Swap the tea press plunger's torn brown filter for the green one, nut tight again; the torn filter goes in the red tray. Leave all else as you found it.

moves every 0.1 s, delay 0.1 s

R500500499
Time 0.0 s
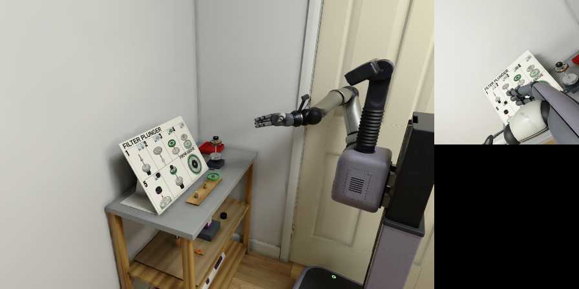C521 R548570491432499427428517567081t513490603i518589604m503590605r489590602e650559554

R500498499
R499494499e500494500
R499488499e500488500
R499482499e499481500
R500476499e500476500
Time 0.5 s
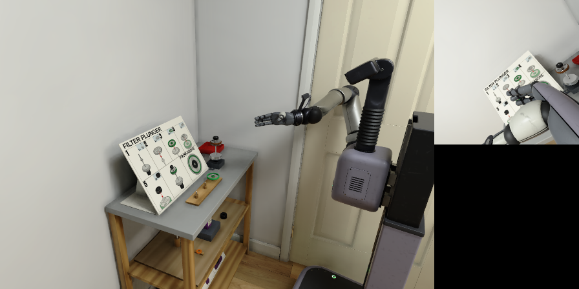C521 R548568491432499427428517567081t513490603i518589604m503590605r489590602e650557554

R500470499e502472499
R500467499e503470498
R499467499e502470498
R499469499e501471499
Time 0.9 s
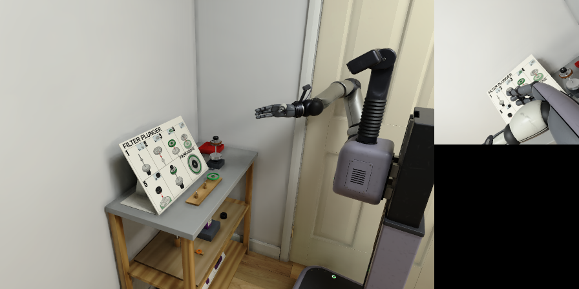C521 R548559491432499427428517567081t513490603i518589604m503590605r489590602e651548554

R499471499e500472500
R500473499e500473500
R500473499e500473500
R500474499e500473501
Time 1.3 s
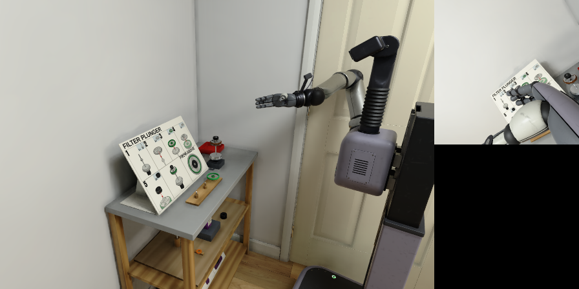C521 R548549491432499427428517567081t513490603i518589604m503590605r489590602e651539554

R500473499e499473500
R499472499e500473500
R499473499e500474500
R499473499e500474500
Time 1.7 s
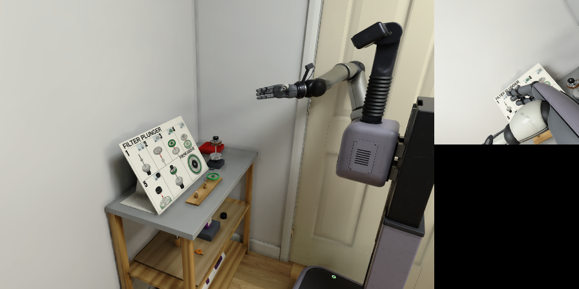C521 R548541491432499427428517567081t513490603i518589604m503590605r489590602e651530554

R500474499e500474500
R500474499e499474500
R500474499e499473500
R499472499e500472500
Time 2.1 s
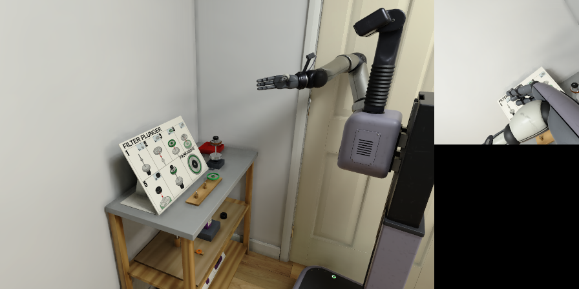C521 R548532491432499427428517567081t513490603i518589604m503590605r489590602e651521554

R499472499e500472500
R499474499e499473501
R500478499e497475502
R500484499e497480503
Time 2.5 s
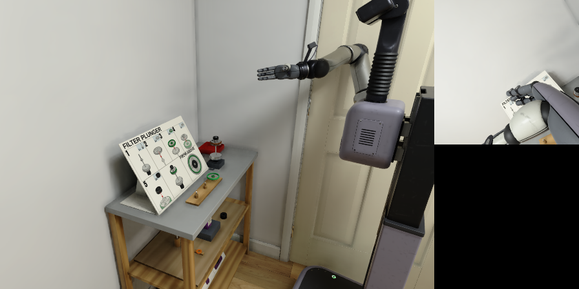C521 R548523491432499427428517567081t513490603i518589604m503590605r489590602e651512554

R500490499
hold
hold
hold
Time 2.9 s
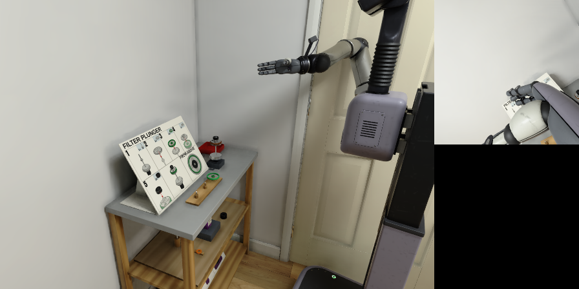C521 R548519491432499427428517567081t513490603i518589604m503590605r489590602e650507554

B502501501
B508506505
B518515511
R494501498 B529523517
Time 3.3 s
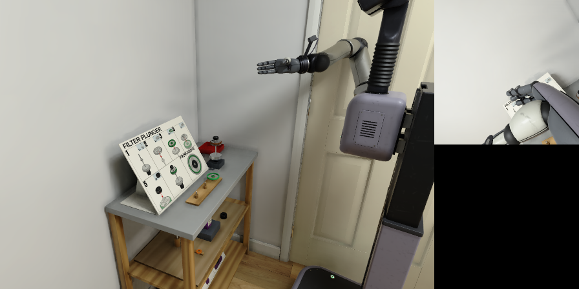C521 R548518490432499427427517567081t513490603i518589604m503590605r489590602e648507554

B538530522
B544536526
B548539529
B549539529
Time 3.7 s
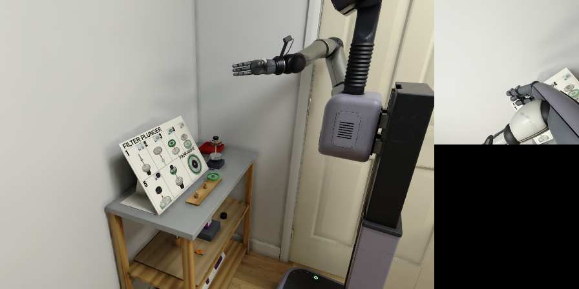C521 R522519481438499422423517561081t513490603i518589604m503590605r489590602e622507552

B546537528
B541534525
B535528521
B526520516
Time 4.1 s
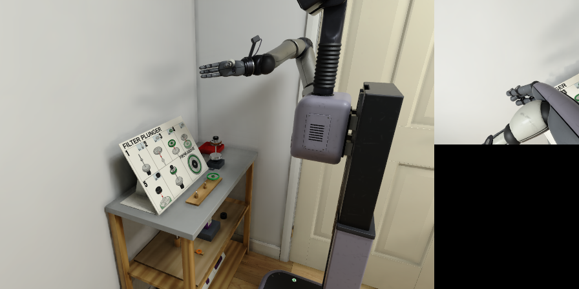C521 R496519469444499417418517555081t513490603i518589604m503590605r489590602e590507548

B515512509
hold
hold
hold
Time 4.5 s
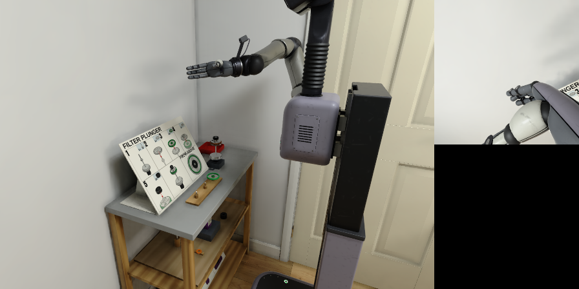C521 R489519465446499416417517553081t513490603i518589604m503590605r489590602e578507546

hold
hold
hold
hold
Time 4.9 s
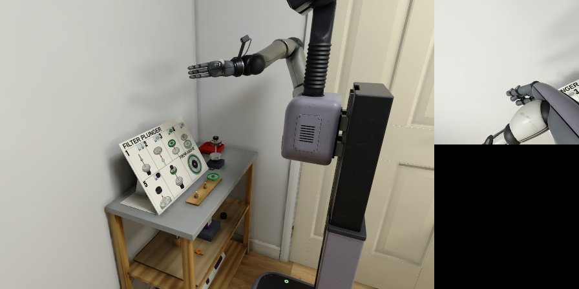C521 R489519465446499416417517553081t513490603i518589604m503590605r489590602e578507546

hold
hold
Rr500496501
Ri501500500m501500500r500476499
Ri502500500r501449481
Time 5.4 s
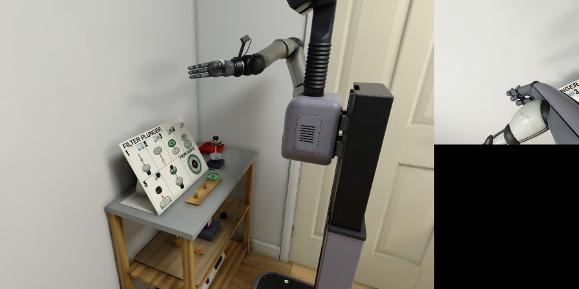C521 R489519465446499416417517553081t513490603i518589604m503590605r489589602e578507546

Rm502500500r502451459
Rr504472459
Rr502493473
hold
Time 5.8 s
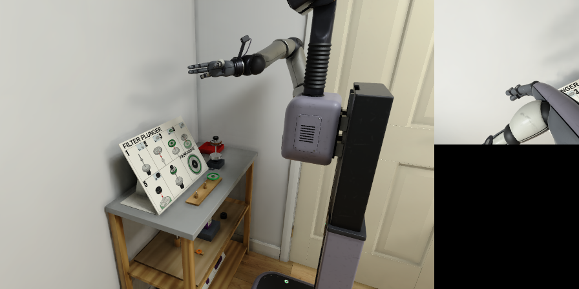C521 R489519465446499416417517553081t513490603i520589604m505590605r491535574e578507546

Rr500500495
R498501500500501499500
R489508510499506496500
R473522530497517489500e490499497
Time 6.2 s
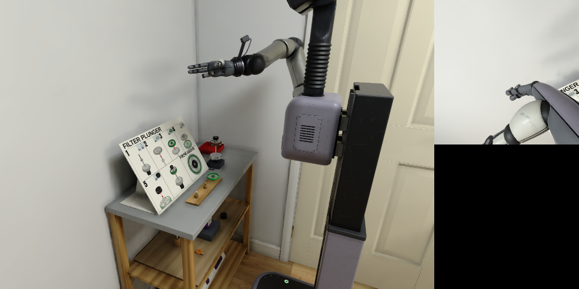C521 R489519465446499416417517553081t513489603i520589604m505590605r492534556e578507546

R456545558496532480500e481499494
R450572587498547470500e473498491
R459595609502558462500e466498487
R483606619507563455500e463499485
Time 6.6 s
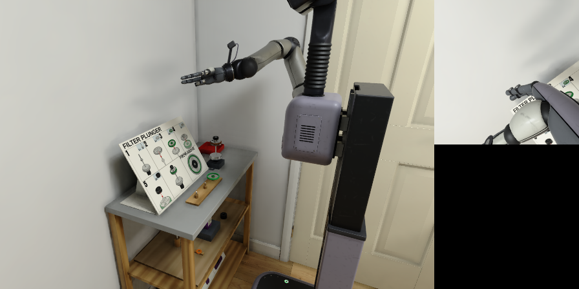C521 R477531482425508435440533573081t513489603i520589604m505590605r492534555e573507545

R511603615511562453500e463501484
R532587597512554455500e467502484
R539563572511543462500
R532538545508529474500
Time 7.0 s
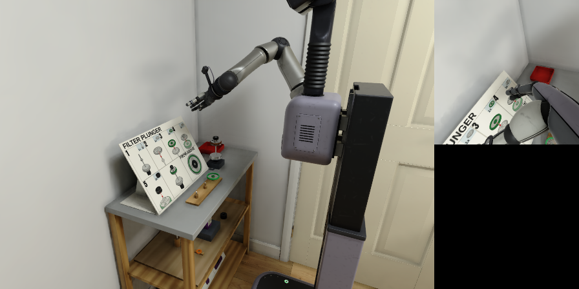C521 R474566521416553495518536592081t513489603i520589604m505590605r492534555e562507540

R519518522505516485500
hold
hold
R501500499
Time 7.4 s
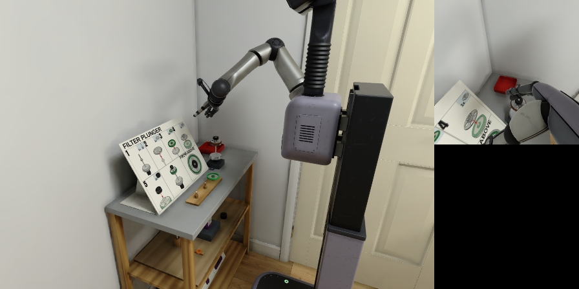C521 R483576533432571519547522586081t513489603i520589604m505590605r492534555e558508538

R501500499500500500500
Rt500501500i500499500m500499500
R503502503498503498500t500509501i500488501m500491500
R506506509495507494500t500511501i500485501m500488500
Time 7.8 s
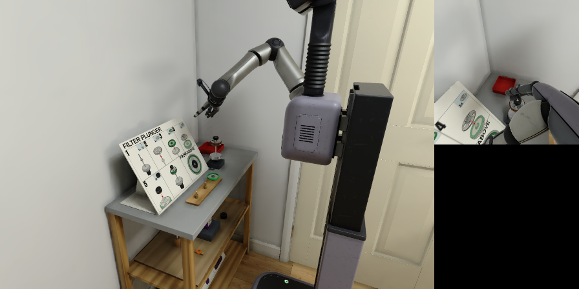C521 R483576534432571520547522585081t513491603i520588605m505589605r492534555e558508538

R510510515492512490500t500515501i500487500m500488500
R512513520490514487500t500513500i500488500m500488500
R513514522489516486500t500512500i500489500m500488500
R513515522489516486500t500506500i500495500m500489500
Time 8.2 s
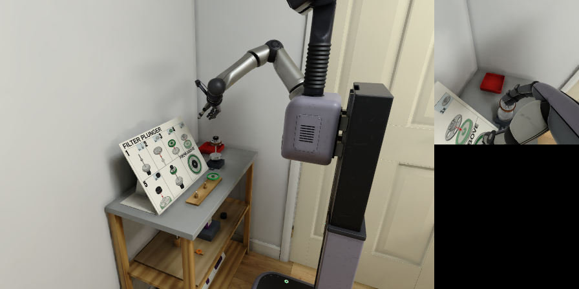C521 R486580539443580521560523577052t513507605i520569605m505573605r492534555e557510540

R514515522489516485500t500505500i500496500m500495500
R513515522489516486500t500504500m500496500
R513514522489516486500t500499500i500499500m500499500
R513515523489516486500t501511498i500494499m500493498r500500499
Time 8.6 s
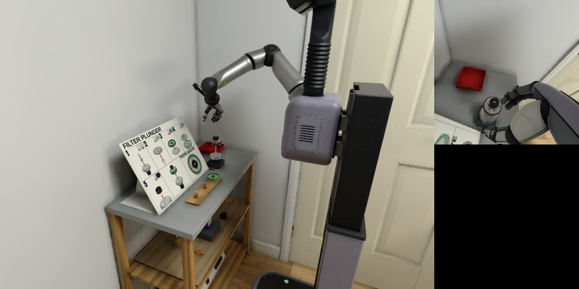C521 R491585547461590519577520561039t513513605i520564605m505565605r492534555e556514543

R514515523489516486500t500501500i500499500m500499500r499500500
R514515523489516486500t500511498i500495499m500495499r500500499
R512517520489516486500t499497501i500503501m500503501r500500501
R510521517489516486500
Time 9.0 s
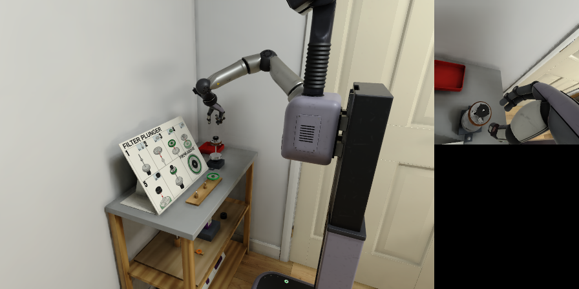C521 R496591554479597512589513544028t513520604i520560605m505560605r492534555e553519546

R506524512489515486500
R503525507490514487500i500501500m500501500
R501520502493511490500
R500512500
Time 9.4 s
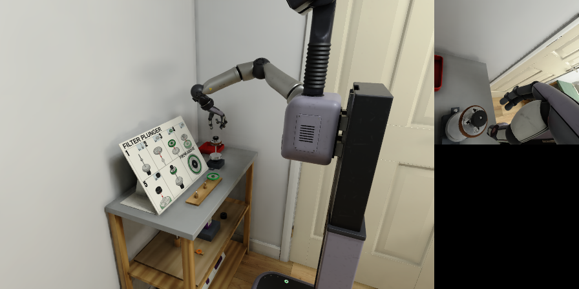C521 R499599558496600502596503526036t512516605i520564606m505564605r492534556e548528547

hold
hold
R500499498500500500500
R500499498
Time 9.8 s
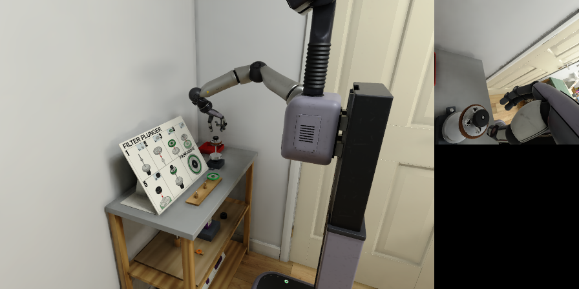C521 R499601559500600500597500523036t512515605i520564606m505564605r492534556e545531546

R500501499
R499508501
R498516504
R498521504
R498522504
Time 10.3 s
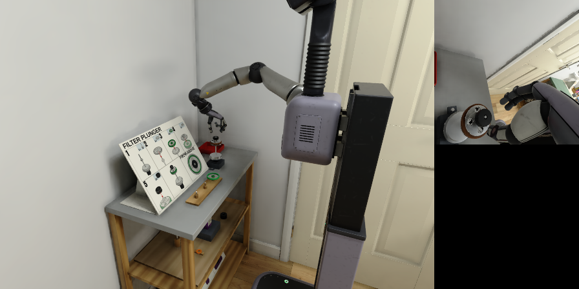C521 R498603559500600500597500523036t512515605i520564606m505564605r492534556e544533546

R499520502
R500516500
R500510499
hold
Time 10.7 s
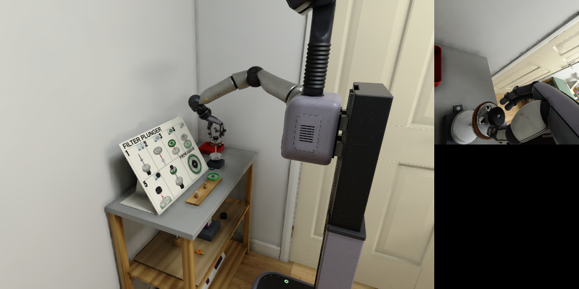C521 R498610560500600500597500523036t512515605i520564606m505564605r492534556e542537546

hold
R501500499t500506500i500494500m500495500
Ri500488500m500489500
Rt500506500i500494500
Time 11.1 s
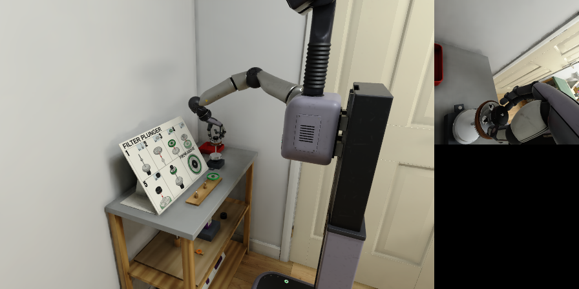C521 R498612560500600500597500523036t512515605i520564606m505563605r492534556e542537546

Rt500506500i500494500m500495500
Rt501506499i500497499m500499499
Rt501513496i499493498m500496498r500500498
Rt502520493i499490496m499492496
Rt502521493i498489496m499491496r500500497
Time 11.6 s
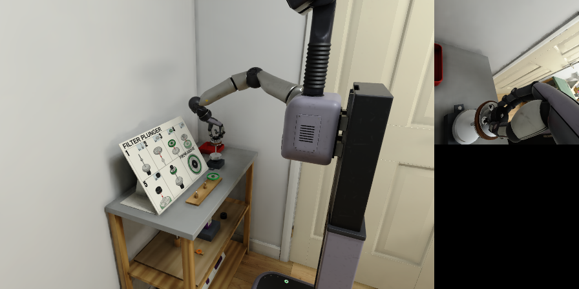C521 R498612560500600500597500523022t512521605i520555606m505556605r492534555e542537547

Ri498488496m500490496
Rr500500498e496493493
R500498498r500500498e491488487
Rr500500498e489484482
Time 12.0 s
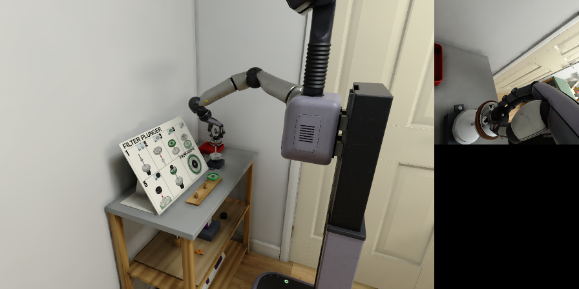C521 R498612560500600500597500523021t512522604i520555605m505555605r492534553e541537546

Re488484480
Rr500500498e488485479
R501498500500484500500e493481481
R500498500500461500500
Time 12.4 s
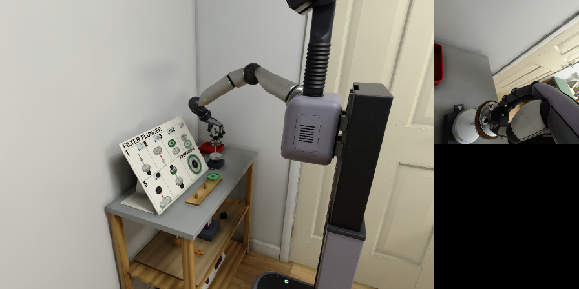C521 R498612560500600500597500523021t512522604i520555605m506555605r492534550e538532540

R501498499500441500500r500501498
R501498499500431500500
R501498498500428500500e525465497
R500498498500427500500
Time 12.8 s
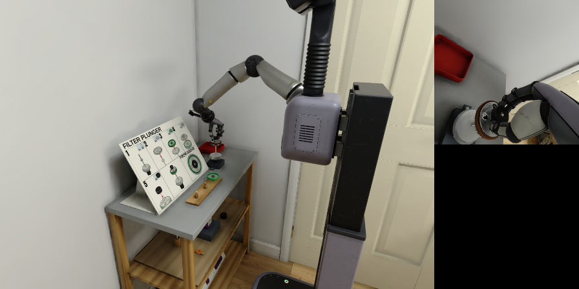C521 R498612561500600500572500569021t513522604i520555605m506555605r492535548e540523536

R500498497500427500500m499491497r500501499
R501498497500427500500
R501498497500427500500
R501499497500427500500
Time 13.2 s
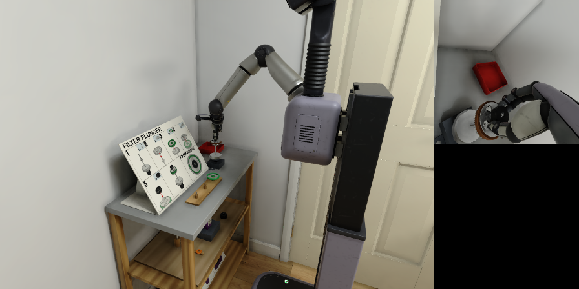C521 R497612561500600500497500600021t513522604i520555605m505555605r492536547e550513538

R501499497500427500500
R501499497500427500500
R501499498500427500500
R501499499500427501500
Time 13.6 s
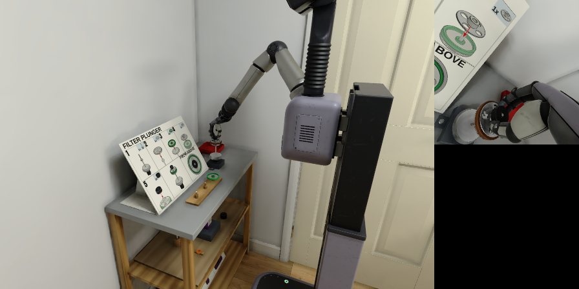C521 R498612560500600500424500565021t513522604i520555605m505555605r492536547e564511545

R501499500500427501500
R501498500500427500500e495516512
R501498500500427500500
R501498500500427500500e476526510
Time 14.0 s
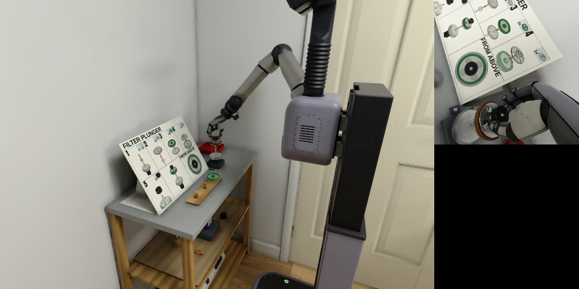C521 R497612560500600500401500488021t513522604i520555605m505555605r492536547e568514549

R501499500500427500500
R502499500500427499500t500520494
R501499499500427499500
R501498499499428499500t500519494i499490497m500492497
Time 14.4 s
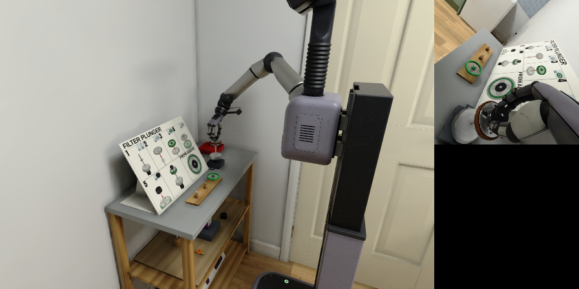C521 R497612560499600501443500418021t513522604i520555605m505555605r492536547e560523552

R501498498499444499500t500509498i500495499m500496499
R501498498499466499500t501500500i500501500m500501500
Rt501498500i499502500m500502500
R501499498t500497500i499503500m500503500
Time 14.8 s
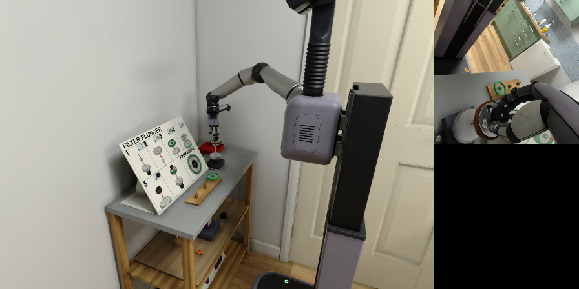C521 R498612561500600500507500400023t513521605i520555606m505556605r492536547e549533550

Rt500496500i500503500m500504500
Rt500494500i500506500m500506500r500499503
Rt500496500r500498505
Rt500498500r500498506
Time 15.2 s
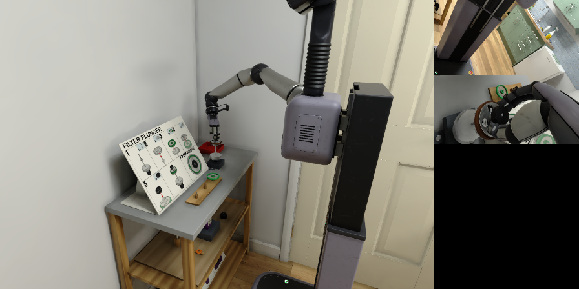C521 R498612560500600500511500401031t513516605i520560606m505561605r492535547e548534550

Rr500499505
hold
Rt500501500r500500502
hold
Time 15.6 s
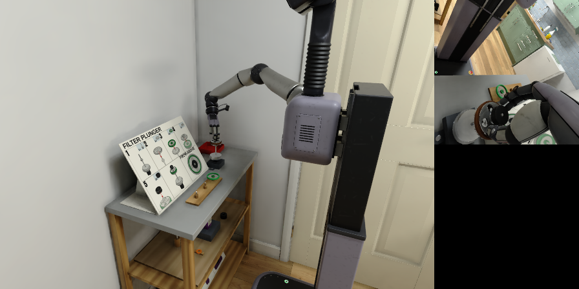C521 R498612560500600500511500401036t513514605i520563606m505563605r492533554e548534550

hold
hold
hold
R501498498
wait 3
R500499499500523500500e512488502
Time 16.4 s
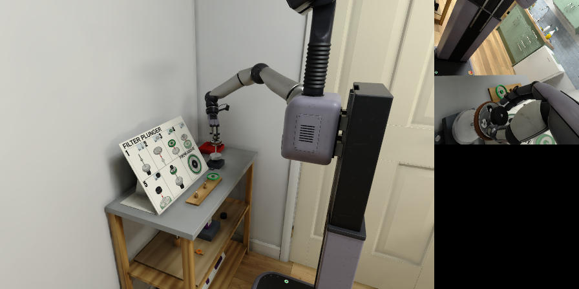C521 R498611560500600500510500401036t513515605i520563606m505563605r492533555e548533550

R500499499500546500500
R501499499500565500500
R502498499500571501500
R501498498500573501500
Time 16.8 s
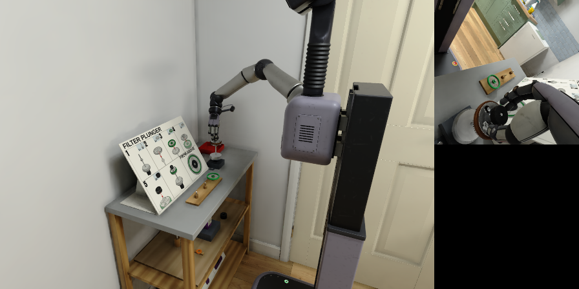C521 R498612560500600500472500404036t513515605i520563606m505563605r492533555e554528552

R500498498500573500500
R500499499500573500500
R501499500500574500500
R501499500500574500500
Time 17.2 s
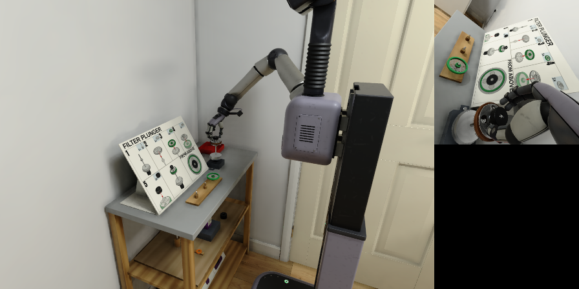C521 R497611560500600500410500456036t513515605i520563606m505563605r492533555e566517551

R502499500501573500500e500485487
R501499500501573499500
R502499500501573499500e476492482
R501499500501573499500
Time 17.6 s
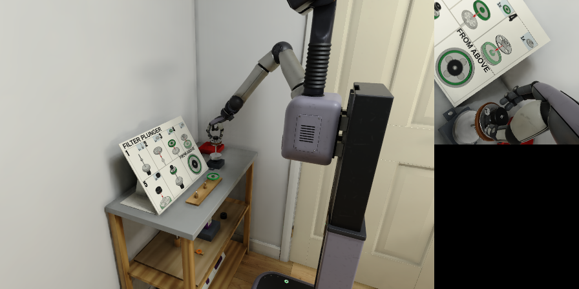C521 R497611560500600499407500538036t513515605i520563606m505563605r492533555e568511546

R501500499501573499500
R500500499501573499500
R500500498501573499500
R499499498501572500500
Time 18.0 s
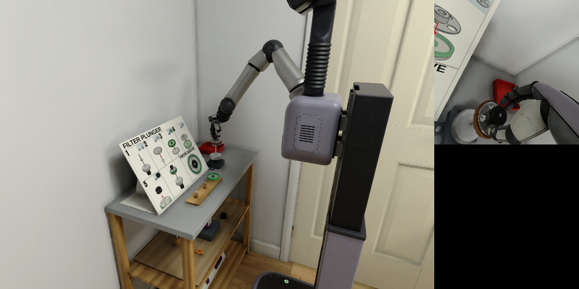C521 R498611561500600499466500594036t513515605i520563606m505563605r492533555e555510538

R499499497500572500500
R500500497500572500500
R500500497500573499500
R500500497499573499500
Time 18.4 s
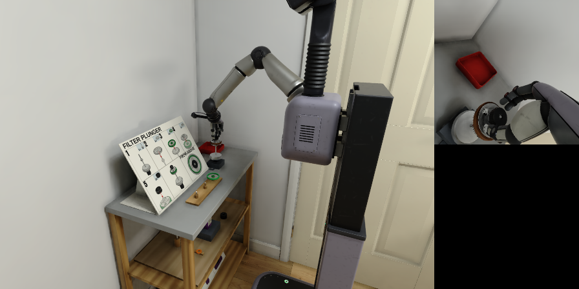C521 R498611561499600500547500588036t513515605i520563606m505563605r492533555e543517534

R500499497499569500500
R500499497499549500500
R501499498500527500500
hold
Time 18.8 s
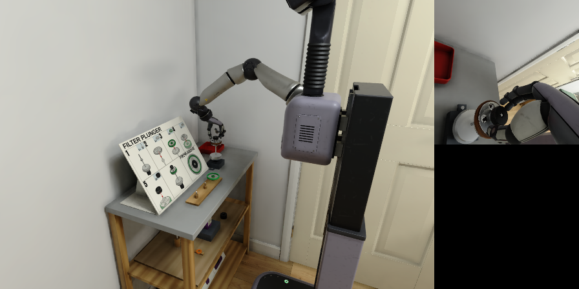C521 R498611560500600500595500531036t513515605i520563606m505563605r492533555e537528536

Rt500505500i500495500m500495500
Rt500509500i500491500m500491500
Rt500506499i500497499m500497499
Rt499502500i500497500m500497500
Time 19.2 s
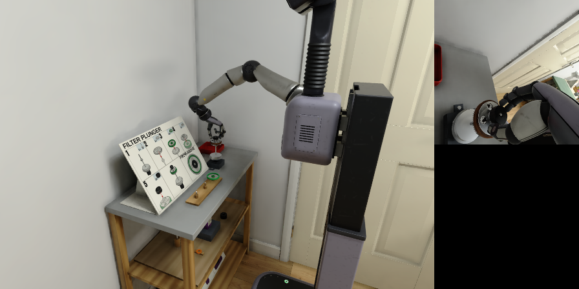C521 R498611560500600500598500522027t513519605i520559606m505559606r492533555e536529537

Rt500503499i500497499m500498499
Rt500508498i500493499m500495499r500501499
Rt501514496i499492498m500493498r500500497
Rt501515496m500493498
R500499499500496500500r500500498
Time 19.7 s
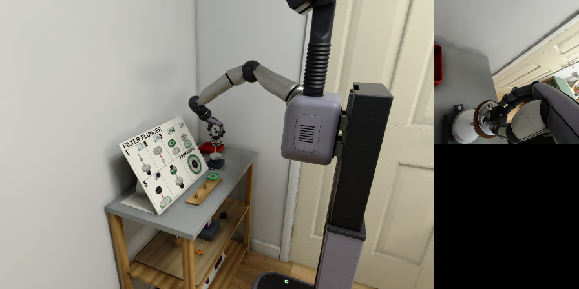C521 R498611560500600500597500522022t513522604i520556605m505556605r492534553e536529537

R500499499500477500500r500500498
R500499499500455500500r500500498
R501499498500437500500i499492498r500500498e515467491
R501499498500430500500
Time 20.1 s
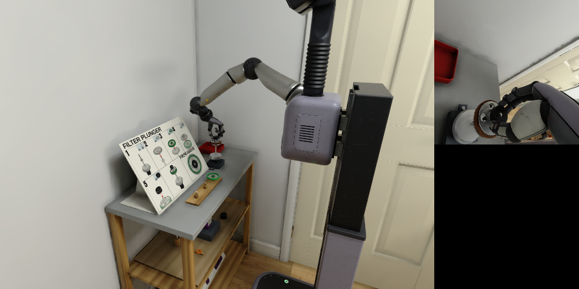C521 R498611561500600500587500550022t513522604i520556605m505556605r492534551e538527536

R501498498500427500500r500501498
R500499498500427500500
R500499498500427500500
R500499498500427500500i499493498r500501499
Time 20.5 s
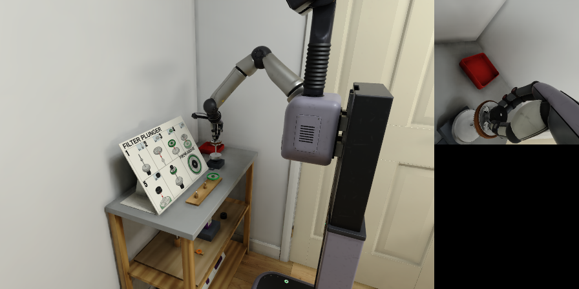C521 R498611561500600500522500597021t513522604i520556605m505556605r492535549e545516535

R501499497500427500500
R501499497500427500500
R501499497500427500500
R500499497500427500500
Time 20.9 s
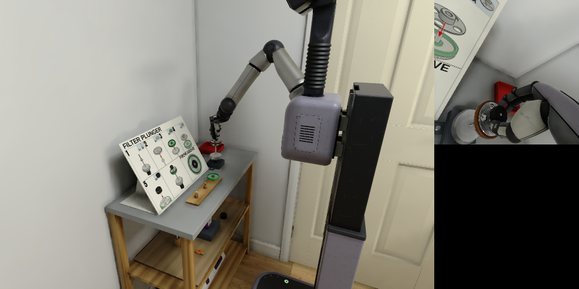C521 R498611560500600500443500582022t513522604i520556605m505556605r492535548e558510540

R500499498500427500500
R500499499500427501500
R501499499500426501500
R502499499500426500500e495519514
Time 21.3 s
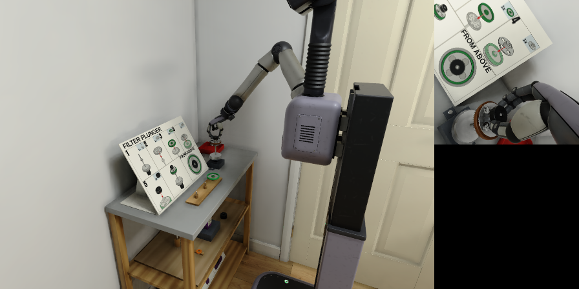C521 R497611560500600500401500513022t513522604i520556605m505556605r492536548e568511547

R502499499500427500500
R502499499500427499500
R502499499500427500500e468533509
R502499499500427499500
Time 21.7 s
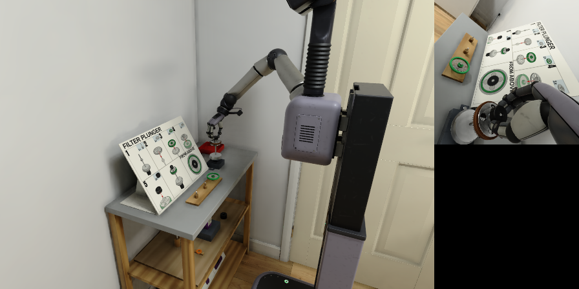C521 R497611560500600501424500435022t513522604i520556605m505556605r492536548e565518551

R501499499499427499500
R501499498499431499500t500510498i499495499m500495498r500501499
R501499498499451499500t500503499i500498499m500498499r500500499
R501499498499473500500t500499500i500501500m500501500r500499500
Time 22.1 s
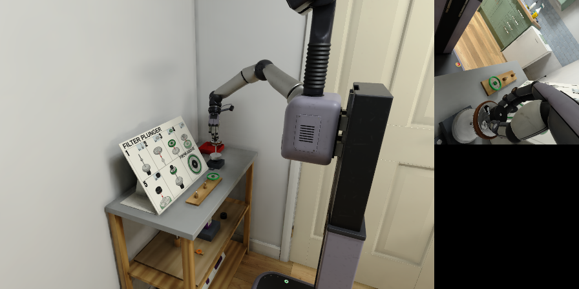C521 R497611560500600500495500400022t514522604i520556605m505556605r492536547e552530551

Rt500498500i500502500m500502500r500499501
Rt499497500i500503500m500504500r500500501
Rt499496500i500504500m500505500
Rt499496500i500505500m500506500r500499503
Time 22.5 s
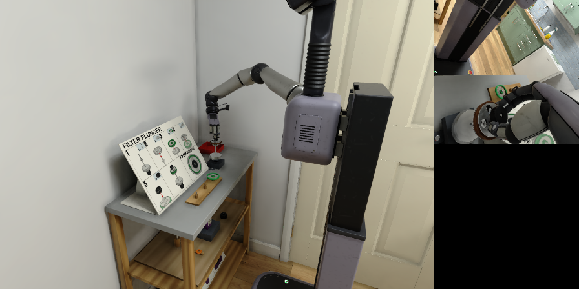C521 R498611560500600500510500401028t514519604i520559605m505559605r492535548e548533550

Rm500504500r500499505
hold
Rr500500504
Rr500500503
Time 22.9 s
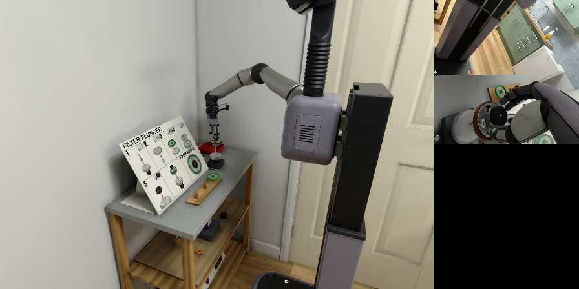C521 R498611560500600500510500401035t513516604i520563605m505564605r492534553e548533550

hold
hold
R500499499501523500500
R500499499501546500500e528477507
R501499499500565500500
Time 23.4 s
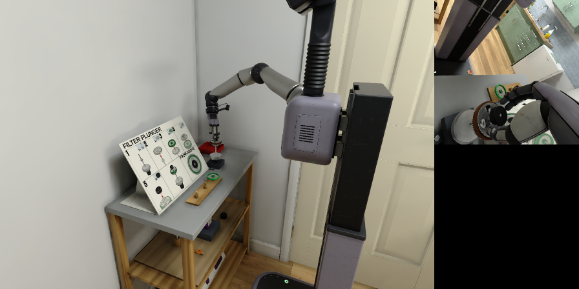C521 R497611560500600500506500400036t513515604i520563605m505564605r492534555e549532550

R502498499500571500500
R501498499499573500500
R501499499500573500500e533467493
R500499499500573501500
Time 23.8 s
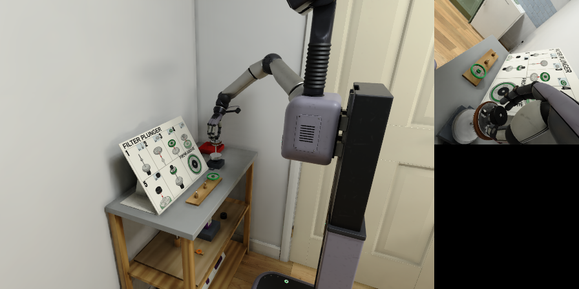C521 R498611560500600500435500424036t513515604i520563605m505564605r492534555e562522552

R501499499500573500500
R501499500500573500500
R502499500501573500500e499484486
R502499500501573499500e488488484
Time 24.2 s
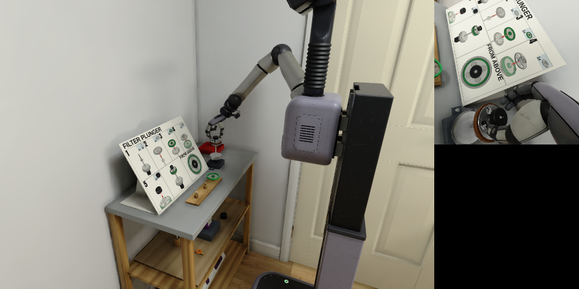C521 R497611560500600499400500497036t513515604i520563605m505564605r492534555e569513548

R502499500501573499500
R502500500501573499500
R501500500501573499500
R500500499501573499500
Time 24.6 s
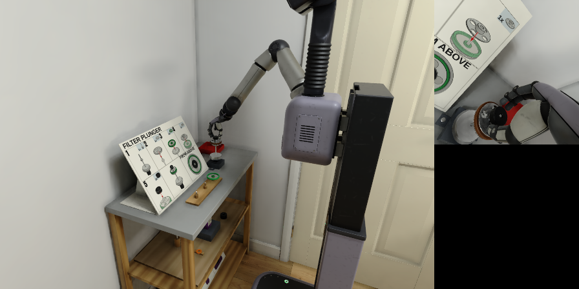C521 R497611560500600499424501564036t513515604i520563605m505564605r492534555e562509542

R499500498501573500500
R499500497501573500500
R500500497500573500500
R500500497500573499500
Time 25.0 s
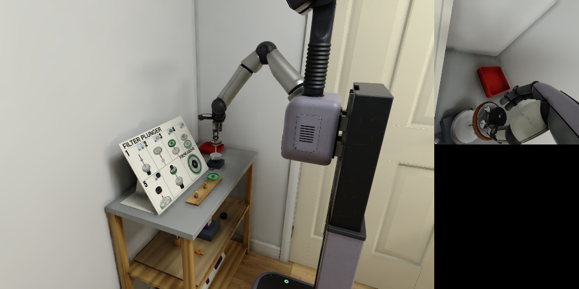C521 R498611561499600500507500600036t513515604i520563605m505564605r492534555e548512534

R500500497499572499500
R500500497499572499500
R500499497499569500500
R500499497500549500500
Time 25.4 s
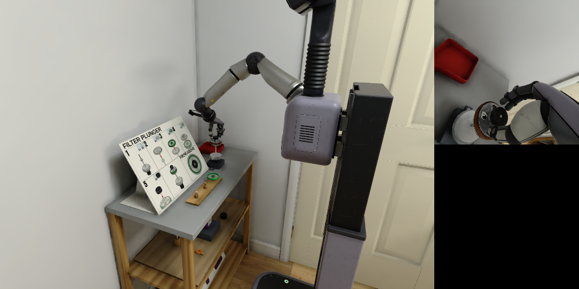C521 R498611561500600500579500562036t513515604i520563605m505564605r492534555e539523534

R501499498500527500500
R501499498
Rt500504500i500496500m500496500
Rt500511500i500489500m500488500
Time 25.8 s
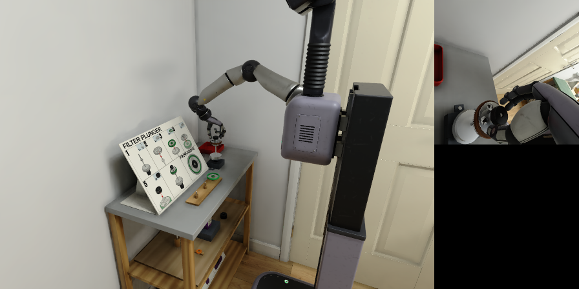C521 R498611560500600500597500523036t513515604i520563605m505564605r492534555e536529536

Rt500504500i500498500m500498500
Ri500498500m500498500
Rt500503499i500498499m500498499
Rt500509498i499494499m500494499r500500499
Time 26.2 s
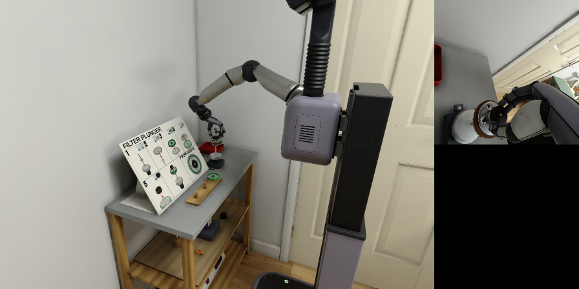C521 R498611560500600500597500522024t513521604i520557605m505557605r492534555e536529536

Rt501514497i499492499m500493498r500500497
Ri499493499
R500499499500496500500t501514496i499492498m500493497
R500499499500477500500r500500498
R500499499500455500500m500493498r500500498e508476492
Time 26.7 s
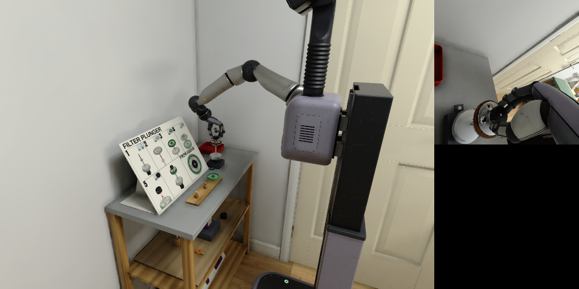C521 R498611560500600500597500525021t513522604i520556605m505556605r492534552e536529536

R501499499500437500500r500500498
R501499498500430500500
R501499498500427500500r500500498
R500499498500427500500e529468500
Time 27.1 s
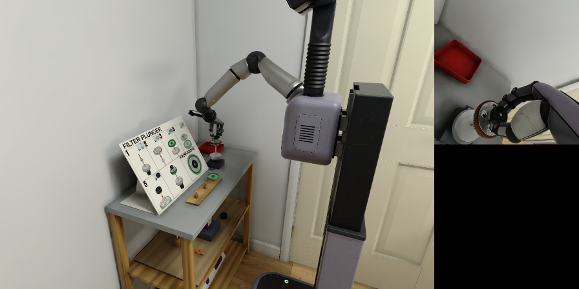C521 R498611561500600500560500580021t513522604i520556605m505556605r492534550e540520534

R500499498500427500500
R500499498500427500500i499493498r500501498
R501499497500427500500
R501499497500427500500
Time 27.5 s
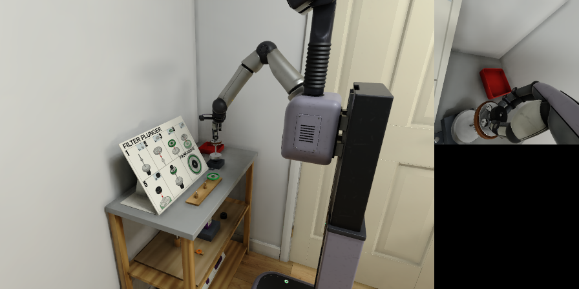C521 R497611561500600500481500598021t513522604i520556605m505556605r492535548e550511535

R501499497500427500500
R501499497500427500500
R501499498500427500500
R501499499500427500500
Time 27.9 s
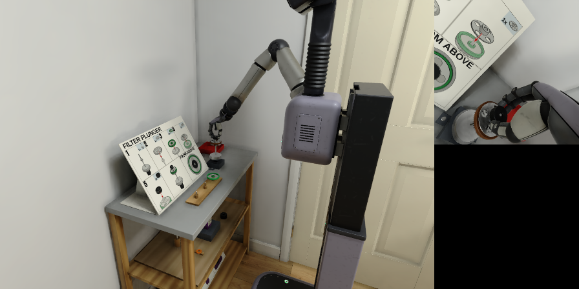C521 R497611560500600500414500552021t513522604i520556605m505556605r492535547e564509543

R501499499500427500500e508517517
R501499499500427500500
R501499499500427500500
R501499500500426500500e477530513
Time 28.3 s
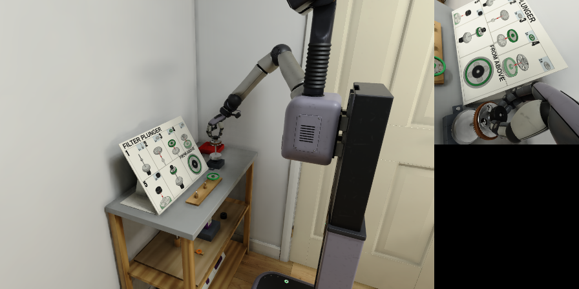C521 R497611560500600500404500471021t513522604i520556605m505556605r492535547e568514549

R502499500500427500500
R502499499499427500500
R501499498499427499500
R501499499499431499500t499510497i499495498m500495498r500501500
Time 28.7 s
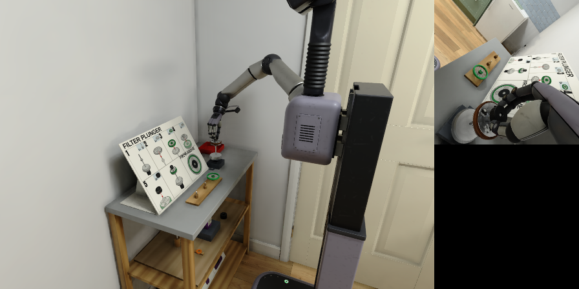C521 R497611560499600501457500410021t514522604i520556605m505556605r492535547e560524553

R501499498499450499500t500504499i500498499m500498499
Rt500499500i500501500m500501500r500499500
R501499498t500498500i500502500m500502500r500499500
Rt500497500i500503500m500504500
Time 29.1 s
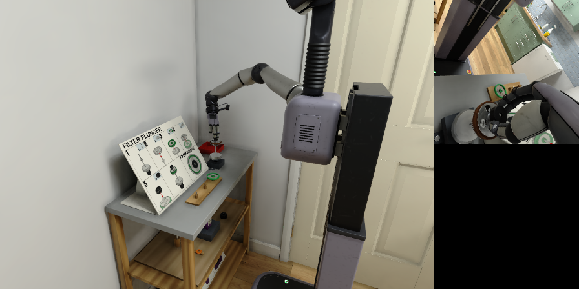C521 R498611560500600500509500400024t514520604i520557605m505557605r492535547e549533551

Rt500496500i500504500m500504500
Rt499495500i500505500m500506500r500499504
Rt499497500m500504500
Rr500498505
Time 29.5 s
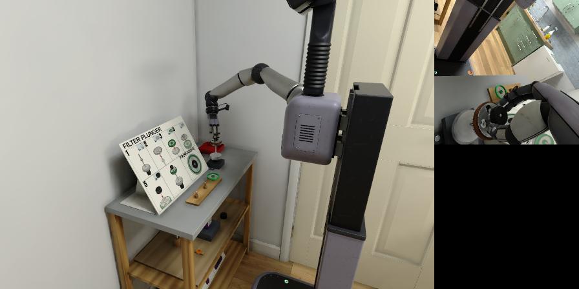C521 R498611560500600500510500401034t513516604i520562605m505562605r492534549e548533551

Rr500500505
hold
hold
R500499499501523500500r500500501e513488503
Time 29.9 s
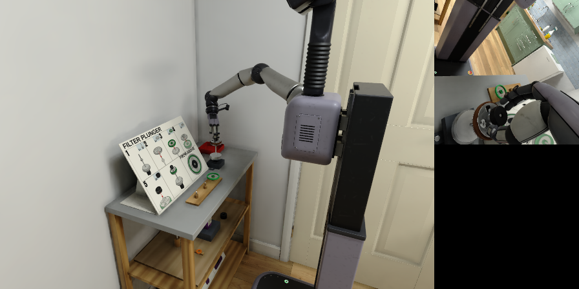C521 R498611560500600500510500401036t513515604i520563605m505564605r492534554e548533551

R500499499501546500500
R501499499500564500500
R502498499500571501500e543465504
R501498498500573501500
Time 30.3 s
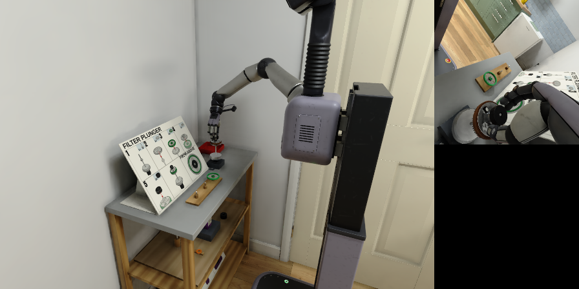C521 R497611560500600500462500408036t513515604i520563605m505564605r492534555e555528552

R500499498500573500500
R500499499500573500500
R501499500500573500500
R502499500501573500500
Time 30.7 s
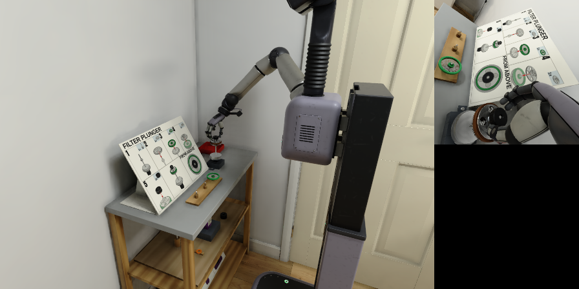C521 R497611560500600500406500466036t513515604i520563605m505564605r492534555e567517551

R502499500501573500500e497482483
R502499500501573500500
R501500500501573500500
R501500500501573499500e460492470
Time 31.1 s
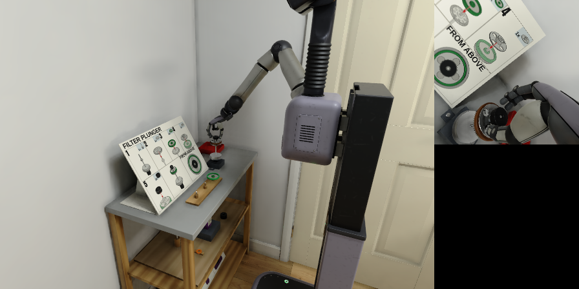C521 R497611560500600499412500547036t513515604i520563605m505564605r492534555e567510545

R501500500501573499500
R500499499501573499500
R500500498501573500500
R499500497500573500500
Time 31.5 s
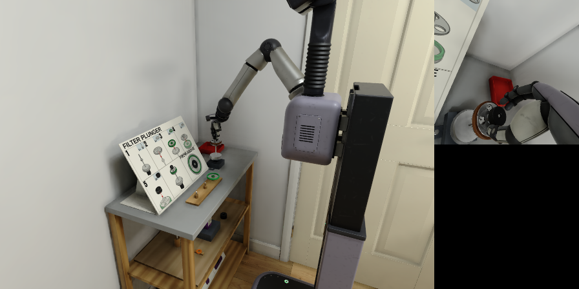C521 R498610561500600500476500597036t513515604i520563605m505564605r492534555e554508536

R499500497500573500500
R500500497499573499500
R500500496499572499500
R500500496499572499500
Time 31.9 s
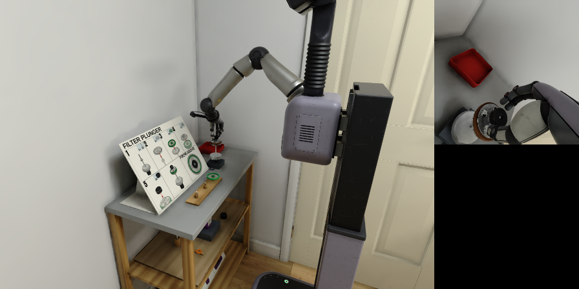C521 R498611561499600500556500583036t513515604i520563605m505564605r492534555e543516533

R500500497500569500500
R500499497500549500500
R501499498500527500500
hold
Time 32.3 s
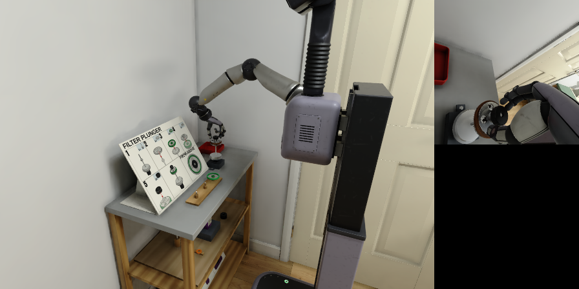C521 R497611560500600500596500527036t513515604i520563605m505564605r492534555e536527535

Rt500504500i500496500m500496500
Rt500511500i500489500m500489500
Rt500504500i500499500m500498500
Ri500499500m500498500
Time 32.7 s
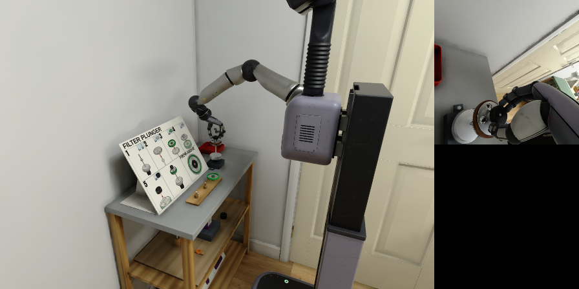C521 R498611560500600500597500522028t513519604i520559605m505559605r492534555e536529535

Rt500502499i500498499m500498499
Rt500508498i499494499m500494498r500500499
Rt501513497i499492499m500492498r500500497
Rt501514497i499493499
R500499499500496500500
R500499499500477500500r500500498e502488493
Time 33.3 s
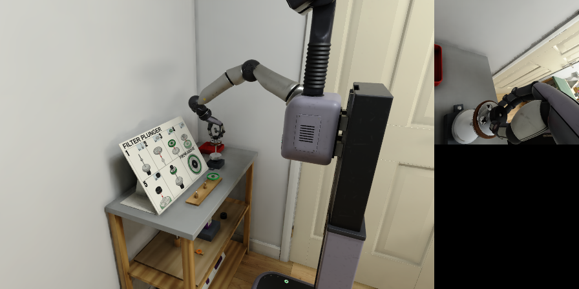C521 R498611560500600500597500523022t513522604i520556605m505556605r492534553e536529536

R500499499500455500500r500500498
R500499499500438500500i499493498r500500498
R500499498500430500500
R500499498500427500500r500500498e525465495
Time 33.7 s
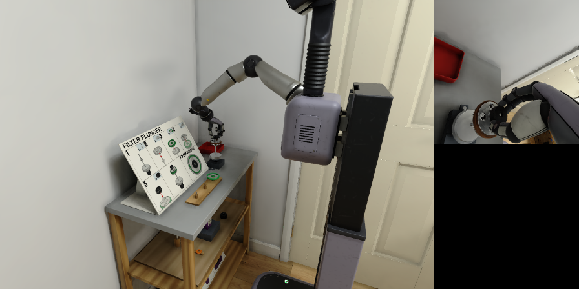C521 R498611560500600500581500558022t513522604i520556605m505556605r492534550e538523533

R500499498500426500500
R501499498500427500500
R501499498500427500500r500501499
R501499497500427500500
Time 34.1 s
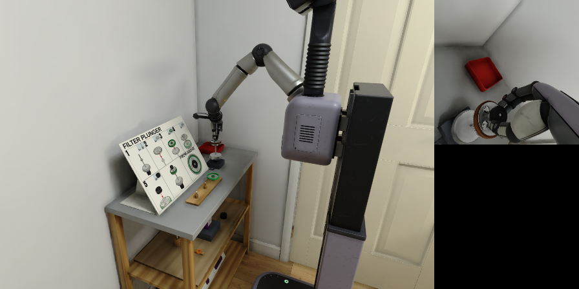C521 R497611561500600500522500598021t513522604i520556605m505556605r492534549e547512533

R501499497500427500500
R501500497500427500500
R501500497500427500500r500501499
R501500498500427500500
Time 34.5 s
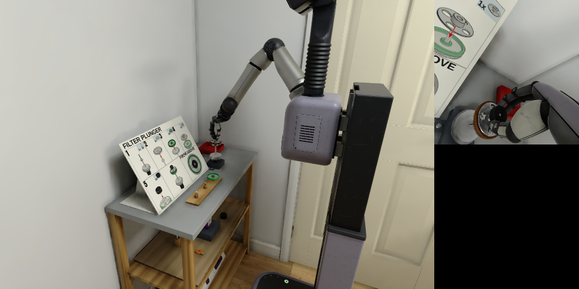C521 R497611560500600500435500576021t513522604i520556605m505556605r492535548e560508539

R500499499500427500500
R500499499500427500500e511519522
R501500499500427500500
R502500499500427500500e489527517
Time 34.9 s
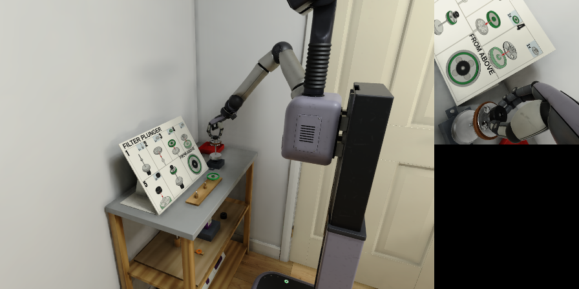C521 R497610560500600500400500502021t513522604i520556605m505556605r492536547e569512548

R502499500500426500500
R502499500500426500500
R501499499499427500500
R501499499499427499500e457535496
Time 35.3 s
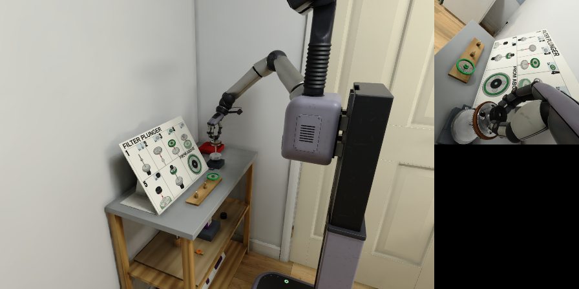C521 R497610560500600501432500427021t514522604i520556605m505556605r492536547e563521553

R501499498499431499500t499510498i500495499m500496499
R501499498499450499500t500503499i500498499m500498499
Rt500499500i500501500m500501500
Rt500498500i500502500m500502500
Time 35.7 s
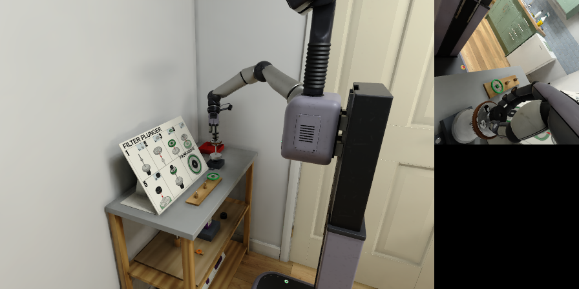C521 R497611560500600500502500400022t514522604i520556605m505556605r492536547e550532551

Rt500497500i500503500m500504500
Rt500496500i500504500m500504500
R500499498t499495500i500505500m500506500r500499504
Rt499497500r500498505
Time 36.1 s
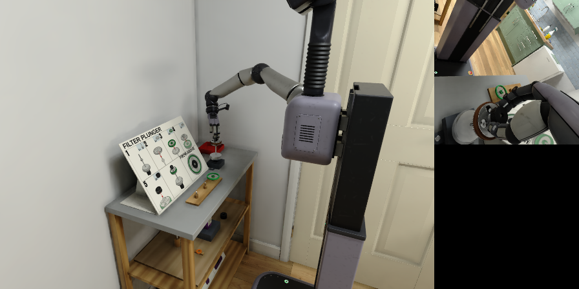C521 R498611560500600500510500401029t514518604i520560605m505560605r492536547e549533551

Rr500498505
Rr500499505
hold
hold
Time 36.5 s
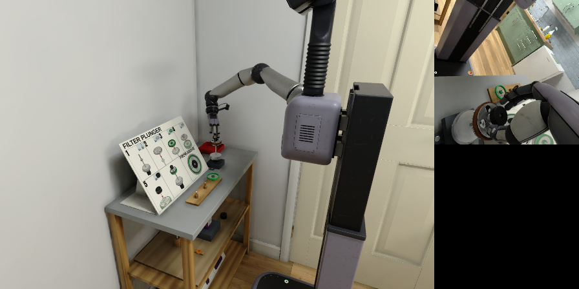C521 R498611560500600500510500401036t513515604i520563605m506564605r492533553e549533551

R500499499501523500500
R500499499501546500500
R501499499500564501500e541469509
R501499499500571501500
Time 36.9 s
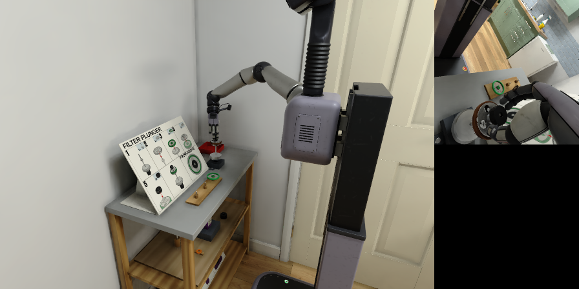C521 R497611560501600501490501400036t513515604i520563605m505564605r492533555e552531552

R501499498500573501500
R500499498500573500500
R501499499500573500500
R501499500500573500500
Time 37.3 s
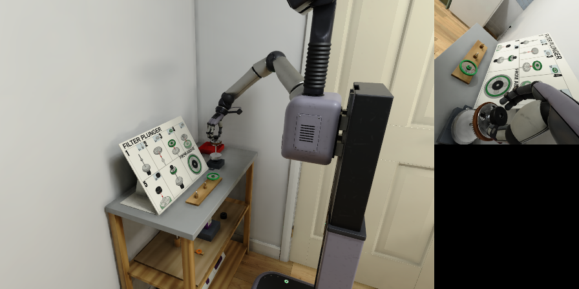C521 R497611560500600500421500439036t513515604i520563605m505564605r492533555e565519552

R501499500500573500500
R501499500501573500500
R501499500501573500500e480483475
R501499500501573500500
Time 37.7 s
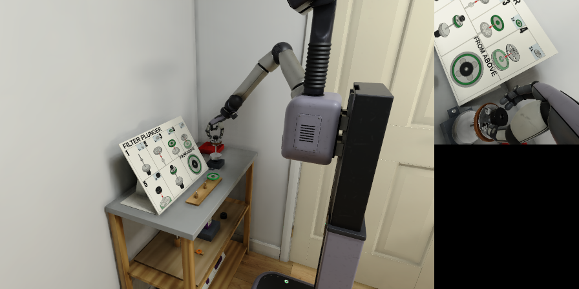C521 R497611560500600499402500517036t513515604i520563605m505564605r492533555e568511547

R501499500501573499500e459491464
R501499500501573499500
R500500499501573499500
R500500498501573500500
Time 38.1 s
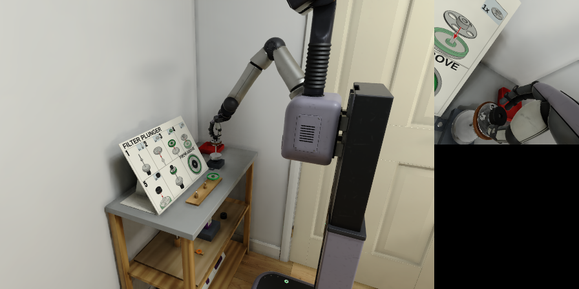C521 R498610561500600499447501585036t513515604i520563605m505564605r492533555e557507536

R500500497500573500500
R500500496500573500500
R500500496499573499500
R500500496499573499500
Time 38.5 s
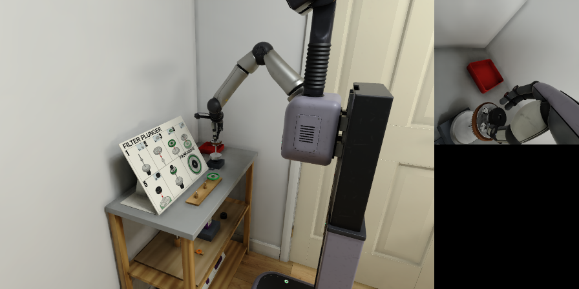C521 R498610561499600500528500596036t513515604i520563605m505564605r492533555e545513531

R500500497499573499500
R500500497500569499500
R500500498500549499500
hold
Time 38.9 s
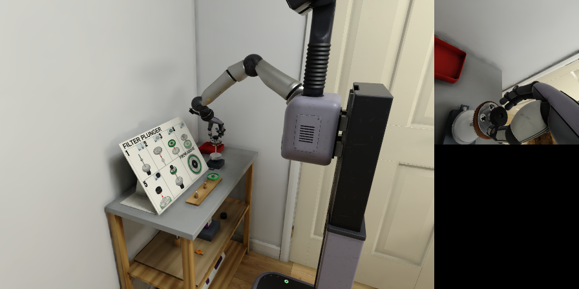C521 R498611560500600500590500544036t513515604i520563605m505564605r492533555e537525533

R501499498500510500500
Rt500504500i500496500m500495500
Rt500511500i500489500m500488500
Rt500505500i499498500m500498500
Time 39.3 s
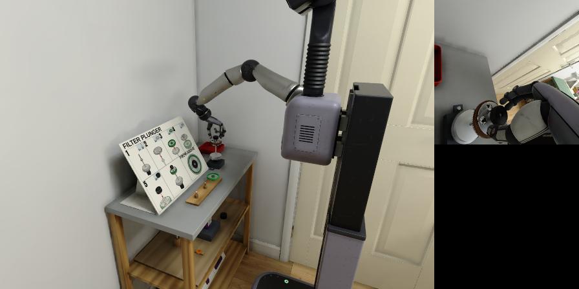C521 R498611560500600500598500522034t513516604i520562605m505563605r492533555e535529534

Ri500498500m500497500
R500499499t500503499i499497499m500497499
Rt500508498i499493499m500493498r500501499
Rt501514496i499492498m499492497r500500497
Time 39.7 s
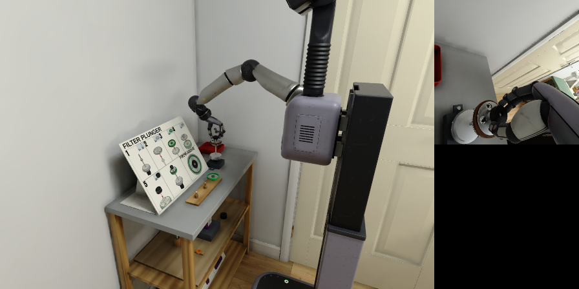C521 R498611560500600500598500522025t513521605i520558605m506557606r492533555e535529534

Rt501515496
R500499499500496500500r500500498
R500498499500477500500i499493498r500500498e503486493
R500498499500454501500r500500498
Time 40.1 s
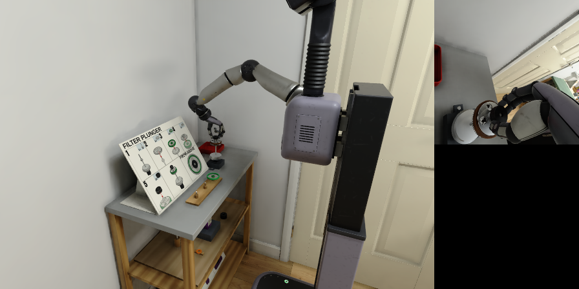C521 R498611560500600500597500523022t513522604i520556605m505556605r492534552e535529534

R501498499500437500500r500500498
R501498498500429500500e521462490
R501498498500427500500m501494498r500500498
R500498498500427500500
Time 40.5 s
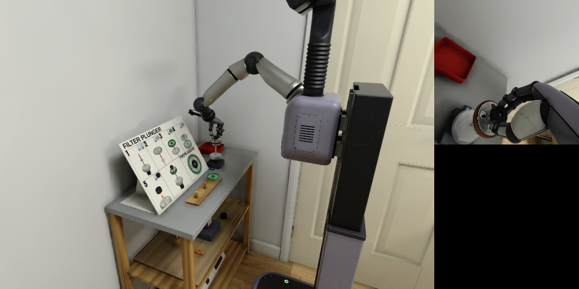C521 R498611561500600500568500573022t513522604i520556605m504555605r492534550e539519531

R500498498500427500500
R500499498500427500500t500514496r500501499
R501499497500427500500
R501499496500427500500
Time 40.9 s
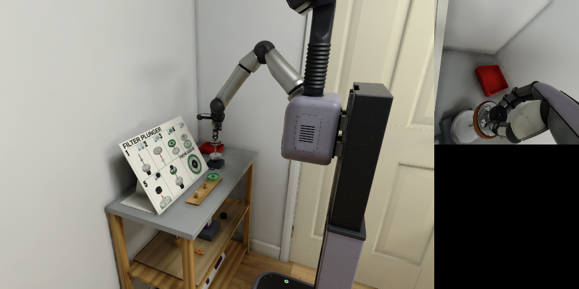C521 R497611561500600500502500600022t513522604i520556605m505555605r492534549e549509532

R501499496500427500500r500501499
R501499497500427500500
R501499498500427500500
R501499499500427500500
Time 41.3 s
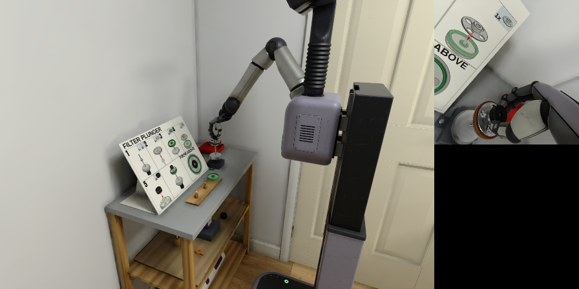C521 R497610560500600500420500560022t513522604i520557605m506555605r492535547e562508541

R501499500500427500500e516522526
R501499500500427500500
R502499500500427500500
R502499500500427500500e481532515
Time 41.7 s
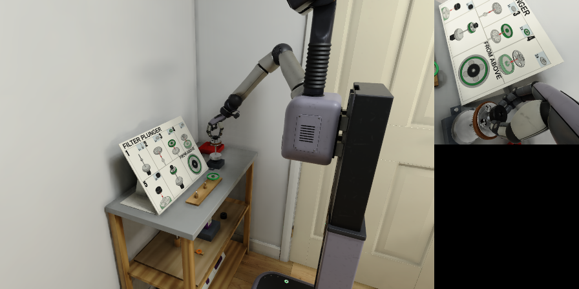C521 R497610560500600500402500481022t513522604i520557605m506555605r492536547e569514550

R502499500500427500500
R501499500499427500500
R501499499499427500500
R501499499499431499500t499510498i499494499m500496499r500501500
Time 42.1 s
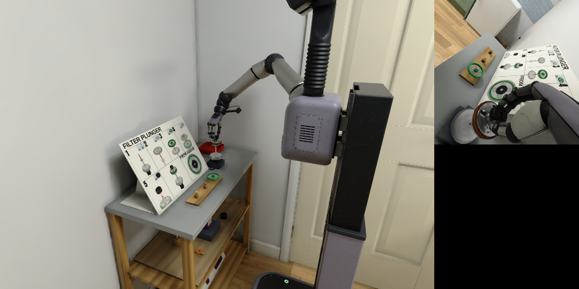C521 R497610560500600501448501415022t513522604i520557605m506555605r492536547e561525554

R501498498499450499500t500503500i500498500m500499500r500501500
Rt500499500i500501500m500501500r500499500
R501499498500490500500t500498500i500502500m500502500r500499500
Rt500497500i500503500m500503500
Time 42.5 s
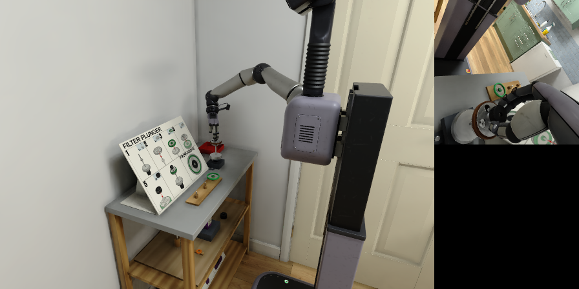C521 R497610560500600500508500400024t514521605i520557606m506556605r492536547e550534552

Rt500496500i500504500m500504500
Rt500496500i500504500m500506500r500499504
Rt499497500i500503500
Rr500499505
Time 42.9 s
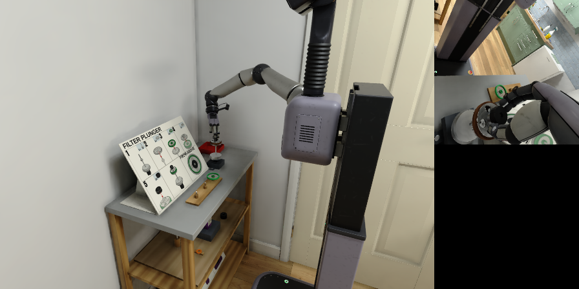C521 R498610560500600500510500401032t513517605i520562606m506561605r492535548e550534551

R501499499r500500505
Rr500500504
hold
hold
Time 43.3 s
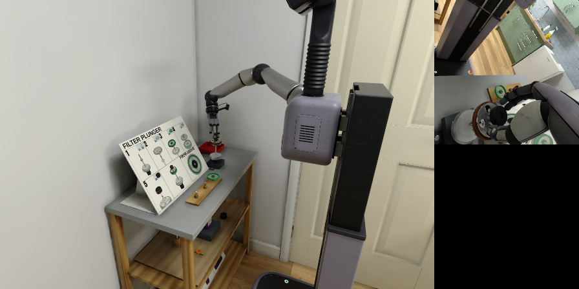C521 R498610560500600500510500401036t513515605i520563606m506564605r492534554e550534551

R500499499500523500500e513489504
R500499499500546500500
R501499499500565500500
R502498499500571500500
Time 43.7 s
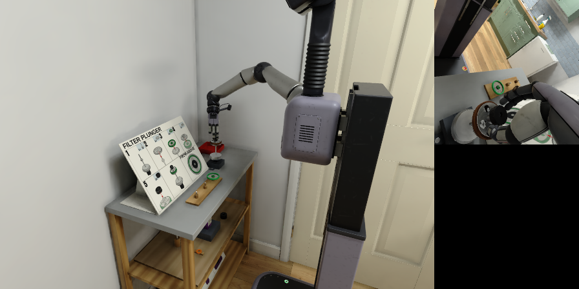C521 R497611560500600500490500400036t513515605i520563606m506564605r492534555e553531553

R501498498500573500500e540465498
R500498498500573501500
R500499499500573501500
R501499500500573500500
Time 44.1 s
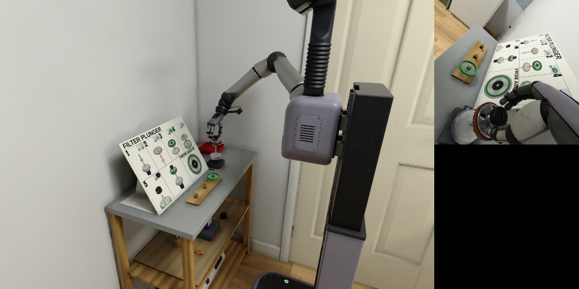C521 R497610560500600500421500439036t513515605i520563606m506564605r492534555e566520553

R501499500500573500500
R501499500501573500500
R501499500501573500500e474480469
R501499500501573499500e461483461
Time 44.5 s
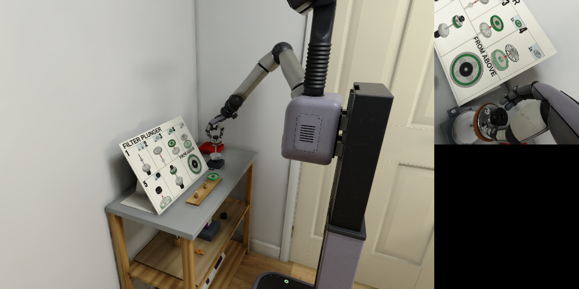C521 R497610560500600499402500518036t513515605i520563606m506564605r492534555e568511547

R501499500501573499500
R501500500501573499500e450496456
R500500499502573500500
R499500498501573500500
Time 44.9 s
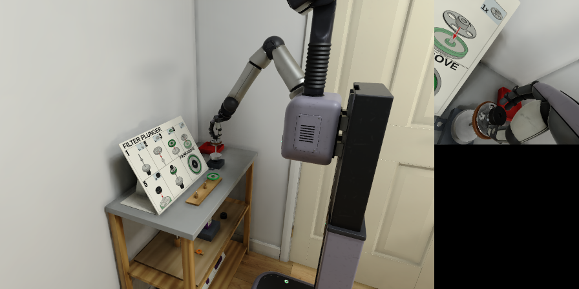C521 R498610561500600499447501585036t513515605i520563606m506564605r492534555e555506533

R499500497500573500500
R499501496499573500500
R500501495499573499500
R500501496499573499500
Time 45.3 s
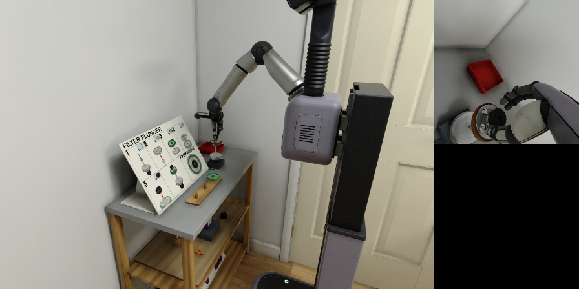C521 R498610561499600501528500596036t513515605i520563606m506564605r492534555e543512528

R500500496499572499500e477538508
R500500497499568500500e483537512
R500499497500549500500
R501499498500527500500
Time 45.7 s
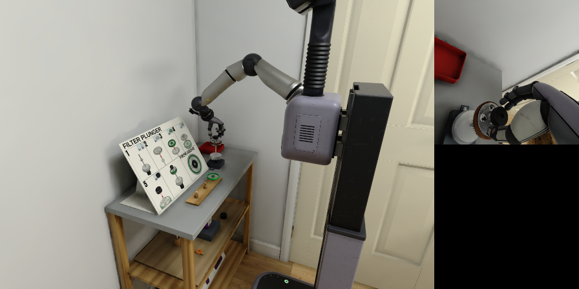C521 R498610560500600500589500545036t513515605i520563606m506564605r492534555e536524531

hold
Rt500505500i500495500m500495500
Rt500509500i500491500m500491500
R500499499t500505499i500497499m500497499
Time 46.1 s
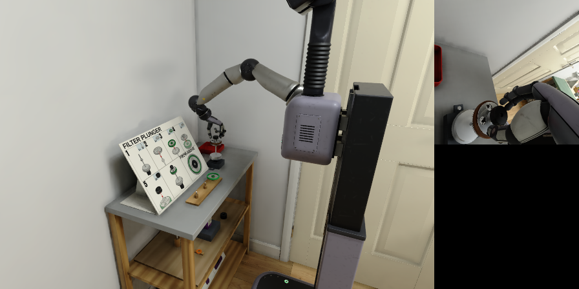C521 R498610560500600500597500522034t513516605i520562606m506563605r492534555e534527533

Rt500502500i500497500m500497500
Rt500502500i500498500
Rt501507499i499495499m500495499r500500499
Rt501512497i499493498m499494498r500500497
Rt501513496i499493498m499494497
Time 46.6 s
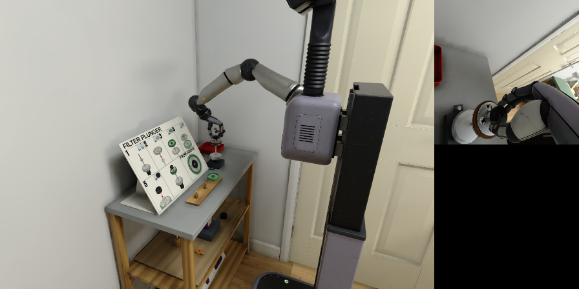C521 R498610560500600500597500522023t513521605i520556605m506557605r492534555e534528533

R500499499500497500500t501513497m500494498
R501499499500479500500i499493498r500500498
R501498499500459500500r500500498
R501498498500443500500r500500498
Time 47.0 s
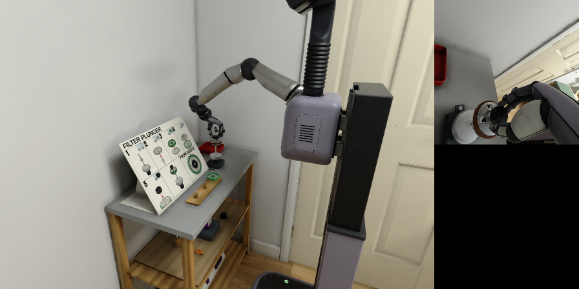C521 R498611560500600500594500533022t513522604i520556605m505556605r492534552e535527532

R500498498500436500500
R500499498500433500500r500500498
R500499498500433500500
R501499498500433500500e526472497
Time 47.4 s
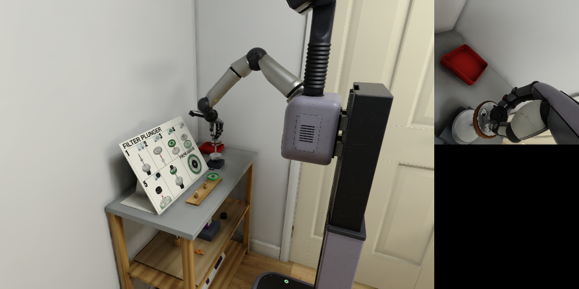C521 R498610561500600500549500587022t513522605i520556605m506556605r492534549e540517530

R500499498500433500500t500513496r500501498
R501499498500433500500
R501499498500434500500
R501499497500434500500e538493525
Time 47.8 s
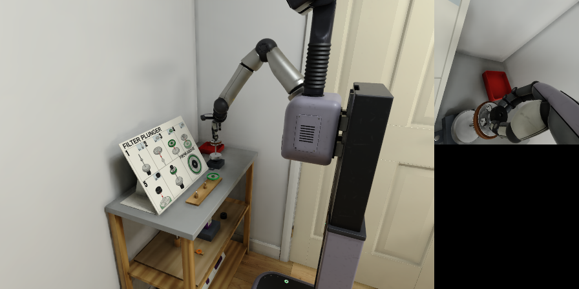C521 R497610561500600500475500597021t513522604i520556605m506556605r492535547e549508531

R501499497500433500500r499501500
R501499497500433500500
R501499498500433500500
R501499499501433500500
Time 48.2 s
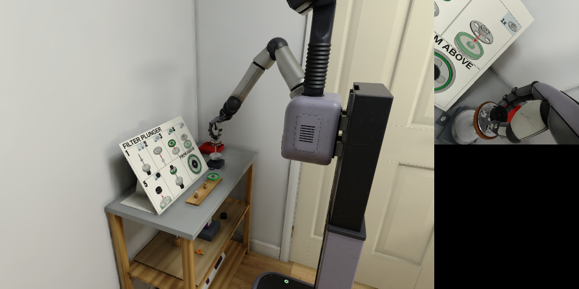C521 R497610560500600499415500553021t513522604i520556605m506556605r491536547e562507540

R501499499501433500500
R501499499500433500500e509523523
R501499500500434500500
R501499500500434500500e487528516
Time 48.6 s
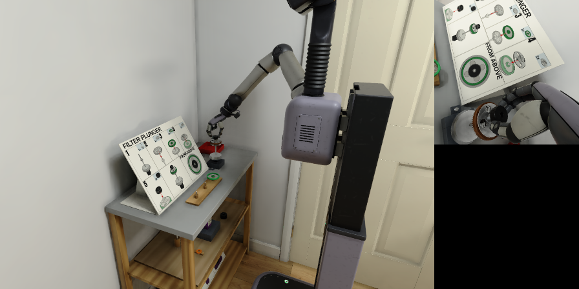C521 R497610560500600500402500480021t512522604i520556605m506556605r491536547e570513549

R501499499500434500500
R502499499499433500500
R502499499499437500500
R501496499499455499500
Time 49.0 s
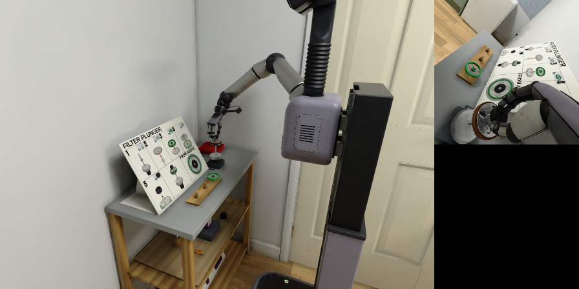C521 R497610560500600501443500418021t512522604i520556605m506556605r491536547e564523554

R501494498499475499500
R501494498
hold
hold
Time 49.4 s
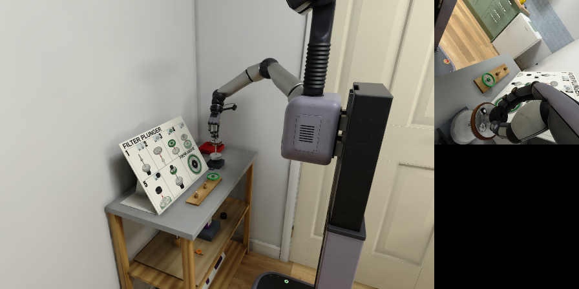C521 R498609560500600500471500404021t512522604i520556605m506556605r491536547e558528554

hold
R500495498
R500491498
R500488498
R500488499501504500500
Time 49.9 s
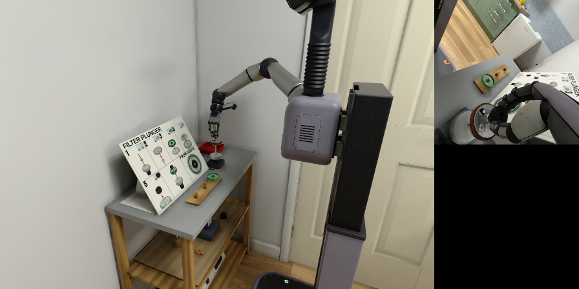C521 R498608560500600500471500404021t512522604i520556605m506556605r491536547e558528554

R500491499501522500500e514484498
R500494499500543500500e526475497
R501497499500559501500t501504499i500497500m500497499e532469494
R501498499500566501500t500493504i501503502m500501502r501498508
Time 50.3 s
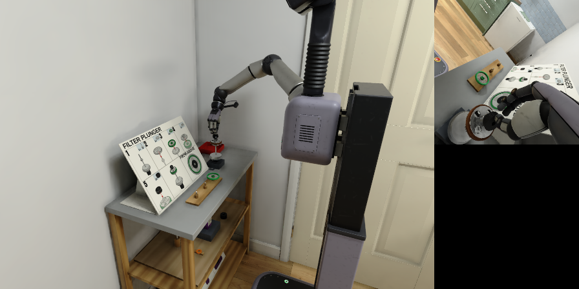C521 R497605560501600500453500412004t513533601i519550603m505551603r491536547e562523553

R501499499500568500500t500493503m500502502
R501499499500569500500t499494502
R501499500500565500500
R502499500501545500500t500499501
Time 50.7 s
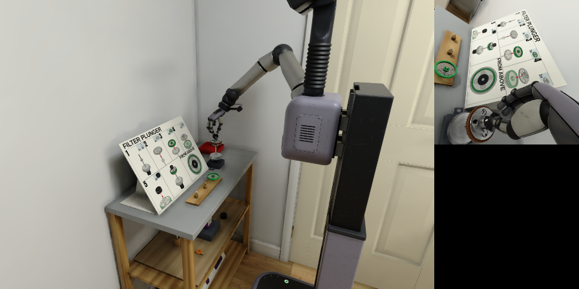C521 R497605560500600499405500469012t513528604i520552605m505552605r492534555e570512549

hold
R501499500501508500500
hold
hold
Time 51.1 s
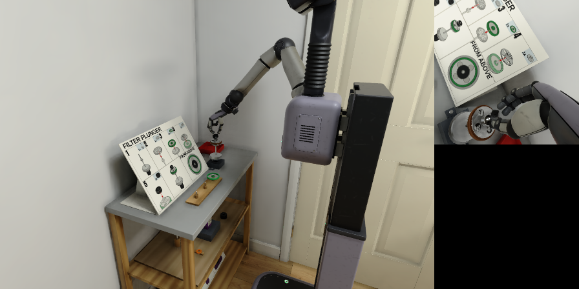C521 R498605560500600500400500508013t513527605i520552605m505552605r492534555e570508544

hold
R500495499497499500500t500493500i500507500m500507500
R500491500494497499500t500487500i500513500m500513500
R499489503488495499500
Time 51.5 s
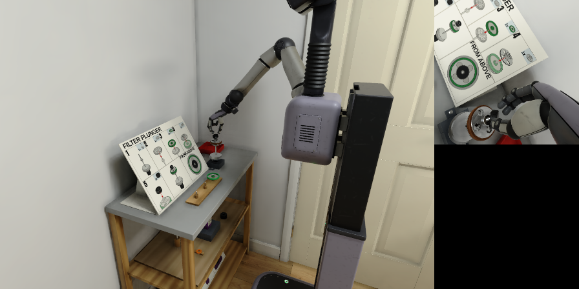C521 R498604560500600498400500508020t513524605i520556605m505556605r492534555e570507544

R498490505484493498500
R497495508481492498500i500502500
R497498510480491498500
R497502510480491498500
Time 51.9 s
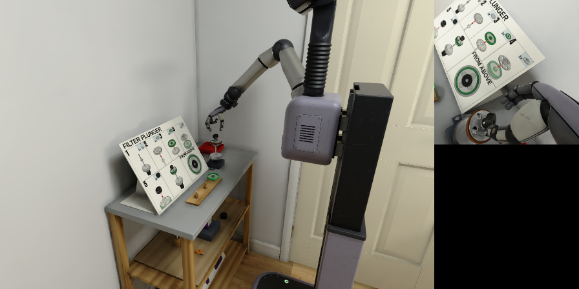C521 R497601561503598481400503500038t513514605i520565605m505565605r492534555e569509545

R497503510480491498500
R497505510480491498500
R496505510480491498500
R496505510480491498500
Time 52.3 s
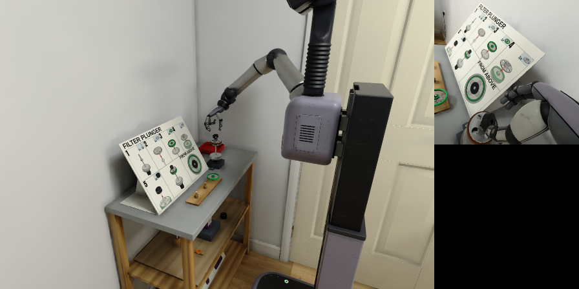C521 R496602564509591459401504488039t513514605i520565605m505565605r492534555e564518551

R496505510480491498500
R497505510480491498500
R497506509480491498500
R497506509481491498500
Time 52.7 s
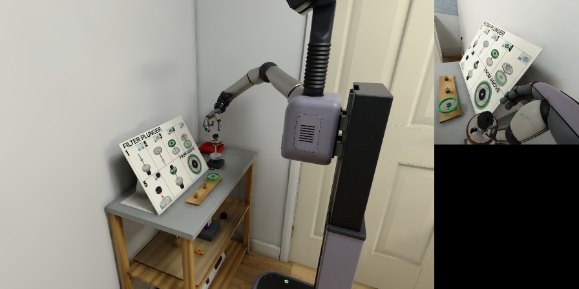C521 R495604568517579441403503477039t513514605i520565605m505565605r492534555e558532556

R497505508482492498500
R499504505487494498500
R500502501492496499500
hold
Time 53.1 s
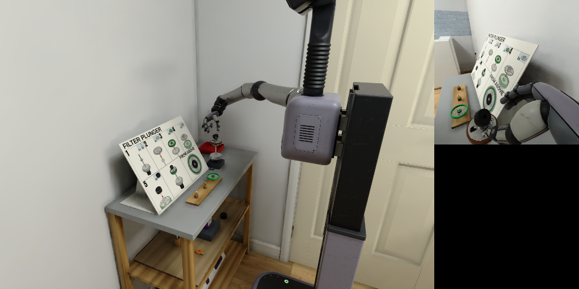C521 R494606570524566429405501468039t513514605i520565605m505565605r492534555e550553556

hold
hold
hold
R503501492502501501500
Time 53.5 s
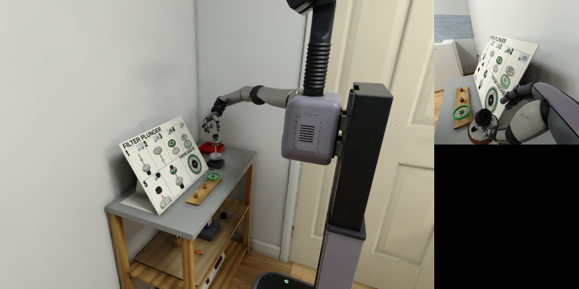C521 R494606570525565428405500467039t513514605i520565605m505565605r492534555e549558555

R506504485504501502500
R508506481504500502500
R508507482504500501500
R506508485
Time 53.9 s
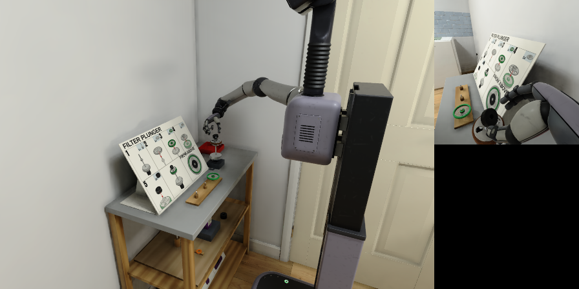C521 R496607566523568430405499468039t513514605i520565605m505565605r492534555e552549557

R504508488
R503506491
hold
hold
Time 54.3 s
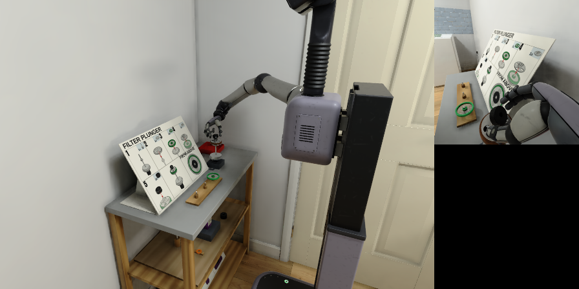C521 R497610563523569431405500468039t513514605i520565605m505565605r492534555e554545557

Rt500506500i500496500m500496500
Rt500513500i500488500m500488500
Ri500488500m500488500
Rt500505499i500498500m500498500
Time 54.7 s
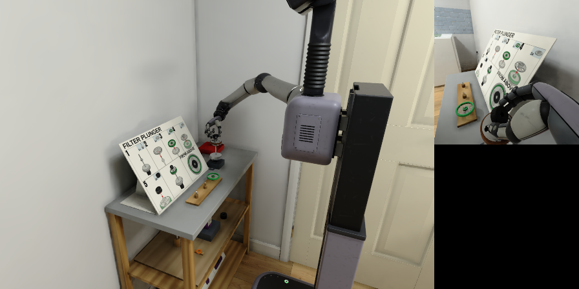C521 R497610562523569431405500468025t513521605i520558606m505558606r492534555e554545557

Rt501509497i499498498m500499498r500500499
Rt501515495i499496498m500496497r500500497
Ri499493498m499494497
Rm499493498
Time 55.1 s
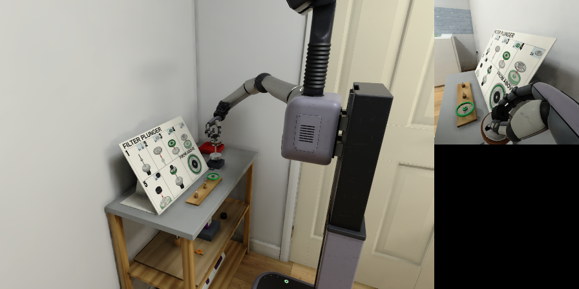C521 R497610562523569431405500468022t513524604i520558605m506558605r492534553e554545557

Rr500500498
Rr500500498
Rr500500498
hold
Rr500500498
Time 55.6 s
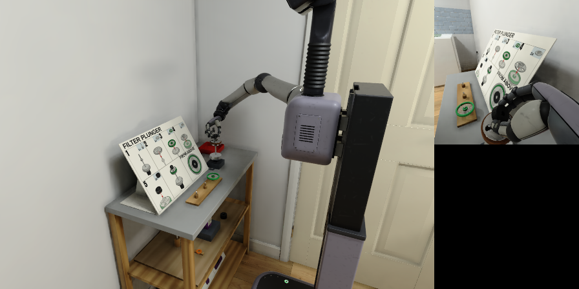C521 R497610562523569431405500468022t512524604i520558605m505558605r492534550e554545557

R500496500
R499490502
R499481502502502500500r500501499
R499473500504505499500
R499472490508509499500
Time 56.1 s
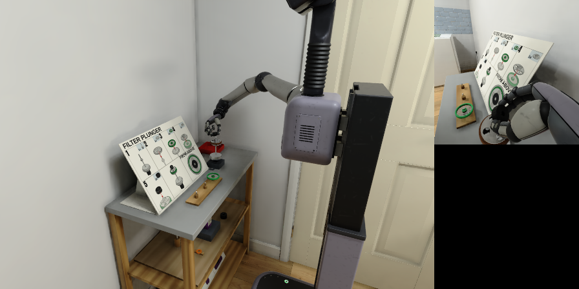C521 R497607563522569432405500469022t512524604i520558605m505558605r492535548e554543557

R498477474512513498500r499501499e521442488
R497485459514516497500e522438481
R496493450516518497500e520441476
R497500447516518497500
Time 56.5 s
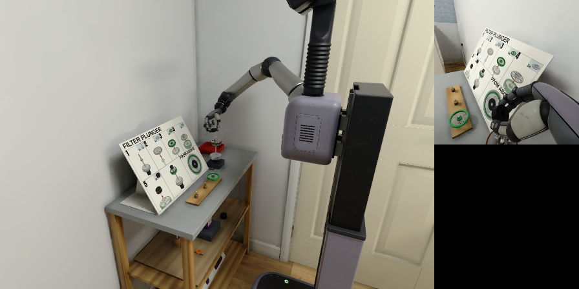C521 R495600555514577438401505484022t512524604i520558605m505558605r491536547e560527554

R496505446516518497500
R496512448516518496500
R496518450516519496500
R496525452516519496500
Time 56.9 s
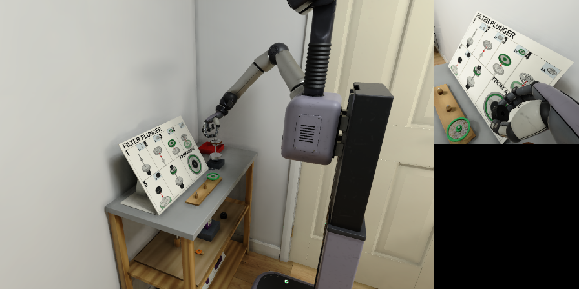C521 R493603538506587451401510506022t512524604i520558605m505558605r491536547e564512546

R496530455517519497500
R495533458517518497500
R495534459517518497500
R494533460516518497500
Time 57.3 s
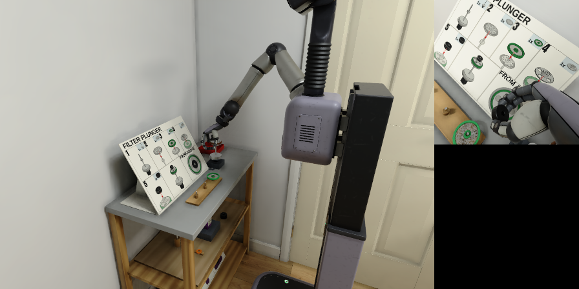C521 R492613524500594467405510529022t512524604i520558605m505558605r491536547e562512545

R494533459516519497500
R493533459516519497500
R494534458517518497500
R494532461515517498500
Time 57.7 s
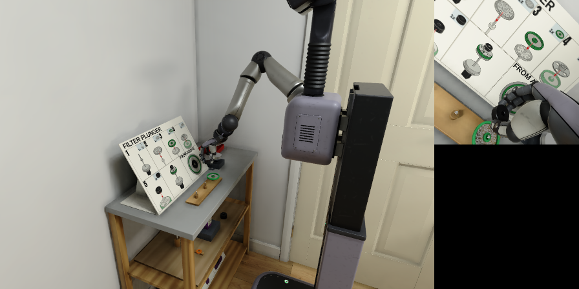C521 R490625512499599485414507550022t512524604i520558605m505558605r491536547e547520541

R495527466513514498500e454527457
R497519475509510499500
R499510485
hold
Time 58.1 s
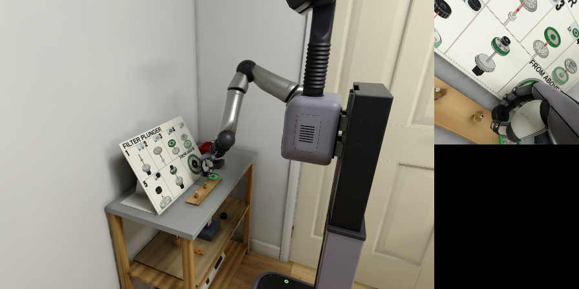C521 R488633502500600499422501563022t512524604i520558605m505558605r491536547e531529527

R500501498501501500500
hold
hold
R499505496500500503500
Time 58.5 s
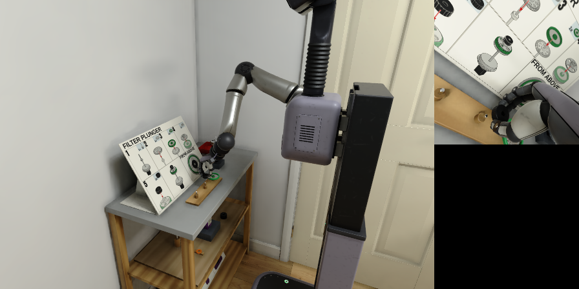C521 R488634501500600500423500564022t512524604i520558605m505558605r491536547e529530525

R499511492500500505500
R499514492501500505500
R500512495
R500510498
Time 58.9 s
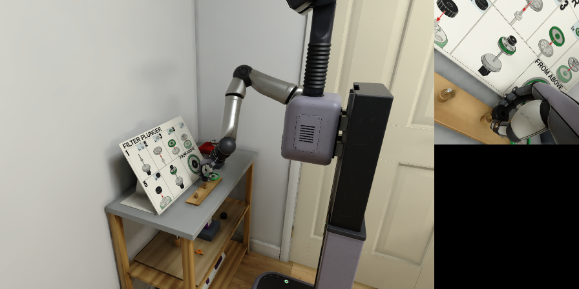C521 R488637499496600500423497564022t512524604i520558605m505558605r491536547e527533524

R500510499500500501500
R500511499
R500513499
R501510499
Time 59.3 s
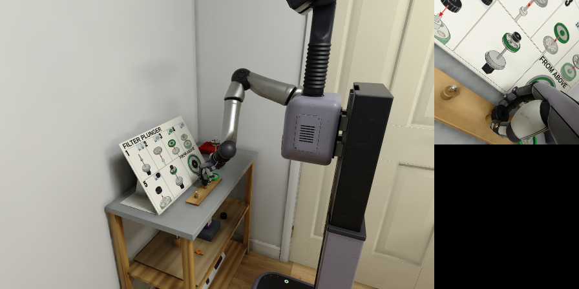C521 R487641499495600501423496564022t512524604i520558605m505557605r491536547e526536523

hold
hold
hold
Rt500506499i499496499m500497499
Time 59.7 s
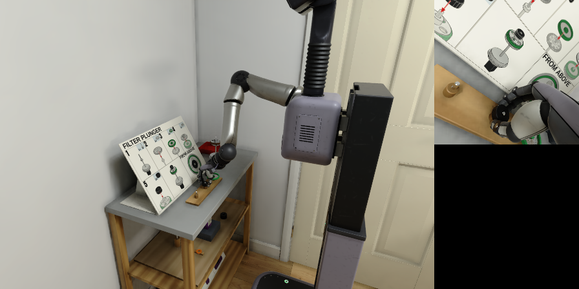C521 R488643499495600501423495564022t512523604i520558605m505558605r491536547e525538523

Rt500499500i500499500m500499500
Rt500498500i500502500m500501500
Rt500498500i500503500m500503500
Rt500497500i500504500m500504500
Rt500495500i500504500m500505500r500499502
Rt500495500m500503500r500499504
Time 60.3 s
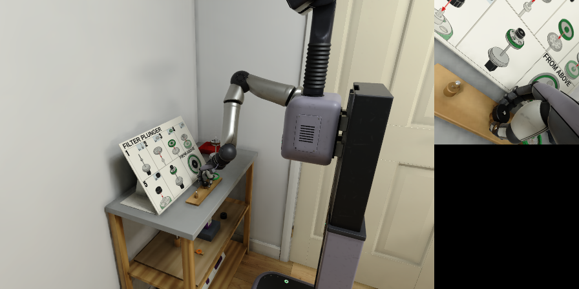C521 R488643499495600501423496564029t512520604i520561605m505561605r491536547e525538523

Rr501498505
Rt500498500r501499505
Rm501500500r500499504
R500496500r500500503
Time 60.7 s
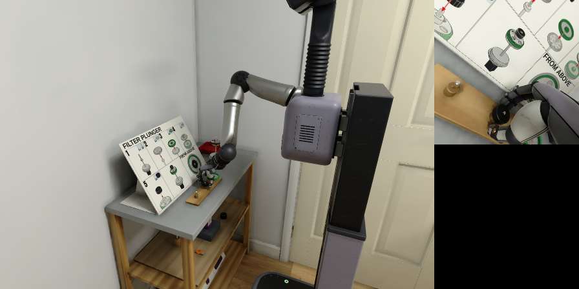C521 R488643499495600501423496564035t512516604i520564605m505563605r492534553e525538523

R500489500
R500483499
R500480499
R501483499
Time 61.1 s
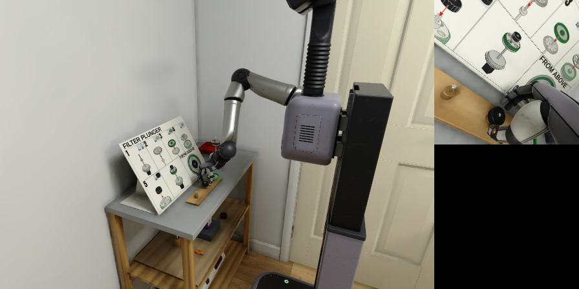C521 R488640499495600501423495564035t512516604i520564605m506563605r492534555e526536523

hold
hold
hold
hold
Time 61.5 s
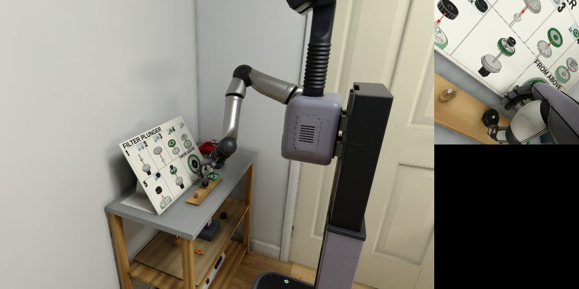C521 R488636499495600501423496564035t512516604i520564605m506563605r492534555e527533523

hold
hold
R499499500
hold
hold
R500500500
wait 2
Rt501498500i500501500
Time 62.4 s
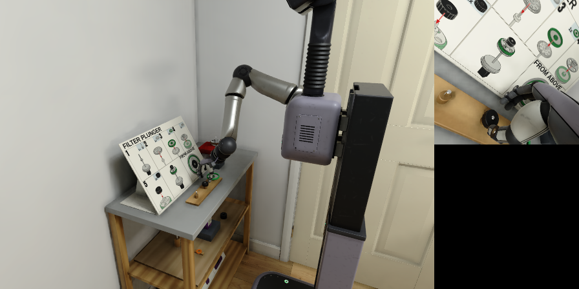C521 R487636499495600501423496564035t512516604i520564605m506563605r492534555e527533523

Rt500493501i498508501m499493497
Rt500484501i496517501m499479483
Rt500479500i494521499m499474466
Rt501481498i495517497m500482467
Ri498509498m500495479
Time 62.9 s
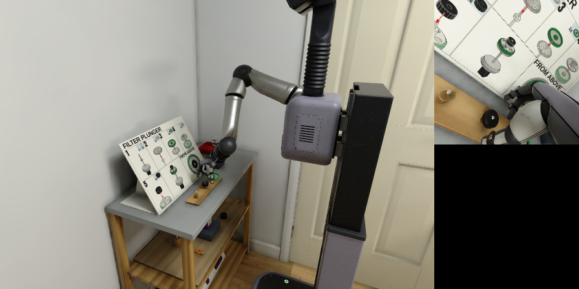C521 R487636499495600501423496564051t512497605i516583606m504539580r492534555e527533523

Ri498504499m501500490
Rm501500494
Rt500499500
R501494500500501501500t499512501i499492501
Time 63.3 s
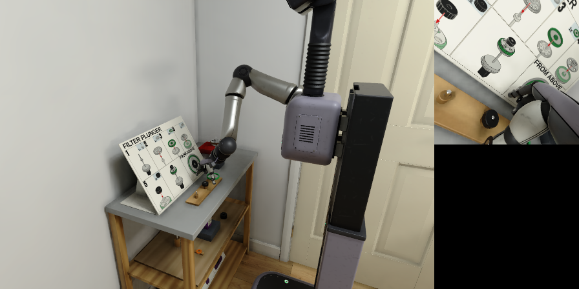C521 R487636499495600501423496564061t513490603i513589604m505537564r492534555e527533523

R501483503499504502500t500516501i500488501
R503472512498508503500t500512501i500488501
R505464525496512504500i500487500
R508460538496515505500t500502498i500487500
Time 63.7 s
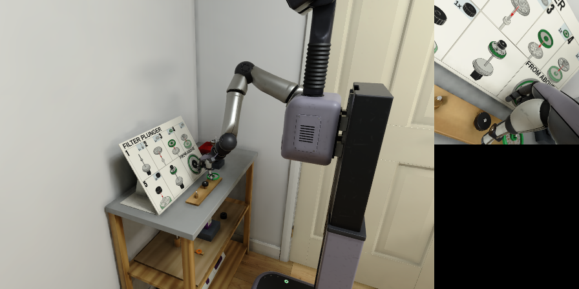C521 R487632501493600500426495567042t512503606i513578605m506537562r492534555e529530525

R510458548495517506500t500502498i500488500
R512459553495518506500t500507499i500495500e548474537
R512459555495518507500t500511500i500495500
R513461556495518507500t500511500
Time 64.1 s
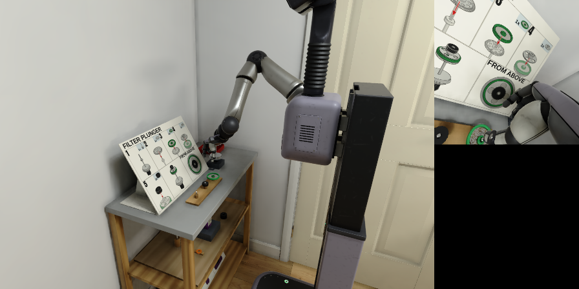C521 R490617517485599496441495581029t513509604i513564605m506537562r492534555e541520535

R513463557495518507500t500502500i500494500
R515469558495518506500t500501500i500499500
R518478561495518506500t500502500i500498500
R521487561496518506500t501509499i501493499m500500499r500500499e551506525
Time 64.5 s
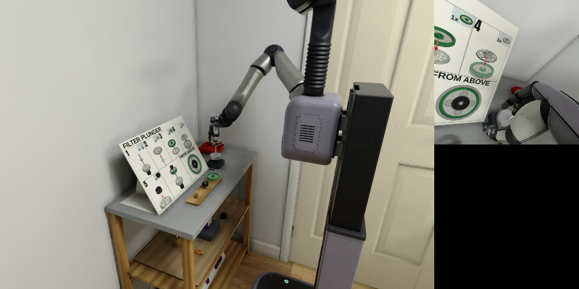C521 R494606537477597494460496591021t513515605i513560605m506537562r492534555e560514546

R523495560496517506500t500501500i500499500m499500500r500500501
R521499552497515505500t499500500i500503500
R517500541497512504500t499498500m500500501r500500501
R512500527498509503500
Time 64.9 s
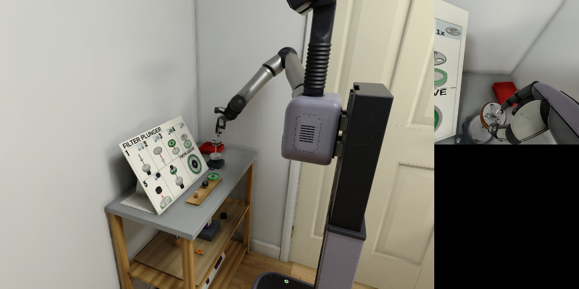C521 R501604556469595494477499597017t513518604i513559605m505537562r492534556e576517554

R506500514
hold
hold
hold
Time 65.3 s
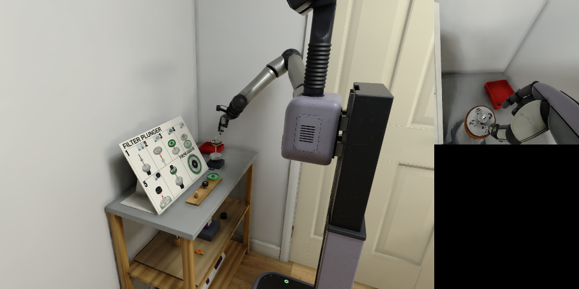C521 R503604561467594494483500599018t512518604i513561605m505537563r492534556e581519556

hold
R494506499
R488513498
R486520498
R487521498
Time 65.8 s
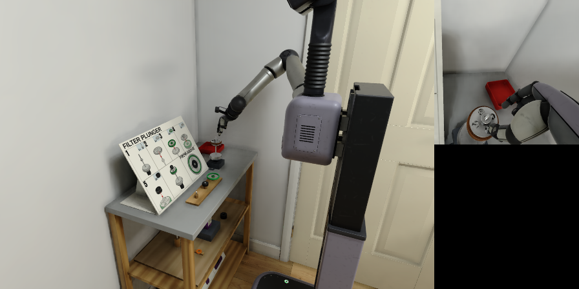C521 R501607561467594494483500599018t512518604i513561605m505537563r492534556e578519556

R493520499
R497516499
R499510499
R500505499
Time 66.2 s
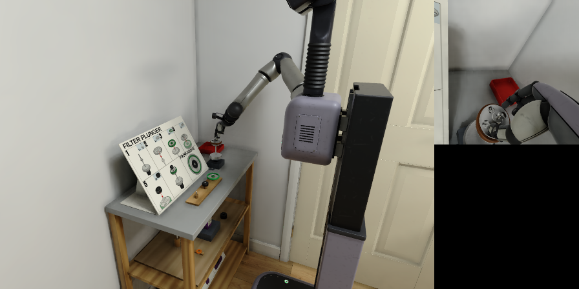C521 R498613561467594494483500599018t512518604i513561605m505537563r492534556e572523556

hold
Rt500504500i499497500
Rt500505500i499496500
Ri500496500
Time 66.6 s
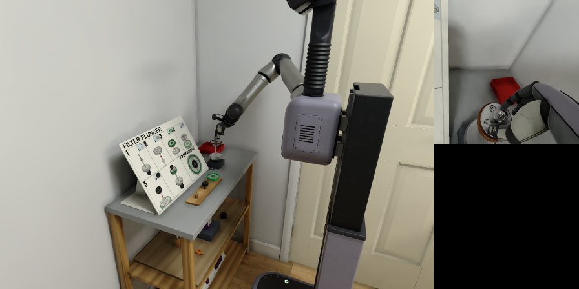C521 R498614561467594494483500599016t513519604i512560605m505537563r492534556e571523556

Rt500504500i500495500
Rt500504500i500495500
Ri500495500
Rt500504500i501495500
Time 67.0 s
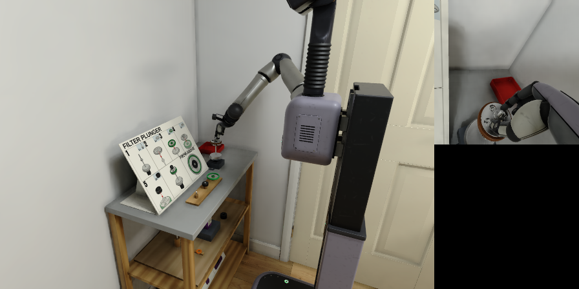C521 R498614561467594494483500599009t513524604i513554605m506537563r492534556e571523556

Rt500502500i501495500
Ri500497499r500500499
Rt501508497i501493497m500500498r500500498
Rt501514495i502488495m500500497r500500497
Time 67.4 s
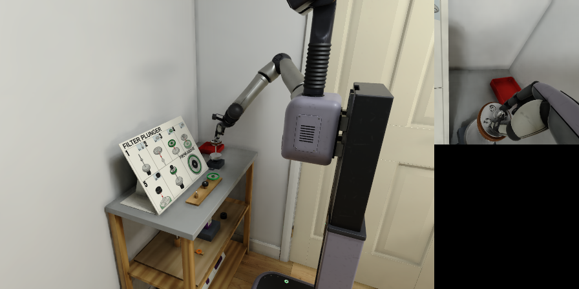C521 R498614561467594494483500599007t513524605i513552605m506537563r492534555e571523556

Rt501512496i502490496
Rt500507498i501494498m500500497r500500498
Rt500505499i500496499m500500497r500500498
Rr500500498
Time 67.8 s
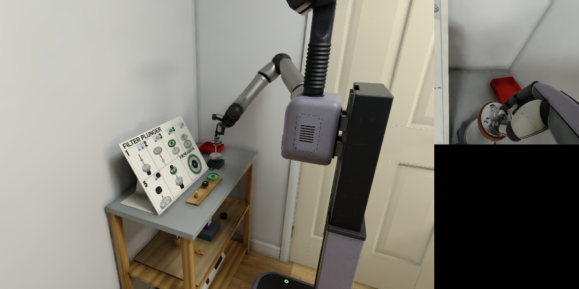C521 R498614561467594494483500599006t513526604i513552605m506537559r492534553e571523556

Rm500500497r500500498
Ri501494499r500500498
hold
hold
R500491499r500501499
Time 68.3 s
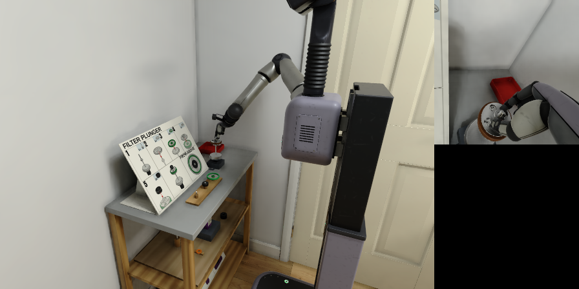C521 R498614561467594494483500599006t513525604i513552605m506537556r492534550e571523556

R500483499
R500475498500499500500
R499473495500498500500e514489497
R496476484500494500500
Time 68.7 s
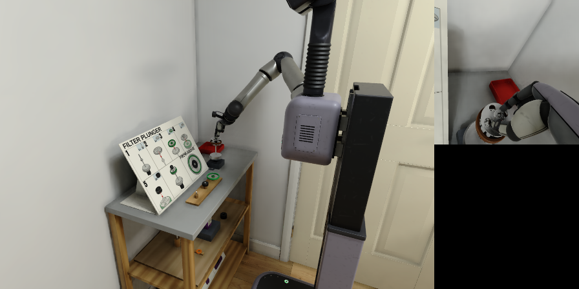C521 R498610561467594494483500599007t513525604i513552606m506537556r492535549e573521556

R492480469500490500500
R489488453501486500500
R486495440501483500500
R485505434500482500500
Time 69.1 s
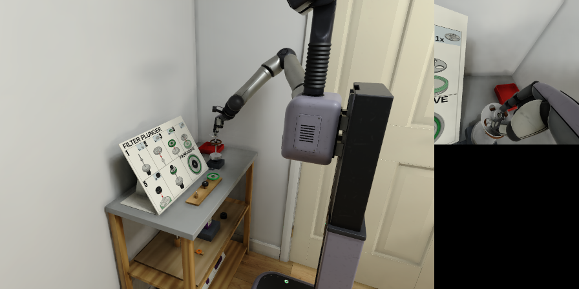C521 R496603553467594491474500597007t513525604i513552606m506537556r492535549e574517554

R485512433500482500500
R486520434499482500500t501507498i501493497m500501499r500501499
R487526436499481500500t501506499i501494498
R487530437499481500500t501508498i501493498e454519486
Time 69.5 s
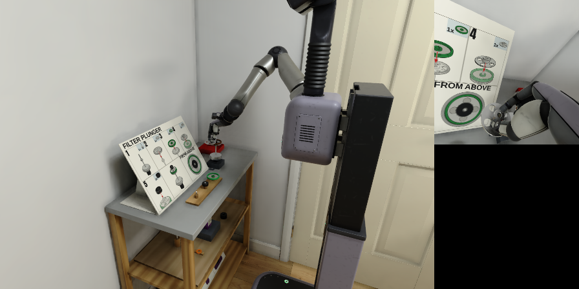C521 R492606532470594486455499589007t513525604i513551605m506537555r492535549e563516549

R487531437500481500500t501509497i501492497m500500499e453523484
R486531437500481500500t501511497i501490497m500500498r500500499
R486531437499481500500t502512496i502489496
R487530439499482500500t502513496i502488496
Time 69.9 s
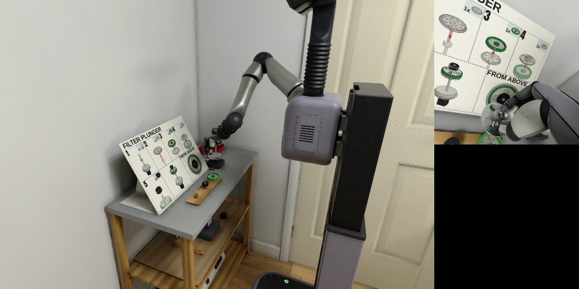C521 R488616511474594479437500578006t513526604i513551605m506538554r492536548e547522543

R489528443499483500500
R491523453500486501500t501512496
R493518464500489501500
R496511478
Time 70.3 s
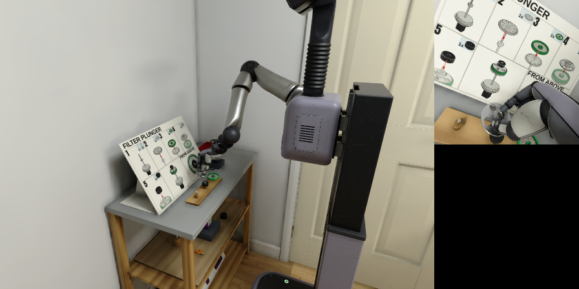C521 R484626492479594474423500564006t514526604i513551605m506538553r492536547e534530534

Rt500508498i501491497
Rt500504499i501495498
Ri501495499m500500501r500500501
hold
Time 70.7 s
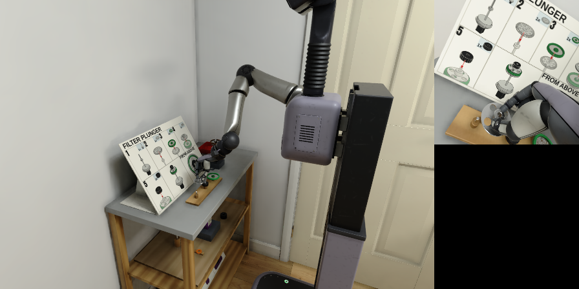C521 R483629487480594473420500560007t513526604i513552605m506538553r492536547e531533531

hold
R497506494
R493513489
R491519485
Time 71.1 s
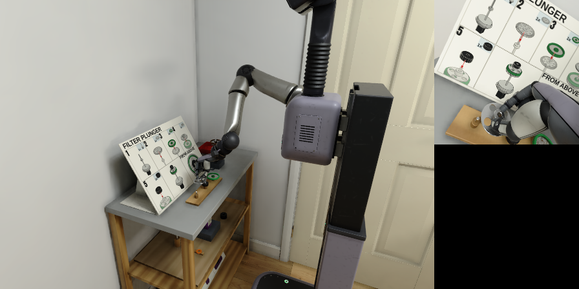C521 R483629487480594473420500560007t513526604i513552605m506538554r492536548e531534531

R491520485
R494518489
R497514494
R499511498
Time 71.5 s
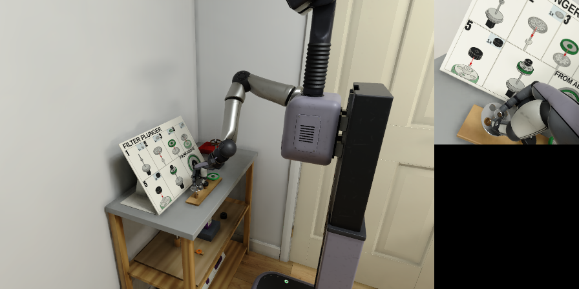C521 R480636482480594473420500560007t513526604i513552605m506538554r492536548e526540527

R500509499
R500511499
R500512499
R501509499
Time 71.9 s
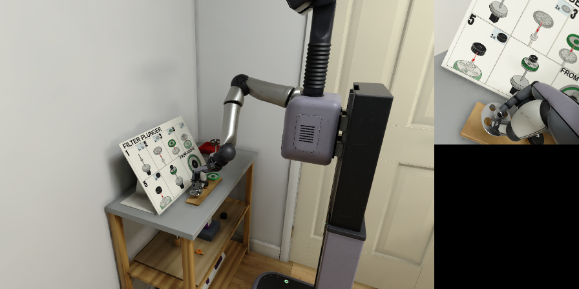C521 R480639482480594473420500560007t513526604i513552605m506538554r492536548e525543526

hold
hold
R500500500
hold
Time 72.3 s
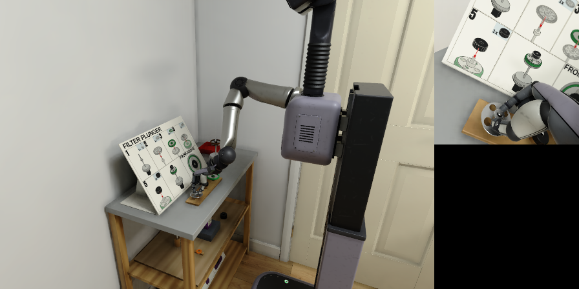C521 R480642482480594473420500560007t513526604i513552605m506538554r492536548e525545526

hold
Rt500503499i500497499
Rt500501500i500501500
Rt500499500i500502500
Rt500497500i500503500
Rt500496500i500504500
Rt500493500i500507500m500500502r500499502
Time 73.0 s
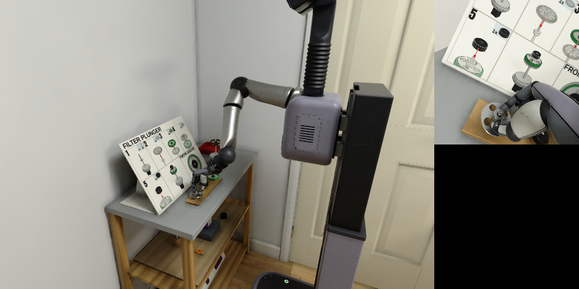C521 R480642482480594473420500560009t513524604i513554605m506538554r492536548e525545526

Rt499493500i499507500m500499505r500499504
Rt499493500i499506500m500499506r500499505
Rt499495500m500499506r500499504
Rr500499503
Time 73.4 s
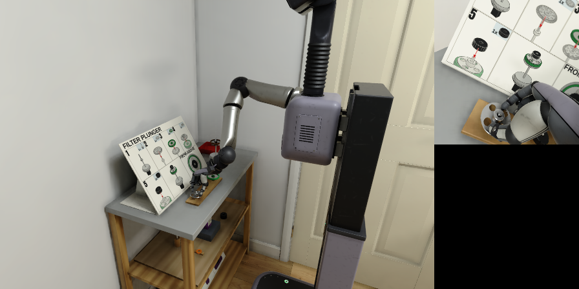C521 R480642482480594473420500560019t513517604i513561605m506537558r492535552e525545526

R501495499t499489500i500511500
R500485499t500484500i500517500r500500502
R502473504500503500500i500516500e508481507
R504463513500507500500
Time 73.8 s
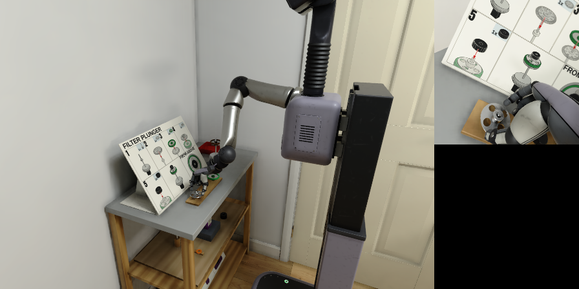C521 R480640482480594473420500560035t512506604i512571606m506536562r492534555e525544526

R508460527500511500500m499500501
R511462541500514500500
R514465552499515501500
R515467557499516501500
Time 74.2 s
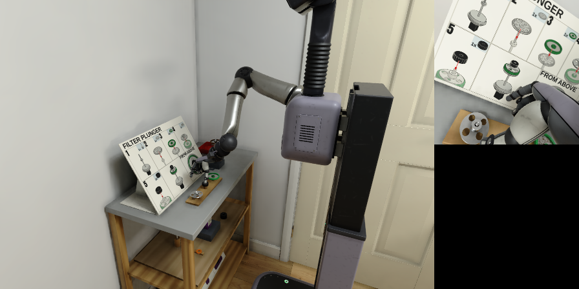C521 R481628489477594475426500568047t513498604i512580605m505536562r492534556e531534531

R516468559500516501500
R516469559500517500500e545477529
R515469559500517500500e547480527
R515469559500517500500
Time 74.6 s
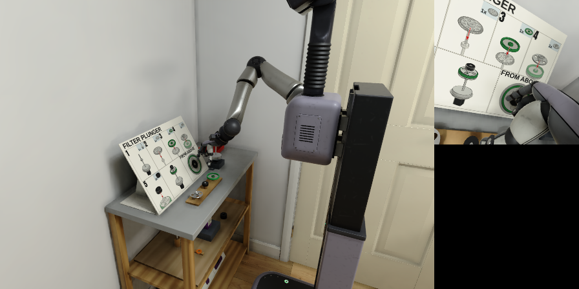C521 R486618509471594479440499580048t513498604i512580605m505536563r492534556e544525542

R516470559500516500500
R517472559500516500500
R519476560500516501500
R521483561500516501500
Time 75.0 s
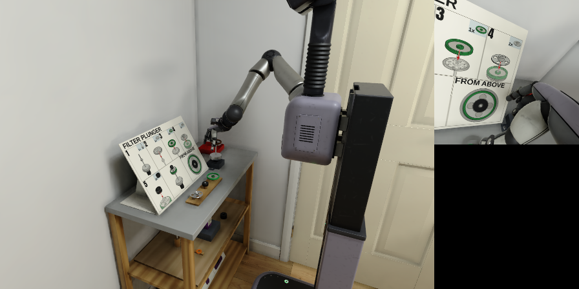C521 R491608529468593484456500590048t513498604i512580605m505536563r492534556e560519550

R523490560500516500500e544505517
R524496558500516500500
R522500551500514500500
R518501540500511500500
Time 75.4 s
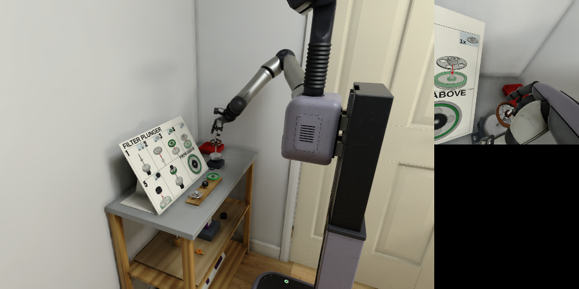C521 R497604547465593489471500596048t513498604i512580605m505536563r492534556e576520555

R512500527501507500500
R506500514501504500500
hold
hold
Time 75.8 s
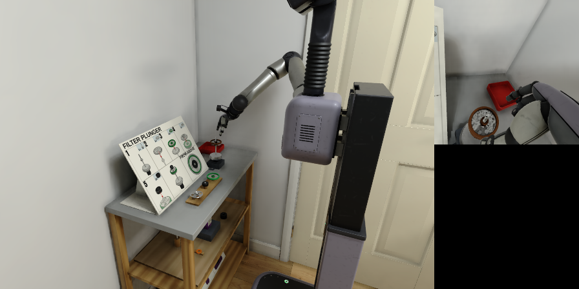C521 R502604561464593493482500598048t513498604i512580605m505536563r492534556e582522558

hold
R500499499
hold
hold
R500499498
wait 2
R495508498
R490518498
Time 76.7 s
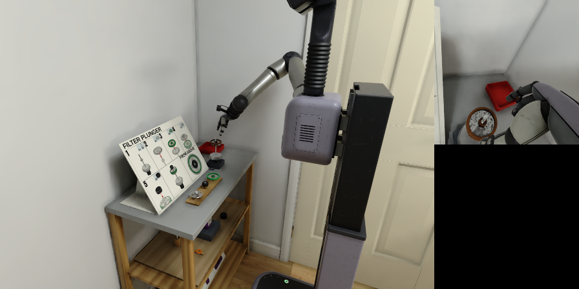C521 R502604561464593494483500599048t513498604i512580605m505536563r492534556e582522558

R488527498
R488529498
R492525499
R496520499
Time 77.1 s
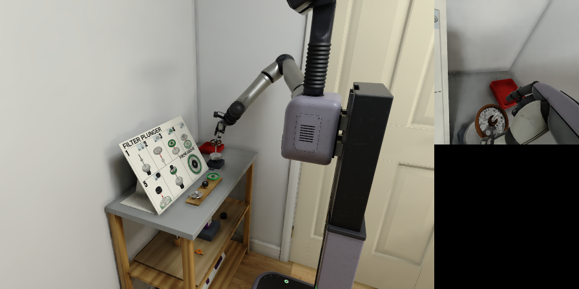C521 R499611561464593494483500599048t513498604i512580605m505536563r492534556e575524558

R499512499
hold
hold
Rt500506500i500496500
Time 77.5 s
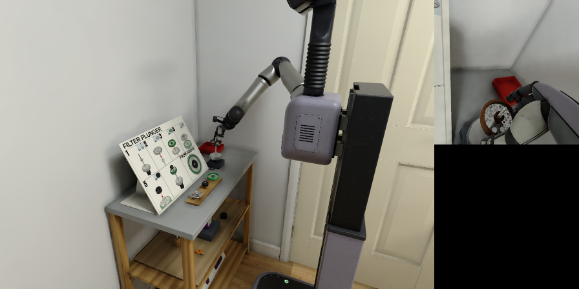C521 R498617561464593494483500599048t513498604i512580605m505536563r492534556e571527559

hold
Rt500506500i500496500
Rt500506500i500496500
Rt500505500i500496500
Rt500505500i500496500
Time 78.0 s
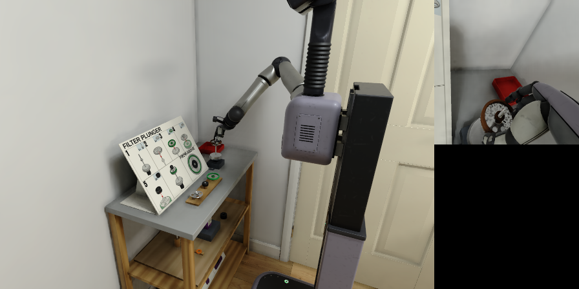C521 R498617561464593494483500599038t513505604i512575605m505536563r492534556e571527559

Rt500502500i500498500
Rt501507500i501492500m500500498r500500498
Rt501513500i501487500m501500497
Rt501514500i501486500r500500497
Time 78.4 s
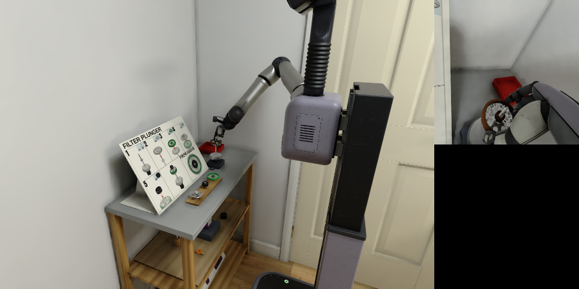C521 R498617561464593494483500599036t513507604i513573605m505536562r492534555e571527559

Rt500516499i501485499m500500497
Rm500500497r500500498
Rr500500498
R500500499m500500497r500500498
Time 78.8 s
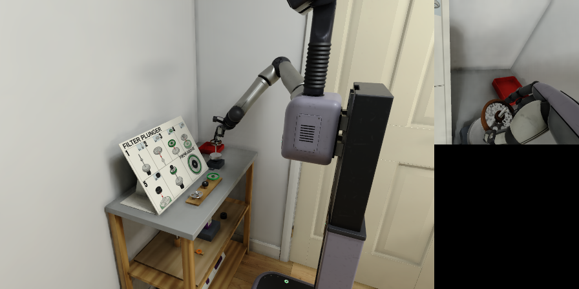C521 R498616561464593494483500599035t513507605i513572605m505536557r492534552e572527559

hold
Rt501516498m500500497r500500498
hold
hold
Rm500501499r500501498
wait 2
R500492499
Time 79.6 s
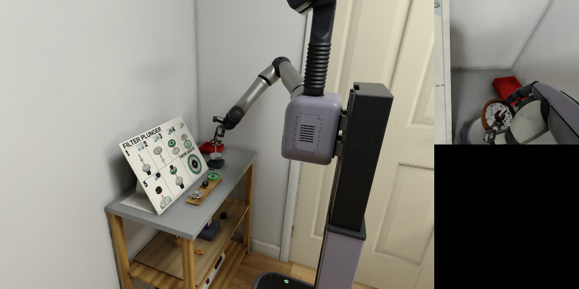C521 R498617561464593494483500599035t513508604i513573605m505537553r492535548e571527559

R500484499r499501499
R500477499
R500474500e514489497
R500472503e517490498
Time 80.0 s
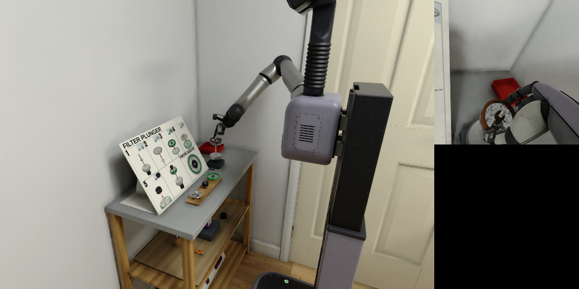C521 R498613561464593494483500599035t513508604i513573605m505537553r491536547e573525558

R499472510500499500500
R496479527
R493489544500498500500t501513498i501487498m500501499
R491501558500497500500t500511498i501490498
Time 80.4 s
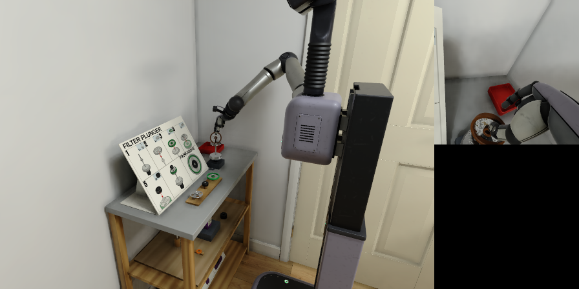C521 R498605563464593494483500598017t513519603i513561605m505537553r491536547e579522558

R492506554t499498502i499499501m500499509r501498509
R495506536t499496502i499502502
Rt499498502i499501502m500499508
Rt500503501i500497501
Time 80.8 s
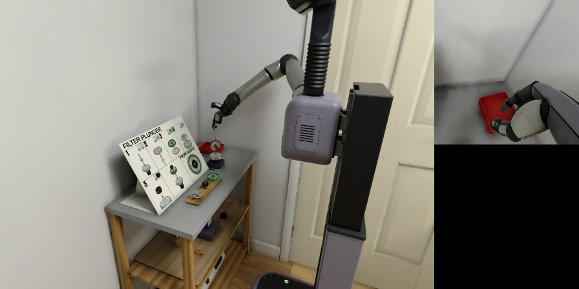C521 R495605581464593492480501598008t513525604i513554605m505536559r492534553e579525559

Rt500504500i500495500
Rt500505500i501494500
Rt500505500i501493500
Ri501494500
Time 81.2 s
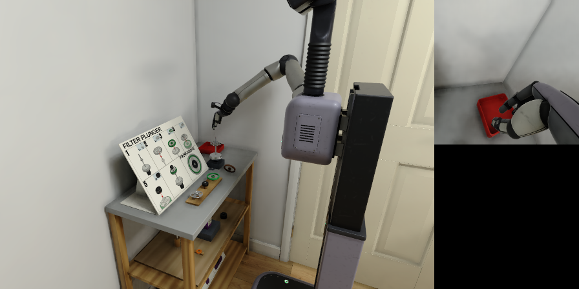C521 R495605582464593492480500598003t513528604i513550606m505536562r492534556e579525559

Rt500504500i501494499
Rt499505500i500496499
Rt500505500
Rt500504498i500495498
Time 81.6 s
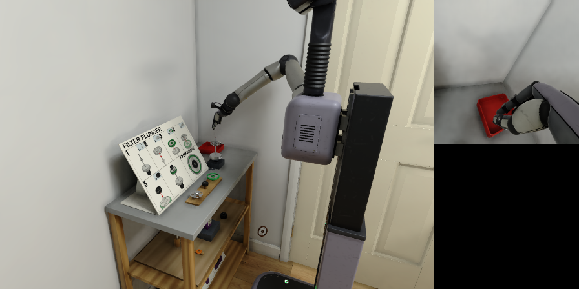C521 R495606582464593493480500598000t513533605i514544606m505536562r492534556e579525559

Rt501510496i502488496m500500498r500500498
Rt500504498i501494498m500500497
Rr500500497
Rm500500497
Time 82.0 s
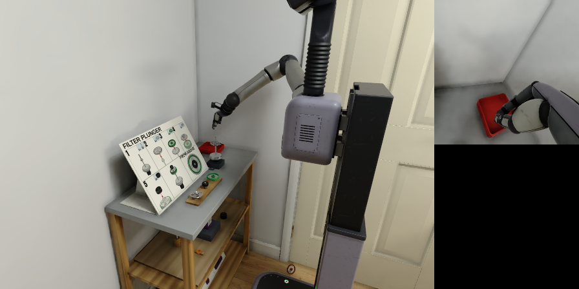C521 R495606582464593493480500598000t512534604i514542605m505536560r492534554e579525559

Rt500504499i500499500m500500499
Rm500500501
Rt501505499r500500501
Rt501506498i501497499m500500501r499500500
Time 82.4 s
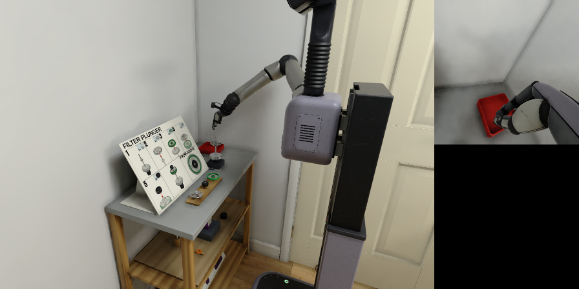C521 R495606582464593493480500598000t512533605i514542605m505536559r492534552e579525559

Rt501506498m500500499r500500499
Rm500500498r500501499
Rr500501499
hold
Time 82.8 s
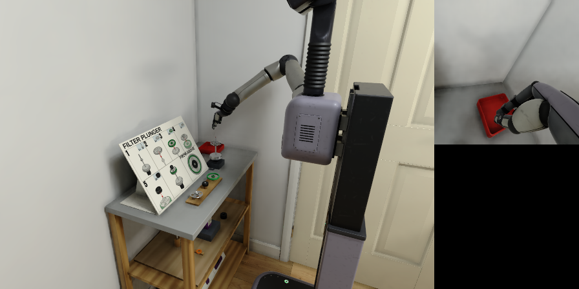C521 R495606582464593493480500598000t512534604i515543605m505536559r492534552e579525559

Rr500500499
Re505507504
Re512519510
Rt501504498e517529514
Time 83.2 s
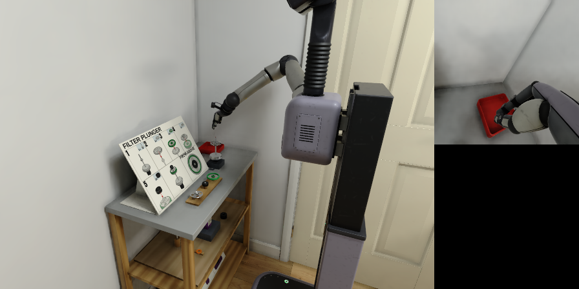C521 R495606582464593493480500598000t512534604i515543605m505536558r492535551e580525559

R500499499e518533514
Re516534512
Rt500504499e514533510
Ri500497499e512531508
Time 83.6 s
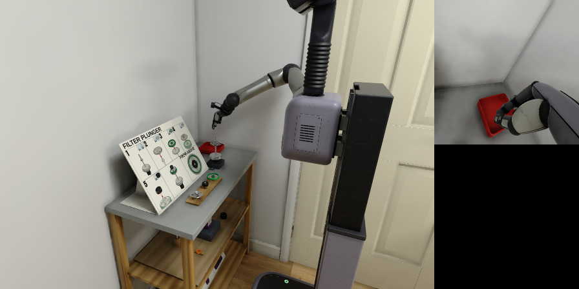C521 R494606582464593492480500598000t512534604i515543605m505536558r492535551e585535564

Re512530507
Ri501497499e510527505
R503500500e509523503
R511501498498498500500e519521502
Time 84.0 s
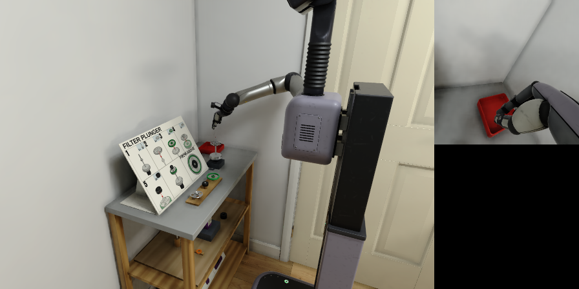C521 R495605582464593493480500598000t512534604i515543605m505536558r492535551e588545566

R523502496497496499500
R540505494495494498500
R554507493493493497500
R563509491492491497500
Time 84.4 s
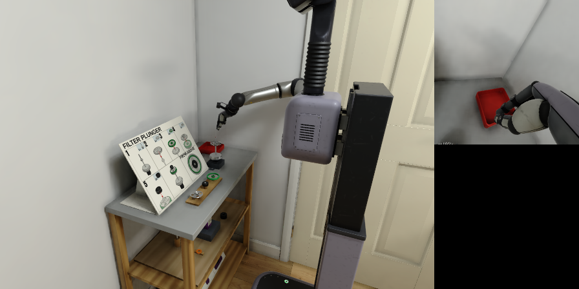C521 R503607581466593488476504597000t512534604i515543606m505536558r492535551e597551566

R567509490491490496500e569539474
R568510489491490496500e566541467
R568511489490490496500
R568511489490490496500
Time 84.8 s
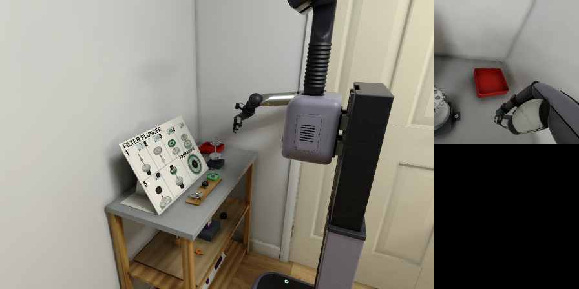C521 R525610578472593475466514593000t512534604i515543606m505536558r492535551e619563560

R569511490490489496500
R567510490491490496500
R562509491492490496500
R551507492493492497500
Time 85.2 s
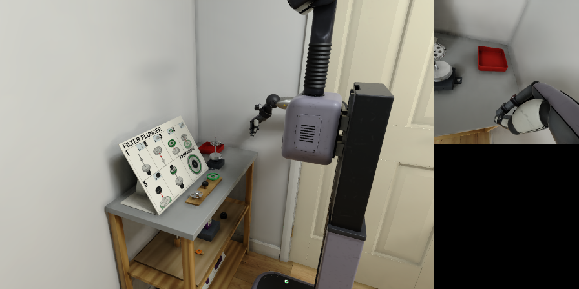C521 R548614575479590463457525586000t512534604i515543606m505536558r492535551e636573545

R539506494494494498500
R523503496
R511502498498498499500
hold
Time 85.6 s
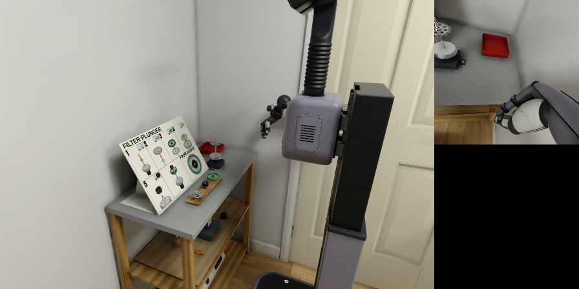C521 R561615573483588456452531582000t512534604i515543606m505536558r492535551e644575535

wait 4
Rt500503499
R498499500
hold
hold
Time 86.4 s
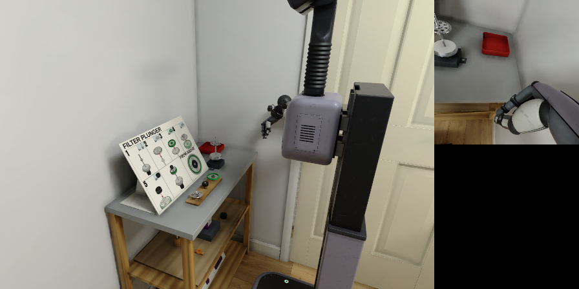C521 R561616573484588456451532581000t512534604i515543606m505536558r492535551e644575534

R499500499
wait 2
R498499499500506495500
R496499499500511490500
R494498499500515486500
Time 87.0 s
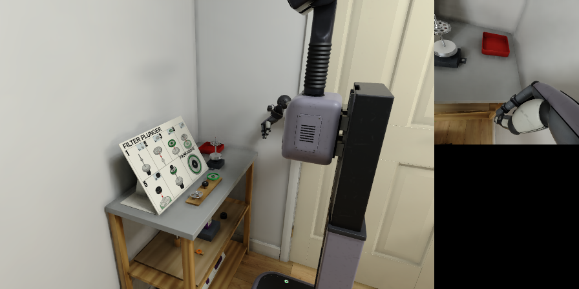C521 R561616573484588456452532581000t512534604i515543606m505536558r492535551e644575535

R493498499500517484500
R494498499500518484500
R494498499500518484500
R494498499500517484500
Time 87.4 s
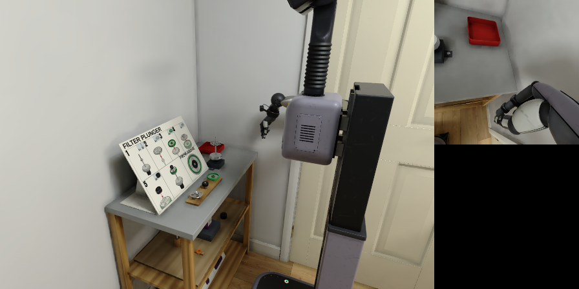C521 R560615573492590458474539588000t512534604i515543606m505536558r492535551e640571542

R494498500500517484500
R494499500500517484500
R494499500500518484500
R494498499500517484500
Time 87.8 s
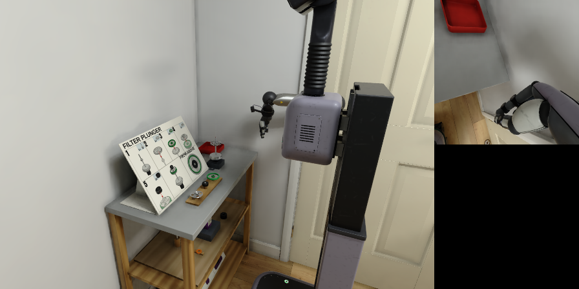C521 R558615573499591459500541591000t512534604i515543606m505536558r492535551e633566550

R494498499500517484500
R494498499500517484500
R494498499500518484500
R494498499500518484500
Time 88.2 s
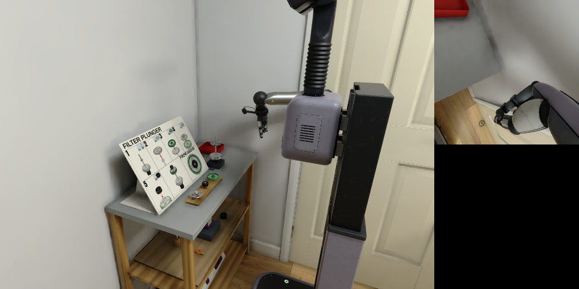C521 R557615573508590458525539589000t512534604i515543606m505536558r492535551e623562557

R494499499500516485500
R496499499501511489500
R498499499501506494500
hold
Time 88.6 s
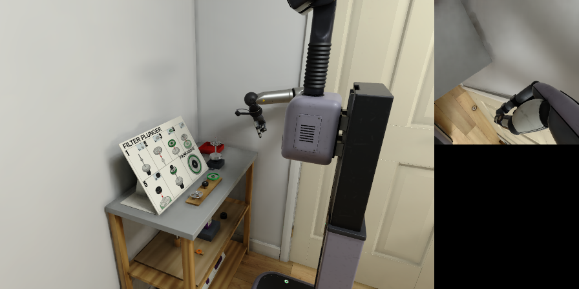C521 R555614573515589456547533582000t512534604i515543606m505536558r492535551e613558562

hold
hold
hold
Rt500502499i500500499
Rt500492501i499512502
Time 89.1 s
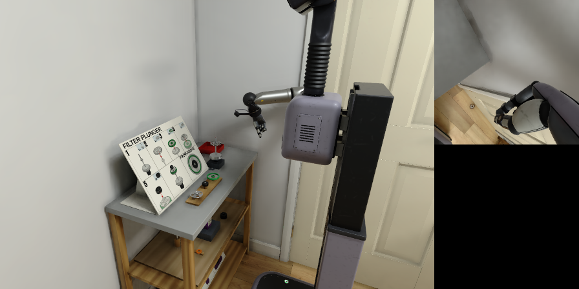C521 R555614573515589456549532581000t512534604i515543606m505536558r492535551e612558563

Rt499476503i498526503m500500502r500500502
Rt500461500i498539499m500500504r500499503
Rt501464498i499535496m500500504r500499504
Rt501476496i499521495
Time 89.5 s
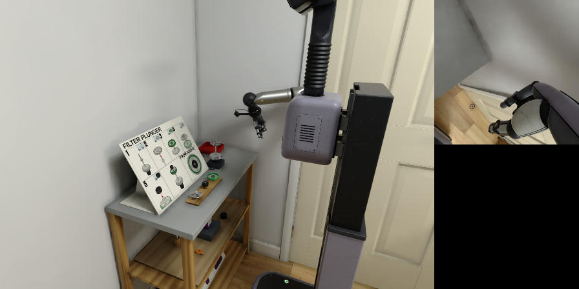C521 R555614573515589456549532581027t511513607i514569608m505536560r492534552e612558563

Rt501488497r500500502
hold
hold
R501500499t500502501i500499501
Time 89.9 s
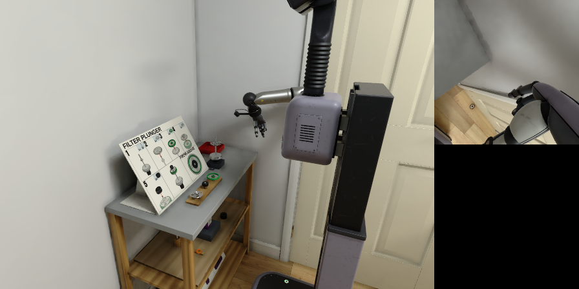C521 R555614573515589456549532581062t513489603i513589603m505536562r492534555e612558563

R509504497501503500500t500510500i500489499
R521510494503505500500t500515495i500482490
R536518490506509500500t500515490i500484488
R549523486508511501500t500512487i500490489
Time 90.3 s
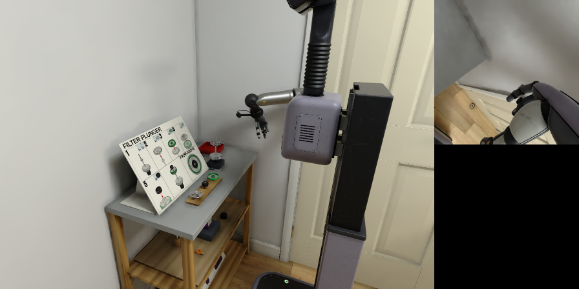C521 R559616572514589457552530580041t513501601i513573599m505536562r492534556e614559562

R557527484510513501500t501511491i501490495
R561530483510514501500t501511496i501490499
R561532483511514500500t501509499i501495500
R560535484511515500500t500504499i500497500
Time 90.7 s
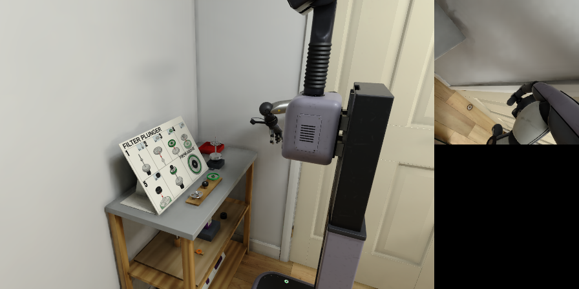C521 R578626568507594465563523574021t514515591i514561592m505536562r492534556e630564552

R558538484511515500500
R556541485511515501500
R554544486511514501500t500501500
R552546486511514501500t500498500i500499499
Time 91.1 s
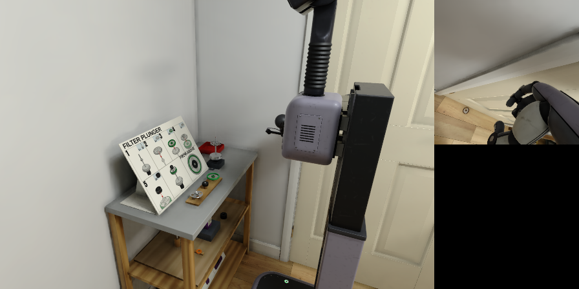C521 R597639564501597477575515565018t514518590i514560592m505536562r492534556e644565538

R551548487511514500500t500501500i501496499m500500499r500500499
R550549487511515501500t500501500i500499500m500500501r500500499e508498485
R551549487511515501500t500504499i500497499m500500499e505499490
R552547486511515501500t500501500i499502501m500500501r500500501e502499496
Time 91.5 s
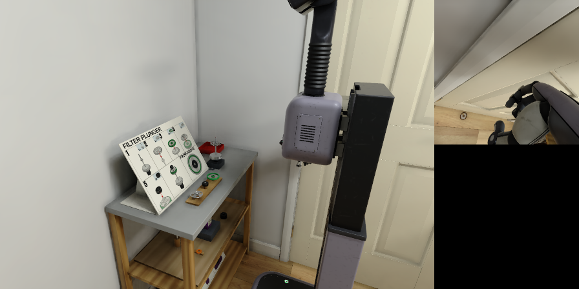C521 R611653561498599488583509555016t514519590i514557591m505536562r492534555e650564529

R554543484511514500500r500500501e501500498
R556540482511514500500e500502499
R558535479511514501500i500501500e501502497
R559531477511515501500e502505494
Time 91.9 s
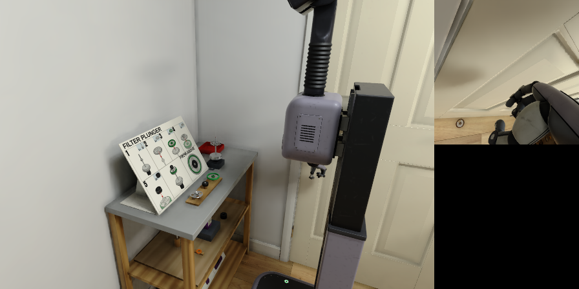C521 R632670556495600502592503539015t514520590i514559592m505536563r492534556e650564528

R561527475511515501500e502504495
R561524474511515501500e502508493
R560522474510514500500e502510492
R556520476509513500500e500513495
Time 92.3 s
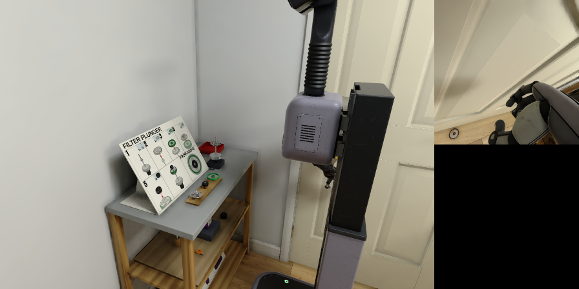C521 R652680549495599516597501523016t514520590i514559592m505536563r492534556e651566526

R546516480508511500500e499513497
R535512485506509500500e498511499
R521507491e498507501
hold
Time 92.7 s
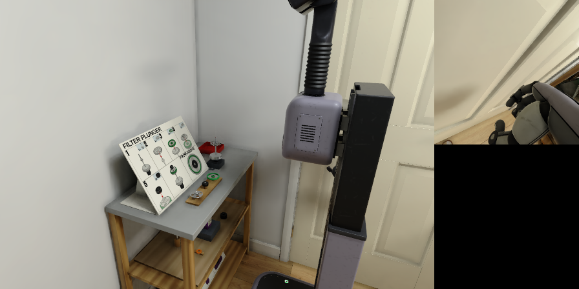C521 R667685543497597525599500511016t514520590i514559592m505536563r492534556e651570524

R502500498
hold
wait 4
R499499501
hold
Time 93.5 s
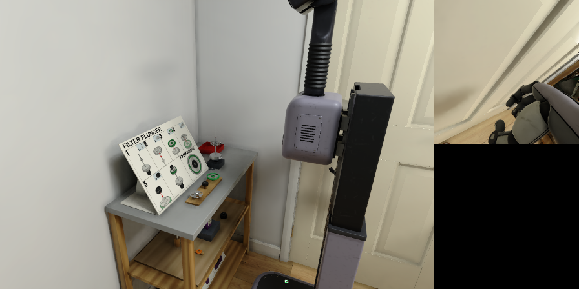C521 R669686542498597525600500510016t514520590i514559592m505536563r492534556e651570525

hold
hold
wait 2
R500502500e501503499
R500505499e501507498
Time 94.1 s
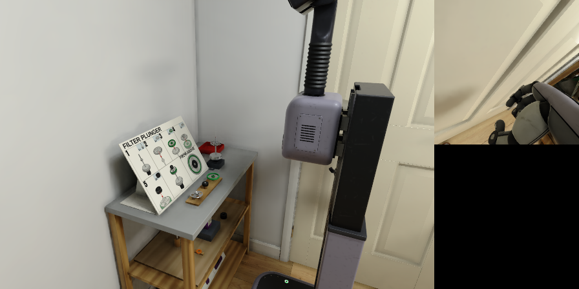C521 R669686543498597525599500510016t514520590i514559592m505536563r492534556e651570525

R499510499e500511499
R499514500e500515500
R499518500e500520501
R499522500e500523501
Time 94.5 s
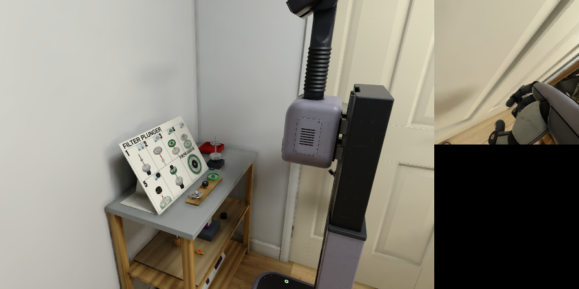C521 R669689543498597525599500510016t514520590i514559592m505536563r492534556e651573524

R499526500e500527500
R499530500e499531499
R499532499e499533498
R499530499e499531499
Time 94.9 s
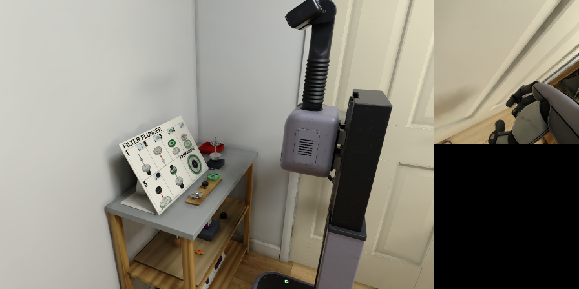C521 R669699543498597525600500510016t514520590i514559592m505536563r492534556e651582524

R499527499e500528500
R499526500e500528500
R499526500e500527500
R499527500e500528500
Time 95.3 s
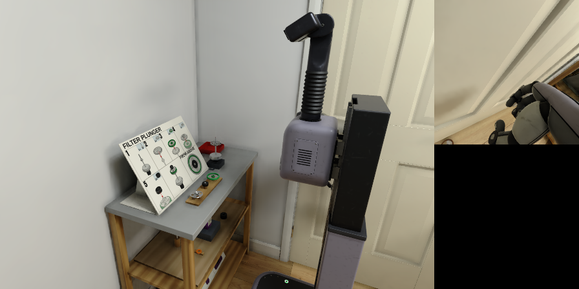C521 R669708543498597525599500510016t514520590i514559592m505536563r492534556e650592524

R500527500e500528500
R500528500e500529500
R500528500e500529500
R499527500e500528500
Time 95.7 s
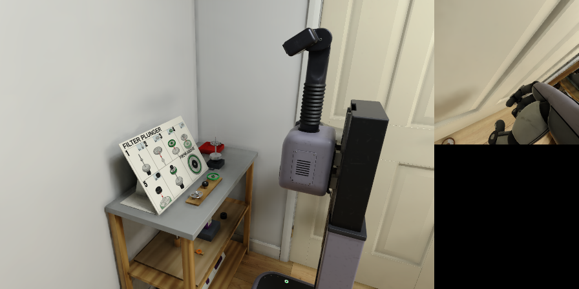C521 R669716543498597525599500510016t514520590i514559592m505536563r492534556e650601524

R499526500e500527501
R499526500e500528500
R499526500e500528500
R499526500e500527500
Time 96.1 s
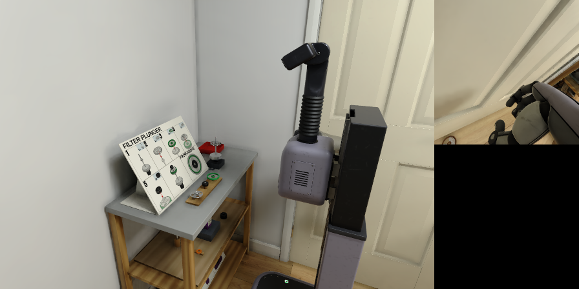C521 R669727543498597525599500510016t514520590i514559592m505536563r492534556e651610524

R499527499e500529500
R500527499e500528500
R500527500e500528500
R500527500e500529500
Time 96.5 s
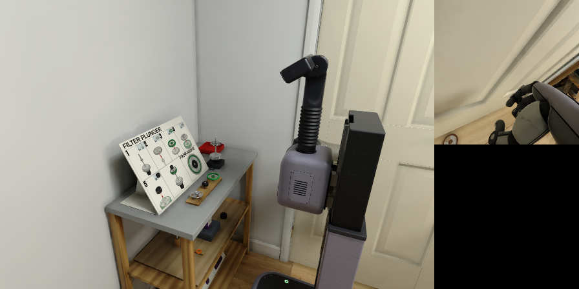C521 R669736543498597525600500510016t514520590i514559592m505536563r492534556e651620524

R499527500e500528501
R499528500e500529501
R499529500e500530501
R499529500e500530500
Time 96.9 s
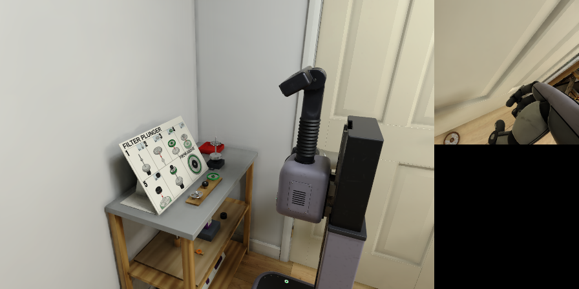C521 R669745543498597525600500510016t514520590i514559592m505536563r492534556e651629524

R500529500e500530500
R500530500e500531499
R500529499e500531500
R499529499e500530500
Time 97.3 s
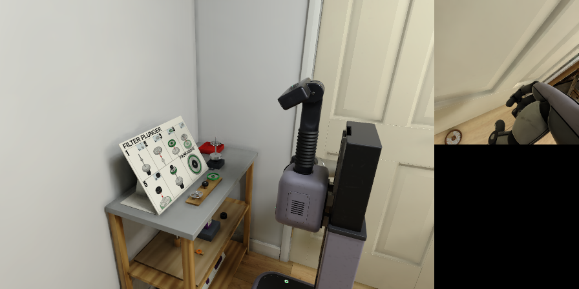C521 R669755543498597525600500510016t514520590i514559592m505536563r492534556e651639524

R499528500e500530500
R499528500e500530500
R500528500e500529500
R500528500e500529500
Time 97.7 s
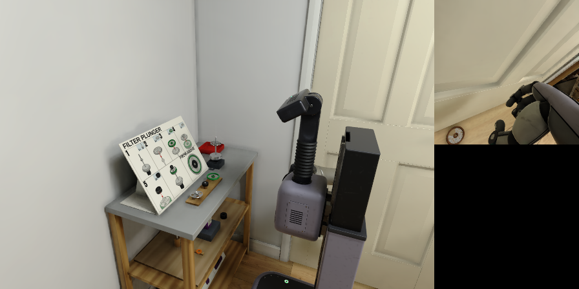C521 R669765543498597525599500510016t514520590i514559592m505536563r492534556e651649524

R500527500e500529500
R499528500e500529500
R499528499e500529500
R499527499e500529501
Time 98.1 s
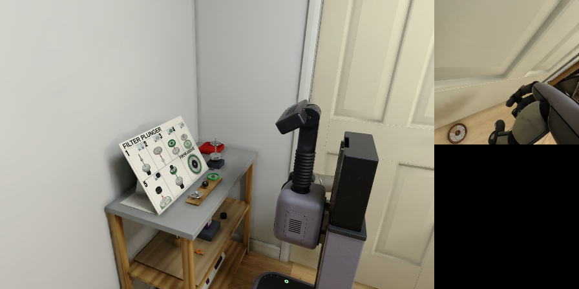C521 R669774543498597525599500510016t514520590i514559592m505536563r492534556e651658524

R500525500e500526502
R500521500e500522502
R500517500e500518502
R500512500e500514501
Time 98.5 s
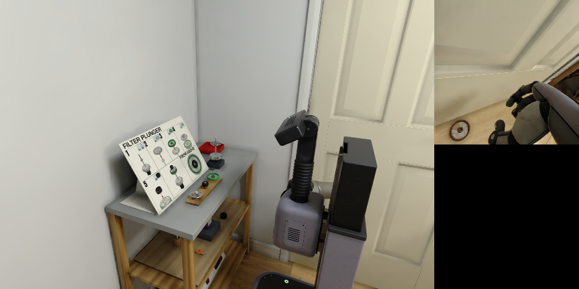C521 R669783543498597525600500510016t514520590i514559592m505536563r492534556e651667524

R500508500e500509501
hold
hold
hold
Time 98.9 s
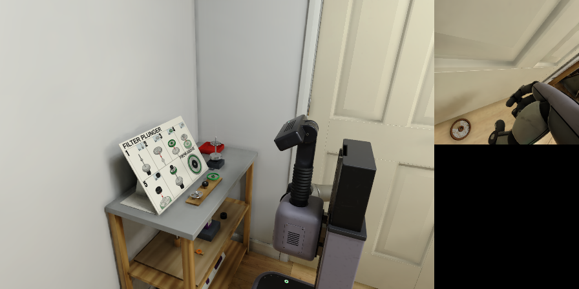C521 R669785543498597525600500510016t514520590i514559592m505536563r492534556e651670525

hold
R499502500
R499506500e500507499
R500513500e500514499
R500520499e500521499
R500527500e500528498
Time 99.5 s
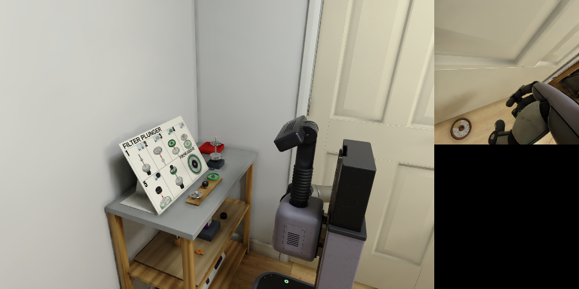C521 R669787543498597525599500510016t514520590i514559592m505536563r492534556e651672525

R499530500e500531498
R500530500e500531499
R500530500e500531500
R500530500e499531500
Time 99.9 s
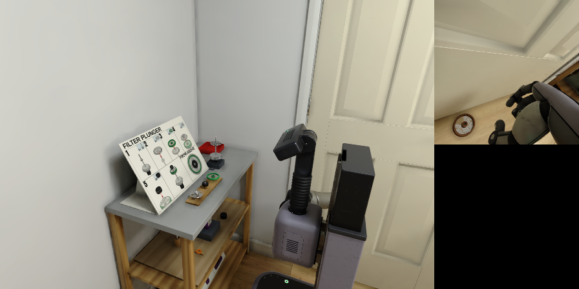C521 R669797543498597525599500510016t514520590i514559592m505536563r492534556e651682524

R499526500e500527500
R499525500e500526500
R500525500e500526500
R500525500e500526500
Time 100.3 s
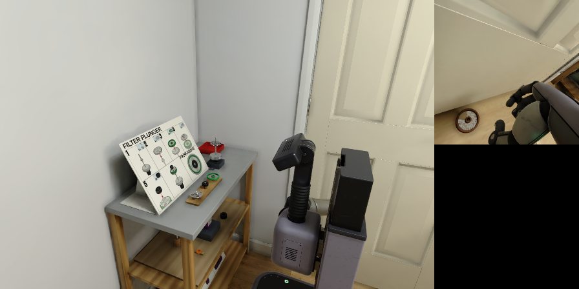C521 R669806543498597525599500510016t514520590i514559592m505536563r492534556e651691524

R500525500e500526500
R500526500e500527500
R500527500e500528500
R500527500e500529500
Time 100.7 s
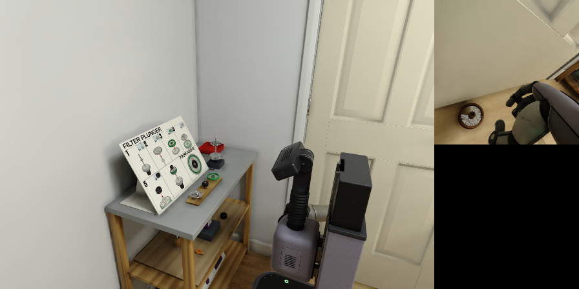C521 R669815543498597525599500510016t514520590i514559592m505536563r492534556e651700524

R500527500e500528500
R500525500e500527501
R499522500e500523502
R499515500e500516502
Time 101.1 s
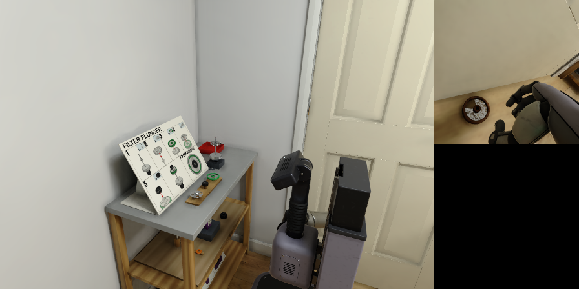C521 R669824543498597525600500510016t514520590i514559592m505536563r492534556e651709524

Re500510502
hold
hold
R500500500
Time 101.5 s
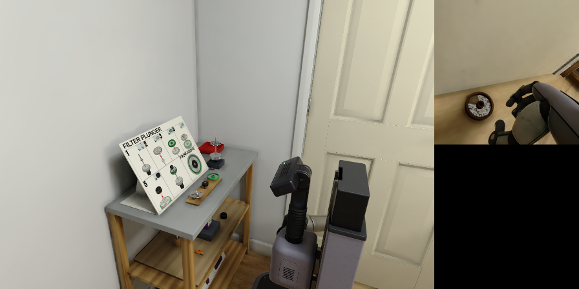C521 R668828543498597525600500510016t514520590i514559592m505536563r492534556e651713525

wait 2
R504506507498499500500
R508513515495498500500
R511521524492496499500
R512525528490496499500
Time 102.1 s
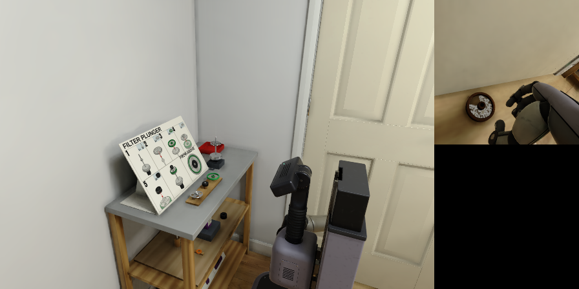C521 R670830544497597523599500511016t514520590i514559592m505536563r492534556e650714526

R509525524491496499500
R506522516
R503518508497499499500
R501515502
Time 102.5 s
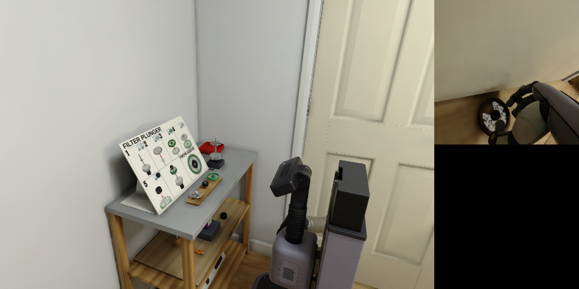C521 R673838552497599514599501515016t514520590i514559592m505536563r492534556e645722530

R500510500
hold
R499503500t501504501i500497501
Ri501496501
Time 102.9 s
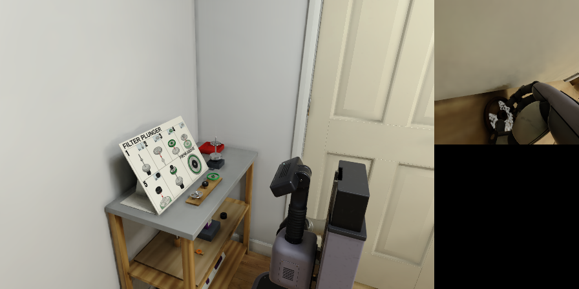C521 R673841552498599513599500515015t514520590i514558591m505536563r492534556e644726529

Ri500496501
Rt500503500i500496500
Ri500495500
Rt500503500
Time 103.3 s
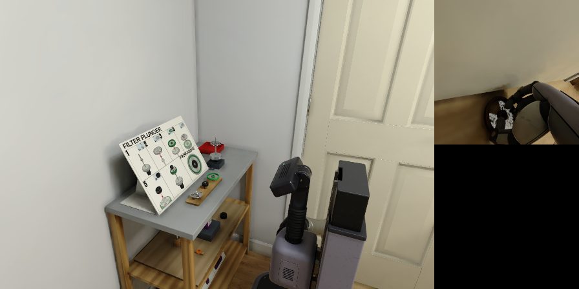C521 R673841553498599512599500515010t514523590i515554591m505536563r492534556e644726529

Rt500503501i500496501
Rt500498500i500496500
Rt500498500i501495500
Ri501495500
Ri501495500
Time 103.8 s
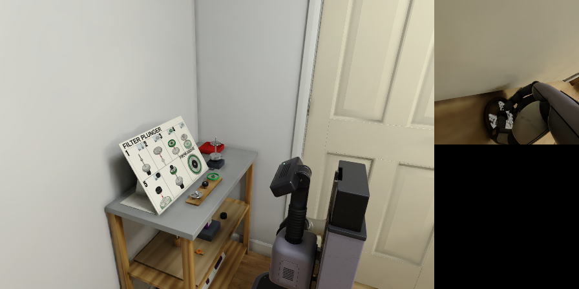C521 R674841553499599513599499515007t514524590i515550592m505536563r492534556e644726529

Ri500496500
Rt500502499i500499499m500500499
Rt500505499i500497498m500500497r500500498
hold
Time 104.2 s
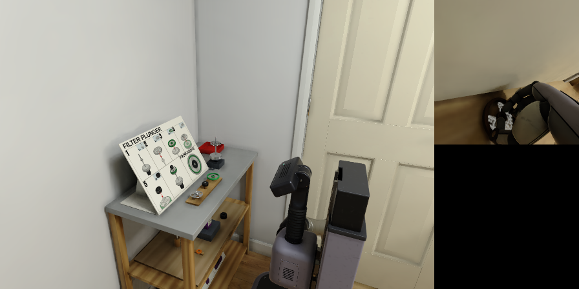C521 R673841553499599513599499515007t514523590i516547592m505536563r492534556e644726529

Rm500500497r500500497
Rm500500497
hold
Rm500500497r500500498
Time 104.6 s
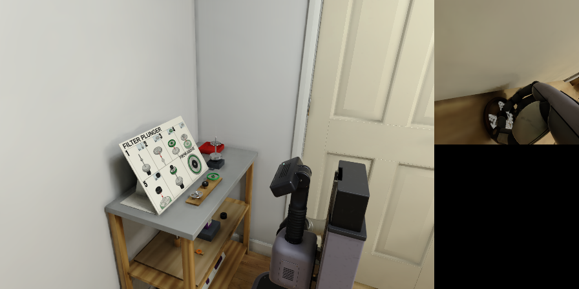C521 R673841553498599513599500515006t514525590i515549592m506537558r492534553e644726529

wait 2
R499499499t500502499m500501498r500500498
R499496499
R499493499
R500490500r500501499
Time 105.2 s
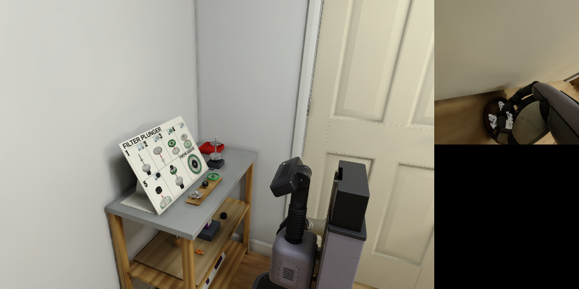C521 R673841552498599512599500515006t514525591i515549592m506537555r492534550e644725530

R500488500t500501499i501496498
R500488500m500500501r500501500
R500487499m500499502r500500501
R499486498
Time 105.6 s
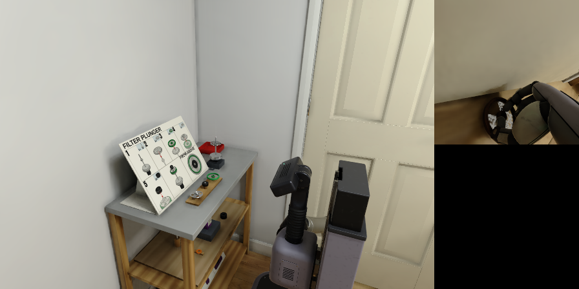C521 R673838552498599512599500515006t514525591i515548592m506538554r492535549e644722531

R497483494i500497498m500500502r500500501
R495482489
R493482485
R492484482
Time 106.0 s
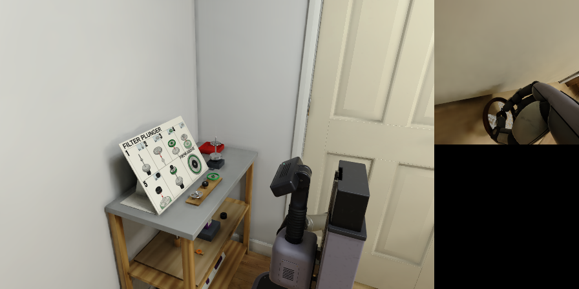C521 R672833551498599513599500515006t514524591i515548592m506537557r492535550e645717533

R491485482
R492487483
R494491488
hold
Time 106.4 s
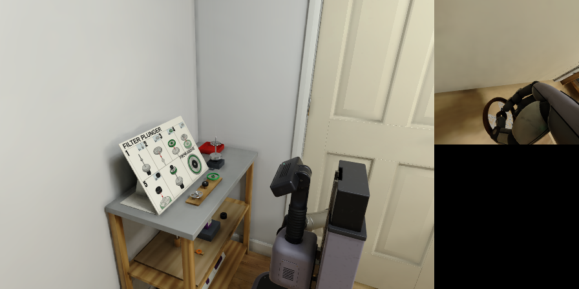C521 R670828545498599513599500515006t514525591i515548592m506537557r492535550e646711533

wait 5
R501499500
hold
hold
hold
hold
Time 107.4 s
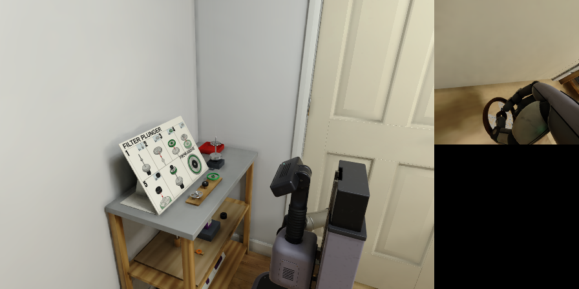C521 R669827543498599512599500515006t514525591i515548592m506537557r492535550e647710533

R500498499e502498497
R500495499e502496497
R500491500e502492497
R500486500e500487499
R500482500e500483499
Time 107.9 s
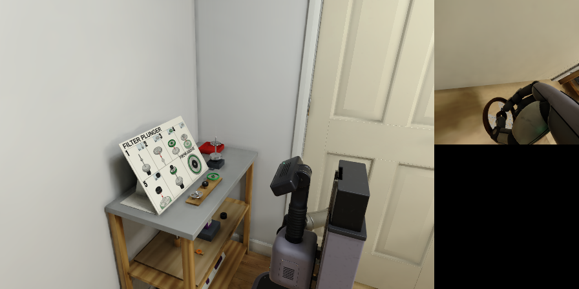C521 R669826543498599513599500515006t514525591i515548592m506537557r492535550e647709532

R500478500e500479500
R500474500e500475501
R500470500e500471502
R500469500e499470503
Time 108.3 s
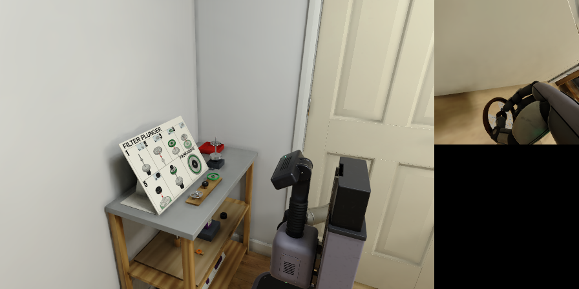C521 R669818543498599512599500515006t514525591i515548592m506537557r492535550e647703532

R499470500e500471501
R499472500e500474500
R500472500e500473500
R500472500e500473500
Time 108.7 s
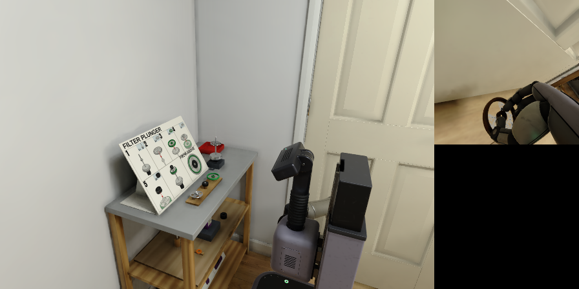C521 R669810543498599512599500515006t514525591i515548592m506537557r492535550e647693533

R500474500e500474500
R500475500e500476500
R500476499e500477500
R500475499e500476500
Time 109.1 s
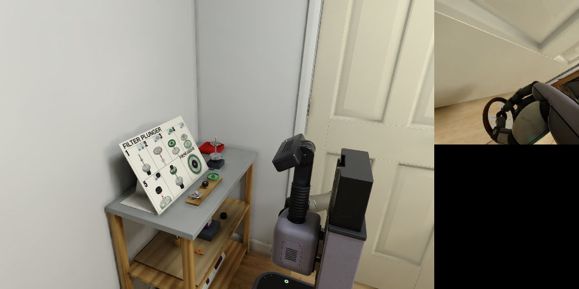C521 R669800543498599512599500515006t514525591i515548592m506537557r492535550e647684533

R500475500e500476500
R500474500e500475500
R500474500e500475500
R499474500e500475500
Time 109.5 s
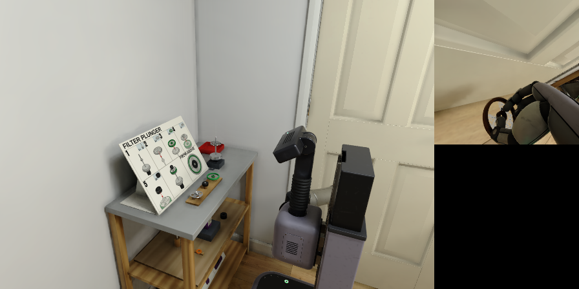C521 R669792543498599512599500515006t514525591i515548592m506537557r492535550e647676533

R499476500e500477500
R499477500e500478500
R500478500e500479500
R500478500e500479500
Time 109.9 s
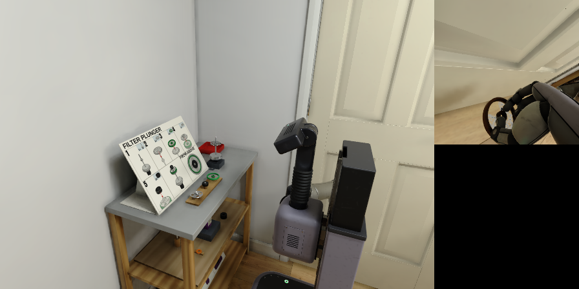C521 R669785543498599512599500515006t514525591i515548592m506537557r492535550e647669533

R500478500e500479500
R500478500e500479500
R499478500e500479500
R499478500e500479500
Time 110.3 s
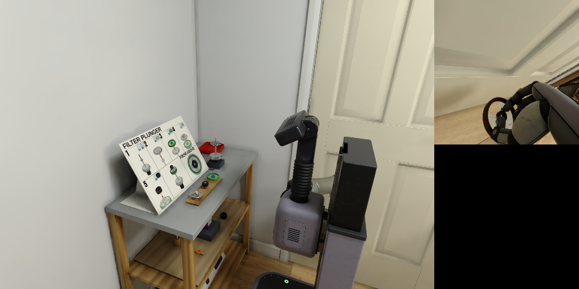C521 R669778543498599512599500515006t514525591i515548592m506537557r492535550e647662533

R499478500e500479500
R500478500e500479500
R500478500e500479500
R500479500e500480499
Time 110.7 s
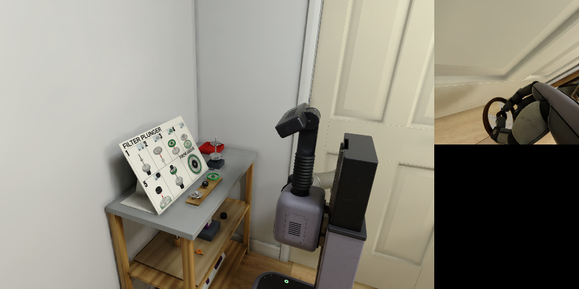C521 R669771543498599512599500515006t514525591i515548592m506537557r492535550e647655533

R500475500e500476500
R499476499e500477500
R500476499e500477500
R499477500e500478500
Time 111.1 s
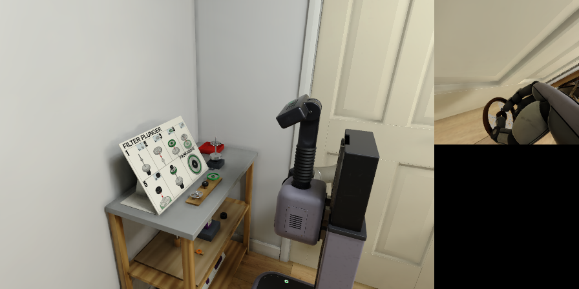C521 R669763543498599512599500515006t514525591i515548592m506537557r492535550e647647533

R500478500e500479499
R499476500e500477499
R500472499e500473500
R500472499e500473500
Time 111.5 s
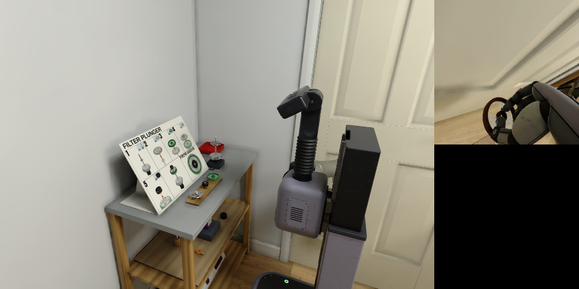C521 R669756543498599512599500515006t514525591i515548592m506537557r492535550e647640533

R500472500e500474500
R499473500e500473500
R499473500e500474500
R499473500e500473500
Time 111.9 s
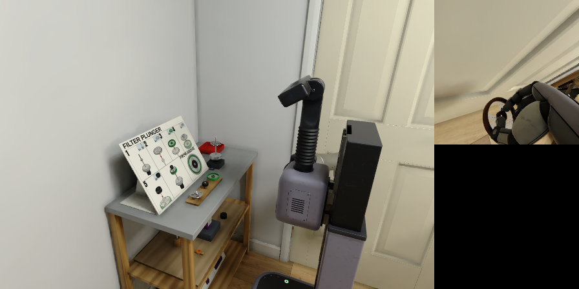C521 R669747543498599512599500515006t514525591i515548592m506537557r492535550e647631533

R500473500e500474500
R500473500e500474500
R500473500e500474500
R499473500e500474500
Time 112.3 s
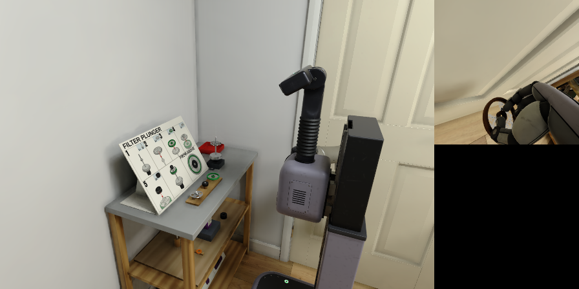C521 R669738543498599512599500515006t514525591i515548592m506537557r492535550e647622533

R499475499e500475500
R499477499e500478500
R499481499e500482499
R500485500e500486498
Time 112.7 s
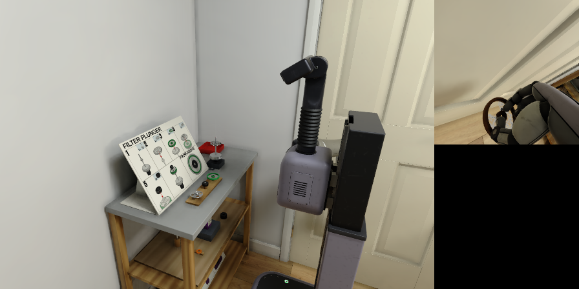C521 R669730543498599512599500515006t514525591i515548592m506537557r492535550e647614533

R500490500e500490498
R499494500e499495500
Re499498501
hold
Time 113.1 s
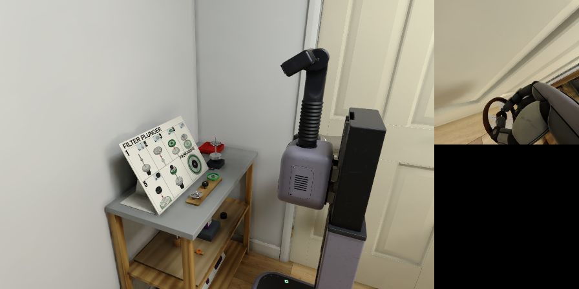C521 R669728543498599512599500515006t514525591i515548592m506537557r492535550e647611532

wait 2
R499497500
R499493500e501494499
R500486500e501487499
R500479499e501480499
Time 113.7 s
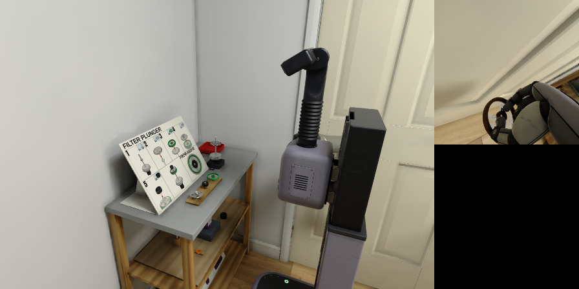C521 R669727543498599513599500515006t514525591i515548592m506537557r492535550e647610533

R500472499e500473501
R499469500e499470502
R499468500e499469502
R499469500e500469501
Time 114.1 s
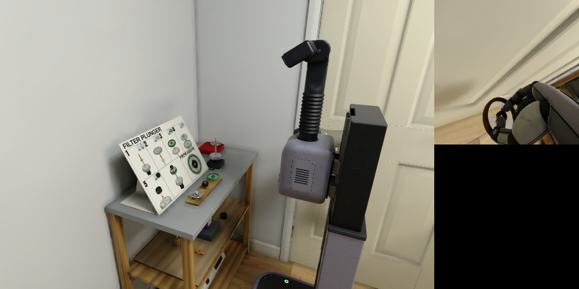C521 R669719543498599512599500515006t514525591i515548592m506537557r492535550e647602533

R499473500e500474500
R499474500e500474500
R500473500e500474500
R500473499e500474500
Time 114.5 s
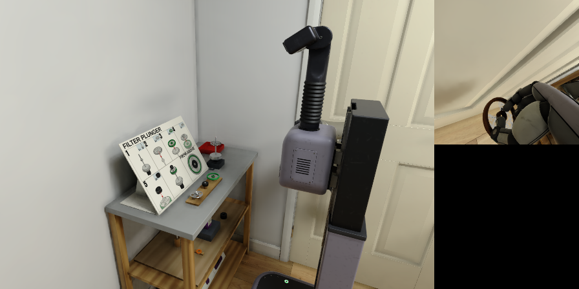C521 R669710543498599512599500515006t514525591i515548592m506537557r492535550e647593533

R499473499e500474500
R499473499e500474500
R499474500e500475500
R499474500e500475500
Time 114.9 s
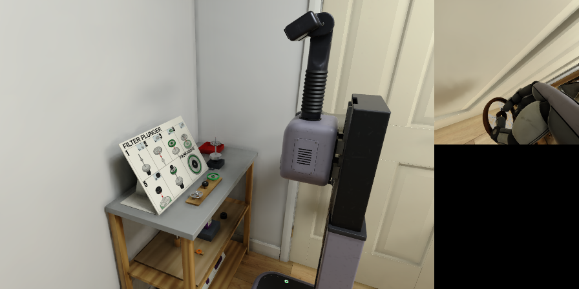C521 R669701543498599512599500515006t514525591i515548592m506537557r492535550e647584533

R499474500e500475500
R500474500e500475500
R500475500e500476500
R500476500e500477500
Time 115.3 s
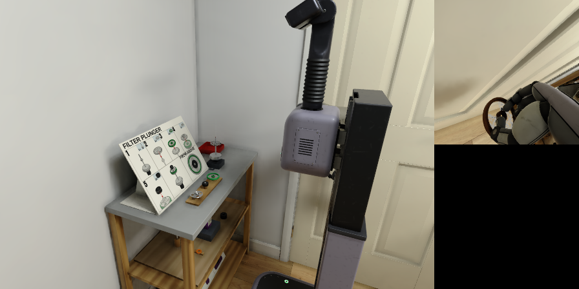C521 R669693543498599512599500515006t514525591i515548592m506537557r492535550e647576533

R499479499e500480499
R499484499e500484497
R499490499e500490498
Re501496497
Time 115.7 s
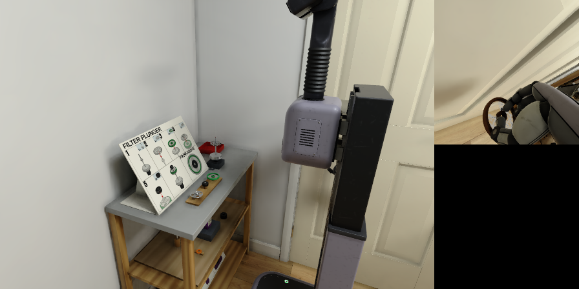C521 R670686543498599512599500515006t514524591i515548592m506537557r492535550e647569533

R499498500
hold
hold
R498498500
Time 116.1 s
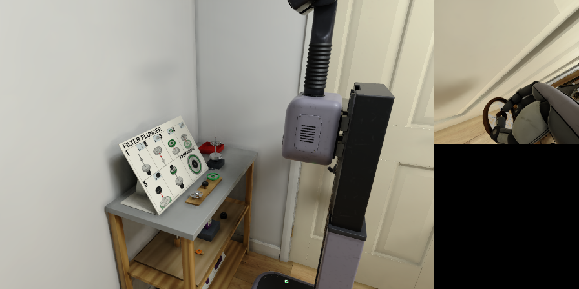C521 R669685543498599512599500515006t514524591i515548592m506537557r492535550e647568532

R490497503
R481495507
R471493512
R463492515
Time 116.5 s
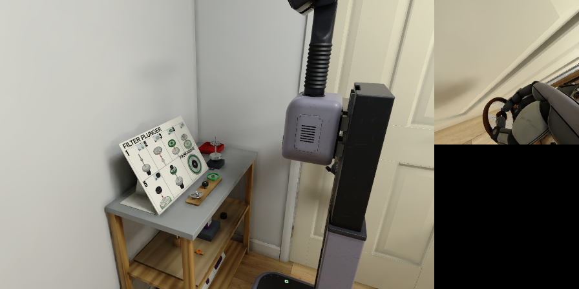C521 R666684545498599513599500515006t514524591i515548592m506537557r492535550e647568533

R453490518
R445489522
R439487524e477494529
R436486525e476496527
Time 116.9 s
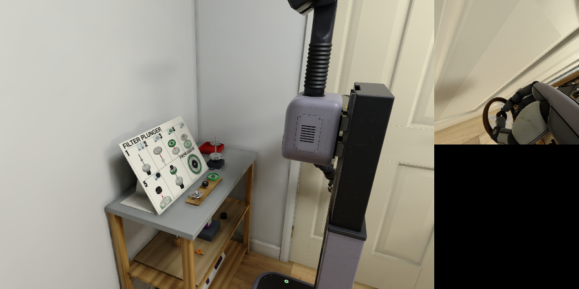C521 R651681551498599513599500515006t514524591i515548592m506537557r492535550e642566541

R435484525e477496524
R435481525e478494522
R436478525500498500500e482495517
R437474524500495500500
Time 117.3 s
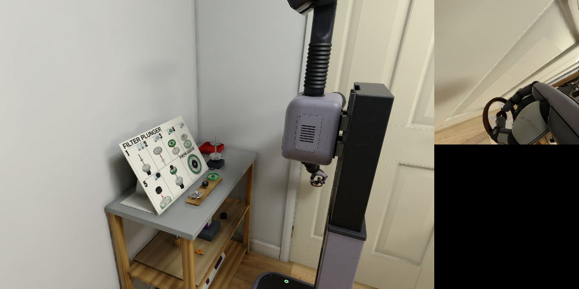C521 R630676559498599513599500515006t514525591i515548592m506537557r492535550e634564549

R439470523500490500500
R441467523500485500500t499501498
R443464522500482500500t499502498i501496498
R444461522500481500500m500500499
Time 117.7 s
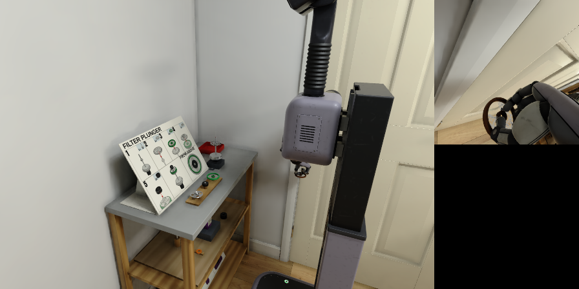C521 R610667567497599512596500527006t514524590i515548592m506537557r492535550e630563552

R446458521500481500500t500503498i501495498m500500498r500500499
R447457520500480500500
R448455519501480500500r500501498
R449454519501480500500m500500499
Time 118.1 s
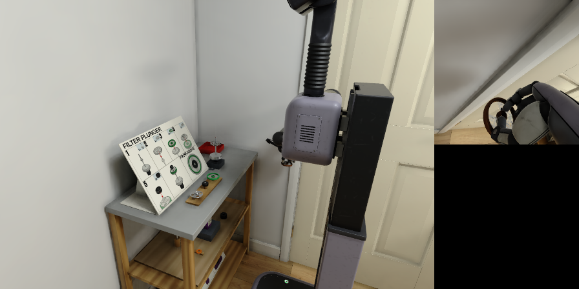C521 R592653574494599510588500547006t514525590i515549592m506537555r492535549e630562553

R450452518501481500500
R451451516500481500500
R450451515500481500500t500501499i501496498
R448454516500480500500r500500501
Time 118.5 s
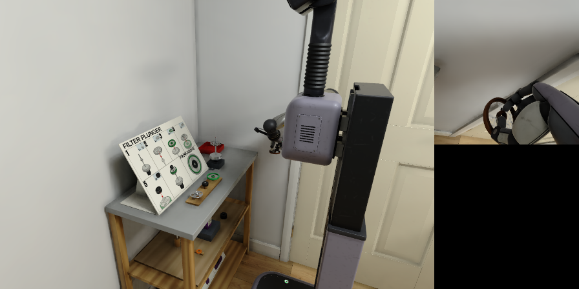C521 R577639579492599509577500563006t514525590i515549592m506537555r492536548e628561554

R444463518500480500500t499500499m500500501
R440473521500480500500r500499502
R435483522500480500500m500500502
R433489523501481500500t500501499i500497498
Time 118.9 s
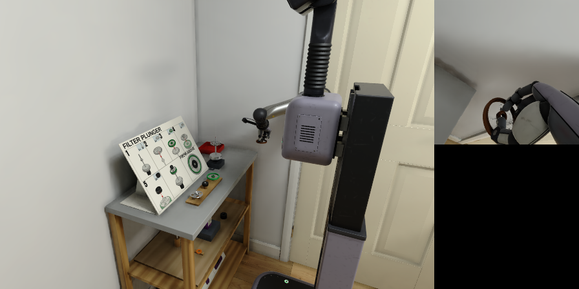C521 R557626585490599507559500581006t513524590i516548592m506537555r492535549e621561559

R433494523501481500500
R433498524501481501500
R433502524500480501500t500502499
R434505525500480501500i500496498
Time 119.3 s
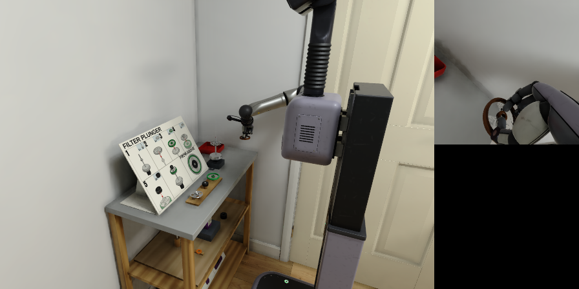C521 R535624593489599505540500592006t514524590i515548592m506537556r492535550e604558565

R435509525500480500500t501503499i501496498m500500499r500500499
R436513526501480500500t500503498
R438517526501481501500m500500498r500501499
R441519525501481501500r500501499
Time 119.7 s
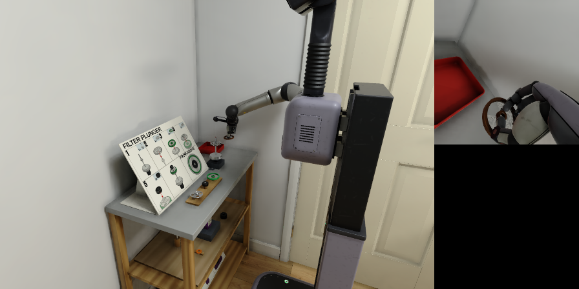C521 R513627601489599502518500598006t514525591i516548592m506537556r492535549e586556567

R449518522500483501500e455513492
R457516518500486501500e462516491
R466513515500489501500
R473510512501491501500
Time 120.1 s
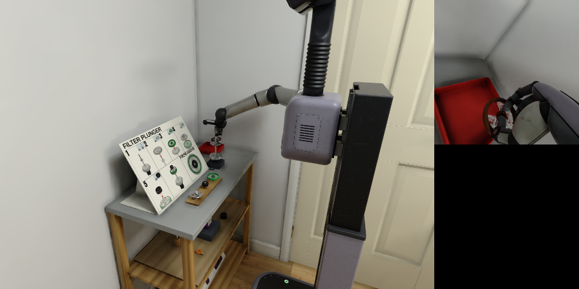C521 R496633608489599499500501600005t514525591i516549592m506537554r492536548e570559565

R483506507
hold
Rt500500499i500496498
Ri500497498m500500501r500499501
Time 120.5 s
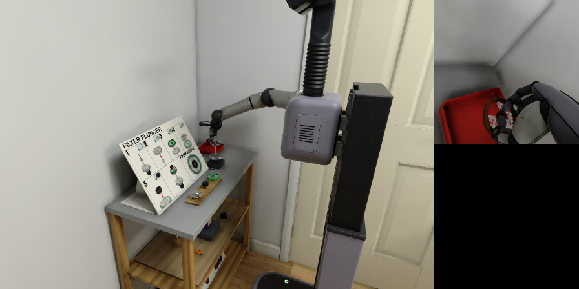C521 R490636611488599499494500600005t514525591i516549592m506537554r492536548e563562562

Ri500496498m500500502
Rr500499502
hold
hold
hold
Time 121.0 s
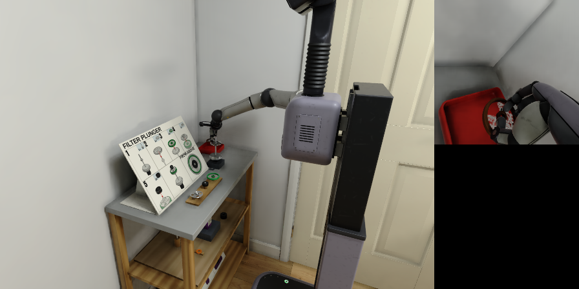C521 R490636611488599499493500600006t514524590i515548592m506537556r492535551e563563562

R501499499
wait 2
R501507499
R501515499
R501525499
R501528500
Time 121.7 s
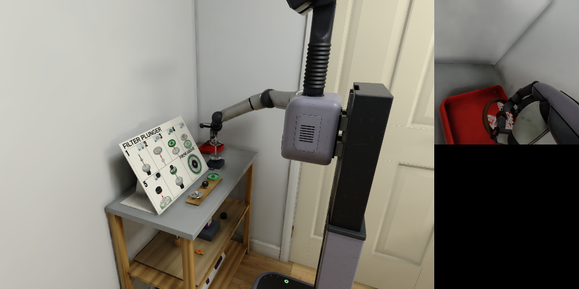C521 R491638611488599499493500600006t514524590i515548592m506537556r492535551e562564562

R501526500
R501520499
R501515499
R501512499
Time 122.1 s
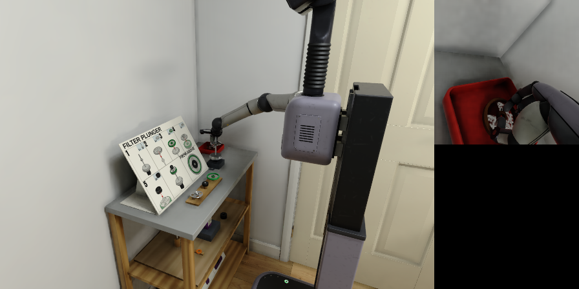C521 R491647611488599499494500600006t514524590i515548592m506537556r492535551e559568560

hold
hold
R500500499
hold
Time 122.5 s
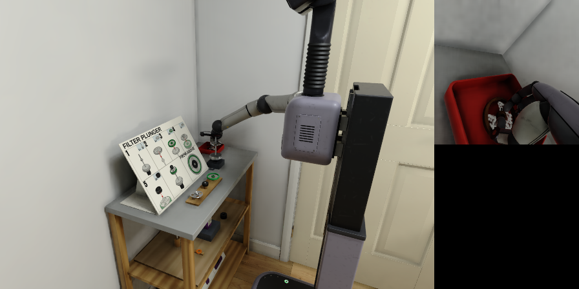C521 R491650611488599499494500600006t514524591i515548592m506537556r492535551e558570559

hold
Ri501498499m500500501
Rt500501500i500499500m500500501
Rt500499500i500501500m500500499
Rt500497500i500502500m500500499
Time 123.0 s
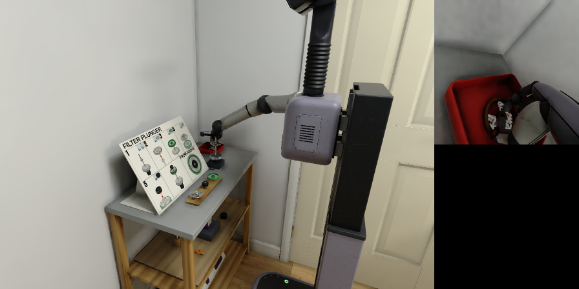C521 R491650611488599499494500600006t514524591i516548592m506537557r492535551e558570559

Rt499495501i499504500
Rt499494501i498511500m500500503r500500502
Rt500497500i499511500m500500504r500499503
Ri499507499m500500505r500499504
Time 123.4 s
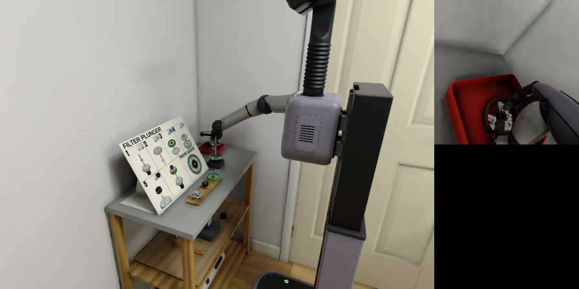C521 R491650611488599499493500600013t514520591i515553592m506537557r492535551e558570559

R500499499
R500493499t500500499i499502500
R500486499m500500501r500500501
R500478499t500503499i500498500
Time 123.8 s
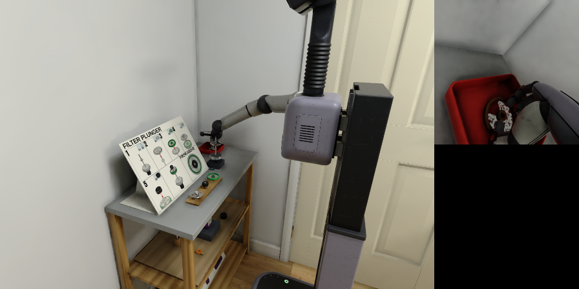C521 R491650611488599499493500600017t514519591i514560591m506537561r492534555e558570559

R501474499t500505499i500495499m500500497r500500498
R501473499t500501500i500499500m500500501r500501500
R501477499t500499501r500500501
R500484499
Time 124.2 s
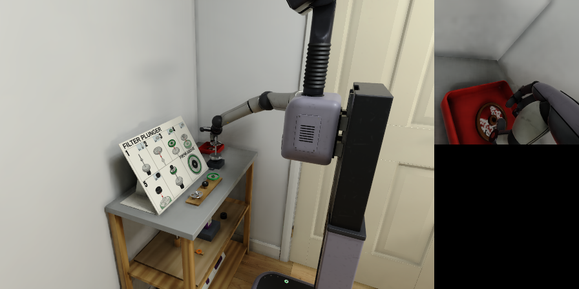C521 R491642611488599499494500600013t514522589i514557591m506537560r492534554e561565561

hold
R500496499
hold
hold
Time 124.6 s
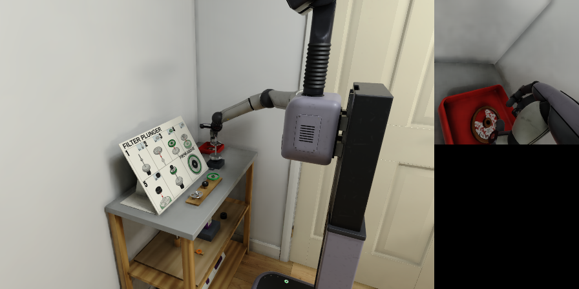C521 R491639611488599499493500600015t514520591i514559591m506537563r492534556e562563562

Ri500500501
Rt500498503i499503505
Rt500490511i498512512
Rt501480513i498523512
Rt500474509i500523507
Ri501517501
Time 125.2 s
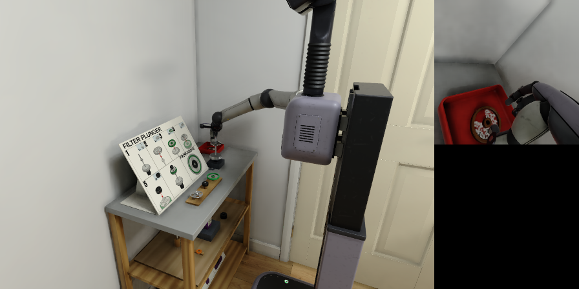C521 R491639611488599499493500600032t514510601i512572603m506537563r492534556e562563562

Rt498489499
Rt499495499
hold
hold
R501488497500499500500t500505501i500495501
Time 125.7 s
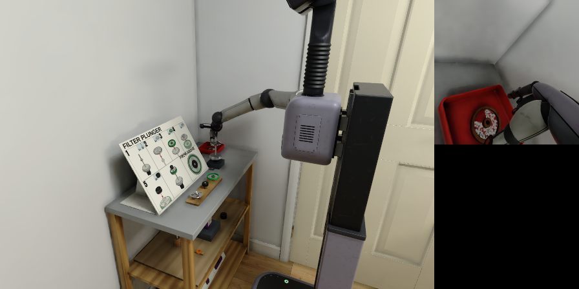C521 R491639611488599499493500600061t513489603i513587604m506537563r492534556e562563562

R501477493500497501500t500507501
R502464483500495502500i500495500
R503458470499494502500i500499499
R504454459499493503500i500501499e536481509
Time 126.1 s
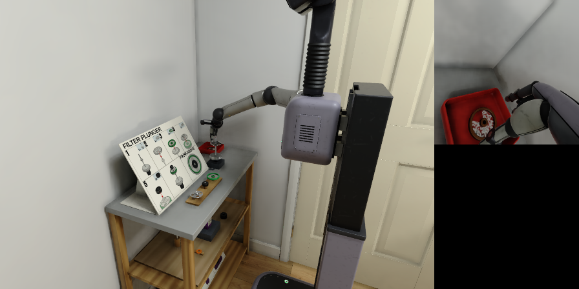C521 R491631608487599499490500599050t513495604i513578607m506537563r492534556e566560564

R505452453499492503500i500503499
R505452449499492503500t500502499i500503498
R505452447498492503500i500504498
R505456445498492503500t500503501i500506499
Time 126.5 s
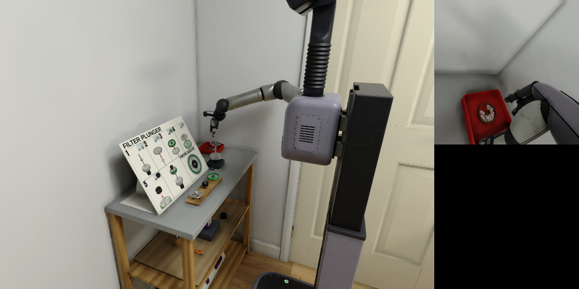C521 R492616593483599497482500598047t513498604i513577607m506537563r492534556e577554566

R505460443498491503500t500507501i500501500m500500498r500500498
R505469438499491503500t499500500i500503498m499500500r500500499
R505478435499492503500i500501499r500501500
R506488432499492503500i500502498m500500501r500500501
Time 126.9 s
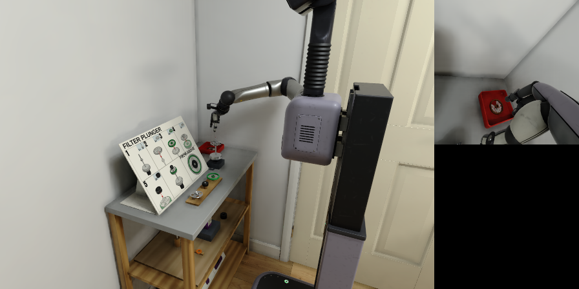C521 R494604575480598493472501596044t513501605i513578607m505537562r492534555e584550567

R506495431498492503500
R506504430498491503500t500499500i500503498e493501500
R506512432498491503500i499504498e486503499
R505524438499492503500t501504500i500504499m500500499r500500499e482508500
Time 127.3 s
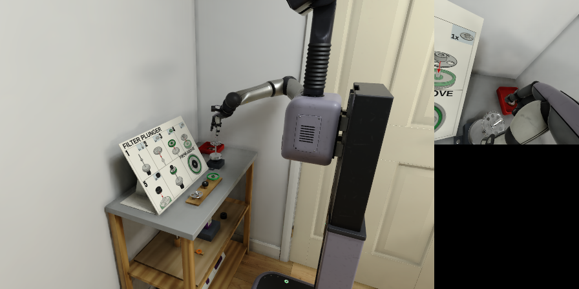C521 R496603552477597490463501593046t512499605i513577607m505537563r492534556e584549567

R505535444499492503500t500508501i500501500m500500497r500500497
R505545450498492503500i501500500
R504551455498492503500i500499500m500500497r500500498
R504552459498492503500t500502500m500500497r500500498
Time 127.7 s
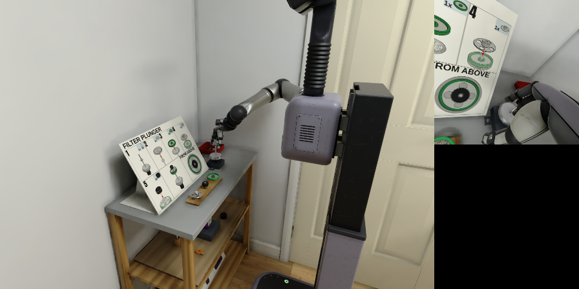C521 R498614534475596487455500589039t513506605i513577607m505537560r492534553e577552566

R503550462499492503500t500493499i499505498m500500503r500500503
R503541469499493502500t500495499i500504499r500500503
R503531476499495502500t500493499e484520494
R502518485
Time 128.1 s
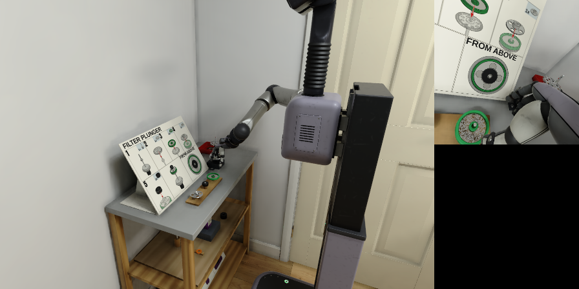C521 R499630523473595483448500585045t513502605i513580606m505537562r492534555e568559564

R501509492i500499499
hold
hold
hold
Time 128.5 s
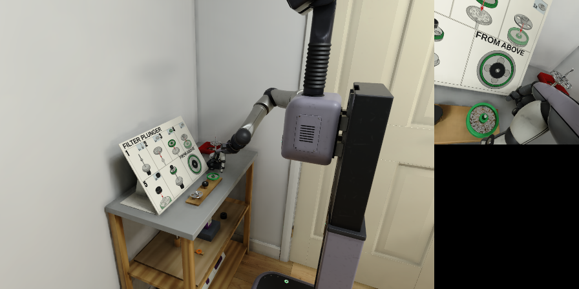C521 R499633520473595482446500584047t513498604i513579605m505537562r492534555e565562563

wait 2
R495506497
R490512495
R489518494
R491519494
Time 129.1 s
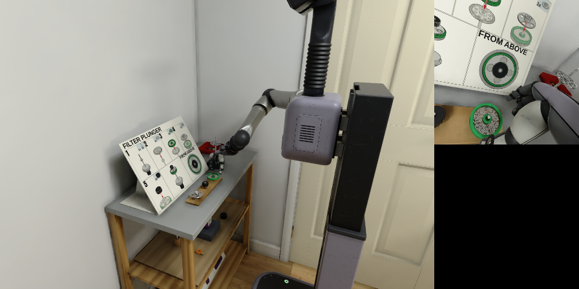C521 R497636519473595482446500584047t513498604i513580605m505537562r492534555e563563563

R494518496
R497515498
R499510499
hold
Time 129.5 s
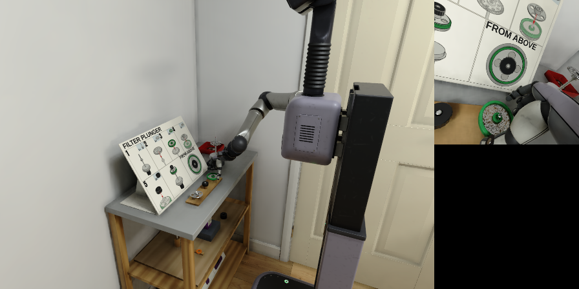C521 R495642518473595482446500584047t513498604i513580605m505537562r492534555e559566561

hold
Rt500505500i500494500
Rt500506500i500493500
Rt500506500i500493500
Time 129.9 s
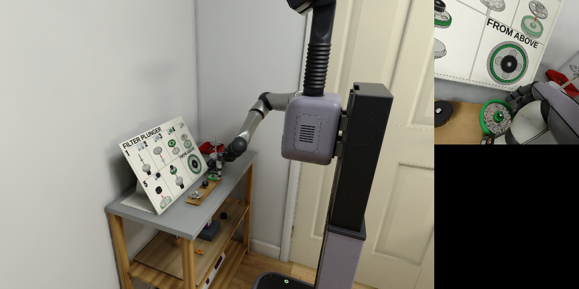C521 R495642518473595482446500584044t513501604i513576605m505537562r492534555e559567560

Rt500505500i500494500
Rt500501500i500498500
Rt500505500i500494500m500500499
Rt501511500i501488500m500500497r500500498
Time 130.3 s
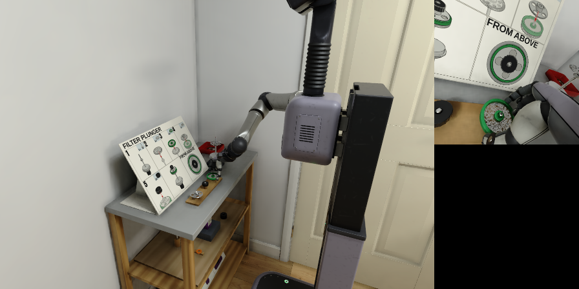C521 R495642518473595482446500584039t512504604i513572605m505537562r492534555e559567560

Rt501516500i501484499
Rm500500497r500500497
Rt501517499i501485498m500500497
Rr500500498
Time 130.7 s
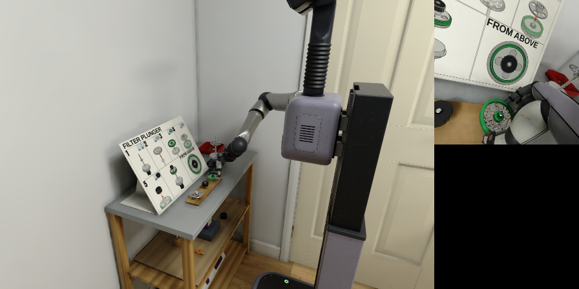C521 R495642518473595482446500584037t513505605i513571605m505537559r492534553e559567560

Rt501516499m500500497r500500498
hold
Ri501484499m500500498r500500498
Rm500500498r500500498
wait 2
Rm500501498r500501499
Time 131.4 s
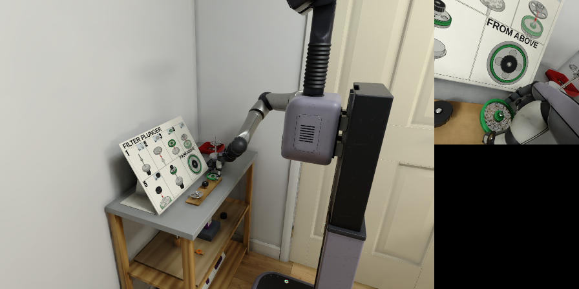C521 R495642518473595482446500584036t513505605i513571605m505537554r492534549e559567560

R499500499
hold
hold
Rr500501499
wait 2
R500492499
R500484499
R500475500500502500500
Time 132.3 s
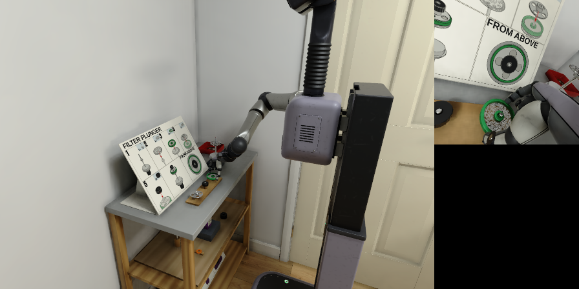C521 R495642518473595482446500584037t513505605i513571605m505538552r492536547e559567560

R500468502501504500500e506488504
R501460509501507500500
R501452518500509500500
R502447526500510500500
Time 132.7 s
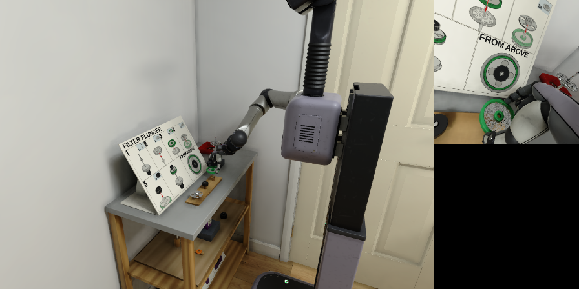C521 R495633520472595484450500586037t513505605i513571605m505538552r492536547e561563562

R503446532500511500500
R503447536500512500500
R503450540500513499500
R503460547500513499500e533490506
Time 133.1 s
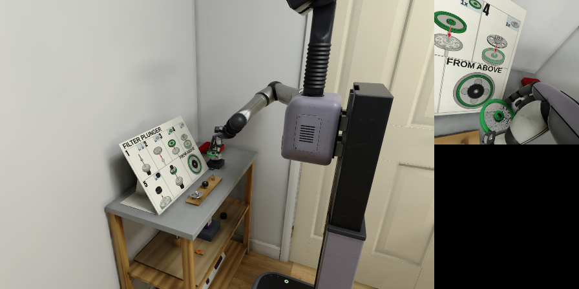C521 R496616530470594487461500592037t513505605i513571605m505538552r492536547e570554565

R504472554500512500500
R505486557500512500500
R505494555501511500500
R504499546501509500500
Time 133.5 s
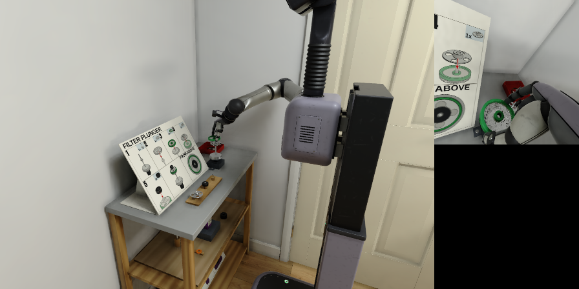C521 R497605547469595491474501597037t513505605i513571605m505538552r492536547e581552567

R503500534501507500500
R502500521
hold
hold
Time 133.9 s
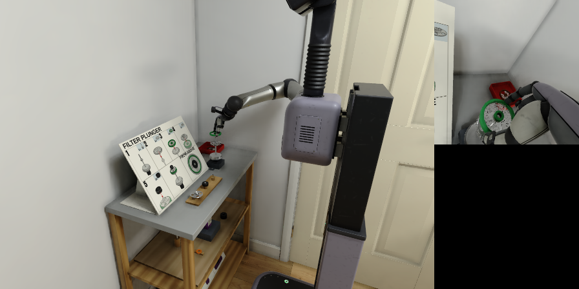C521 R498605560468595494483500598037t513505605i513571605m505538552r492536547e586552567

hold
hold
R500504499
R500508498
R500510498
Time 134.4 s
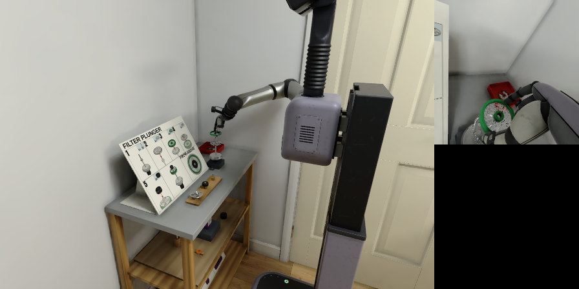C521 R498605561468595495483500599037t513505605i513571605m505538552r492536547e586552567

R500509499
R500508499
R500508499
R500512499
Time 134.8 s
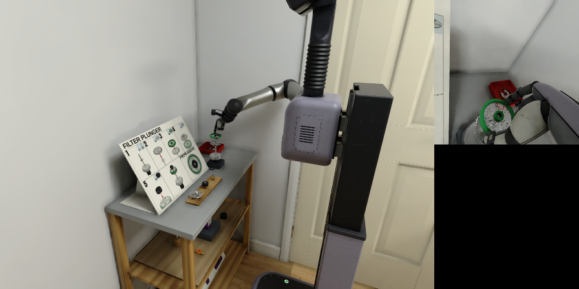C521 R498608561468595495483500599037t513505605i513571605m505538552r492536547e585553567

R500516499
R500519499
R500518499
R500513499
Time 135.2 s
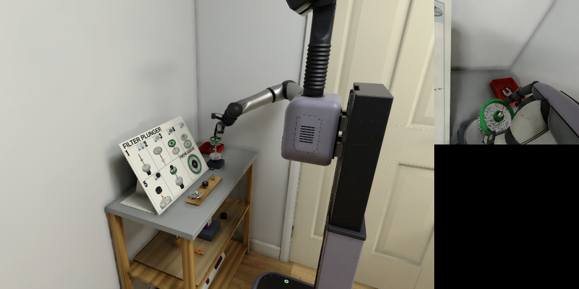C521 R498613561468595495483500599037t513505605i513571605m505538552r492536547e584554567

hold
hold
hold
hold
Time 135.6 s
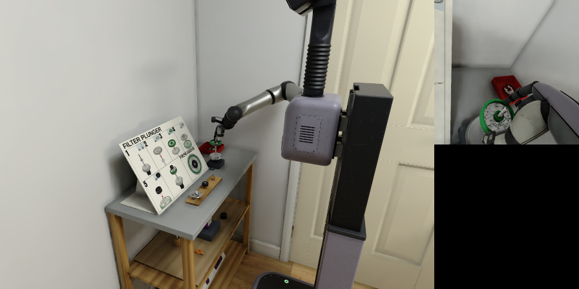C521 R498617561468595495483500599037t513505605i513571605m505538552r492536547e584555567

Rt500508500i501492500
Rt499500500i500499500
Rt500498500i500501500
Rt500497500i500503500
Rt500497500i500504500
Rt500495500i500507500m500499502r500499502
Rt500497500m500499505r500499504
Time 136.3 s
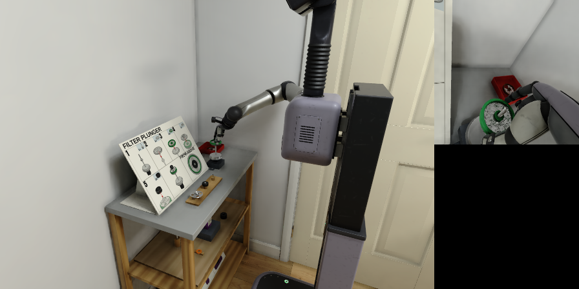C521 R498617561468595495483500599043t512501604i513575605m505538552r492536547e584555567

Rr500499504
R500494499m500500505r500499505
R500484499m500500505r500499504
R500474499t500508500i500492500m500500505r500500504
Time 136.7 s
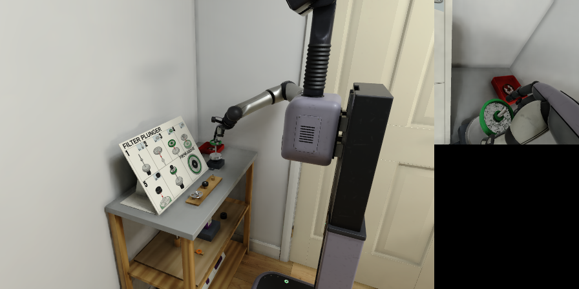C521 R498616561468595495483500599047t512499604i513580605m505537558r492534553e584555567

R499467498500499500500t500512500i500488500r500500502
R497468489500496500500t500511500i500489500
R493474473500491500500t500510500i500489500
R489483455500487500500t500509500i500495500e487496500
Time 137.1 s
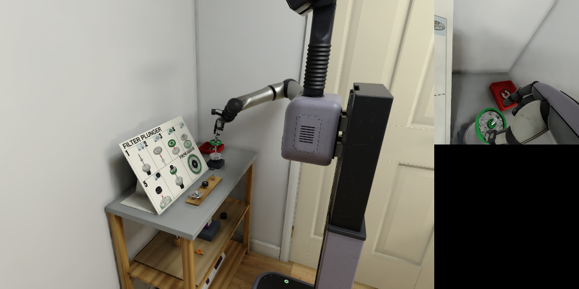C521 R498606559468595494481500598030t512510605i513568605m505537562r492534555e585552567

R486492442500484500500i500495500
R485502435500483500500t501502500i500496500
R484512432499482500500t501499500i500498500
R485521433499481500500t501505499i501493499m500500499r500500499
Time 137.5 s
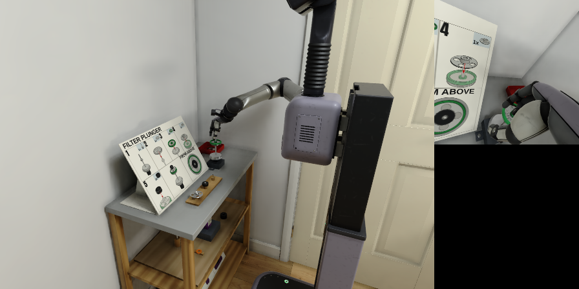C521 R493604541470595489464500593020t513517605i513562606m505537562r492534555e578551566

R485527435499481500500t500502500i500499500m500499500r500500501
R486531437500481501500t500505499i500495499r500500499e456512487
R486533438500482501500t499499500i499502500r500500501e456517485
R486534438499482501500
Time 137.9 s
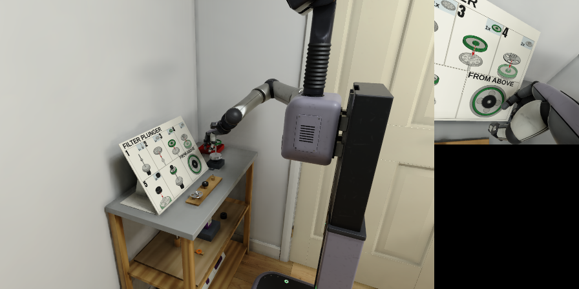C521 R489613520473595482445500584015t513520604i513558605m505536562r492534555e564552563

R486534438499482500500
R487533439500482500500m500501500
R487532440500482500500e461520474
R489528447500485501500
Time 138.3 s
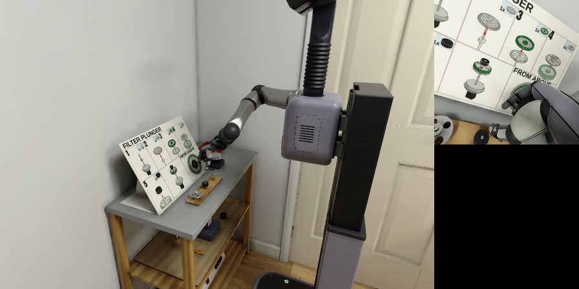C521 R484624499477594477429500571018t512518604i512560605m506536562r492534556e549558556

R491523458499488501500
R494515471499492501500
hold
R499503493500498500500
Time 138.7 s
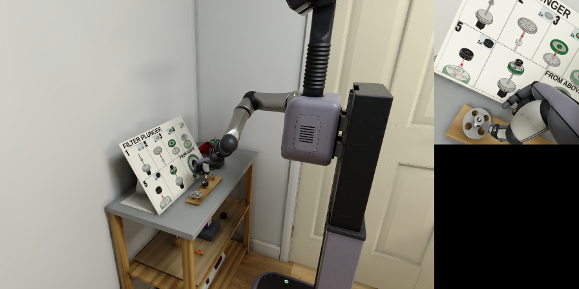C521 R482632486480594473420500561018t512518604i512560605m506537562r492534556e540564548

hold
hold
hold
R497505495
R495512490
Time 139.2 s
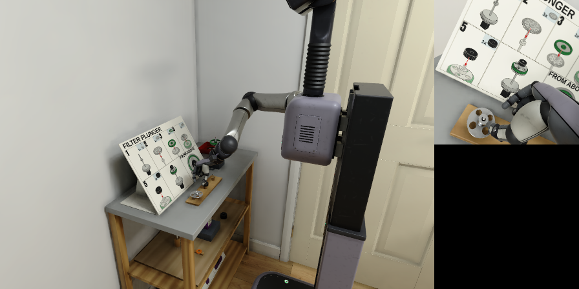C521 R481632485480594473420500560018t512518604i512560605m506537562r492534556e539564547

R494518489
R494520491
R497518494
R499515497
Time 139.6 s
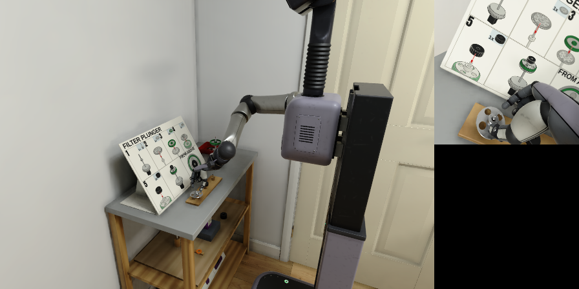C521 R479638482480594473420500560018t512518604i512560605m506537562r492534556e536567544

R500510498
hold
hold
Rt500504500i500496500
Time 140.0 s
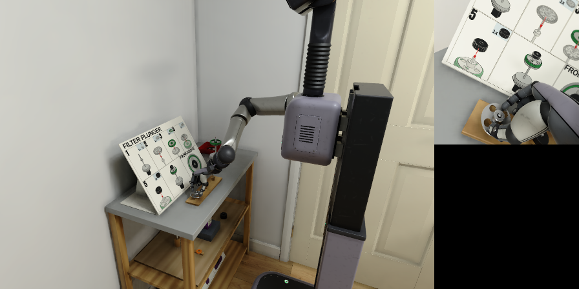C521 R479641482480594473420500560018t512518604i512560605m506537562r492534556e535569542

hold
Rt500504500i500495500
Rt500504500i500495500
Ri500495500
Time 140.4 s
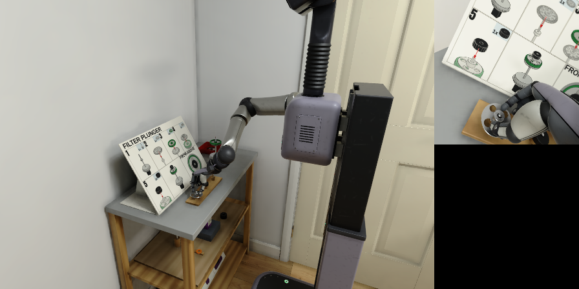C521 R479641482480594473420500560012t512522604i512556605m506537562r492534556e535570542

Rt500503500i500495500
Rt500503500i501495500
Rt500499500i500499500
Rt501505499i501494498m500500499r500500499
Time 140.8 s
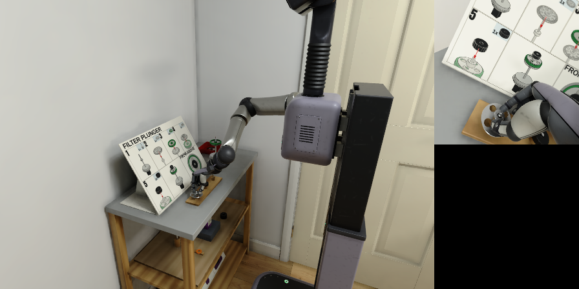C521 R479641482480594473420500560008t513524605i513552606m506537562r492534556e535570542

Rt501511497i502489496m500500497r500500497
Rt501515495i502487495
Rt501514496m500500497
Rt501514496i502487496m500500497r500500498
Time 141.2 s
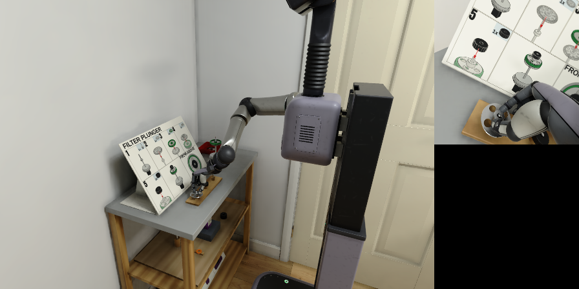C521 R479641482480594473420500560006t513525604i513550605m506537560r492534554e535570542

Rr500500498
Rt502514496i502487495m500500497r500500498
Rr500500498
hold
R500495500m500500498r500500498e502500502
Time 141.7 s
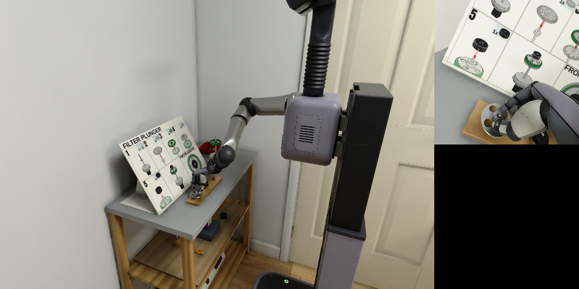C521 R479641482480594473420500560006t513525604i513550605m506537556r492534551e535570542

R500488500e502496503
R501478502500501500500e503489506
R502469505500504500500m500501498r500501498e503485506
R505464515500508500500e509481513
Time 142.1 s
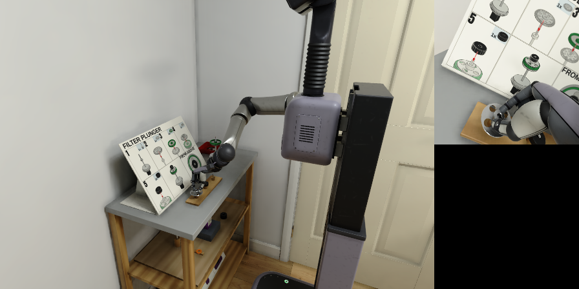C521 R479638482480594473420500560006t513525604i513550605m506537554r492534549e536568543

R509462530500512500500e518478521
R512464546500515500500e528480527
R515465555500516500500r500501499
R516467559500517500500
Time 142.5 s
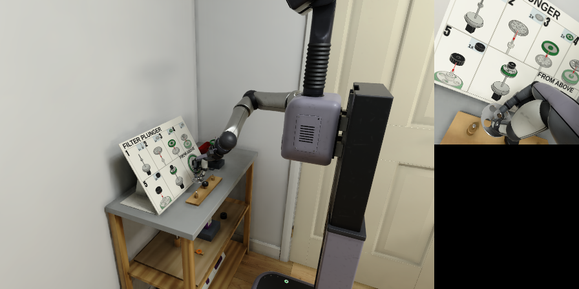C521 R481627490477594475427500569007t513525604i513550605m506538553r492535547e541562549

R516468560500517500500
R516469560500517500500
R516469560501517500500e548486523
R516469561501517499500
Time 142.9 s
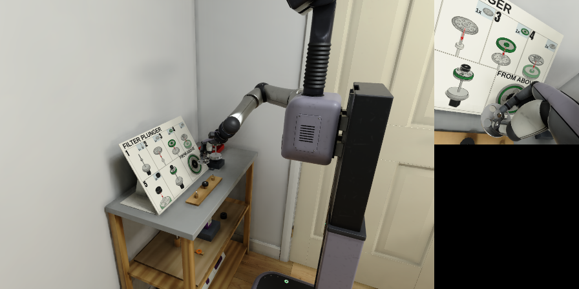C521 R486616511472594480442500581007t513525604i513550605m506538553r492536546e555555559

R516470561501517499500
R516473562500517500500
R516479564500517500500
R516487564500517500500
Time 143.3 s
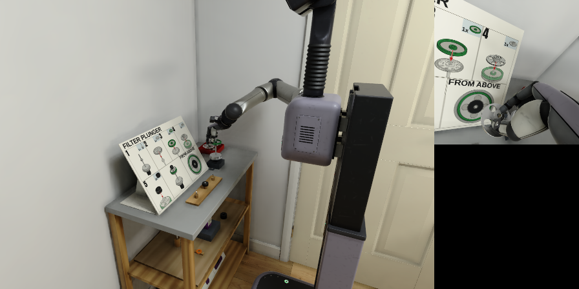C521 R491606532469594486459500591007t513525604i513550605m506538553r492536546e570551565

R516494563501516500500
R515498555501515500500
R512500544501512500500
R508500530500508500500
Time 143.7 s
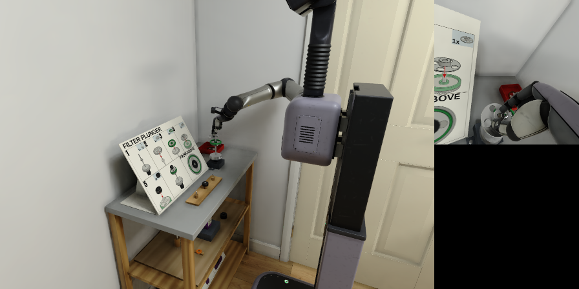C521 R496603553467594492476500597007t513525604i513550605m506538553r492536546e583551567

hold
hold
hold
hold
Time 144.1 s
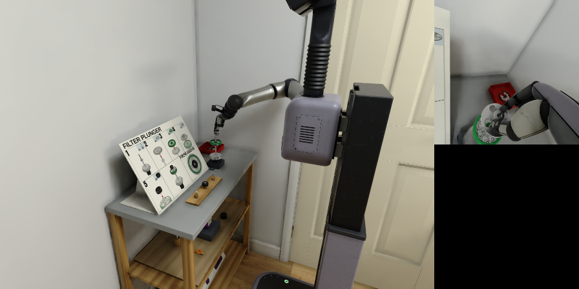C521 R498604561467594494483500598007t513525604i513550605m506538553r492536546e587552567

R501504500
R501508500
R501510500
R501509499
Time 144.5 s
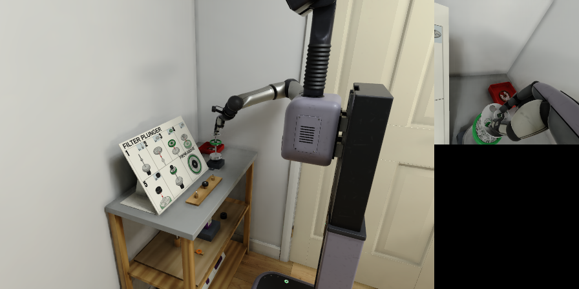C521 R498605561467594494483500599007t513525604i513550605m506538553r492536546e587552567

R500508499
R500508498
R500510499
R500512499
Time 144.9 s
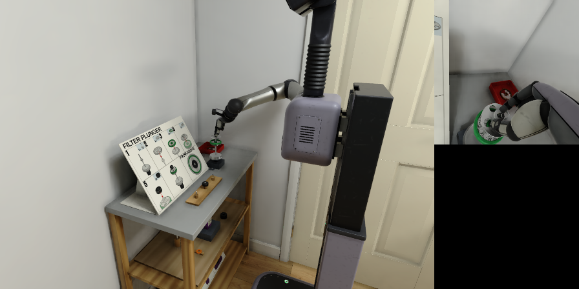C521 R498608561467594494483500599007t513525604i513550605m506538553r492536546e586553567

R500514499
R500513499
R500509499
hold
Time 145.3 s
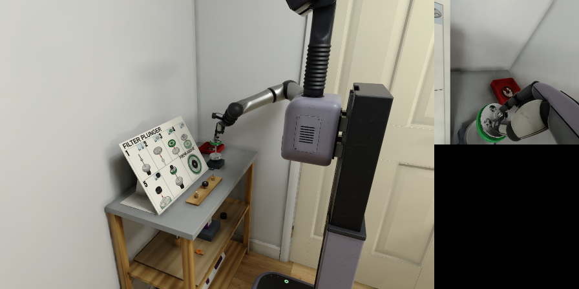C521 R498613561467594494483500599007t513525604i513550605m506538553r492536546e585554567

hold
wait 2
Rt501507498i501494498
Rt500501500i500499500
Rt500498500i500501500
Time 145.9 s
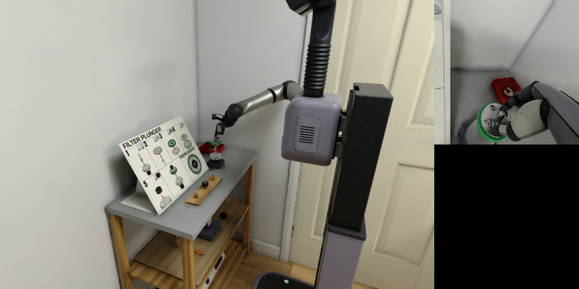C521 R498614561467594494483500599007t513525604i513551605m506538553r492536546e585554567

Rt500497500i500502500
Rt500496500i500503500
Rt500494500i500508500m500500502r500499502
Rt500496500m500499505r500499504
Rr500499504
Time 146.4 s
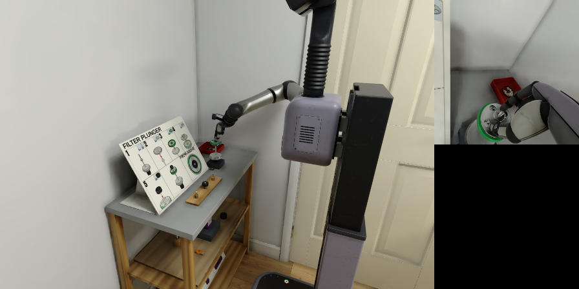C521 R498614561467594494483500599014t513520604i513555605m506538553r492536547e585554567

Rm499500505r500499505
Rm499500505r500499505
R500495499m500499504e501501500
R500486499m500500502e503500500
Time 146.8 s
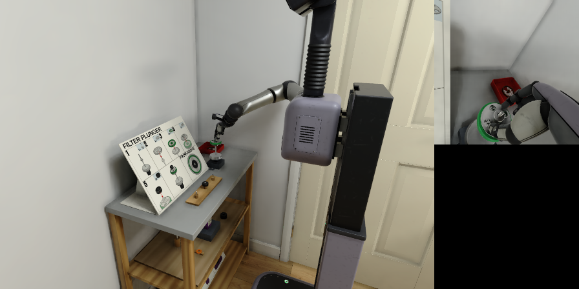C521 R498614561467594494483500599018t513518604i513560605m505537559r492534553e585554567

R500479499m500500501r500500501e505498500
R500475498m500500501
R500479498
R499486499
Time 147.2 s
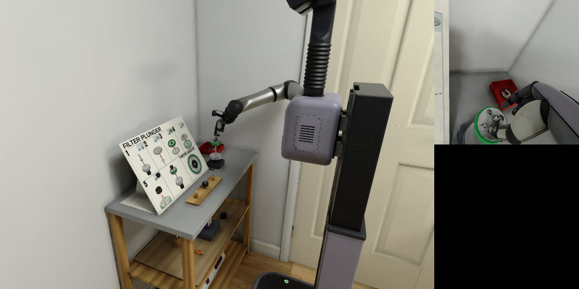C521 R498608561467594494483500599018t512518604i513561605m505537562r492534555e587554567

hold
hold
R500499499
hold
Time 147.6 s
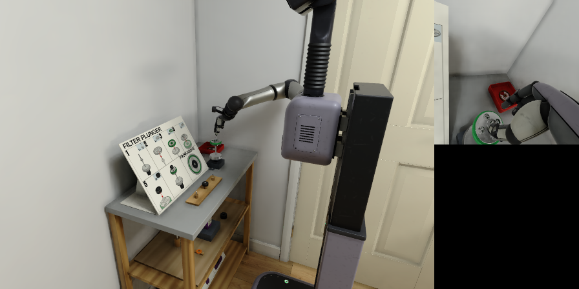C521 R498605561467594494483500599018t512518604i513561605m505537562r492534555e587553567

hold
Rt500497501i500504501m500500504
Rt500488502i501513502m499503518
Rt500479500i503522500m498521535
Rt500476498i506522498m499541538
Rt500482497i506516497m501548523
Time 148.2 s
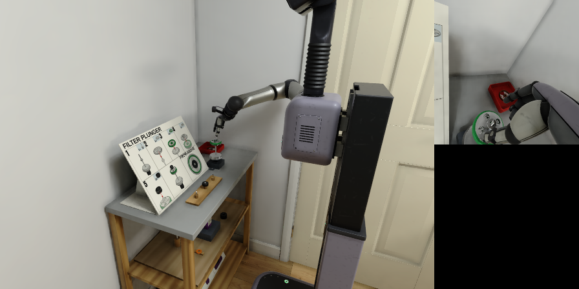C521 R498605561467594494483500599047t512503606i515578607m504546591r492534555e587553567

Rm502532507
Rm501517500
hold
Rm500503500
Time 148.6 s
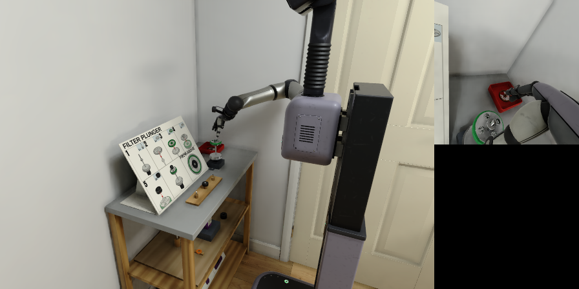C521 R498605561467594494483500599081t512490603i520589604m505588606r492534555e587553567

R500498498t500508501i500496501m500496499
R499492493501497498500t500516501i500488501m500488499
R497486485502494497500t500515501i500487501m500488500
R493486469503490495500t500512500i500488500m500487500
R490492454504486494500t500512500i500489500m500488501
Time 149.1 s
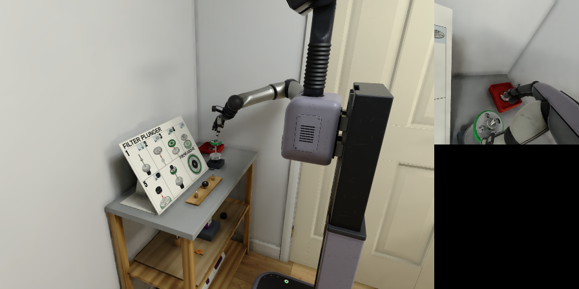C521 R498604560468594494481500598068t512500605i520581606m505581605r492534555e586552567

R488499442504484493500t500507500i500489500m500488500
R488507437504482492500t500506500i500496500m500495500e457495493
R488517438504482492500i500495500m500496500e454500491
R489527441504481492500t500504500i500499500m500498500
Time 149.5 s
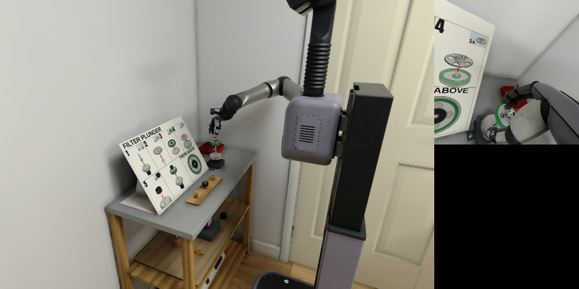C521 R495602543476597494464497593041t512513605i520567606m505566605r492534555e576549566

R490536444504481492500t500501500i500497500
R490541446504481492500t500504499i500497499m500497499
R491543447505481492500t500499500i500499500m500499500
R491543448505482493500t500499500e453518476
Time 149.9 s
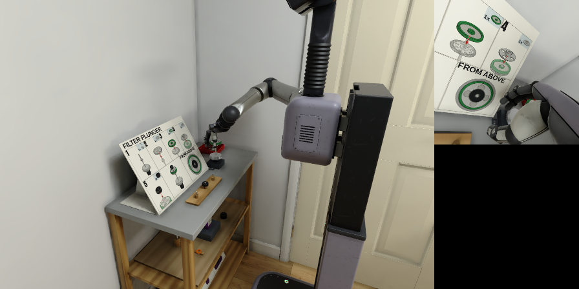C521 R492613524487599495445497583035t512516604i520564605m505564605r492534555e560551561

R492542450504482493500e456519474
R492539454504484493500e461520473
R493532462503486494500e469517476
R495524471502490496500
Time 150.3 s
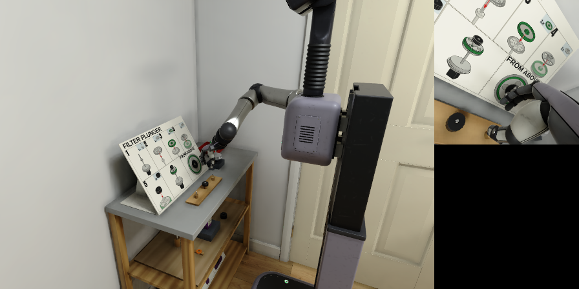C521 R489627508496600498429499571036t512515604i520564606m505563605r492534555e545557553

R497514482501494498500
hold
hold
R501500499500499500500
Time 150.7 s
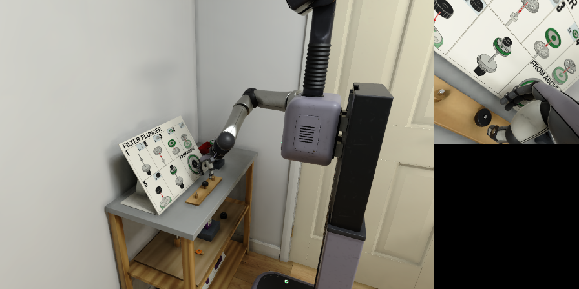C521 R488633501500600500423500564036t512515604i520564606m505563605r492534555e539560548

hold
hold
R499506497
R498514495
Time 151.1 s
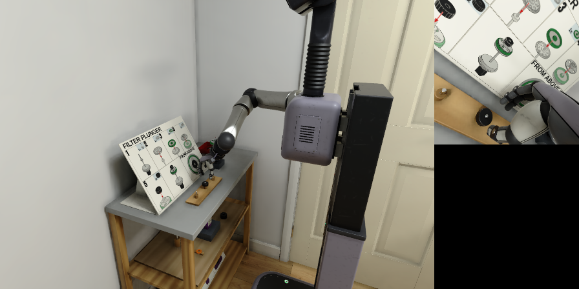C521 R488633501500600500422500563036t512515604i520564606m505563605r492534555e539560548

R498519495
R498519496
R499517497
R500514498
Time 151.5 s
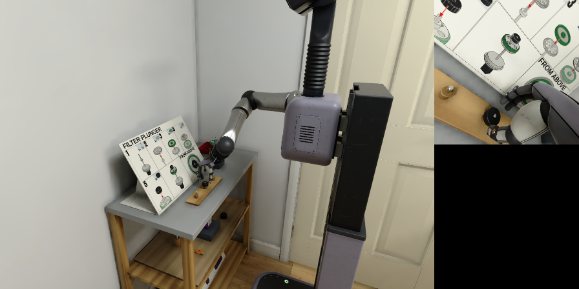C521 R488638500500600500422500563036t512515604i520564606m505563605r492534555e538563546

R500509499
R500505499
hold
Rt500504500i500495500m500496500
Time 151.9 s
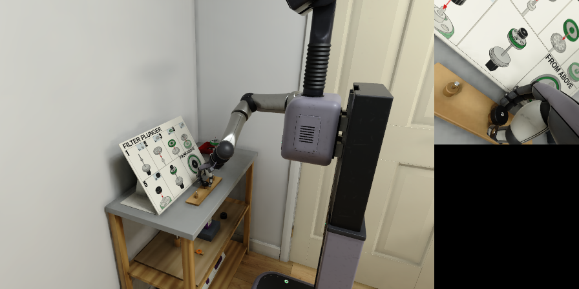C521 R487642499500600500422500563036t512515604i520564606m505563605r492534555e537565545

Rt500511500i500488500m500489500
Rt501504499i500497499m500498499
Rt500501500i500497500m500498500
Rt500503499i500496499m500498499
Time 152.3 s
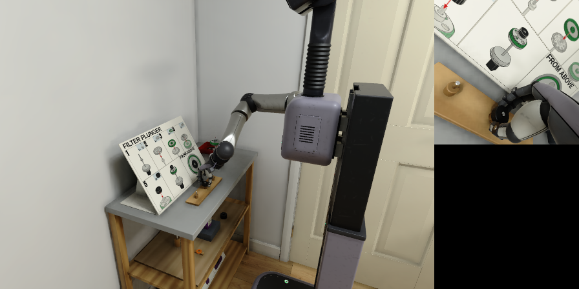C521 R487643499500600500422500563024t512521605i520557606m505557606r492534555e537565545

Rt501509499i499493499m500494499r500500499
Rt501514497i499491498m500492498r500500497
Rt501514497
Rt501514496i499491498
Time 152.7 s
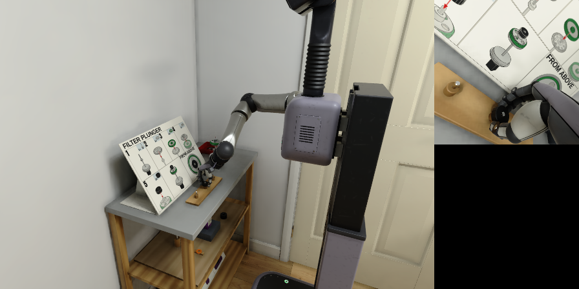C521 R487643499500600500422500563022t512522604i520556605m505556605r492534554e537565545

Rr500500498
Rr500500498
Rm500493497r500500498
hold
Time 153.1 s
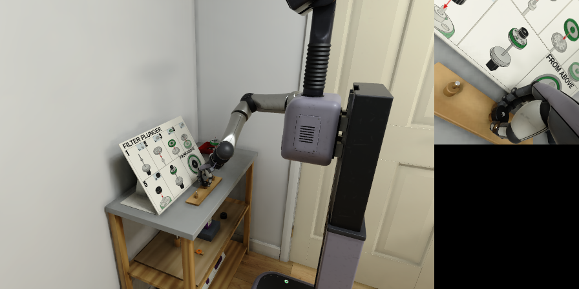C521 R487643499500600500422500563021t512522604i520555606m505556605r492534551e537565545

Rr500500498
hold
Re497493498
Rt502514497r500501499e489479490
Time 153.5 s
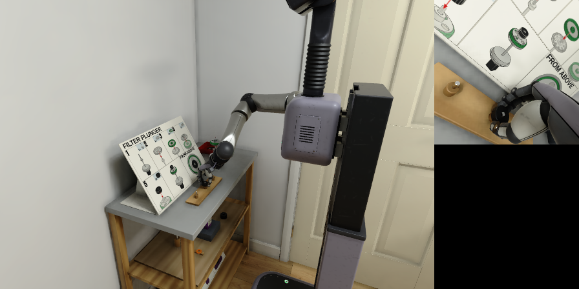C521 R487643499500600500422500563021t512522604i520555606m505556605r492534549e537565545

Re483465484
Re479456475
Rt502514496r500501499e479453470
Re480454464
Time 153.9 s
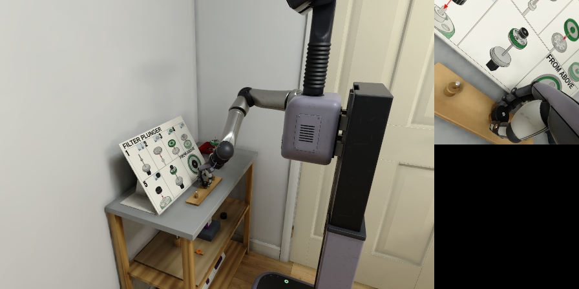C521 R487643499500600500422500563021t512522604i520555606m505556605r492535548e533556541

Re482455459
Re484458454
Re487461451
R500497500e490466448
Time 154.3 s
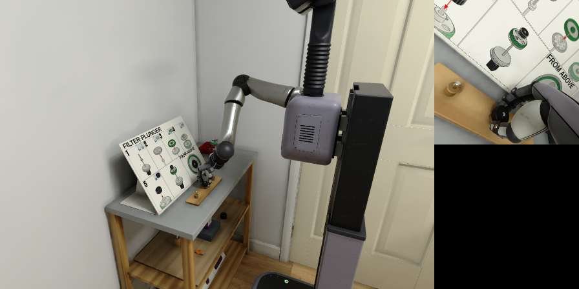C521 R487643499500600500422500563021t512522604i521555606m505556605r492535547e526541528

R500491500e496470460
R500483500
R501474502
R502468505
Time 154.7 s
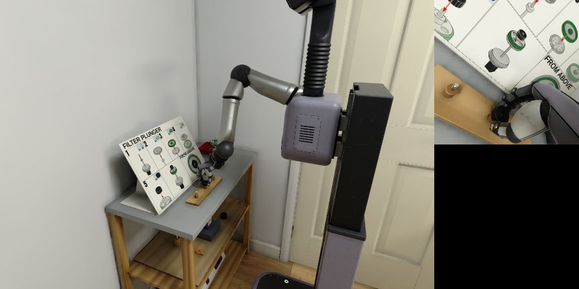C521 R487641499500600500422500563021t512522604i521555606m505556605r492535547e525531515

R503462517
R505458529500499500500
R508457542
R510457548500498500500
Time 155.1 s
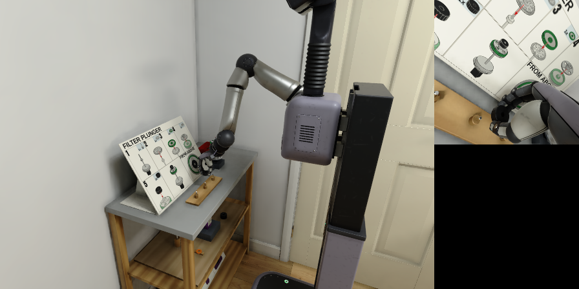C521 R488629504500600500422500563021t513522604i520555606m505556605r492535547e531520517

R510458552500498500500
R510458552
R510459553500498499500
R510461554
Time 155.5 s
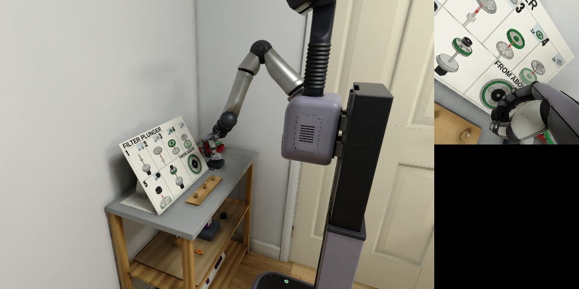C521 R491616521500600500421500561021t513522604i520555606m505556605r492535547e545508526

R510468558500498500500
R509477561e532491514
R508487562501498500500e523499517
R507495560e514503516
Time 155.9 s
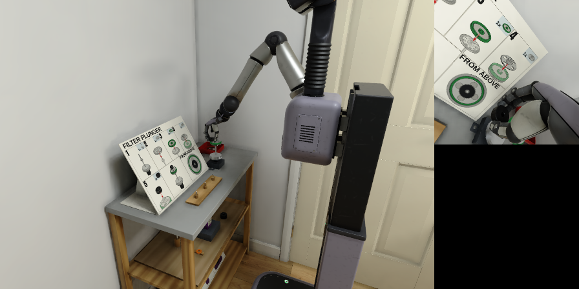C521 R494605539500600500420500560021t513522604i520555606m505556605r492535547e559502530

R506498550
R505500538501497500500
R503500523501480500500
R501500511500460500500
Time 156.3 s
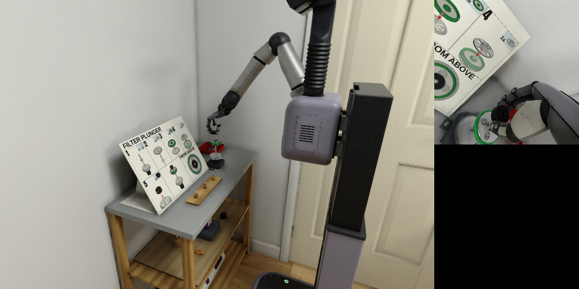C521 R495603556500600500419500558021t513522604i520555606m505556605r492535547e562503534

R501499504500444500500t503514496m500494498r499501500
R501499500500436500500e506515520
R501499499500434500500
R501500498500433500500
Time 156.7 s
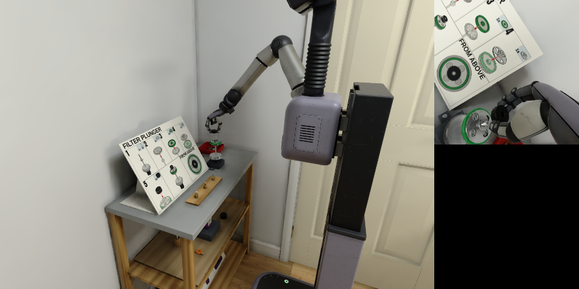C521 R496603560500600500400500509021t513522604i521555606m505556605r491536547e566506541

R502500499500433500500e483528518
R502500499500433499500
R502499499500433499500
R501499498499434499500
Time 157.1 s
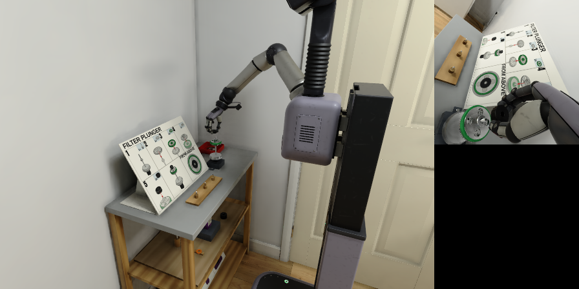C521 R496604560499600501422500437021t514522604i521555606m505555605r491536547e562514546

R501499499499434499500
R501499499499436499500
R501499499499453499500
R501499498499473500500
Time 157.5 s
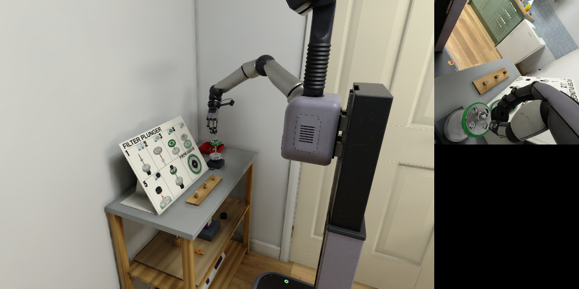C521 R496604561500600501487501401021t514522604i521555606m505555605r491536547e551526548

Rt500514496i498491497m500495499
hold
hold
hold
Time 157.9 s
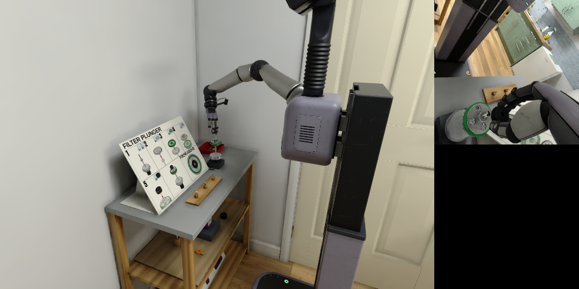C521 R496604560499600500511500401021t513522604i520555606m505556605r491536547e547530547

R503505498
R506511498e499500500
R507513499
R504512499
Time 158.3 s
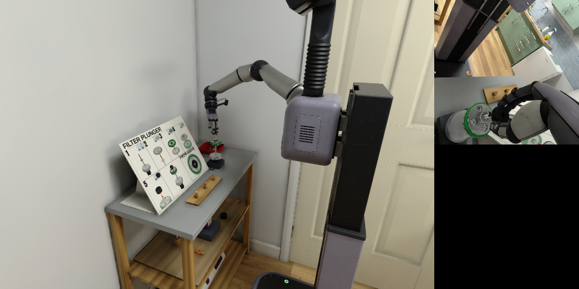C521 R497605560500600500511500401021t512522604i520555605m505556606r491536547e547530548

R502510499
R501509499
R501508499
R500507499
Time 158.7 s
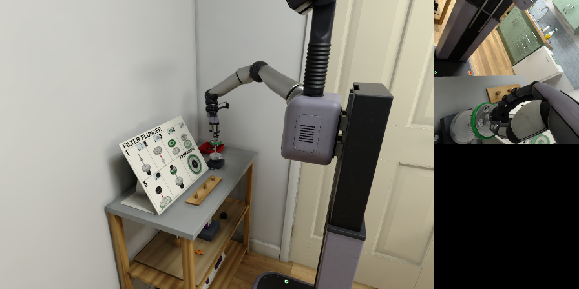C521 R498609560500600500510500401021t512522604i520555605m505556606r491536547e546531548

hold
R500502498
hold
Rt503514497i499492498m500493498
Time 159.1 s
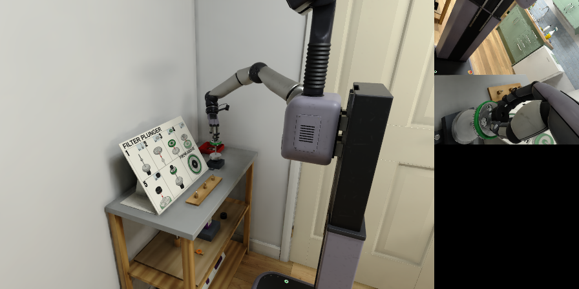C521 R497611560500600500510500401021t512522604i520555605m505556606r491536547e546532548

hold
hold
R501500499500523500500t502517495i498491497m499493497
R500500499501546500500
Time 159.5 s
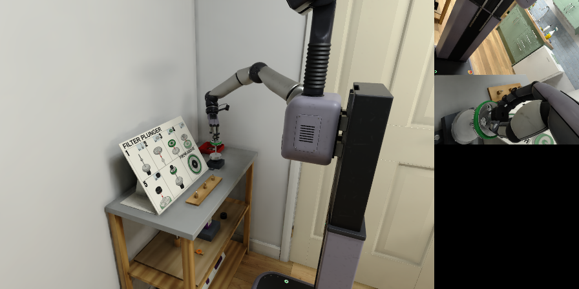C521 R497611560499600500510500400021t513522605i520555606m506555606r491536547e546532548

R501500500500565500500
R501500499500571500500e539465503
R501500499499573500500
R500500499500573500500
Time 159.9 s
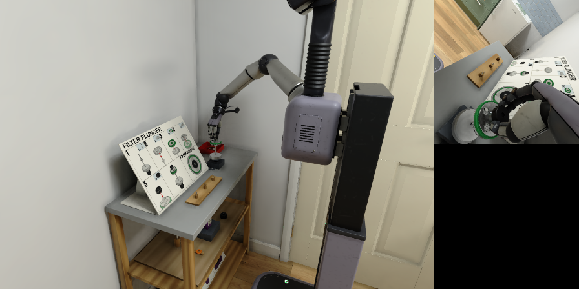C521 R497611560500600500444500417021t513522604i520555605m505555605r491536547e556524550

R500499500500574500500
R501500500500573500500
R501500500500573500500
R501500499500573500500e515495501
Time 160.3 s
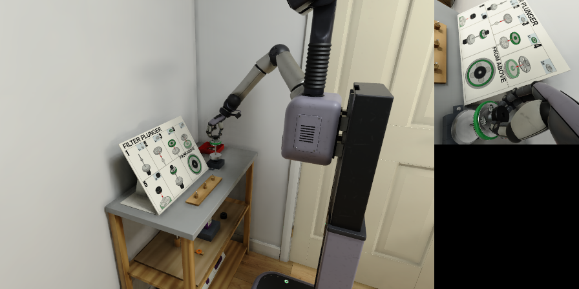C521 R497611560500600500401500486021t512522604i520555605m505555605r491536547e566514548

R501500499501573499500
R502500499501573499500e487503498
R501500500501573499500
R500500500501573500500
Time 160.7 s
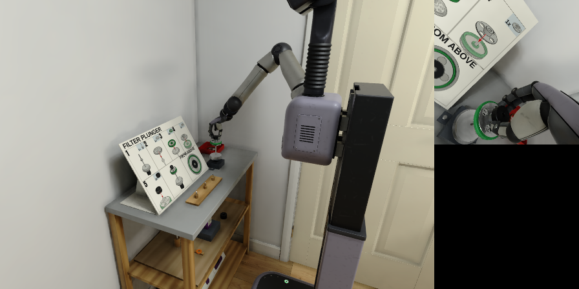C521 R498611560500600499424501564021t512522604i520555605m505555605r491536547e568512548

R500500499501573500500
R500500498501573500500
R500500498501573499500
R500500498500573499500
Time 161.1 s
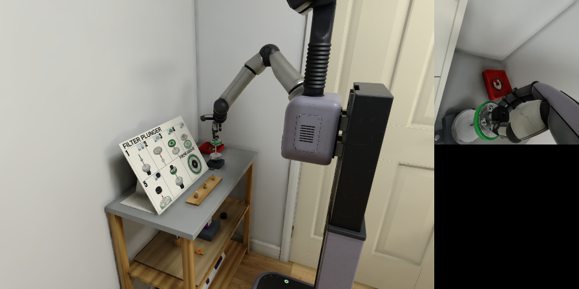C521 R498611561500600500497500600021t512522604i520555605m505555605r491536547e554514542

R499500497500573500500
R499500497500573500500
R500500497500573500500
R500500498500569500500t502513496i499493498m500495498
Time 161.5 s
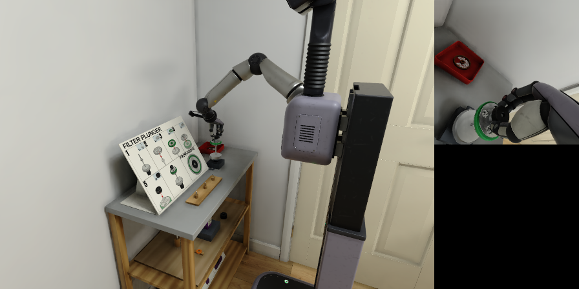C521 R498611561500600500572500569021t512522604i520555605m505555605r491536547e543522538

R500500498500549499500t501504499i500498499m500498499
R500500498499527500500t500499500i500501500m500501500
Rt500498500i500502500m500502500
Rt500497500i500503500m500503500
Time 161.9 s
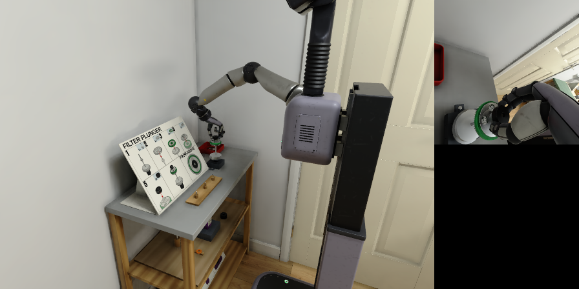C521 R498611560500600500597500523024t512520604i520556605m505557605r491536547e538531539

R501499499500500500500t501496500i500504500m500504500
R500499499t501495500i500506500m500505500r500499503
Rr500499504
Rt500498500r500499504
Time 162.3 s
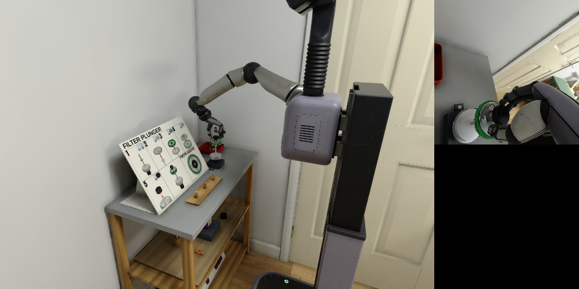C521 R498612560500600499597500522033t513516604i520562605m505562605r491536549e538531540

Rr501499504
Rm501501500r501499504
hold
Rr500499502
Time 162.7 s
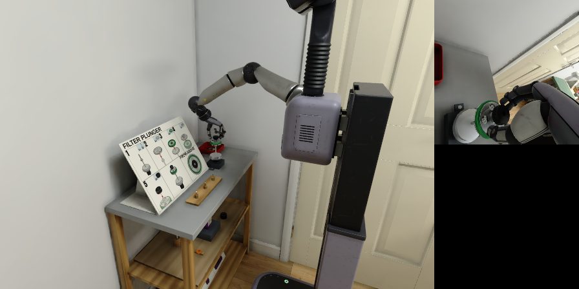C521 R497612560500600499597500523036t513515604i520564605m505563605r492534554e538532539

hold
hold
R501499499501477500500
R501499499501454500500
R501498499500435500500e516467495
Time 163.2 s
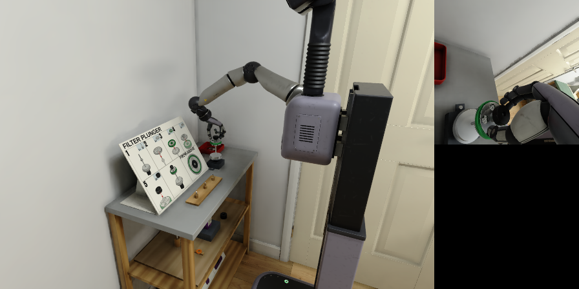C521 R498612561500600500594500534037t512515604i520564605m506564605r492534555e538531539

R500498498500429500500
R500498498500427500500
R500498498500427500500
R501498498500427500500
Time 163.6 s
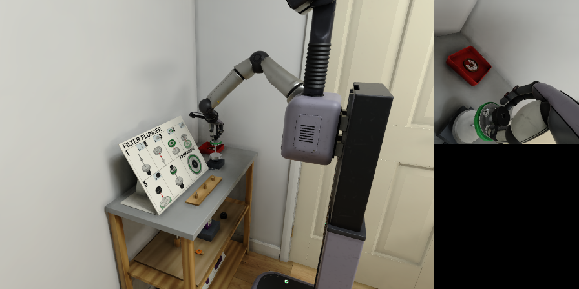C521 R497611561500600500542500591037t512515604i520564605m506564605r492534555e544520539

R501498498500427500500
R501499497500427500500
R500499497500427500500
R500499497500427500500
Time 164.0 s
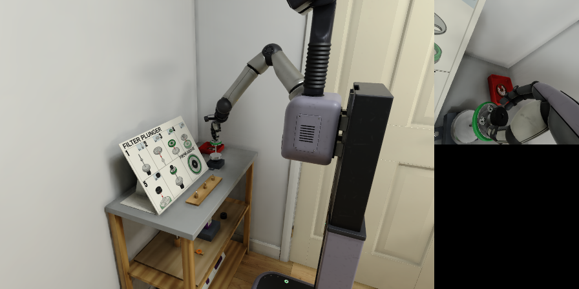C521 R497611561500600500461500592037t512515604i520564605m506564605r492534555e557513543

R500499497500427500500
R500499498500427500500
R500499499500427501500
R500498500500427501500
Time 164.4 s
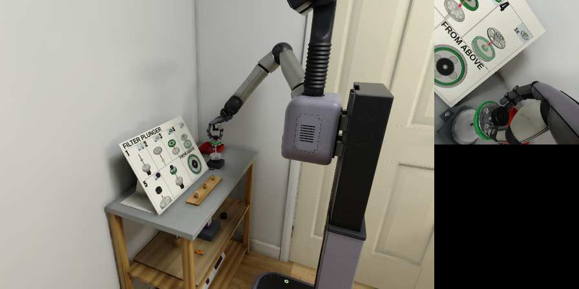C521 R497611560501600500405500533037t512515604i520564605m506564605r492534555e569512548

R501498500500427500500e480511500
R502499500500427500500
R502499499500427499500e471527506
R502499499499427499500
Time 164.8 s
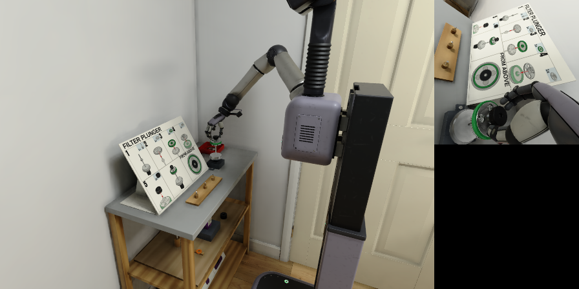C521 R497611560499600501408500461037t512515604i520564605m506564605r492534555e564515548

R502499499500427499500
R501499499499427499500e460538498
R501499499499431499500
R501499498499451499500
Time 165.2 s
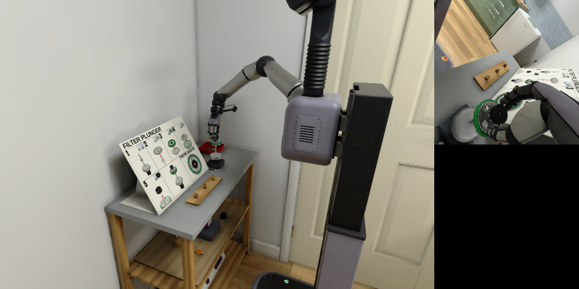C521 R497611561499600501477501403037t512515604i520564605m506564605r492534555e553526549

R501499498499473499500
R501498498
Rt500504500i500496500m500496500
Rt500512500i500489500m500488500
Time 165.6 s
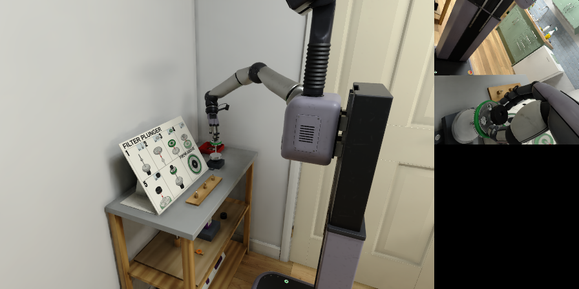C521 R497611561500600500511500401036t512515604i520563605m506564605r492534555e545532548

Rt500505500i500498500m500498500
Ri500498500m500498500
Rt500503499i500497499m499497499
Rt501510498i499493499m499493498r500501498
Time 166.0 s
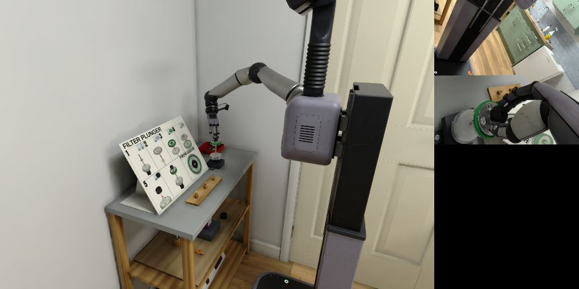C521 R497611560500600500511500401026t512520605i520559605m506558605r492534555e545532547

Rt502516496i499491498m499491497r500500497
Rt502517495i499491498m500492497
R500499499500504501500t502517495r500500498
R500499499501523501500i498491497m500492497r500500498
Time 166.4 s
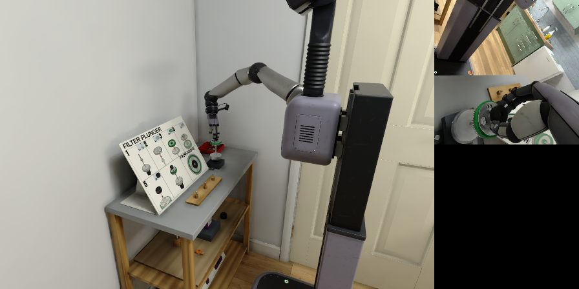C521 R497611560500600500510500401021t513523604i520556605m505556605r492534553e545532547

R501499499501546500500r500500498
R501499499500563500500r500500498e535467506
R501499498500570500500
R501499498500573500500i499491498r500500498
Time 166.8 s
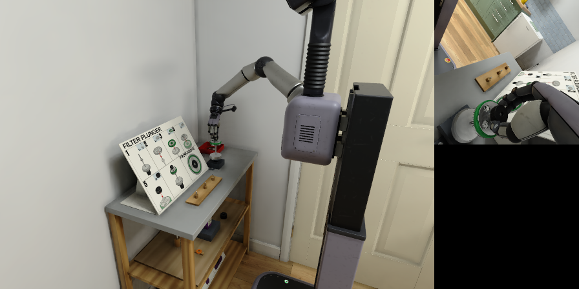C521 R497611561500600500462500408021t512522604i520556605m505555605r492534550e552526549

R500499499500573500500
R501499499500573500500
R501499500500573500500t502516495r500501499
R501500500500573500500
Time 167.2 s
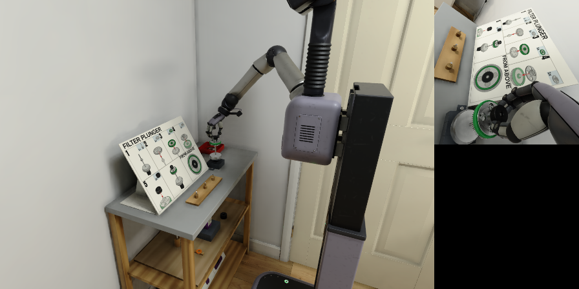C521 R497611560500600500410500456021t512523604i520556605m505555605r492534549e563515548

R501500500501573500500e518497504
R502500500501573499500
R502500500501573499500r500501499
R502499500501573499500
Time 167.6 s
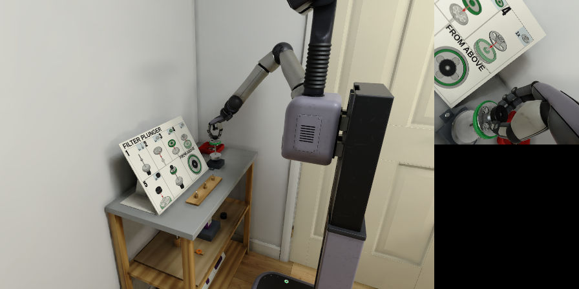C521 R497611560500600499412500547021t512523604i520556605m505555605r492535548e569512548

R500499499501573500500
R499499499501573500500
R499499498501573500500
R499500498501573500500
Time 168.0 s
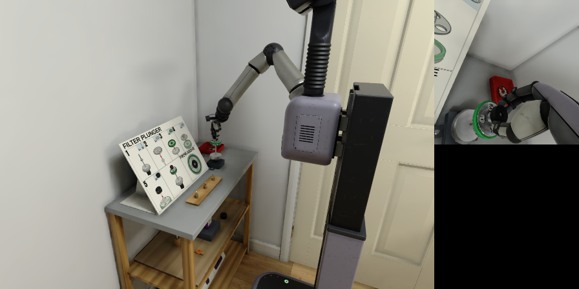C521 R498611561500600499476501597021t512522604i520556605m505555605r492536547e559513543

R499500497501573499500
R499500497500573499500
R499500497500573500500
R499500497500573500500
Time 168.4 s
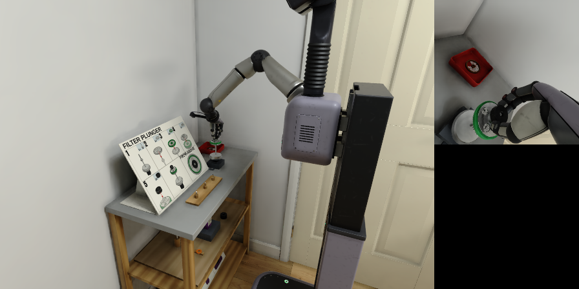C521 R498611561500600500556500583021t512523604i520556605m505555605r492536547e545519538

R500499497500569500500t502512497i499493498m500494498
R500499498500549499500t501504499i500498499m500498499
R500499498500527500500t500499500i500501500m500501500
Rt500498500i500502500m500502500
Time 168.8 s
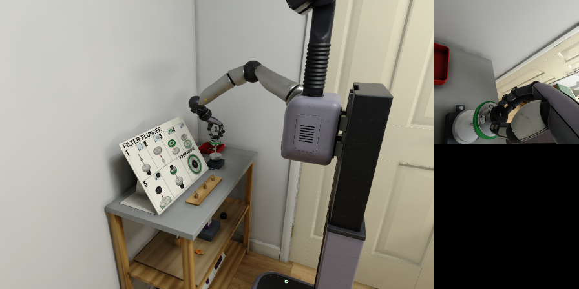C521 R497611561500600500596500527022t512522604i521557605m505556605r492536547e538530539

Rt500497500i500503500m500503500
Rt501496500i500504500m500504500
Rt501495500i499505500m500505500r500499504
Rm500504500
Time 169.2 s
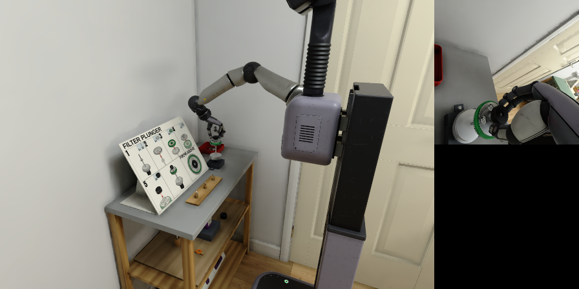C521 R497611560500600500598500522030t512518604i521560605m505560605r492536547e538531539

Rr500499505
Rr500499505
hold
hold
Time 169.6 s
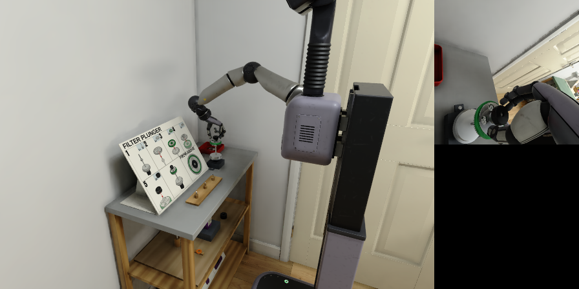C521 R497611560500600500597500522036t512515604i520563605m505563605r492534554e538531539

R500499499500477500500r500500501
R500499499500454500500
R500499499500435500500
R501499498500429500500
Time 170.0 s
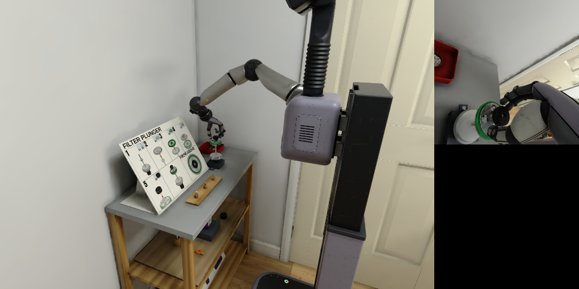C521 R497611561500600500587500550036t512515604i520563605m505563605r492534555e539528539

R501499498500427500500e528467501
R501499498500427499500
R501499498500427499500
R501499497500427500500
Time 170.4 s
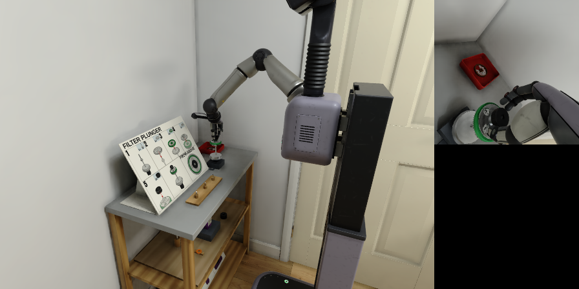C521 R497611561500600500532500595036t512515604i520563605m505563605r492534555e547518539

R500499497500427500500
R500499497500427500500
R500499497500427500500
R501499498500427500500
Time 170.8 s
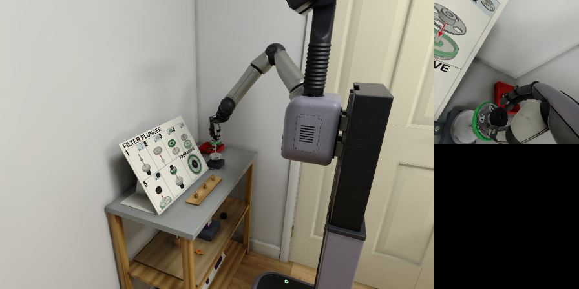C521 R497611561501600500443500582036t512515604i520563605m505563605r492534555e561513545

R501499498500427501500
R500499499500427501500
R500499499500427501500
R501498500500427500500e476509498
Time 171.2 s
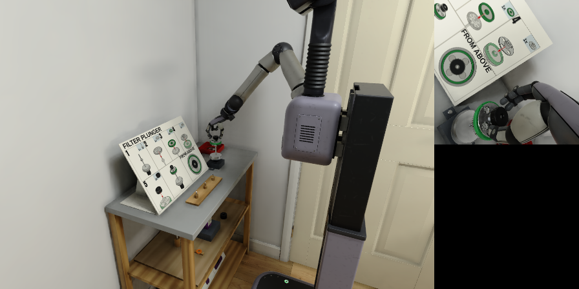C521 R497611560500600501401500512036t512515604i520563605m505563605r492534555e569512548

R502499500500427499500
R502499500500427499500
R501500499499427499500
R502500499499427499500e464537504
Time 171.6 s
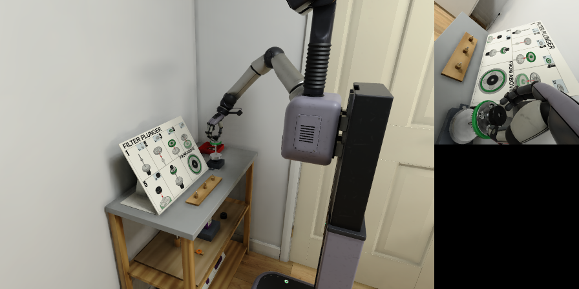C521 R497611560499600501418500443036t512515604i520563605m505563605r492534555e561516548

R502499499499427499500
R501499498499431499500
R501499498499451499500
R501499498500473499500
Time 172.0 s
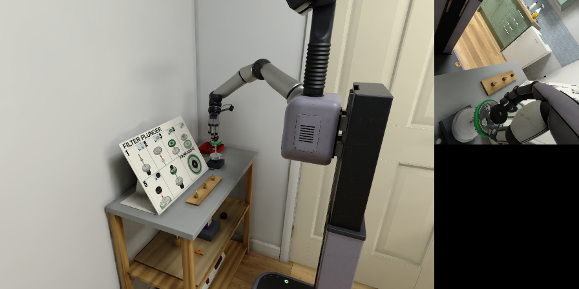C521 R497611561500600500496500400036t512515604i520563605m505563605r492534555e549529548

R501499498500490500500
Rt500504500i500496500m501496500
Rt500512500i500489500m501489500
Rt501505500i500498500m500498500
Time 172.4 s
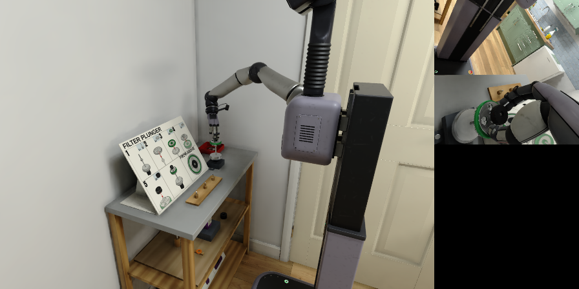C521 R497611560500600500511500401032t512517604i520561605m505561605r492534555e545532547

Ri500498500m500498500
Rt501503499i500497499m500498499
Rt501510498i499493499m500493499r500500498
R501499499500504500500t501512497i499493498m500493498
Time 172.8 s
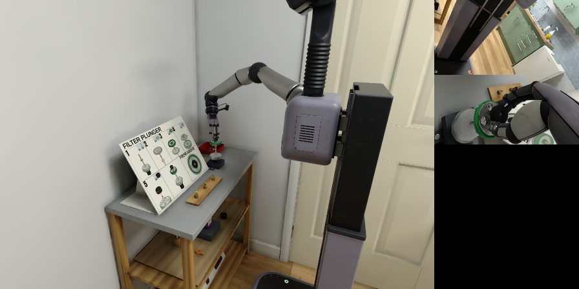C521 R497611560500600500511500401024t513521604i520557605m506557605r492534555e545532547

R501499499500523500500r500500497
R501499499500546500500t501512497i499493498e525476506
R501498499500563500500r500500498
R501498499500570500500r500500498
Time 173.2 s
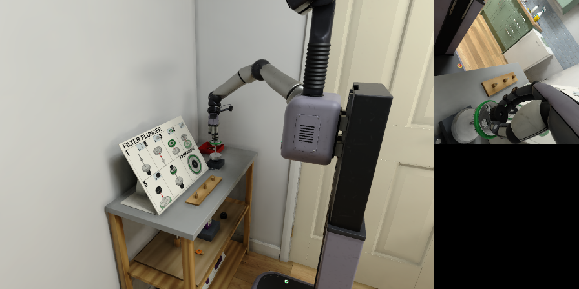C521 R497611560500600500481500402022t512522604i520556605m506556605r492534552e549529549

R500499499500573500500t502514497i499493499m499494498r500500498
R500499499500573500500t502516495i499492498m499493497r500500498e533466493
R500499499500574500500t503517495m499492497r500500498
R501499499500573500500i499491498r500501498
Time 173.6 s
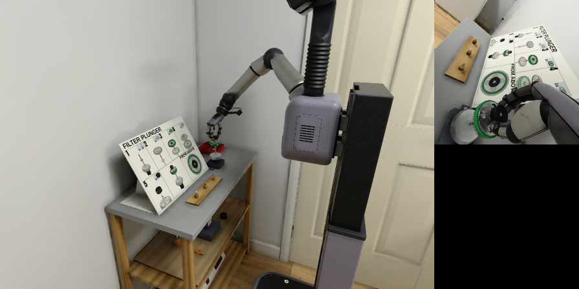C521 R497611560500600500415500447021t512522604i520556605m505555605r492534550e560518549

R502499500501573500500
R502499500501573500500
R502499500501573499500
R502499499500573499500r500501499e492506502
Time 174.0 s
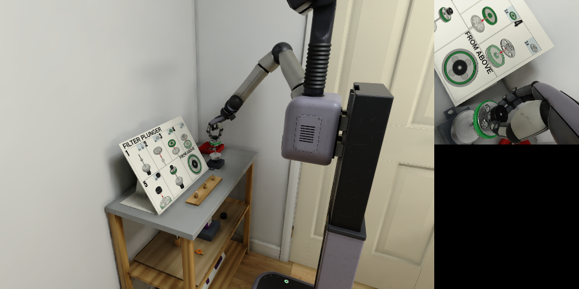C521 R497611560500600500404500528021t512522604i520556606m505555605r492535548e569512548

R501499500501573499500
R500499499501573500500
R500499499502573500500
R499499499501573500500
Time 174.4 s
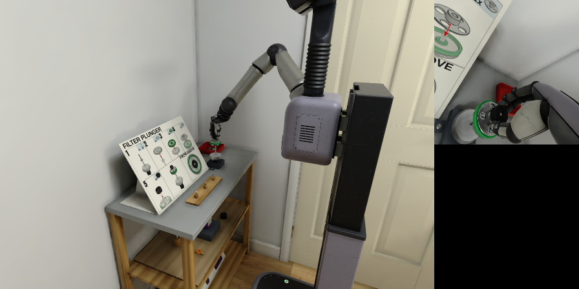C521 R498611561500600499456501590021t512522604i520556606m505555605r492536547e563513546

R499499498501573499500
R499499498500573499500
R499499497500573499500
R499499497500573500500
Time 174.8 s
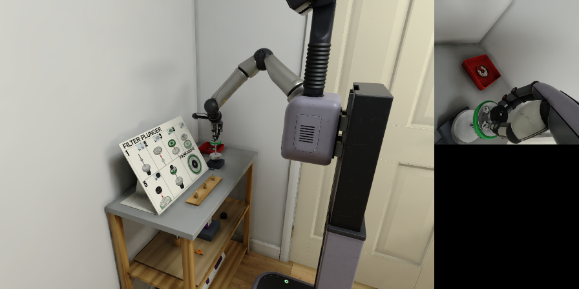C521 R498611561500600500538500593021t512522604i520556606m505555605r492536547e548518540

R500499497500572500500
R500499497500568500500t502512497i499493498m500494498
R500499498500549500500t501504499i500498499m500498499
R500499498500527499500t500499500i500501500m500501500
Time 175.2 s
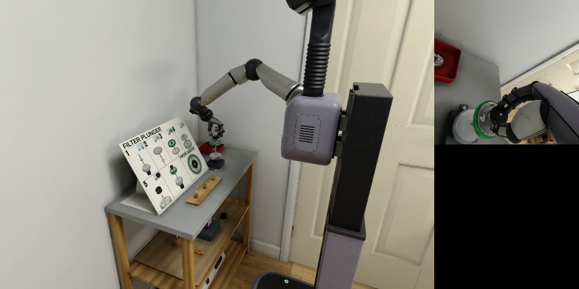C521 R497611561500600500593500537021t512522604i520556606m505555605r492536547e539528539

Rt500498500i500502500m500502500
R501499498500503500500t500497500i500503500m500503500
Rt501496500i500504500m500504500
Rt501495500i500506500m500505500r500499504
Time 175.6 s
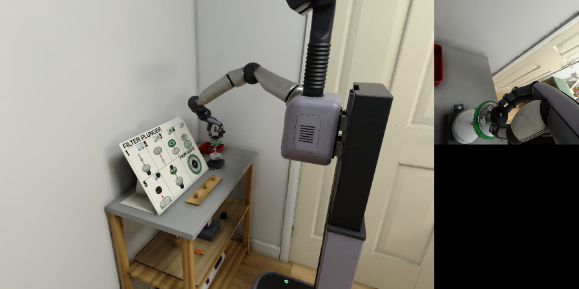C521 R497611560500600500597500522027t512519604i520559605m505558605r492536547e538532540

Rm500504500
Rt500498500r500499505
Rr500499504
Rr500499504
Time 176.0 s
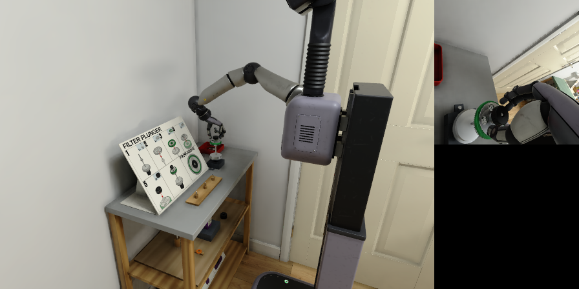C521 R497611560500600499598500522036t512515604i520564606m505563605r492534552e538532540

hold
hold
R500499499500477500500i499499500
R500499499500454500500
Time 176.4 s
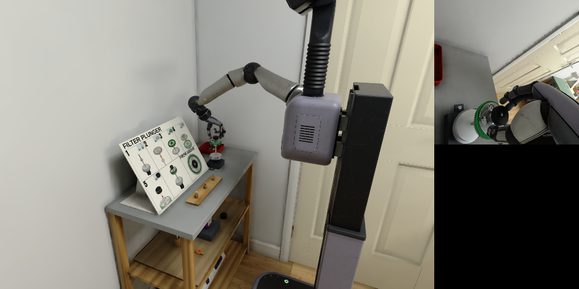C521 R497611560500600499597500523036t512515604i520564606m505563605r492534555e538532540

R500499499500435500500
R501498498500429500500e523465498
R501498498500427500500
R501498498500427500500
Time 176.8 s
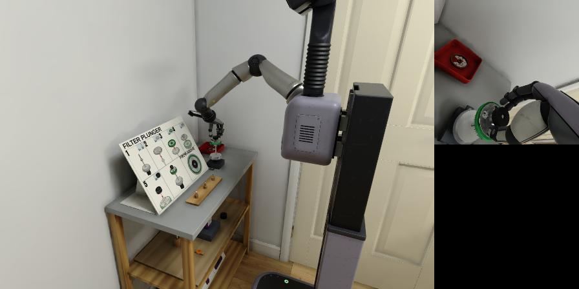C521 R497611561500600500560500580036t512515604i519563606m505563605r492534555e542524539

R500499498500427500500
R500499497500427500500
R500499497500427500500
R501499497500427500500
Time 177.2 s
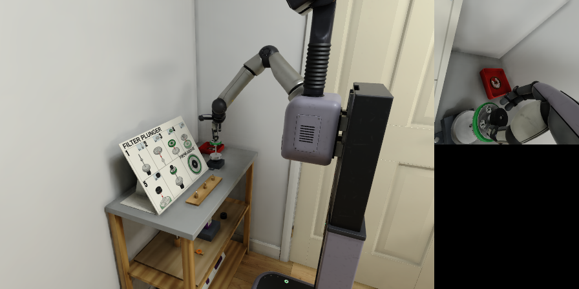C521 R497611561501600500481500598036t512515604i519563606m505563605r492534555e554515542

R501500497500427500500
R501500497500427500500
R500500498500427501500
R500499499500427501500
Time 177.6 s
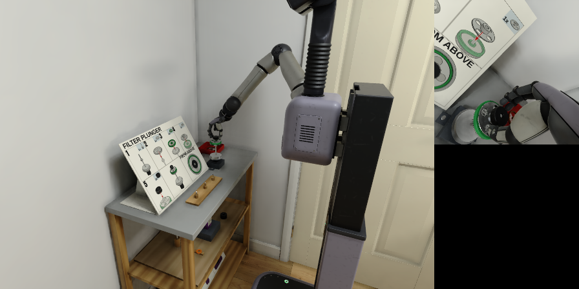C521 R497611560501600500414501552036t512515604i519563606m505563605r492534555e568513549

R500498500500427501500
R501498500500427500500
R502499499500427499500e472518502
R502499499499427499500
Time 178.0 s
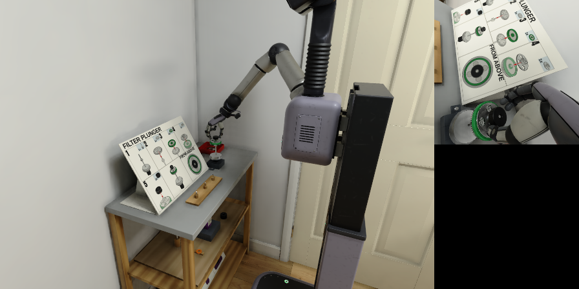C521 R497611560499600501404500471036t512515604i519563606m505563605r492534555e565513547

R502499499499427499500
R502499499499427499500e464537504
R502500499500427499500
R501499498500431499500
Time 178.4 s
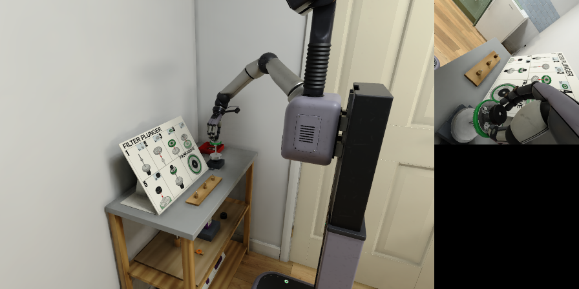C521 R497611561499600501457500410036t512515604i519563606m505563605r492534555e555522549

R501499498499451499500
R501499498499473499500
hold
Rt500504500i500495500m500496500
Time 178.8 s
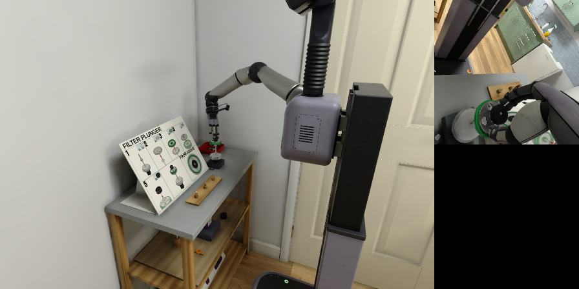C521 R497611561500600500509500400036t512515604i519563606m505563605r492534555e545532547

Rt500512500i500489500m500489500
Rt500505500i500497500m500498500
Rt500501500i500497500m500498500
R500499499t501503499i500496499m500498499
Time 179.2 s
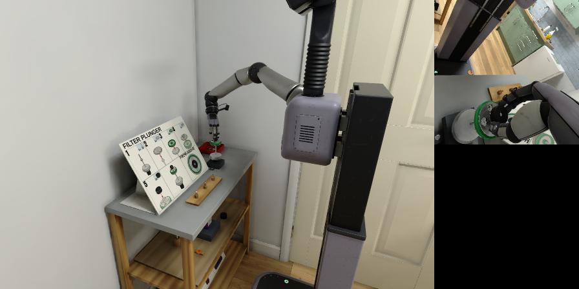C521 R497611560500600500511500401025t512520605i520558606m505558605r492534555e545532547

Rt501510498i500492498m500493498r500500499
R500499499500504500500t501513497i499492498m500493498r500500497
R500499499500523500500t501510498i499494499m500496499
R501499499500545500500t501512497i499493498m500496499e525476506
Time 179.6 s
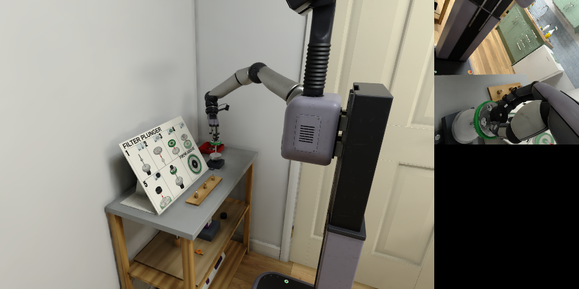C521 R497611560500600500508500400022t512521604i520556605m505555605r492534553e545532547

R501499499501563501500t502512497r500500498
R501499499500570501500m500495498r500500498
R501499499500573500500t503514497i499492498m500494498r500500498e536463497
R500499499500573500500t503515496i498491498r500500498
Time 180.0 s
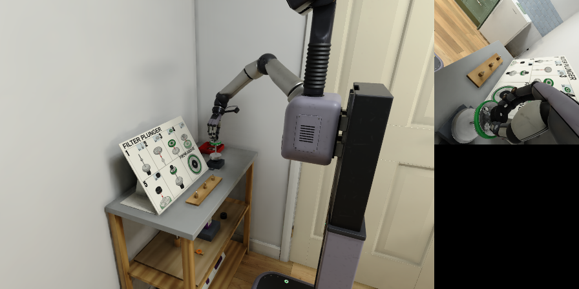C521 R497611560499600500444500417022t511522604i520556605m505555605r492534551e554523549

R500499499500573500500t504516495m500493497r500500498
R501499499500573500500i498491497r500501498
R502499500500573500500
R502499500500573499500
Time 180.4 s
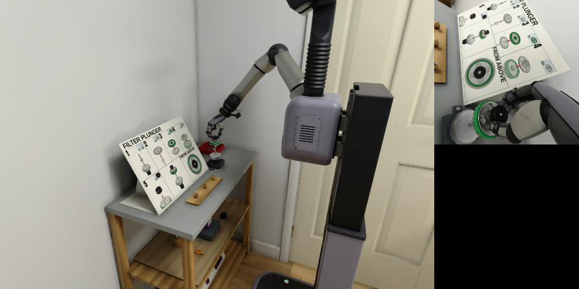C521 R497611560500600500401499486021t512522604i520556606m505555605r492534548e564513547

R502499499501573499500e514509512
R502499499501573499500r500501499
R501499499501573499500
R500499500501573500500
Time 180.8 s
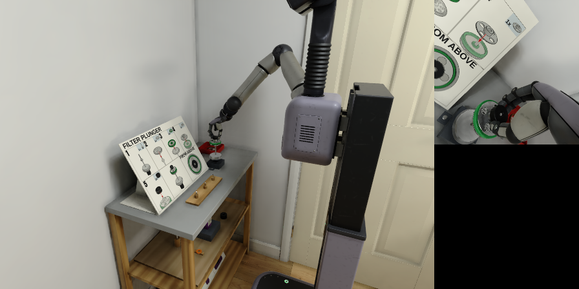C521 R498611560500600499424501564021t512522604i520556605m505555604r492535547e569514550

R499499499502573500500
R499499499502573500500
R499499498501573500500
R499499498500573500500
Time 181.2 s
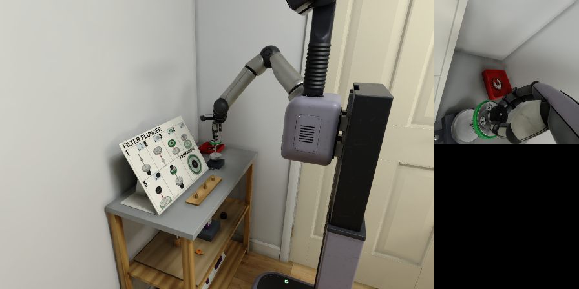C521 R498611561500600500496500600021t512522604i520556605m505555604r492536547e556515544

R498499497500573500500
R498499497500573499500
R499499497500573499500
R500499497500569500500t502512497i499493498m500495498
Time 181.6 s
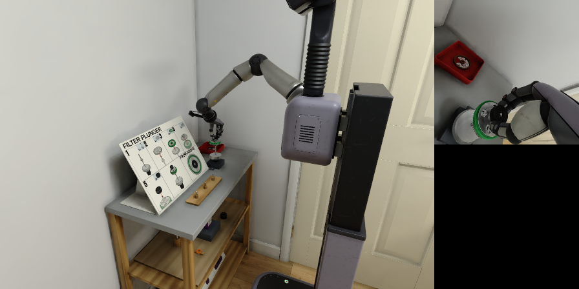C521 R497611561500600500572500569021t512522604i520556605m505555604r492536547e543523540

R500499497500549500500t501504499i500498499m500498499
R500499498500527500500t500499500i500501500m500501500
Rt500498500i500502500m500502500
Rt500497500i500503500m500503500
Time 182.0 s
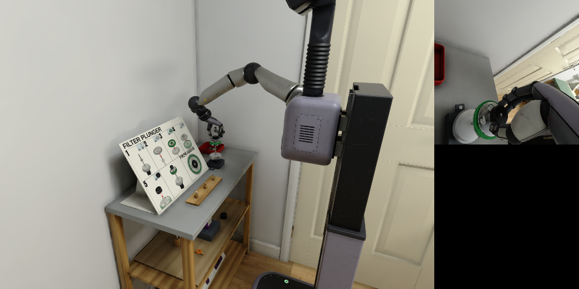C521 R497611560500600500597500523024t512520604i520557605m506556605r492536547e538532540

Rt500496500i500504500m500504500
Rt501495500i500505500m500505500r500499504
Rt501497500m500505500r500498505
Rr500498505
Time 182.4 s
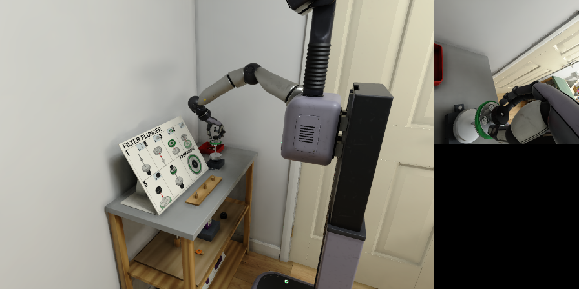C521 R497611560500600500598500522034t512516604i520562605m506561605r492535549e538532540

Rr500499504
Rr500500503
hold
Rr500500502
hold
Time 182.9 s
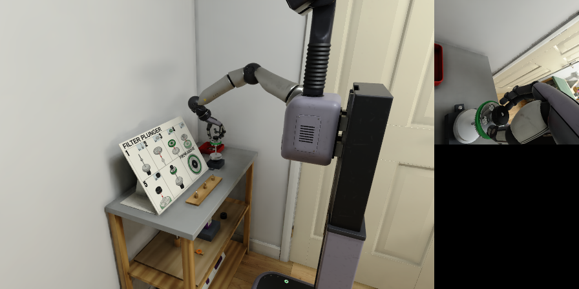C521 R497611560500600500597500522036t513515604i520563605m506564605r492533555e538532540

hold
R501499499500477500500
R501499499500454500500
R501498499500435500500
R501498498500429500500e523466499
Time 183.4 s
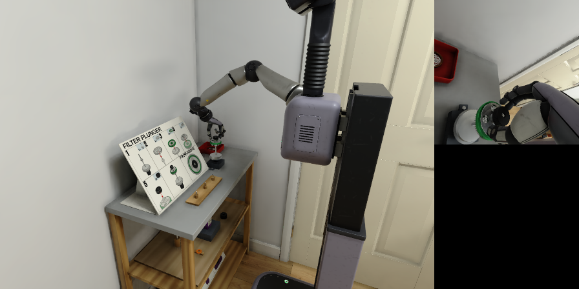C521 R497612561500600500587500550036t513515604i520563605m506564605r492533556e539530540

R500498498500427500500
R500499497500427500500
R500499497500427500500
R501499497500427500500
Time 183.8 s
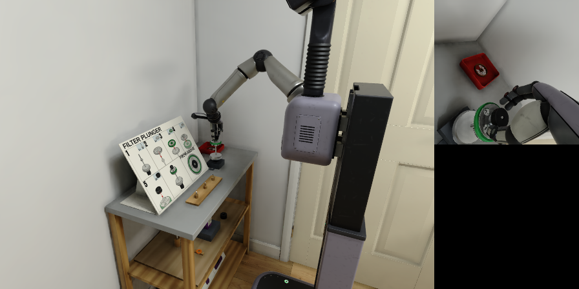C521 R497611561500600500522500598036t513515604i520563605m506564605r492533556e548519541

R501499497500427500500
R501499497500427500500
R500500497500427500500
R500500498500427500500
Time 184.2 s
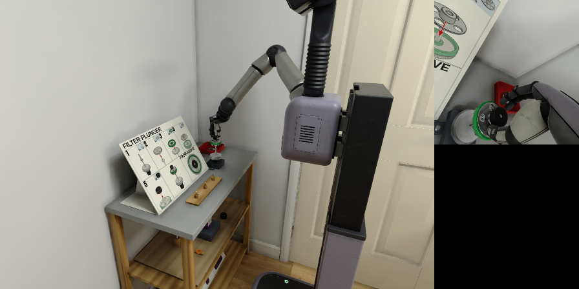C521 R497611561501600500443501582036t513515604i520563605m506564605r492533556e562514547

R500500498500427501500
R500498499500427501500
R500497500500427501500
R500497499500427501500
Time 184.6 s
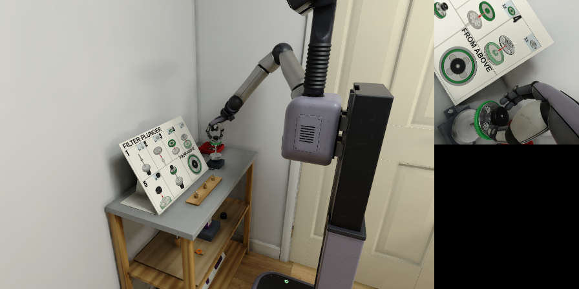C521 R497612560500600500401500513036t513515604i520563605m506564605r492533556e569513548

R501499499500427500500
R502500499499427499500e470527507
R503500499500427499500
R502499498500427499500
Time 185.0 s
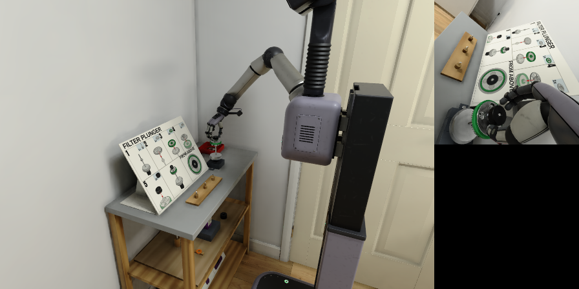C521 R497611561499600501424500435036t513515604i520563605m506564605r492533556e560516547

R502499498500427499500e462539500
R502499499499431499500
R501499499499451499500
R501499498499473499500
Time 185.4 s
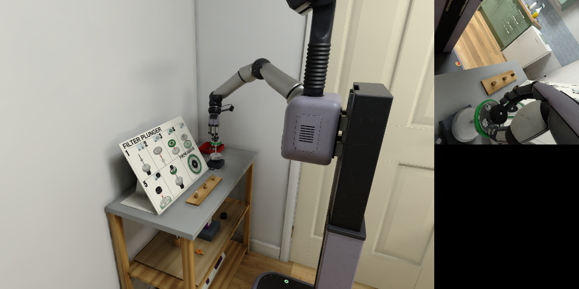C521 R497611561499600500495500400036t513515604i520563605m506564605r492533556e548528548

hold
Rt500504500i500496500m500497500
Rt500512500i500489500m500489500
Rt500506500i500494500m500494500
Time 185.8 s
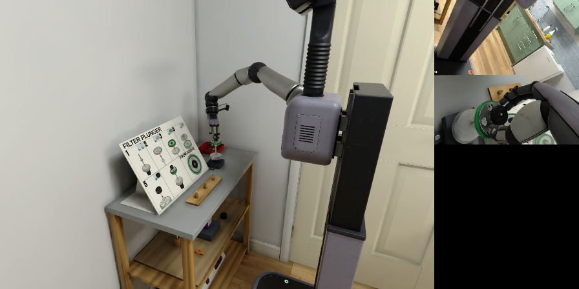C521 R498611560500600500511500401032t513517604i520561605m506562605r492533556e545532547

Rt500505500m500499500r500500499
R500499499t501510498i499497499m499498499r500500498
Rt501516496i499493498m499495498r500500497
R500499499500504500500t501514496m500494498
R500499499500523500500t501515495i498489497m500491497r500500498
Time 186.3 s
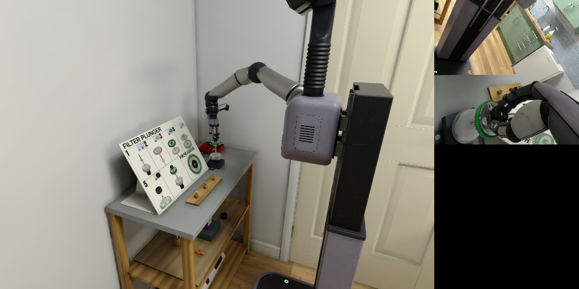C521 R497611560500600500510500401022t513523604i520557605m505558605r492533554e544532547

R500499499501545500500r500500498e524476505
R501499499501563500500r500500498
R501499499500570500500i499491498m500493498r500500498e536462501
R501499499500573501500
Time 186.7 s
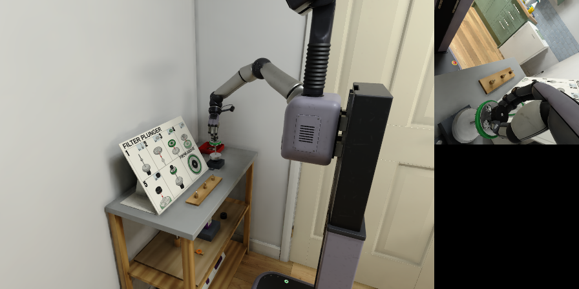C521 R497611560500600501472501404021t512523604i520556605m505556604r492533551e550526548

R500499499500573501500t503516496r500500498
R501499499500574500500e530471493
R501499500500573500500
R501500500500573500500t503516495r500501499
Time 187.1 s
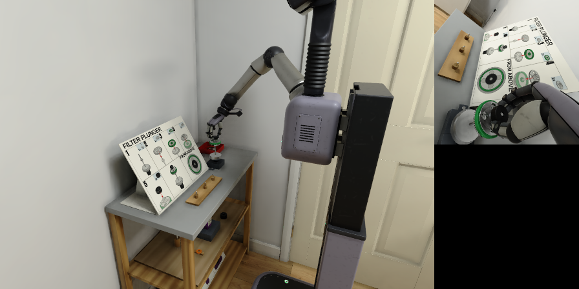C521 R497611560499600500410499457021t512523604i520556605m505557605r492533549e562515547

R502500500500573499500
R503500499500573499500
R503500499500573499500i498491497r500501499
R501499500501573499500
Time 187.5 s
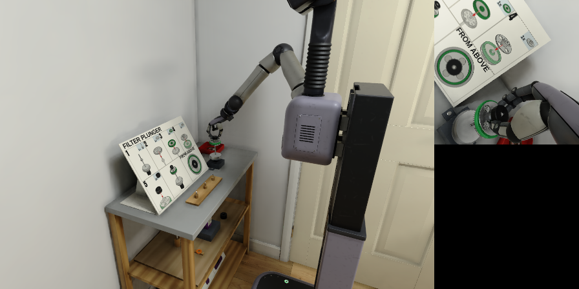C521 R497611560500600499407500538021t512523604i520556606m505557605r492534548e571514550

R499499500502573500500
R499499499502573500500
R499499499502573500500t504516495r499501499
R499499499501573500500
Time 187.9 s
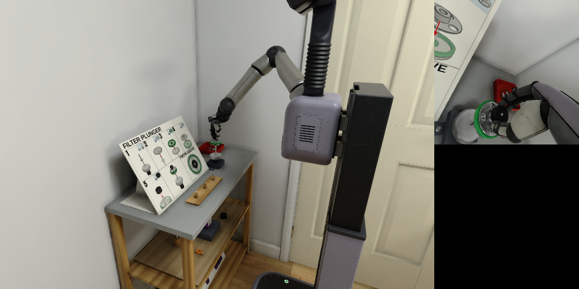C521 R498611561500600499466501594021t512523604i520556605m505557605r492535547e560516547

R499500499500573499500
R499500498500573500500
R500500497500573500500
R500499497500573500500
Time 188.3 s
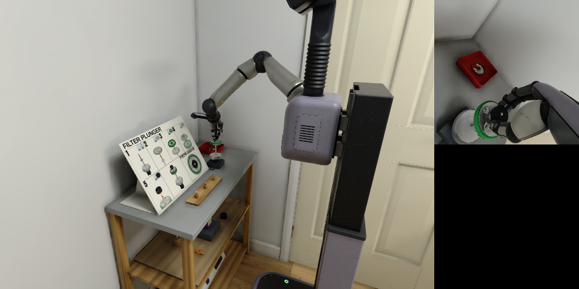C521 R497611561500600500547500588021t513523604i520556605m505556605r491536547e546522542

R500499497500569499500t502512497i499493498m500495498
R500499498500549499500t500504499i500498499m500498499
R500499498500527500500t500499500i500501500m500501500
Rt500498500i500502500m500502500
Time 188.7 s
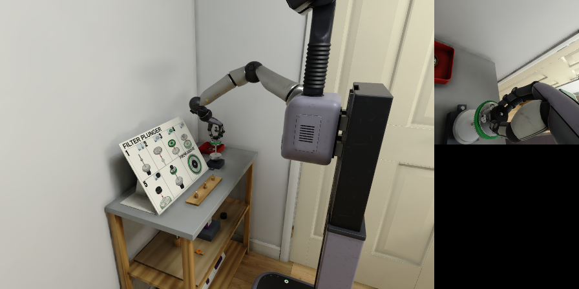C521 R497611561500600500595500531022t513522604i520557605m505557605r491536547e539532541

Rt501497500i500503500m500503500
R500499498500500500500t501496500i500504500m500504500
Rt500495500i500505500m500505500r500499504
Rm500503500
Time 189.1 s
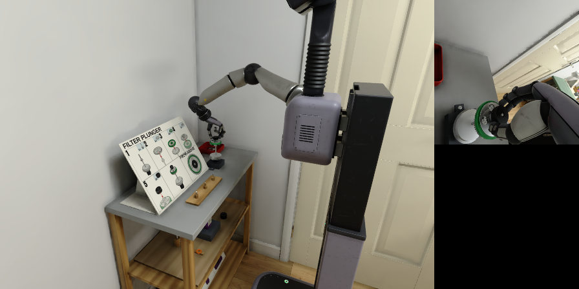C521 R497611560500600500598500522029t513519604i520560605m505560605r491536547e539533541

Rr500499504
R501499499r500499505
hold
Rr501499504
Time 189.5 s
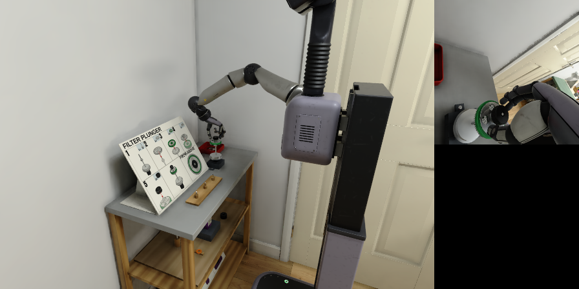C521 R497611560500600500597500522035t513516604i520564605m505563605r491535552e538533541

hold
hold
R500499499500478500500
R500499499500455500500
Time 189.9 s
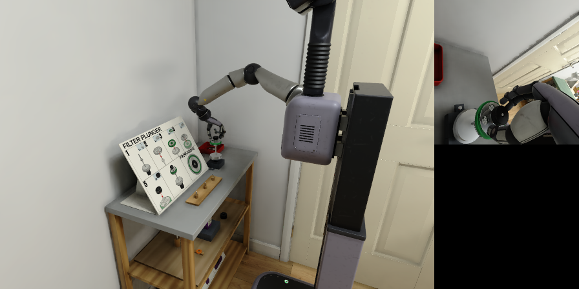C521 R497611560500600500597500523036t513515604i520564605m505563605r492534556e539533541

R500499499500437500500
R501499498500431500500e523468500
R501499498500429500500
R501499498500429500500
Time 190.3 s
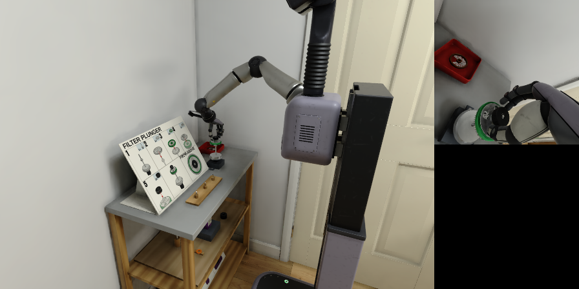C521 R497612561500600500561500579036t513515604i520564605m505563605r492534556e543525541

R501498498500429500500
R501499497500429500500
R500499497500429500500
R500499497500429500500
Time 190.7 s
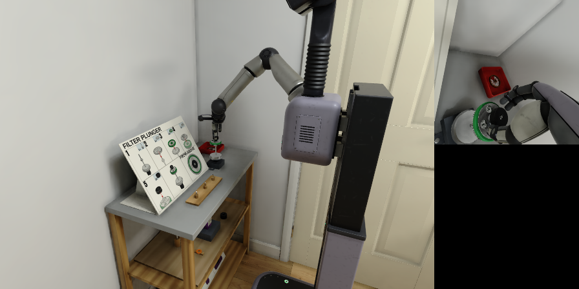C521 R497612561500600500485500599036t513515604i520564605m505563605r492534556e555517545

R500499497500429500500
R501499498500429500500
R501500498500429501500
R500499499500429501500
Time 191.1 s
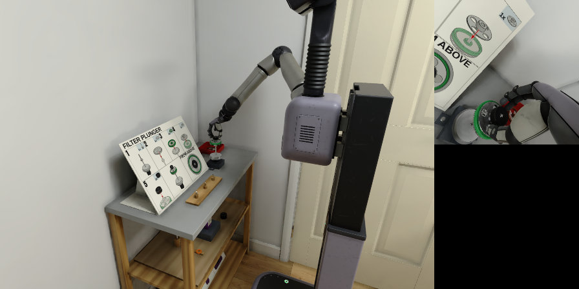C521 R497612560501600500418501557036t513515604i520564605m505563605r492534556e569516551

R499498500500429501500
R499497499500429501500
R500498498500429500500
R502499498499429499500
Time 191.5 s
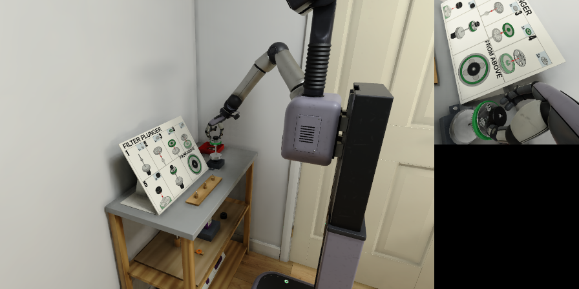C521 R497611560499600501402500480036t513515604i520564605m505563605r492534556e564512545

R503499499499429499500e470530507
R503499498499433499500
R502499498499452499500
R501499498499473499500
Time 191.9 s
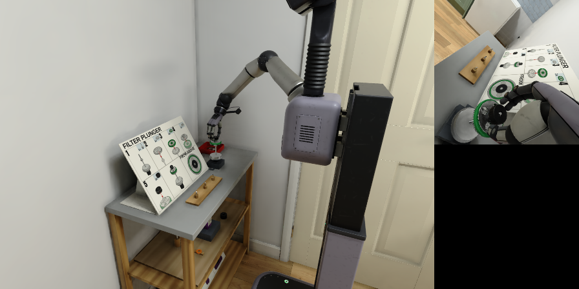C521 R497611561499600501446500416036t513515604i520564605m505563605r492534556e555520547

hold
Rt500504500i500496500m500496500
R501499498500500500500t500511500i500488500m500489500
Rt500504500i500498500m500498500r500500499
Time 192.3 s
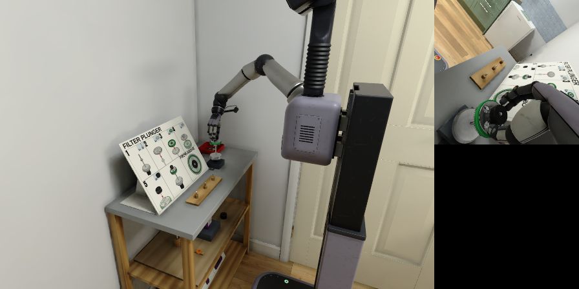C521 R497611561500600500459500409032t513517604i520562605m505561605r492534556e551524547

Ri500498500m500498500r499500500
Rt500503499i499497499m500498499
Rt501510498i499492499m500494499r500500498
Rt501516496i499490498m499492498
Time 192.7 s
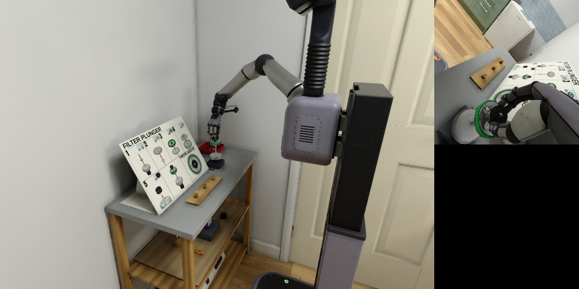C521 R497611560500600500459500409024t513521604i520557605m505557605r491534555e551524547

Rt502517496r500500497
R500499499500504500500t501517495i499491497m500492497
R500499499501523500500r500500498
R500500499501544500500r500500498e520477497
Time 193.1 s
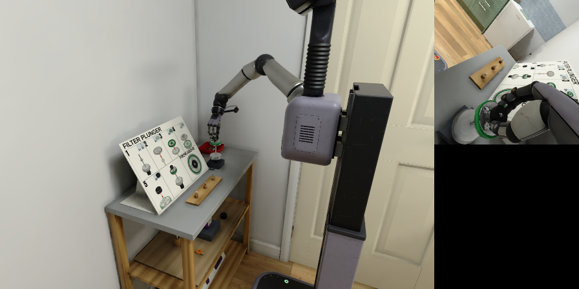C521 R497611560500600500458500409021t513522604i520556605m505555605r491534552e552524547

R500499499501561500500t502517495r500500498
R501499499500568500500
R501499499500571501500t504517495i498492498r500501498
R501500500500571501500
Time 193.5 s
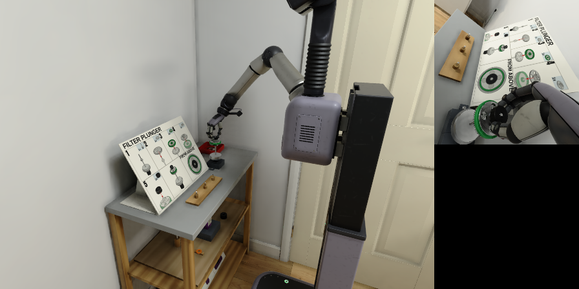C521 R497611560500600500410500456021t511522604i521555605m506555605r491534550e559516546

R501500499500571500500
R502500499500571499500r500501498e534516525
R502500499500571498500
R502500500500571499500
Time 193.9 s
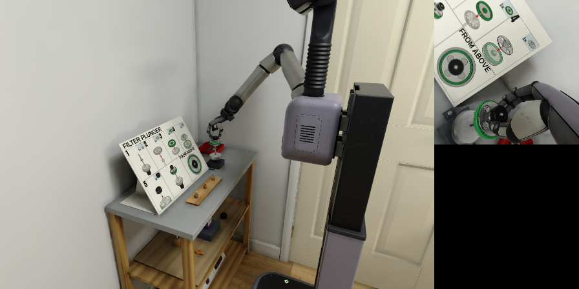C521 R497612560500600500406500535021t512522604i520555605m506555605r491535548e570514550

R501500500501571500500
R499499500502571500500
R499499499502571500500
R499499499501571500500
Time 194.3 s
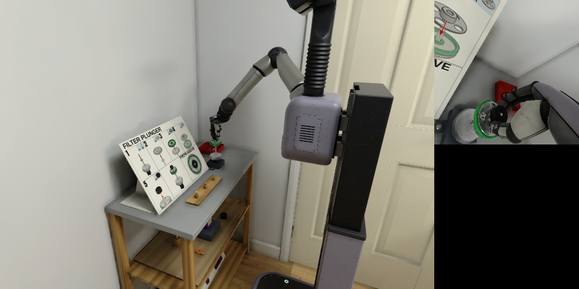C521 R498611561500600499461501592021t512522604i520555605m506555605r491535547e564517550

R499500499501571500500
R499500498501571500500
R499500498500571500500
R499500497500571500500
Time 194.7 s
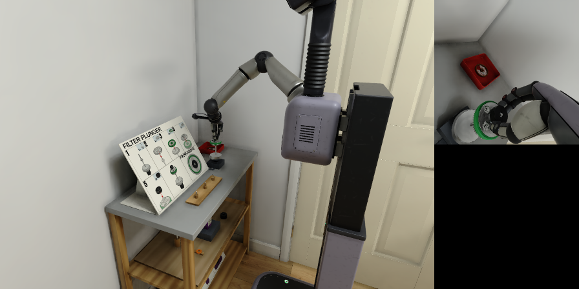C521 R498612561500600500540500592021t512522604i520555605m506555605r491535547e550520544

R499500498500571500500
R499500498500567499500t504513497i499493498m499494498r500501500
R499499498500548499500t502504499i500498499m500498499r500501500
R500499498500526500500t501499500i500501500m500501500r500499500
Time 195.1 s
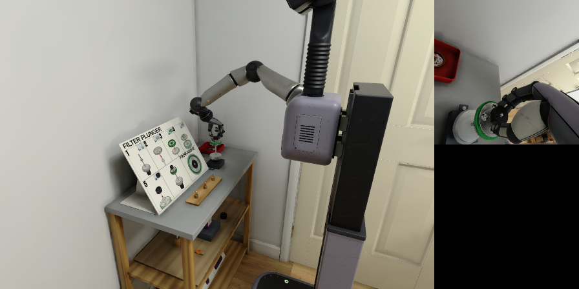C521 R497612561500600500593500537021t510522604i520555605m505556605r491536547e540530542

R500499498500510500500t501498500i500503500m500502500r500499500
Rt502497500i500504500m500502500
Rt501496500i500504500m500503500
Rt501495500i500505500m500505500r500499504
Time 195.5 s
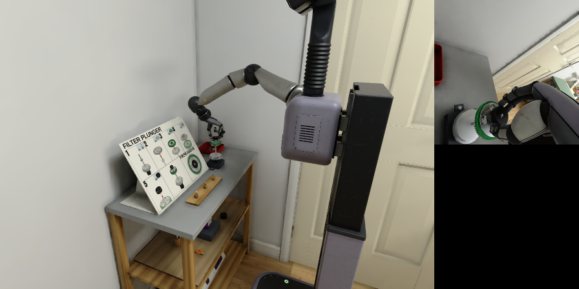C521 R497612560500600500598500522027t511519604i520559605m506559605r491535547e539534542

Rt501496500
Rt501498500r500500506
Rr500500505
hold
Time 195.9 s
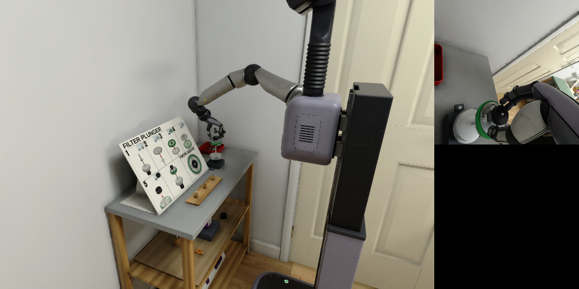C521 R497612560500600500597500522036t512515604i520563605m506564605r491534552e539534542

hold
R502490498t501492500i500509500m500508500
R503480497500499501500t501488500i500513500m500512500
R504473496503493502500
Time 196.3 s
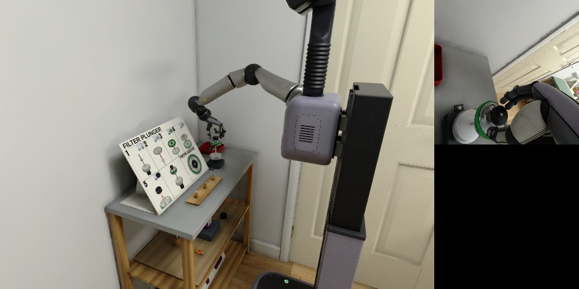C521 R497610560500600500597500522044t512511604i520568605m506568605r491534555e539533542

R504470496506486504500t500494500
R504471495508481505500
R504471495509479505500
R505471495509479505500
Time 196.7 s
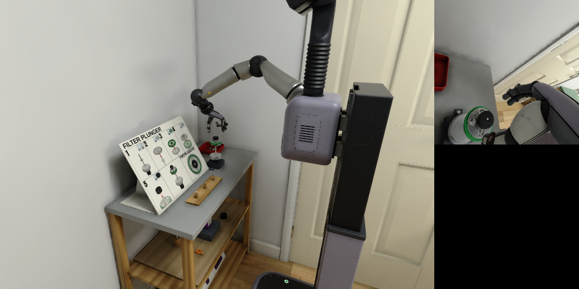C521 R498601560495600506593502537060t513503604i520576605m506575605r491534555e544525542

R505471495510478505500
R505471496510478505500
R505471496509478505500
R504472496509480505500
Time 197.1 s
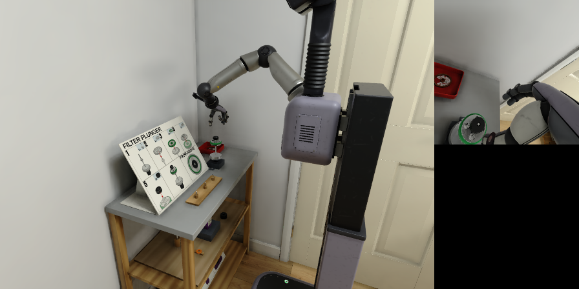C521 R500592559487598514581502559060t513503604i520576605m506575605r491534555e551515540

R504475496508482505500
R503483496506487503500
hold
hold
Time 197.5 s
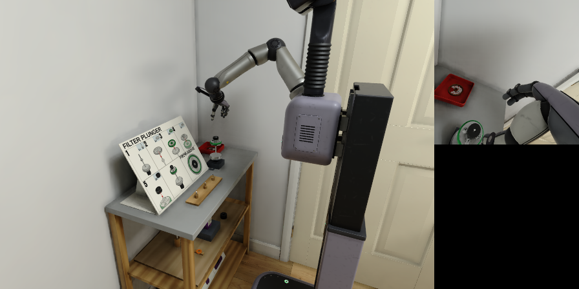C521 R501584558479596519568500573060t513503604i520576605m506575605r491534555e559508539

hold
R499499499
hold
hold
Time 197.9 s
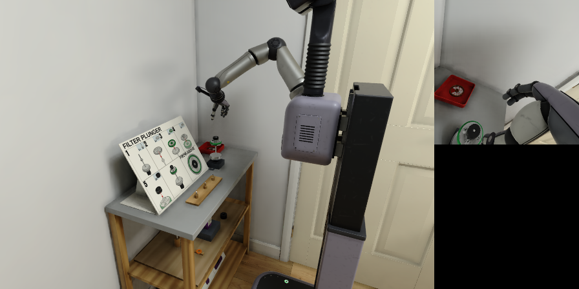C521 R501584558479596519567500574060t513503604i520576605m506575605r491534555e560507538

hold
hold
hold
hold
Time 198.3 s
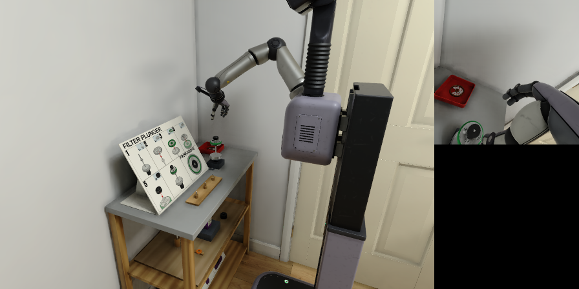C521 R501584558479596519567500574060t513503604i520576605m506575605r491534555e559507538

hold
hold
hold
hold
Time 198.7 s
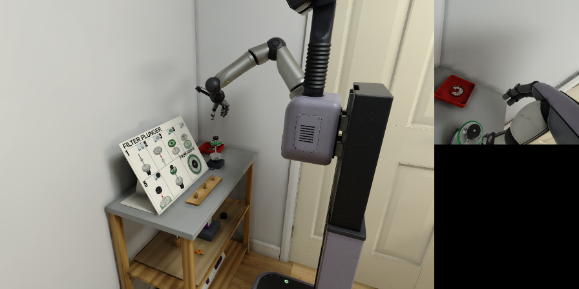C521 R501584558479596519567500574060t513503604i520576605m506575605r491534555e559507538

done
